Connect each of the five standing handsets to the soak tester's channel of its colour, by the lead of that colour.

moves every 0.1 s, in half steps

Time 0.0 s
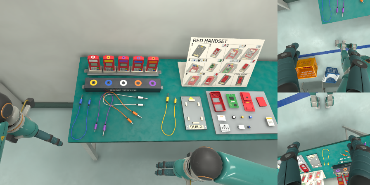C561 R557672266499600501402499518126t500425646i512574647m488574647e626635245 L438657289500600500598500482126t500575645i512426647m488426647e435635224

hold
R500496500e500506508 L500496500
R499484498e496512520 L501484498e501486498
R499470498e493506525 L499468498e501472496
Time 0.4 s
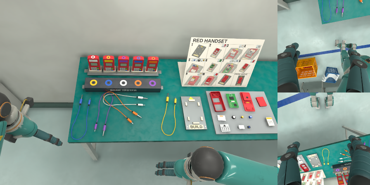C561 R557669265499600501402499518126t500425646i512574647m488574647e626637247 L438654289500600500598500482126t500575645i512426647m488426647e435633223

R501458498502500501500e490494520 L499456498502500501500e501460496
R501446498e487484515 L499446498e505454497
R499444498e485478510 L501444498e506454500
R498452499501500498500e488474505 L501452498e502456499
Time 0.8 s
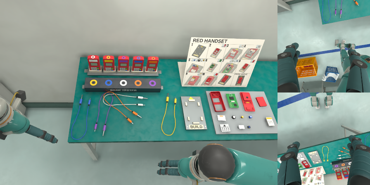C561 R557659265499600502402499518126t500425646i512574647m488574647e623634251 L438644288499600501598501482126t500575645i512426647m488426647e436624223

R500458500e491470502 L499458498501500498500e499456496
R501458498e494470498 L499460498e500456494
R499458498502500501500e495468496 L500458500502500501500e502454494
R500458500e493468496 L500456500e504452495
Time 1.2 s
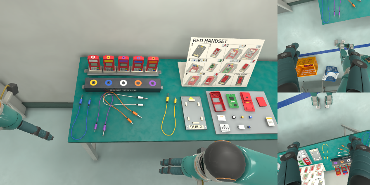C561 R557648264500600503402499518126t500425646i512574647m488574647e622627250 L438633288500600502598501482126t500575645i512426647m488426647e436614222

R500460500e493466494 L501458498e502452494
R500460500e495462488 L500460500e504450493
R500462500e498462485 L499464502e506448493
R501468502e499464483 L501468502e508448494
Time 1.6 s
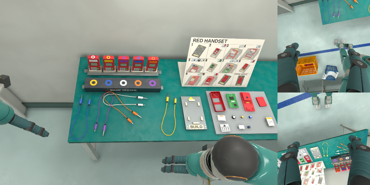C561 R557639264500600503402499518126t500425646i512574647m488574647e621619248 L438624288500600502598501482126t500575645i512426647m488426647e438603221

R501482504498500499500e501470484 L503480505498500499500e508452494
R502498507496500501500 L502498509e505474504
R500504506 L500506508498500499500
R501508504
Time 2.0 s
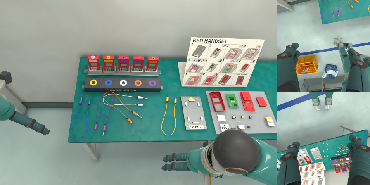C561 R557640266499600500402499518126t500425646i512574647m488574647e621616246 L438624289500600500598500482126t500575645i512426647m488426647e439597221

hold
hold
R504498499504492499500e508490492 L507504498503502497500t500498500i500502500m500502500
R510504503509482498500e516482486 L516516502506506493500t500490500i500510500m500510500
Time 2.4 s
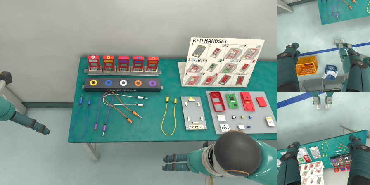C561 R558639266500600503401499514126t500425646i512574647m488574647e622615246 L439625289501600502598499481126t500574646i512427647m488427647e438597221

R517510507514468494500e528468473 L529532506512510487500t500488500i500512500m500512500
R523516508521454491500e537462465 L542548506516514482500t500489500i500511500m500511500
R524518509524444488500e542464462 L551558504518516480500t500492500i500511500m500511500
R526522510523440486500e537470465 L557564504518516480500t500493500i500511500m500511500
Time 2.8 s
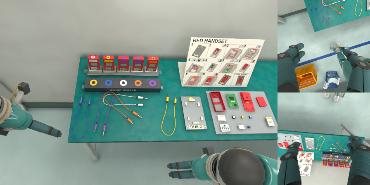C561 R563643268503598519403507479126t500425646i512574647m488574647e629608239 L449636291514598512595490470102t500561646i512442647m488442647e428605216

R523522513522438481500e531486478 L560566502516514482500t500494500i500511500m500511500
R521522514522438479500t500504500i500496500m500496500e527504491 L560570500513514483500t500494500i500511500m500511500
R519526514519440478500t500512500i500488500m500488500e525516499 L558574500510512488500t500494500i500511500m500511500
R515524515517440476500e521514500 L557572497509510490500t500493500i500511500m500511500
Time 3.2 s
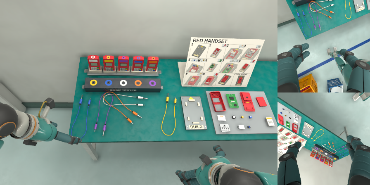C561 R567648272506593536425528441117t500432646i512566647m488566647e635608236 L462652291526595519590483460082t500553646i512455647m488455647e416620217

R511522513516440473500t500510499i500489499m500489499 L556572493506508493500t500492500i500511500m500511500e470590531
R506524514513440470500t500507499i500490499m500490499 L557574491505506497500t500491500i500512500m500512500e483564522
R504524516511444470500t500506500i500489500m500489500 L555574489t500491500i500512500m500512500e496520507
R500524515511444470500t500506500i500488500m500488500 L554572486499502502500t500491500i500512500m500512500e513454485
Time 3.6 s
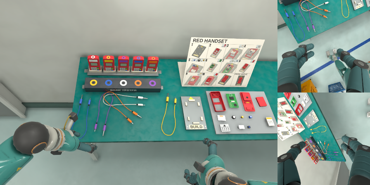C561 R568653276507587548465548419095t500442645i512553646m488553646e638611237 L475668290528594521588483456059t500543646i512468647m488468647e412633221

R496524513507446469500t500506500i500487500m500487500 L552572486497502503500t500491500i500512500m500512500e536398475
R494526515505448466500t500507500i500488500m500488500 L551574483495500505500t500489500i500506500m500506500e555392491
R489524516503448466500t500508500i500488500m500488500 L551574483493498509500t500488500i500506500m500506500e565410514
R484526518502448465500t500509500i500488500m500488500 L551576483492496512500t500487500e574426533
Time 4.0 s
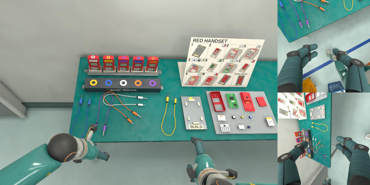C561 R566659279509583555512554416073t500450646i512539647m488539647e636614239 L485685286522596517589487457037t500531646i512477647m488477647e423612220

R481526517500448465500t500509500i500488500m500488500 L550576479490494514500t500496499i500505499m500505499e578444549
R477524516497450466500t500509500i500488500m500488500 L550574477488494513500t500486495i500512496m500512496e571470559
R472524517495450465500t500509500i500488500m500488500 L549576474487492515500t500496499i500502499m500502499e570490570
R470526518493452465500t500512500i500495500m500495500 L545576473484492518500t500487497i500507498m500507498e569504573
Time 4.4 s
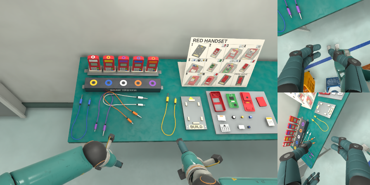C561 R562664283509582556550545426052t500459646i512528647m488528647e631615242 L495700281512599510592493462019t500521643i512485645m488485645e440604233

R468522518490454468500t500512500i500495500m500495500 L540564476485492517500t500502502i500494502m500494502e563512565
R467520515490458470500t500512500 L533554480488492513500e546526557
R474514511493470479500t500503500 L522534488493494509500e520530539
R481508507496482486500t500513496i500488497m500488497 L508516494496498505500e502524521
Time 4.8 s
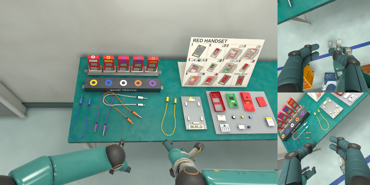C561 R555669286511583554577527443035t500471646i512523647m488523647e623617246 L502712277501600501594500467025t500522645i512480646m488480646e450609245

R491502504498490493500t500505500i500499500m500499500 L502504499e493514509
Rt500513496i500491497m500491497 L501502498e498504501
Rt500499501i500505501m500505501
Rt500498501
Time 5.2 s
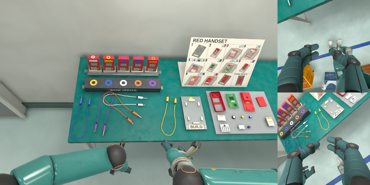C561 R554669286511584554581524446021t500480643i512518645m488518645e622617246 L502712276500600500594500467026t500522645i512479647m488479647e449610246

hold
hold
B502501501
B508502503
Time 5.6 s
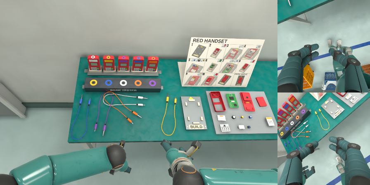C561 R554669286511584554581524446028t500477645i512522646m488522646e622617247 L502712276500600501594500467026t500522645i512479647m488479647e449610246

B517505506
B526509509
B535512513
B543515516
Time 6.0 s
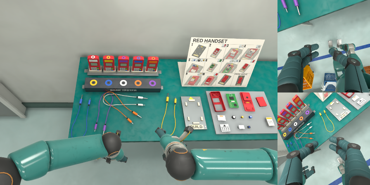C561 R548669300509583554582524449028t500477645i512522646m488522646e618617260 L497712288500600501596500470026t500522645i512479647m488479647e446610255

B550517518
B555519520
B559521522
B562522523
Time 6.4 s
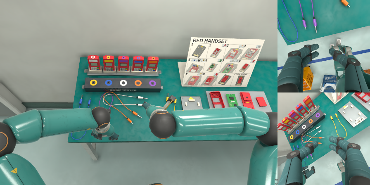C561 R538669322506584555585524453028t500477645i512522646m488522646e609617289 L487712308500600501597500476026t500522645i512479647m488479647e437610273

B564522523
B564522524
B563522523
B560521522
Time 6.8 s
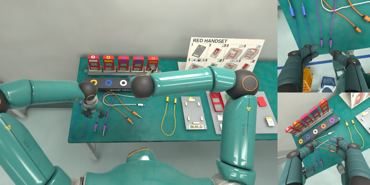C561 R521669355502584555589524460028t500477645i512522646m488522646e596617322 L471712336500600501599500483026t500522645i512479647m488479647e425610295

B557520521
B552518520
R501500498 B545516517
B538513514
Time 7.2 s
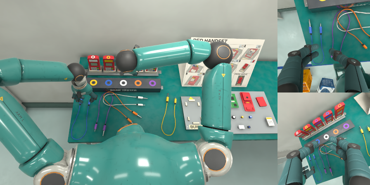C561 R506669376499584555591524465028t500477645i512522646m488522646e583617350 L458712355500600500599500489026t500522645i512479647m488479647e414610312

B530510511
B521507508
B512504504
hold
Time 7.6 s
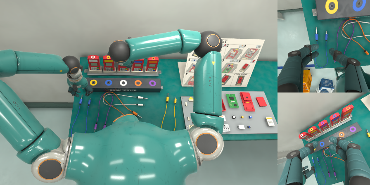C561 R501669384498584555591524467028t500477645i512522646m488522646e577617361 L453712362500600500600500491026t500522645i512479647m488479647e409610319

hold
hold
hold
hold
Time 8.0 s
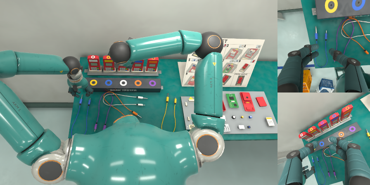C561 R502669383498584555591524467028t500477645i512522646m488522646e577617361 L454712361500600501600500491026t500522645i512479647m488479647e409610319

hold
hold
hold
R480500490498484493500 L499506498501500502500
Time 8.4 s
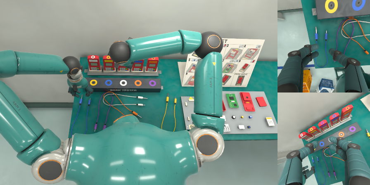C561 R502669383498584555591524467028t500477645i512522646m488522646e577617361 L454712361500600501600500491026t500522645i512479647m488479647e409610319

R458500478496468491500 L498516499501500504500e497512510
R443498459498464499500 L509532511500500500500e492540527
R439494445501468511500 L521546522499500496500e485566539
R455494454504480516500e489506503 L518544518499502498500e485564531
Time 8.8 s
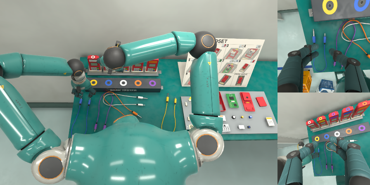C561 R489668374483584552597525492028t500477645i512522646m488522646e572617361 L456720364500600500600500491026t500522645i512479647m488479647e408618324

R478494473504494514500e498498499 L506530508e489544516
R493496488502500509500 L501514502
R499502496
hold
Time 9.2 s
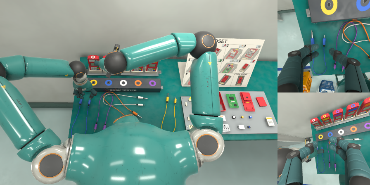C561 R487668371479582553595530493028t500477645i512522646m488522646e572617361 L457723364500600500600500490026t500522645i512479647m488479647e407623326

hold
R508506508501502504500 L500494500
R517514519501504511500 L500486500
R531520532499504527500 L498472499
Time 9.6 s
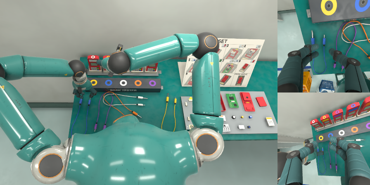C561 R489669373476581554594533491028t500477645i512522646m488522646e575619362 L456722364500600500600500490026t500522645i512479647m488479647e406623326

R539520538498500543500 L489460495496502499500
R536508529498492551500 L465466478492508500500
R523492515497482555500 L438476455487510501500
R510478503494476557500 L428472440492506500500
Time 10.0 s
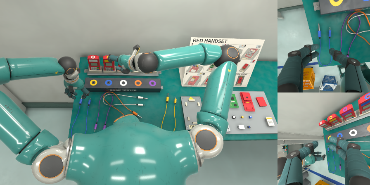C561 R495670379441565548573568496028t500477645i512522646m488522646e600632362 L447714357500600494599499485026t500522645i512479647m488479647e400621318

R501470496495472555500 L431462435500500500500
R496466491494470550500 L443456438506496502500
R495468488494472544500 L451458445508492502500
R496474493495480532500 L466468459508492502500
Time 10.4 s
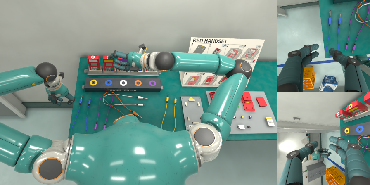C561 R494662377414542531545589505029t500477645i512522646m488522646e618644356 L435705344500600499599500489026t500522645i512479647m488479647e386624296

R495482495498488520500 L480480476
R497492497499494510500 L490492491502498501500
hold
hold
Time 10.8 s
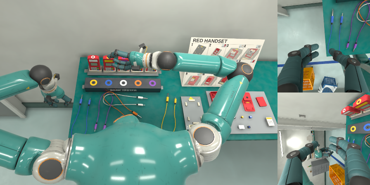C561 R494660377411536527539592506029t500477645i512522646m488522646e620647355 L434703342500600501600500490026t500522645i512479647m488479647e383627289

hold
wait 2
L498498499
L494498498500498500500
L492498500500496500500
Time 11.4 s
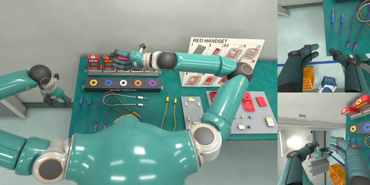C561 R494660376411536527539592506029t500477645i512522646m488522646e620647355 L433703342500600501600500491026t500522645i512479647m488479647e383628289

L492500500501496502500
L490498499501496502500
L488498499502494501500
L487498501502494501500
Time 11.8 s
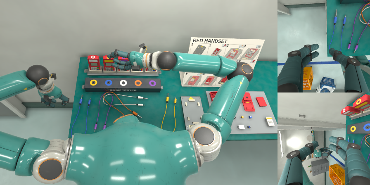C561 R494660376411536527539592506029t500477645i512522646m488522646e620647355 L430703342499600502600501495026t500522645i512479647m488479647e382629287

L488500499502494501500
L488500499502494501500
L490500499500492500500
L490502499500492500500
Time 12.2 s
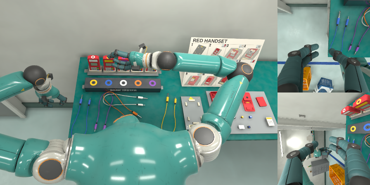C561 R494660376411536527539592506029t500477645i512522646m488522646e620647355 L428702342499600503600501501026t500522645i512479647m488479647e381630285

L492502500502494499500e490516491
L494504500503494497500e490524493
L498502501501494496500e490526497
L501504502501494496500e492524500
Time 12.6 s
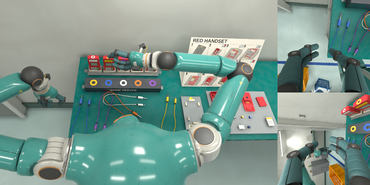C561 R494660376411536527539592506029t500477645i512522646m488522646e620647355 L427703342500600504600500505026t500522645i512479647m488479647e379635283

L503508503501496496500e493522502
L507506504499496496500e493524509
L509506505499498496500e495524511
L513508506e492526512
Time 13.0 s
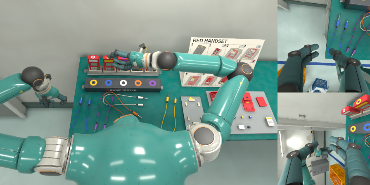C561 R494660376411536527539592506029t500477645i512522646m488522646e620647355 L429705343503600504600496508026t500522645i512479647m488479647e378640284

L517508505499500498500e493526517
L519506507499502496500e498520520
L521504508499504496500e500518523
L523504507499504498500e499522527
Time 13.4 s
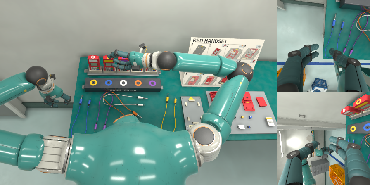C561 R494660376411536527539592506029t500477645i512522646m488522646e620647355 L433706344506600503600494506026t500522645i512479647m488479647e377645289

L525504507499504498500e500518529
L525504507498506499500e501512532
Re500494500 L523502507500508500500e505508533
L523500507500506500500e508508531
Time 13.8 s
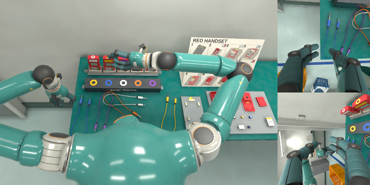C561 R494660377411536527539592506029t500477645i512522646m488522646e620647355 L438706346506600502600494501026t500522645i512479647m488479647e378648295

R500494500 L521498506499506502500e508502531
L522504504498508501500e509504534
L519498505499508502500e510498530
L517498505499506504500e508498529
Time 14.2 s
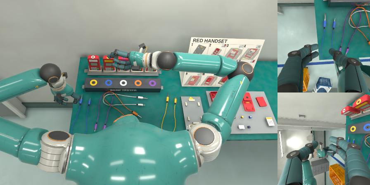C561 R494660377411536527539592506029t500477645i512522646m488522646e620646355 L443707347505600501600495496026t500522645i512479647m488479647e379648302

L513498504499506504500e507496525
L512498503499506504500e508496523
L512496503501504504500e505490518
L510498503501504502500e506492514
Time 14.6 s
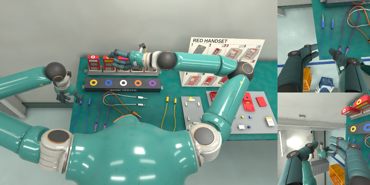C561 R494660377411536527539592506029t500477645i512522646m488522646e620646355 L445706348502600500600498493026t500522645i512479647m488479647e381647307

L508500500499504502500e506498514
L506498502499504502500e505496512
L504498501499502502500e502494507
hold
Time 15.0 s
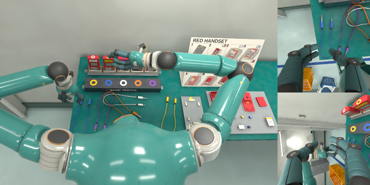C561 R494660377411536527539592506029t500477645i512522646m488522646e620646355 L446706348500600500600500490026t500522645i512479647m488479647e382646310

hold
hold
hold
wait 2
R499496502499500502500
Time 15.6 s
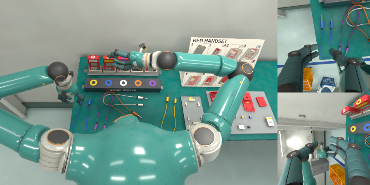C561 R494660377411536527539592506029t500477645i512522646m488522646e620646355 L446706348500600500600500490026t500522645i512479647m488479647e382646310

R497492503501500504500
R496486505502502507500
R494482507501504511500e502500501
R494476507503504513500e500498500
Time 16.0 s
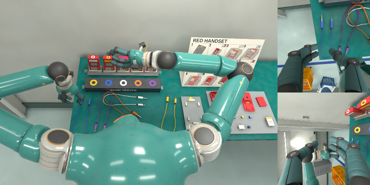C561 R493657378409530529533594506029t500477645i512522646m488522646e620646355 L446706348500600500600500490026t500522645i512479647m488479647e382646310

R493470504504502516500e500500500
R491466504503502519500e500502500
R491464502503500519500e500502500
R492460498502498521500e500504500
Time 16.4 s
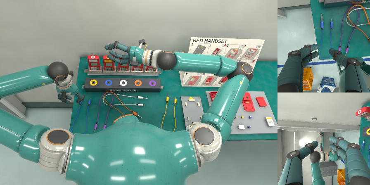C561 R491649378406517530520598509029t500477645i512522646m488522646e620646355 L446706348500600500600500490026t500522645i512479647m488479647e382646310

R491458493502496523500e500504500
R492456485504492524500e500502500
R491456479504490522500e499504502
R493462475503486519500e499506502
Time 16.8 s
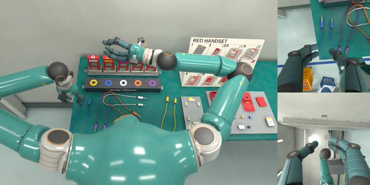C561 R489639375403500524503599511029t500477645i512522646m488522646e620647355 L446706348500600500600500490026t500522645i512479647m488479647e382646310

R493464467503484519500e498506501
R494470463504482516500e500504500
R495480457503478511500e500504500
R496486455502476507500e498506501
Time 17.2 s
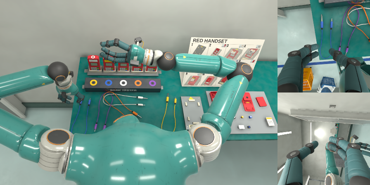C561 R488633367401490511492599513029t500477645i512522646m488522646e620647355 L446706348500600500600500490026t500522645i512479647m488479647e382646310

R496496455501476502500e499506502
R498504456502478499500
R499516460502480492500
R500524465501482488500e498504501
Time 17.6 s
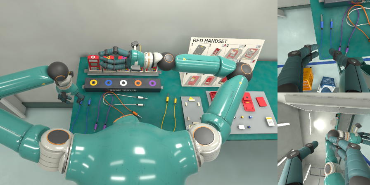C561 R487635357400492495491599513029t500477645i512522646m488522646e620647355 L446706348500600500600500490026t500522645i512479647m488479647e382646310

R500530471502484484500e498506501
R501540475502486480500e498506501
R502542484502492480500e499504502
R504542493502496480500e499504502
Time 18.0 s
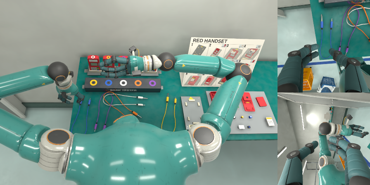C561 R488644351401507485505599514029t500477645i512522646m488522646e620648356 L446706348500600500600500490026t500522645i512479647m488479647e382646310

R504540501502500478500e500502500
R504536507502504478500e498498499
R505538512502506480500e500500500
R506536516502508484500e500502500
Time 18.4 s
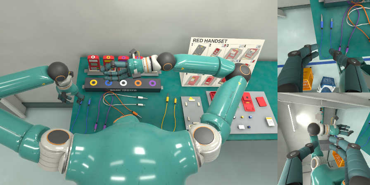C561 R489653354403522489520597515029t500477645i512522646m488522646e620649356 L446706348500600500600500490026t500522645i512479647m488479647e382646310

R505528520502510486500e500500500
R505524520502512486500e498502501
R505520520501512488500e500498500
R505516518503510490500e500498500
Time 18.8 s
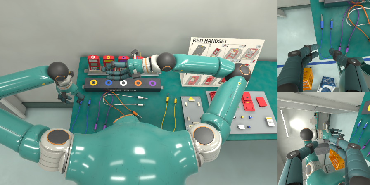C561 R490658358405531497530594514029t500477645i512522646m488522646e619649356 L446706348500600500600500490026t500522645i512479647m488479647e382646310

R503512518502508492500e500498500
R503510513502508494500
R502504509
R503502505501502498500
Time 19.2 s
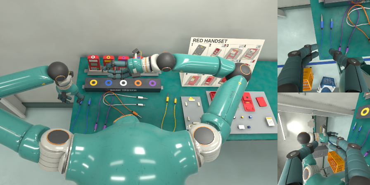C561 R490659361406534502534593514029t500477645i512522646m488522646e619648356 L446706348500600500600500490026t500522645i512479647m488479647e382646310

R501502502498502499500
hold
R500500500500500500500
hold
R499500502501500498500 L501500502
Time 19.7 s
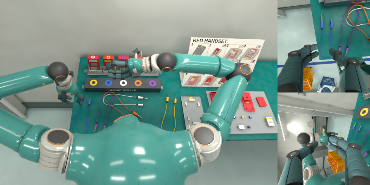C561 R490659361406535502534593514029t500477645i512522646m488522646e620648356 L446706348500600500600500490026t500522645i512479647m488479647e382646310

R497504503500506492500 L507506512500504500500
R494506507503512482500 L518514526501506502500
R488510513505522468500 L533528547
R485514523509532455500 L544542564500502500500
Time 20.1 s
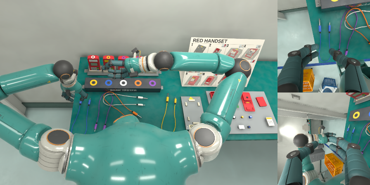C561 R489661363412547511548587512029t500477645i512522646m488522646e615642358 L450709354499600500599501488026t500522645i512479647m488479647e385652318

R486516529511538447500 L543556560499498498500
R486516527514540444500 L533560545501494498500
R489516526516542442500 L518550524
R492516527516542444500 L504534507
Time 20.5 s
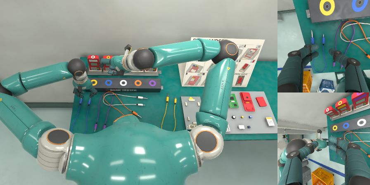C561 R487665369440571536577564502029t500477645i512522646m488522646e592624362 L457720364500600500599500490026t500522645i512479647m488479647e392662328

R497516526517540449500 L500518500
R500516523516538452500
R501512517512528466500
R501508511507516481500 L500500500
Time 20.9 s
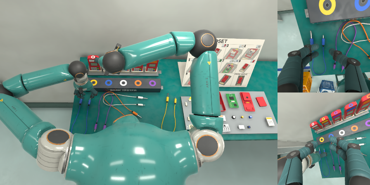C561 R487669374481581556592534482029t500477645i512522646m488522646e569614359 L457723364500600500599500490026t500522645i512479647m488479647e392663328

L500500500
R500500500501502498500
hold
hold
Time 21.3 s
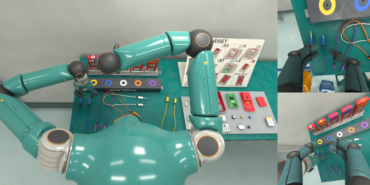C561 R487669375488580559593529478029t500477645i512522646m488522646e566613359 L457723364500600500599500490026t500522645i512479647m488479647e392663328

L498518499500498500500
L498538501500496500500
L499546502498494499500
L499544502
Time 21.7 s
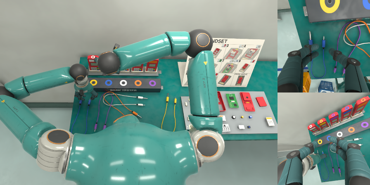C561 R487669375488580558593529479029t500477645i512522646m488522646e566613359 L457730364500600500600500492026t500522645i512479647m488479647e392667328

L498544501500496500500
L498542499502496501500
L498536499
L500530500501498498500
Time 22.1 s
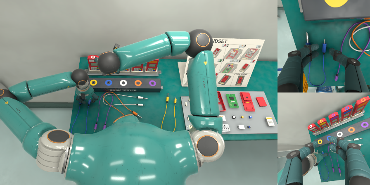C561 R487669375488580558593529479029t500477645i512522646m488522646e566613359 L456739364500600500600500495026t500522645i512479647m488479647e392672327

L500522500
L500514500500500500500
L500510500
hold
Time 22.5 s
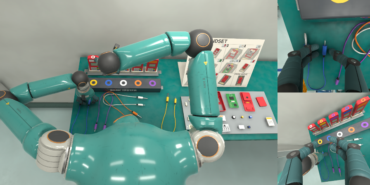C561 R487669375488580558593529479029t500477645i512522646m488522646e566613359 L456741364500600500600500495026t500522645i512479646m488479646e393673327

L500510500
hold
R499500502
hold
Lt500496501i500503501m500503501
L502506501i500504501m500504501
L503502503t500495500
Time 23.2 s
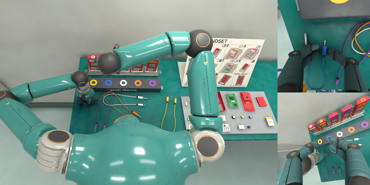C561 R487669375488580558593529479029t500477645i512522646m488522646e566614359 L456741364500600500600500495024t500521646i512480647m488480647e393673327

L503502503t500494500i500506500m500506500
Lt500494500i500506500m500506500
Lt500494500i500506500m500506500
Lt500494500i500506500m500506500
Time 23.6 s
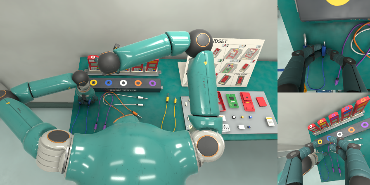C561 R487669375488580558593529479029t500477645i512522646m488522646e566613359 L457741365500600500600500495012t500515646i512486647m488486647e393673327

L500504500t500494500i500506500m500506500
Lt500498499i500502499m500501499
Lt500494497i500505498m500505498
Lt500489494i500508496m500508496
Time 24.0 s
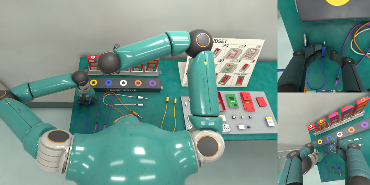C561 R487669375488580558593529479029t500477645i512522646m488522646e567613359 L457741365500600500600500495007t500512646i512488647m488488647e393673327

Lt500486493i500510495m500511495
Li500510496m500510496
L501502498
R501506502 L501496498
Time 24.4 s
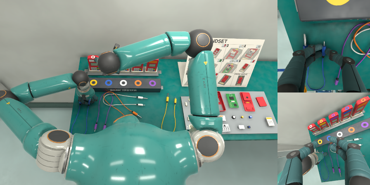C561 R487669375488580558593529479029t500477645i512522646m488522646e566613359 L457741365500600500600500495006t500511645i512489646m488489646e393673327

R502514507500502500500 L501488498
R501526511500506500500 L500472500
R501538513500508500500 L499456502
R495546511500508500500 L500438508501496490500e487460494
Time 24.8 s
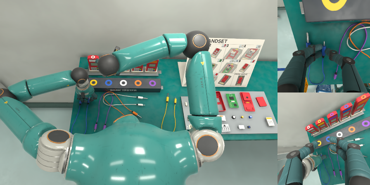C561 R488674378490580559592529475029t500477645i512522646m488522646e565616360 L457736365500600500600500495006t500511645i512489646m488489646e392670327

R488548507499510502500e474518505 L504430514500490477500
R479546500500510500500 L510444524499482460500
R473542494500508500500 L514466531496478447500
R470542489500508500500 L515478535492476440500
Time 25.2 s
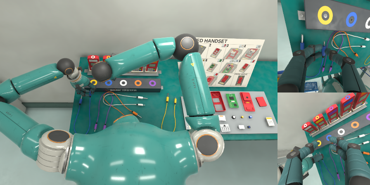C561 R483686378495580559590530468029t500477645i512522646m488522646e558621361 L460723370533595501594468509006t500511645i512489646m488489646e387664320

R468538487500508500500 L514480537488474438500
R465534484501506498500 L517480536486474438500
R465532484501506498500 L517480534484478439500
R471534492 L518482532478480440500
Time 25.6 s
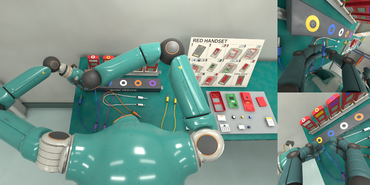C561 R475693374498580560589529464029t500477645i512522646m488522646e547625359 L464718378571570501567432530006t500511645i512489646m488489646e384671314

R480536505500502500500 L518482532473482440500
R490532514 L518482530471484442500
R496526515 L519482528468486443500
R499524516 L520484524465488447500
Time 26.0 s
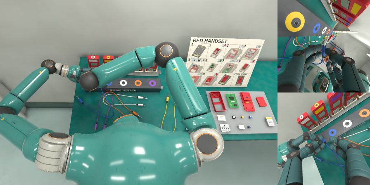C561 R473700377499580560588529463029t500477645i512522646m488522646e543630360 L469714385594534499529421553006t500511645i512489646m488489646e389685314

R500520515 L519486520468492451500
R501518513 L515490515477496464500
R501516511 L508494508485498479500
R500512506
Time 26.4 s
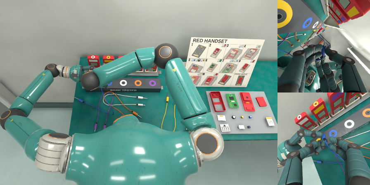C561 R474703380499580560588529463028t500477645i512522646m488522646e544633360 L472711387599511499509425566006t500511645i512489646m488488647e395694316

R499506504m500501501 L502500501499500498500
hold
hold
L500500500
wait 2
R499502504
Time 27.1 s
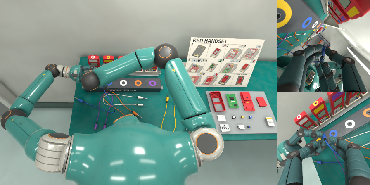C561 R473704380499580560588529463029t500477645i512522646m488523647e544633360 L472711387599511499509425566006t500511645i512489646m488488647e395695316

R500504508498502499500
R501510511
R501516513t500503500i500497500m500495499
R499516510t500504500i500496500m500494499
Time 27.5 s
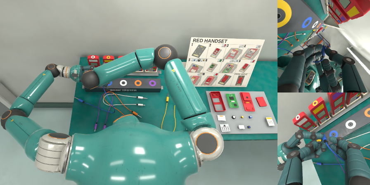C561 R473706382499581559588528462028t500477645i512522646m488523647e544635361 L472711387599511499509425566006t500511645i512489646m488488647e395695316

R500512508
R500508506t500504500i500496500m500495500
R501506504t500504500i500496500m500496500
Rt500504500i500496500m500496500
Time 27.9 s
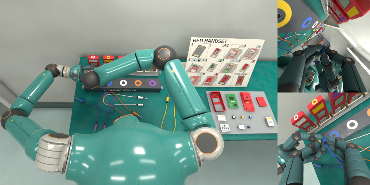C561 R473708384499581559588528462018t500482645i512517646m488517647e544636361 L472711388599511499509425566006t500511645i512489646m488489646e395695316

Rt500504500i500496500m500495500
Rt500504500i500496500m500495500
Rt500504501i500496501m500494500
Rt500504500i500496500m500493499
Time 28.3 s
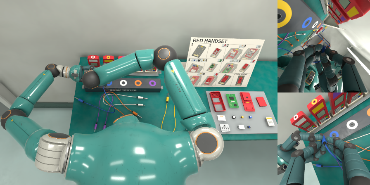C561 R473708384499581559588528462011t500486645i512513647m488515647e544636361 L472711388599511499509425566005t500511645i512489646m488489646e395695316

Rt500504500i500501500m500493499
Rt500506500m500492499
Rm500492499 Lt500488495i500510496m500510496
Rt500506500m500491499 Lt500491496i500508497m500508497
Rt500501499m500490498 Lt500497499i500503499m500503499
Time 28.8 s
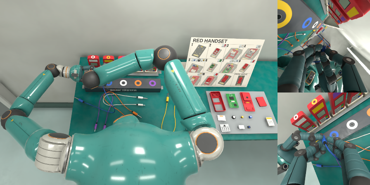C561 R473708384499581559588528462008t500490647i512515647m488515649e544636361 L472711388599511499509425566006t500512645i512489646m488489646e395695316

Rt500508496i500495498m500490496 Lt500501500i500499500m500499500
Rt500515492i500489496m500484493 Lt500502500i500498500m500497500
Rt500522489i500484494m500479490 Lt500503499i500496500m500496500
Rt500522489 Lt500503499i500495500m500494500
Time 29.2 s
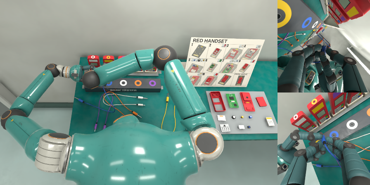C561 R473708384499581559588528462004t500491646i512512646m488513648e544636361 L472711388599511499509425566011t500515645i512486647m488488646e395695317

Rm500479491 Lt500512500i500489500m500485501
Lm500483501
Lm500482501
Lt500503500m500482501
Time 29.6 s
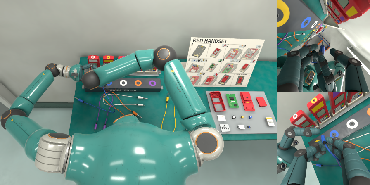C561 R473708383499581558588528462004t500492646i512512646m488514648e543637361 L472711388599511499508425566029t500525645i512477647m488482644e395694317

Lm500482502
Li500499500m500481502
Lm500481503
L499504496m500481503
Lm500480503
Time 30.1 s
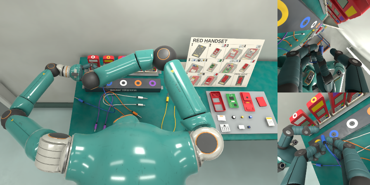C561 R473709383499581558588528462004t500492645i512512646m488514649e543637361 L472710388599511500508425566031t500526645i512476647m488479645e395694317

Ri500486494 L499504498m500480503
L499504498m500480503
L499504498m500480503
L499504498m500480503
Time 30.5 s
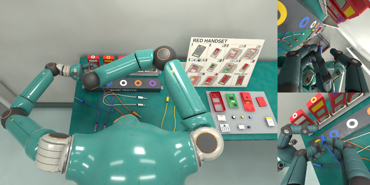C561 R473709383499581558588528462004t500492645i512512646m488514649e543637361 L472710389599510500508425566033t500526645i512476647m488476646e395694317

hold
hold
L499506496
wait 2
L493506494
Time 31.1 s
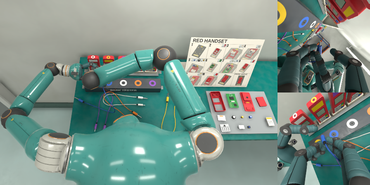C561 R473709383499581558588528462004t500492645i512512646m488514649e543637361 L472710389599510500508425566034t500526645i512475647m488475647e395694317

L483504495
L466504497
L447502495
L428500490495500509500m500487501
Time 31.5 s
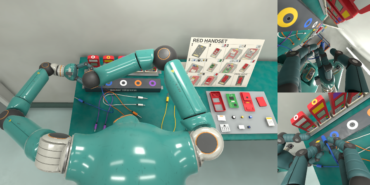C561 R473708384499581559588528462000t500495644i512514647m488502644e544636361 L465710388599511499508426566040t500526645i512475647m488462649e394693316

Rm500491496 L421494484493498519500m500507499
L438498470485494537500m500515498
L466506457478492556500t500497500i500503500m500501498
L482510453477492566500m500504499
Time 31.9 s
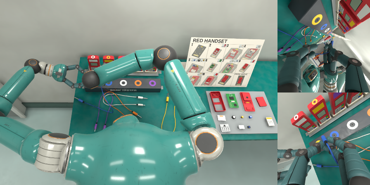C561 R473708384499581559588528462000t500495644i512514647m488502644e544636361 L452711381591542500527441576036t500524645i512476647m488467647e384679309

L487514457481490567500m500506499
L491518460483490568500m500512500
L492520462485490568500t500495499i500504499m500503499
L493520467489488570500t500500501i500501500m500502500
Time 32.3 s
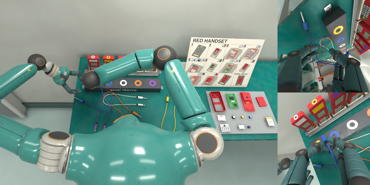C561 R473708384499581559588528462000t500495644i512514647m488502644e544636361 L449715372558581499544470585027t500521645i512479646m488474646e380660307

L494524469491488568500t500498500i500502500m500502500
L494526471495486569500t500502500i500499500m500505500
L495532474497486568500t500501500i500499500
L497542481501488554500
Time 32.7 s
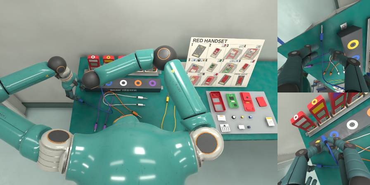C561 R473708384499581559588528462000t500495644i512514647m488502644e543636361 L447722366513599499544495590027t500522645i512479646m488478646e384656315

L499552489502492538500
L500542494501496519500
L499526498
hold
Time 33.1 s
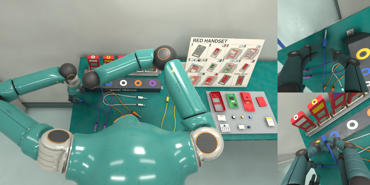C561 R473708384499581559588528462000t500495644i512514647m488502644e544636361 L446729365500600500542500591027t500522646i512479646m488478646e387661321

L500504500500500500500
hold
hold
L498514501500502500500
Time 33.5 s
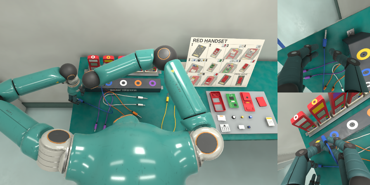C561 R473708384499581559588528462000t500495644i512514647m488502644e544636361 L446730365500600500542500591027t500522646i512479646m488478646e387661321

L496528505500506500500
L496534507500506500500
L496532507500506500500
L497530503500504500500
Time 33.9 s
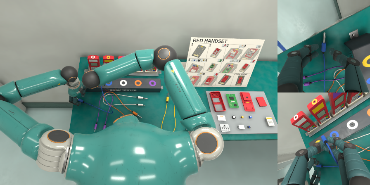C561 R473708384499581559588528462000t500495644i512514647m488502644e544636361 L445737366500600500546500589027t500522646i512479646m488478646e387665321

L500528500e501506502
L500522500
L499514502
L500510500
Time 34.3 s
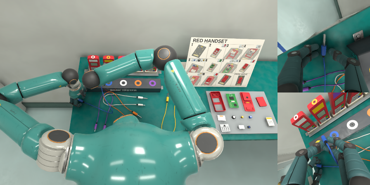C561 R473708384499581559588528462000t500495644i512514647m488502644e544636361 L445741366500600500546500589027t500522645i512479646m488478646e388666322

L500506500
Lm500501500
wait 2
L498504499t500496500i500504500m500504500
L498502501t500495500
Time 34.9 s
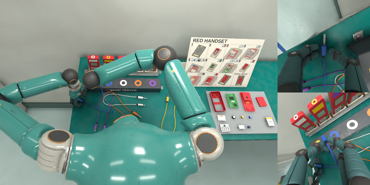C561 R473708384499581559588528462000t500495644i512514647m488502644e544637361 L445741366500600500546500589026t500522645i512479646m488479646e388666321

Lm500504500
L498502499t500495500i500504500m500504500
Lt500495500i500504500m500504500
Lt500495500i500504500m500504500
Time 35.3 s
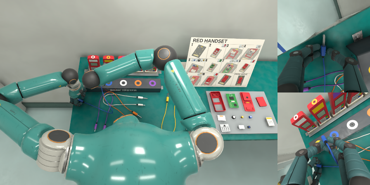C561 R473708384499581559588528462000t500495644i512514647m488502644e544636361 L445741367500600500546500589016t500517646i512484646m488484646e388666321

Lt500495500i500504500m500504500
Lt500495500i500504500m500504500
Lt500499500i500504500m500505500
Lt500496498i500502499m500502499
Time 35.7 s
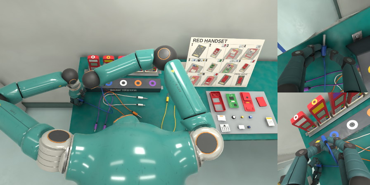C561 R473708384499581559588528462000t500495644i512514647m488502644e544636361 L445741367500600500546500589011t500514646i512486647m488487647e388666321

Lt500491496i500505498m500505498
Lt500486494i500508497m500508497
Li500509496m500509496
R507496506499496496500 L499496498t500487494
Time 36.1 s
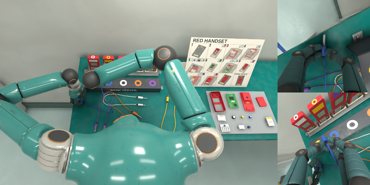C561 R473708384499581559588528462000t500495644i512514647m488502644e544636361 L445741366500600500546500589009t500513645i512487646m488487646e388666321

R515494515498490493500 L499488496
R530486527496484486500 L500472494
R544480537493478481500 L503458490t500488495
R554474544489476478500 L506440493504500495500
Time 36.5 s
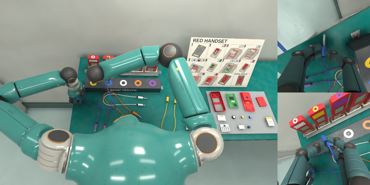C561 R479705389501583556594518472000t500495644i512514647m488502644e550634363 L445736365500600500546500589008t500512645i512487646m488487646e387663320

R558474545486476477500 L515430500508498486500
R557470547482476476500 L529434523516496471500
R557470547479478478500 L544446544522496458500
R558468545477480479500 L548454557524494451500
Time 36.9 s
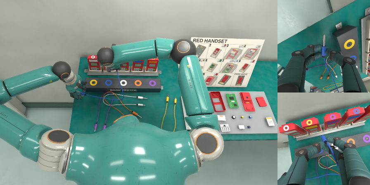C561 R492699399506588546599499488000t500495644i512514647m488501644e561630365 L451722370519597512542481588008t500512645i512487646m488487646e383657315

R556468543476482481500 L550456560525494449500
R557466541474484482500 L550456560525494449500
R557468541471486484500 L549458562523494448500
R557466541469488485500 L549458562521494448500
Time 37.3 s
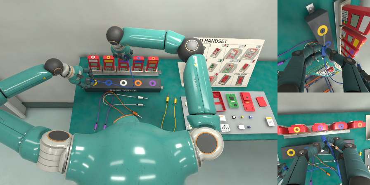C561 R503693407513594532599486500000t500495644i512514647m488501644e566629365 L461713382548583528528455585008t500512645i512487646m488487646e382660311

R555466540469490485500 L549456562521494448500e505538504
R554466538468492487500 L549454564521496448500
R552470536465492490500 L549454564520496445500
R547492532469494493500 L547456563518496445500
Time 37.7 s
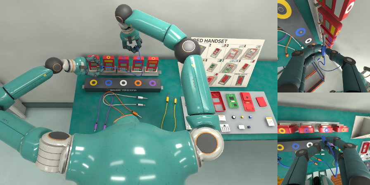C561 R517685416522597506597478513000t500495644i512514647m488501644e562630365 L474702398577548542500434576008t500512645i512487646m488487646e385672314

R537514525474496495500 L545452563517496447500
R521526512487498496500 L543454560516496451500
R507530504 L539458555514498456500
R502524501 L529470537509498467500
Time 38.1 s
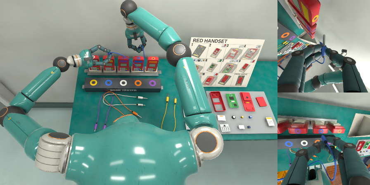C561 R522688419524597495596477517000t500495644i512514647m488501644e557636365 L483692410587516547476431568008t500512645i512487646m488487646e396693319

R500514500 L519482522505498481500
L507492510503498490500
hold
L500500500
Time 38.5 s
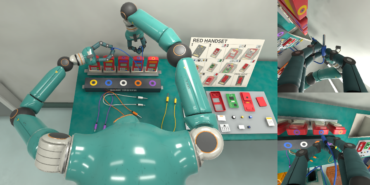C561 R522691419524597495596477517000t500495644i512514647m488501644e558637366 L486689414588503548466432565008t500512645i512487646m488487646e401699321

hold
hold
hold
hold
R499510502
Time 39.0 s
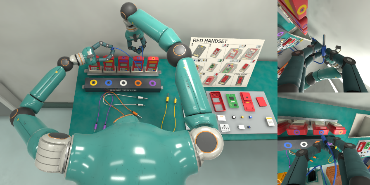C561 R522691419524597495596477517000t500495644i512514647m488501644e558637366 L486688414587503548466432565008t500512645i512487646m488487646e401698321

R501520502
R501524502499500498500
R501522502 Li500510496m500510496
R502520499
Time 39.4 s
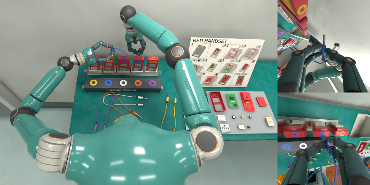C561 R522696419525597495596476517000t500495644i512514647m488501644e557640366 L486688414587503548466432565008t500512645i512487646m488487646e401698321

R505516495
R505514495
R504512495
R502512494
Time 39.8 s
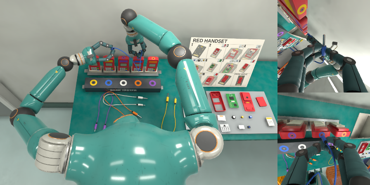C561 R523699418525597495596476517000t500495644i512514647m488501644e559640367 L486688414588503548466432565008t500512645i512487646m488487646e401698321

R501510496
R501510498
R499510502
hold
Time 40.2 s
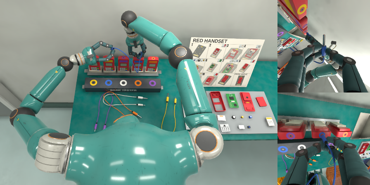C561 R523701418525597495596476517000t500496644i512514647m488502645e560641367 L486688414588503548466432565008t500512645i512487646m488487646e401698321

hold
hold
Rt500520488i500480491m500489493
R498504501t500529479i500471486m500481488
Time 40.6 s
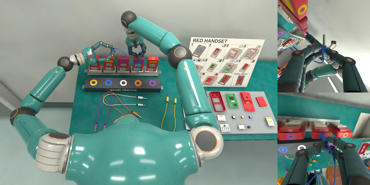C561 R523701418525597495596476517000t500496644i512514647m488501644e560641367 L486688414588503548466432565008t500512645i512487646m488487646e401698321

R498510501t500531476i500469484m500479486
R498516499
R496520499t500529478
R492520500t500519485i500474486m500485490
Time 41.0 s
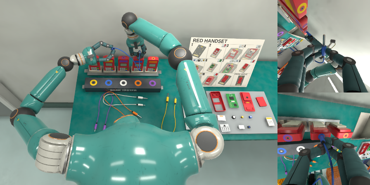C561 R524703418526597495596475516000t500511635i512508644m488494639e560642367 L487688414588503548467432565008t500512645i512487646m488487646e401698321

R488524499t500514490i500476488m500487493
R487526501t500513490
R485522502t500514489i500475487m500486493
R485522500t500516489i500472486m500483491
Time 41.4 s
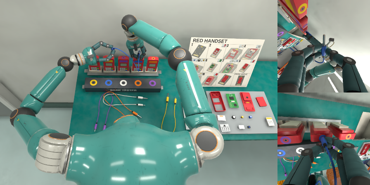C561 R524705418526596495596475516000t500512636i512510645m488495641e560644367 L487688414588503548466432565008t500512645i512487646m488487646e401698321

Rt500515489
Rt500515489m500483490
Rt500515488i500471485
hold
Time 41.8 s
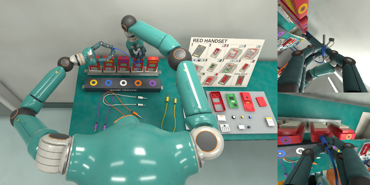C561 R524706418526596496596475516000t500513637i512510645m488494642e560644367 L487688414588503548466432565008t500512645i512487646m488487646e401698321

Ri500470485m500483489
R489512501t500515487
R491502502i500471485
R494498500t500512490i500474488m500487492
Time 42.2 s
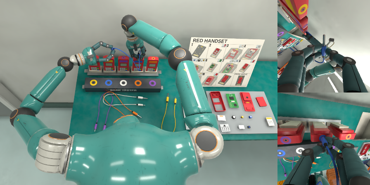C561 R524705418526596495595475516000t500513637i512510645m488494642e560644367 L487689414587503548466432565008t500512645i512487646m488487646e401698321

Rt500496501i500488495m500502499 Lt500489496m500511496
Rt500476507i500503500m500518504
Rt500472509i500508501m500523505
R491502502t500472509i500509501m500521505
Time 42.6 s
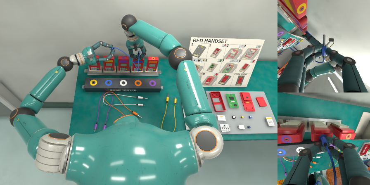C561 R523705418525597495596476517000t500503639i512514646m488500641e561643367 L486688414587503548466432565008t500513646i512487646m488488646e400698321

Rt500476508i500508501
Rt500456510i500492497m500506501
Rt500469506i500479491m500485493
Rt500469505i500498500m500501501
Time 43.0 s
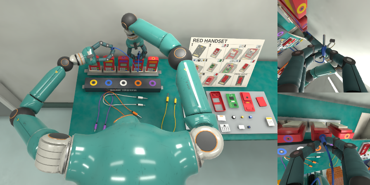C561 R524703418525597496596476517013t500481647i512512645m488510644e560643367 L486688414588503548466432565008t500513646i512487646m488488646e401698321

Rt500499499i500506502m500508503
Ri500510503
Rt500502499
R499508498i500502500
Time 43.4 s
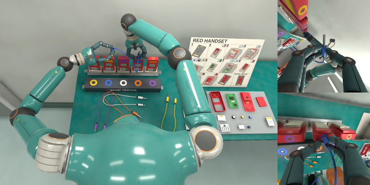C561 R523704418525597495596476517016t500485644i512518647m488517647e560643367 L486688414587503548466432565008t500513646i512487646m488488646e401698321

R502502499t500496502
R502500501t500495502
Rt500495502
Rt500495501
Rt500495502
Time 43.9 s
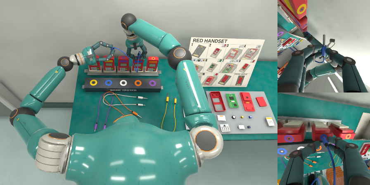C561 R523704418525597495596476517018t500482645i512518646m488517647e560643367 L486688414588503548466432565008t500513646i512487646m488488646e400698321

Rt500495502
R498500499499500502500
R498494501496500505500t500495502
R499488502494500507500
R501486502493500509500t500501500m500499500
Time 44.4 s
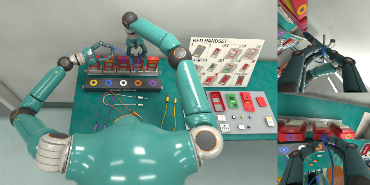C561 R523702418522597493596479518023t500478647i512518646m488517647e560643367 L486688414587503548466432565008t500513646i512487646m488488646e400698321

R501484504495500509500t500508499i500495500m500495500
R499486504495500509500
R499486504493500509500t500507499m500494500 L500502500
R499486502494500507500t500506500i500499500m500494500
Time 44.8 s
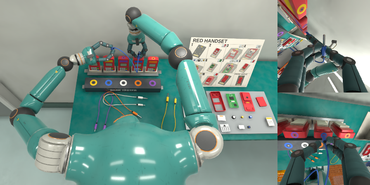C561 R523699419516598489597486518013t500485646i512515647m488514647e560642367 L486688414588503548466432565008t500513646i512487646m488488646e401698321

R499490502496500505500t500506500i500501500m500494500
Rt500505500i500501500m500494500
R500500500t500506500m500494500
Rt500505498i500495499m500496498
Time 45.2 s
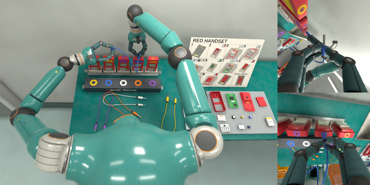C561 R523698419513598487598490519003t500491646i512515647m488507647e560642367 L486688414587503548466432565008t500513646i512487646m488488646e401698321

Rt500516492i500485495m500487494
Rt500527482i500475489m500478488
Rt500528481i500475488m500478487
Rt500527481i500475488
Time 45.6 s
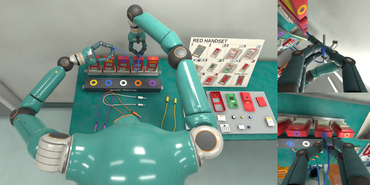C561 R523698419513598487598489519000t500497643i512511646m488500644e560642367 L486688414588503548466432565008t500513646i512487646m488488646e401698321

Ri500475487m500480488
Rt500527481i500474487m500480488
Rt500527480i500473486m500480487
R500502500t500528479m500479487
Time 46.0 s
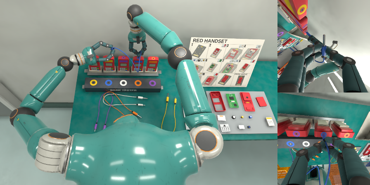C561 R523698419513598487598489518000t500498643i512511646m488499644e560642367 L486688414588503548466432565008t500513646i512487646m488488646e401698321

R502504499i500472485m500479486
R502508499t500529478m500478486
R500512500
R498516499
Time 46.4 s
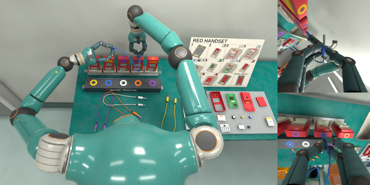C561 R523698419513598488598489518000t500499643i512511646m488497643e560642367 L486688414588503548466432565008t500513646i512487646m488488646e401698321

R498520499
R498522499
R496520499
R496526499
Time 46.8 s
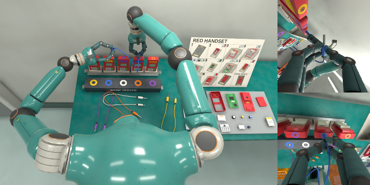C561 R523699419513598488598489518000t500499642i512512646m488497643e560643367 L486688414588503548466432565008t500513646i512487646m488488646e401698321

R496530499
R496532499
hold
hold
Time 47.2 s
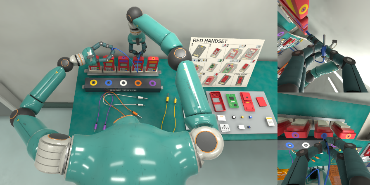C561 R523700419514598489598488518000t500500642i512513645m488496642e560643367 L486689414588503548466432565008t500513646i512487646m488488646e401699321

R498522499
R500512500
R500502500 Lt500488495i500509497
R498496499t500526480i500471486m500483488
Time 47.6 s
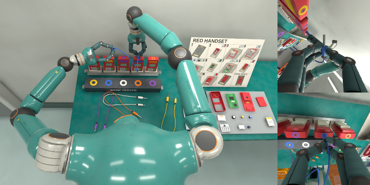C561 R523699419514598488598488518000t500500642i512513645m488496642e560643367 L486689414588503548466432565008t500513646i512487646m488488646e401699321

R498494499t500516488i500479491m500493494
Rt500495499i500496498m500512501
Rt500479504i500508501m500523504
Rt500476504i500511501m500524504
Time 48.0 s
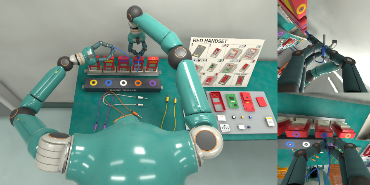C561 R522698419513598487598489519002t500491643i512515646m488506643e560643367 L486688414587503548466432565008t500513646i512487646m488488646e400698321

Rt500476505i500511501m500522505
Rt500490502i500506501
Rt500498500i500502500
Ri500499500
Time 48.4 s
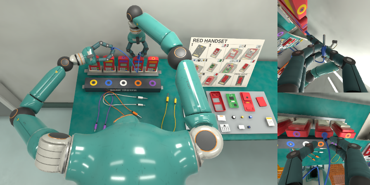C561 R522698419513598487598489519030t500476646i512523647m488522646e560642367 L486688414587503548466432565008t500513646i512487646m488488646e400698321

R500498500
R500494500
hold
hold
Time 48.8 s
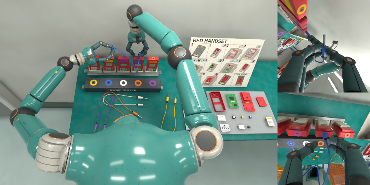C561 R522697419513598487598489519029t500476645i512522647m488522646e560642367 L486688414588503548466432565008t500513646i512487646m488488646e401698321

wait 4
R500502500
hold
R500502500
hold
L500500500
R500494500 L498494499501500502500
R500484500 L494488500501500504500
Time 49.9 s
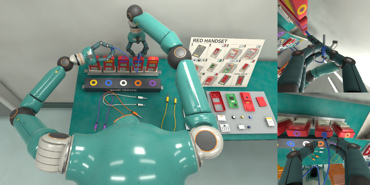C561 R522697419513598487598489519029t500476645i512522647m488522646e559642367 L486688414587503548467432565008t500513646i512487646m488488646e400698321

R498466501 L486478498502500509500
R493452502501500502500 L480470496501498511500
R474436495509502507500 L475464493503496511500
R454432487516506511500 L470468489504496509500
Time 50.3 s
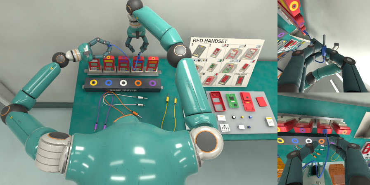C561 R520687419511599489598491518029t500476645i512522647m488522646e559637366 L482682414586509550471428563008t500513646i512487646m488488646e395690321

R434442475524508517500 L466478486505496505500
R421460465531510521500 L465490486504496499500
R411468456535510522500e542456491 L465500484504496493500
R403466452539508524500 L466510480505496489500
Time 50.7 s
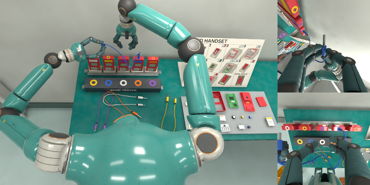C561 R506678414499600508599501511029t500476645i512522647m488522646e567627364 L475679411585509552470426561008t500513646i512487646m488488646e391688315

R401466445542504522500 L467518478506496485500
R401466439543500518500 L470524481507496483500
R407476440542494514500 L479522486504496487500
R413490446539488509500 L486516492503498490500
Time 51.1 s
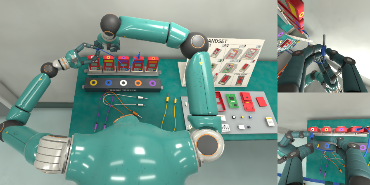C561 R481670400483589542598512513029t500476645i512522647m488522646e565618361 L468683406583497555460428556008t500513646i512487646m488488646e393700306

R437512472528488504500 L493508496502498494500
R464534502
R486538521504498501500
R495526519
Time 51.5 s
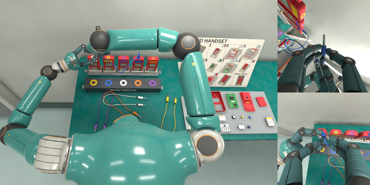C561 R472674399479582553597512520029t500476645i512522647m488523647e558619360 L467684406583494556457429555008t500513646i512487646m488488646e394702304

R498514508
R499504502
hold
hold
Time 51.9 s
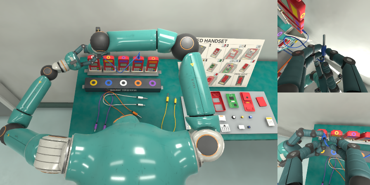C561 R471676400479582553597512520029t500476645i512522647m488523647e558620361 L468684406583494556457429555008t500513646i512487646m488488646e394702304

Rm500499500
hold
hold
R499498502
hold
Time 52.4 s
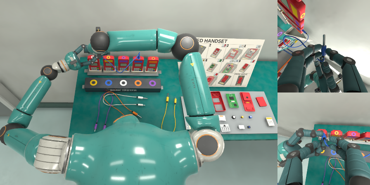C561 R472676400479582553597512520029t500476645i512522647m488523647e558620361 L468684406583494556457429555008t500513646i512487646m488488646e394702304

hold
hold
hold
R497502503497500497500
R492506506495500496500
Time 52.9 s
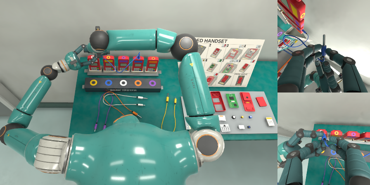C561 R471676400479583552597511520029t500476645i512522647m488523647e557620361 L468684406583494556457429555008t500513646i512487646m488488646e394702304

R492512508
R495516511t500504500i500496500m500495500
R497516512i500495500
R498514508t500505500i500495500m500495500 Lt500486494m500509496
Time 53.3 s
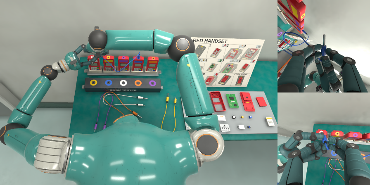C561 R470679403480584551597511520023t500480645i512519647m488520646e555623361 L467684406582494556457429555008t500513646i512487646m488488646e394702304

R497510503t500505500i500495500m500495500
R497508503t500504500i500495500m500495500
Rt500504500i500495500m500495500
Rt500504500i500495500m500495500
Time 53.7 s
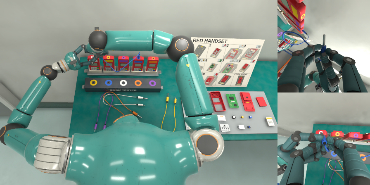C561 R470680403480584551597511520015t500484645i512515647m488518647e555624361 L467684406583494556457428555008t500512645i512487646m488488646e394702304

Rt500504500i500499500m500495500
Rt500504501m500494500 L502498499
Rt500504500m500497499
Rt500501499i500497499
Rt500505497i500493498m500494498
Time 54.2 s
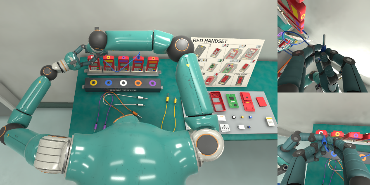C561 R470680403480584551597511520011t500488646i512514647m488517647e555624361 L467684406583494556457428555008t500512645i512487646m488488646e394702304

Rt500508496i500490497m500491497
Rt500511496i500489497m500489497 Lt500487495m500509497
Rt500516493i500485494m500485495 Lt500493496i500504498m500504498
Rt500518491i500484493m500484494 Lt500504499i500495500m500495500
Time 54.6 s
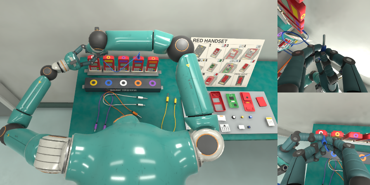C561 R470680403480584551597511520007t500490645i512512647m488514646e555624361 L467684406583494556457428555008t500513645i512487646m488488646e394702304

Rm500484494 Lt500512500i500489500m500489500
Ri500483493 Lt500514500i500489500m500486501
Lt500511501m500485502
Lt500505500m500485502
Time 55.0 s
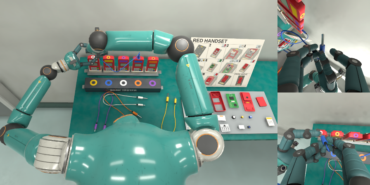C561 R470681403481584551597510520005t500491644i512513647m488512646e555624361 L467684406583494556457429555029t500525645i512476646m488483644e394702304

Lt500501500i500499500m500485503
Lm500485503
L504502499m500485503
Lm500484503
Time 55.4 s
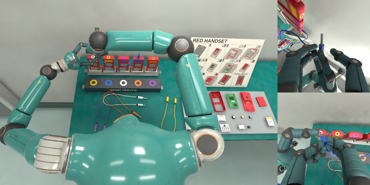C561 R470681403481584551597510520004t500492644i512514648m488512646e555624361 L467683406582494556457429555032t500526645i512475646m488479645e394702304

L502502501m500484503
L502500501m500484504
L502500501m500484504
hold
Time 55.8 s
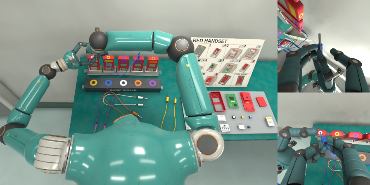C561 R470681404481584551597510520005t500492644i512514648m488513646e555624361 L466683406582494556457429555033t500526645i512475646m488476646e393701304

L504502499m500485503
hold
hold
hold
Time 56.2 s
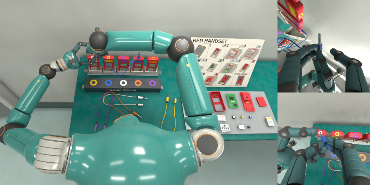C561 R470681404481584551597510520005t500492644i512514648m488513647e555624361 L466683406582494556457429555034t500526645i512475646m488475647e393701304

hold
hold
Lm500487502
L504504499
L503504497
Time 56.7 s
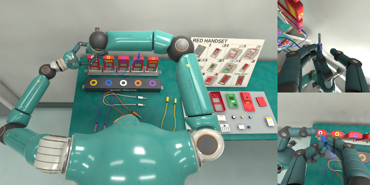C561 R470681404481584551597510520005t500492644i512514648m488513647e555624361 L466683406583494556457429555034t500526645i512475646m488475647e393701304

L499504496
L494504492m500487503
L491506489m500488503
R498496499501498498500 L487506488
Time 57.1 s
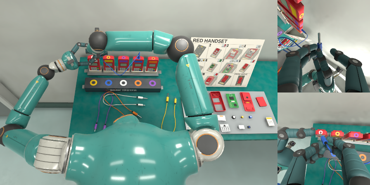C561 R470681403481584550597511520003t500492644i512514648m488510646e555624361 L464683405582494556457429555034t500526645i512475646m488474648e393702302

R505500495498494491500 L485506487
R518508486495488480500 L485504487m500492501
R531516480488480468500t500511495i500484494m500499500 L483502487m500504498
R535518472477474456500t500505498i500488496m500504502 L481502486t500494498i500505499m500513496
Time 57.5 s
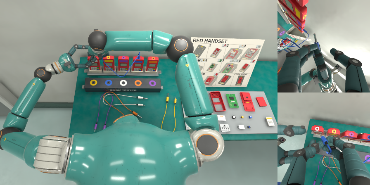C561 R474683401489588546596497529000t500492643i512514648m488502642e554624361 L461684402583494556457429556039t500526645i512475646m488465649e392702299

R535516466469474450500i500489496 L477502487t500497500i500503500m500511497
R527510464464476450500i500488496 L473504486
R521514464461476454500t500508497i500487495m500499500 L469502483m500505500
R515532469461480460500t500510496i500485494m500497499 L466502482t500494499i500505499m500505499
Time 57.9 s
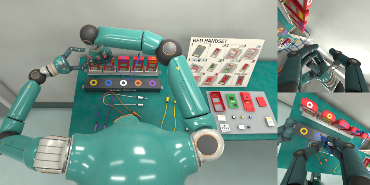C561 R480686394513596525585476547002t500491644i512514648m488506644e543627358 L456684399583494556457429556029t500523645i512478646m488475646e390702294

R511554476469486470500 L463502485502500501500t500500501i500500501m500501500
R504566487482494484500t500506497i500488495m500501500 L460504489m500501500
R503568497i500488496m500501501 L462504487t500503501i500498501m500500501
R502560501501500498500 L471502479i500499500
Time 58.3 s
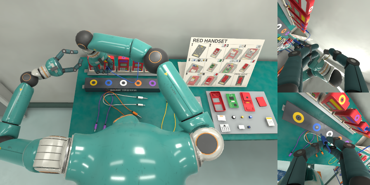C561 R483700389529595508576472559001t500491644i512514648m488505644e535637357 L447685395583494556457428555027t500522646i512479647m488478646e389702290

R500546500t500507497 L480500474
R498530499 L488500478
R500518500 L494500486
hold
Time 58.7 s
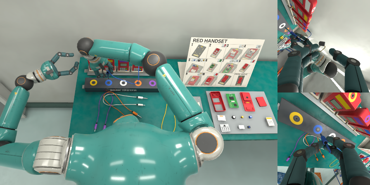C561 R483707389530595509576471559002t500491644i512514648m488506645e535641358 L444685391583494556457428555027t500523646i512478647m488478647e388702285

hold
hold
hold
R497512503499500502500
R495526505498500506500
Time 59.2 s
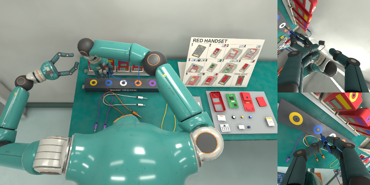C561 R483708389529595509576472559002t500491644i512514648m488506645e535642358 L444685391583494556457428555027t500523646i512478647m488478647e388702285

R492532506498500506500
R493530504501500504500
R498526499
R503518497499500502500
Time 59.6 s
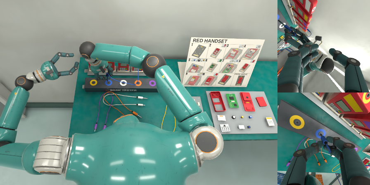C561 R481715390526596509577474559002t500491644i512514648m488506645e535645358 L444685391583494556457428555027t500523646i512478647m488478647e388702285

R505514497
R505512497
R505512497
R504510499
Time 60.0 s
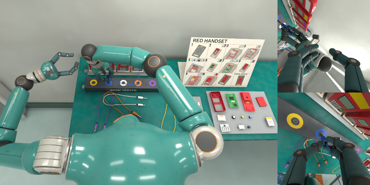C561 R482717389525596508577475559002t500491644i512514648m488506645e536647359 L444685391583494556457428555027t500523646i512478647m488478647e388702285

R502512501
R498514501
hold
hold
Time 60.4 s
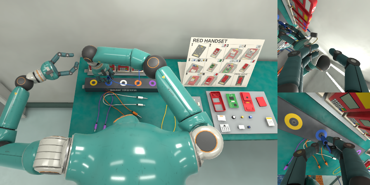C561 R482720390525596508577475559002t500491644i512514648m488506645e536648359 L444685391583494556457428555027t500523646i512478647m488478647e388702285

hold
R500504500t500511495i500484494m500496498
R500506500t500515492i500481492m500493496
R498510499
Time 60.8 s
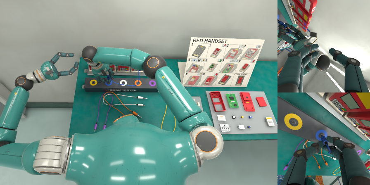C561 R482720390525596508577475559000t500493644i512515648m488503643e536648359 L444685391583494556457428555027t500523646i512478647m488478647e388702285

R498512499t500518490i500478490m500492496
R501514498t500521488i500475488m500491495 L500502500
R501518498t500523486i500472486m500489494
R501522498t500526484i500469485m500487493
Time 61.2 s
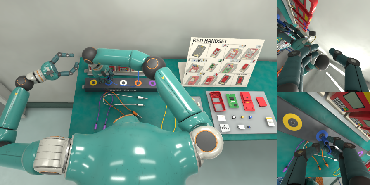C561 R482723390525596508577475559000t500495643i512516648m488500642e536650359 L444685391583494556457428555027t500523646i512478647m488478647e389702285

R498518499t500528480i500466482m500485491
R499522498t500529479i500464481m500485491
R499528498t500528480
R500528500
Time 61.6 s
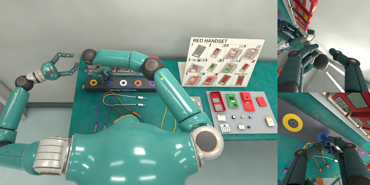C561 R482724389525596509577474559000t500498641i512517648m488500641e535651358 L444685390583494556457428555027t500523646i512478647m488478647e389702285

R501532498
hold
Rt500523484
hold
hold
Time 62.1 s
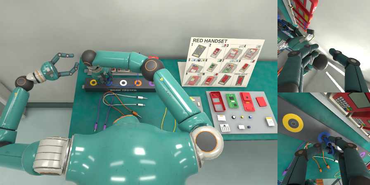C561 R481725389525596510577474558000t500500639i512519649m488499641e534651358 L444685390583494556457428555027t500523646i512478647m488478647e389702285

R502530501
R498534499
R497534497
R495522496
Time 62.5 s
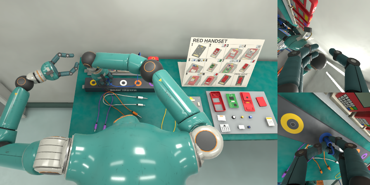C561 R481728389526596509577474558000t500501638i512520649m488499641e534653358 L444685391583494556457428555027t500523646i512478647m488478647e389702285

R500514494
R504514493
R509514496
R510514501
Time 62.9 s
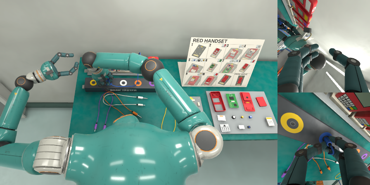C561 R481728389525596510577474559000t500501639i512520649m488499641e535652358 L444685391583494556457428555027t500523646i512478647m488478647e388702285

R507514506
R504514509
R499514510
R496514507
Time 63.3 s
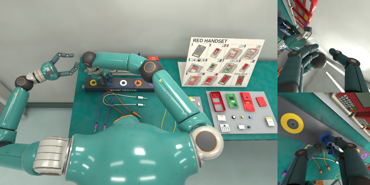C561 R481728389526596509577474559000t500501639i512520649m488499641e534653358 L444685390583494556457428555027t500523646i512478647m488478647e389702285

R493514502
R494514498
R498514499
R502514501498498501500
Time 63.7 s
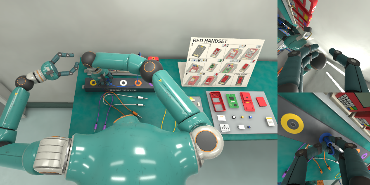C561 R481728389526596509577474558000t500501639i512520649m488499641e533653358 L444685391583494556457428555027t500523646i512478647m488478647e389702285

R504514501
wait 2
R500516500
R500518500
hold
R500516500
R500506500
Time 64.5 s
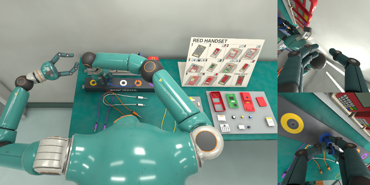C561 R481728389526596510577473558000t500501639i512520649m488499641e534653358 L444685390583494556457428555027t500523646i512478647m488478647e389702285

R502496501
R500496500
hold
R500498500t500518489i500464483m500490495
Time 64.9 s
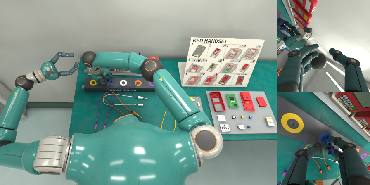C561 R481727389526596509577474559000t500500639i512520650m488499641e534652358 L444685391583494556457428555027t500523646i512478647m488478647e388702285

Rt500513493i500468486m500494498
Rt500509496i500472489m500498500 L500502500
Rt500506497i500476490m500501500
Rt500494501i500488493m500510502
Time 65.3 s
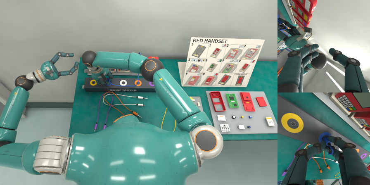C561 R481727389525596509577475559000t500499641i512519650m488500642e534652358 L444685391583494556457428555027t500523646i512478647m488478647e388702285

Rt500482504i500500496m500519504
Rt500478505i500503497m500521505
Rt500478505i500504498m500518504
Rt500490502i500504499m500509502
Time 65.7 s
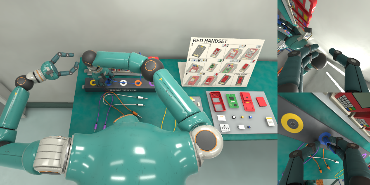C561 R481727389525596508577475559019t500483645i512521647m488517646e534652358 L444685391583494556457428555027t500523646i512478647m488478647e388702285

Rt500494501m500503500
Rt500496501i500501500
Rt500495501i500499501
Ri500499500
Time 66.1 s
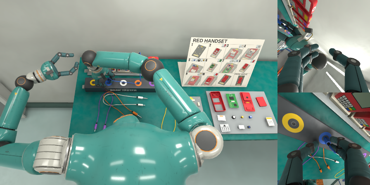C561 R481726389525596508577475559028t500478645i512523647m488522647e534652358 L444685391583494556457428555027t500523646i512478647m488478647e389702285

R500502500t500494501i500499500
R500498500
hold
hold
R500500500
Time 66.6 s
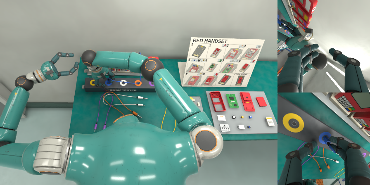C561 R481726389525596508577475559032t500474646i512523647m488522647e534652358 L444685391583494556457428555027t500523646i512478647m488478647e388702285

R500494500t500499501
R499486498t500500501
R496472499t500503500
R494460498
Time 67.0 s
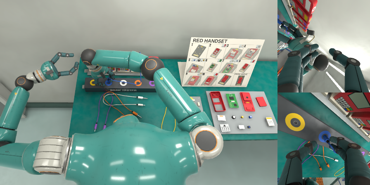C561 R481723388525596508577475559032t500473646i512523647m488522647e534650358 L444685391583494556457428555027t500523646i512478647m488478647e388702285

R494450498t500503499
R492446498 L502500501499500502500
R494440498 L511502505500500508500
R497434497500502500500t500501500 L524502509501500519500t500501500i500499500m500499500
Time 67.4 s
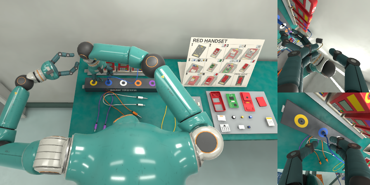C561 R479711388525596509577475559030t500476646i512523647m488522647e534644357 L445685391583496556459427555027t500523646i512478647m488478647e388701285

R506424493499504502500t500505499i500497499m500497499 L542500512505502533500
R522420488501508502500t500501500i500499500m500499500 L556500514507502541500
R555432480503516505500i500499500e573436521 L565500514510502546500
R587452473502524507500 L570502511509504548500
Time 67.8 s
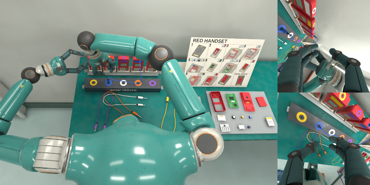C561 R485695385523597508581476554026t500478645i512522646m488521646e543632360 L456685394582517555483416551029t500524646i512478647m488478647e382687293

R610478471502528509500 L573500506511506549500
R618500471504530509500 L576498503511506549500
R620516472502530509500 L575498498512506547500
R620520472501530511500 L576498496512506547500e521450574
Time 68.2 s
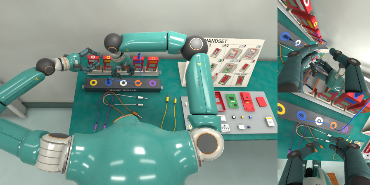C561 R509693379518598507592481534027t500478645i512522646m488521646e572625364 L472686395574541554516412544029t500524646i512478647m488478647e381666306

R620526474499530510500 L579500493511506549500
R617530477500530508500e624504479 L581496492512506547500
R616534479500530508500e621506468 L582492490510506546500
R614538480500528508500e620512459 L583494486510506544500
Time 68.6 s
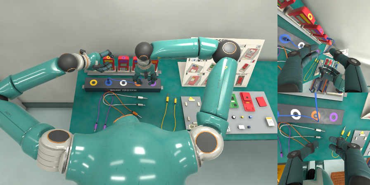C561 R532698375512599505598487515027t500478645i512522646m488521646e600626360 L487685394561558555545418536029t500524646i512478647m488477647e390664326

R614546480498528508500 L584496482508506544500
R613550484498528508500 L586494481506506543500
R610554485498526508500 L587494479505504543500
R608558487498526508500 L588494475505504543500
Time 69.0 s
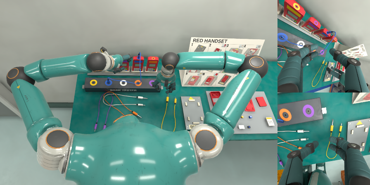C561 R559710371505600502600495492027t500478645i512522646m488521646e625632348 L507684390539573556573439529029t500524646i512478647m488477647e412658348

R599564488498524508500 L587494473503504540500
R588570492498522508500e561522440 L585494472500502537500
R562566495498516506500e536516462 L581494471498502535500
R532556499499508502500 L575494471500502531500
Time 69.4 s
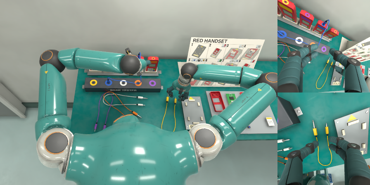C561 R578724369500600500597500476027t500478645i512522646m488521646e638637336 L526683384518581556588462527029t500524646i512478647m488477647e442648360

R510538501 L554498478498500522500
R502520501 L533498486499500512500
L514498494501500504500
R498502499 L502500499499500502500
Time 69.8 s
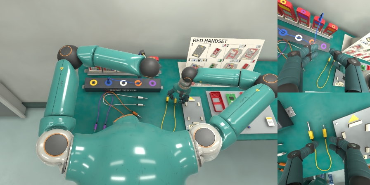C561 R579730369500600500597500475027t500478645i512522646m488521646e638639337 L534682381509583556592472527029t500524646i512478647m488477647e456643361

L500500500
R500500500
hold
hold
R503514505500496500500i500499500
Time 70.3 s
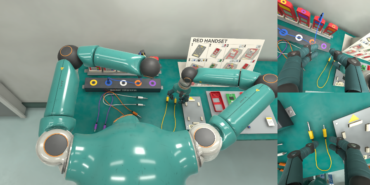C561 R579730369500600500597500475027t500478645i512522646m488521646e638639337 L534682380508583555592473527029t500524646i512478647m488477647e456643361

R507530510500492500500
R509536513500490500500
R509534513502490501500
R506532508
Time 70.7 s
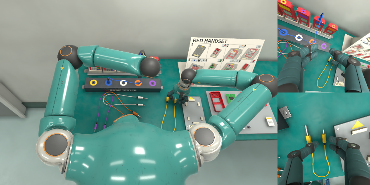C561 R581737372500600500598500482027t500478645i512521646m488521646e637642339 L534682380508583555592473527029t500524646i512478647m488477647e456643361

R501528502500498500500
R500522500
R500516500
R502514499
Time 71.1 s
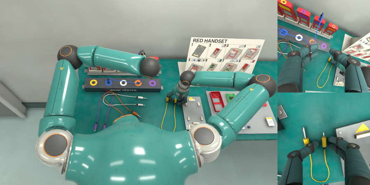C561 R581740372500600500599500483026t500478645i512520646m488522646e637645340 L534682380508583555592473527029t500524646i512478647m488477647e456643361

R502516499
Rt500500501i500501501
hold
Rt500505499i500497499m500496499
Rt500509497i500493498m500492498
Rt500511496i500491497m500491497
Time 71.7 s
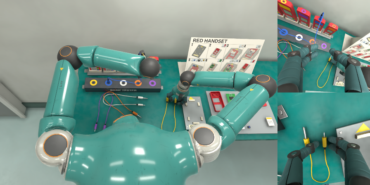C561 R581740372500600501599500483025t500479645i512520646m488521646e637645340 L534683380508583555592473527029t500524646i512478647m488477647e456644361

R506510500t500511496i500492498m500492498
R506502502t500507498i500494499
Rt500504499i500495500m500496500
Rt500504500m500496500
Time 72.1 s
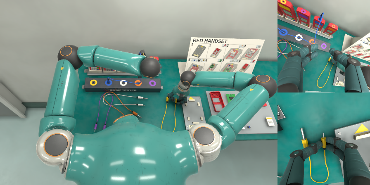C561 R582741372500600500598500483008t500488642i512513644m488514644e637645340 L534682380508583555592473527029t500524646i512478647m488477647e456643361

R499502502t500505499i500496499m500496499
Ri500495499m500495499
Rt500506498i500494499m500495499
hold
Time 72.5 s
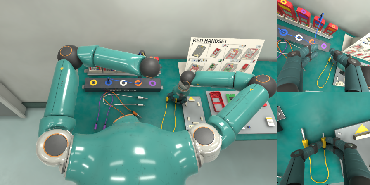C561 R581741373500600500598500483007t500489642i512512644m488513644e637645340 L534682380508583555592473527029t500524646i512478647m488477647e456643361

Rm500494499
Rt500507498
Ri500494498
Rm500494498
Rt500508497i500493498m500493498
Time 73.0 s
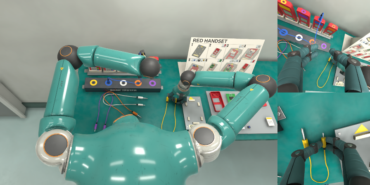C561 R581741373500600500598500483006t500489643i512512645m488513645e637645340 L534682380508583555592473527029t500524646i512478647m488477647e456643361

R500498500
R500488500 L502502501
R500470500 L501508498
R498454501499500502500 L502514494502500501500
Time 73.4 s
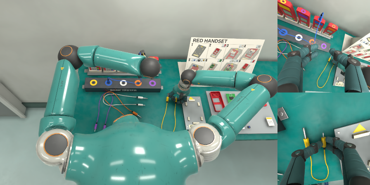C561 R581738373500600500598500483006t500489643i512512645m488512645e638643339 L534683380508583555592473527029t500524646i512478647m488477647e456644361

R486438506499506512500 L501522490503500503500
R474430511498512522500e511470476 L501528488503500503500
R457446519495520538500e513482477 L499530487501498502500e506498502
R441470525494526552500e514502479 L497532489502496501500e504484499
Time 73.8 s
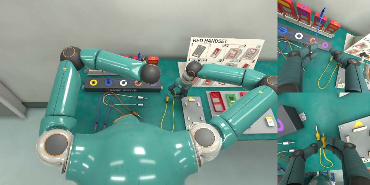C561 R575725375483599499595516474006t500489643i512512645m488512645e640638334 L534689378506582557593474527029t500524646i512478647m488477647e458645362

R436480528494530559500 L496530493502494499500e502492499
R436480528493528560500 L494528498502494499500
R438484528491526562500 L496528505
R439484526489524561500 L499524510500498500500
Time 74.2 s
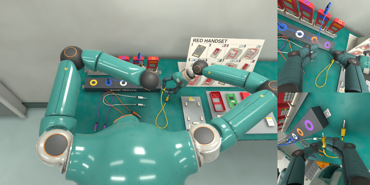C561 R560720381442582501573552455006t500489643i512512645m488512645e643643331 L533695377505581559591473530029t500524646i512478647m488477647e458645362

R439484526489522561500 L501520513
R441484525488520559500 L501518513
R441484525487516561500 L501516513
R442484523486512563500 L501514511
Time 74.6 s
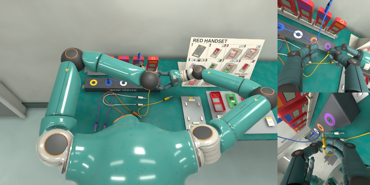C561 R547715386413549505537571441006t500489643i512512645m488512645e643657332 L533699380504581559591473530029t500524646i512478647m488477647e458648362

R446486522488510559500 L500514508
R453486520490506551500 L500512508
R465490513493504540500 L502512509
R479494507497502524500 L502512509
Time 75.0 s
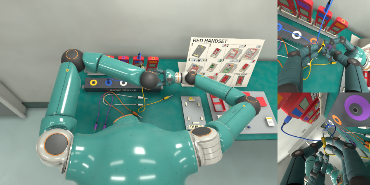C561 R536712390401514507506574433006t500489643i512512645m488512645e639677333 L533701382504581559591473530029t500524646i512478647m488477647e458649362

R491496504499500510500 L500510506
R496498501499500504500 L500510506
hold
L501504502
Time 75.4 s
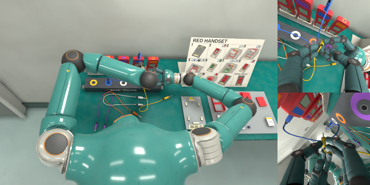C561 R535711391401509507502574433006t500489643i512512645m488512645e638680333 L533703383504581559591473530030t500524646i512478647m488477647e458651362

L501502502
hold
hold
L498508506
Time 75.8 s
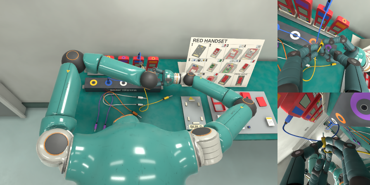C561 R535711391401509507502574433006t500489643i512512645m488512645e638680333 L533704384504581559591473530030t500524646i512478647m488477647e458651362

L497514510
L496518513501502498500
L496518513m500501500
L496518513m500501500
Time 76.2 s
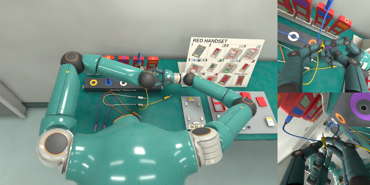C561 R535711391401509507502574433005t500489643i512511645m488512645e638680333 L533708386505581559591472530030t500524646i512478647m488477647e456653362

L501518513t500495500i500505500m500505500
Ri500495498m500495498 L503516511t500494500i500506500
Rt500504499i500496499m500497499 L501512511m500505500
R501500498t500495504i500504503m500503503 L498510508t500494500i500506500m500505500
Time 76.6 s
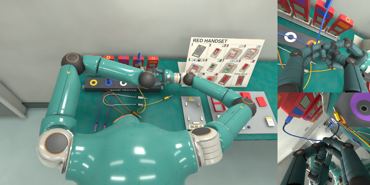C561 R535711391401509507502574433000t500495642i512505643m488506643e638680333 L533710388506581559592472529019t500519646i512483647m488482647e456655362

Rt500497504i500502503m500502503 L496508507t500495500i500506500m500505500
Rt500498503i500501503m500501503 Lt500495500i500506500m500505500
Rt500503501i500498501m500498501 Lt500495500i500506500m500501500
Ri500496501m500497501 Lt500495500i500506500
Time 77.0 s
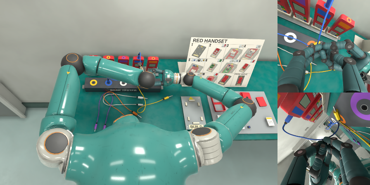C561 R535711391401509507502574433000t500491646i512507646m488506646e638680333 L533711389506581559592472529010t500514646i512489647m488485647e456655362

Rt500505498i500498499m500498499 Lt500494500i500503500
R500500500t500510495i500494497m500494497 L500500500t500494499i500501499
Rt500515492i500491495m500490495 Lt500493500
Rm500491496 Lt500493499
Rt500513494 Lt500496498i500505498m500502499
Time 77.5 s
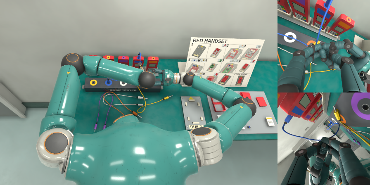C561 R535711391401509506502574433000t500494645i512502644m488504645e638680333 L533711389506581559592472529007t500510647i512487648m488484647e456655362

Ri500494498 Lt500494497i500508498m500505499
Ri500495498m500492497 Lt500495497
Rt500505497i500501500m500498499 Lt500499498i500504498m500501499
Rt500491500i500514502m500511501 Lt500508499i500494499m500494500
Rt500480500i500523502m500521501 Lt500515500i500488499m500489500
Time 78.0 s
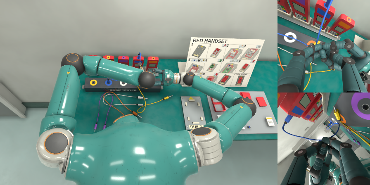C561 R535711391401509506502574433000t500490645i512507645m488508646e638680333 L533711389506581559592472529012t500514646i512486647m488484647e456655362

Rt500479500i500523502m500522501 Lt500515500i500486499m500489500
Rt500483500m500519501 Lt500512500i500490500m500492500
Rt500493500m500513500 Lt500505500m500495500
Rm500509500
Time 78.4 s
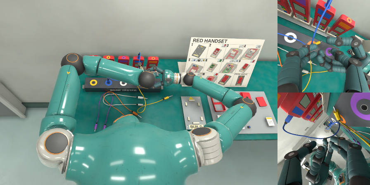C561 R535711391401509507502574433039t500471645i512526647m488529646e638680333 L533711389505581559591472529036t500527646i512475647m488474647e456655362

Rt500501500m500501500 Lt500499500m500500499
Rm500497500 Lm500501500
hold
Rm500497500
hold
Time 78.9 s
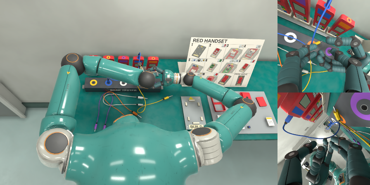C561 R535711391401509507502574433038t500472645i512527647m488527646e638680333 L533711389506581559591472529035t500526646i512475647m488474647e456655362

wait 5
R506500500 L501498498
R515498500 L499494496
R530498498 L499486489
R543496495 L498478485
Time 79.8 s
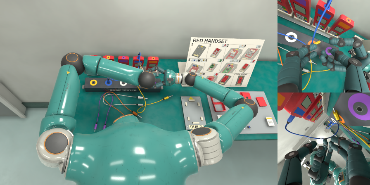C561 R538711391401509507502574433037t500472645i512527647m488527646e640679332 L533709388506581559591472529035t500526646i512475647m488474647e456654362

R557490495495498495500 L497472481
R564486493490498485500 L496464476500502500500
R550480491480496467500 L491450474497510503500
R528478489470494450500t500504500i500495499m500496500 L482442474493520509500t500497500i500503500m500503500
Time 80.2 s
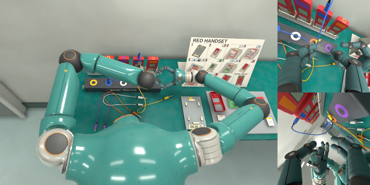C561 R551708389402522504512567427037t500472645i512527647m488527646e645668328 L532701383507581558593473527035t500526646i512475647m488474647e455650362

R511480491469498441500t500505500 L472438488490532512500t500493498i500505499m500505499
R505488489471502440500i500495500m500496500 L463440500485540515500t500498500i500503500m500503500
R504496485474504439500t500504499i500497499 L452438501485540515500t500492497i500506498m500506498
R509502484477508435500t500512496i500490498m500490498 L445438497486536513500t500502500i500499500m500500501
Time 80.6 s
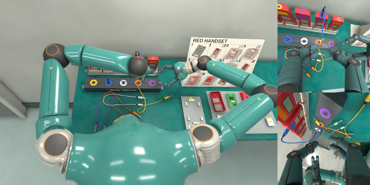C561 R553707386422562495536539415028t500477645i512522646m488523646e643648333 L524688381513587548599484503027t500522645i512478646m488478646e443640360

R511512482483512437500t500504499i500497499m500498499 L439440489488528511500i500499500m500499500
R512520479486514438500t500509497i500493498m500493498e469448529 L437442480493522509500m500498501
R518528474491518435500t500493502i500505501m500503501 L436446476496514507500t500502501
R520536472495522436500 L435450473496506505500
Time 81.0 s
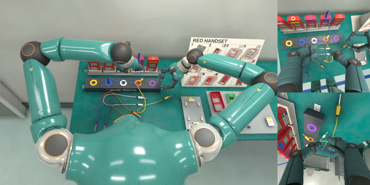C561 R557711381458591494538512408015t500485643i512516645m488517645e636636339 L511675377514591540599490487029t500524645i512478646m488478647e429633354

R523548471498526439500m500504502 L434454469498500501500
R525558472502526442500 L435456467498496499500
R521562479504522457500t500499501i500501501 L437460466500492500500
R512558489503514476500 L445466468501490498500
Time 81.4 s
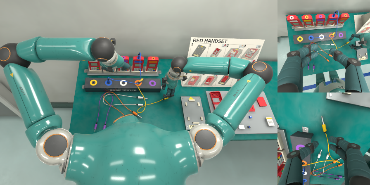C561 R562723376496600500523501403027t500477645i512522646m488521647e627635347 L496665369514591539599490489029t500524645i512478646m488477647e416629346

R506542493501506490500 L459476476501492498500e462482466
R502524499 L475486485500494500500
R500510500e495498503 L490494493
hold
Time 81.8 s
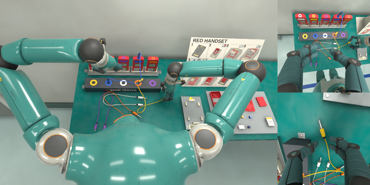C561 R563730375500600500521500402027t500477646i512522647m488521647e625637350 L490662365513591540599489493029t500524645i512478646m488477647e410626341

L499500502
hold
R502502501m500501500
R508512502500496500500
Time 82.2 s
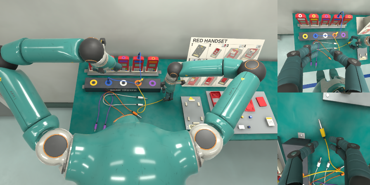C561 R563730375500600500521500402027t500477646i512522647m488521647e624637350 L490662365513591540599489494029t500524645i512478646m488477647e410626341

R513526504500492500500
R517532505500490500500
R517530505500492500500
R510530501500494500500
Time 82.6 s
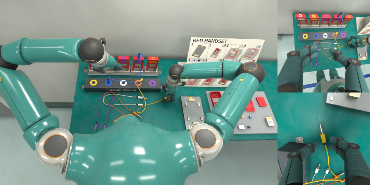C561 R567736376500600500527500404028t500477646i512522647m488522647e625640350 L490662365513591540599489494029t500524645i512478646m488477647e410626341

R504526499
R500520500
R499516502
R499510502
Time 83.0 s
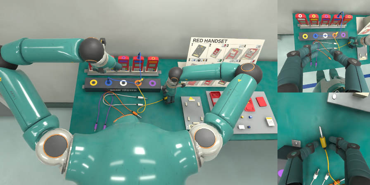C561 R567740377500600500528500404027t500478645i512522647m488522647e625642351 L490662365513591540599489494029t500524645i512478646m488477647e410626341

R501510498
Rt500498500
Rm500499500
R500510500
R500510500t500498501
Rt500502501i500496500m500496500
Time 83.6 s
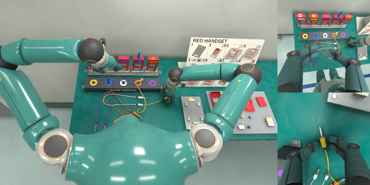C561 R567740376500600500528500404027t500478645i512522646m488522646e625642351 L490662365513591540599489494029t500524645i512478646m488477647e410626341

R504506501t500503501i500495500m500495500
R506502502t500504500
Rt500504500i500495500m500495500
Rt500505500i500495500m500495500
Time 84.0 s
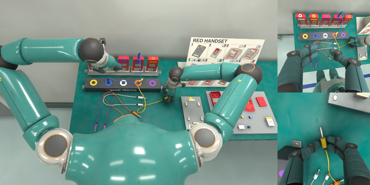C561 R567740377500600500528500404019t500481645i512516646m488517646e625642350 L490662365513591540599489494029t500524645i512478646m488477647e410626341

Ri500495500
Rt500504500i500495500m500495500
Rt500505500i500495500m500495500 L500500500
Rt500505500i500495500m500495500
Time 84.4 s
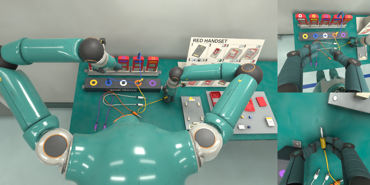C561 R568740377500600501528501404011t500484646i512511647m488513647e625642350 L490662365513591540599489494029t500524645i512478646m488477647e410626341

Rt500500499i500498500m500501500
Rt500505497i500497498m500496498
Rt500510496i500493497m500493497
Rt500514495i500491496m500490496
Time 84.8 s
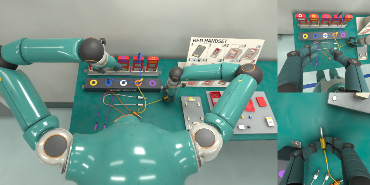C561 R568740377500600500528500404009t500485645i512510646m488512646e625642350 L490662365513591540599489494029t500524645i512478646m488477647e410626341

hold
R500500500
R501498498m500490496
R500492500
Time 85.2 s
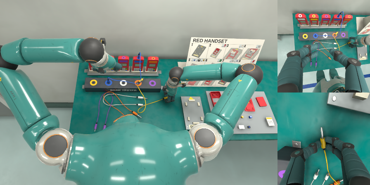C561 R568740377500600500528500404008t500486645i512510646m488512646e625642350 L490662365513591540599489494029t500524645i512478646m488477647e410626341

R498484501
R498476501
R498470501
R495462503
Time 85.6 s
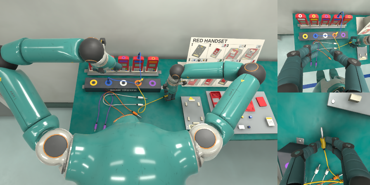C561 R567734377500600500528500404008t500486645i512510646m488512646e626640349 L490662365513591540599489494029t500524645i512478646m488477647e410626341

R493456502e500472494
R495448505
R495442505
R493432504
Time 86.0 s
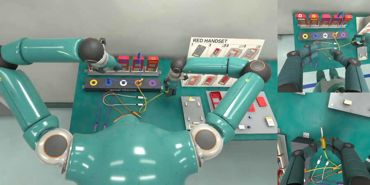C561 R566722378500600500528500404008t500486645i512510646m488512646e627634347 L490662365513591540599489494029t500524645i512478646m488477647e410626341

R491426504
R490420506
R490416507
R490412507e496458486
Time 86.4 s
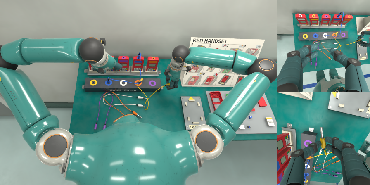C561 R564704379500600500528500404008t500486645i512510646m488512646e627627344 L490662365513591540599489494029t500524645i512478646m488477647e410626341

R490412507
R490412506
R490406507
R490406507
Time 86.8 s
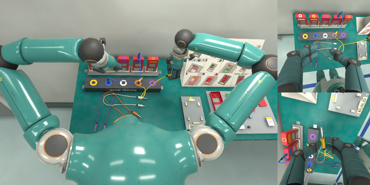C561 R562684380500600500528500404008t500486645i512510646m488512646e626619342 L490662365513591540599489494029t500524645i512478646m488477647e410626341

R490404507499500502500
R490404507e486468492
R490402507499500502500e481464493
R488398507499500504500e481466493
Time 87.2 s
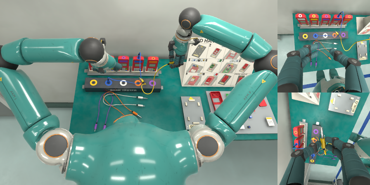C561 R559662381498600500528501404008t500486645i512510646m488512646e623613340 L490661365513591540599489494029t500524645i512478646m488477647e410626341

R490398507500498506500e481470495
R490402506502498509500e483474493
R493402504503498513500
R495414503503496519500
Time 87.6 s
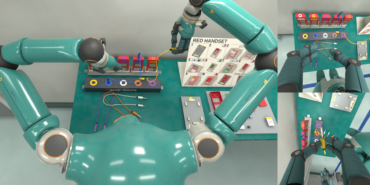C561 R557641382489599501530504405008t500486645i512510646m488512646e619607338 L490662365513591540599489494029t500524645i512478646m488477647e410626341

R498422501504494524500
R501436498504492530500
R501446496505490535500
R504460495505490541500
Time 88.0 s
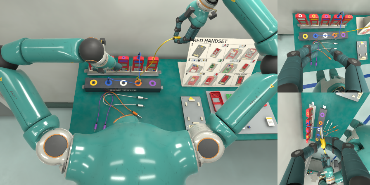C561 R556627382466594502534515407008t500486645i512510646m488512646e623607335 L490662365513591540599489494029t500524645i512478646m488477647e410626341

R507470491506488545500
R510482488508488552500e562538457
R512494487509486557500e567546448
R514506481510486559500
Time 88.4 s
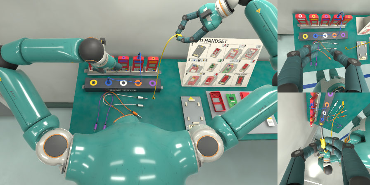C561 R558624379432574502534534412008t500486645i512510646m488512646e635615327 L490662365513591540599489493029t500524645i512478646m488477647e410626341

R514516479512486562500
R515518477514488560500
R513520477516490554500
R510520478514490547500
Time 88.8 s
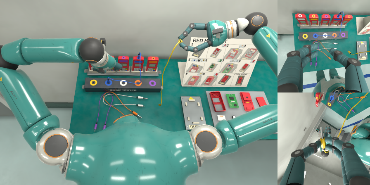C561 R560626375410543502524553418008t500486645i512510646m488512646e647626312 L490662365513591540599489493029t500524645i512478646m488477647e410626341

R508518479512490545500
R507514481512492539500
R507510483512496532500
R506506485509498527500
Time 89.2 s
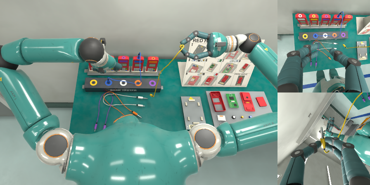C561 R562629370401512499509566425008t500486645i512510646m488512646e651629304 L490662365513591540599489494029t500524645i512478646m488477647e410626341

R504504487509498521500
R503502488508498515500
R503500490506500510500
R500500492502500507500
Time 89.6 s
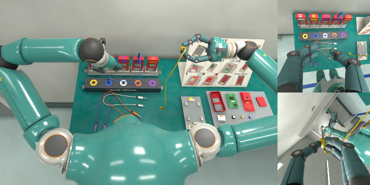C561 R562629368400502499502570428008t500486645i512510646m488512646e651629300 L490662365513591540599489494029t500524645i512478646m488477647e410626341

R499500496
hold
Rt500511495i500490495
hold
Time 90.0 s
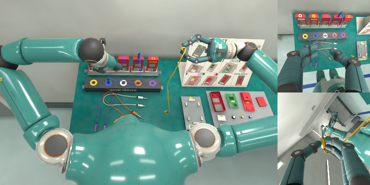C561 R562629367400501499502570428008t500486645i512510646m488512646e651629300 L490662365513591540599489494029t500524645i512478646m488477647e410626341

hold
hold
hold
hold
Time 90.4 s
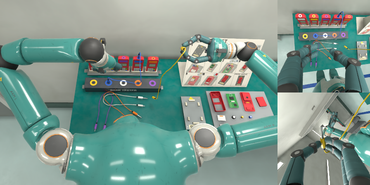C561 R562629367400501499502570428008t500486645i512510646m488512646e651629300 L490662365513591540599489494029t500524645i512478646m488477647e410626341

hold
hold
hold
hold
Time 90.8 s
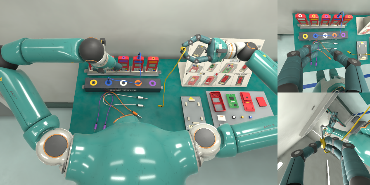C561 R562629367400501499502570428008t500486645i512510646m488512646e651629300 L490662365513591540599489494029t500524645i512478646m488477647e410626341

hold
hold
hold
hold
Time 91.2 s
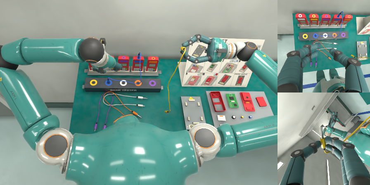C561 R562629367400501499502570428008t500486645i512510646m488512646e651629300 L490662365513591540599489494029t500524645i512478646m488477647e410626341

hold
Ri500491497
hold
hold
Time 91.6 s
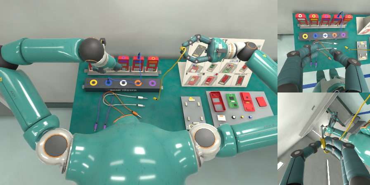C561 R562629367400501499502570428008t500486645i512510646m488512646e651629300 L490662365513591540599489494029t500524645i512478646m488477647e410626341

hold
hold
hold
hold
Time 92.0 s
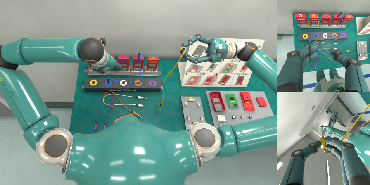C561 R562629367400501499502570428008t500486645i512510646m488512646e651629300 L490662365513591540599489494029t500524645i512478646m488477647e410626341

hold
hold
hold
hold
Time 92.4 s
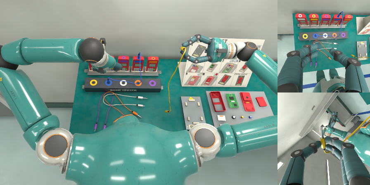C561 R562629367400501499502570428008t500486645i512510646m488512646e651629300 L490662365513591540599489494029t500524645i512478646m488477647e410626341

hold
hold
hold
hold
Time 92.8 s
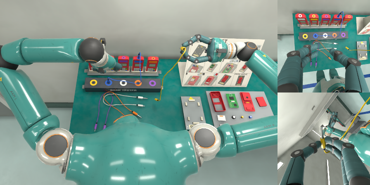C561 R562629367400501499502570428008t500486645i512510646m488512646e651629300 L490662365513591540599489494029t500524645i512478646m488477647e410626341

hold
hold
hold
hold
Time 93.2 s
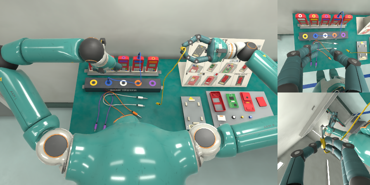C561 R562629367400501499502570428008t500486645i512510646m488512646e651629300 L490662365513591540599489494029t500524645i512478646m488477647e410626341

R500502500
R502514501
R505528504
R507534506
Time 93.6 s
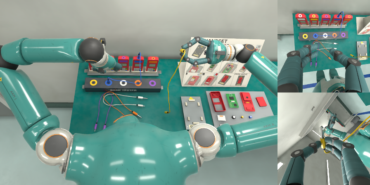C561 R563633368400501498502570428008t500486645i512510646m488512646e651630300 L490662365513591540599489494029t500524645i512478646m488477647e410626341

R508534508
R507536510
R505538512
R501538511
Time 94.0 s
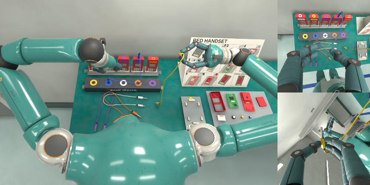C561 R564641370400501498502570428008t500486645i512510646m488512646e651631302 L490662365513591540599489494029t500524645i512478646m488477647e410626341

R496538507
R489538503
R481538501
R477540500
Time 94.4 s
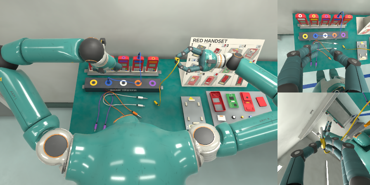C561 R561649371400501498502570428008t500486645i512510646m488512646e651632306 L490662365513591540599489494029t500524645i512478646m488477647e410626341

R471542498
R467544499
R463542498
R459542499e494508529
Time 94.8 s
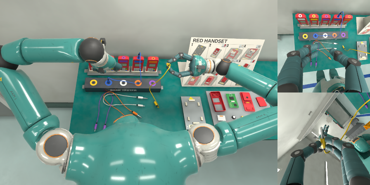C561 R554659371400501498502570428008t500486645i512510646m488512646e650634311 L490662365512591540599489494029t500524645i512478646m488477647e410626341

R455544498e493508533
R451544498e489510538
R445546497
R438546497
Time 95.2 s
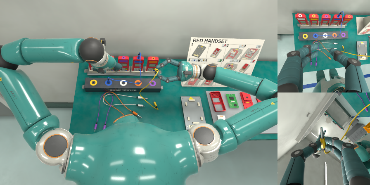C561 R542669370400501498502570428008t500486645i512510646m488512646e648637320 L490662365512591540599489494029t500524645i512478646m488477647e410626341

R437548497
R430548497
R430544497501502498500
R457528498
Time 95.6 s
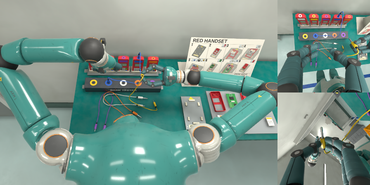C561 R527679369400501499502570428008t500486645i512510646m488512646e643645332 L490662365512591540599489494029t500524645i512478646m488477647e410626341

hold
R500500500
hold
hold
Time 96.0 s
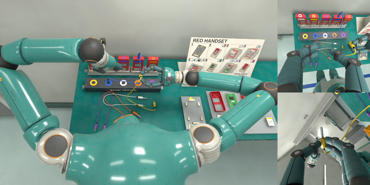C561 R527679369400501499501570429008t500486645i512510646m488512646e642646333 L490662365513591540599489493029t500524645i512478646m488477647e410626341

L506506500500494500500
R501500498501498498500 L515510498499486498500
R502502499501492488500t500511496i500490496 L530518496496474499500
R502506499503486476500 L541526495496462499500
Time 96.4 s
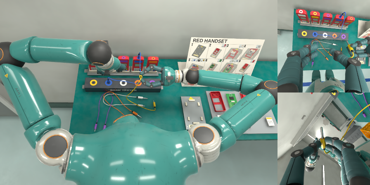C561 R527679369400507495509570429008t500486645i512510646m488512646e642645333 L495665365507591540599488508029t500524645i512478646m488477647e415625344

R501512496503480461500 L550532491496456501500
R498520493499476452500e466430524 L556532487496454501500
R487534488490474462500e452450545 L557528481497456503500e598476528
R476548483483476481500 L558524477499460504500e598460513
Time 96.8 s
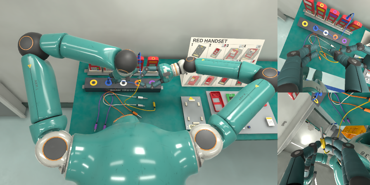C561 R525686366409534477540561431008t500485645i512510646m488511646e635633339 L506671362492592538591491540029t500524645i512478646m488477647e435621352

R468552483478486512500 L557520475498464506500e595454502
R466540486478498542500 L556514472500468508500e596448490
R470532487481504551500 L554518472502474509500e593470493
R477520492487506546500 L546520476504478509500e584490497
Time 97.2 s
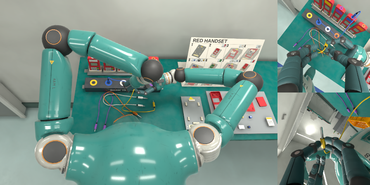C561 R519694363404504471526559423008t500485645i512510646m488511646e630650347 L518675356479591536580495560029t500524645i512478646m488477647e456612352

R485514496491506531500 L521534491502486507500e551510504
R490504499495504517500 L500540506e514518508
L492540512e495520511
L492532512
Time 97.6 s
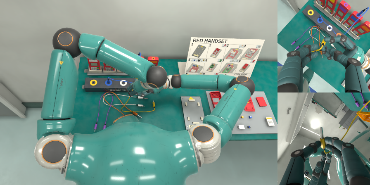C561 R517695363404492473517559421008t500485645i512510646m488511646e629661348 L519683357475590535578497563029t500524645i512478646m488477647e463615353

L495520509
L496512505
hold
hold
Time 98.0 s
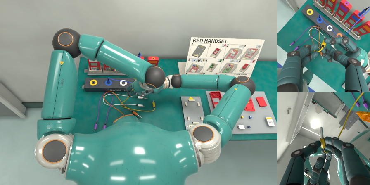C561 R517695363404492473517559421008t500485645i512510646m488511646e629661348 L518686358475590535578497563029t500524645i512478646m488477647e462617354

L500500500
hold
hold
hold
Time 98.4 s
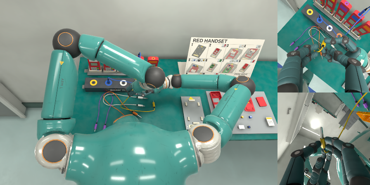C561 R517695363404492473517559421008t500485645i512510646m488511646e629661348 L518686358475590535578497563029t500524645i512478646m488477647e462617354

hold
hold
L498512506504500501500
L497524512508500502500
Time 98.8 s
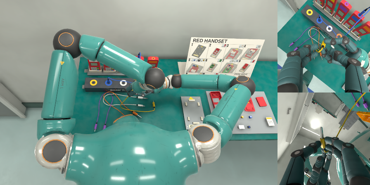C561 R517695363404492473517559421008t500485645i512510646m488511646e629661348 L518687359475589537578496563029t500524645i512478646m488477647e462617354

L495526511
L495522509
Rt500513494 L493518509
L496514507
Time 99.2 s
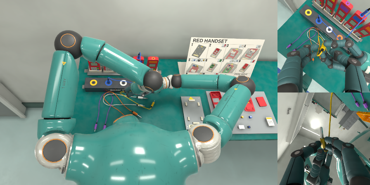C561 R517695363404492473517559421008t500485645i512510646m488511646e629661348 L517691360474589538578496563029t500524645i512478646m488477647e462620355

L499510504
L499506502
hold
hold
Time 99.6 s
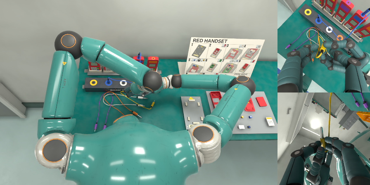C561 R517695363404492473517559421008t500486645i512510646m488511646e629661348 L517693361474589538578495563029t500524645i512478646m488477647e462621356

Lt500496500i500503500m500505499
Lt500495500i500504500m500505500
Lm500505500
Lt500495500i500504500m500505500
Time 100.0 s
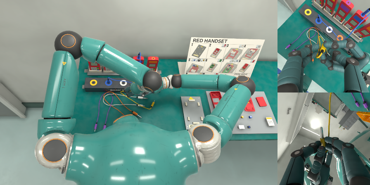C561 R517695363404492473517559421008t500486645i512510646m488511646e629661348 L516693361474589538578495563023t500520645i512481646m488480647e462621356

Lt500495500i500504500m500506499
Li500504500m500506499
Lt500495500i500504500m500506499
Lt500495500i500504500m500506499
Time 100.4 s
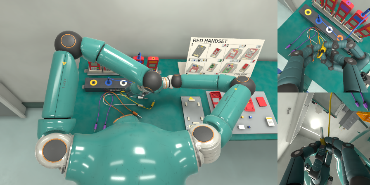C561 R517695363404492473517559421008t500485645i512510646m488511646e629661348 L516693361474589538578496563013t500514645i512485646m488482647e462621356

Li500504500m500506499
Lt500495500i500499500m500506499
Lt500501500i500499500m500507499
Lt500496498i500503499m500504498
Lt500493497i500507498m500507497
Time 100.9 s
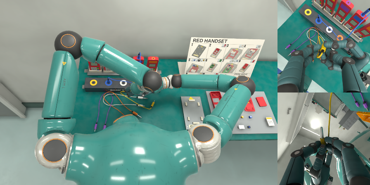C561 R517695363404492473517559421008t500485645i512510646m488511646e629661348 L516693361474589538578495563011t500512646i512485647m488483648e462621356

Lt500492497m500508497
Lt500492497i500507498
Lt500492496i500508497m500509497
hold
Lt500492497
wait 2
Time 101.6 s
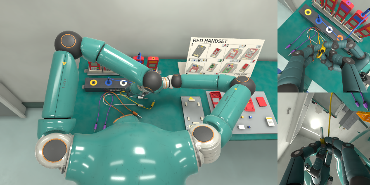C561 R517695363404492473517559421008t500485645i512510646m488511646e629661348 L516693361474589538578495563008t500510645i512486646m488484647e462621356

Rt500511496i500493497m500493498 Lt500487494i500511496m500512496
Rt500502498i500501499m500501499 Lt500483491i500515494m500516494
Rt500493500i500511500m500510500 Lt500482491m500516494
Rt500489500i500514500m500514501 Li500516494
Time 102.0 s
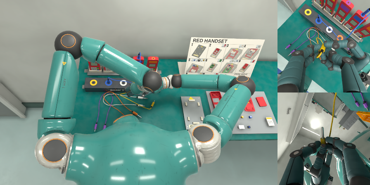C561 R517695363404492473517559421013t500483645i512514646m488511644e629661348 L516693361474589538578495563005t500508644i512486647m488487646e462621356

Rt500489500i500514500m500517502
Rt500493501i500512501m500518503
Rt500498500i500509500m500519503
Ri500506501m500520504
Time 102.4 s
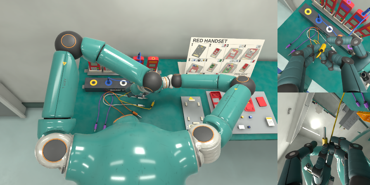C561 R517694364404492474517559421031t500474645i512528646m488516644e629660348 L517693361474589538578496563005t500508644i512485647m488487646e462621356

Ri500500501m500521504
R501502498i500497500m500522504
R501502498i500496500m500524504
R501502498m500524504
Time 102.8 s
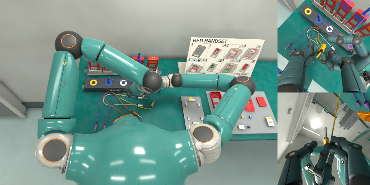C561 R517694364404492474517559421031t500474645i512526647m488519644e629660348 L517693361474589538578496563005t500508644i512485647m488487646e462621356

R501502498i500498500m500525504
R501502498m500525504
R501502498m500525504
Rm500526504
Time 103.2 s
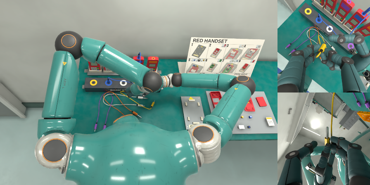C561 R517693365404492474517559421032t500474645i512525647m488522645e629660348 L517693360474589538578496563005t500508644i512485647m488487646e462621356

hold
Rm500526503
Rm500526503
Rm500526503
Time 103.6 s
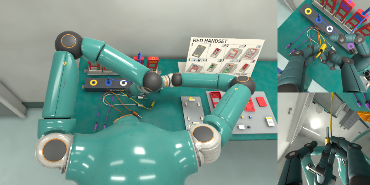C561 R517693365404492474516559421033t500474645i512525647m488523646e629660348 L517693360474589538578496563005t500507644i512485647m488486646e462621356

R502504494m500527503
R507506496i500498500
R515506498
R531508502i500498499m500527502
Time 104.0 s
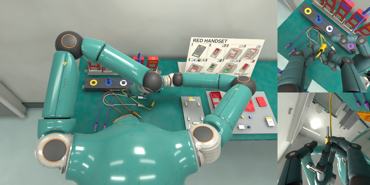C561 R519694365404492474517559421036t500474645i512525647m488530648e630660348 L517693361474589538578496563003t500507644i512484647m488488646e462621356

R546510507
R558506514503500497500m500501500
R572508518509500490500i500501500m500482498
R579510520521498477500m500478498e527450470
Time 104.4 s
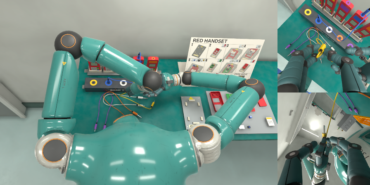C561 R533696368404499473520562424039t500474645i512524646m488537649e635657343 L517693361474589538578495563000t500506644i512484648m488496642e462621356

R579514516533496466500t500503500i500498500m500507497e523434469
R565516512539494457500m500507498
R550520506541492451500m500500499
R539522501539488449500m500488499
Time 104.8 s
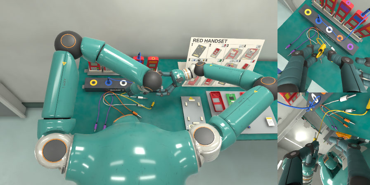C561 R547701370411538474545570445036t500477645i512522646m488537647e639643336 L516693361474589538578495563000t500506644i512484648m488496642e462621356

R530524496539486449500m500488500
R525526493539484449500m500488500
R517528490537482448500t500502500i500499500m500499500
R510532488534480447500t500509498i500494499m500497499e473446513
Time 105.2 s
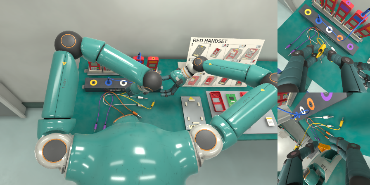C561 R552708369435574481576559471029t500478645i512521646m488527646e639632333 L517693361474589538578495563000t500506644i512484648m488497642e462621356

R504536487532478445500t500499500i500501500m500499500
R499538483530478444500t500506498i500496499m500493499
R493538481526476445500t500495501i500503501m500495501
R488544478522476444500t500497501e402456566
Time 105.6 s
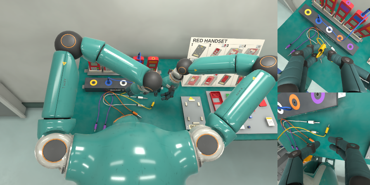C561 R552715366468594490595531493022t500482644i512519646m488522646e626620342 L517693361474589538578495563000t500506644i512484648m488497642e462621356

R485550479522478446500e386470572
R487556486515484461500
R490554491509490476500 Lt500485492i500519492
R497538495
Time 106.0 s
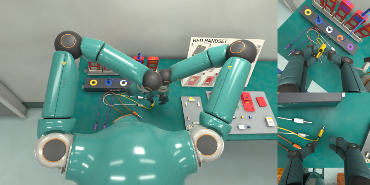C561 R550728362500600500600500508027t500478645i512522647m488521647e605618355 L516693361474589538578495563000t500506644i512484648m488497642e462621356

R501520498e493518510
R500508500500500500500e505514504
hold
R500502500
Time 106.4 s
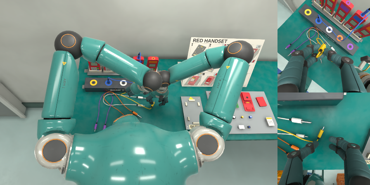C561 R550730362500600500600500508027t500478645i512522647m488521647e604620356 L517693361474589539578495563000t500506644i512484648m488497642e462621355

hold
R500500500500504500500i500499500
R497506503500516500500
R495512505500528500500
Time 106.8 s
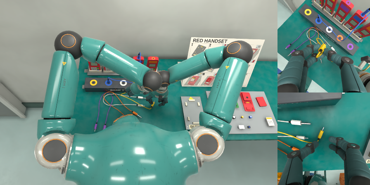C561 R550731363500600500600500500026t500478645i512521647m488521647e604621357 L517693361474589538578495563000t500506644i512484648m488497642e462621356

R494514507500534500500
R494514507500534500500
R492514506500534500500
R492514506500534500500
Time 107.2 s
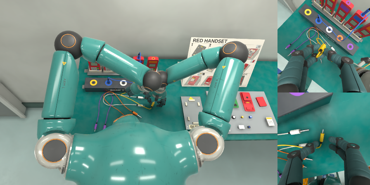C561 R548734364500600500597500475026t500478645i512521647m488521647e602624359 L517693361474589538578495563000t500506644i512484648m488497642e462621356

R494514507500534500500e485506508
R494516507500530500500
R497520503500518500500
R500522500
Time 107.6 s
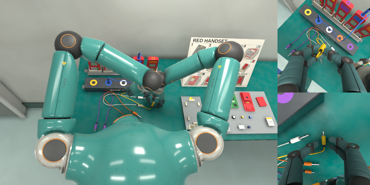C561 R547737365500600500591500458026t500478645i512521647m488521647e600626360 L516693361474589538578495563000t500506644i512484648m488497642e462621356

R501522498
R500516500
R499510502
R500506500
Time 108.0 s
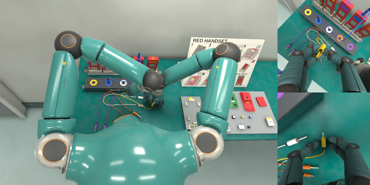C561 R547740365500600500591500458026t500478645i512521646m488521647e599628361 L516693361474589539578495563000t500506644i512484648m488497642e462621356

hold
hold
R501504502t500504500i500495500m500495500
R501502504
Rm500495500
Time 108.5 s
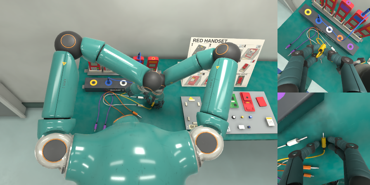C561 R547740366500600500591500458020t500481645i512517646m488518647e599628361 L516693361474589538578495563000t500506644i512484648m488497642e462621356

Rt500504500i500495500m500495500
Rt500504500i500495500m500495500
Rt500504500m500495500
Rt500504500i500495500m500495500
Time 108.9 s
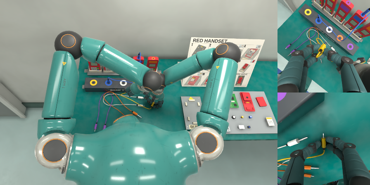C561 R547740366500600500591500458012t500484645i512513647m488514647e599628361 L516693361474589538578495563000t500506644i512484648m488497642e462621356

Rt500504500i500495500m500495500
Rt500504500i500495500m500495500
Rt500499500i500500499m500494500
Rt500503499i500497499m500497499
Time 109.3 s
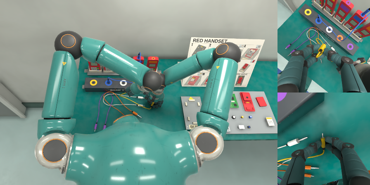C561 R547740366500600500591500458009t500485646i512511647m488511647e599628361 L517693361474589539578495563000t500506644i512484648m488497642e462621356

Rt500508496i500494497m500494497
Rt500514494i500491496m500492495
Ri500491496m500491496
hold
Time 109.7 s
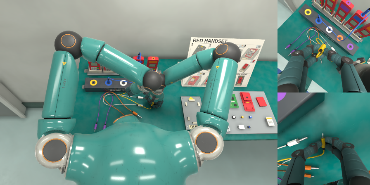C561 R547740366500600500591500458006t500487645i512510646m488510646e599628362 L516693361474589538578495563000t500506644i512484648m488497642e462621356

hold
hold
hold
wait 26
R500496500 L490498507498504501500
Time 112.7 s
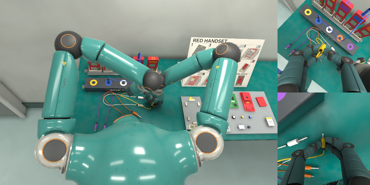C561 R547740366500600500591500458006t500487645i512510646m488510646e599628361 L516693361474589538578495563000t500506644i512484648m488497642e462621356

R500490500 L475494516495510505500
R499476502 L452490530488518507500
R499460502 L432488543483526510500
R497438503503500505500 L419488550478532512500
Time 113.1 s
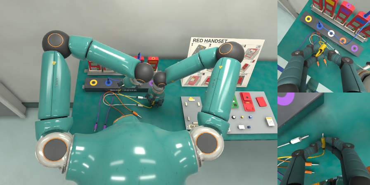C561 R547735366500600500591500458006t500488645i512510646m488510646e601625360 L507691367474590534585504552000t500506644i512484648m488497642e449621356

R492424508505502512500e537454465 L415488551478536512500
R484422518509502527500e563464453 L415488551476538512500
R475426528513502543500e582484446 L416490549474538511500
R467432534512504553500 L414494548472540511500
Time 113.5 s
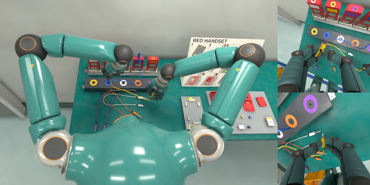C561 R543719370480598507588521458006t500488645i512510646m488510646e614618350 L488689378475594524595519525000t500506644i512484648m488497642e430624351

R459436534508504558500 L415498544473542509500e435508473
R456438531502506559500 L416502541471544506500
R452436530500506560500 L419508537471544506500
R449440527496506559500 L434534529474536505500
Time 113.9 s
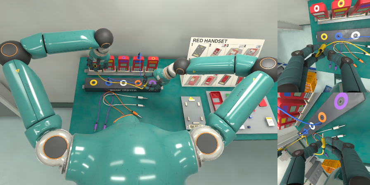C561 R533704376441580511569557456006t500488645i512510646m488510646e628625342 L469689386475596510596526489000t500506644i512484648m488497642e417627346

R447442527494506559500 L453556518481528503500
R442442523489506559500 L474566509489516501500
R436442519487508561500 L491564504496506501500
R433442516485508560500 L500558500
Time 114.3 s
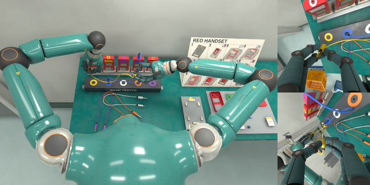C561 R519690381413548510537577448006t500488645i512510646m488510646e634641342 L462702388475597504593525474000t500506644i512484648m488497642e414634347

R432444514484508558500 L500550500
R432448512482508555500 L500536500
R436454507483508551500 L501524498
R451466505487506538500 L501512498
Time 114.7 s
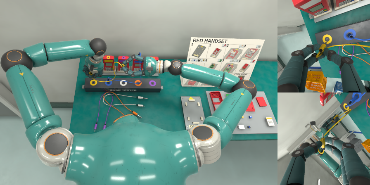C561 R505678384401511511502577436006t500488645i512510646m488510646e631666346 L462711388475597504593525474000t500506644i512484648m488497642e414639348

R470478502493504523500
R485490500497502512500 L502500501
hold
hold
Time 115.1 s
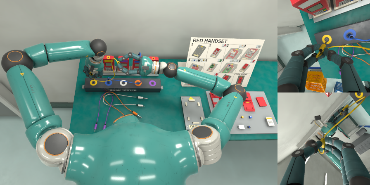C561 R501675385401501513492574434006t500488645i512510646m488510646e628675347 L462711388475597504593525474000t500506644i512484648m488497642e415639348

hold
hold
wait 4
Rt500511496i500491497m500490496 L499508504
L500516506
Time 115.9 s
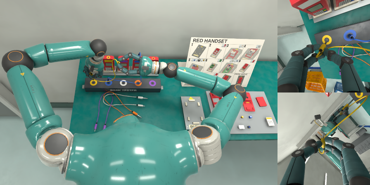C561 R501675384401501513492574434006t500488645i512510646m488510646e628675347 L462712389475597504593525474000t500506644i512484648m488497642e415639348

L502520509
L502520509
L499518504
L497516497
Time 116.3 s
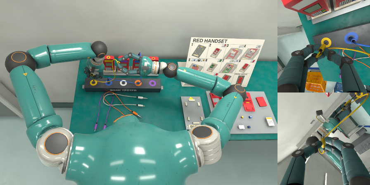C561 R501675384401501513492574434006t500487645i512510646m488510646e628675347 L462716390475597504593525474000t500506644i512484648m488497642e416642349

L497514495
L497512497
L497510497e497498497
L497512497e500498500
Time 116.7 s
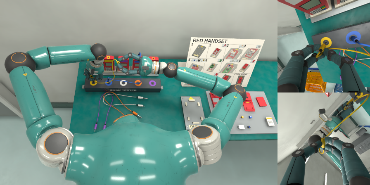C561 R501675385401501513492574434006t500487645i512510646m488510646e628675347 L462719389475597504593525474000t500506644i512484648m488497642e415643349

L498512499
L502516501
hold
hold
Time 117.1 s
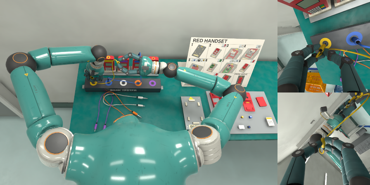C561 R501675384401501513492574434006t500487645i512510646m488510646e628675347 L462721389475597504593525474000t500506644i512484648m488497642e415643350

L500500500
hold
Lt500481489i500523490m500506497
L500502500t500472480i500531484m500514492
L500506500t500470478i500533483m500516491
L500510500i500534482
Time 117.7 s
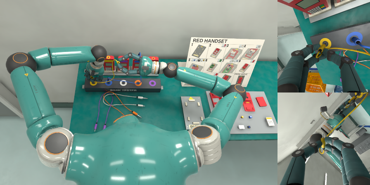C561 R501675384401501513492574434006t500487645i512510646m488510646e628675347 L462722389475597504593525474000t500504643i512483648m488502639e415644350

L500512500m500511494
L500514500t500472480m500510495
L499516498
R498500499 L499520498
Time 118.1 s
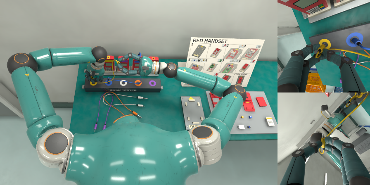C561 R501675384401501513492574434006t500487645i512510646m488510646e628675347 L462723389475597504593525474000t500503642i512483648m488503639e416645350

L500522500
L500520500
L498520499
L498518499
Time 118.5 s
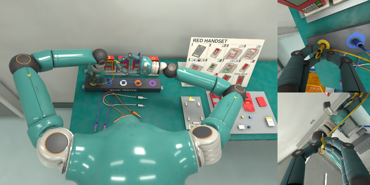C561 R501675384401501513492574434006t500487645i512510646m488510646e628675347 L462727389475597504593525474000t500502641i512482648m488504639e416646351

L500518500
L500522500
L500526500
hold
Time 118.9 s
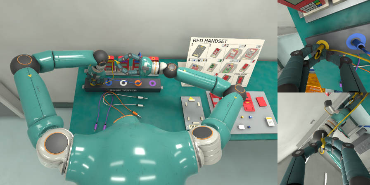C561 R501675384401501513492574434006t500487645i512510646m488510646e628675347 L463728389474597505593526475000t500501640i512481648m488504639e417647351

hold
L496520501
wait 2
L498522501
L500522500
Lt500477483m500510494
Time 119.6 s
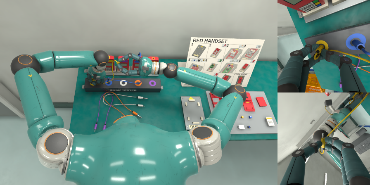C561 R501675384401501513492574434006t500487645i512510646m488510646e628675347 L463728389474596505593526475000t500500640i512480648m488503639e417648351

hold
L498514501
L498506501
L498500501
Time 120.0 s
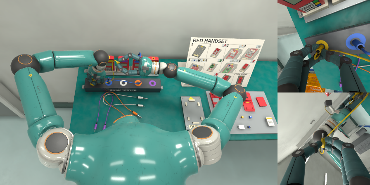C561 R501675384401501513492574434006t500487645i512510646m488510646e628675347 L463728389474597505593526475000t500500640i512480648m488503639e417647351

L498494501
hold
L498496501
hold
hold
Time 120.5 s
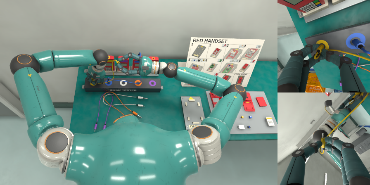C561 R501675384401501513492574434006t500487645i512510646m488510646e628674347 L463728389475597504593525474000t500500640i512481648m488504639e417647351

L500498500i500535483m500509495
R500502500 L500498500500500500500t500486490i500528487m500501499
L500500500t500506501i500511495m500486505
Lt500521505i500499498m500476507
L500496500t500524505i500496498m500473507
L500492500t500526505m500470508
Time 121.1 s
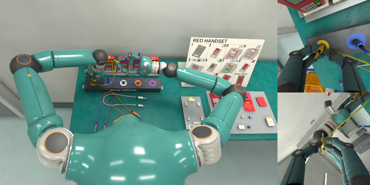C561 R501675384401501513492574434006t500487645i512510646m488510646e628674347 L463727389475597504593525474004t500508642i512480647m488495642e416647351

Lt500520503i500496499
Lt500514502i500499500m500496501
Lm500503499
Lm500505499
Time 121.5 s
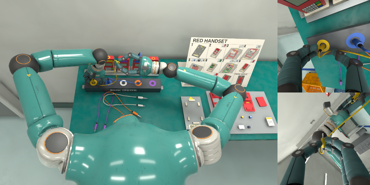C561 R501675384401501513492574434006t500487645i512510646m488510646e628675347 L462726389475597504593525474036t500528645i512477646m488474647e416646350

Lt500505501
Lt500503501
Lt500502501
Lt500501501
L502498499t500501501
L502492499t500500501
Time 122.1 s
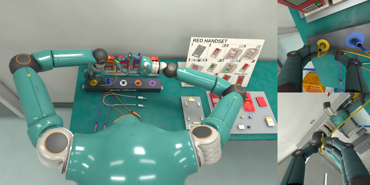C561 R501675384401501513492574434006t500487645i512510646m488510646e628675347 L463726389475597504593525474033t500527646i512477647m488477646e416646350

L504476499t500500501
L504462499t500499500
L506452500t500499500
L504448499t500497499
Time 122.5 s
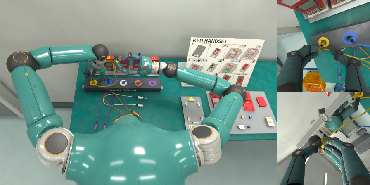C561 R501675384401501513492574434006t500487645i512510646m488510646e628675347 L464717389475597504593525474032t500526646i512477647m488477646e416643350

L506442500
L509438498
Rt500511495m500491497 L509430496502500501500e504458493
L510420494504498499500t500499500
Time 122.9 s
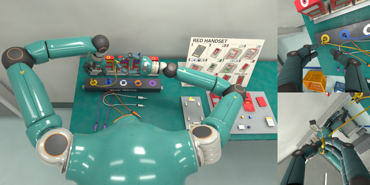C561 R501675384401501513492574434006t500488645i512510646m488510647e628675347 L466702388475597505593525475030t500524646i512477647m488477646e417635349

L516410488511494497500
R500500500 L522402479521488493500
L532408469532482488500
L541418459542476483500
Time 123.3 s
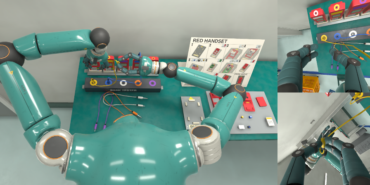C561 R501675384401501513492574434006t500488645i512510646m488510647e628675347 L472682383481596522597522489030t500524646i512477647m488477646e415625344

L552428456544474477500
L559430459543474473500e506454479
L565434460537474471500e518452486
L573436462532474467500
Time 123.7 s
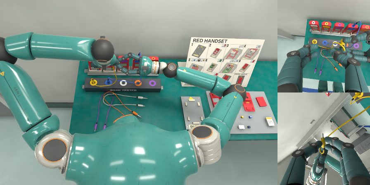C561 R501675384401501513492574434006t500488645i512510646m488510647e628675347 L486667375492587548599502513030t500524646i512477647m488477646e415615339

L576456474526476468500
L576472490522478467500
L552504508513486477500
L521530522503494490500
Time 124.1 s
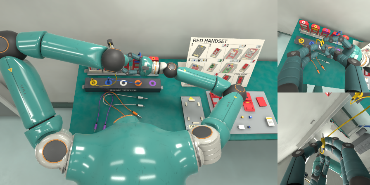C561 R501675384401501513492574434006t500488645i512510646m488510647e628675347 L499663374501580559595481524030t500524646i512477647m488477646e424611342

L504532524
L500520515
L500510506
hold
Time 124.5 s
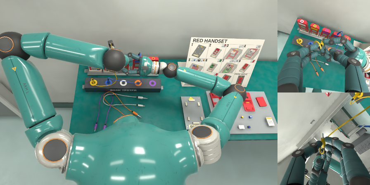C561 R501675384401501513492574434006t500488645i512510646m488510647e628675347 L499667377501581559595480525030t500524646i512477647m488477646e424614344

hold
L497510510496500501500
L495522519494500500500
L495526519494500500500
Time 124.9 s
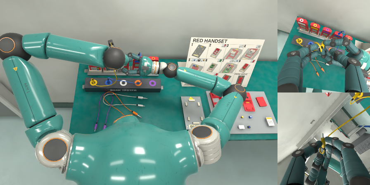C561 R501675384401501513492574434006t500488645i512510646m488510647e628675347 L499670379501582557595481525030t500524646i512477647m488477646e424616345

L498520514
L501514511
L500512508
L498508506
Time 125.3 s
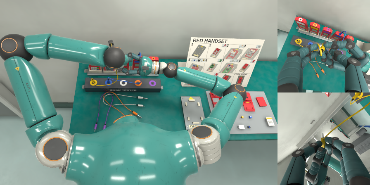C561 R501675384401501513492574434006t500488645i512510646m488510647e628675347 L499674382501583556595482525029t500524646i512477647m488477646e424619346

L499506504
hold
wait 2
Lt500495500i500505500m500504500
hold
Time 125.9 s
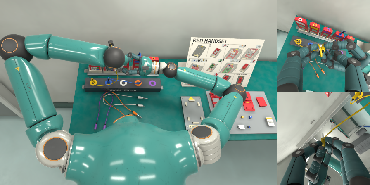C561 R501675384401501513492574434006t500488645i512510646m488510647e628675347 L499674382501583556595482525028t500523646i512478647m488478646e424619347

Lt500495500i500505500m500504500
Lt500494500i500505500m500504500
L500500500t500494500i500505500m500504500
Lt500494500i500505500m500500501
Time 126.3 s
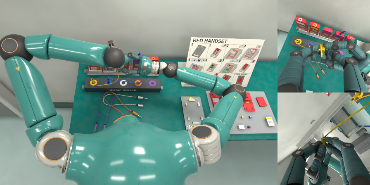C561 R501675384401501513492574434006t500487645i512510646m488510647e628675347 L499674382501583556595482525018t500517646i512484647m488482647e424619347

Lt500494499i500505500m500499500
Lt500493499i500505500
Li500501500
Lt500494500
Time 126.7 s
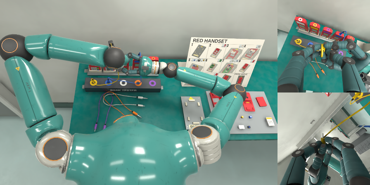C561 R501675384401501513492574434006t500487645i512510646m488510647e628675347 L499674382501583556595482525011t500512646i512486647m488481647e424619347

Lt500494500i500500499
Lt500494500
Lt500497499i500504499m500502500
Lt500494497i500507498m500505499
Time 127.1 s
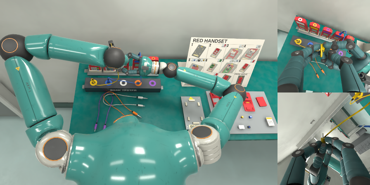C561 R501675384401501513492574434006t500487645i512510646m488510647e628675347 L499674382501583556595482525009t500509647i512485647m488480647e424619347

Lt500491495i500510497m500508498
L500500500
Lt500493497i500507498m500505499
hold
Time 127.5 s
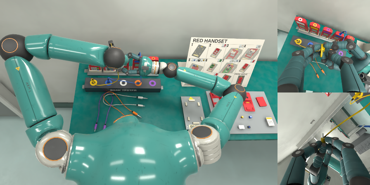C561 R501675384401501513492574434005t500488645i512510646m488510647e628675347 L499674382501583556595482525007t500508646i512486647m488482647e424619347

hold
Lm500505498
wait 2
Rt500506498i500495498m500495498 Lt500490495i500510496m500508497
Rt500501500i500499500m500501500 Lt500486493i500513495m500510496
Rt500498500i500502500m500502500
Rt500497500i500503500m500503500 Lm500510497
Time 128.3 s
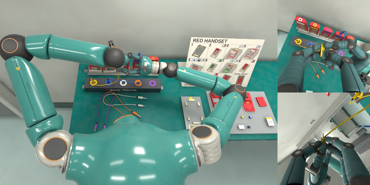C561 R501675384401501513492574434008t500486646i512511647m488510647e628675347 L499674382501583556595482525006t500507645i512486647m488483646e424619347

Rt500496499i500504499m500505500
Rt500492499i500509499m500512500
Rt500490500i500511500m500518500
Rm500519500
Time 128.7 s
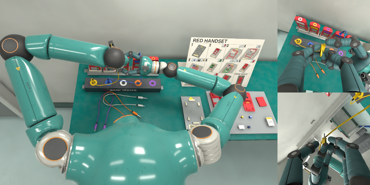C561 R501675385401501513492574434023t500477645i512521646m488515645e628674347 L499674382501583556595482525005t500507645i512486647m488483646e424619347

Rm500520501 Lt500486493i500514495m500510496
Rm500519502 Lt500484492i500515494m500512496
Rm500518503 Lt500483491i500517493m500513495
R499502498m500516503 Lt500484491i500519493m500514495
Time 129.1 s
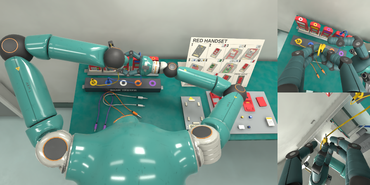C561 R501675385401501513492574434032t500475645i512524647m488522644e628674347 L498674382501583555595482526003t500504644i512484648m488484646e424619347

R498500499m500516504 Li500520492
R500500500m500516504
R500500500
R498500499m500515504
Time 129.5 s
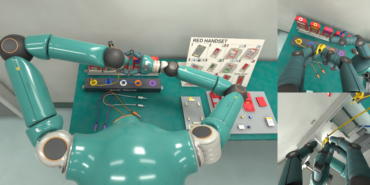C561 R502674385401501513492574434033t500474645i512524647m488525645e628674347 L498675382501583555595482526002t500503643i512483648m488485646e424619347

hold
hold
Rm500512503
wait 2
R504504495m500511503
R512504493
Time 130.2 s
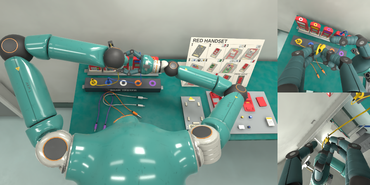C561 R503674385401501513492574434034t500474645i512524647m488526647e629674346 L498675382501583555595482526001t500503643i512483648m488486646e424619347

R527502491
R546498492m500504500 L502498501
R567498490495498495500m500492498 Lt500490495i500517494m500499500
R580496487487494486500m500489497 L499498502499504502500t500495498i500513496m500496502
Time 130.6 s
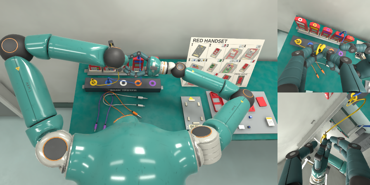C561 R510674384401502513493574433038t500474645i512524647m488536649e636672339 L499674382501583556595482525000t500503643i512483648m488494643e424619347

R579492485475492472500 L494490507496514505500
R572490481463490456500t500503500i500498500m500494499 L488482513493524510500e483490485
R556492478456492448500m500498499e507372483 L479478523488534520500i500514495m500499500
R541498480456498444500t500508497i500493498m500494498e490404497 L476476533487544525500
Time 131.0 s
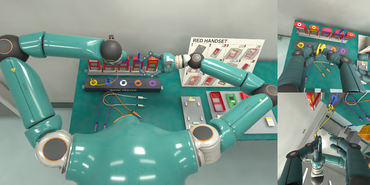C561 R528673379406533502517553417031t500476645i512523647m488525647e642647333 L496670385503586551599491510000t500504644i512484648m488490645e421617344

R526508480456504442500t500502500i500498500m500498500 L473486542484546529500
R512510479461508441500t500508498i500494499m500493499 L474492549483542531500t500492497m500501500
R497518474465514440500t500497502i500502501m500499501 L477504554483536532500t500490495i500516494m500502499
R483524470467522439500t500497501 L477514558482530534500t500489494i500517493m500504498
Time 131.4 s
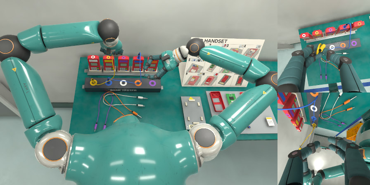C561 R532677374429569492527516405020t500482644i512518646m488520646e636633337 L490669395497592539597512479000t500504645i512484648m488491644e423618346

R469530470473530442500 L479526561481522532500t500487493i500519493m500505498
R455536469478534444500 L481534561481516530500t500485492i500521492m500505498
R439544466482540445500 L483540562479512529500t500484491i500522491m500505498
R427550465487544449500e364444561 L485546562480506528500
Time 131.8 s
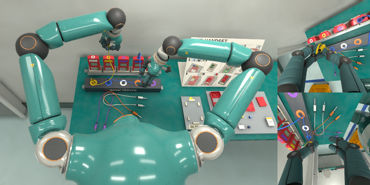C561 R523685367461592492503493400027t500477645i512521647m488521646e617622350 L485676408479595524588529463000t500503644i512483649m488494643e435623353

R416554466492548454500e344446552 L487556553484500520500
R410556466497550460500e331456538 L491562539489498516500
R409556468500550465500 L494558521495500509500t500487493i500520492m500502499
R413550471502546469500 L498542508t500489494i500519493m500501500
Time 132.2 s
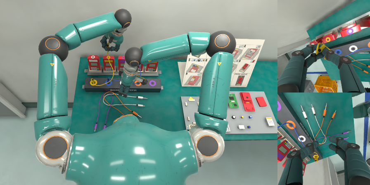C561 R505697360490599498465494406027t500477645i512521647m488521646e581613359 L483688416468593515584536460000t500503644i512483649m488494643e446630358

R436538478504534480500 L498530499t500490495i500518493m500499500
R459524484503520490500 L501518498t500494497i500514495m500497501
R481510493501510496500 Lm500497501
R496504499 Lt500494497
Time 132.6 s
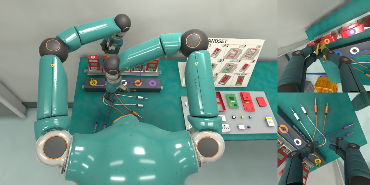C561 R495703357500600500449500414027t500477645i512521647m488521646e562613358 L483693416468593516584536460000t500504644i512483649m488492644e445632358

hold
hold
L501500502498480499500
L503502505499460498500
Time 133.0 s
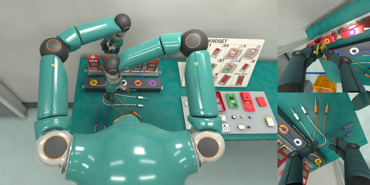C561 R495703357500600500449500414027t500477645i512521647m488521646e563613358 L482693416468593515585536461000t500504644i512483649m488491644e447633359

L504502507499454498500
L502500507499454498500
L500500506499454498500
L500502506499454498500
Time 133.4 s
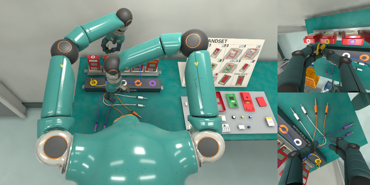C561 R495703357500600500449500414027t500477645i512521647m488521646e563613358 L483693417467594502594533492000t500504644i512483649m488491644e454635360

L500502506499456498500
L500502506499458498500
L501502504499474498500
L500502500500490500500
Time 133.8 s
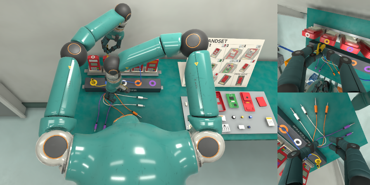C561 R495703357500600500449500414027t500477645i512521647m488521646e563613358 L483693418470595491592531523000t500504644i512483649m488491644e461638361

L500500500
hold
hold
L502510509
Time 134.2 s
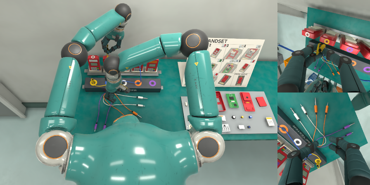C561 R495703357500600500449500414027t500477645i512521647m488521646e563613358 L483693418470595491592532523000t500504644i512483649m488491644e461638361

L502522515
L502524509
L498516499
L498514493
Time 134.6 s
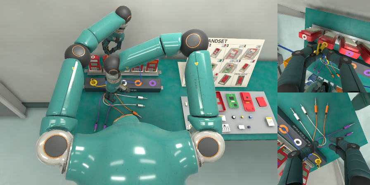C561 R495703357500600500449500414027t500477645i512521647m488521646e563613358 L483698420470595491592532523000t500504644i512483649m488491644e463641361

L496512493
L497512495
R500500500 L499510496
L501510498
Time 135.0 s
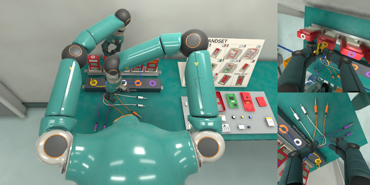C561 R495703357500600500449500414027t500477645i512521647m488521646e563613358 L483700419470595491592532523000t500504644i512483649m488491644e460642361

L501506502
L501504502
hold
hold
L500504500t500490495i500517494m500503499
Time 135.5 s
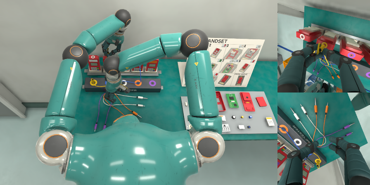C561 R495703357500600500449500414027t500477645i512521647m488521646e563613358 L483701419470595491592532523000t500504644i512483649m488491644e461642361

L500508500t500482489i500524490m500509496
L500512500t500474482i500531485m500516492
L502516501t500472480i500534483m500517491
L504518501t500470478i500537481m500517491
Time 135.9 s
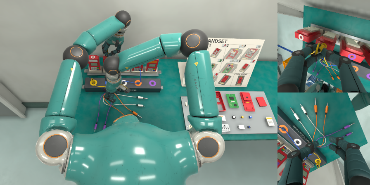C561 R495703357500600500449500414027t500477645i512521647m488521646e563613358 L483703419469595491592532523000t500501642i512483648m488497642e461643361

L504520501
L504524501m500515492
L502526501i500538480
L502530501
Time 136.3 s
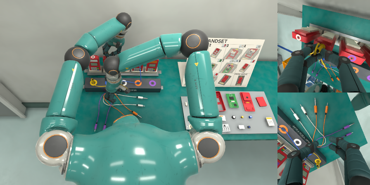C561 R495703356500600500449500414027t500477645i512521647m488521646e563613358 L484705419469595491592532524000t500498641i512481649m488497642e462645361

L501526502
L499526502
Lt500477483
L498522501497500497500
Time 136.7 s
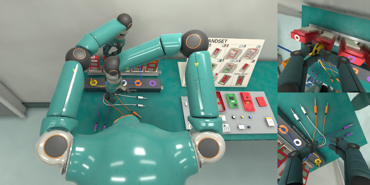C561 R495704356500600500449500414027t500477645i512521647m488521646e563613358 L484706419469595492592533524000t500495639i512479649m488497642e463645361

hold
hold
L498522499
L500524500
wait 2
L498516499
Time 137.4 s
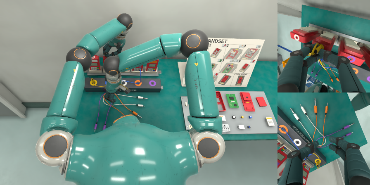C561 R495703356500600500449500414027t500477645i512521647m488521646e563613358 L484706419468595491591533524000t500494639i512478649m488497642e463646361

L498508501
L498500501
L498494501
hold
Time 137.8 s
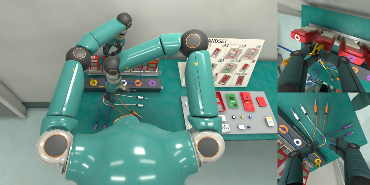C561 R495703357500600500449500414027t500477645i512521647m488521646e563613358 L484705419469595490592532523000t500495640i512479649m488498641e463645362

hold
hold
hold
L500498500i500537482
Lt500488490i500532485m500506496
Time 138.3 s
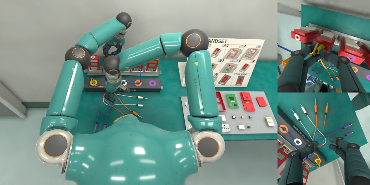C561 R495703357500600500449500414027t500477645i512521647m488521646e563613358 L484705419470595491592532523000t500496640i512479650m488498641e462645361

Lt500510501i500514493m500492502
Lt500526505i500500497m500481505
Lt500528505i500497497m500481505
Lt500521505i500496498
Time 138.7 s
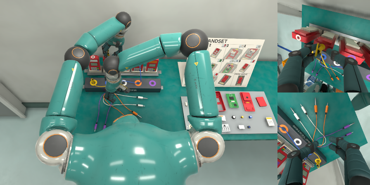C561 R495703357500600500449500414027t500477645i512521647m488521646e563613358 L484704419470595491592531524020t500518644i512478647m488482646e462645361

Li500497498
Lt500506502i500498499
Lt500506501
Lt500507501i500500501
Lt500508502i500501501m500499500
L502504499
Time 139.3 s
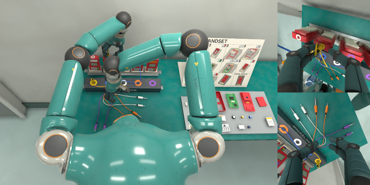C561 R495703357500600500449500414027t500477645i512521647m488521646e563613358 L484704419470595491592531524027t500521644i512476646m488478646e462644361

L502500499t500508502
Lt500508502i500501500
L500500500t500501500
Lt500496499
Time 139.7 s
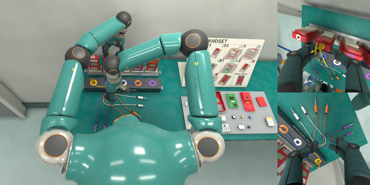C561 R495703357500600500449500414027t500477645i512521647m488521646e563613358 L484704419470595491592531523034t500528646i512476647m488477646e463644361

Li500502499
hold
R501504496 L498496499i500502500
R503508488499500502500 L496486499i500502500
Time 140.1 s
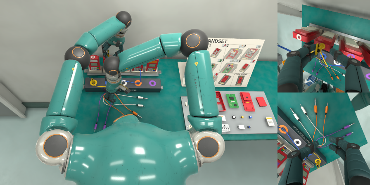C561 R495704356500600500449500414027t500477645i512521647m488521646e563613358 L484703419470595490592532523030t500524645i512477647m488477646e462644361

R506514479497498503500 L490470497
R506522473496498505500 L483454495
R499528468496500505500 L467440491502498499500i500499500
R492528469498498506500 L449434481507496498500i500499500
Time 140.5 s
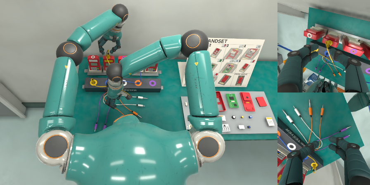C561 R496709350496600498450496414027t500477645i512521647m488521646e563614359 L479692417471595492592531525029t500524645i512478647m488477646e457638361

R484526477 L428450469512494495500
R478524483 L416470460517492492500
R470524489 L406480451519494491500
R464522496500498500500 L398478440521498491500e352468427
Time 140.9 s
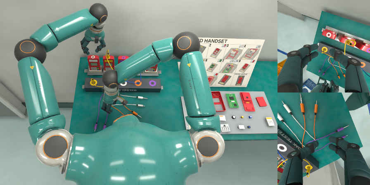C561 R490714347495600498451496413027t500477645i512521647m488521646e557617359 L460685408476597504592522532030t500524645i512477647m488477646e428630353

R460518501 L395478431522502489500e358472408
R458516503501498498500 L394476426522506488500
R457514506 L398474426522510488500
R458516509501500496500 L400478422520512487500
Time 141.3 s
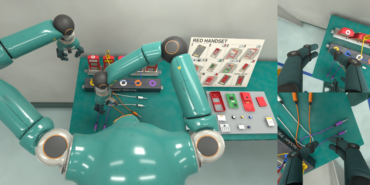C561 R482717347496600498452496413027t500477645i512521647m488521646e549622358 L441681395484597520595509531030t500524645i512477647m488477646e399626329

R457512511503500497500 L402476420521516485500
R457510511503498497500 L403476416521520485500
R464508511 L407476418519522485500
R471506508501500498500 L415478420518524482500
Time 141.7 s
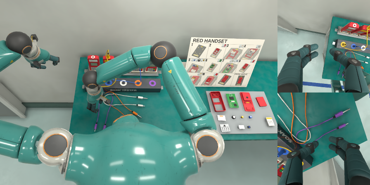C561 R472720350499600499452499412027t500477645i512521647m488521646e540627357 L418675375501592538599493515030t500524645i512477647m488477646e382628293

R481504507 L431482435515520485500
R490502506 L452486455511514491500e499516406
L474494476505508495500
hold
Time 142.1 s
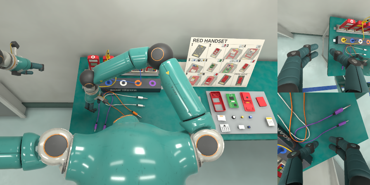C561 R471720351500600499452499412027t500477645i512521647m488521646e538629356 L410673366511589544599486504030t500524645i512477647m488477646e381630270

hold
L500500500
hold
B500499500
B500495500
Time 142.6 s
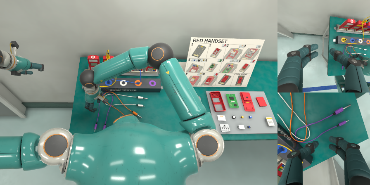C561 R471720351500600500452499412027t500477645i512521647m488521646e538628356 L410673366511589544599486505030t500524645i512477647m488477646e381630270

B499489500
B499483500
L504498499 B499477500
B499473500
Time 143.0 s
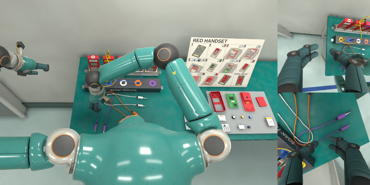C561 R476720351500600500452499412027t500477645i512521647m488521646e545628356 L415673366511589544599486505030t500524645i512477647m488477646e388630270

B499470500
B499467500
B499465500
B498464500
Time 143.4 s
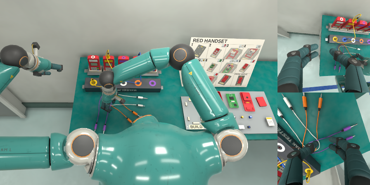C561 R492720351500600500452499412027t500477645i512521647m488521646e559628357 L431673367511589544599486505030t500524645i512477647m488477646e402630271

B498465500
B498466500
B499468500
B499471500
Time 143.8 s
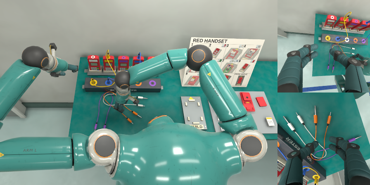C561 R507720351499600500452499412027t500477645i512521647m488521646e574628357 L446672367511589544599486505030t500524645i512477647m488477646e417630271

B499475500
B499480500
B499485500
B500491500
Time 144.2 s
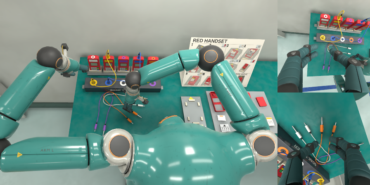C561 R516720352499600500452499412027t500477645i512521647m488521646e583628357 L455672367510589544599486505030t500524645i512477647m488477646e426630271

hold
hold
hold
hold
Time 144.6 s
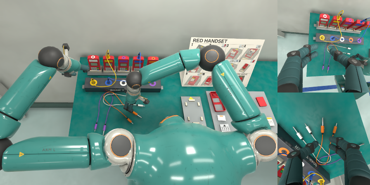C561 R517720352500600499452499412027t500477645i512521647m488521646e584628357 L456673367511589544599486505030t500524645i512477647m488477646e427630271

hold
hold
hold
hold
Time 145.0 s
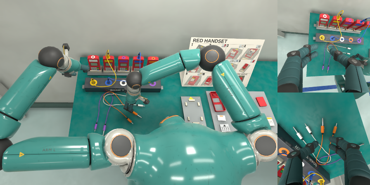C561 R517720352500600499452499412027t500477645i512521647m488521646e584628357 L456673367511589544599486505030t500524645i512477647m488477646e427630271

R506522500 L488474507512502503500
R510544501500502500500 L476452512521502506500
R509546498 L477458514517502499500
R502534499 L486476513508502492500
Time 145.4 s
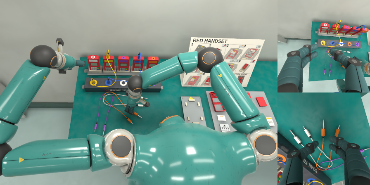C561 R518728352500600500451499413027t500477645i512521647m488521646e583632358 L452665370511584553599486502030t500524645i512477647m488477646e427631268

R500520500 L492488508
hold
hold
R500500500
R500502500t500501500i500499500m500499500
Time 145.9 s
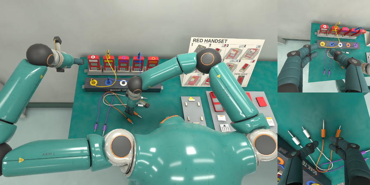C561 R518729352500600500451499413027t500477645i512521647m488521646e583633358 L451664370512583554599484502030t500524645i512477647m488477646e427631268

R505512497500504500500i500499500m500500501
R510524493500508500500i500499500m500501500
R512528489500510500500i500501500m500501500
R511528491500510500500i500501500
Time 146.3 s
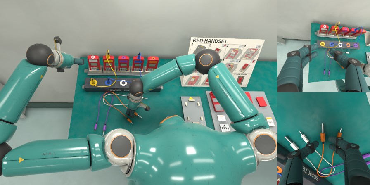C561 R520734350499600500446499416026t500478645i512521647m488521647e583635358 L451664370512583554599484502030t500524645i512477647m488477646e427631268

R507528496
R502526499501502498500
R498520499
R500516500
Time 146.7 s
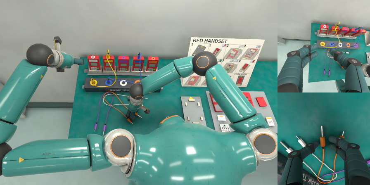C561 R521740350500600500445500417026t500478645i512521647m488521647e581638358 L451664370512583554599484502030t500524645i512477647m488477646e427631268

R500510500
R500506500
hold
Rt500499500
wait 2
R504502499t500504500i500495500m500496500
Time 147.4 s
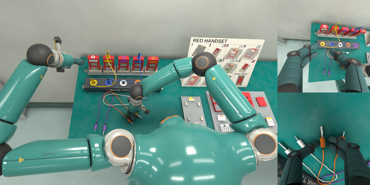C561 R521740350500600500445500417026t500478645i512521646m488521646e581638358 L451664370512583554599484502030t500524645i512477647m488477646e427631268

R506500500
Rm500496500
Rt500504500i500495500m500496500
Rt500504500i500495500m500496500
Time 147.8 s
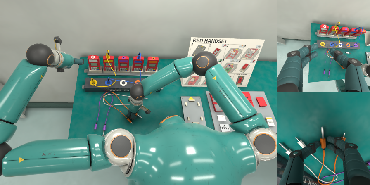C561 R522740350500600500445500417018t500482645i512516646m488517646e581638358 L451664370512583554599484502030t500524645i512477647m488477646e427631268

R500502500t500504500m500496500
Rt500504500i500495500m500496500
Rt500504500i500495500m500496500
Rt500499500i500500499m500495500
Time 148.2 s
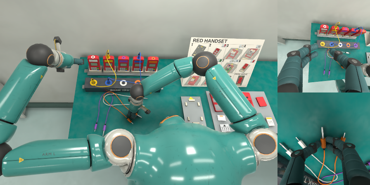C561 R522740350500600500445500417011t500485645i512513647m488514646e581638358 L451664370512583554599484502030t500524645i512477647m488477646e427631268

Rt500503499i500498499m500498499
Rt500508497i500494498m500495498
Rt500513495i500490497m500493497
R501500498t500513494i500490496m500492496
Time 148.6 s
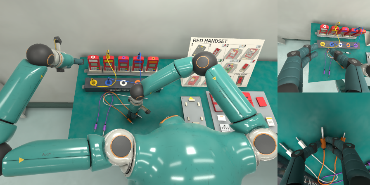C561 R522740350500600500445500417009t500486645i512512647m488512646e581638358 L451664370512583554599484502030t500524645i512477647m488477646e427631268

R501492498t500513495i500490496m500491497
R500478500499500502500
R499454504501498504500m500491497
R496434505502492509500
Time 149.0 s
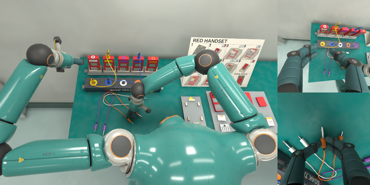C561 R522735350499600500445499416008t500487645i512512647m488512646e583634358 L451664370512583554599484502030t500524645i512477647m488477646e427631268

R488420511502478521500
R482416518505466535500
R479420523508460544500
R476428525512458545500
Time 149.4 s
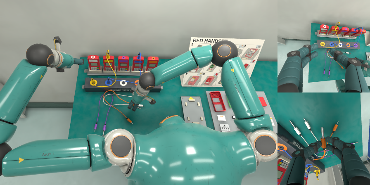C561 R518719352480598501462493408008t500487645i512512647m488512646e597625361 L451664370512583554599484501030t500524645i512477647m488477646e427631268

R475430524516458546500
R475430524520460547500
R476428525524464548500
R477428523526466547500
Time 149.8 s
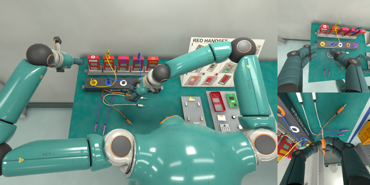C561 R512704358447585502494499400008t500487645i512512647m488512646e613624364 L451664370512583554599484502030t500524645i512477647m488477646e427631268

R476428525528468547500
R475428524531472546500
R475426524534476547500
R475426522534478547500
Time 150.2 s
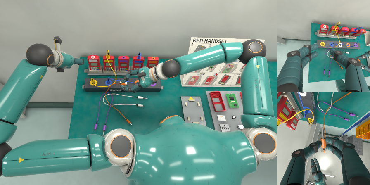C561 R506687363421561504513523404008t500487645i512512647m488512647e625629366 L451664370512583554599484502030t500524645i512477647m488477646e427631268

R476426525536480548500
R475422524538484548500
R475418524538490548500e518600511
R477412523537494546500e505592505
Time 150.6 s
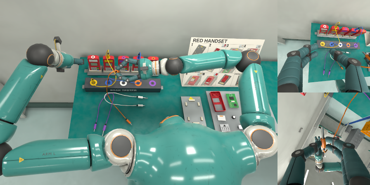C561 R500666368403523504510557418008t500487645i512512647m488512646e631647369 L451664370512583554599484502030t500524645i512477647m488477646e427631268

R482404518529496535500e495560503
R486396513522498527500e489522501
R491396510514500518500
R495400505507500510500
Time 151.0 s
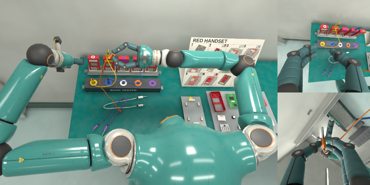C561 R497644371400502504498571430008t500487645i512512647m488512646e630651370 L451664370512583554599484502030t500524645i512477647m488477646e427631268

R497412503
R499418502
R499426502
R500434500
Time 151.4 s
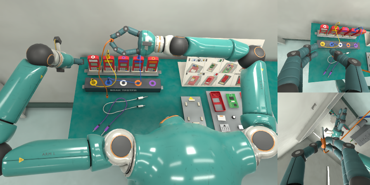C561 R496626372400500504497572430008t500487645i512512647m488512646e629634367 L451664370512583554599484502030t500524645i512477647m488477646e427631268

R499452502
R499470502
R502486501
R502496501
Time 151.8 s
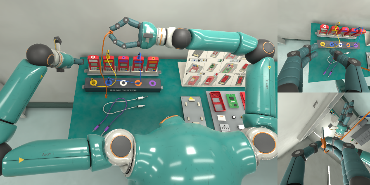C561 R496618372400500504497572430008t500487645i512512647m488512646e629625365 L451664370512583554599484502030t500524645i512477647m488477646e427631268

hold
hold
hold
hold
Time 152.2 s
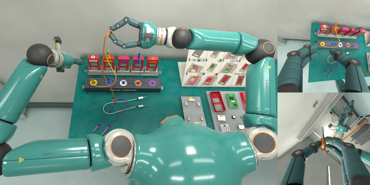C561 R496618372400500504497572430008t500487645i512512647m488512646e629625365 L451664370512583554599484502030t500524645i512477647m488477646e427631268

hold
hold
hold
Rm500490496
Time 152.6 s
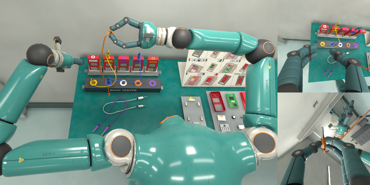C561 R496618372400500504497572430008t500487645i512512647m488512646e629625365 L451664370512583554599484502030t500524645i512477647m488477646e427631268

hold
hold
hold
hold
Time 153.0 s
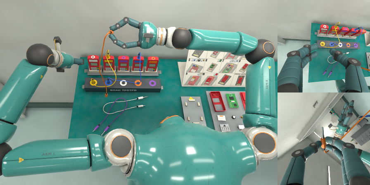C561 R496618372400500504497572430008t500487645i512512647m488512646e629625365 L451664370512583554599484502030t500524645i512477647m488477646e427631268

hold
hold
hold
hold
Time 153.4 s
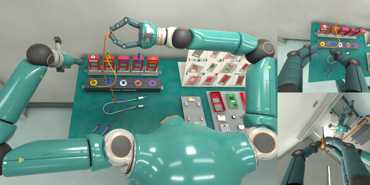C561 R496618372400500504497572430008t500487645i512512647m488512646e629625365 L451664370512583554599484502030t500524645i512477647m488477646e427631268

hold
hold
hold
hold
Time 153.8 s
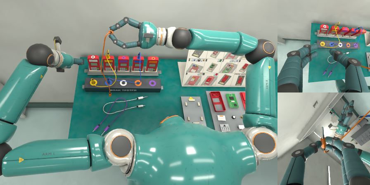C561 R496618372400500504497572430008t500487645i512512647m488512646e629625365 L451664370512583554599484502030t500524645i512477647m488477646e427631268

hold
hold
hold
hold
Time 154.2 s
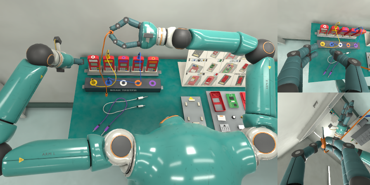C561 R496618372400500504497572430008t500487645i512512647m488512646e629625365 L451664370512583554599484502030t500524645i512477647m488477646e427631268

hold
hold
hold
hold
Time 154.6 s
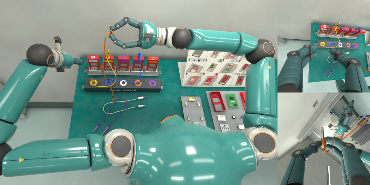C561 R496618372400500504497572430008t500487645i512512647m488512646e629625365 L451664370512583554599484502030t500524645i512477647m488477646e427631268

hold
hold
hold
hold
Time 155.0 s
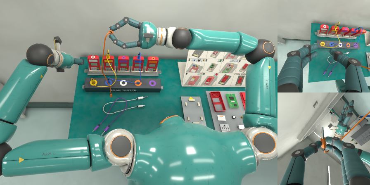C561 R496618372400500504497572430008t500487645i512512647m488512646e629625365 L451664370512583554599484502030t500524645i512477647m488477646e427631268

hold
hold
hold
hold
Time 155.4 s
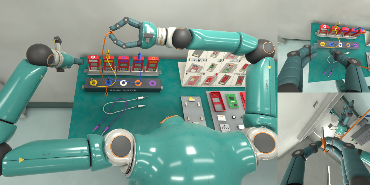C561 R496618372400500504497572430008t500487645i512512647m488512646e629625365 L451664370512583554599484502030t500524645i512477647m488477646e427631268

hold
hold
hold
hold
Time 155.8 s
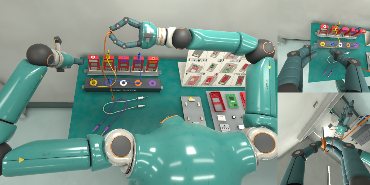C561 R496618372400500504497572430008t500487645i512512647m488512646e629625365 L451664370512583554599484502030t500524645i512477647m488477646e427631268

hold
hold
hold
hold
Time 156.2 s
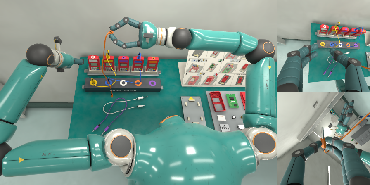C561 R496618372400500504497572430008t500487645i512512647m488512646e629625365 L451664370512583554599484502030t500524645i512477647m488477646e427631268

hold
hold
hold
hold
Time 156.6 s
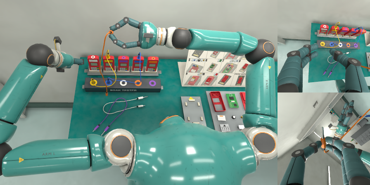C561 R496618372400500504497572430008t500487645i512512647m488512646e629625365 L451664370512583554599484502030t500524645i512477647m488477646e427631268

hold
hold
hold
hold
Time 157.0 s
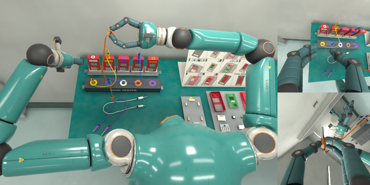C561 R496618372400500504497572430008t500487645i512512647m488512646e629625365 L451664370512583554599484502030t500524645i512477647m488477646e427631268

hold
hold
hold
hold
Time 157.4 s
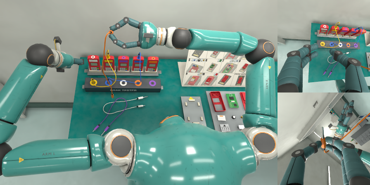C561 R496618372400500504497572430008t500487645i512512647m488512646e629625365 L451664370512583554599484502030t500524645i512477647m488477646e427631268

hold
hold
hold
hold
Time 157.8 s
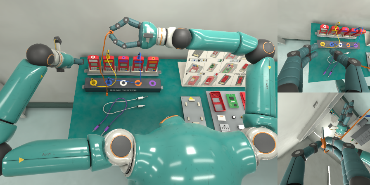C561 R496618372400500504497572430008t500487645i512512647m488512646e629625365 L451664370512583554599484502030t500524645i512477647m488477646e427631268

hold
hold
hold
hold
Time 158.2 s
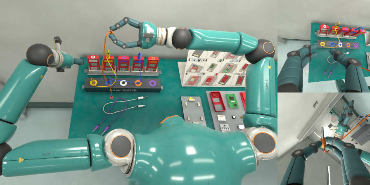C561 R496618372400500504497572430008t500487645i512512647m488512646e629625365 L451664370512583554599484502030t500524645i512477647m488477646e427631268

hold
hold
R506500500499504496500
R518502497496508491500e516474488
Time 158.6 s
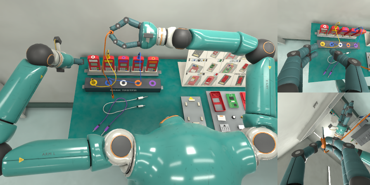C561 R497618372400501505497572430008t500487645i512512647m488512646e630625364 L451664370512583554599484502030t500524645i512477647m488477646e427631268

R531502494492514483500m500489495
R543502494488520476500
R557502491485524471500
R567504490486526469500
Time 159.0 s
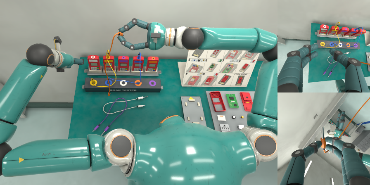C561 R506619371403518518498566425008t500487645i512512647m488512646e637611357 L451664370512583554599484502030t500524645i512477647m488477646e427631268

R578504489486524469500e552420427
R588506490485522471500
R596508490486516475500
R604516492489510480500
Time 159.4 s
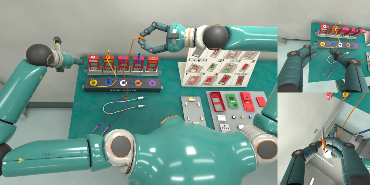C561 R525621369413540530499559419008t500487645i512512647m488512646e650600344 L451664370512583554599484501030t500524645i512477647m488477646e427631268

R609516496493504490500
R613518499495498496500
R608518499498494501500
R602518500498492501500e586556454
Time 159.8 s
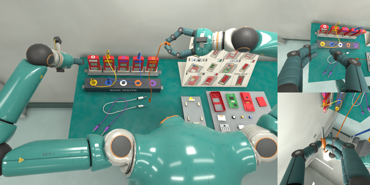C561 R550625369415544529501555417008t500487645i512512647m488512646e672610336 L451664370512583554599484501030t500524645i512477647m488477646e427631268

R591516501498492501500
R580514502499490504500
R567514504500488506500
R557514506500488506500
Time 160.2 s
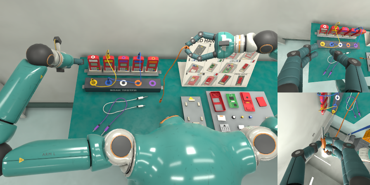C561 R568629369412542522505555417008t500487645i512512647m488512646e685621326 L451664370512583554599484501030t500524645i512477647m488477646e427631268

R545510504502488509500
R532510503504486509500
R520520504504486509500
R511532505503486511500
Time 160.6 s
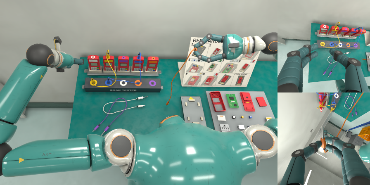C561 R575632369408536514510557418008t500487645i512512647m488512646e690627322 L451664370512583554599484502030t500524645i512477647m488477646e427631268

R500536506503486511500
R494536507503484511500
R488536505505484512500
R484538504505486512500
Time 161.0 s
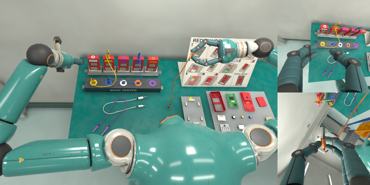C561 R575638370404529505513559420008t500487645i512512647m488512646e691633325 L451664370512583554599484502030t500524645i512477647m488477646e427631268

R481538503504486514500
R481538503504488514500
R477540502507488512500e489540532
R474538503507488512500e486538534
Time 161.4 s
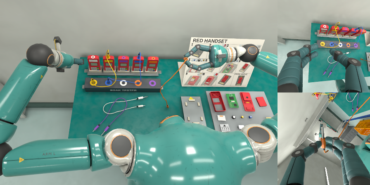C561 R570647371402518496515564425008t500487645i512512647m488512646e689642332 L451664370512583554599484502030t500524645i512477647m488477646e427631268

R470540502505490512500e481546536
R466542501506490510500
R463540500506490510500
R458542501504492509500
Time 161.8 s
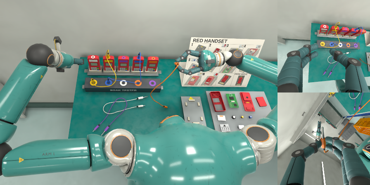C561 R562656371401510488515568429008t500487645i512512647m488512646e685652340 L451664370512583554599484502030t500524645i512477647m488477646e427631268

R454542502504494507500
R450542500504494507500
R446542499502494507500
R442544498501496504500
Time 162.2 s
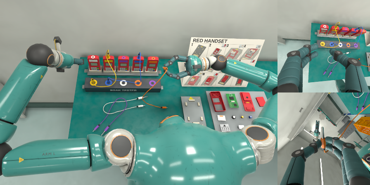C561 R551665371401505483515571431008t500487645i512512647m488512646e676664348 L451664370512583554599484502030t500524645i512477647m488477646e427631268

R438544497501498502500
R435544496
R430546497
R430542497500500500500
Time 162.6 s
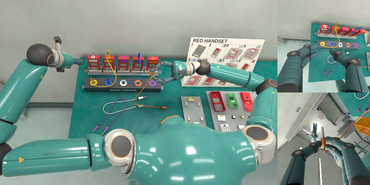C561 R537675371402503482515572432008t500487645i512512647m488512646e665673355 L451664370512583554599484502030t500524645i512477647m488477646e427631268

R455526498
R485510500
hold
hold
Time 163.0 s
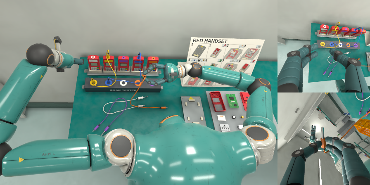C561 R531678370402503482515572432008t500487645i512512647m488512646e660675357 L451664370512583554599484502030t500524645i512477647m488477646e427631268

hold
hold
hold
R502498501
hold
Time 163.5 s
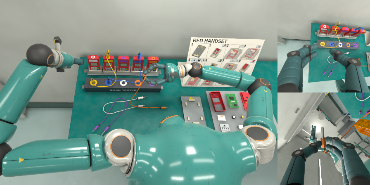C561 R531678370402503482515572432008t500487645i512512647m488512646e660675357 L451664370512583554599484502030t500524645i512477647m488477646e427631268

hold
hold
R490510497499502502500 L504494499501502498500
R481522495496506505500 L512488495501506496500
R467542491492518508500 L532474488500516494500
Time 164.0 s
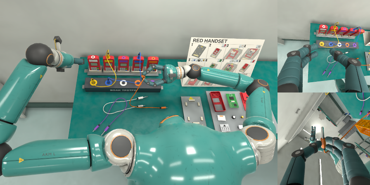C561 R529681370401501484512571431008t500487645i512512647m488512646e659679357 L452663370514583554599483500030t500524645i512477647m488477646e427631268

R458556488488530507500 L557464483500524492500
R458562492485542502500 L584474482498528491500
R463560498483550495500 L605494482494528492500
R472554503484554491500e464540496 L612522486489522495500
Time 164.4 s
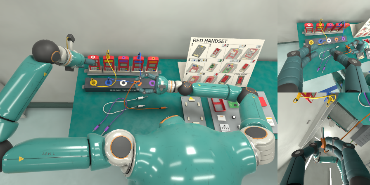C561 R521693369401499513489563423008t500487645i512512647m488512646e653692354 L470658366529583548595477481030t500524645i512477647m488477646e427630271

R479548507487556488500 L606544493488516499500
R483544510489554487500 L601560497487510503500
R487534511491550487500 L598570499487506503500
R493524510494540490500 L591578503486504504500
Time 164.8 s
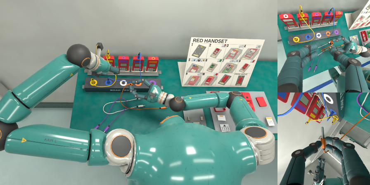C561 R517702372414510550465558427008t500487645i512512647m488512646e641701353 L493670365532587537594476476030t500524645i512477647m488477646e427628286

R496516507496528493500 L586582506486502504500e515494600
R498510506497514495500 L572582510489500503500e519498593
L554578513493500502500e521504579
R500502500500502500500m500491496 L536568512496500501500e515512558
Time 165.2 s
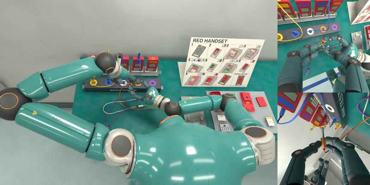C561 R517705373421514560458558431008t500487645i512512647m488512646e636704352 L507686367530591530594477477030t500524645i512477647m488477646e431628307

L520548512
L510530509
L504518507
hold
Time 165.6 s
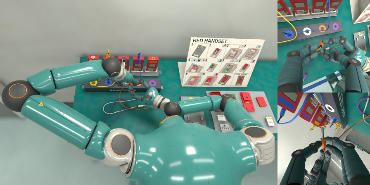C561 R516705373422514561457559431008t500487645i512512647m488512646e635705352 L512695369530591529594477477030t500524645i512477647m488477646e432630313

L500502500
hold
Lm500501500
L499502502
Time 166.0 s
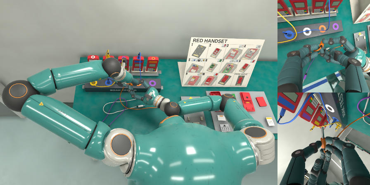C561 R517705373422514561457558431008t500487645i512512647m488512646e635705352 L512696369530591529594477477030t500524645i512477647m488477646e432630313

L501516504499498504500
L504528507500496506500
L506528508
L506522508t500496500i500504500m500504500
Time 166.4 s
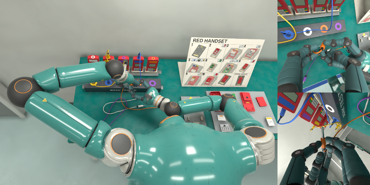C561 R517705373422514561457558431008t500487645i512512647m488512646e635705352 L512701371527592530595479478029t500524645i512477647m488478646e434631316

L505518505i500505500m500505500
L503514503t500496500i500505500
L503508503t500496500i500505500m500499500
L503506503t500496500i500505500
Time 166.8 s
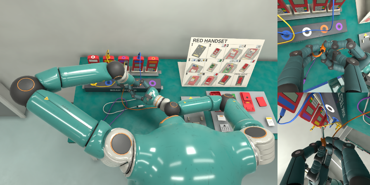C561 R517705373422514561457558431008t500487645i512512647m488512646e635705352 L513704372526592530595479478020t500519645i512483647m488480647e434633318

Lt500496500i500505500
Lt500496500i500505500
Lt500496500i500501500
Lt500496500
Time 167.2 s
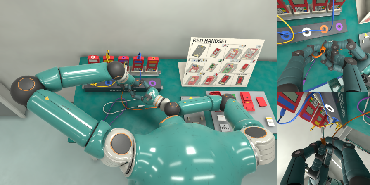C561 R517705373422514561457558431008t500487645i512512647m488512646e635705352 L513704372526592530595479478016t500515645i512486647m488479646e434633319

L500500500t500495500i500500499
Lt500495500
Lt500495500
Lt500499500
Rt500509496i500493497m500493497 Lt500496498i500504499m500504499
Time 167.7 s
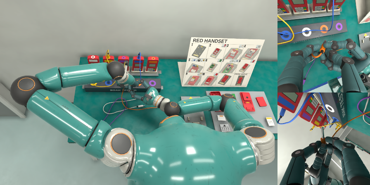C561 R516705373422514561457558431008t500487645i512512647m488512646e635705352 L513704372527592530595479478012t500511646i512485647m488479647e434633319

Rt500503499i500498499m500498499 Lt500492496i500508498m500507498
Rt500499500i500501500m500501500 Lt500487494i500512496m500511497
Rt500498500i500502500m500502500 Lt500486494i500512496m500511497
Rt500497500i500503500m500504500 Lt500488494m500509497
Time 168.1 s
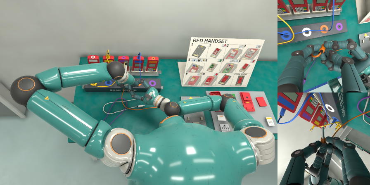C561 R516705373422514561457558431011t500485646i512513647m488512645e635705352 L513704372526592530595479478007t500508645i512485647m488483646e434633319

Rt500496500i500504500m500506501
R499500502t500490500i500510500m500515501
Rm500517502 Lt500489495m500508498
Rm500518502 Lt500488494i500514495m500509497
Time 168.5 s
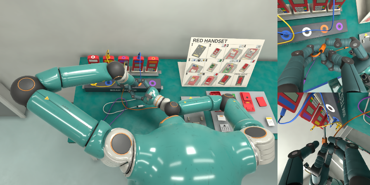C561 R517705373422513561457558431021t500479646i512519647m488515645e636705352 L513704372526592530595479478007t500508644i512485647m488483646e434633319

Rm500518502 Lt500486493i500515494m500510496
Rm500518502 Lt500485492i500517493m500512495
Rm500518503 Lt500484492m500513495
Rm500518503
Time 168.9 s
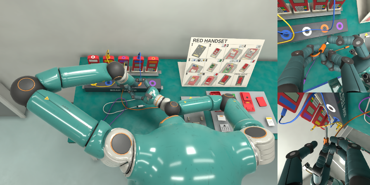C561 R517704373422513561457558432031t500475646i512524647m488521644e636704352 L513705372526592529596480479006t500507644i512485647m488483646e434633319

Rm500519504
R499502498m500519504
R501502498m500520504
R501502498
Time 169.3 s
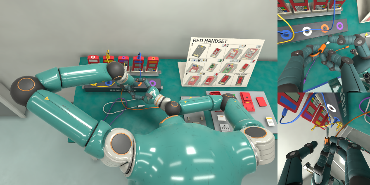C561 R517704374422513561456558432032t500475646i512524647m488523646e636704352 L513705372526592529596480479005t500506644i512484647m488483646e434633319

R499502498m500519503
R499502498m500519503
R499502498
hold
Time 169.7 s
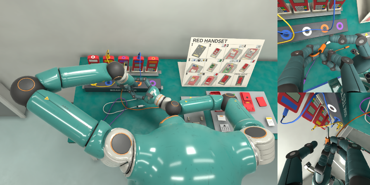C561 R518704374422513561456558431033t500475646i512525647m488525647e637704352 L513705372526592529596480479005t500506644i512484647m488483646e434633319

hold
R502504492
R508502488
R518500480
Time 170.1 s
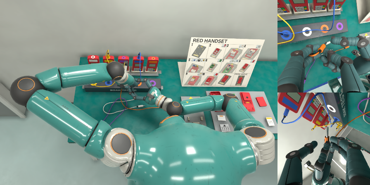C561 R519704372422514560457558431039t500475646i512525647m488536649e638704352 L513704372527592530595479478001t500505643i512483647m488490643e434633319

R530498475501498498500m500511501
R546500469500496494500m500490499 Lt500491496i500516495m500499501
R552506469500490485500m500485498 Lt500496498i500512496m500494503
R536524491499480466500m500485498
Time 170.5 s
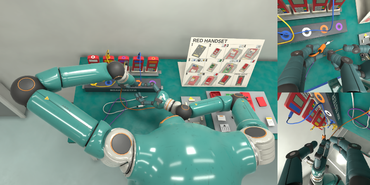C561 R529705366420520556466562429036t500475646i512525647m488531648e647701351 L513704372527592530595479478002t500506644i512483648m488491643e434633319

R514542516495474451500t500503500i500497500m500495498 Li500512496
R509548527490478441500m500493499 Lt500494497i500513496
R514544525486486438500t500503499i500497499m500497499
R525536515483494437500t500509497i500493498m500492498
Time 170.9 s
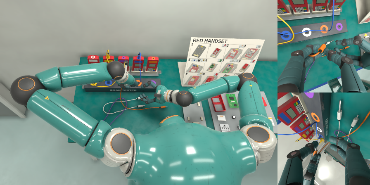C561 R531714370427552543500564423029t500477645i512522647m488524647e646675364 L513704372527592530595479478004t500507644i512483648m488489644e434633319

R534530503478502438500t500501500i500498500m500499500
R541522493473508440500t500506499i500495499m500496499
R547518486468514445500t500496502i500503501m500500501
R554512484464518450500
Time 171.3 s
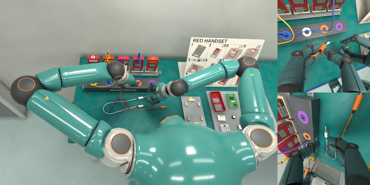C561 R542721369463588531520540410022t500481645i512519646m488521646e635653369 L513704372527592530595479478004t500507644i512483648m488489644e435633319

R556508478461520454500
R559508475458522457500
R558514473459520461500t500499500
R543526479468516472500
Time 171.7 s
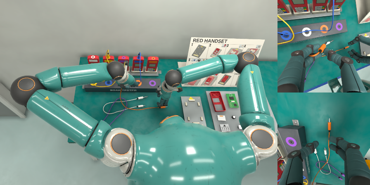C561 R555724364495600506513507401027t500478646i512521647m488522646e630647369 L513704372527592530595479478004t500507644i512483648m488489645e434633319

R525536486480510484500
R512530493
R505518497497502497500
R500508500
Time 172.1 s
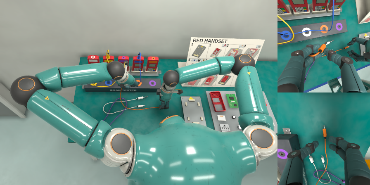C561 R557729362500600500510500400027t500477646i512521647m488522646e629651370 L513704372527592530595479478004t500507644i512483648m488489645e434633319

R500504500500500500500
hold
R500500500
R500502500
R506512500500498500500
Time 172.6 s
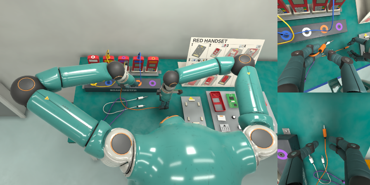C561 R557729362500600500510500400027t500477646i512521647m488522646e629651370 L513704372527592530595479478004t500507644i512483648m488489645e434633319

R513524497500496500500e508506500
R516528496500496500500
R516528496500496500500
R509526496
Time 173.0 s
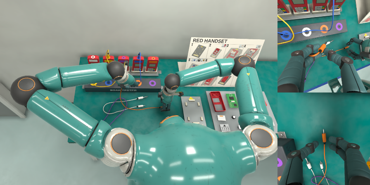C561 R560735362500600500513500401027t500477646i512521647m488522646e631654370 L513704372527592530595479478004t500507644i512483648m488489645e434633319

R503526497500498500500
R500522500
R500516500
R500510500
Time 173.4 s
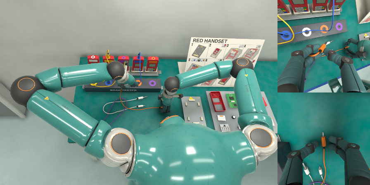C561 R561740361500600500514500401027t500477646i512521647m488522646e631657370 L513704372527592530595479478004t500507644i512483648m488489645e434633319

R500506500
hold
hold
R502502499t500505500i500495500m500495500
R506500500
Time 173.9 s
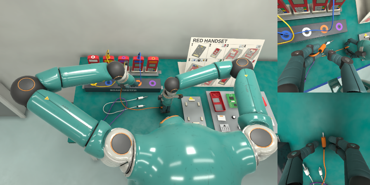C561 R561740361500600500514500401024t500479645i512520647m488520647e631657370 L513704372527592530595479478004t500507644i512483648m488489645e434633319

Ri500495500
Rt500505500i500495500m500495500
Rt500505500i500495500m500495500
R500502500i500495500m500495500
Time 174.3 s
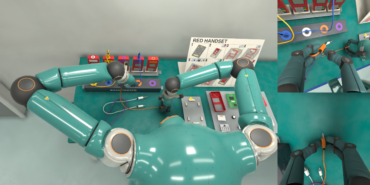C561 R562740361500600500514500401012t500485645i512514647m488514647e632657369 L513704372527592530595479478004t500507644i512483648m488489645e434633319

Rt500505500i500495500m500495500
Rt500505500i500495500m500495500
Rt500501500i500499500m500495500
Rt500503499i500497499m500498499
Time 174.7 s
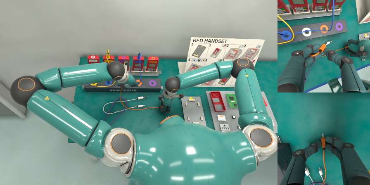C561 R562740362500600500514500401008t500486646i512512647m488511647e632657369 L513704372527592530595479478004t500507644i512483648m488489645e434633319

Rt500508496i500493497m500495497
Rt500513494i500490496m500492496
Rt500513494i500490496m500491496
R500494500i500490496 L506498500
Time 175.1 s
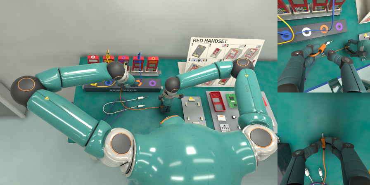C561 R562740362500600500514500401006t500488645i512510647m488511646e632657369 L513704372527592530595479478004t500507644i512483648m488489645e434633319

R500486500t500512495m500491496 L515500500
R500468500 L527500499
R501452502501500502500 L540500499
R505432512505500512500 L556500499e535498552
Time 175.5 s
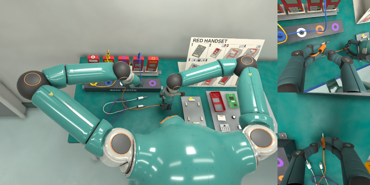C561 R562734362499600501514501401006t500488645i512510647m488511646e633653369 L519704372527592530595479478004t500507644i512483648m488489645e437633324

R509422526510498524500 L566502502501504504500e550492564
R517430542518494538500 L571504512503516518500
R522448554525494551500 L568508523504528530500
R524456561529494558500 L557512535501538540500
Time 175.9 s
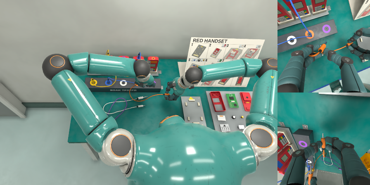C561 R565718372467593515514521403006t500488645i512510647m488511646e654647363 L535705376516595528593495464004t500507644i512484648m488489645e452632341

R524454563531492559500 L540512542500542544500
R522454562532492557500 L528512547498544545500t500493497m500501500
R520456562534494555500 L521512550494544544500t500491496i500514495m500502499
R521458564534494555500 L513514551490544543500t500489495i500516495m500504499
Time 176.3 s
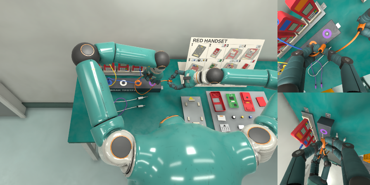C561 R568708385435570531506545411006t500488645i512510647m488511646e677651348 L540708385495597523577519439003t500507644i512484648m488489644e473631354

R523458565534494555500 L497516549489540540500t500487494i500517494m500505498
R521456564536494556500 L466516532492526527500t500486493i500519493m500505498
R520458562536494556500 L439516516496512513500t500491496i500515495m500501500
R516458561535496553500 L436512505499504504500t500494498i500513496m500496502
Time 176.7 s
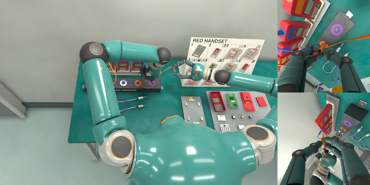C561 R573697400412524540485567427006t500488645i512510647m488511646e685658339 L531711392478596520557529423000t500505644i512483648m488493643e479632356

R515462556531496550500 L449510498e459496484
R513472541525498538500 L467506499m500497501e472494488
R509482526516500523500 L481502501i500514495
R503490511507500512500 L490500499
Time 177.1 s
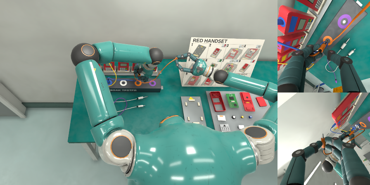C561 R576691408409495540469572438006t500488645i512510647m488511646e684668339 L525712392478596520557529423003t500506645i512483648m488490644e472632354

hold
hold
hold
hold
L506512500
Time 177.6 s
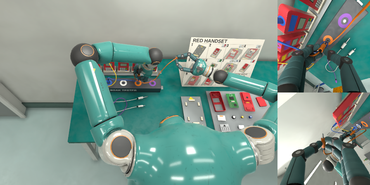C561 R576691408409495540468572438006t500488645i512510647m488511646e683669339 L524712392478596520557529423003t500506645i512483648m488490644e472632353

L512522501498500501500
L506524502
L498518501
L494514498
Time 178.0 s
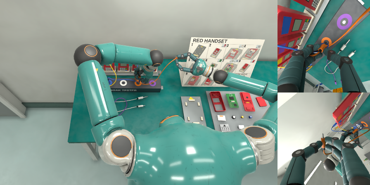C561 R576691408409495540468572438006t500488645i512510647m488511646e683669339 L525717392478596518557528423003t500506645i512483648m488490644e474634355

R500500500 L492512498
L494512498
L496512499
L498514499
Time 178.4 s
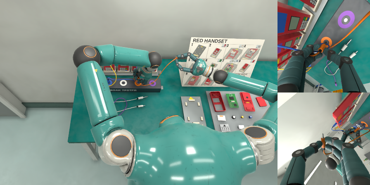C561 R576691408409495540468572438006t500488645i512510647m488511646e683669339 L524719392478596519557528423003t500506645i512483648m488490644e473636355

L502514501
L502510501
hold
hold
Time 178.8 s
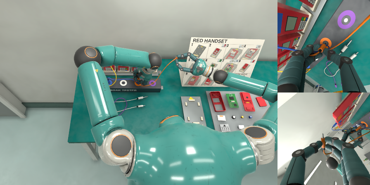C561 R576691408409495540468572438006t500488645i512510647m488511646e683669339 L524721392478596519557528423003t500506645i512483648m488490644e474637355

L500494500
L500488500
L500484500
L500486500
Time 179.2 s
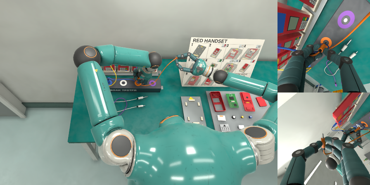C561 R576691408409495540468572438006t500488645i512510647m488511646e683669340 L524720392478596519557528423003t500506645i512483648m488490644e473636355

L502492501
hold
L494500498
L485500496
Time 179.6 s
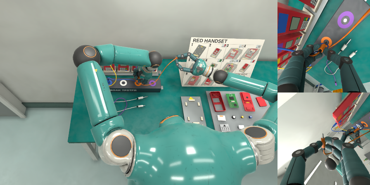C561 R576691408409495540468572438006t500488645i512510647m488511646e683669339 L524718391478596519557528423003t500506645i512483648m488490644e473635355

L479500494
L479500494
L483502495
Ri500489495 L483502495
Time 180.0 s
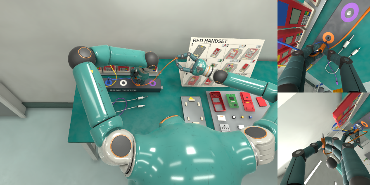C561 R576691408409495540468572438006t500488645i512510647m488511646e683669339 L520718390478596519557528423003t500506645i512483648m488490644e469635353

L483500495
L483498495
L488490497
L498480499
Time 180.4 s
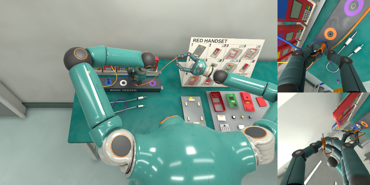C561 R576691408409495540468572438005t500488645i512510646m488511646e683669339 L517718389478596519557528423003t500506645i512483648m488490644e466634351

L513476504
L525480507e523484507
L533482507
L531484507
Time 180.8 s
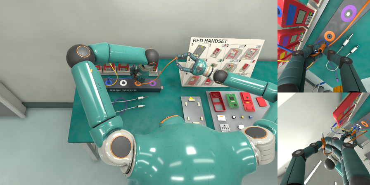C561 R576690408409494540468572438005t500488645i512510646m488511646e683669339 L521713390478596519557528423003t500506645i512483648m488490644e470631352

L519492505
hold
hold
hold
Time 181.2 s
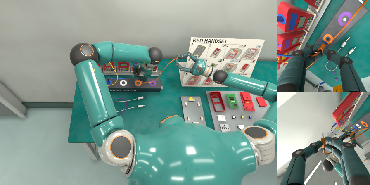C561 R576691408409495540468572438005t500488645i512510646m488511646e683669339 L524712391478596519557528423003t500506645i512483648m488490644e472631353

L499490496
L498480493
L499470489
L500466485
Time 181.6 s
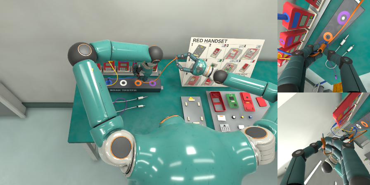C561 R576691408409495540468572438005t500488645i512510646m488511646e683669339 L523707389478596519557528423003t500506645i512483648m488490644e471629352

L502460480
L503460474
L504460472
L506464471
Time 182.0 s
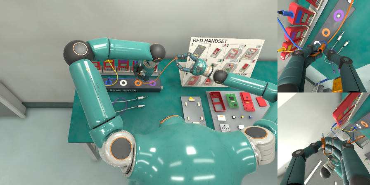C561 R576691408409495540468572438005t500488645i512510646m488511646e683669339 L524698384478596519557528423003t500506645i512483648m488490644e469624349

L508470473
L506476479499500502500
L503486488
hold
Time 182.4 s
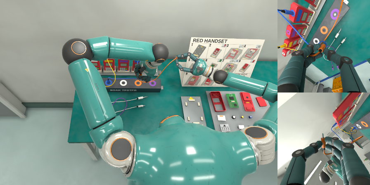C561 R576691408409495540468572438005t500488645i512510646m488511646e683669339 L525694380477596519556529423003t500506645i512483648m488490644e469621348

hold
hold
hold
L507500496
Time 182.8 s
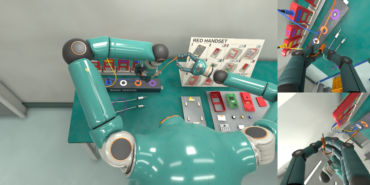C561 R576691408409495540468572438005t500488645i512510646m488511646e683669339 L526694380477596519557528423003t500506645i512483648m488490644e469621348

L519502491
L532506490500502500500
L542512491500506500500e535500516
L540516497500522500500e529504514
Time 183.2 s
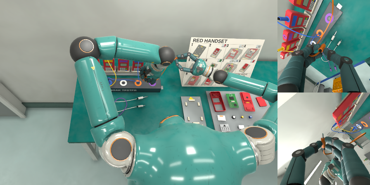C561 R576691408409495540468572438005t500488645i512510646m488511646e683669339 L533696378478596520553529420003t500506645i512483648m488490644e475621351

L533518501500540500500e510508509
L524516505501552498500e497510503
L514516508501556498500e484514499
L509516511500558500500e480516498
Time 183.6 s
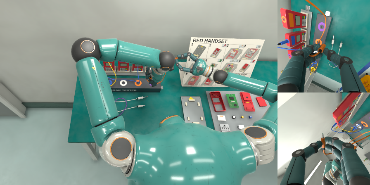C561 R576691408409495540468572438005t500488645i512510646m488511646e683669339 L538700380487596526519528406003t500506645i512483648m488490644e475623352

L507516512500558500500e478514496
L506518514500558500500e474516495
L504518516501556498500e473520494
L501520519501556498500e473522494
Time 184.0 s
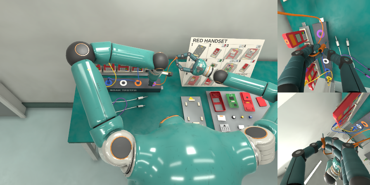C561 R576691408409494540468572438005t500488645i512510646m488511646e683669339 L539703383498596529483528406003t500506645i512483648m488490644e470627351

L500524523500556500500e474522495
L496526530500552500500e478522496
L493530533500546500500
L490528526500530500500
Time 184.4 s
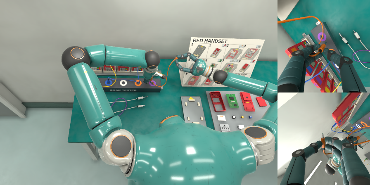C561 R576691408409495540469572438005t500488645i512510646m488511646e683669339 L538709388509596527448528419003t500506645i512483648m488490644e465632350

L493516519
L498508508502504501500
hold
L500500500500500500500
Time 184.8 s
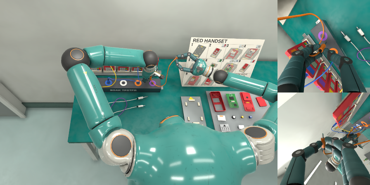C561 R576691408409495540468572438005t500488645i512510646m488511646e683669339 L538711391510596527443528423003t500506645i512483648m488490644e464634350

hold
hold
L498504501
L495510503
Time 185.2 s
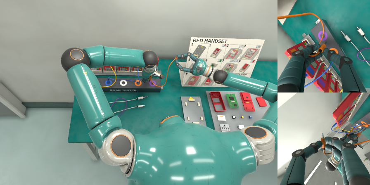C561 R576691408409495540468572438005t500488645i512510646m488511646e683669339 L537712391511596527444528422003t500506645i512483648m488490644e464634350

L486518504
L479520507
L473518507
L469514508
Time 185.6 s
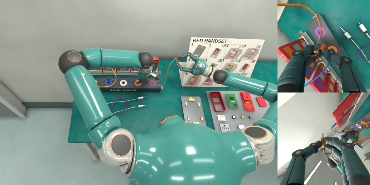C561 R576691408409495540468572438005t500488645i512510646m488511646e683669339 L532716392510596527444528422003t500506645i512483648m488490644e462636349

L467510507
L467506507
L467502505
L467502505
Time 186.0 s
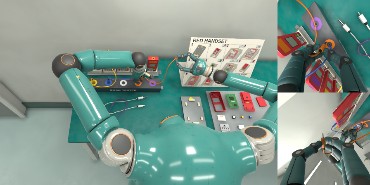C561 R576691408409495540468572438005t500488645i512510646m488511646e683669339 L525717394510596527444528422003t500506645i512483648m488490644e457637346

L467500505
L467500507
L476498506
L484500504
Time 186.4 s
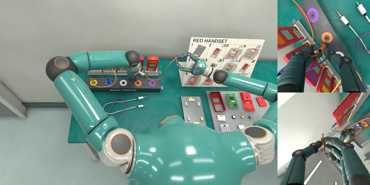C561 R576691408409495540468572438005t500488645i512510646m488511646e683669339 L519717395511596527444528422003t500506645i512483648m488490644e452638343

L491500502
hold
hold
hold
L510496493
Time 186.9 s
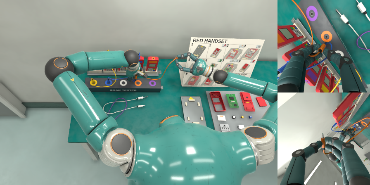C561 R576691408409495540468572438005t500488645i512510646m488511646e683669339 L518717395511596527444528422003t500506645i512483648m488490644e452638342

L518494486e509490505
L521492483e511488505
L518494486
L510504494
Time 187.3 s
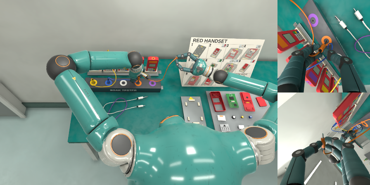C561 R576691408409494540468572438005t500488645i512510646m488511646e683669339 L522716392510596527444528422003t500506645i512483648m488490644e454636343

L501512502
L496514505
L496512505
L498512506
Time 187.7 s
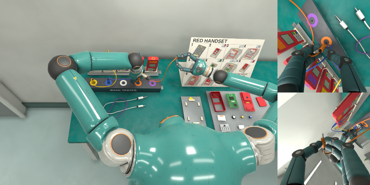C561 R576691408409495540468572438005t500488645i512510646m488511646e683669339 L522718393510596527444528422003t500506645i512483648m488490644e454637344

L498512506
L499514502
L501514498
L501510496
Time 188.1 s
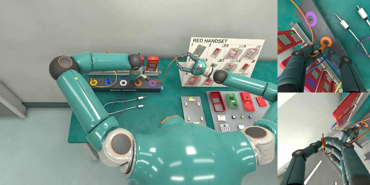C561 R576691408409495540468572438005t500488645i512510646m488511646e683669339 L522721393510596527444528422003t500506645i512483648m488490644e454639345

hold
hold
hold
L499504502t500488494i500517494m500504499
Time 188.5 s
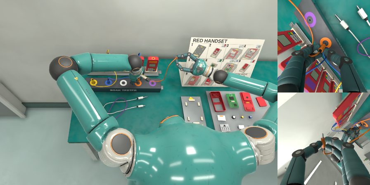C561 R576691408409495540468572438005t500488645i512510646m488511646e683669339 L522721393510596527444528422003t500506645i512483648m488490644e454639345

L499508502t500484491i500520492m500507497
L500510500i500521492
L500512500t500482490i500524490m500507497
L500516500t500479487i500527488m500508496
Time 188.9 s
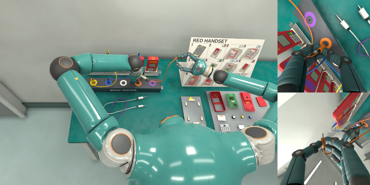C561 R576691408409495540468572438005t500488645i512510646m488511646e683669339 L522723393511596527444529423000t500504643i512482648m488495642e454640345

L498518499t500477485i500530486m500510495
L498524499t500474482i500533484m500512494
L498526499498500501500t500473480i500536482m500514493
L499524502t500472479i500538480m500514492
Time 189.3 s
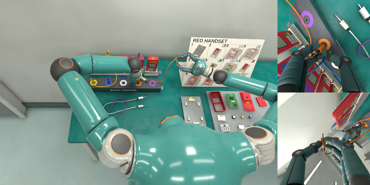C561 R576691408409495540468572438005t500488645i512510646m488511646e683669339 L522725393511596527444528422000t500502642i512482649m488497641e454641345

L499520502i500538481
L500520500t500473480m500512493
L500520500
L500520500
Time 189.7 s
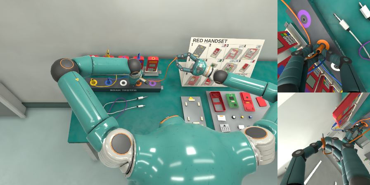C561 R576691408409495540468572438005t500488645i512510646m488511646e683669339 L522728392511596527444529423000t500501641i512481649m488499640e454643345

L500524500
L499524502
hold
hold
L499522502
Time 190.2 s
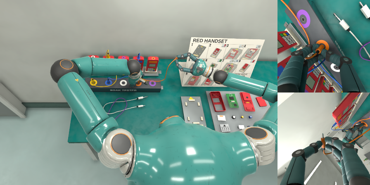C561 R576691408409495540468572438005t500488645i512510646m488511646e683669339 L522728392512595528444529423000t500500640i512481649m488499640e454643345

L498524501
hold
L498522501
L499516502
L499508502
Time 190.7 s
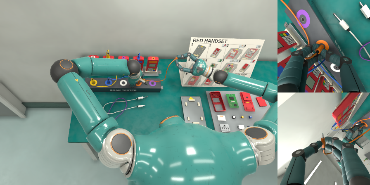C561 R576691408409495540468572438005t500488645i512510646m488511646e683669339 L521729392512595528444529423000t500500640i512481649m488499640e454644345

L499500502
L499496502
L499496502
Lt500476483i500537481m500509495
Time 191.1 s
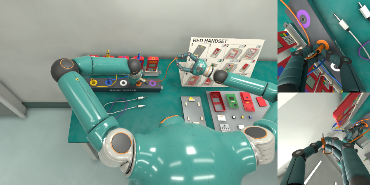C561 R576691408409495540468572438005t500488645i512510646m488511646e684669339 L521728392511596527443528422000t500500641i512481649m488499640e454643345

Lt500475483i500538481m500510495
Lt500474481i500539480m500511494
Lt500474481i500536482
Lt500484489i500530486m500504498
L498500499t500505500i500512494m500490504
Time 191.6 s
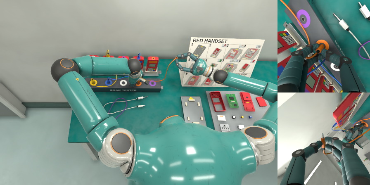C561 R576690408409494540468572438005t500488645i512510646m488511646e683669339 L521728392510596527443528422000t500500641i512481649m488499640e454643345

Lt500521504i500499497m500480506
Lt500524504i500496497m500480505
L498498499t500524504m500484504
L498494499t500510501i500497498
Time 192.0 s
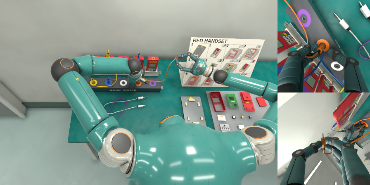C561 R576691408409494540468572438005t500488645i512510646m488511646e683669339 L521727393510596527443528422025t500521645i512478647m488481646e454643345

Lt500505501i500498499
Li500500501
Lt500499500i500501501
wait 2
Lt500499500
L501498498t500499500
L501492498t500499500
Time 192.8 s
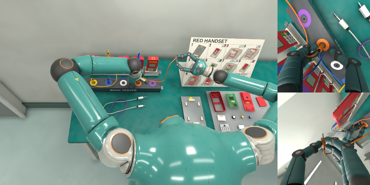C561 R576691408409495540468572438005t500488645i512510646m488511646e683669339 L521727392510596527443528422030t500524645i512477647m488478647e454642345

L499480498
L497466495e494474490
L496454493
L498448493
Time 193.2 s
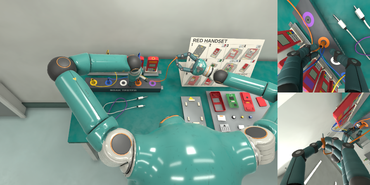C561 R576690408409494540468572438005t500488645i512510646m488511646e683669339 L521720391510596527443528422030t500524645i512477647m488478647e453638343

L498446493
L496440493
L498434491500498500500
L500424492501492498500
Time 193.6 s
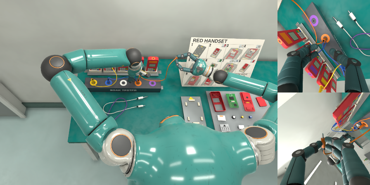C561 R576691408409495540468572438005t500488645i512510646m488511646e683669339 L520706390510596527444528422030t500524645i512477647m488478647e451632339

L509420498500480494500e504460487
L521422506499464489500
L534440514500450485500
L543466518501442482500
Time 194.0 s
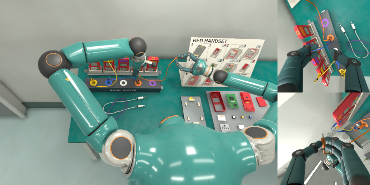C561 R576691408409494540468572438005t500488645i512510646m488511646e683669339 L525690391511595530468532411030t500524645i512477647m488478647e453624338

L546482519502438480500
L549484518502438478500
L550486514502440478500e542484522
L551486512503438476500
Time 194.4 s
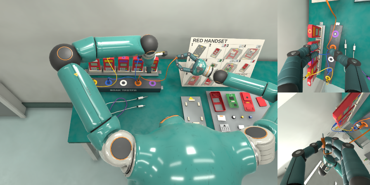C561 R576691408409495540468572438005t500488645i512510646m488511646e683669339 L534687394511593536510535407030t500524645i512477647m488478647e462622344

L551482510501438473500
L552480508502440471500
L553482505502440471500
L553482503502442471500
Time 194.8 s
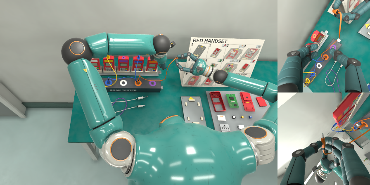C561 R576691408409495540468572438005t500488645i512510646m488511646e683669339 L546682397511590543561528426030t500524645i512477647m488478647e470620348

L556480499502442469500
L557478497503442468500e547484511
L557478495503442468500
L558476494501444467500
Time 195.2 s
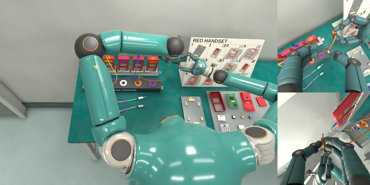C561 R576691408409494540468572438005t500488645i512510646m488511646e683669339 L559678397511586550591511460030t500524645i512477647m488478647e481617351

L559486498501446467500
L560500507502448465500
L548518516501462473500
L526534524502482486500
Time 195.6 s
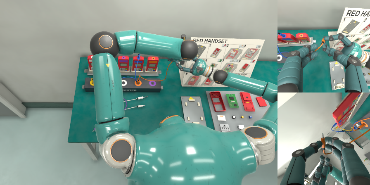C561 R576691408409495540468572438005t500488645i512510646m488511646e683669339 L571677398512583555599489495030t500524645i512477647m488478647e491618354

L510536524501494496500
L504524516
L502510509
hold
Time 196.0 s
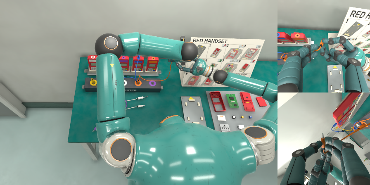C561 R576691408409495540468572438005t500488645i512510646m488510646e683669339 L573682402512582556599488498030t500524645i512477647m488477647e494622356

L500502500
Lm500501499
hold
L499504502
L500510508498500501500m500501500
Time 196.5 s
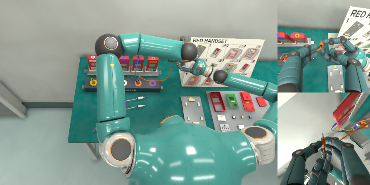C561 R576691408409495540468572438005t500488645i512510646m488510646e683669339 L573683402512582556599488497030t500524645i512477647m488477646e493622356

L499514512495498503500
L499516512495498505500
L501516511
L501518511
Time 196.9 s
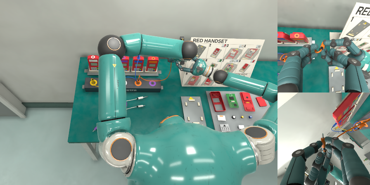C561 R576691408409495540468572438005t500488645i512510646m488511646e683669339 L572687405509584553599490499029t500524645i512477647m488478646e495624357

L501518511
L501516511
L502510509
L501506504
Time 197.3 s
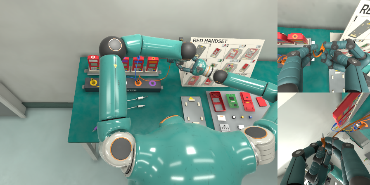C561 R576691408409495540468572438005t500488645i512510646m488511646e683669339 L573690407509584553599490499029t500524645i512477647m488478646e496626358

hold
L500502500m500499501
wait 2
Lt500495500i500505500m500506500
hold
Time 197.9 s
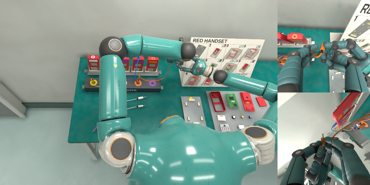C561 R576691408409495540468572438005t500488645i512510646m488511646e683669339 L573690407509584553599490499026t500522645i512479647m488479647e496626358

Li500505500m500506499
Lt500495500i500506500m500506500
Lt500495500i500505500m500501500
Lt500495500i500505500
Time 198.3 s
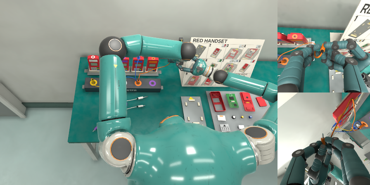C561 R576691408409495540468572438005t500488645i512510646m488510646e683669339 L573690407509584553599490499016t500516645i512485647m488483647e496626358

Lt500495500i500506500m500500499
Lt500495500i500506500
Lt500495500i500501499
Lt500495500i500500499
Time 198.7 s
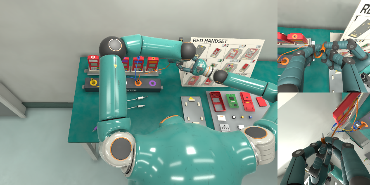C561 R576691408409495540468572438005t500488645i512510646m488510646e683669339 L572690407509584553599490499010t500512646i512487647m488482647e496626358

Lt500494500
Lt500494500
Lt500497499i500504499m500503500
Lt500494497i500507498m500506499
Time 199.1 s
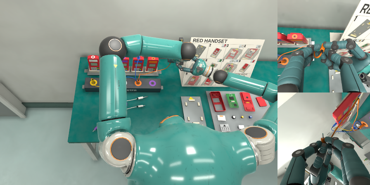C561 R576691408409495540468572438005t500488645i512510646m488510646e683669339 L573690407509584553599490498008t500509646i512485647m488482647e496626358

Lt500491495i500510497m500509498
Li500510497m500509497
hold
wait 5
Rt500506498i500495498m500495498 Lt500486493i500513495m500511496
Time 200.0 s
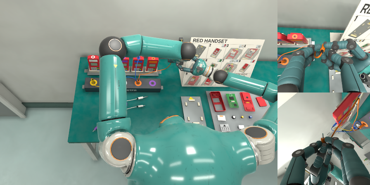C561 R576691408409495540468572438005t500488645i512510646m488510646e683669339 L573690407509584553599490499006t500508646i512487647m488484647e496626358

Rt500500501i500499500m500499500 Lt500481490i500517493m500515494
Rt500499500i500502500m500502500
Rt500497500i500503500m500503500
R499500502t500497499i500504499m500505500
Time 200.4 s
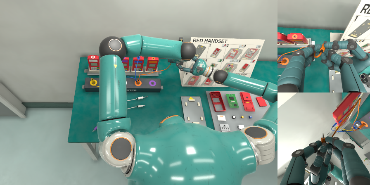C561 R576691408409495540468572438009t500486646i512512647m488510646e683669339 L572690407509584553599490499004t500507645i512487647m488485646e496626358

Rt500492500i500509500m500510501
Rt500490500i500511500m500516501
Rm500518501
Rm500519501 L502498501500498500500
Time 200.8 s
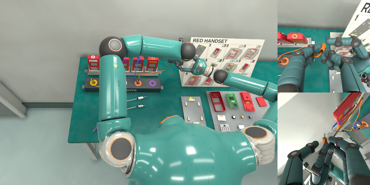C561 R576690409409494540468572438025t500477646i512522647m488515644e683669340 L572690407509584553600490499004t500507645i512487647m488485646e496627358

Rm500519502 L501496502
Rt500499500m500519503
Rm500519503
Rm500520504
Rm500521504
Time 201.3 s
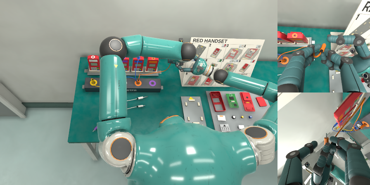C561 R576690409409494540468572438030t500475646i512524647m488520644e683669340 L572691406508584553600491499004t500507645i512487647m488485646e497627358

R499504496m500521504
R501502498m500521504
Rm500521503
R499504498m500521503
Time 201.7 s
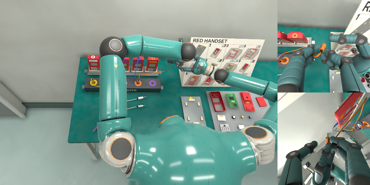C561 R577689409409494540468572438032t500474646i512524647m488523646e684668339 L572691406508584553600491499004t500506645i512486647m488484646e496627358

R499504498
hold
hold
R502506492
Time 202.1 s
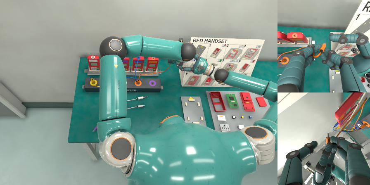C561 R577689409409494540468572438033t500474646i512525647m488525647e684668339 L572691406508584553600490499004t500506645i512486647m488484646e496627358

R510506488
R524508482
R539506478
R556498472495498503500m500498500
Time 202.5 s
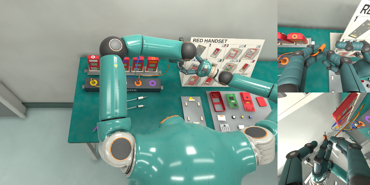C561 R582690406409495540468572438041t500474646i512525647m488541649e687666336 L573690407509584553599490499000t500504644i512484648m488495642e497626358

R569492463488492505500m500486498 L498500499
R572480450474482509500m500484498 L490502499497502503500
R571468441459472513500t500503500i500497500m500497498 L481506501492504508500e494496498
R560460436449464511500m500494499 L468510503484508514500e492496498
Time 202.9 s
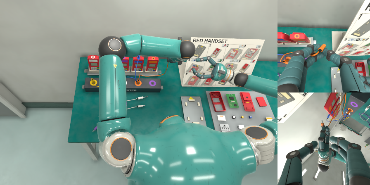C561 R599685394404496527475552419034t500476646i512523647m488529647e693653326 L570691407507587549600494497000t500504644i512484648m488495642e496626358

R548458433447456504500m500494500 L459510507479510517500
R532460430448452492500m500495500 L454508510476512518500
R517470432452452478500m500495500 L455508512474514520500
R494480440463458461500 L456504515474514520500
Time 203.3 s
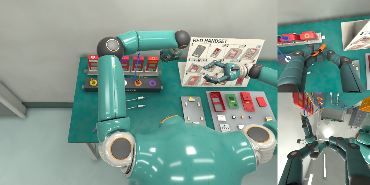C561 R605679380400507497504523403029t500477646i512522647m488524647e695642322 L561693408499594534599505489000t500504644i512484648m488495642e494627358

R475492449473468447500 L458500515474516520500
R457502461484480437500 L462494518474516520500
R446510472492490433500m500499500 L462490523476518520500
R439516481498498433500e467458543 L467484528476518518500
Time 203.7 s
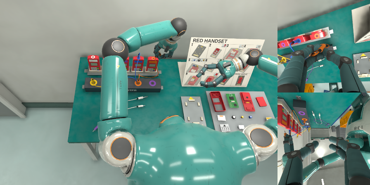C561 R597680370415548479525502403027t500477646i512522647m488522647e691635325 L552692412488598516596516475000t500504644i512484648m488495642e498629359

R435520486503504432500e453448557 L472480532476518518500
R432524491504510433500e435440569 L478472535478518519500
R431528495506516433500 L481474536481516517500
R430526499508520434500 L488494528486512513500
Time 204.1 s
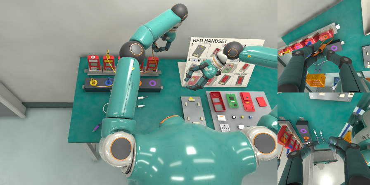C561 R583686368447583485518494402027t500477646i512522647m488522647e677623339 L546686418477597501589522460000t500504644i512484648m488495642e513632360

R427528500508522434500 L493522517493506509500
R429530503509524438500 L495534509498502506500
R435528502509524444500e330438543 L496528505
R452522501508520458500 L499520502
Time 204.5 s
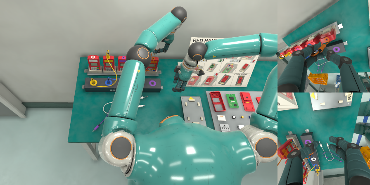C561 R569693369488599497499497400027t500477646i512522647m488522647e643608353 L545692421472596498587524457000t500504644i512484648m488495642e519637360

R471514500505512474500 L500512500
R487506501503506488500
L502502501
R500500500
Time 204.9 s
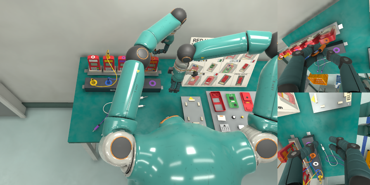C561 R565694369500600500492500400027t500477646i512522647m488522647e631605354 L545693421472596498587524457000t500504644i512484648m488495642e519638360

hold
L502502501
L508512502511500505500
L512524501520500510500
L507522498516500509500
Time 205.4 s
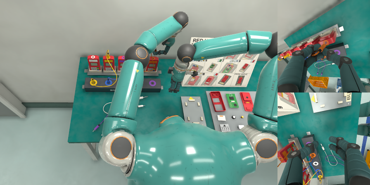C561 R565694369500600500492500400027t500477646i512522647m488522647e631605354 L546695421470595503586529458000t500504644i512484648m488495642e517637361

L497518495
L493514496
L493512496
L495510496
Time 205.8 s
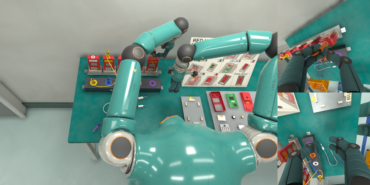C561 R565694369500600500492500400027t500477646i512522647m488522647e632605354 L546699420467594508585534460000t500504644i512484648m488495642e515638361

L497510497
L500510500
L501508502
hold
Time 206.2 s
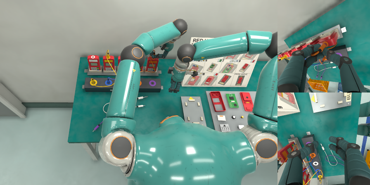C561 R565694369500600500492500400027t500477646i512522647m488522647e632605354 L545701420467594508585533460000t500504644i512484648m488495642e514638361

hold
hold
L500506500t500477485i500528487m500511495
L500510500t500470478i500534482m500516491
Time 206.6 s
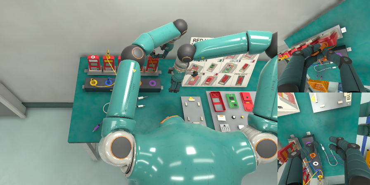C561 R565694369500600500492500400027t500477646i512522647m488522647e632605354 L545701420467594508585533460000t500504644i512484648m488495642e514639361

L501514498i500535482m500517491
L502516499
L502520499
L502520499i500536481
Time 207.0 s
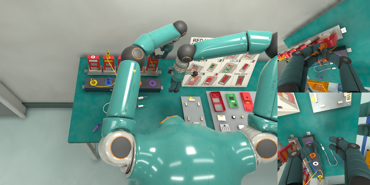C561 R565694369500600500492500400027t500477646i512522647m488522647e631605354 L546703420467594508585534460000t500500642i512483648m488498641e514640361

L501522498
L500522500
L502522501
L502526501
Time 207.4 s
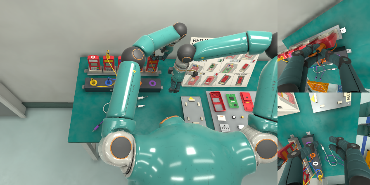C561 R565694369500600500492500400027t500477646i512522647m488522647e631605354 L546705420467594509585534460000t500499641i512482649m488498641e515641361

hold
Lt500477483
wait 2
L498522501
L498524499
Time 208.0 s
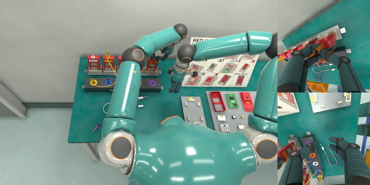C561 R565695368500600500492500400027t500477646i512522647m488522647e631605354 L546706419466594509585534461000t500497639i512480649m488498641e515641362

hold
hold
L498516501
L498508501
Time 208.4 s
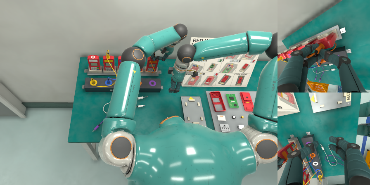C561 R565695368500600500492500400027t500477646i512522647m488522647e631605354 L546706419466594509585535461000t500496639i512480649m488499641e514641362

L498500501
L498494501
hold
hold
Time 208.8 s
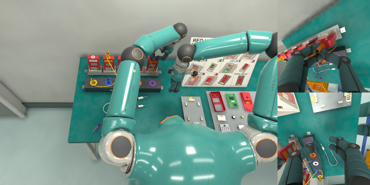C561 R565694369500600500492500400027t500477646i512522647m488522647e632605354 L546705420467594508585534460000t500497640i512481649m488499641e514641362

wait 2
Lt500482487i500530487m500510495
Lt500493496i500511497m500503498
L500500500t500501500i500499500m500499500
Lt500502500i500498500m500498500
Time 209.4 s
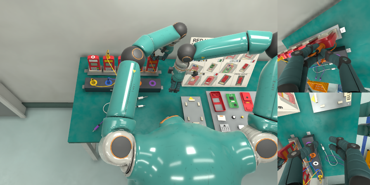C561 R565694369500600500492500400027t500477646i512522647m488522647e632605354 L546705420467594508585533460000t500499641i512480650m488498641e514640362

L498498499t500503500i500497499m500498500
L500496500t500504500i500497499m500496500
L500496500t500517503i500492498m500484504
Lt500520504i500496498m500483505
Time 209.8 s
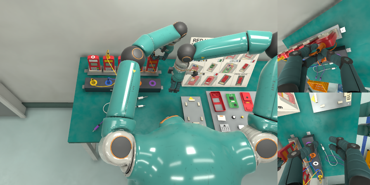C561 R565694369500600500492500400027t500477646i512522647m488522647e632605354 L546704420467594508585534460001t500503641i512476649m488495641e514640361

L500502500t500519504i500501498m500483505
Lt500511502
hold
hold
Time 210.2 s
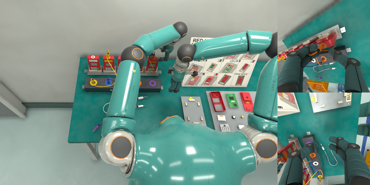C561 R565694369500600500492500400027t500477646i512522647m488522647e632605354 L546704420467594508585533460028t500523645i512476647m488479646e514640361

Li500501500m500498501
L500502500i500501500
hold
L500502500
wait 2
R492506498504498501500 L500494500
R483512495510496503500 L502484499
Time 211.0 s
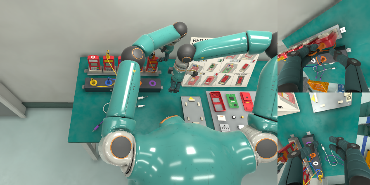C561 R564695369500600501493501400027t500477646i512522647m488522647e631605354 L546704420467594508585533460029t500523645i512477647m488478647e514640361

R467524493518492503500 L504468499
R455534489524490503500 L507454498
R445540489524488503500 L507438496
R439542487520488502500 L499430496503500497500
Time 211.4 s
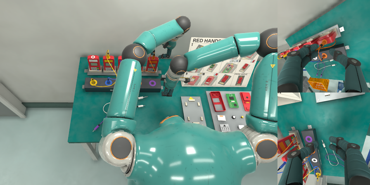C561 R555701367497599516500516401027t500477646i512522647m488522647e620603354 L548694419467594508585533460029t500523645i512477647m488478647e515635360

R435544488516488501500 L461434497510498488500
R435544488510488501500 L420448498516496480500
R433544487501488498500 L388468499522494473500e333456474
R434544490493488496500 L375486500523492469500
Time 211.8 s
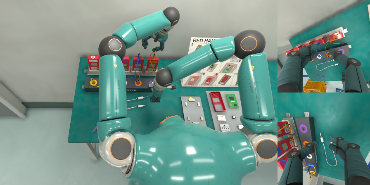C561 R541711364496597523509523403027t500477646i512522647m488522647e602608355 L533683419479596519590526466029t500523645i512477647m488478647e491625357

R436542490485488496500 L371494499522492465500
R441544489476490495500 L371500499522492465500
R446542493474492495500 L371494501523490463500
R456544494474494495500 L373494500522490460500
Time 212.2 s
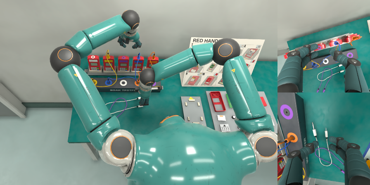C561 R529719362498599510516510402027t500477646i512522647m488522647e592623359 L509682419500594533596510473029t500523645i512477647m488478647e456627342

R476542497484496498500 L380496499519490462500e394524404
R492538498494498500500 L389498502517490463500e421518413
R500524500 L418496502514492473500e448516435
R502514501 L448498500509496482500
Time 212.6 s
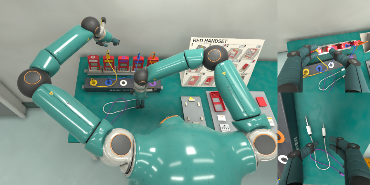C561 R525728361500600500519500402027t500477646i512522647m488522647e589632361 L485682419522585547597486480029t500523645i512477647m488478647e438632323

R501506502 L477498502505498491500
hold
hold
hold
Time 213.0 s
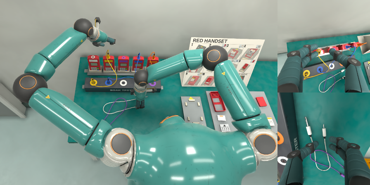C561 R525729361500600500519500402027t500477646i512522647m488522647e589633361 L480681419526582550596481481029t500523645i512477647m488478647e436632321

R508512500i500499500
R515524498500498500500
R519530499
R516528501500498500500
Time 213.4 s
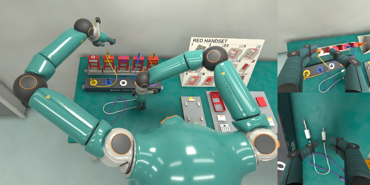C561 R527732361500600500519500402027t500477646i512521647m488522647e590634362 L480681419526582550596481481029t500523645i512477647m488478647e436632321

R511528499500498500500
R504526499
R500522500
R500516500
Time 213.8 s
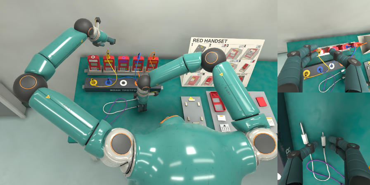C561 R529739361500600500520500402027t500477646i512521647m488522647e590637362 L480681419526582550596481481029t500523645i512477647m488478647e436632321

R500510500
R500506500
hold
hold
R502500501t500505500i500495500m500495500
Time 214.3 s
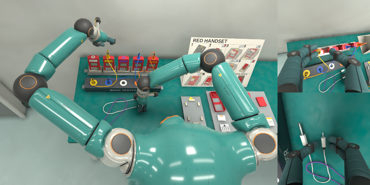C561 R529740361500600500520500402027t500478646i512521647m488521647e590638362 L480681419526582550596481481029t500523645i512477647m488478647e436632321

R504500501
Rt500505500i500495500m500495500
Rt500505500i500495500m500495500
Rt500505500i500495500m500495500
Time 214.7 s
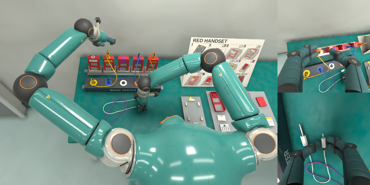C561 R529740362500600500520500402015t500483646i512515647m488516647e590638363 L480681419526582550596481481029t500523645i512477647m488478647e436632321

Rt500505500i500495500m500495500
Rt500505500i500495500m500495500
Rt500505500i500495500m500495500
Rt500501500i500499500m500499500
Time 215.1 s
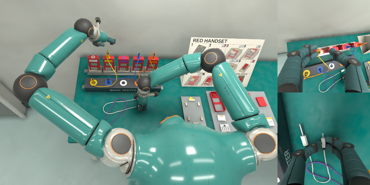C561 R529740362500600500520500402008t500487646i512511647m488512647e590638363 L480681419526582550596481481029t500523645i512477647m488478647e436632321

Rt500506497i500496498m500496498
Rt500510495i500493496m500493496
Rt500514493i500490495m500490495
Rt500513494
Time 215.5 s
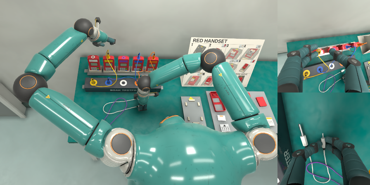C561 R529740362500600500520500402006t500488645i512510646m488511646e590638363 L480681419526583550596481481029t500523645i512477647m488478647e436632321

R500492500
R500478500
R498452501499498502500
R494430500498496508500
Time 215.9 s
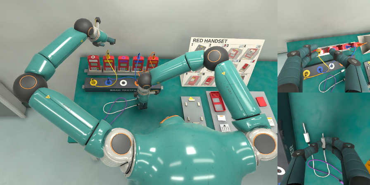C561 R529735362499600500521500402005t500488645i512510646m488511646e592635362 L480681419526582550596481481029t500523645i512477647m488478647e436632321

R484410504498490522500e549450503
R477402506497482534500e571456507
R471402508496476545500e582472511
R466408511498474549500e587494514
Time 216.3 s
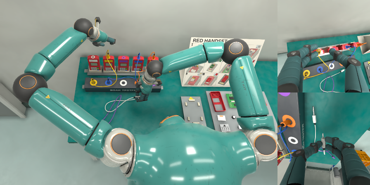C561 R524714362476597496532504405005t500488645i512510646m488511646e605626364 L480681419526582550596481481029t500523645i512477647m488478647e436632321

R463412512500476552500e583512515
R461412512501476554500
R462412510505478555500
R462416510507480556500
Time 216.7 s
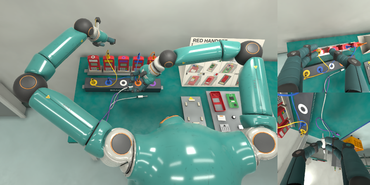C561 R514692365437577490544525414005t500488645i512510646m488511646e622630367 L480681419526582550596481481029t500523645i512477647m488478647e436632321

R460416509509482557500
R457418511511484557500
R457420511513484558500
R457420513512486560500
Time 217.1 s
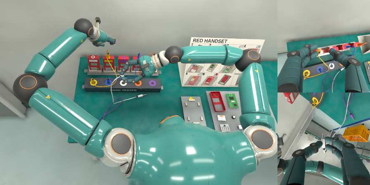C561 R504673367412546485539550423005t500488645i512510646m488511646e630643369 L480681419526582550596481481029t500523645i512477647m488478647e436632321

R457420511513490558500
R458416509513494556500
R466406509512496545500
R475398507509498534500
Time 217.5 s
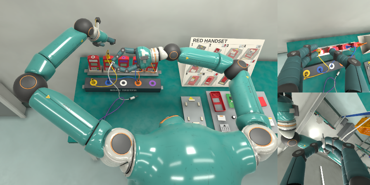C561 R496652369402512484520568429005t500488645i512510646m488511646e627660370 L480681419526583550596481481029t500523645i512477647m488478647e436633321

R485396502504498522500
R491404502501500511500
R496412501501500504500
R498418499501500502500
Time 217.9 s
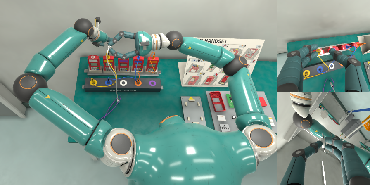C561 R495634370402505483516570431005t500488645i512510646m488511646e623654370 L480681419526582550596481481029t500523645i512477647m488478647e436632321

R500426500
R500434500
R500452500
R500470500
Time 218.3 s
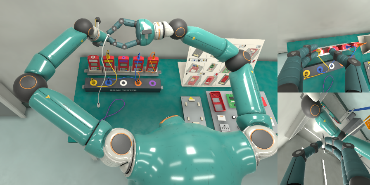C561 R495619369402505483515571431005t500488645i512510646m488511646e621645370 L480681419526582550596481481029t500523645i512477647m488478647e436632321

hold
hold
R500500500
hold
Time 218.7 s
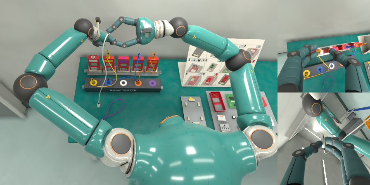C561 R495618369402505483515571431005t500488645i512510646m488511646e621644370 L480681419526583550596481481029t500523645i512477647m488478647e436633321

hold
hold
hold
hold
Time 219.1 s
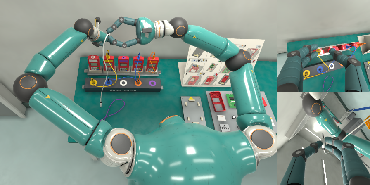C561 R495618369402505483515571431005t500488645i512510646m488511646e621644370 L480681419526582550596481481029t500523645i512477647m488478647e436632321

hold
hold
hold
hold
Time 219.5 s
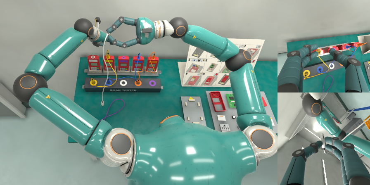C561 R495618369402505483515571431005t500488645i512510646m488511646e621644370 L480681419526582550596481481029t500523645i512477647m488478647e436632321

hold
hold
hold
hold
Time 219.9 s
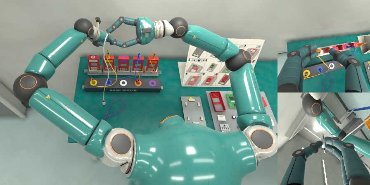C561 R495618369402505483515571431005t500488645i512510646m488511646e621644370 L480681419526582550596481481029t500523645i512477647m488478647e436632321

hold
hold
hold
hold
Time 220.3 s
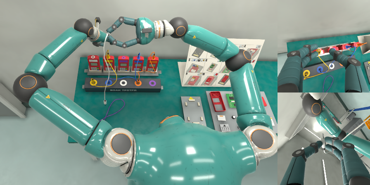C561 R495618369402505483515571431005t500488645i512510646m488511646e621644370 L480681419526582550596481481029t500523645i512477647m488478647e436632321

hold
hold
hold
hold
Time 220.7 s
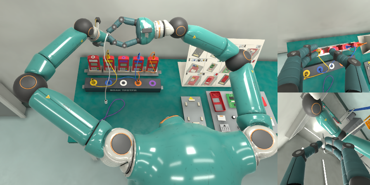C561 R495618369402505483515571431005t500488645i512510646m488511646e621644370 L480681419526582550596481481029t500523645i512477647m488478647e436632321

hold
hold
hold
hold
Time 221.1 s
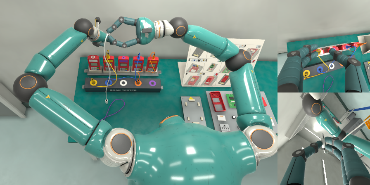C561 R495618369402505483515571431005t500488645i512510646m488511646e621644370 L480681419526582550596481481029t500523645i512477647m488478647e436632321

hold
hold
hold
hold
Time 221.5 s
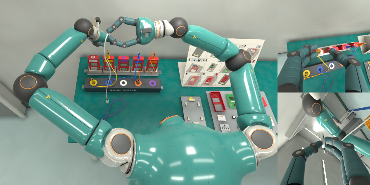C561 R495618369402505483515571431005t500488645i512510646m488511646e621644370 L480681419526582550596481481029t500523645i512477647m488478647e436632321

hold
hold
hold
hold
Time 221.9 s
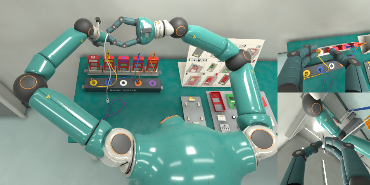C561 R495618369402505483515571431005t500488645i512510646m488511646e621644370 L480681419526582550596481481029t500523645i512477647m488478647e436632321

hold
hold
hold
hold
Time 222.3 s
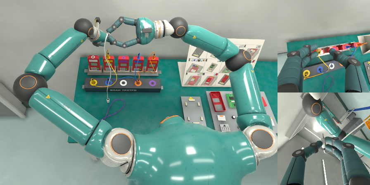C561 R495618369402505483515571431005t500488645i512510646m488511646e621644370 L480681419526582550596481481029t500523645i512477647m488478647e436632321

R506500502
R512502501
R522504502501500502500
R532504503
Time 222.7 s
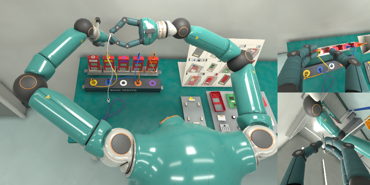C561 R497618370401504483515571431005t500488645i512510646m488511646e623645370 L480681419526582550596481481029t500523645i512477647m488478647e436632321

R543506504501500502500
R553508503503500503500
R565512504503500503500
R577512505501500502500
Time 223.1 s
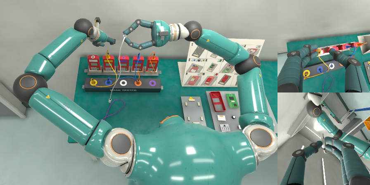C561 R511620371401502484513573432005t500488645i512510646m488511646e634650369 L480681419526582550596481481029t500523645i512477647m488478647e436632321

R588516506501500502500
R596516504501500502500
R605516505501500502500
R610518506501502502500
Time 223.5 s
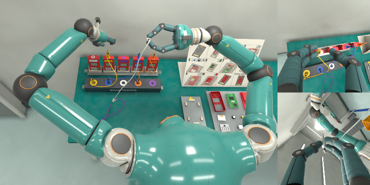C561 R533624372401501485511574433005t500488645i512510646m488511646e652658364 L480681419526582550596481481029t500523645i512477647m488478647e436632321

R607518505
R602518506500502500500
R590516505
R582514504501502502500
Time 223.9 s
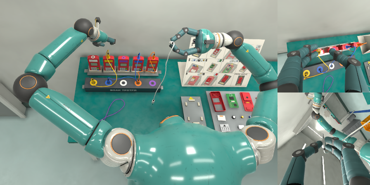C561 R554628373401500487509574433005t500488645i512510646m488511646e668666354 L480681419526582550596481481029t500523645i512477647m488478647e436632321

R570510503501502502500
R559508504500502500500
R547508503500502500500
R537508502500502500500
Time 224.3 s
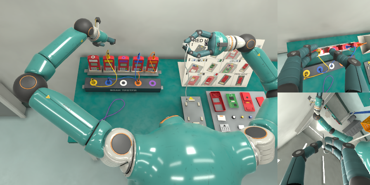C561 R566630374401500489507574433005t500488645i512510646m488511646e677671346 L480681419526582550596481481029t500523645i512477647m488478647e436632321

R525518501500502500500
R515528500500502500500
R506534502500502500500
R500534500500504500500
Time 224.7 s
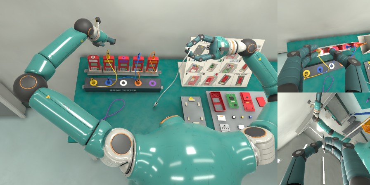C561 R569636375400500491506574434005t500488645i512510646m488511646e680674342 L480681419526582550596481481029t500523645i512477647m488478647e436632321

R494534500
R490534499
R488536499498502499500
R486538498
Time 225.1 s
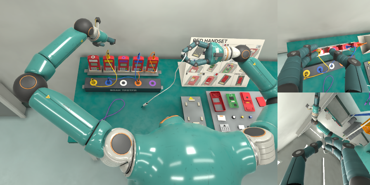C561 R567644374400500493505574433005t500488645i512510646m488511646e680678341 L480681419526582550596481481029t500523645i512477647m488478647e436632321

R484538498
R480538498
R475538499501502498500
R471538498
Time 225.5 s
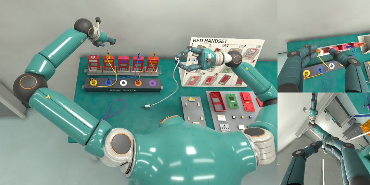C561 R562652374400500494504574433005t500488645i512510646m488511646e678682340 L480681419526583550596481481029t500523645i512477647m488478647e436632321

R468540497
R465542498498500499500
R459542497
R455540498
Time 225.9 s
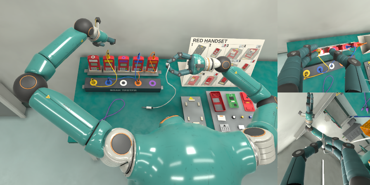C561 R554661373400500494505573432005t500488645i512510646m488511646e674687342 L480681419526583550596481481029t500523645i512477647m488478647e436632321

R451542498
R445544497
R438544497501502498500
R435544496
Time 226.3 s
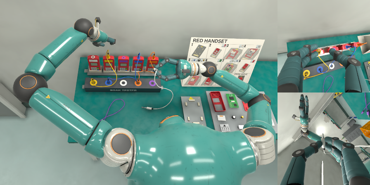C561 R543669373400501494505573432005t500488645i512510646m488511646e667691346 L480681419526583550596481481029t500523645i512477647m488478647e436632321

R430544497
R432544497498500499500
R457528498
R485510500
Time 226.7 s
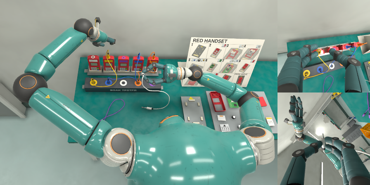C561 R530678372400501494505573432005t500488645i512510646m488511646e657695351 L480681419526583550596481481029t500523645i512477647m488478647e436632321

hold
hold
L510498488494496500500
R502498499 L522496475490488499500
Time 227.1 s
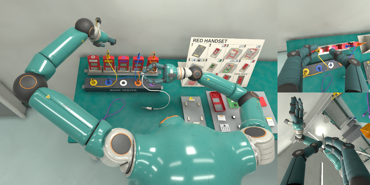C561 R530678372400501494505573432005t500488645i512510646m488511646e657694351 L482681417525584548597480484029t500523645i512477647m488478647e436632321

R505498495500496500500 L543490452483478501500
R508500494500492500500 L559486431476468504500
R510504493498488499500 L573482419476464504500
R513508491494484500500 L580482415480460505500
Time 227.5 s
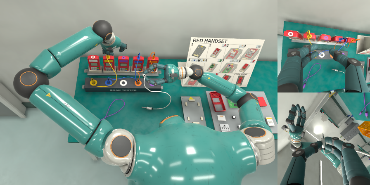C561 R531678371401502489509572432005t500488645i512510646m488511646e656696350 L493678404515590541598481507029t500523645i512477647m488478647e438627322

R512516495492484500500 L583482413484460506500e534462526
R511524499490484499500 L587482412488460507500e543456531
R510526503490484499500 L587484412492460506500e554456538
R509530505488486499500 L588486415496462507500e564458545
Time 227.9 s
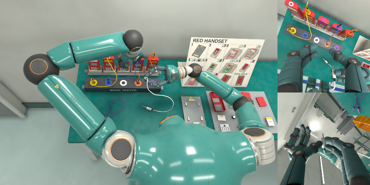C561 R534683370403500475519567428005t500488645i512510646m488511646e654701348 L514674383497594535591488540029t500523645i512477647m488478647e447618329

R507528506488488497500 L590482415500462506500e579450545
R504532507490490497500 L590486417505462505500e591448545
R503522505492494498500 L588500425509464507500e606448543
R501514502496496499500 L578516439511470505500e611462540
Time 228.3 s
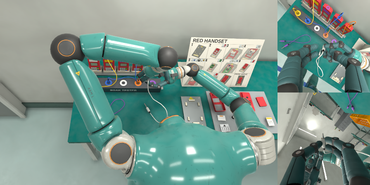C561 R535689371405500469524561425005t500488645i512510646m488511646e651703347 L534673366483591537578490562029t500523645i512477647m488478647e467607338

R499508502498498499500 L543534473508480502500
L509544505
L492538514
L493522509
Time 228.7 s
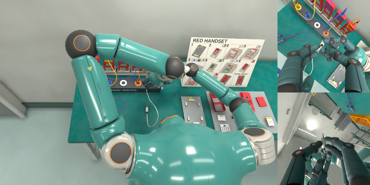C561 R535690372405500469525561425005t500488645i512510646m488511646e650704347 L536680366480590538574488566029t500523645i512477647m488477647e476608344

L499508504
hold
hold
hold
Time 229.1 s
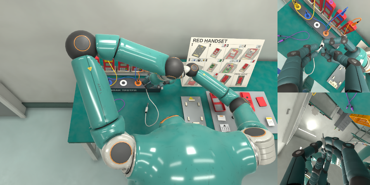C561 R535689372405500469525561425005t500488645i512510646m488511646e650704347 L536681366480590538574488566029t500523645i512477647m488477647e476609344

R500500500
hold
hold
hold
hold
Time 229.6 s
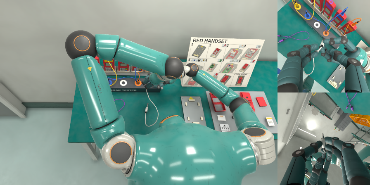C561 R535689372405500469525561425005t500488645i512510646m488511646e650704347 L536681366480590538574488566029t500523645i512477647m488477647e476609344

L496512505502500501500m500501499
L492524508
L491526510
L495522511
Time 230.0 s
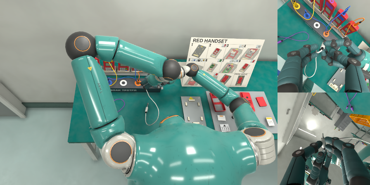C561 R535690372405500469525561425005t500488645i512510646m488511646e650704347 L535685368480590539574488566028t500523645i512477647m488478646e475611345

L498518508
L496514505
L497508503m500499501
L499504504
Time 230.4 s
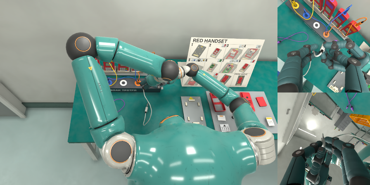C561 R535689372405500469525561425005t500488645i512510646m488511646e650704347 L534687369480590539574488566029t500523645i512477647m488478646e475613346

L499502502t500501501
L500502500
hold
hold
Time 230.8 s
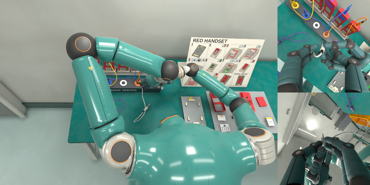C561 R535689372405500469525561425005t500488645i512510646m488511646e650704347 L534688369480590539574488566029t500524646i512477647m488477647e475613347

hold
hold
hold
Lt500495500i500506500m500505500
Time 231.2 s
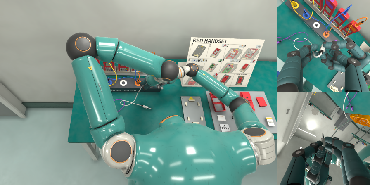C561 R535689372405500469525561425005t500488645i512510646m488511646e650704347 L534688369480590539574488566030t500524646i512477647m488477647e475613347

hold
Lt500494500i500506500m500505500
Lt500494500i500506500m500506500
Lt500494500i500506500m500506500
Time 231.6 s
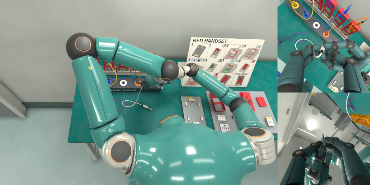C561 R535689372405500469525561425005t500488645i512510646m488511646e650704347 L534688369480590539574488566017t500517646i512484647m488482647e475613347

Lt500494500i500506500m500501500
Lt500494499i500506499m500500499
Lt500494499i500501499
Lt500494499
Lt500494500
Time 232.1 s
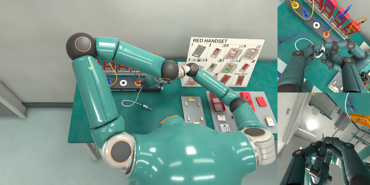C561 R535689372405500469525561425005t500488645i512510646m488511646e650704347 L534688369480590539574488566010t500510646i512486647m488482647e475613347

Lt500497500
Lt500497498i500505498m500504499
Lt500494496i500508497m500507498
Lt500491496i500510497m500509498
hold
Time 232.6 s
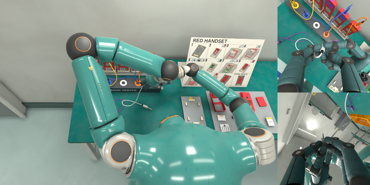C561 R535689372405500469525561425005t500488645i512510646m488510646e650704347 L534688369480590539574488566007t500509645i512487647m488483646e475613347

Lm500507498
hold
Lt500492496
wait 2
Rt500507497i500495498m500495499 Lt500488494i500512495m500510496
Rt500501500i500499500m500499500 Lt500482490i500516493m500515494
Rt500499500i500501500m500501500 Li500517493
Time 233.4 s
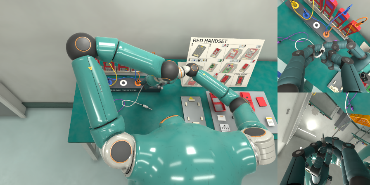C561 R535689372405500469525561425006t500487645i512511646m488510646e650704347 L534688369480590539574488566005t500508645i512487647m488484646e475613347

Rt500497500i500503500m500503500
Rt500497500i500504500m500505500
Rt500493500i500508500m500510501 Lt500487494i500513495m500510496
Rt500489500i500511500m500517501 Lt500488495i500512496
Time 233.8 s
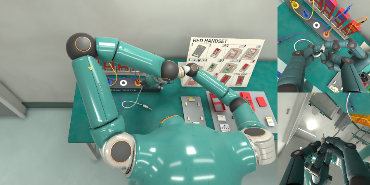C561 R535689372405500469525561425013t500484646i512515646m488511645e650704347 L534688369480590539574488566005t500507644i512487647m488485646e475613347

Rm500519501 Lm500510497
Rt500494500m500520502 Lt500487494i500513495m500511496
Rm500520502 Lt500485493i500515494m500512496
Rm500520503 Lt500484491i500517493m500514494
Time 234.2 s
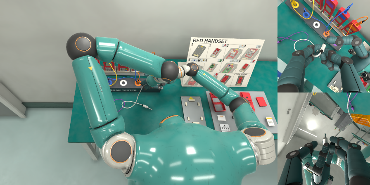C561 R535689372405500469525561424029t500475646i512524646m488518644e650704347 L534688369480590538574488566005t500507645i512486647m488484647e475613347

Rm500520503 Lt500483491i500518493m500515494
Rm500520503
R499504498
R499502498m500520504
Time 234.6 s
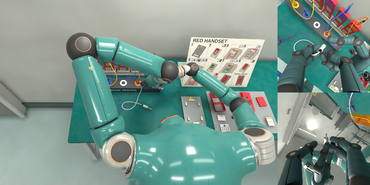C561 R535689372405500469524561424032t500474646i512524646m488522644e650704347 L534688369480590538574488566003t500505644i512485648m488484646e475613347

R499502498
R500502500m500519504
hold
R499502498m500517503
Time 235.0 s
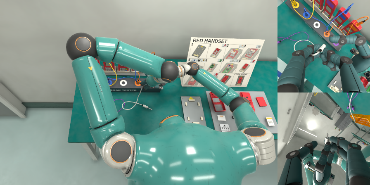C561 R535688373405500469525561424034t500474646i512524646m488526646e650703348 L534688369480590538574488566002t500504644i512485648m488485646e475613347

hold
Rm500516503
hold
Rm500515503
R499504496m500514503
R505504497
R516504501
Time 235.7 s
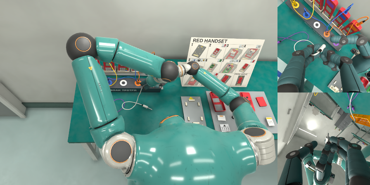C561 R536688374405500469525561424034t500474646i512524646m488527648e651703348 L534688369480590538574488566002t500504644i512485648m488486646e475613347

R534504505m500513502
R547506509497500495500m500510501
R557510510490502485500m500492498 Lt500490495i500517493m500501500
R546522498478504469500m500487497 L496498501499500498500t500495498i500513495m500497502
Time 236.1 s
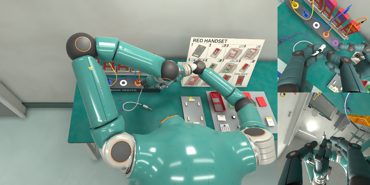C561 R545690375405504469528557422039t500474646i512524646m488537649e658701346 L534688369480590539574488566000t500504644i512484648m488495642e475613347

R514532479466506451500m500487497 L491496502498500493500
R485538467461506439500t500503499i500497500 L487494503495500488500
R472540465462508435500t500503499m500494499 L480494505492502483500
R471538469464512436500t500505499m500497500 L474494505491502481500e433510466
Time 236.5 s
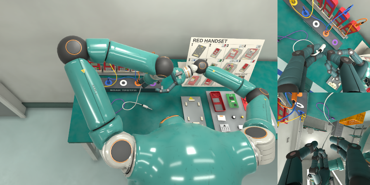C561 R545698369411534469539520410031t500476645i512523646m488525646e663684353 L532687370488593536573484566000t500505644i512484648m488493644e466615343

R472536473468514437500t500501500 L471492506491502479500e436512461
R475536478472516436500t500504499i500497499m500497499 L469490508491502481500
R476532481478520438500t500510497i500491498m500492498 L466492509490502483500
R477532485482522439500t500499500i500501500m500499500 L462496510492502485500
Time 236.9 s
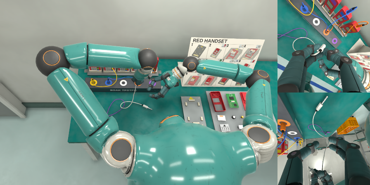C561 R540706365428562468531488406025t500479645i512520646m488522646e652664363 L526685371500595530572479566000t500505644i512484648m488493644e453618335

R479530488486524438500t500497501i500502501 L459496511495504488500
R480530490492528440500 L459498511496504491500
R483528493499530444500 L459502511497504495500
R485526496505532447500i500501500 L459504513498506501500
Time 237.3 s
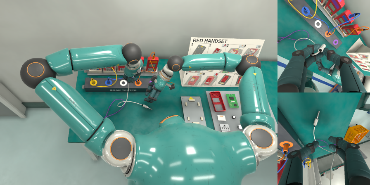C561 R536714362460588475499472404026t500478645i512521647m488521646e633649369 L516685373510596526572475565000t500505644i512484648m488493644e444622326

R486524498510534449500 L459506513500506506500
R487526501516536451500 L461508512502504509500
R487532503521538454500 L461510512503504511500
R491538504521532464500 L463510512504506514500
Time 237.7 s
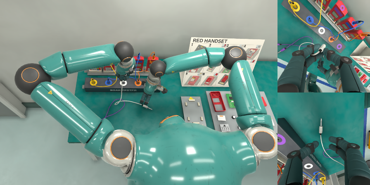C561 R534720363486599490469486406026t500478645i512521646m488521646e610638368 L509686376506596526575478562000t500505644i512484648m488493644e441623323

R495544503514520479500 L468510512504506516500e498496493
R499540502507510490500 L474510509504504516500
R501526498 L483506508503502511500
R501510498 L491504504
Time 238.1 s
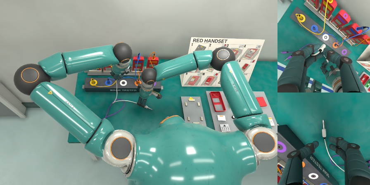C561 R533729363500600500456500410026t500478645i512521646m488521646e601640366 L501688378496596529579486559000t500505644i512484648m488493644e440623323

R500504500 L496502501501500502500
hold
R500500500
hold
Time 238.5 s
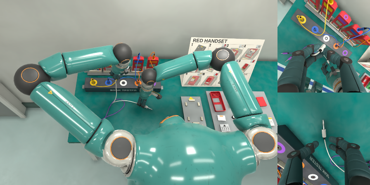C561 R533729363500600500456500410026t500478645i512521646m488521646e601640367 L501689378495596529580486559000t500505644i512484648m488493644e440623323

R501504496
R508516494
R513528491500498500500
R513530491
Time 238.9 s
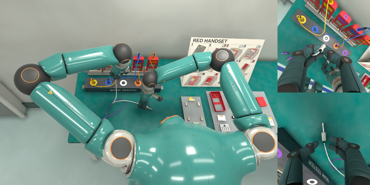C561 R535733362500600500457500410026t500478645i512521646m488521646e602642367 L501689378495596529580486559000t500505644i512484648m488493644e440623323

R510528493
R505528495
R501524498
R500518500
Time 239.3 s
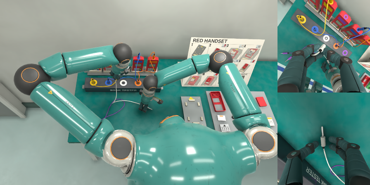C561 R536739361500600500457500410026t500478645i512521646m488521646e602645367 L501689378495596529580486559000t500505644i512484648m488493644e440623323

R500514500
R500510500
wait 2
R500504500
R500506500
Rt500500501m500500501
Rt500502500i500498500m500498500
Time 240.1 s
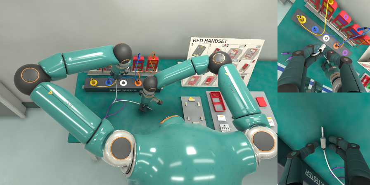C561 R536740361500600500457500410026t500478645i512521646m488521646e602646367 L501689378495596529580486559000t500505644i512484648m488493644e440623323

Rt500507498i500494499m500495499
Rt500511496i500491497m500491497
Ri500492498
R502502501t500508497i500493498m500492498
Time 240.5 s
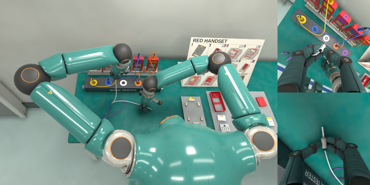C561 R536741361500600500457500410011t500486642i512514644m488515644e601647367 L501689378495596529580486559000t500505644i512484648m488493644e440623323

R502496501t500506499i500495499m500494499
Ri500495499
Rt500506499i500495499
R501500498t500507498i500494499m500494499
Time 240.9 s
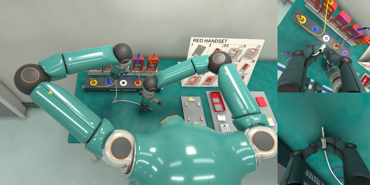C561 R536740361500600500457500410009t500487643i512513645m488514645e602646367 L501689378495596529580486559000t500505644i512484648m488493644e440623323

Rt500508497i500493498
Rm500493498
Rt500508497i500492498m500492498
hold
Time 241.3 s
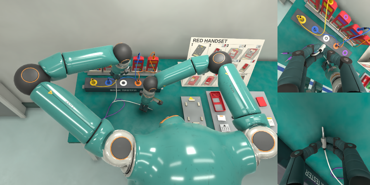C561 R536740361500600500457500410009t500488643i512513646m488513646e602646367 L501689378495596529580486559000t500505644i512484648m488493644e440623323

hold
R500494500t500509496i500492497
R500486500
R500472500
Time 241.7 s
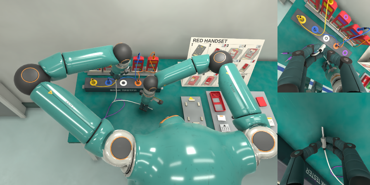C561 R536738361500600500457500410008t500487644i512512646m488513646e602645367 L501689378495596529580486559000t500505644i512484648m488493644e440623323

R499458502 L499496502498502499500
R498444501499498502500 L497488510498504501500
R493436502501494504500 L492476523499504504500
R479430509503484513500 L481462538496506507500
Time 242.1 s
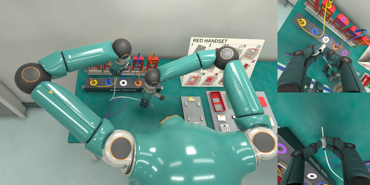C561 R535725362497600501460499408008t500488644i512512646m488513646e605639367 L499685382494596528581489557000t500505644i512484648m488493644e441623323

R461430514505472526500 L471454552493508510500
R448442521506462539500 L464454562490510512500
R443456525508456546500 L456460567486508513500
R447464527513454549500 L450472567484506512500t500492497i500514495m500501500
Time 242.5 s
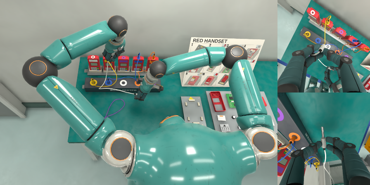C561 R523713366468595501489497401008t500488644i512512646m488513646e613637368 L490676395488597519585501552000t500505644i512484648m488493644e445621328

R453464526514456552500 L444482565482504512500t500491495i500516494m500502499
R461460528516462552500 L438494564478502511500t500489494i500517493m500504498e540500542
R467458528518466553500e559544504 L436502563476500510500t500487493i500519493m500505498
R475458528520468555500e560552500 L435510561476500510500t500485492i500520492m500505498
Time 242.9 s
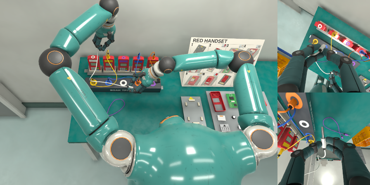C561 R514704372434575498516511402008t500488644i512512646m488513646e625646370 L477675408481598502585515550000t500504644i512484648m488495643e454622338

R482456528520474555500 L434518556478498511500t500484491i500522491m500506497
R490456526522480554500 L436534550477496508500m500505498
R495454526525484553500 L444538544479498507500
R501454525527488553500 L461546528486498504500
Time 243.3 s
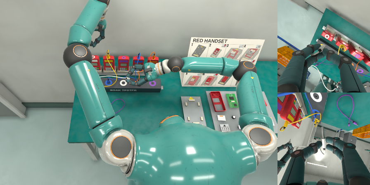C561 R511693378410544496521535409008t500488644i512512646m488513646e637660368 L464682417477596486584528547000t500504644i512484648m488496643e467629350

R507452527528494556500 L477552514493498502500
R512452524529500552500 L488548505t500486493i500521492m500503499
R513456520526504547500 L498540501t500492496i500516494m500499500
R512466516519504535500 L500526500t500494497i500514495m500497501
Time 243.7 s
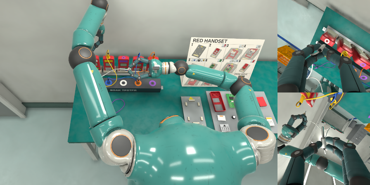C561 R514683383400510502504557418008t500488644i512512646m488513646e644683362 L462691418476596483583529547000t500504644i512484649m488495643e470635353

R509480511512504522500 L500516500
R503490505 Lt500494497
R500498500
L500500500
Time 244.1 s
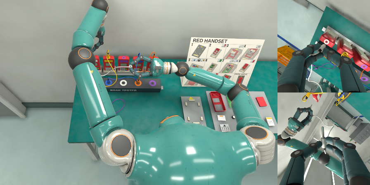C561 R515680384400503503499560420008t500488644i512512646m488513646e644691358 L462693418476596484583529547000t500505644i512484649m488493644e469636353

R501502498499500502500
R500502500
hold
hold
hold
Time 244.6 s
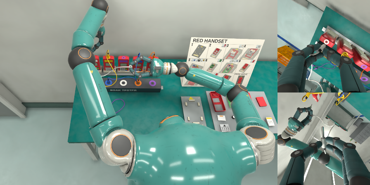C561 R515681384400502504499560420008t500488644i512512646m488513646e643692358 L462693418476596484583529547000t500505644i512484649m488493644e469636353

L500516506497500503500
L500532508496500505500
R500500500 L501532502497500503500
Rt500509497m500492497 L499520496
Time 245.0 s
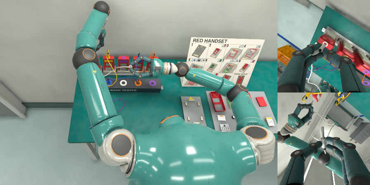C561 R515681384400502504499560420008t500488644i512512646m488513646e643692358 L462698419474595482583532547000t500505644i512484649m488493644e472639355

L498512493
L498510493
L500512494
L499512496
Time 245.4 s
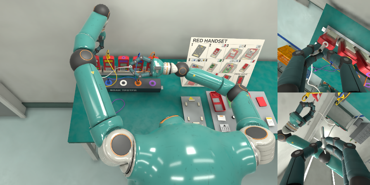C561 R515680384400502504499560420008t500488644i512512646m488513646e643692358 L461700418474595482583532547000t500505644i512484649m488493644e469640354

L501510498
L499508502
Lt500493497i500515495
Lt500491496i500516494m500502500
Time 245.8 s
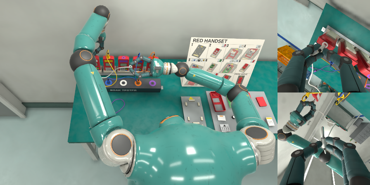C561 R515680384400502504499560420008t500488644i512512646m488513646e643692358 L461701418474595482582532547000t500504644i512484649m488493644e469640354

Lt500489495i500518493m500503499
Lt500488493i500520492m500504498
Lt500486493i500521492m500505498
L500506500t500477485i500529486m500512493
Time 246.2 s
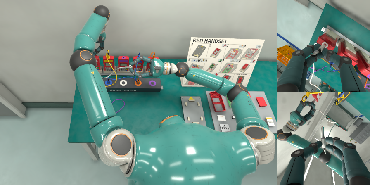C561 R515681384400502504499560420008t500488644i512512646m488513646e643692358 L461701418474595482582532547000t500503644i512484649m488495643e469640354

L500508500t500470478i500536481m500518490
L502512501t500470477m500518489
L502516501t500471478i500537480m500516491
L504520501
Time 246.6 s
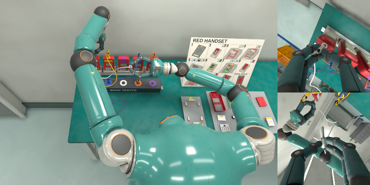C561 R515681384400502503499560420008t500488644i512512646m488513646e643692358 L461703418474595482582532547000t500501642i512483649m488498642e469641354

L504520501
L504524501
L502522501t500474481
L500524500
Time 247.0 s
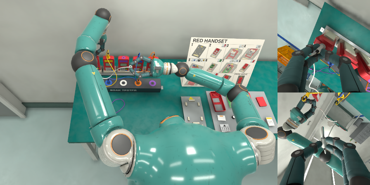C561 R515680384400502504499560420008t500488644i512512646m488513646e643692358 L462705418473595482582532547000t500498640i512482649m488498642e470642355

L500528500
L500528500
hold
Lt500478483
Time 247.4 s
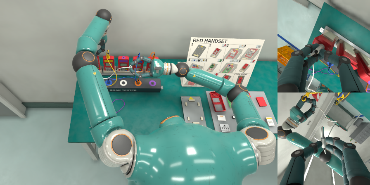C561 R515681384400502504498560420008t500488644i512512646m488513646e643692358 L463706418473595483582532547000t500496639i512480649m488498641e470643355

hold
hold
L498524499
L499526502
hold
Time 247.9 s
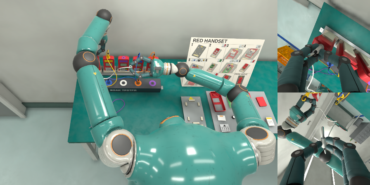C561 R515680384400502503499560420008t500488644i512512646m488513646e643692358 L463706419472595482582533547000t500495638i512479649m488499641e471643355

hold
L498520499
L498512499
L498502499
L498496499
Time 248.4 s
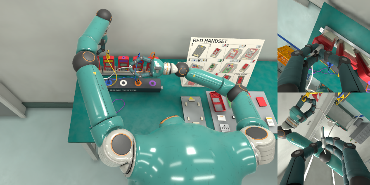C561 R515681384400502504499560420008t500488644i512512646m488513646e643692358 L463706418473595482582533547000t500496639i512480650m488499641e471643355

L498494499
hold
Lt500481486i500538481m500511494
Lt500478483i500541478m500514492
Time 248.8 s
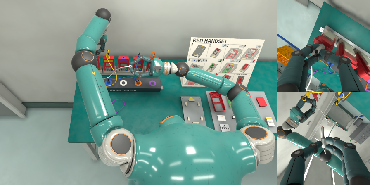C561 R515680384400502503499561420008t500488644i512512646m488513646e643691358 L463705418474595482583532547000t500496640i512480650m488499641e470643355

Rt500510496i500492497m500491497 Li500537482
Lt500482488i500536483m500510495
Lt500500498i500520490m500497501
L500500500t500521505i500503496m500482505
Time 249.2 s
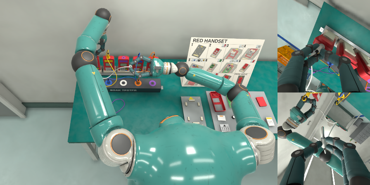C561 R515680384400502504499560420008t500488644i512512646m488513646e643691358 L462705418474595482582532547000t500499640i512481650m488498642e470643355

Lt500526505i500497496m500479505
L502498501t500526506i500496497m500480505
L504496501t500514503i500496498m500485503
Lt500509502i500497499m500490502
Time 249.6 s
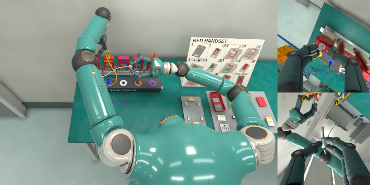C561 R515680384400502504499560420008t500488644i512512646m488513646e643692358 L463704419474595482583532547026t500521645i512477646m488478647e470642355

L500502500m500492501
Lt500506502
Lt500506501i500501500
Li500502501m500499500
L500502500t500506501
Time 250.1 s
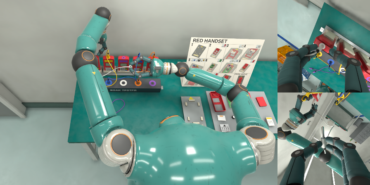C561 R515680384400502504499560420008t500488644i512512646m488513646e643692358 L463704418474595482583532547032t500523645i512476646m488473647e470642355

L502496501m500501500
L504484501i500502500
L505468504m500502500
L505454504t500498500i500503500m500502500
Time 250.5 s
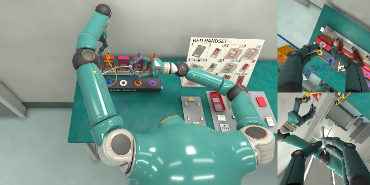C561 R515680384400502504499560420008t500488644i512512646m488513646e643692358 L463699419474595482583531547035t500528646i512477647m488475647e471641355

L507446504t500496500i500502500
L512434503502502499500m500502500
L519420497505504497500m500501499
L525412486512506493500i500499500
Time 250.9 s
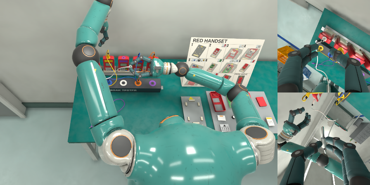C561 R515680384400502504499560420008t500488644i512512646m488513646e643692358 L467683419475596486584528546029t500524646i512479647m488477647e473634354

L535416472520510489500
L542420460525512486500
L554426449528514483500
L563434439530514483500e431458427
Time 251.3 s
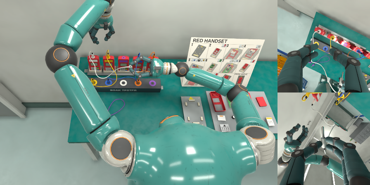C561 R515680384400502503499560420008t500488644i512512646m488513646e643692358 L477667411485599507590511542029t500524646i512478647m488477646e458622341

L570446428530512483500e438466426
L577456420527510485500e447476429
L580470415527506487500
L583484413524504490500
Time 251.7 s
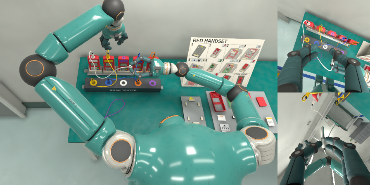C561 R515681384400502503499560420008t500488644i512512646m488513646e643692358 L494658394495596529593493536029t500524646i512477647m488477646e447616326

L583496411521502493500
L581510413518498497500
L572534429513496497500
L559554452509496498500e513494514
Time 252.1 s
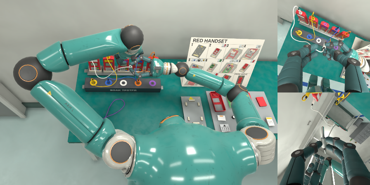C561 R515680384400502503499560420008t500488644i512512646m488513646e643692358 L510660379497591541592487536029t500524646i512477647m488477646e445614322

L534558483504498499500e515500519
L510548507
L500534515
L499522510
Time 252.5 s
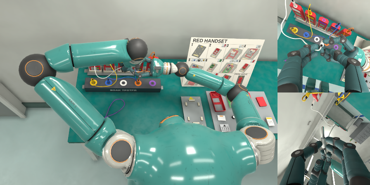C561 R515680384400502503499560420008t500488644i512512646m488513646e643692358 L514671378497590543592486537029t500524646i512477647m488477646e447615325

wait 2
L500500500
hold
L500502500
L498508501502500501500
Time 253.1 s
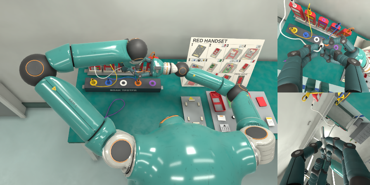C561 R515680384400502504499560420008t500488644i512512646m488513646e643692358 L514672379497590543592486537029t500524646i512477647m488477646e447615326

L497514503504502499500
L496518505504502499500
L495518505504500499500
L496518505
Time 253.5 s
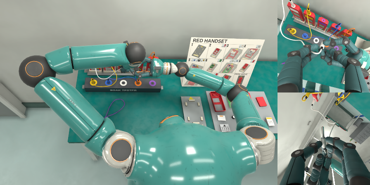C561 R515681384400502504499560420008t500488644i512512646m488513646e643692358 L513675380497589545592485535029t500524646i512478647m488477646e446617326

L500518508
L500518508
L500514508
L501508504
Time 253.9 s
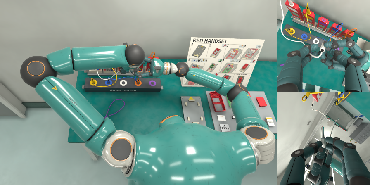C561 R515681384400502504499560420008t500488644i512512646m488513646e643692358 L513679381497589546592485536029t500524646i512478647m488477646e446619327

L501504502
hold
hold
hold
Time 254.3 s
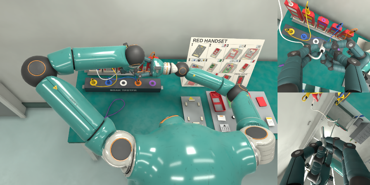C561 R515680384400502504499560420008t500488644i512512646m488513646e643692358 L513679382497589546592484535029t500524646i512477647m488477646e446619327

hold
Lt500498500i500502500
Lt500494500i500506500m500504501
hold
Lt500494500i500506500
Lt500494500i500506500m500506500
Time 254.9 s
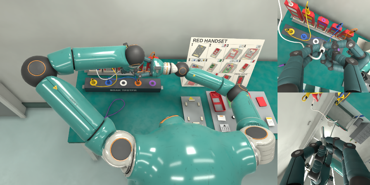C561 R515680384400502504499560420008t500488644i512512646m488513646e643692358 L513679382497589546592484535020t500519646i512483647m488480647e446619327

Lt500494499i500506499m500501499
Lt500494499i500506499
Lt500494499i500501499
Lt500495500
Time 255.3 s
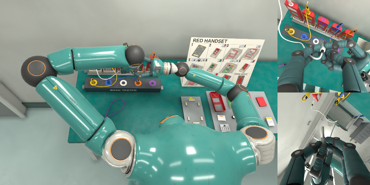C561 R515680384400502503499560420008t500488644i512512646m488513646e643692358 L513679382497589546592485536012t500512645i512486647m488480647e446619327

Lt500495500
Lt500499499i500503499m500501500
Lt500496498i500507498m500505499
Lt500493496i500509497m500508498
Lt500492496i500510497
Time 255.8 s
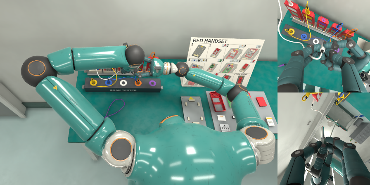C561 R515680384400502503499560420008t500488644i512512646m488513646e643692358 L513679382497589546592485535010t500510645i512485647m488481647e446619327

L500500500
hold
hold
hold
Rt500508497i500495498m500494497 Lt500490496i500510497m500508498
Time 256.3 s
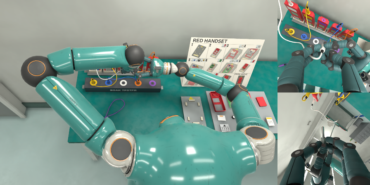C561 R515680384400502503499560420008t500488644i512512646m488512646e643692358 L513679382497589546592485535009t500510645i512486647m488482646e446619327

Rt500502499i500498499m500498499 Lt500484492i500515494m500513495
Rt500499500i500501500m500501500 Lt500483491i500516493m500514495
Rt500498500i500502500m500503501 Lt500483491i500517493
R499500502t500497500i500503500m500505501
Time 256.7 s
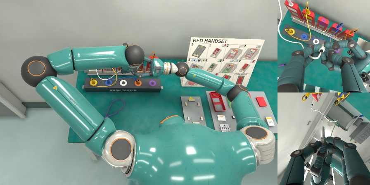C561 R515680384400502503499560420011t500485645i512514646m488512645e643692358 L513679382497589546592485535006t500508644i512486647m488484646e446619327

Rt500495500i500505500m500507501
Rt500491500i500509500m500514501
Rt500491500m500516501
Rt500493501m500517502
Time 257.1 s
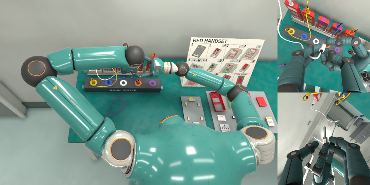C561 R515680385400502504498560420026t500477645i512522646m488517644e643692358 L513680382497589545592485535006t500508644i512485647m488485646e446619327

Rm500517503
Rm500517503
Ri500501500m500517503
R499504498m500518503
R501502498501498498500m500518503
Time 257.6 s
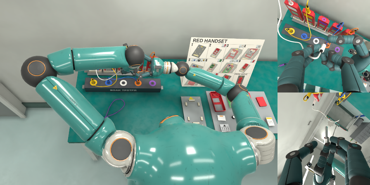C561 R515680385400502504498560420031t500474646i512524646m488521645e643692358 L513680381497589545592485536006t500507644i512485647m488485646e446619327

R501502498m500518503
R499502498m500518503
R499504498
R499504498m500517503
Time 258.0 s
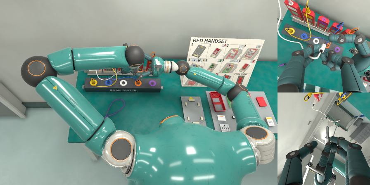C561 R516679386400502503499560420033t500474646i512525646m488524646e643691358 L513680381497589545592485536005t500507644i512485647m488485646e446619327

Rm500517503
hold
Rm500516503
Ri500499501
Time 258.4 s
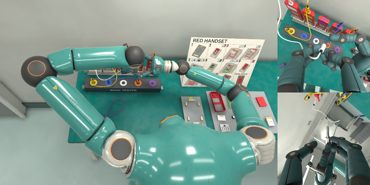C561 R516679386400502503499560420034t500474646i512525646m488525646e643692358 L513680381497589545592485536005t500507644i512485647m488485646e446619327

R504506495
R512506493
R527504493i500499500
R541502495m500513502
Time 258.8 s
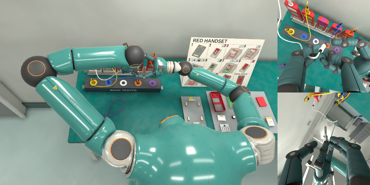C561 R520680385400503503499560420040t500474646i512524647m488537649e646692357 L513679382498589546592484535000t500506643i512484648m488493642e446619327

R556498499502502499500m500496499 L500500500499502502500t500488494i500517493m500503499
R566496496506502493500m500488498 L498504501499504504500t500494498i500513496m500496502
R568492494516504480500m500486498 L495514503495514509500t500495498i500512496m500494502
R562490493526506466500t500502500i500498499m500494498 L493522504491528516500t500495498m500495502
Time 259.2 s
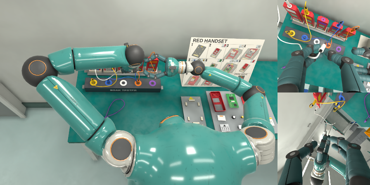C561 R532679384401510506502565424035t500474646i512524647m488529648e659686354 L513681382497589545594488531002t500507644i512484648m488492643e446620328

R552488492533506457500t500501500m500497499 L490530507489542524500
R543490489534504452500t500506499i500494499m500496499 L487534511486550529500e510502515
R536490489535502450500t500501500i500499500m500496500 L484532512485554531500
R538490490535500450500t500506498i500496499m500495499 L486526513483556531500
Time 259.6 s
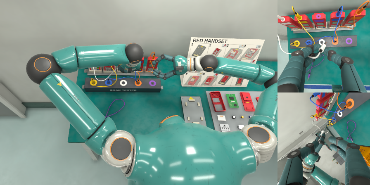C561 R544677382412543517528579445027t500478645i512521646m488524646e668658355 L509688384492593536599512491003t500507644i512484648m488489644e448621331

R539492486533496449500t500498500i500502500m500498500 L486524513482558528500
R538492484529492448500 L485518515482558526500
R538494484528488446500t500497501 L484512514482560526500
R538496482526486445500 L485506517480560526500
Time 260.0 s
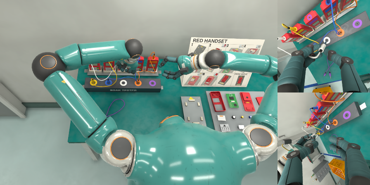C561 R552676379430567525557574463028t500477645i512522646m488523646e667643355 L506692387487595528584525452003t500507644i512484648m488489644e450623334

R539496480523484446500 L487502517479560523500e517498515
R539498478522484446500 L489504518480558519500t500493497i500513496m500501500e513498512
R540500476520482445500 L489522516482552518500t500494497i500512496m500500501e514506516
R540500476516480444500 L490546514485542515500
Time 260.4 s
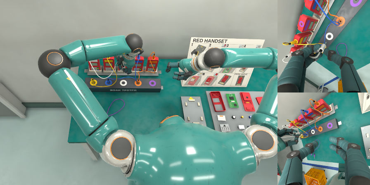C561 R561676375457585531585549483029t500476645i512522646m488523646e661631356 L503694390483597519553526419003t500507644i512484648m488490644e453623338

R542500477514480444500e457446505 L493560509492526508500
R539500478511480447500 L497564503497510503500m500500499
R531502480508484458500 L500558500
R521502485504490472500 L502548499
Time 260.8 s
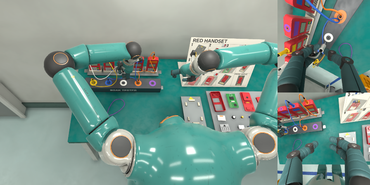C561 R571677370488593536599512500029t500476645i512522646m488523646e652622357 L502708391481597517542524412003t500507644i512484648m488490644e454629342

R512502493500496485500 L502532501
R504500499500498494500 L500518500
R500500500 L500508500
hold
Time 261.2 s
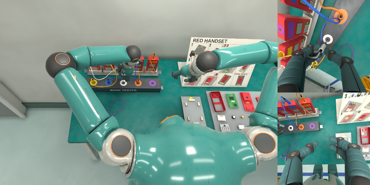C561 R572677369492593536600507502029t500476645i512522646m488523646e650620357 L502712391481597517542524412003t500507644i512484648m488489644e454632343

hold
L502502499501500498500
L507512498502500494500
L509522496504500493500
L503524497504500495500
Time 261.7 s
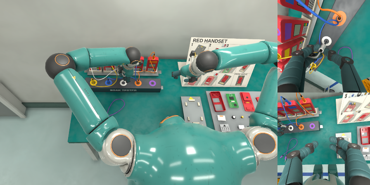C561 R572677369492593536600508502029t500476645i512522646m488523646e650621357 L504715391484597519542524413003t500507644i512484648m488489644e454633342

L496518499
L494514500
L494512500
L494512500
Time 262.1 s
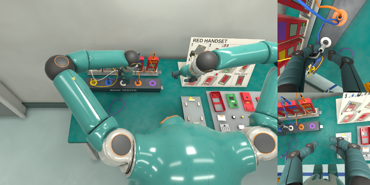C561 R572677369492593536600508502029t500476645i512522646m488523646e650621357 L503718391485597519543524413003t500507644i512484648m488489644e453635342

L496512501
L498512499
L502514501
hold
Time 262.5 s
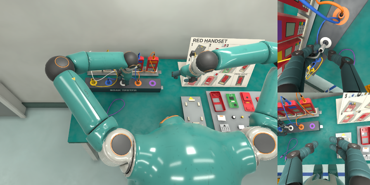C561 R572677369492593536600508502029t500476645i512522646m488523646e650621357 L502721391485597519543524413003t500507644i512484648m488489644e453637343

hold
hold
L500506500t500489495i500516494m500504499
L500510500t500485493i500519493m500506498
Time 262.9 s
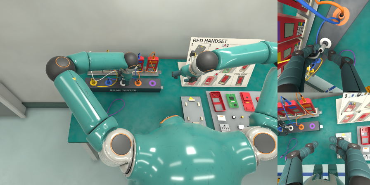C561 R572677369492593536600508502029t500476645i512522646m488523646e650621357 L502722391485597520543524413002t500506644i512484648m488491644e453637343

L498512499m500506498
L498514499t500483491i500522491m500507497
L498518499t500480488i500526488m500508496
L498520499t500477485i500529486m500510495
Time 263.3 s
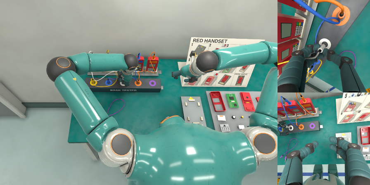C561 R572677369492593536600508502029t500476645i512522646m488523646e650621357 L503724391485597520542525413000t500504643i512483648m488496642e453638343

L498518499498500499500t500475483i500531485m500511495
L498522499t500473481i500534483m500512494
L498526499t500472480i500536482m500513493
L498522499i500537481m500512493
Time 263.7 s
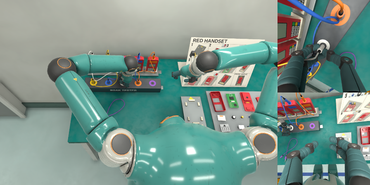C561 R572677369492593535600508502029t500476645i512522646m488523646e650621357 L503726390485597520542524413000t500503642i512483648m488498641e453640344

L498520499i500536481m500512493
L498520499
L498524499e507506506
L498526499
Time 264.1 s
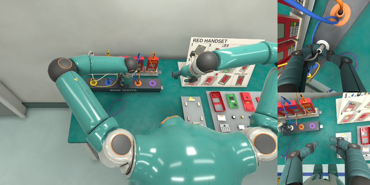C561 R572677369492593536600508502029t500476645i512522646m488523646e650620357 L503728390485597521543525413000t500502641i512482648m488499641e453640344

L498526499
hold
L498524501
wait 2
L500524500
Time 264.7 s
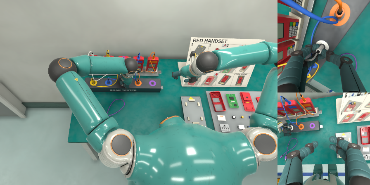C561 R572677369492593536600508502029t500476645i512522646m488523646e650621357 L503728390485597521543525413000t500500640i512481648m488498641e453640344

L500526500
L500526500
L500524500
L500516500
L499508502
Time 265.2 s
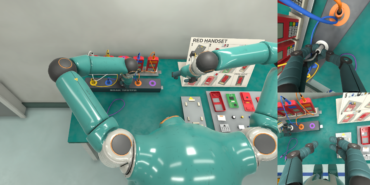C561 R572677369492593536600508502029t500476645i512522646m488523646e650621357 L503728390485597521543525413000t500500640i512480648m488498641e453640344

L499500502
L498494501
hold
L499496502t500476484i500536483m500511495
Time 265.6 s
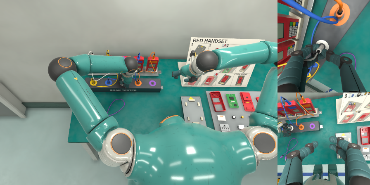C561 R572677369492593536600508502029t500476645i512522646m488523646e651620357 L503728390485597519542524413000t500501641i512481649m488498641e453640344

Lt500481488i500532485m500506497
Lt500486492i500528488m500502499
Lt500491496i500523491m500498501
hold
Lt500493496i500521492m500498501
Lt500504500i500511495m500492503
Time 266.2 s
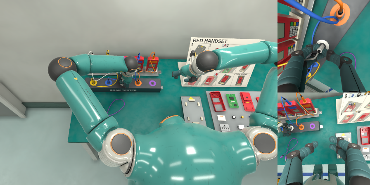C561 R572677369492593536600508502029t500476645i512522646m488523646e650620357 L503727390485597519542524413000t500503642i512481649m488496642e453640344

Lt500516503i500500497m500485504
L501502498t500520503i500496497m500483504
L501502496t500520503i500495498
Lt500510501i500495499m500492501
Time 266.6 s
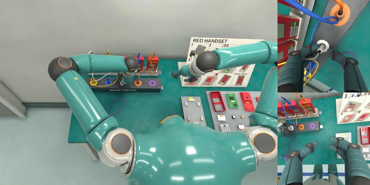C561 R572677369492593536600508502029t500476645i512522646m488523646e650620357 L503727390485597519543524413024t500521645i512479647m488481646e453640344

Lm500494501
Li500499500
Li500501500
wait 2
L500496500
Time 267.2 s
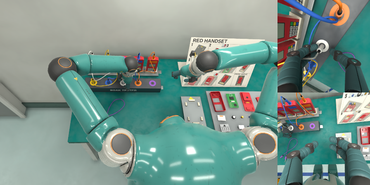C561 R572677369492593536600508502029t500476645i512522646m488523646e650620357 L503727390485597519543524413030t500524645i512477646m488476647e453640344

hold
L500496500m500500501
hold
Lm500501500
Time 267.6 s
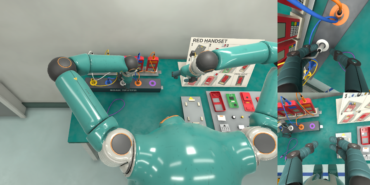C561 R572677369492593536600508502029t500476645i512522646m488523646e650620357 L503726390485597519543524413030t500524645i512477646m488477647e453639344

hold
L500498500
R501498498499502502500 L500492500
R502492499499504502500 L501478498
R503486497499506502500 L503464497
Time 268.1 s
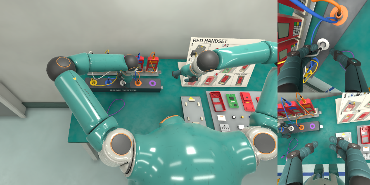C561 R572676369492593535600508500029t500476645i512522646m488523646e651620357 L503724390485597519543524413030t500524645i512477646m488477647e453638343

R504482495499506504500 L504454495
R505482495499508504500 L504450495
R507482496499508504500 L504448495
R505480497499508504500 L504444495e501470490
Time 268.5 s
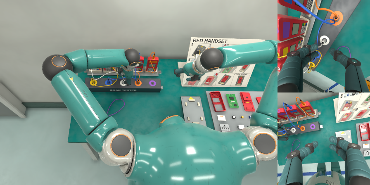C561 R573672368491593535599512494029t500476645i512522646m488523646e653618355 L504712388485597519543524413030t500524645i512477646m488477647e452633341

R505480495497508503500 L504440493t500498499i500501500m500502499e501466488
R505480495498510501500 L506434493t500493498i500504499m500506498e500464485
R505480495499510502500 L507426490500496500500t500497499i500501500m500503499
R507482496499510502500 L508420486500490500500t500493498i500505499m500506499
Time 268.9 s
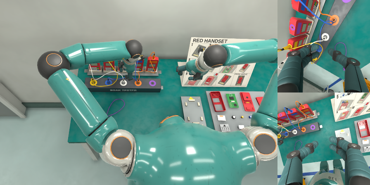C561 R574667367492593535598513487029t500476645i512522646m488523646e653616354 L505696386485597519545524414023t500520644i512479646m488481646e452625338

R507482496499510504500 L514418479503480497500t500503501i500499501m500498501
R507482498499510504500 L520424472504466493500
R507484498499510502500 L524446467505456491500
R507484496498510501500 L526476468505448491500t500502501
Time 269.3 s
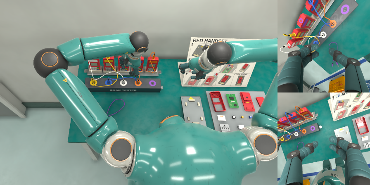C561 R576664366492594534597515479029t500476645i512522646m488523646e655615352 L510682380486597519567524430026t500522645i512479647m488479646e453618335

R509484496498510501500 L525500470505446491500e513484504
R511484499499512502500 L525508470505444489500e513486504
R509486498499512502500 L528508468507442490500e513488506
R509490498500512500500 L528512468505440489500e516492511
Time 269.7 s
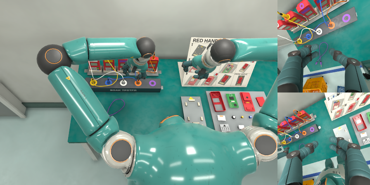C561 R578660366494594534594517471029t500476645i512522646m488523646e656613350 L516684373485597517592520465027t500523645i512479647m488479646e456616336

R508488500500512500500 L527512470505440489500e516492511
R510490501500512500500 L527514472505438489500e518492511
R511492499500510500500 L528516473505438489500e521492512
R511494499500510500500 L530518473505438489500
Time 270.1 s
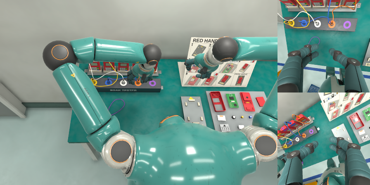C561 R580658365497594535591517463029t500476645i512522646m488523646e656611349 L522687367486598515599512511027t500523645i512479647m488479646e460614338

R510496501501510498500 L532520474505438489500
R510498503501512498500 L532522474505434489500
R510498503501512498500 L532522476503434488500
R510498501501510498500 L532524476503434488500e531494515
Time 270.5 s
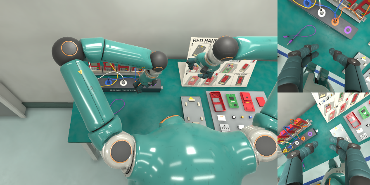C561 R583658366501594535588516456029t500476645i512522646m488523646e656611349 L529692362488599512583503556027t500523645i512479647m488479646e465614342

R512500501501510498500 L534528476503432490500e535492516
R512504503501510496500 L536528477503432490500
R509504505501510496500 L535530479503432490500
R509508505501508496500 L535536479503430490500
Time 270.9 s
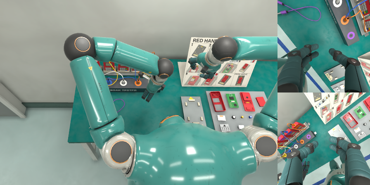C561 R585658367506593535585514449029t500476645i512522646m488523646e656610348 L537698357489599508545497589027t500523645i512479647m488479646e473613346

R510506503503508497500 L536536481503428490500
R512506503503508497500 L538536482501428490500e541504518
R509508505503508497500 L538538482501426490500
R509510505501508496500 L538540484500426492500
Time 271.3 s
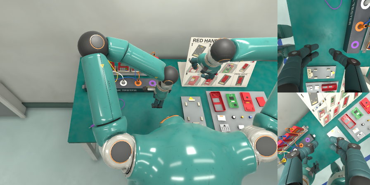C561 R587660367510592537582513444029t500476645i512522646m488523646e656610348 L546707353493600505491494599027t500523645i512479647m488479646e482614350

R509512505501508496500 L540544484498426491500
R509510505503508497500 L541546487498426491500
R509510505503508497500 L539544486498428491500
R509510505503506497500 L537542488498432493500e539518515
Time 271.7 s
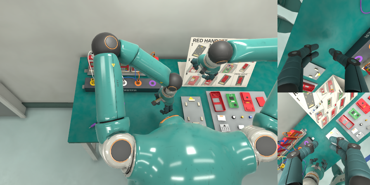C561 R589662369515591538579512440029t500476645i512522646m488523646e656610349 L554717350497600501441498580027t500523645i512479647m488479646e491619355

R507510504501504496500e496496501 L529534492498446493500e530514511
R503506503501504496500 L518522495499468496500
R500502500 L507510498499484498500
hold
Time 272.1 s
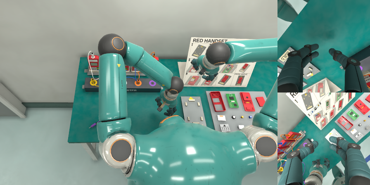C561 R590663369517591538578511438029t500476645i512522646m488523646e655610349 L558721349500600500425500566027t500523645i512479647m488479646e496622357

hold
hold
hold
B500503504
B500508510
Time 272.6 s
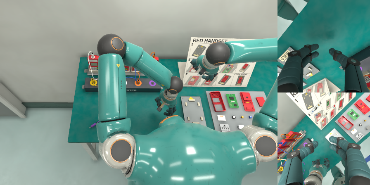C561 R589664369517591538578511439029t500476645i512522646m488523646e654610350 L557721349500600499424500565027t500523645i512479647m488479646e495622356

B500514518
B501520525
B501525531
R498500501 B500528536
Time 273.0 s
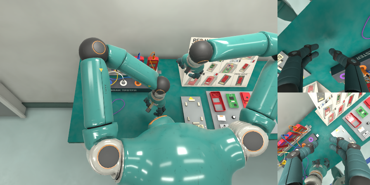C561 R572664371514591539583511445029t500476645i512522646m488523646e640610356 L541721348500600499419500559027t500523645i512479647m488479646e481622351

B500531539
B500534542
B500535545
B500536546
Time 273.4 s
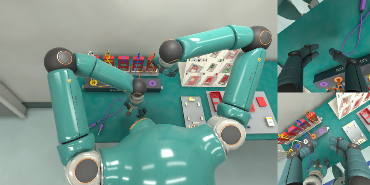C561 R544664370509591541590511457029t500476645i512522646m488523646e615610363 L517721343500600500412500547027t500523645i512479647m488479646e457622339

B500535546
B500534543
B500532541
B500528536
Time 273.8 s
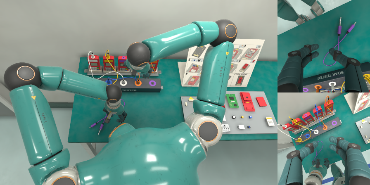C561 R517664365504591542594511469029t500476645i512522646m488523646e587610368 L493721335500600500407501536027t500523645i512479647m488479646e435622323

L502500501 B500524531
B500519524
B500514518
B500509512
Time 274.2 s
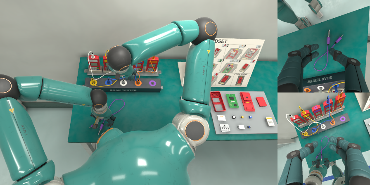C561 R504664361501591542596511475029t500476645i512522646m488523646e571610369 L482721330501600500404501530027t500523645i512479647m488479646e422622312

hold
hold
hold
hold
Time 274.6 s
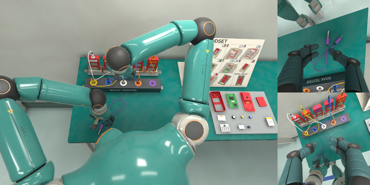C561 R503664361500591542596511476029t500476645i512522646m488523646e569610369 L482721329500600500404500529027t500523645i512479647m488479646e421622311

hold
hold
R495508503500504500500 L496504505499500498500
R488516505499506502500 L493508510499500496500
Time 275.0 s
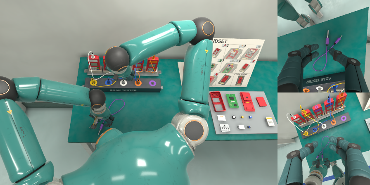C561 R502665361501591542596511474029t500476645i512522646m488523646e569610369 L481721330501600499404502529027t500523645i512479647m488479646e421622311

R478528511500504500500 L485522517501496498500
R473536515501502498500 L482532520501492502500
R477532514501496496500 L488534513501494504500
R484520512501492496500 L496526505
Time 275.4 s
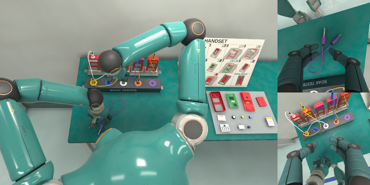C561 R497671364502591542596509475029t500476645i512522646m488523646e563614371 L478728333500600500403500525027t500523645i512479647m488479646e420627312

R492510506501494496500 L500514500
hold
L500500500
hold
hold
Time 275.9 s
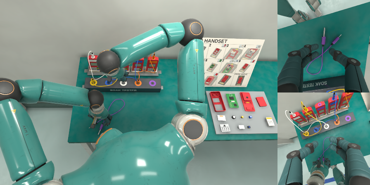C561 R496672365503591542597508476029t500476645i512522646m488523646e562614372 L478729333500600500403500525027t500523645i512479647m488479646e420628312

hold
L500514494500502500500
L497528487500504500500
L497534482500504500500
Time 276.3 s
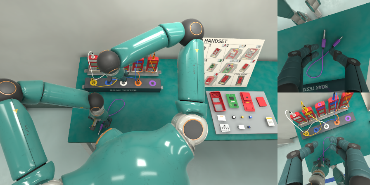C561 R496672365503591542597508476029t500476645i512522646m488523646e562614372 L478732332500600500404500527027t500523645i512479647m488479646e420630313

L498532485
L499530489500502500500
L499526496
L500522500
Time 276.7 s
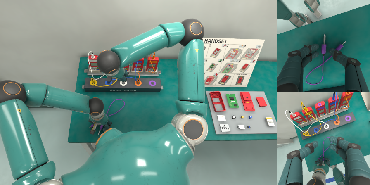C561 R496672365503591542597508476029t500476645i512522646m488523646e562614372 L477739329500600500404500528027t500523645i512479647m488479646e420634315

L499516502
L500510500
L500506500
Le504496501
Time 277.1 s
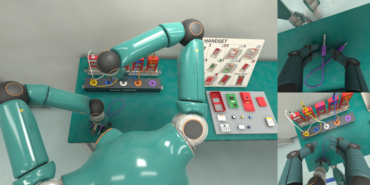C561 R496672365503591542597508476029t500476645i512522646m488523646e562614372 L477741329500600500404500528027t500523645i512479647m488479646e421636315

hold
hold
hold
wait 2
L502500501
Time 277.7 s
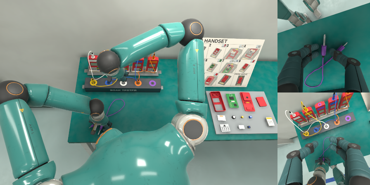C561 R496672365503591542597508476029t500476645i512522646m488523646e562614372 L477741329500600500404500528027t500522645i512479647m488479646e421635315

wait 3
L500502500
L500504500
hold
hold
L499502498t500495500i500505500m500505500
L499500498
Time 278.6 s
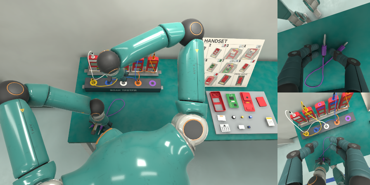C561 R496672364503591542597508476029t500476645i512522646m488523646e562614372 L477741330500600500404500528026t500522645i512479647m488479646e422636315

Li500505500
R500500500 Lt500495500i500505500m500505500
Lt500495500i500505500m500505500
Lt500495500i500505500m500505500
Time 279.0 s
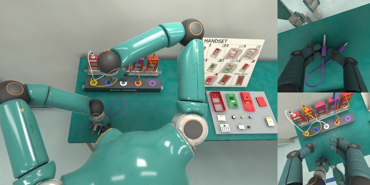C561 R496672365503591542597508476029t500476645i512522646m488523646e562614372 L477741329500600500404500528013t500516645i512485647m488486647e421635315

Lt500495500i500505500m500505500
L501502498t500499500i500501500m500501500
Lt500494497i500504498m500504498
Lt500489495i500508496m500507496
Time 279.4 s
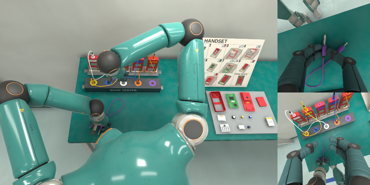C561 R496672365503591542597508476029t500476645i512522646m488523646e562614372 L477741329500600500404500528011t500515646i512487647m488487647e421635315

L500502500t500487494i500510496m500510496
hold
L500500500501500498500t500488495
R500500500499500502500 L501496502502502494500
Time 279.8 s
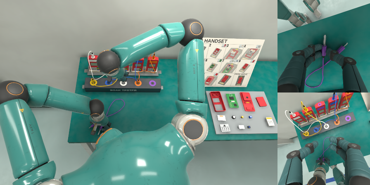C561 R496672365503591542597508476029t500476645i512522646m488523646e562614372 L477741329500600500404500528008t500513645i512488646m488488646e421636315

R498498499499502504500 L502490507503506488500
R498498499496506507500 L504476516505514476500
R498496499495508511500 L508462523508522463500
R497496497494512515500 L510454530513528454500
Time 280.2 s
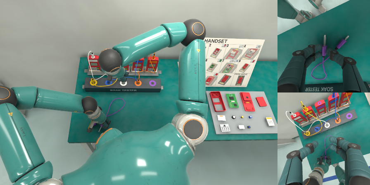C561 R496672364500591541596512473029t500476645i512522646m488523646e564615372 L478738332513599502407512536008t500513645i512488647m488488646e412636309

R495498495493514519500 L512452532518532451500
R496498493493512519500 L511450534526534451500
R496500491493510517500 L511452534532534453500
R493506479494506515500 L512454532538532455500
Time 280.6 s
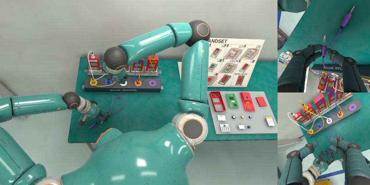C561 R495671363492593536591522464029t500476645i512522646m488523646e568616372 L482727339548587510427534560008t500513645i512488647m488488646e396643296

R492512471497502510500 L510458532541532458500
R493516467502492501500 L510460530546532461500
R495518465505484491500 L510462530550530462500
R497520468507480483500 L511462528555526466500
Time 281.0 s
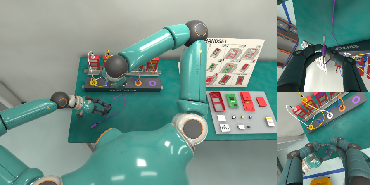C561 R493674356487593535591525468029t500476645i512522646m488523646e565616373 L485716346578560519458527587008t500513645i512488647m488488646e388662285

R497520472507480481500e454488493 L509464527559524469500e493558473
R499520475507480483500 L509466526562520472500e510606465
R500522479507482483500 L511466526565516475500
R499530489506486485500 L507472525567514475500
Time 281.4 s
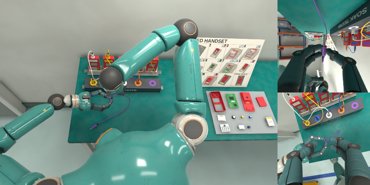C561 R493678351493592539597515481029t500476645i512522646m488523646e555615372 L487709352590535526473497596008t500513645i512488647m488488646e390684277

R498532499505490491500 L509468526569512478500
R500532506502494494500 L511476522564506479500
R500528508 L509478519559504481500
R499524510 L506484514545502488500
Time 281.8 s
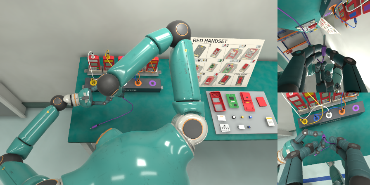C561 R493686351497591541599509488029t500476645i512522646m488523646e552618373 L490701357596504529477451584008t500513645i512488647m488488646e401705274

R499522510 L504490509527500493500
R500518508 L503496505513500497500
R498516508
R498512506
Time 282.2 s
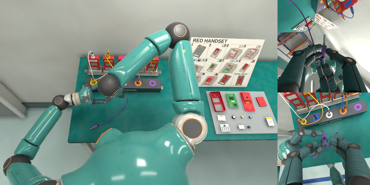C561 R492690353497591541599509488029t500476645i512522646m488523646e552621374 L490700359596498528476441577008t500513645i512488647m488488646e405709274

R499508504
Rm500499500
hold
R500500500
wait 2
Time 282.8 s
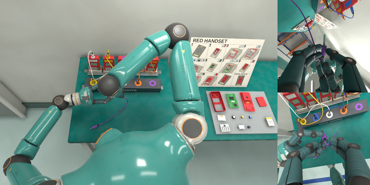C561 R492691353497591541599509488029t500476645i512522646m488523646e552621374 L491700358596498528476441577008t500513645i512488647m488488646e405709274

R499504502
R498508506499500498500
R497514510
R497518510
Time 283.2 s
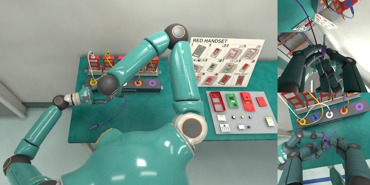C561 R492692355498591541599508488029t500476645i512522646m488523646e551623375 L491700358596498528476441577008t500513645i512488647m488488646e405709274

R500518508
R500514506
R501510504
R499506502
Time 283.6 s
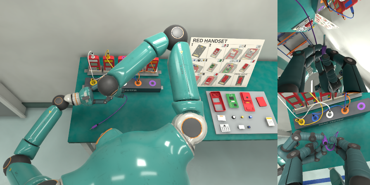C561 R492696356498591541599508488029t500476645i512522646m488522646e551625375 L491700358596498528476441577008t500513645i512488647m488488646e405709274

hold
hold
hold
Rt500505500i500496500m500495500
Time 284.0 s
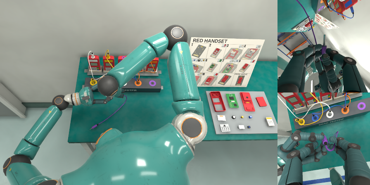C561 R492696356498591541599508488029t500476645i512522646m488522646e551625376 L491700358596498528476441577008t500513645i512488647m488488646e405709274

hold
Rt500505500
Rt500505500i500496500m500495500
Rt500505500i500496500m500495500
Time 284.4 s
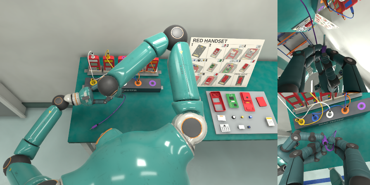C561 R492696356498591541599508488020t500482645i512518646m488519647e551625376 L490700358596498528476441577008t500513645i512488647m488488646e405709274

Rt500505500m500494500
Rt500505500i500496500m500493499
Rt500505500i500496500m500493499
Rt500505500i500496500m500492499
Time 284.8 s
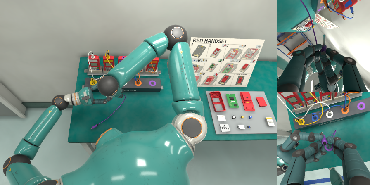C561 R492696356498591541599507488010t500488646i512514647m488516648e551625376 L490700359596498528476441577008t500513645i512488647m488488646e404709274

Rt500505500i500501500
Rt500499500m500492499
Rm500491499
Rt500499499m500490498 L502498499
Rm500489498
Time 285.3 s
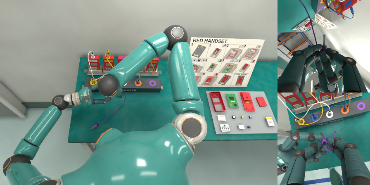C561 R492696356498591541599507488011t500488646i512516647m488515649e551625376 L490700359596498528476441577008t500513645i512488647m488489646e404709274

Rm500489498
Rm500489498
Rm500488497
Rm500489497
Rt500504498i500497499m500489495
Rt500507497i500495498m500487494
Rt500509497i500493498m500485494
Rt500508497m500486494
hold
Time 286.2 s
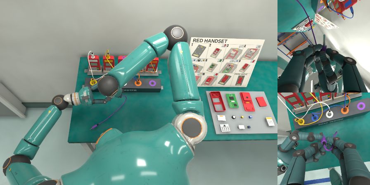C561 R492696356498591541599507488006t500489645i512513646m488512649e551625376 L490700359596498528476441577008t500514645i512488647m488489646e404709274

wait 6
Rt500510496i500494498m500484494 Lt500491497i500507497m500505498
Rt500516493i500489496m500479491 Lt500497499i500502499m500501499
Rt500517491i500488495m500478490 Lt500501500i500499500m500499500
Rt500517491m500478490 Lt500502499i500497500m500497500
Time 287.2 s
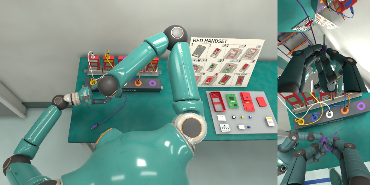C561 R492696356498591541599507488004t500491644i512513646m488511649e551625376 L490700358596498528476441577010t500516646i512487647m488489646e404709274

Ri500487495m500478490 Lt500503500i500496500m500495501
Lt500504500i500495500m500493501
Lt500510500i500490500m500484501
Lt500508500m500482501
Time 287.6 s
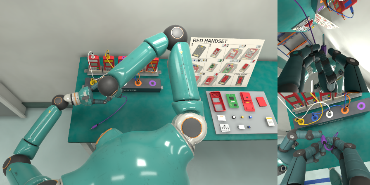C561 R492696356498591540599507488003t500491644i512512646m488511649e551625376 L490700359596498528476441577021t500522646i512480647m488487644e404709274

Lm500480502
Lm500479503
Lm500479503
L503504497m500478503
L503504497m500477503
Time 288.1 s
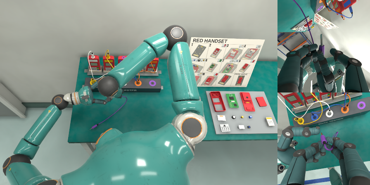C561 R492697355498592540599507488003t500491644i512513646m488511649e551625376 L490699359596497529475441577030t500525645i512476647m488482644e404709274

L501504496m500477503
L501504496m500476504
L501504498m500476504
Lm500476504
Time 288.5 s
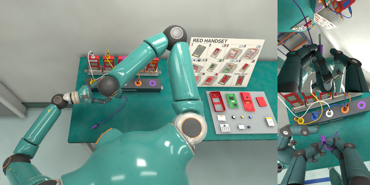C561 R492697355498592540599507488003t500491644i512513646m488511649e551625376 L490699360596497529475441577031t500525645i512476647m488479645e404708275

Lm500477503
L504506495m500477503
Lm500477502
Lm500477502
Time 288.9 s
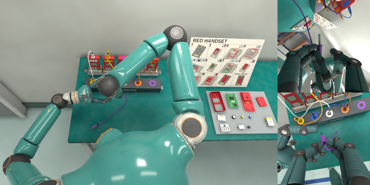C561 R492697355498592540599507488003t500492644i512513646m488511649e551625376 L489698360596497529475441577033t500525645i512475647m488477646e404708275

Lm500477502
L498506493m500476502
L489508488
L473508484
L458510480499502504500
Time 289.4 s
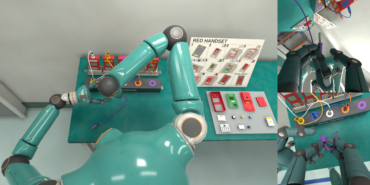C561 R492697355498592540599507488002t500492644i512513646m488508648e551625376 L488698359596497529475441577034t500525645i512475647m488474647e403708273

L442512477493500509500
Rt500511495i500487495m500492496 L436508476484500514500m500506500
R502502501497500497500t500506497i500492497m500497498 L449510475467502528500m500518499
R504504501496500493500t500504499i500493498m500498499 L470512475454502539500t500497500i500503500m500498498
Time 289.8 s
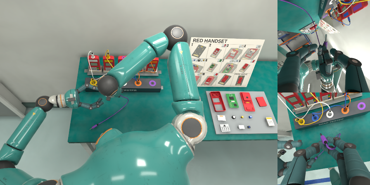C561 R492696356499592540599507488000t500493644i512514646m488499645e551625376 L474701353595512528482450585040t500525645i512475647m488463648e393699267

R506504502493498490500 L486514477448500545500m500500498
R508506500491498487500t500505498 L496518478449498548500m500505499
R510506503491500487500 L498518479451494548500m500512499
R512506508493500488500 L498520477453490549500m500512500
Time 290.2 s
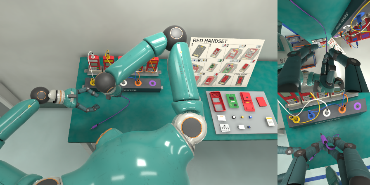C561 R494697356507594535599497488000t500492644i512515647m488500645e551626376 L472705348584552517492481598033t500523645i512478647m488468647e385674274

R517504513495502488500 L500522477455486550500t500499500i500501500m500504500
R520502518496504491500e511496499 L503522476459482551500t500494498i500505499m500502499
R519502520500504494500 L503524474464478552500t500501500i500501500m500504500
R519500522503504497500 L502524471468476553500t500501500i500499500m500505500
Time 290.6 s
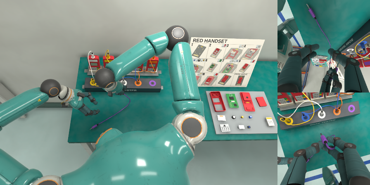C561 R498698360514594532599490486000t500493644i512515647m488500645e553626376 L471711343556583506480506598026t500520644i512481646m488473646e388656284

R521500522504506501500 L502528469473472553500t500503501
R520498524505508504500 L502530469478466554500m500503500
R518496524507508504500 L505534466485462554500m500502500
R517496521507508504500 L505538468492462550500
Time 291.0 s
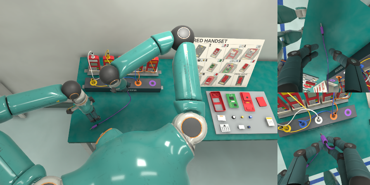C561 R501698364514593534598492482000t500493644i512515647m488500645e559626377 L471717337524597500458510590027t500522645i512479646m488477647e397646298

R514498518505506504500 L503548476496470536500
R511498513505504504500 L502552484498480520500
R504498507503502503500 L503540490499490510500
R501498502 L501522496
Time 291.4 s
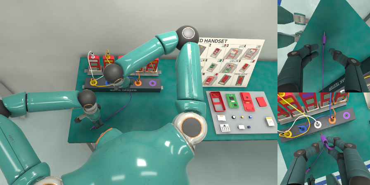C561 R504697368513592538597496477000t500493644i512515647m488500645e562626377 L471728332500600500440500580027t500522645i512478647m488478647e405647306

hold
hold
hold
hold
L500502500i500501500
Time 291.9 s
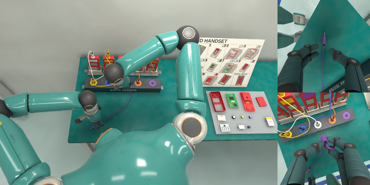C561 R504697368513592538597496477000t500493644i512515647m488500645e563626377 L471729332500600500440500580027t500522645i512478647m488478647e405648306

L495514496
L490528493
L486536490501502498500
L488534490
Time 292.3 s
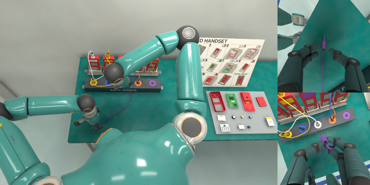C561 R504697368513592538597496477000t500493644i512515647m488500645e563626377 L469735330501600500440500580027t500522645i512479646m488478647e403651305

L491532493
L498528499
L500522500
L500516500
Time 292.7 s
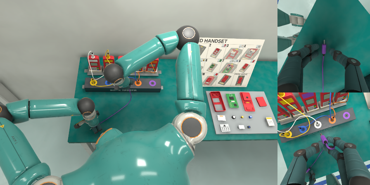C561 R504697368513592538597496477000t500493644i512515647m488500645e563626377 L468740330501600500441500580027t500522645i512479646m488478647e403656304

L500510500
hold
L500502500
hold
hold
L500502500
L500504500
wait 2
Lt500496500i500505500m500505500
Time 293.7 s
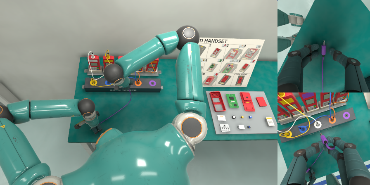C561 R504697368513592538597496477000t500493644i512515647m488500645e563626377 L468741330500600500441500580026t500522645i512479646m488478647e403657304

L499502498
Lm500505500
Lt500495500i500505500m500505500
Li500505500m500505500
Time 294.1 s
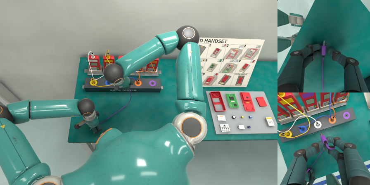C561 R504697368513592538597496477000t500493644i512515647m488500645e563626377 L468741330500600500441500580018t500519645i512484646m488484647e403657304

Lt500495500m500505500
Lt500495500i500505500m500505500
Lt500495500i500505500m500505500
Lt500495500i500505500m500505500
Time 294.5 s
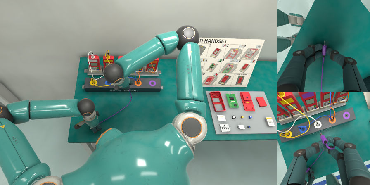C561 R504697368513592538597496477000t500493644i512515647m488500645e563626377 L468741330500600500441500580010t500515646i512488647m488488647e403656304

Lt500499500i500501500m500501500
Lt500494497i500504498m500504498
Lt500489495i500507496m500507496
L500502500t500486493i500510495m500510495
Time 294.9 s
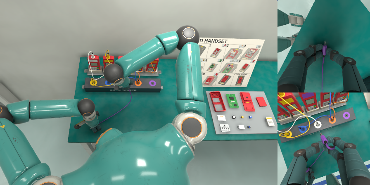C561 R504697368513592538597496477000t500493644i512515647m488500645e563626377 L468741329500600500441500580007t500514645i512490647m488490647e403657304

L500496500t500487495
L501486498e501484502
L500468500
L499454502
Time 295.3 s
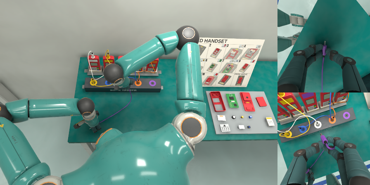C561 R504697368513592537597496477000t500493644i512515647m488500645e563626377 L468738329501600500441500580006t500513645i512490646m488490646e403654304

L499438502501502498500
R502498501500502500500 L503428505502504492500
R513488504496510501500 L509420519504510478500
R530474511489522501500 L516418532508516463500
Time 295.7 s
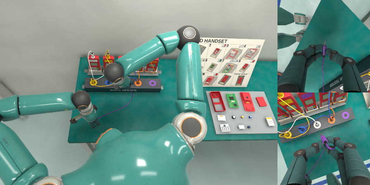C561 R505696368514592536597496474000t500493644i512515647m488500645e564625377 L469723331508600502444503583006t500513645i512490646m488490646e399646300

R555456520483538501500 L522426541514520450500
R572446526478552504500e591480480 L524440546518522443500e458522444
R582446534476558506500 L528448549522522444500
R586454541473560507500 L529450552526522445500
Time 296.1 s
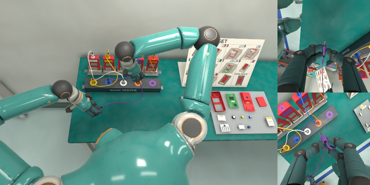C561 R520685374520597515582492444000t500493644i512515647m488500645e582622373 L475708341546588510460510591006t500513645i512490646m488490646e390649289

R585472551473558509500 L531452552530520446500
R579490558473552509500 L532450555534520447500
R568514561474542509500 L534452555537518450500
R557536564476532510500 L536456558543516452500
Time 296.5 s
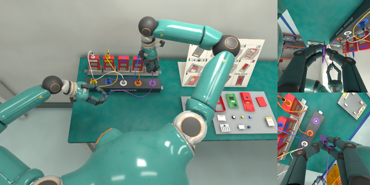C561 R535682383514599490558484420000t500493644i512515647m488500645e600626368 L482698352575564518476502597005t500513645i512490646m488490646e389664286

R541564555481520507500 L539458559546514455500
R526584541486510506500e502526507 L541458559550512456500
R512586522493504504500t500507497i500492497m500496498 L545460561553508461500
R504576509t500508496i500490496m500494497 L549462564555506466500
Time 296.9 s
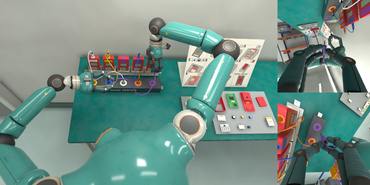C561 R543697394506597475549475416000t500493644i512515647m488500645e602632368 L491688365593528525482474595005t500513645i512490646m488490646e398685289

R500566500t500507497i500491497m500495498 L549468562556504472500
R500552500t500505498i500492498m500496499 L545474554554502478500
R500536500 L535482539542500485500
R500520500t500506498i500492497 L520490524523498492500
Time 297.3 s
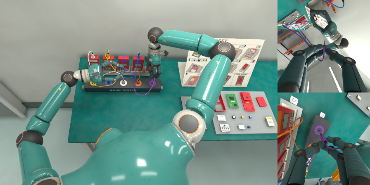C561 R543710394506597475548475416000t500492644i512515647m488500646e601637370 L502681378596498527477441578005t500513645i512490646m488490646e416700297

R501510498m500496498 L509496511511498497500
hold
R500500500
hold
R499500502
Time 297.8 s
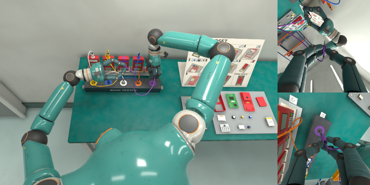C561 R543712394506597475548476416000t500492644i512514647m488500646e601637370 L504680380596495528475438574005t500513645i512490646m488490646e418701298

R505510504
R510520507502500501500
R507520504
R499518498
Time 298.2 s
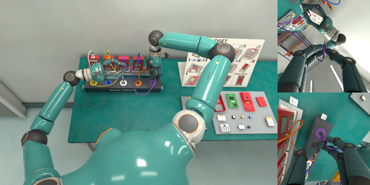C561 R544714395506597476549476416000t500492644i512514647m488500646e601638370 L503680380596495528475438574005t500513645i512490646m488490646e418701298

R495514495
R497512495
R497512497
R497512497
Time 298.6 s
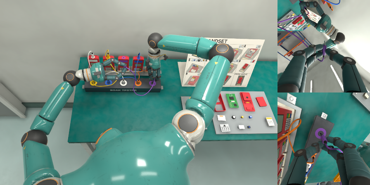C561 R543718394506597476549477416000t500492644i512514647m488500646e601639371 L503680380596495528475438574005t500513645i512490646m488490646e418701298

R499512498
R502514501
hold
hold
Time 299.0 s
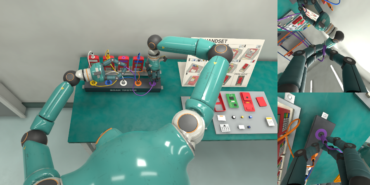C561 R544720394506597476549476416000t500492644i512514647m488500646e601640371 L503680380596495528475438574005t500513645i512490646m488490646e418701298

hold
R500504500t500509496i500490497m500494497
R498508499t500514493i500486495m500490495
R498512499t500515492i500485494m500489494
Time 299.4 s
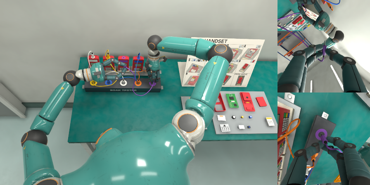C561 R543721394506597476549477416000t500493644i512515647m488499646e600640371 L503680380596495528475438574005t500513645i512490646m488490646e418701298

R500514500t500516491i500483493m500488493 L500500500
R502516501t500519489i500480491m500486491
R502516501t500522487i500477490m500483490
R502516501t500525484i500475488m500481488
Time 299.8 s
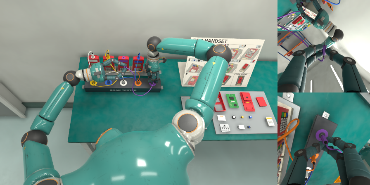C561 R543723394506597476549476416000t500495643i512514647m488498645e600641372 L504680380596495528475438574005t500513645i512490646m488490646e418701297

R500518500t500527481i500472486m500479486
R501518504t500526480i500472485m500477484
R501518511t500520484m500479486
R501518513t500516488i500475487m500483489
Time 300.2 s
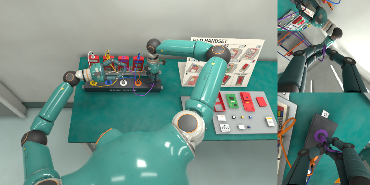C561 R543726393506597476548476416000t500508636i512509644m488491640e600643372 L504680379596495528475438574005t500513645i512490646m488490646e418701297

R501520513
R500522515
R500520515i500474487
Rt500516488i500473486m500483489
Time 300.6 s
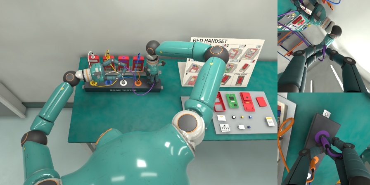C561 R543729393506597475548475416000t500509636i512510645m488491641e599644373 L503680379596495528475438574005t500513645i512490646m488490646e418701297

R501510513t500516488i500471485
hold
hold
R501504511t500516489
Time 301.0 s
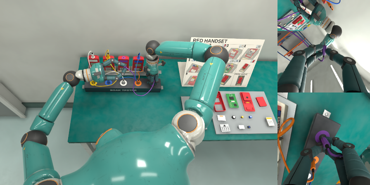C561 R543729393507597476548475416000t500510636i512510645m488491641e599644373 L503680379596495528475438574005t500513645i512490646m488490646e418701297

R500500506t500514492i500471486
R500498506t500508495i500479491m500493495
Rt500488504i500495498m500512502
Rt500472508i500507500m500525505
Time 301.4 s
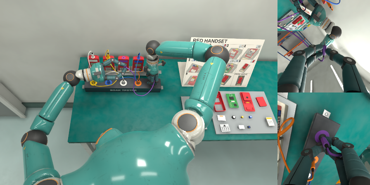C561 R543728393506597476548476416000t500509638i512510646m488493642e599644372 L504680380596495528475438574005t500513645i512490646m488490646e418701298

Rt500475507i500509501
Rt500475508i500509501m500523506
Rt500482505i500506501
Ri500502500m500513503
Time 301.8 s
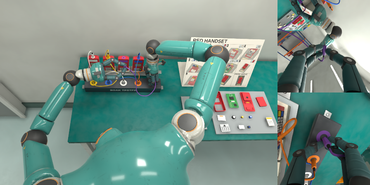C561 R543728394506597476548477416008t500491643i512519647m488513646e599644372 L503680380596495528475438574005t500513645i512490646m488490646e418701298

Rt500489503m500507502
Rt500488504m500505501
Rt500487504i500499500
R500502500t500486504
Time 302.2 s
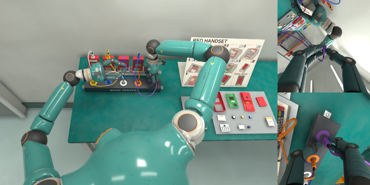C561 R543728394506597476548477416015t500487643i512519647m488520647e599643372 L503680380596495528475438574005t500513645i512490646m488490646e418701298

R499500502t500486505i500499500m500501500e498494501
R499500502t500486505i500498500e495496503
Rt500488504m500499500e498498501
Rt500488504
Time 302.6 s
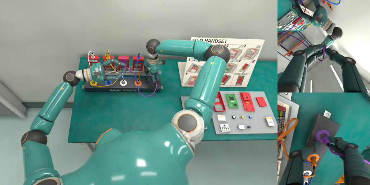C561 R543727394506597477549477416021t500481645i512518647m488520647e599642372 L503680380596495528475438574005t500513645i512490646m488490646e417701298

Rm500498500
Ri500499500
R502502501499500502500
R504494501503500505500m500499499
R506488502504500507500t500492502
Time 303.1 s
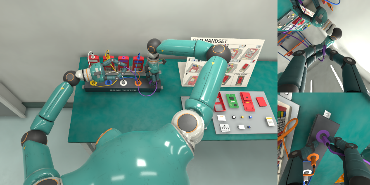C561 R543726394505597477549478416023t500478647i512517647m488518647e600642371 L503680380596495528475438574005t500513645i512490646m488490646e417701298

R508484502504500509500t500498500i500498499m500498499
R506480500504500509500t500510498i500499500m500495500
R506480500506500510500t500512498
R506480502506500510500
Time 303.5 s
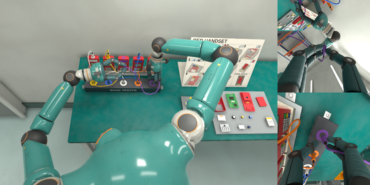C561 R544722394497598481550485415019t500479647i512517647m488514646e606639368 L503680380596495528475438574005t500513645i512490646m488490646e417701298

R506482502504500509500t500508499m500495500
R504486501502500507500t500507499m500495500
Rt500506499
Rt500506500m500495500
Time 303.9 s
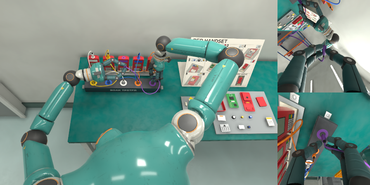C561 R545719395492598483551489415008t500488645i512517647m488509647e609638366 L504680380596495528475438574005t500513645i512490646m488490646e417701298

Rt500505500m500495500
Rt500505500m500495500
Rt500499500m500495500
Rm500495500
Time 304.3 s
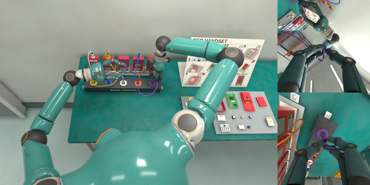C561 R545719395492598483551489415002t500491646i512517647m488504647e609638366 L503680380596495528475438574005t500513645i512490646m488490646e417701298

Rt500506497i500495498m500496498
Rt500508497
hold
hold
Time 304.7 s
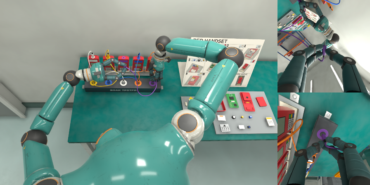C561 R545719395492598483551489415000t500494645i512513645m488502646e609638366 L503680380596495528475438574005t500513645i512490646m488490646e417701298

R498502499
R496504499t500505498i500498500
R496508499t500504499
R498512501
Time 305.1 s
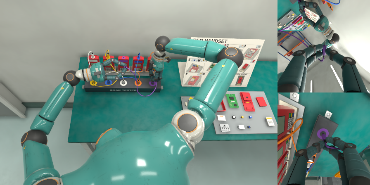C561 R544719395493598483551489415000t500495644i512513645m488503646e608638366 L504680380596495528475438574005t500513645i512490646m488490646e418701298

R499516502
R502520501
R502524501
R502528501
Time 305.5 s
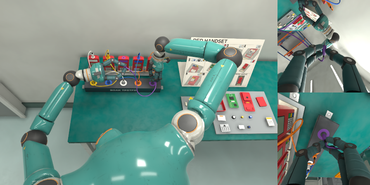C561 R544720395493598483551489415000t500495645i512513645m488503646e608639367 L503680380596495528475438574005t500513645i512490646m488490646e418701298

R500524500
R500522500
R500524500
R502530501
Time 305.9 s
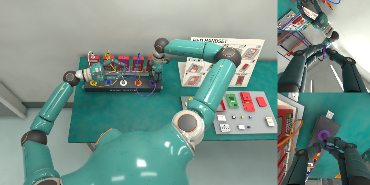C561 R544723395493598483551489414000t500496644i512514645m488503646e607640367 L503680379596495528475438574005t500513645i512490646m488490646e418701298

R502530501
hold
hold
hold
R501520498
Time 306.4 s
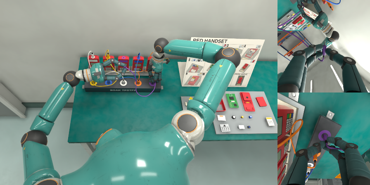C561 R544723396493598483551489415000t500496644i512516645m488504646e607640367 L503680379596495528475438574005t500513645i512490646m488490646e418701298

R500510500
R500502500
R500496500501500502500t500502499
R500496500t500497500i500499501m500502500
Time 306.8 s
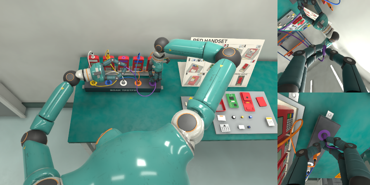C561 R544722395493598483551489415000t500495644i512514646m488504646e608640367 L503680380596495528475438574005t500513645i512490646m488490646e417701298

Rt500488501i500504501m500512501
Rt500482501i500508500m500518500
Rt500484501i500508500m500517500
Ri500506500m500511500
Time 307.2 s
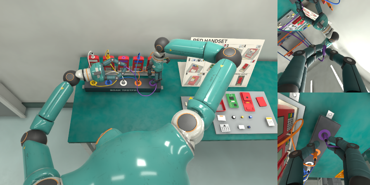C561 R544722396492598483551490415024t500479646i512521646m488519646e608640367 L503680380596495528475438574005t500513645i512490646m488490646e417701298

hold
Ri500501500
hold
R500498500
R500494500
hold
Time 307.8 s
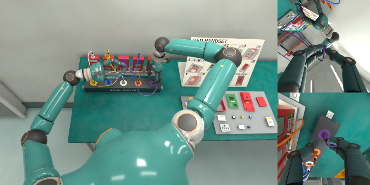C561 R544721396492598483551490415029t500477646i512523646m488522646e608639367 L503680380596495528475438574005t500513645i512490646m488490646e417701298

hold
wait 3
R502502499
hold
hold
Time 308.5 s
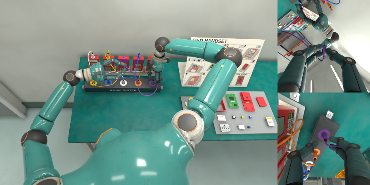C561 R544721395492598483551490415029t500477646i512523646m488522646e608639366 L504680380596495528475438574005t500513645i512490646m488490646e417701298

hold
R499494502
R499486502
R501470502
R503456503
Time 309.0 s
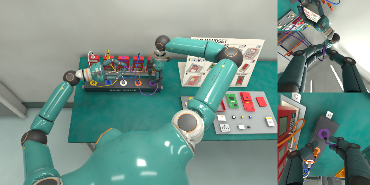C561 R544719396492598483551490415029t500477646i512523646m488522646e609638366 L503680380596495528475438574005t500513645i512490646m488490646e417701298

R501448504
R501444504
R503440505
R502436507e499476496
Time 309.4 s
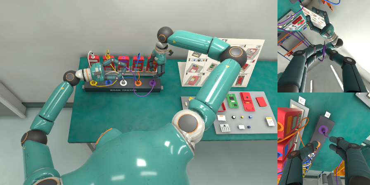C561 R545707396492598483551490415029t500477646i512523646m488522646e610635364 L503680380596495528475438574005t500513645i512490646m488490646e417701298

R500426506500498500500
R497416503504496499500
R485408494510488501500
R472406482516480502500
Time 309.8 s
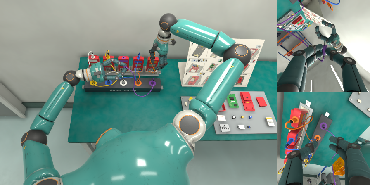C561 R544687397492599487555493416029t500477646i512523646m488522646e610630362 L504680380596495528475438574005t500513645i512490646m488490646e418701298

R453422466527468501500
R435448450534456497500
R425460443537452494500
R423462443537452494500e456468515
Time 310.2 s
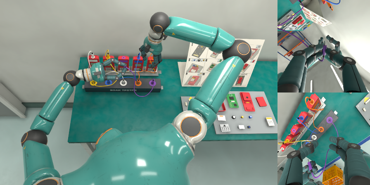C561 R531674388495599509577510437029t500477646i512523646m488522646e606625363 L504680380596495528475438574005t500513645i512490646m488490646e418701298

R423462441536454489500
R423462441535456485500
R421462442534454483500
R423472449533458480500
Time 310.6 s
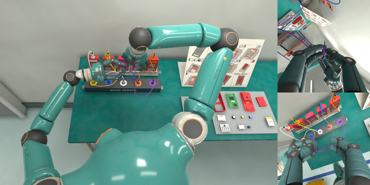C561 R514665375497594535594514470029t500477646i512523646m488522646e590616368 L504680380596495528475438574005t500513645i512490646m488490646e417701298

R441504473523470484500
R465536500513482489500e451500513
R487544515
R498532516
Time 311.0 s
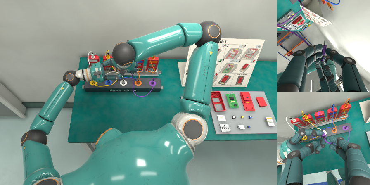C561 R505669373499589546599508487029t500477646i512523646m488522647e577615371 L503680380596495528475438574005t500513645i512490646m488490646e417701298

R500516508
R499506502500500500500
hold
hold
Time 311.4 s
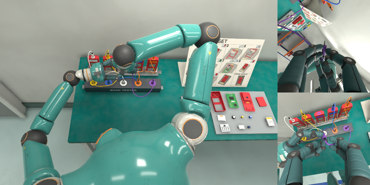C561 R505671374499589546599508487029t500477646i512523646m488522647e577616371 L503680380596495528475438574005t500513645i512490646m488490646e417701298

hold
hold
hold
R500500506498498501500
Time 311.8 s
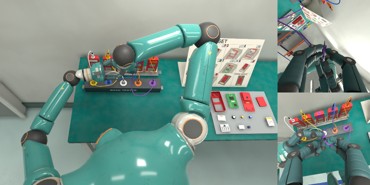C561 R505672374499589546599508487029t500477646i512523646m488522647e577616371 L504680380596495528475438574005t500513645i512490646m488490646e418701298

R499502510496496501500
R499510510496498501500
R500518508
R500518508
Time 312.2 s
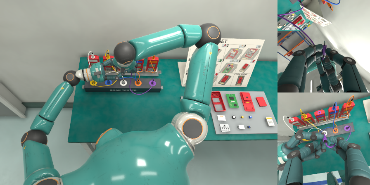C561 R505674376498590543599508488029t500477646i512523646m488522647e578618372 L504680380596495528475438574005t500513645i512490646m488490646e418701298

R500512506
R501508504
R499506502
R499504502
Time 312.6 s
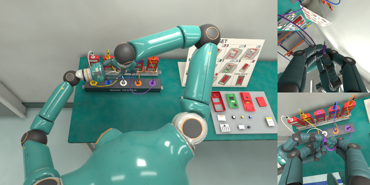C561 R505676377498590543599508488029t500477646i512523646m488522647e578619373 L504680380596495528475438574005t500513645i512490646m488490646e418701298

hold
hold
hold
Rt500505500i500495500m500495500
hold
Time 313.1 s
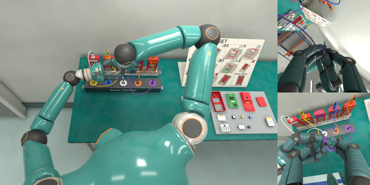C561 R505676378498590543599508488025t500478646i512521646m488521647e578619373 L503680380596495528475438574006t500513645i512490646m488490646e418701298

Rt500505500m500495500
Rt500505500i500495500m500495500
Rt500505500i500495500m500495500
Rt500505500m500495500 Lt500487494i500509497m500508497
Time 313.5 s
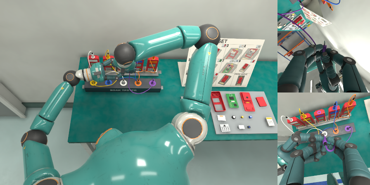C561 R505676378498590543599508488016t500483646i512516647m488517647e578619373 L503680380596495528475438574005t500513645i512490646m488491646e418701298

Rt500505500i500495500m500494500
Rt500506500i500495500m500494500
Rt500506500i500499500m500493499
Rt500506500i500501500m500492499
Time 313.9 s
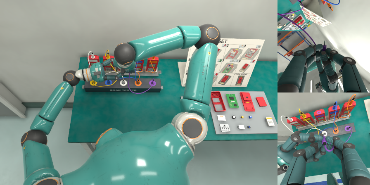C561 R505676378498590543599508488008t500489646i512513647m488515648e578619373 L503680380596495528475438574005t500513645i512490647m488490646e417701298

Rt500504499m500491498
Rt500501499
Rm500490498
Rm500490498
Rm500490498
Rm500489497
Rm500488497
hold
Rm500488497
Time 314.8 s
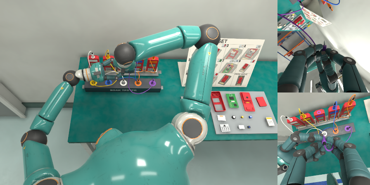C561 R505676377498590543599508488008t500488646i512514647m488512650e578619373 L503680380596495528475438574005t500513645i512490647m488491646e417701298

Rt500503499i500498500m500492497
Rt500507497i500495498m500489495
Rt500510496i500493497m500487494 Li500510495
Rt500511495i500493497m500485494
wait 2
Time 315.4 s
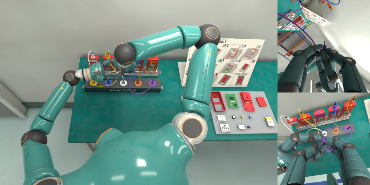C561 R505676378498590543599508488005t500490645i512512646m488512649e578619373 L503680380596495528475438574005t500513645i512490646m488491646e417701298

Rt500514493i500490496m500482492 Lt500494497i500505498m500504498
Rt500519490i500486494m500478490 Lt500501500i500500501m500501500
Lt500501500i500499500m500498500
L502500501t500502500i500497500m500496500
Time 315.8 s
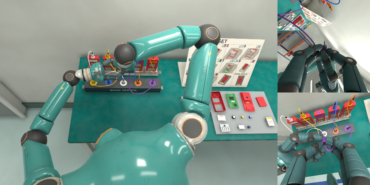C561 R505676378498590543599508488003t500491645i512512646m488511649e578619373 L503680380596495528476438574008t500515645i512489647m488491646e417701298

Lt500503499i500496499m500495500
Lt500508500i500490500m500488501
Lt500512500i500488500m500482501
Lt500508500m500479501
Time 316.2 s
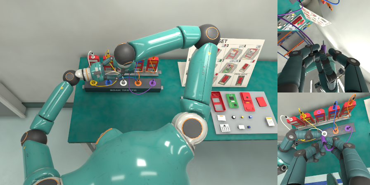C561 R505676377498590543599508488003t500491645i512511646m488511649e578619373 L503680380596495528475438574023t500524645i512479647m488487644e417701298

Lt500504500m500478502
Lm500478502
L501504496500502500500m500477503
Lm500477503
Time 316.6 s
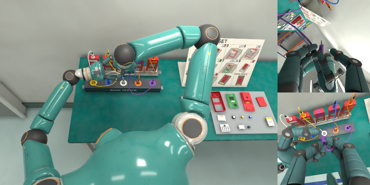C561 R505677377498590543599508488003t500491645i512511646m488511649e578619373 L503679381596495528475438574030t500526645i512476647m488482643e418701298

L501504496m500476504
L501504498m500475504
L501504498m500475504
L501504496m500475503
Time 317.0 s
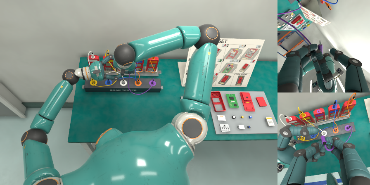C561 R505677377498590543599508488002t500492645i512511646m488511649e578619373 L503679381596494528475438574032t500526645i512475647m488479645e418701299

L501504496m500475503
Lm500475503
Lm500475503
hold
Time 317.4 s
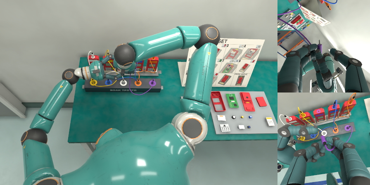C561 R505677377498590543599508488002t500492645i512512646m488511649e578619373 L502678381596494528475438574033t500526645i512475647m488477646e418700299

Lm500475503
hold
hold
L502508494
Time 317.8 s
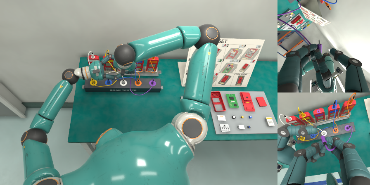C561 R505677377498590543599507488002t500492644i512512646m488511649e578619373 L502678381596494528475438574033t500526645i512475647m488475647e418700299

L498508493
L490510491
L482510491
R496492505 L476510489
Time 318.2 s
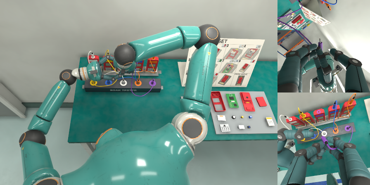C561 R505676378498590544599508488000t500495643i512514647m488502646e578620373 L499679380596495527475438575038t500526645i512475647m488466649e416701297

R495494511497504503500 L474510489m500480501
R490502526486512504500 L467502491m500507499
R484506549476522506500 L463502492t500498500i500503500m500497497
R479510573466532509500 L458502488500498500500m500505498
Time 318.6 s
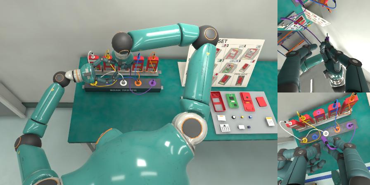C561 R503676383499594534597509479000t500495643i512514647m488500645e578621374 L493680378596495528475438575041t500526645i512475647m488460648e413701294

R474512590461540512500e477526514 L454502481498496501500i500502500m500510498
R480514594457546511500e465524515 L449504475495492503500m500511499
R485512589459548507500 L449502467493488502500m500512500
R492514587462548504500 L451502459491482502500m500512500
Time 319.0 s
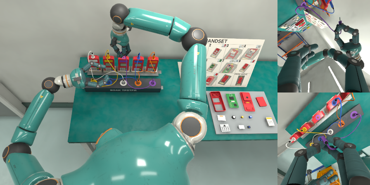C561 R498680404498600500582502442000t500495643i512514647m488500645e571627377 L481681371594498535470441575034t500524645i512477647m488469646e405701284

R498514580467546499500 L456498456493478502500t500496499i500503499m500501500
R507518571472544496500 L461496456496478501500t500500501i500501500m500502500
R511524563475540493500 L464496457500478500500t500499500i500501500m500502500
R510536544483528493500 L470492458505476497500t500493498i500505499m500509499
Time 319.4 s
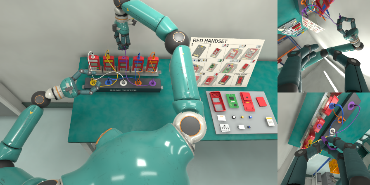C561 R499685418498598478560484422000t500495643i512514647m488500645e556634379 L473680362586499551458442570030t500523645i512479646m488473647e395700268

R507550521493514496500 L474488461507476496500t500501500i500499500m500504500
R504544507499506498500 L482490468509482496500m500503500
R501530502 L489492478507488496500
R500514500 L494496490505494497500
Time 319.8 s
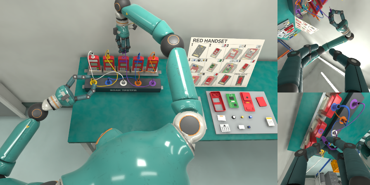C561 R500693419499597476557481420000t500495643i512514647m488500645e553639380 L469677356579494561448440561028t500523645i512478646m488477646e391700256

hold
hold
hold
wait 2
R499498502
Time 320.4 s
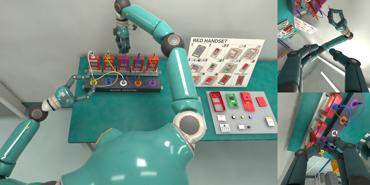C561 R500693419499597477557482420000t500495643i512514647m488500645e553640380 L469678356579493561448439560029t500523645i512478646m488477646e392701255

hold
hold
R500514506497500487500
R501528511497500474500
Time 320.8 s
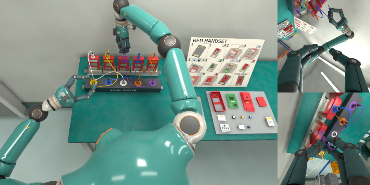C561 R500695420505597476556477420000t500495643i512514647m488500645e550640379 L469677356579493561448439560029t500523645i512478646m488477646e392701255

R499528504498500479500
R497518497
R500514494
R500512494
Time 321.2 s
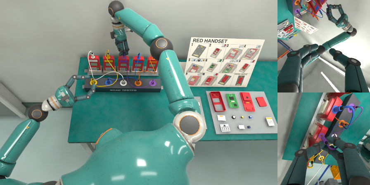C561 R500699420511596475554473420000t500495643i512514647m488500645e543643378 L469677356579493561448439560029t500523645i512478646m488477646e392701255

R497510495
R495510496
R498510499
R501508502
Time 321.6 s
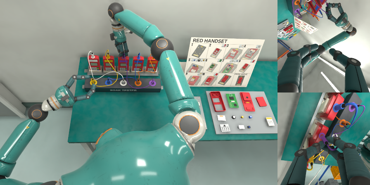C561 R500701419511596475554473420000t500495643i512514647m488500645e544644378 L469677356579493561448439560029t500523645i512478646m488477646e392701255

R501506502
hold
hold
R500506500t500522486i500476489m500483490
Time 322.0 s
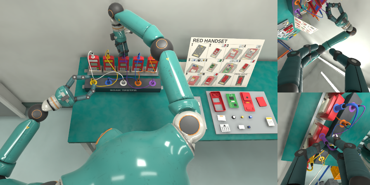C561 R500701419511596475554473420000t500495643i512514647m488500645e543644378 L469678356579493561448439560029t500523645i512478646m488477646e392701255

R500510500t500529479i500471485m500477485
R499514502i500470485
R499518502i500470484m500478485
R499522502
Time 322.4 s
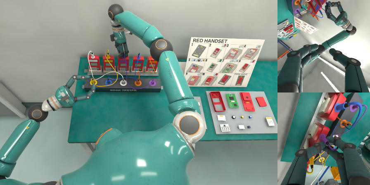C561 R500703419511596475554473420000t500498641i512515647m488497643e543645378 L469678356579493561448439560029t500523645i512478646m488477646e392701255

R499522504
R499524504t500525482m500482487
R500520508t500515489i500474487m500486491
R499522510 L499500504
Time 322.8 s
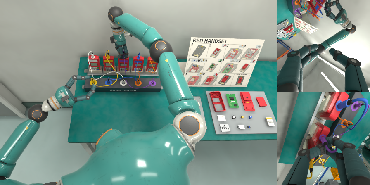C561 R500706419512596475554472420000t500509636i512510644m488492639e543647378 L469677356579493561448439560029t500523645i512478646m488477646e392701255

R499524512
R499518512t500514489i500473487m500485491
Rt500515489i500470486m500483490
Rt500516489
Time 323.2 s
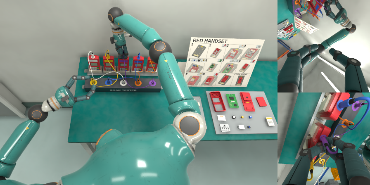C561 R500706419512596475554473420000t500510636i512511645m488492640e542648378 L469677356579493561448439560029t500523645i512478646m488477646e392701255

hold
R499516510i500469485m500482489
R500508508
R500500506i500471486
R500498506t500506496i500477490m500492495
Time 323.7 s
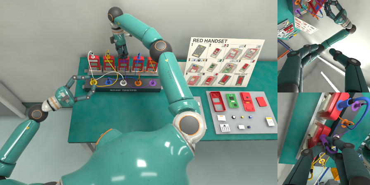C561 R500706419512596475554472420000t500511637i512511646m488491641e543647379 L469678356579493561448439560029t500523645i512478646m488477646e392701255

Rt500489503i500494497m500511502
Rt500474507i500505500m500522504
Rt500474508i500507501m500523505
Rt500475508i500508501m500523506
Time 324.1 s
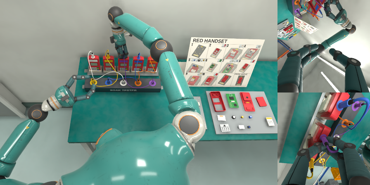C561 R499705419511596475554473420000t500504638i512513646m488496640e543647379 L469677356579493561448439560029t500523645i512478646m488477646e391700255

Ri500505500
hold
Rt500490503i500500499
Rt500490503i500499500
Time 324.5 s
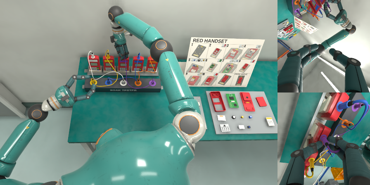C561 R500705419511596475554473420012t500489643i512519647m488516646e543646379 L469677356579493561448439560029t500523645i512478646m488477646e392700255

Rt500488503i500498500
R500502500t500487503
R500498500t500486504
R498500501t500487504
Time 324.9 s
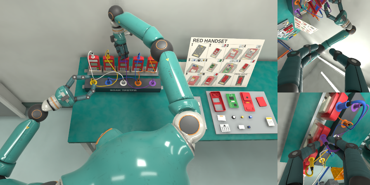C561 R500704419511596475554473420019t500481644i512518646m488517647e543646379 L469677356579493561448439560029t500523645i512478646m488477646e392701255

hold
Rt500491503
hold
Rt500492503
R501500502502500507500
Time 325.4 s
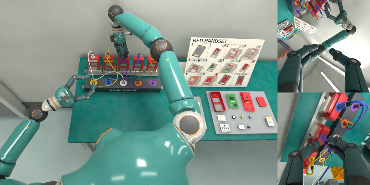C561 R499703419511596476554474420021t500480645i512517646m488517647e543646378 L469677356579493561448439560029t500523645i512478646m488477646e392700255

R505492504504500514500t500499502i500496500m500496500
R508486502506500516500t500505500m500495500
R506480500506500516500t500509498i500495500m500495500
R506478500506500516500t500509499i500499500m500495500
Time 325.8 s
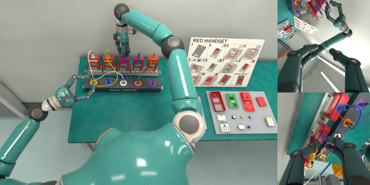C561 R500701420501598480556483419016t500481646i512515647m488514647e554643380 L469677356579493561448439560029t500523645i512478646m488477646e391700255

R504482501506500514500t500507499i500501500m500495500
R502490501504500509500t500506500m500495500
R502498501t500506500i500501500m500495500
Rt500505500m500495500
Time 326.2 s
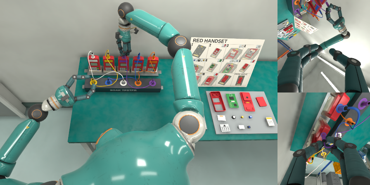C561 R501698420494598483557490419006t500489646i512515647m488508647e560641380 L469677356579493561448439560029t500523645i512478646m488477646e391700255

Rt500505500m500496500
Rt500507497i500493498m500494498
Rt500519489i500483493m500486492
Rt500521487i500480492m500484491
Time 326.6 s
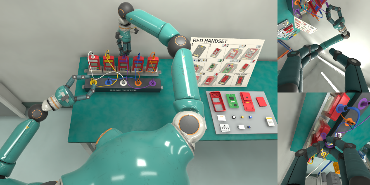C561 R501698420494598483557489419000t500496644i512513646m488502645e560641380 L469677356579493561448439560029t500523645i512478646m488477646e392700255

Rt500516490i500483493m500489493
Rt500511494i500488495m500492496
Rt500507497i500491497m500495498
Rt500503499i500494499m500498500
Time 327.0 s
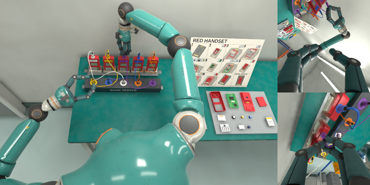C561 R501698420494598483557489419000t500496644i512513646m488502645e560641380 L469677356579493561448439560029t500523645i512478646m488477646e392700255

R499504498t500501500i500496499m500500501
R499506496
R501512496
R500516500m500498499
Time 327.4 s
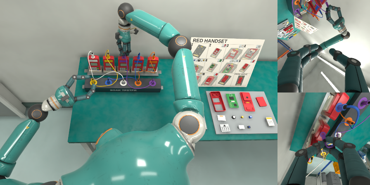C561 R501698420493598483557490419000t500495644i512513646m488503646e561641380 L469677356579493561448439560029t500523645i512478646m488477646e392700255

R501520502
R501524504t500503499
R501528504
R501530502t500504498i500493498m500496498
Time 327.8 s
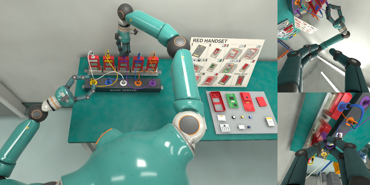C561 R500700420493598483557490419000t500496643i512515647m488503646e560642381 L469678356579493561448439560029t500523645i512478646m488477646e392701255

R503532503
R503524505
Rt500506498i500490497m500495498
hold
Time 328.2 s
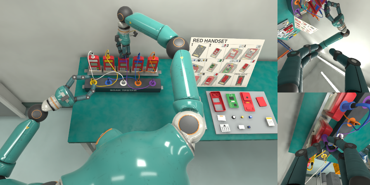C561 R500703420494598483557489419000t500496644i512516647m488502645e560644381 L469677356579493561448439560029t500523645i512478646m488477646e391701255

Rt500507497i500488496m500494497
R503508503
Rt500508496i500486496m500493497
R503506503t500509495i500486495
R501500502t500510495i500485495m500492496
R501496502
R501496502t500503497i500490496m500499498
R501496502t500490501i500500499m500511501
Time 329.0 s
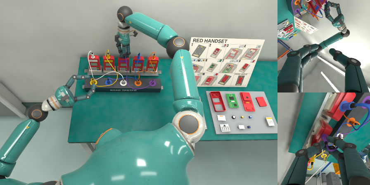C561 R500703420494598482557489419000t500496644i512516647m488502645e560644381 L469677356579493561448439560029t500523645i512478646m488477646e391701255

Rt500481502i500506500m500520502
Rt500480502i500507499m500519502
Rt500486501i500507499
Rt500495500i500504500
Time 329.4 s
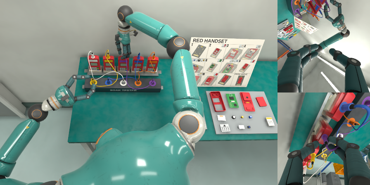C561 R500702420494598483557489419027t500477645i512521646m488520647e560643381 L469677356579493561448439560029t500523645i512478646m488477646e391700255

Ri500501500
R500500500
R500496500
R500494500
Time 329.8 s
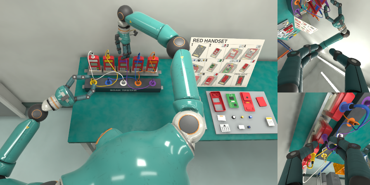C561 R500702420494598483557489419030t500476645i512523646m488522647e560643381 L469677356579493561448439560029t500523645i512478646m488477646e391700255

R500496500
hold
R500500500
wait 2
R500494500
R501484502
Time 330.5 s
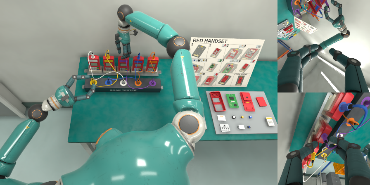C561 R500701420494598483557489419030t500476645i512523646m488522647e560643381 L469677356579493561448439560029t500523645i512478646m488477646e392701255

R501468502
R501456504
R501446504
R503438505
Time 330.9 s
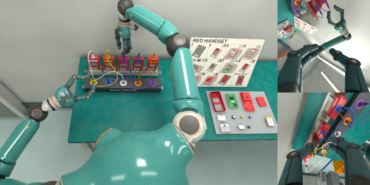C561 R500693421494598483557489419030t500476645i512523646m488522647e559639380 L469677356579493561448439560029t500523645i512478646m488477646e392700255

R504422501502496499500
R505414491507492498500
R510432465514478494500
R515456440522466489500e556452487
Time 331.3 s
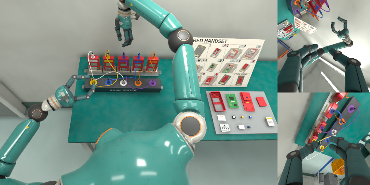C561 R502675418497599488564493423029t500476645i512523646m488522647e560630378 L469677356579493561448439560029t500523645i512478646m488477646e392701255

R521472425526460489500
R528478416528456489500
R534482410528454489500
R542482404529454492500
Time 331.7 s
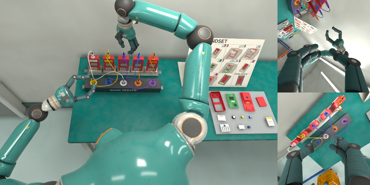C561 R507670404505600508582500443029t500476645i512523646m488522647e576622374 L469677356579493561448439560029t500523645i512478646m488477646e392701255

R551484402529456494500
R556484404530458498500
R549488420525466501500
R536494448516480502500e551492473
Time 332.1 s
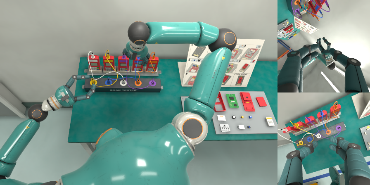C561 R518666384501595532596508472029t500476645i512523646m488522647e593619367 L469677356579493561448439560029t500523645i512478646m488477646e392701255

R518498472508490500500e530492483
R507500490
hold
R500500500498500499500
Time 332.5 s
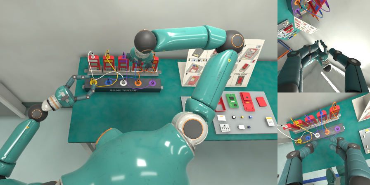C561 R522666379498592538597510480029t500476645i512523646m488522647e597618365 L469677356579493561448439560029t500523645i512478646m488477646e392701255

hold
hold
hold
hold
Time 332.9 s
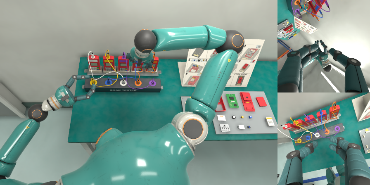C561 R522666379498593538597510480029t500476645i512523646m488522647e597618365 L469677356579493561448439560029t500523645i512478646m488477646e392700255

hold
hold
hold
hold
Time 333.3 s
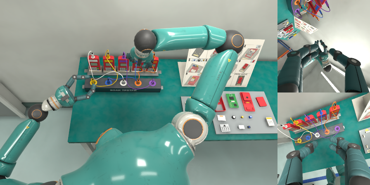C561 R522666379498593538597510480029t500476645i512523646m488522647e597618365 L469677356579493561448439560029t500523645i512478646m488477646e392700255

done
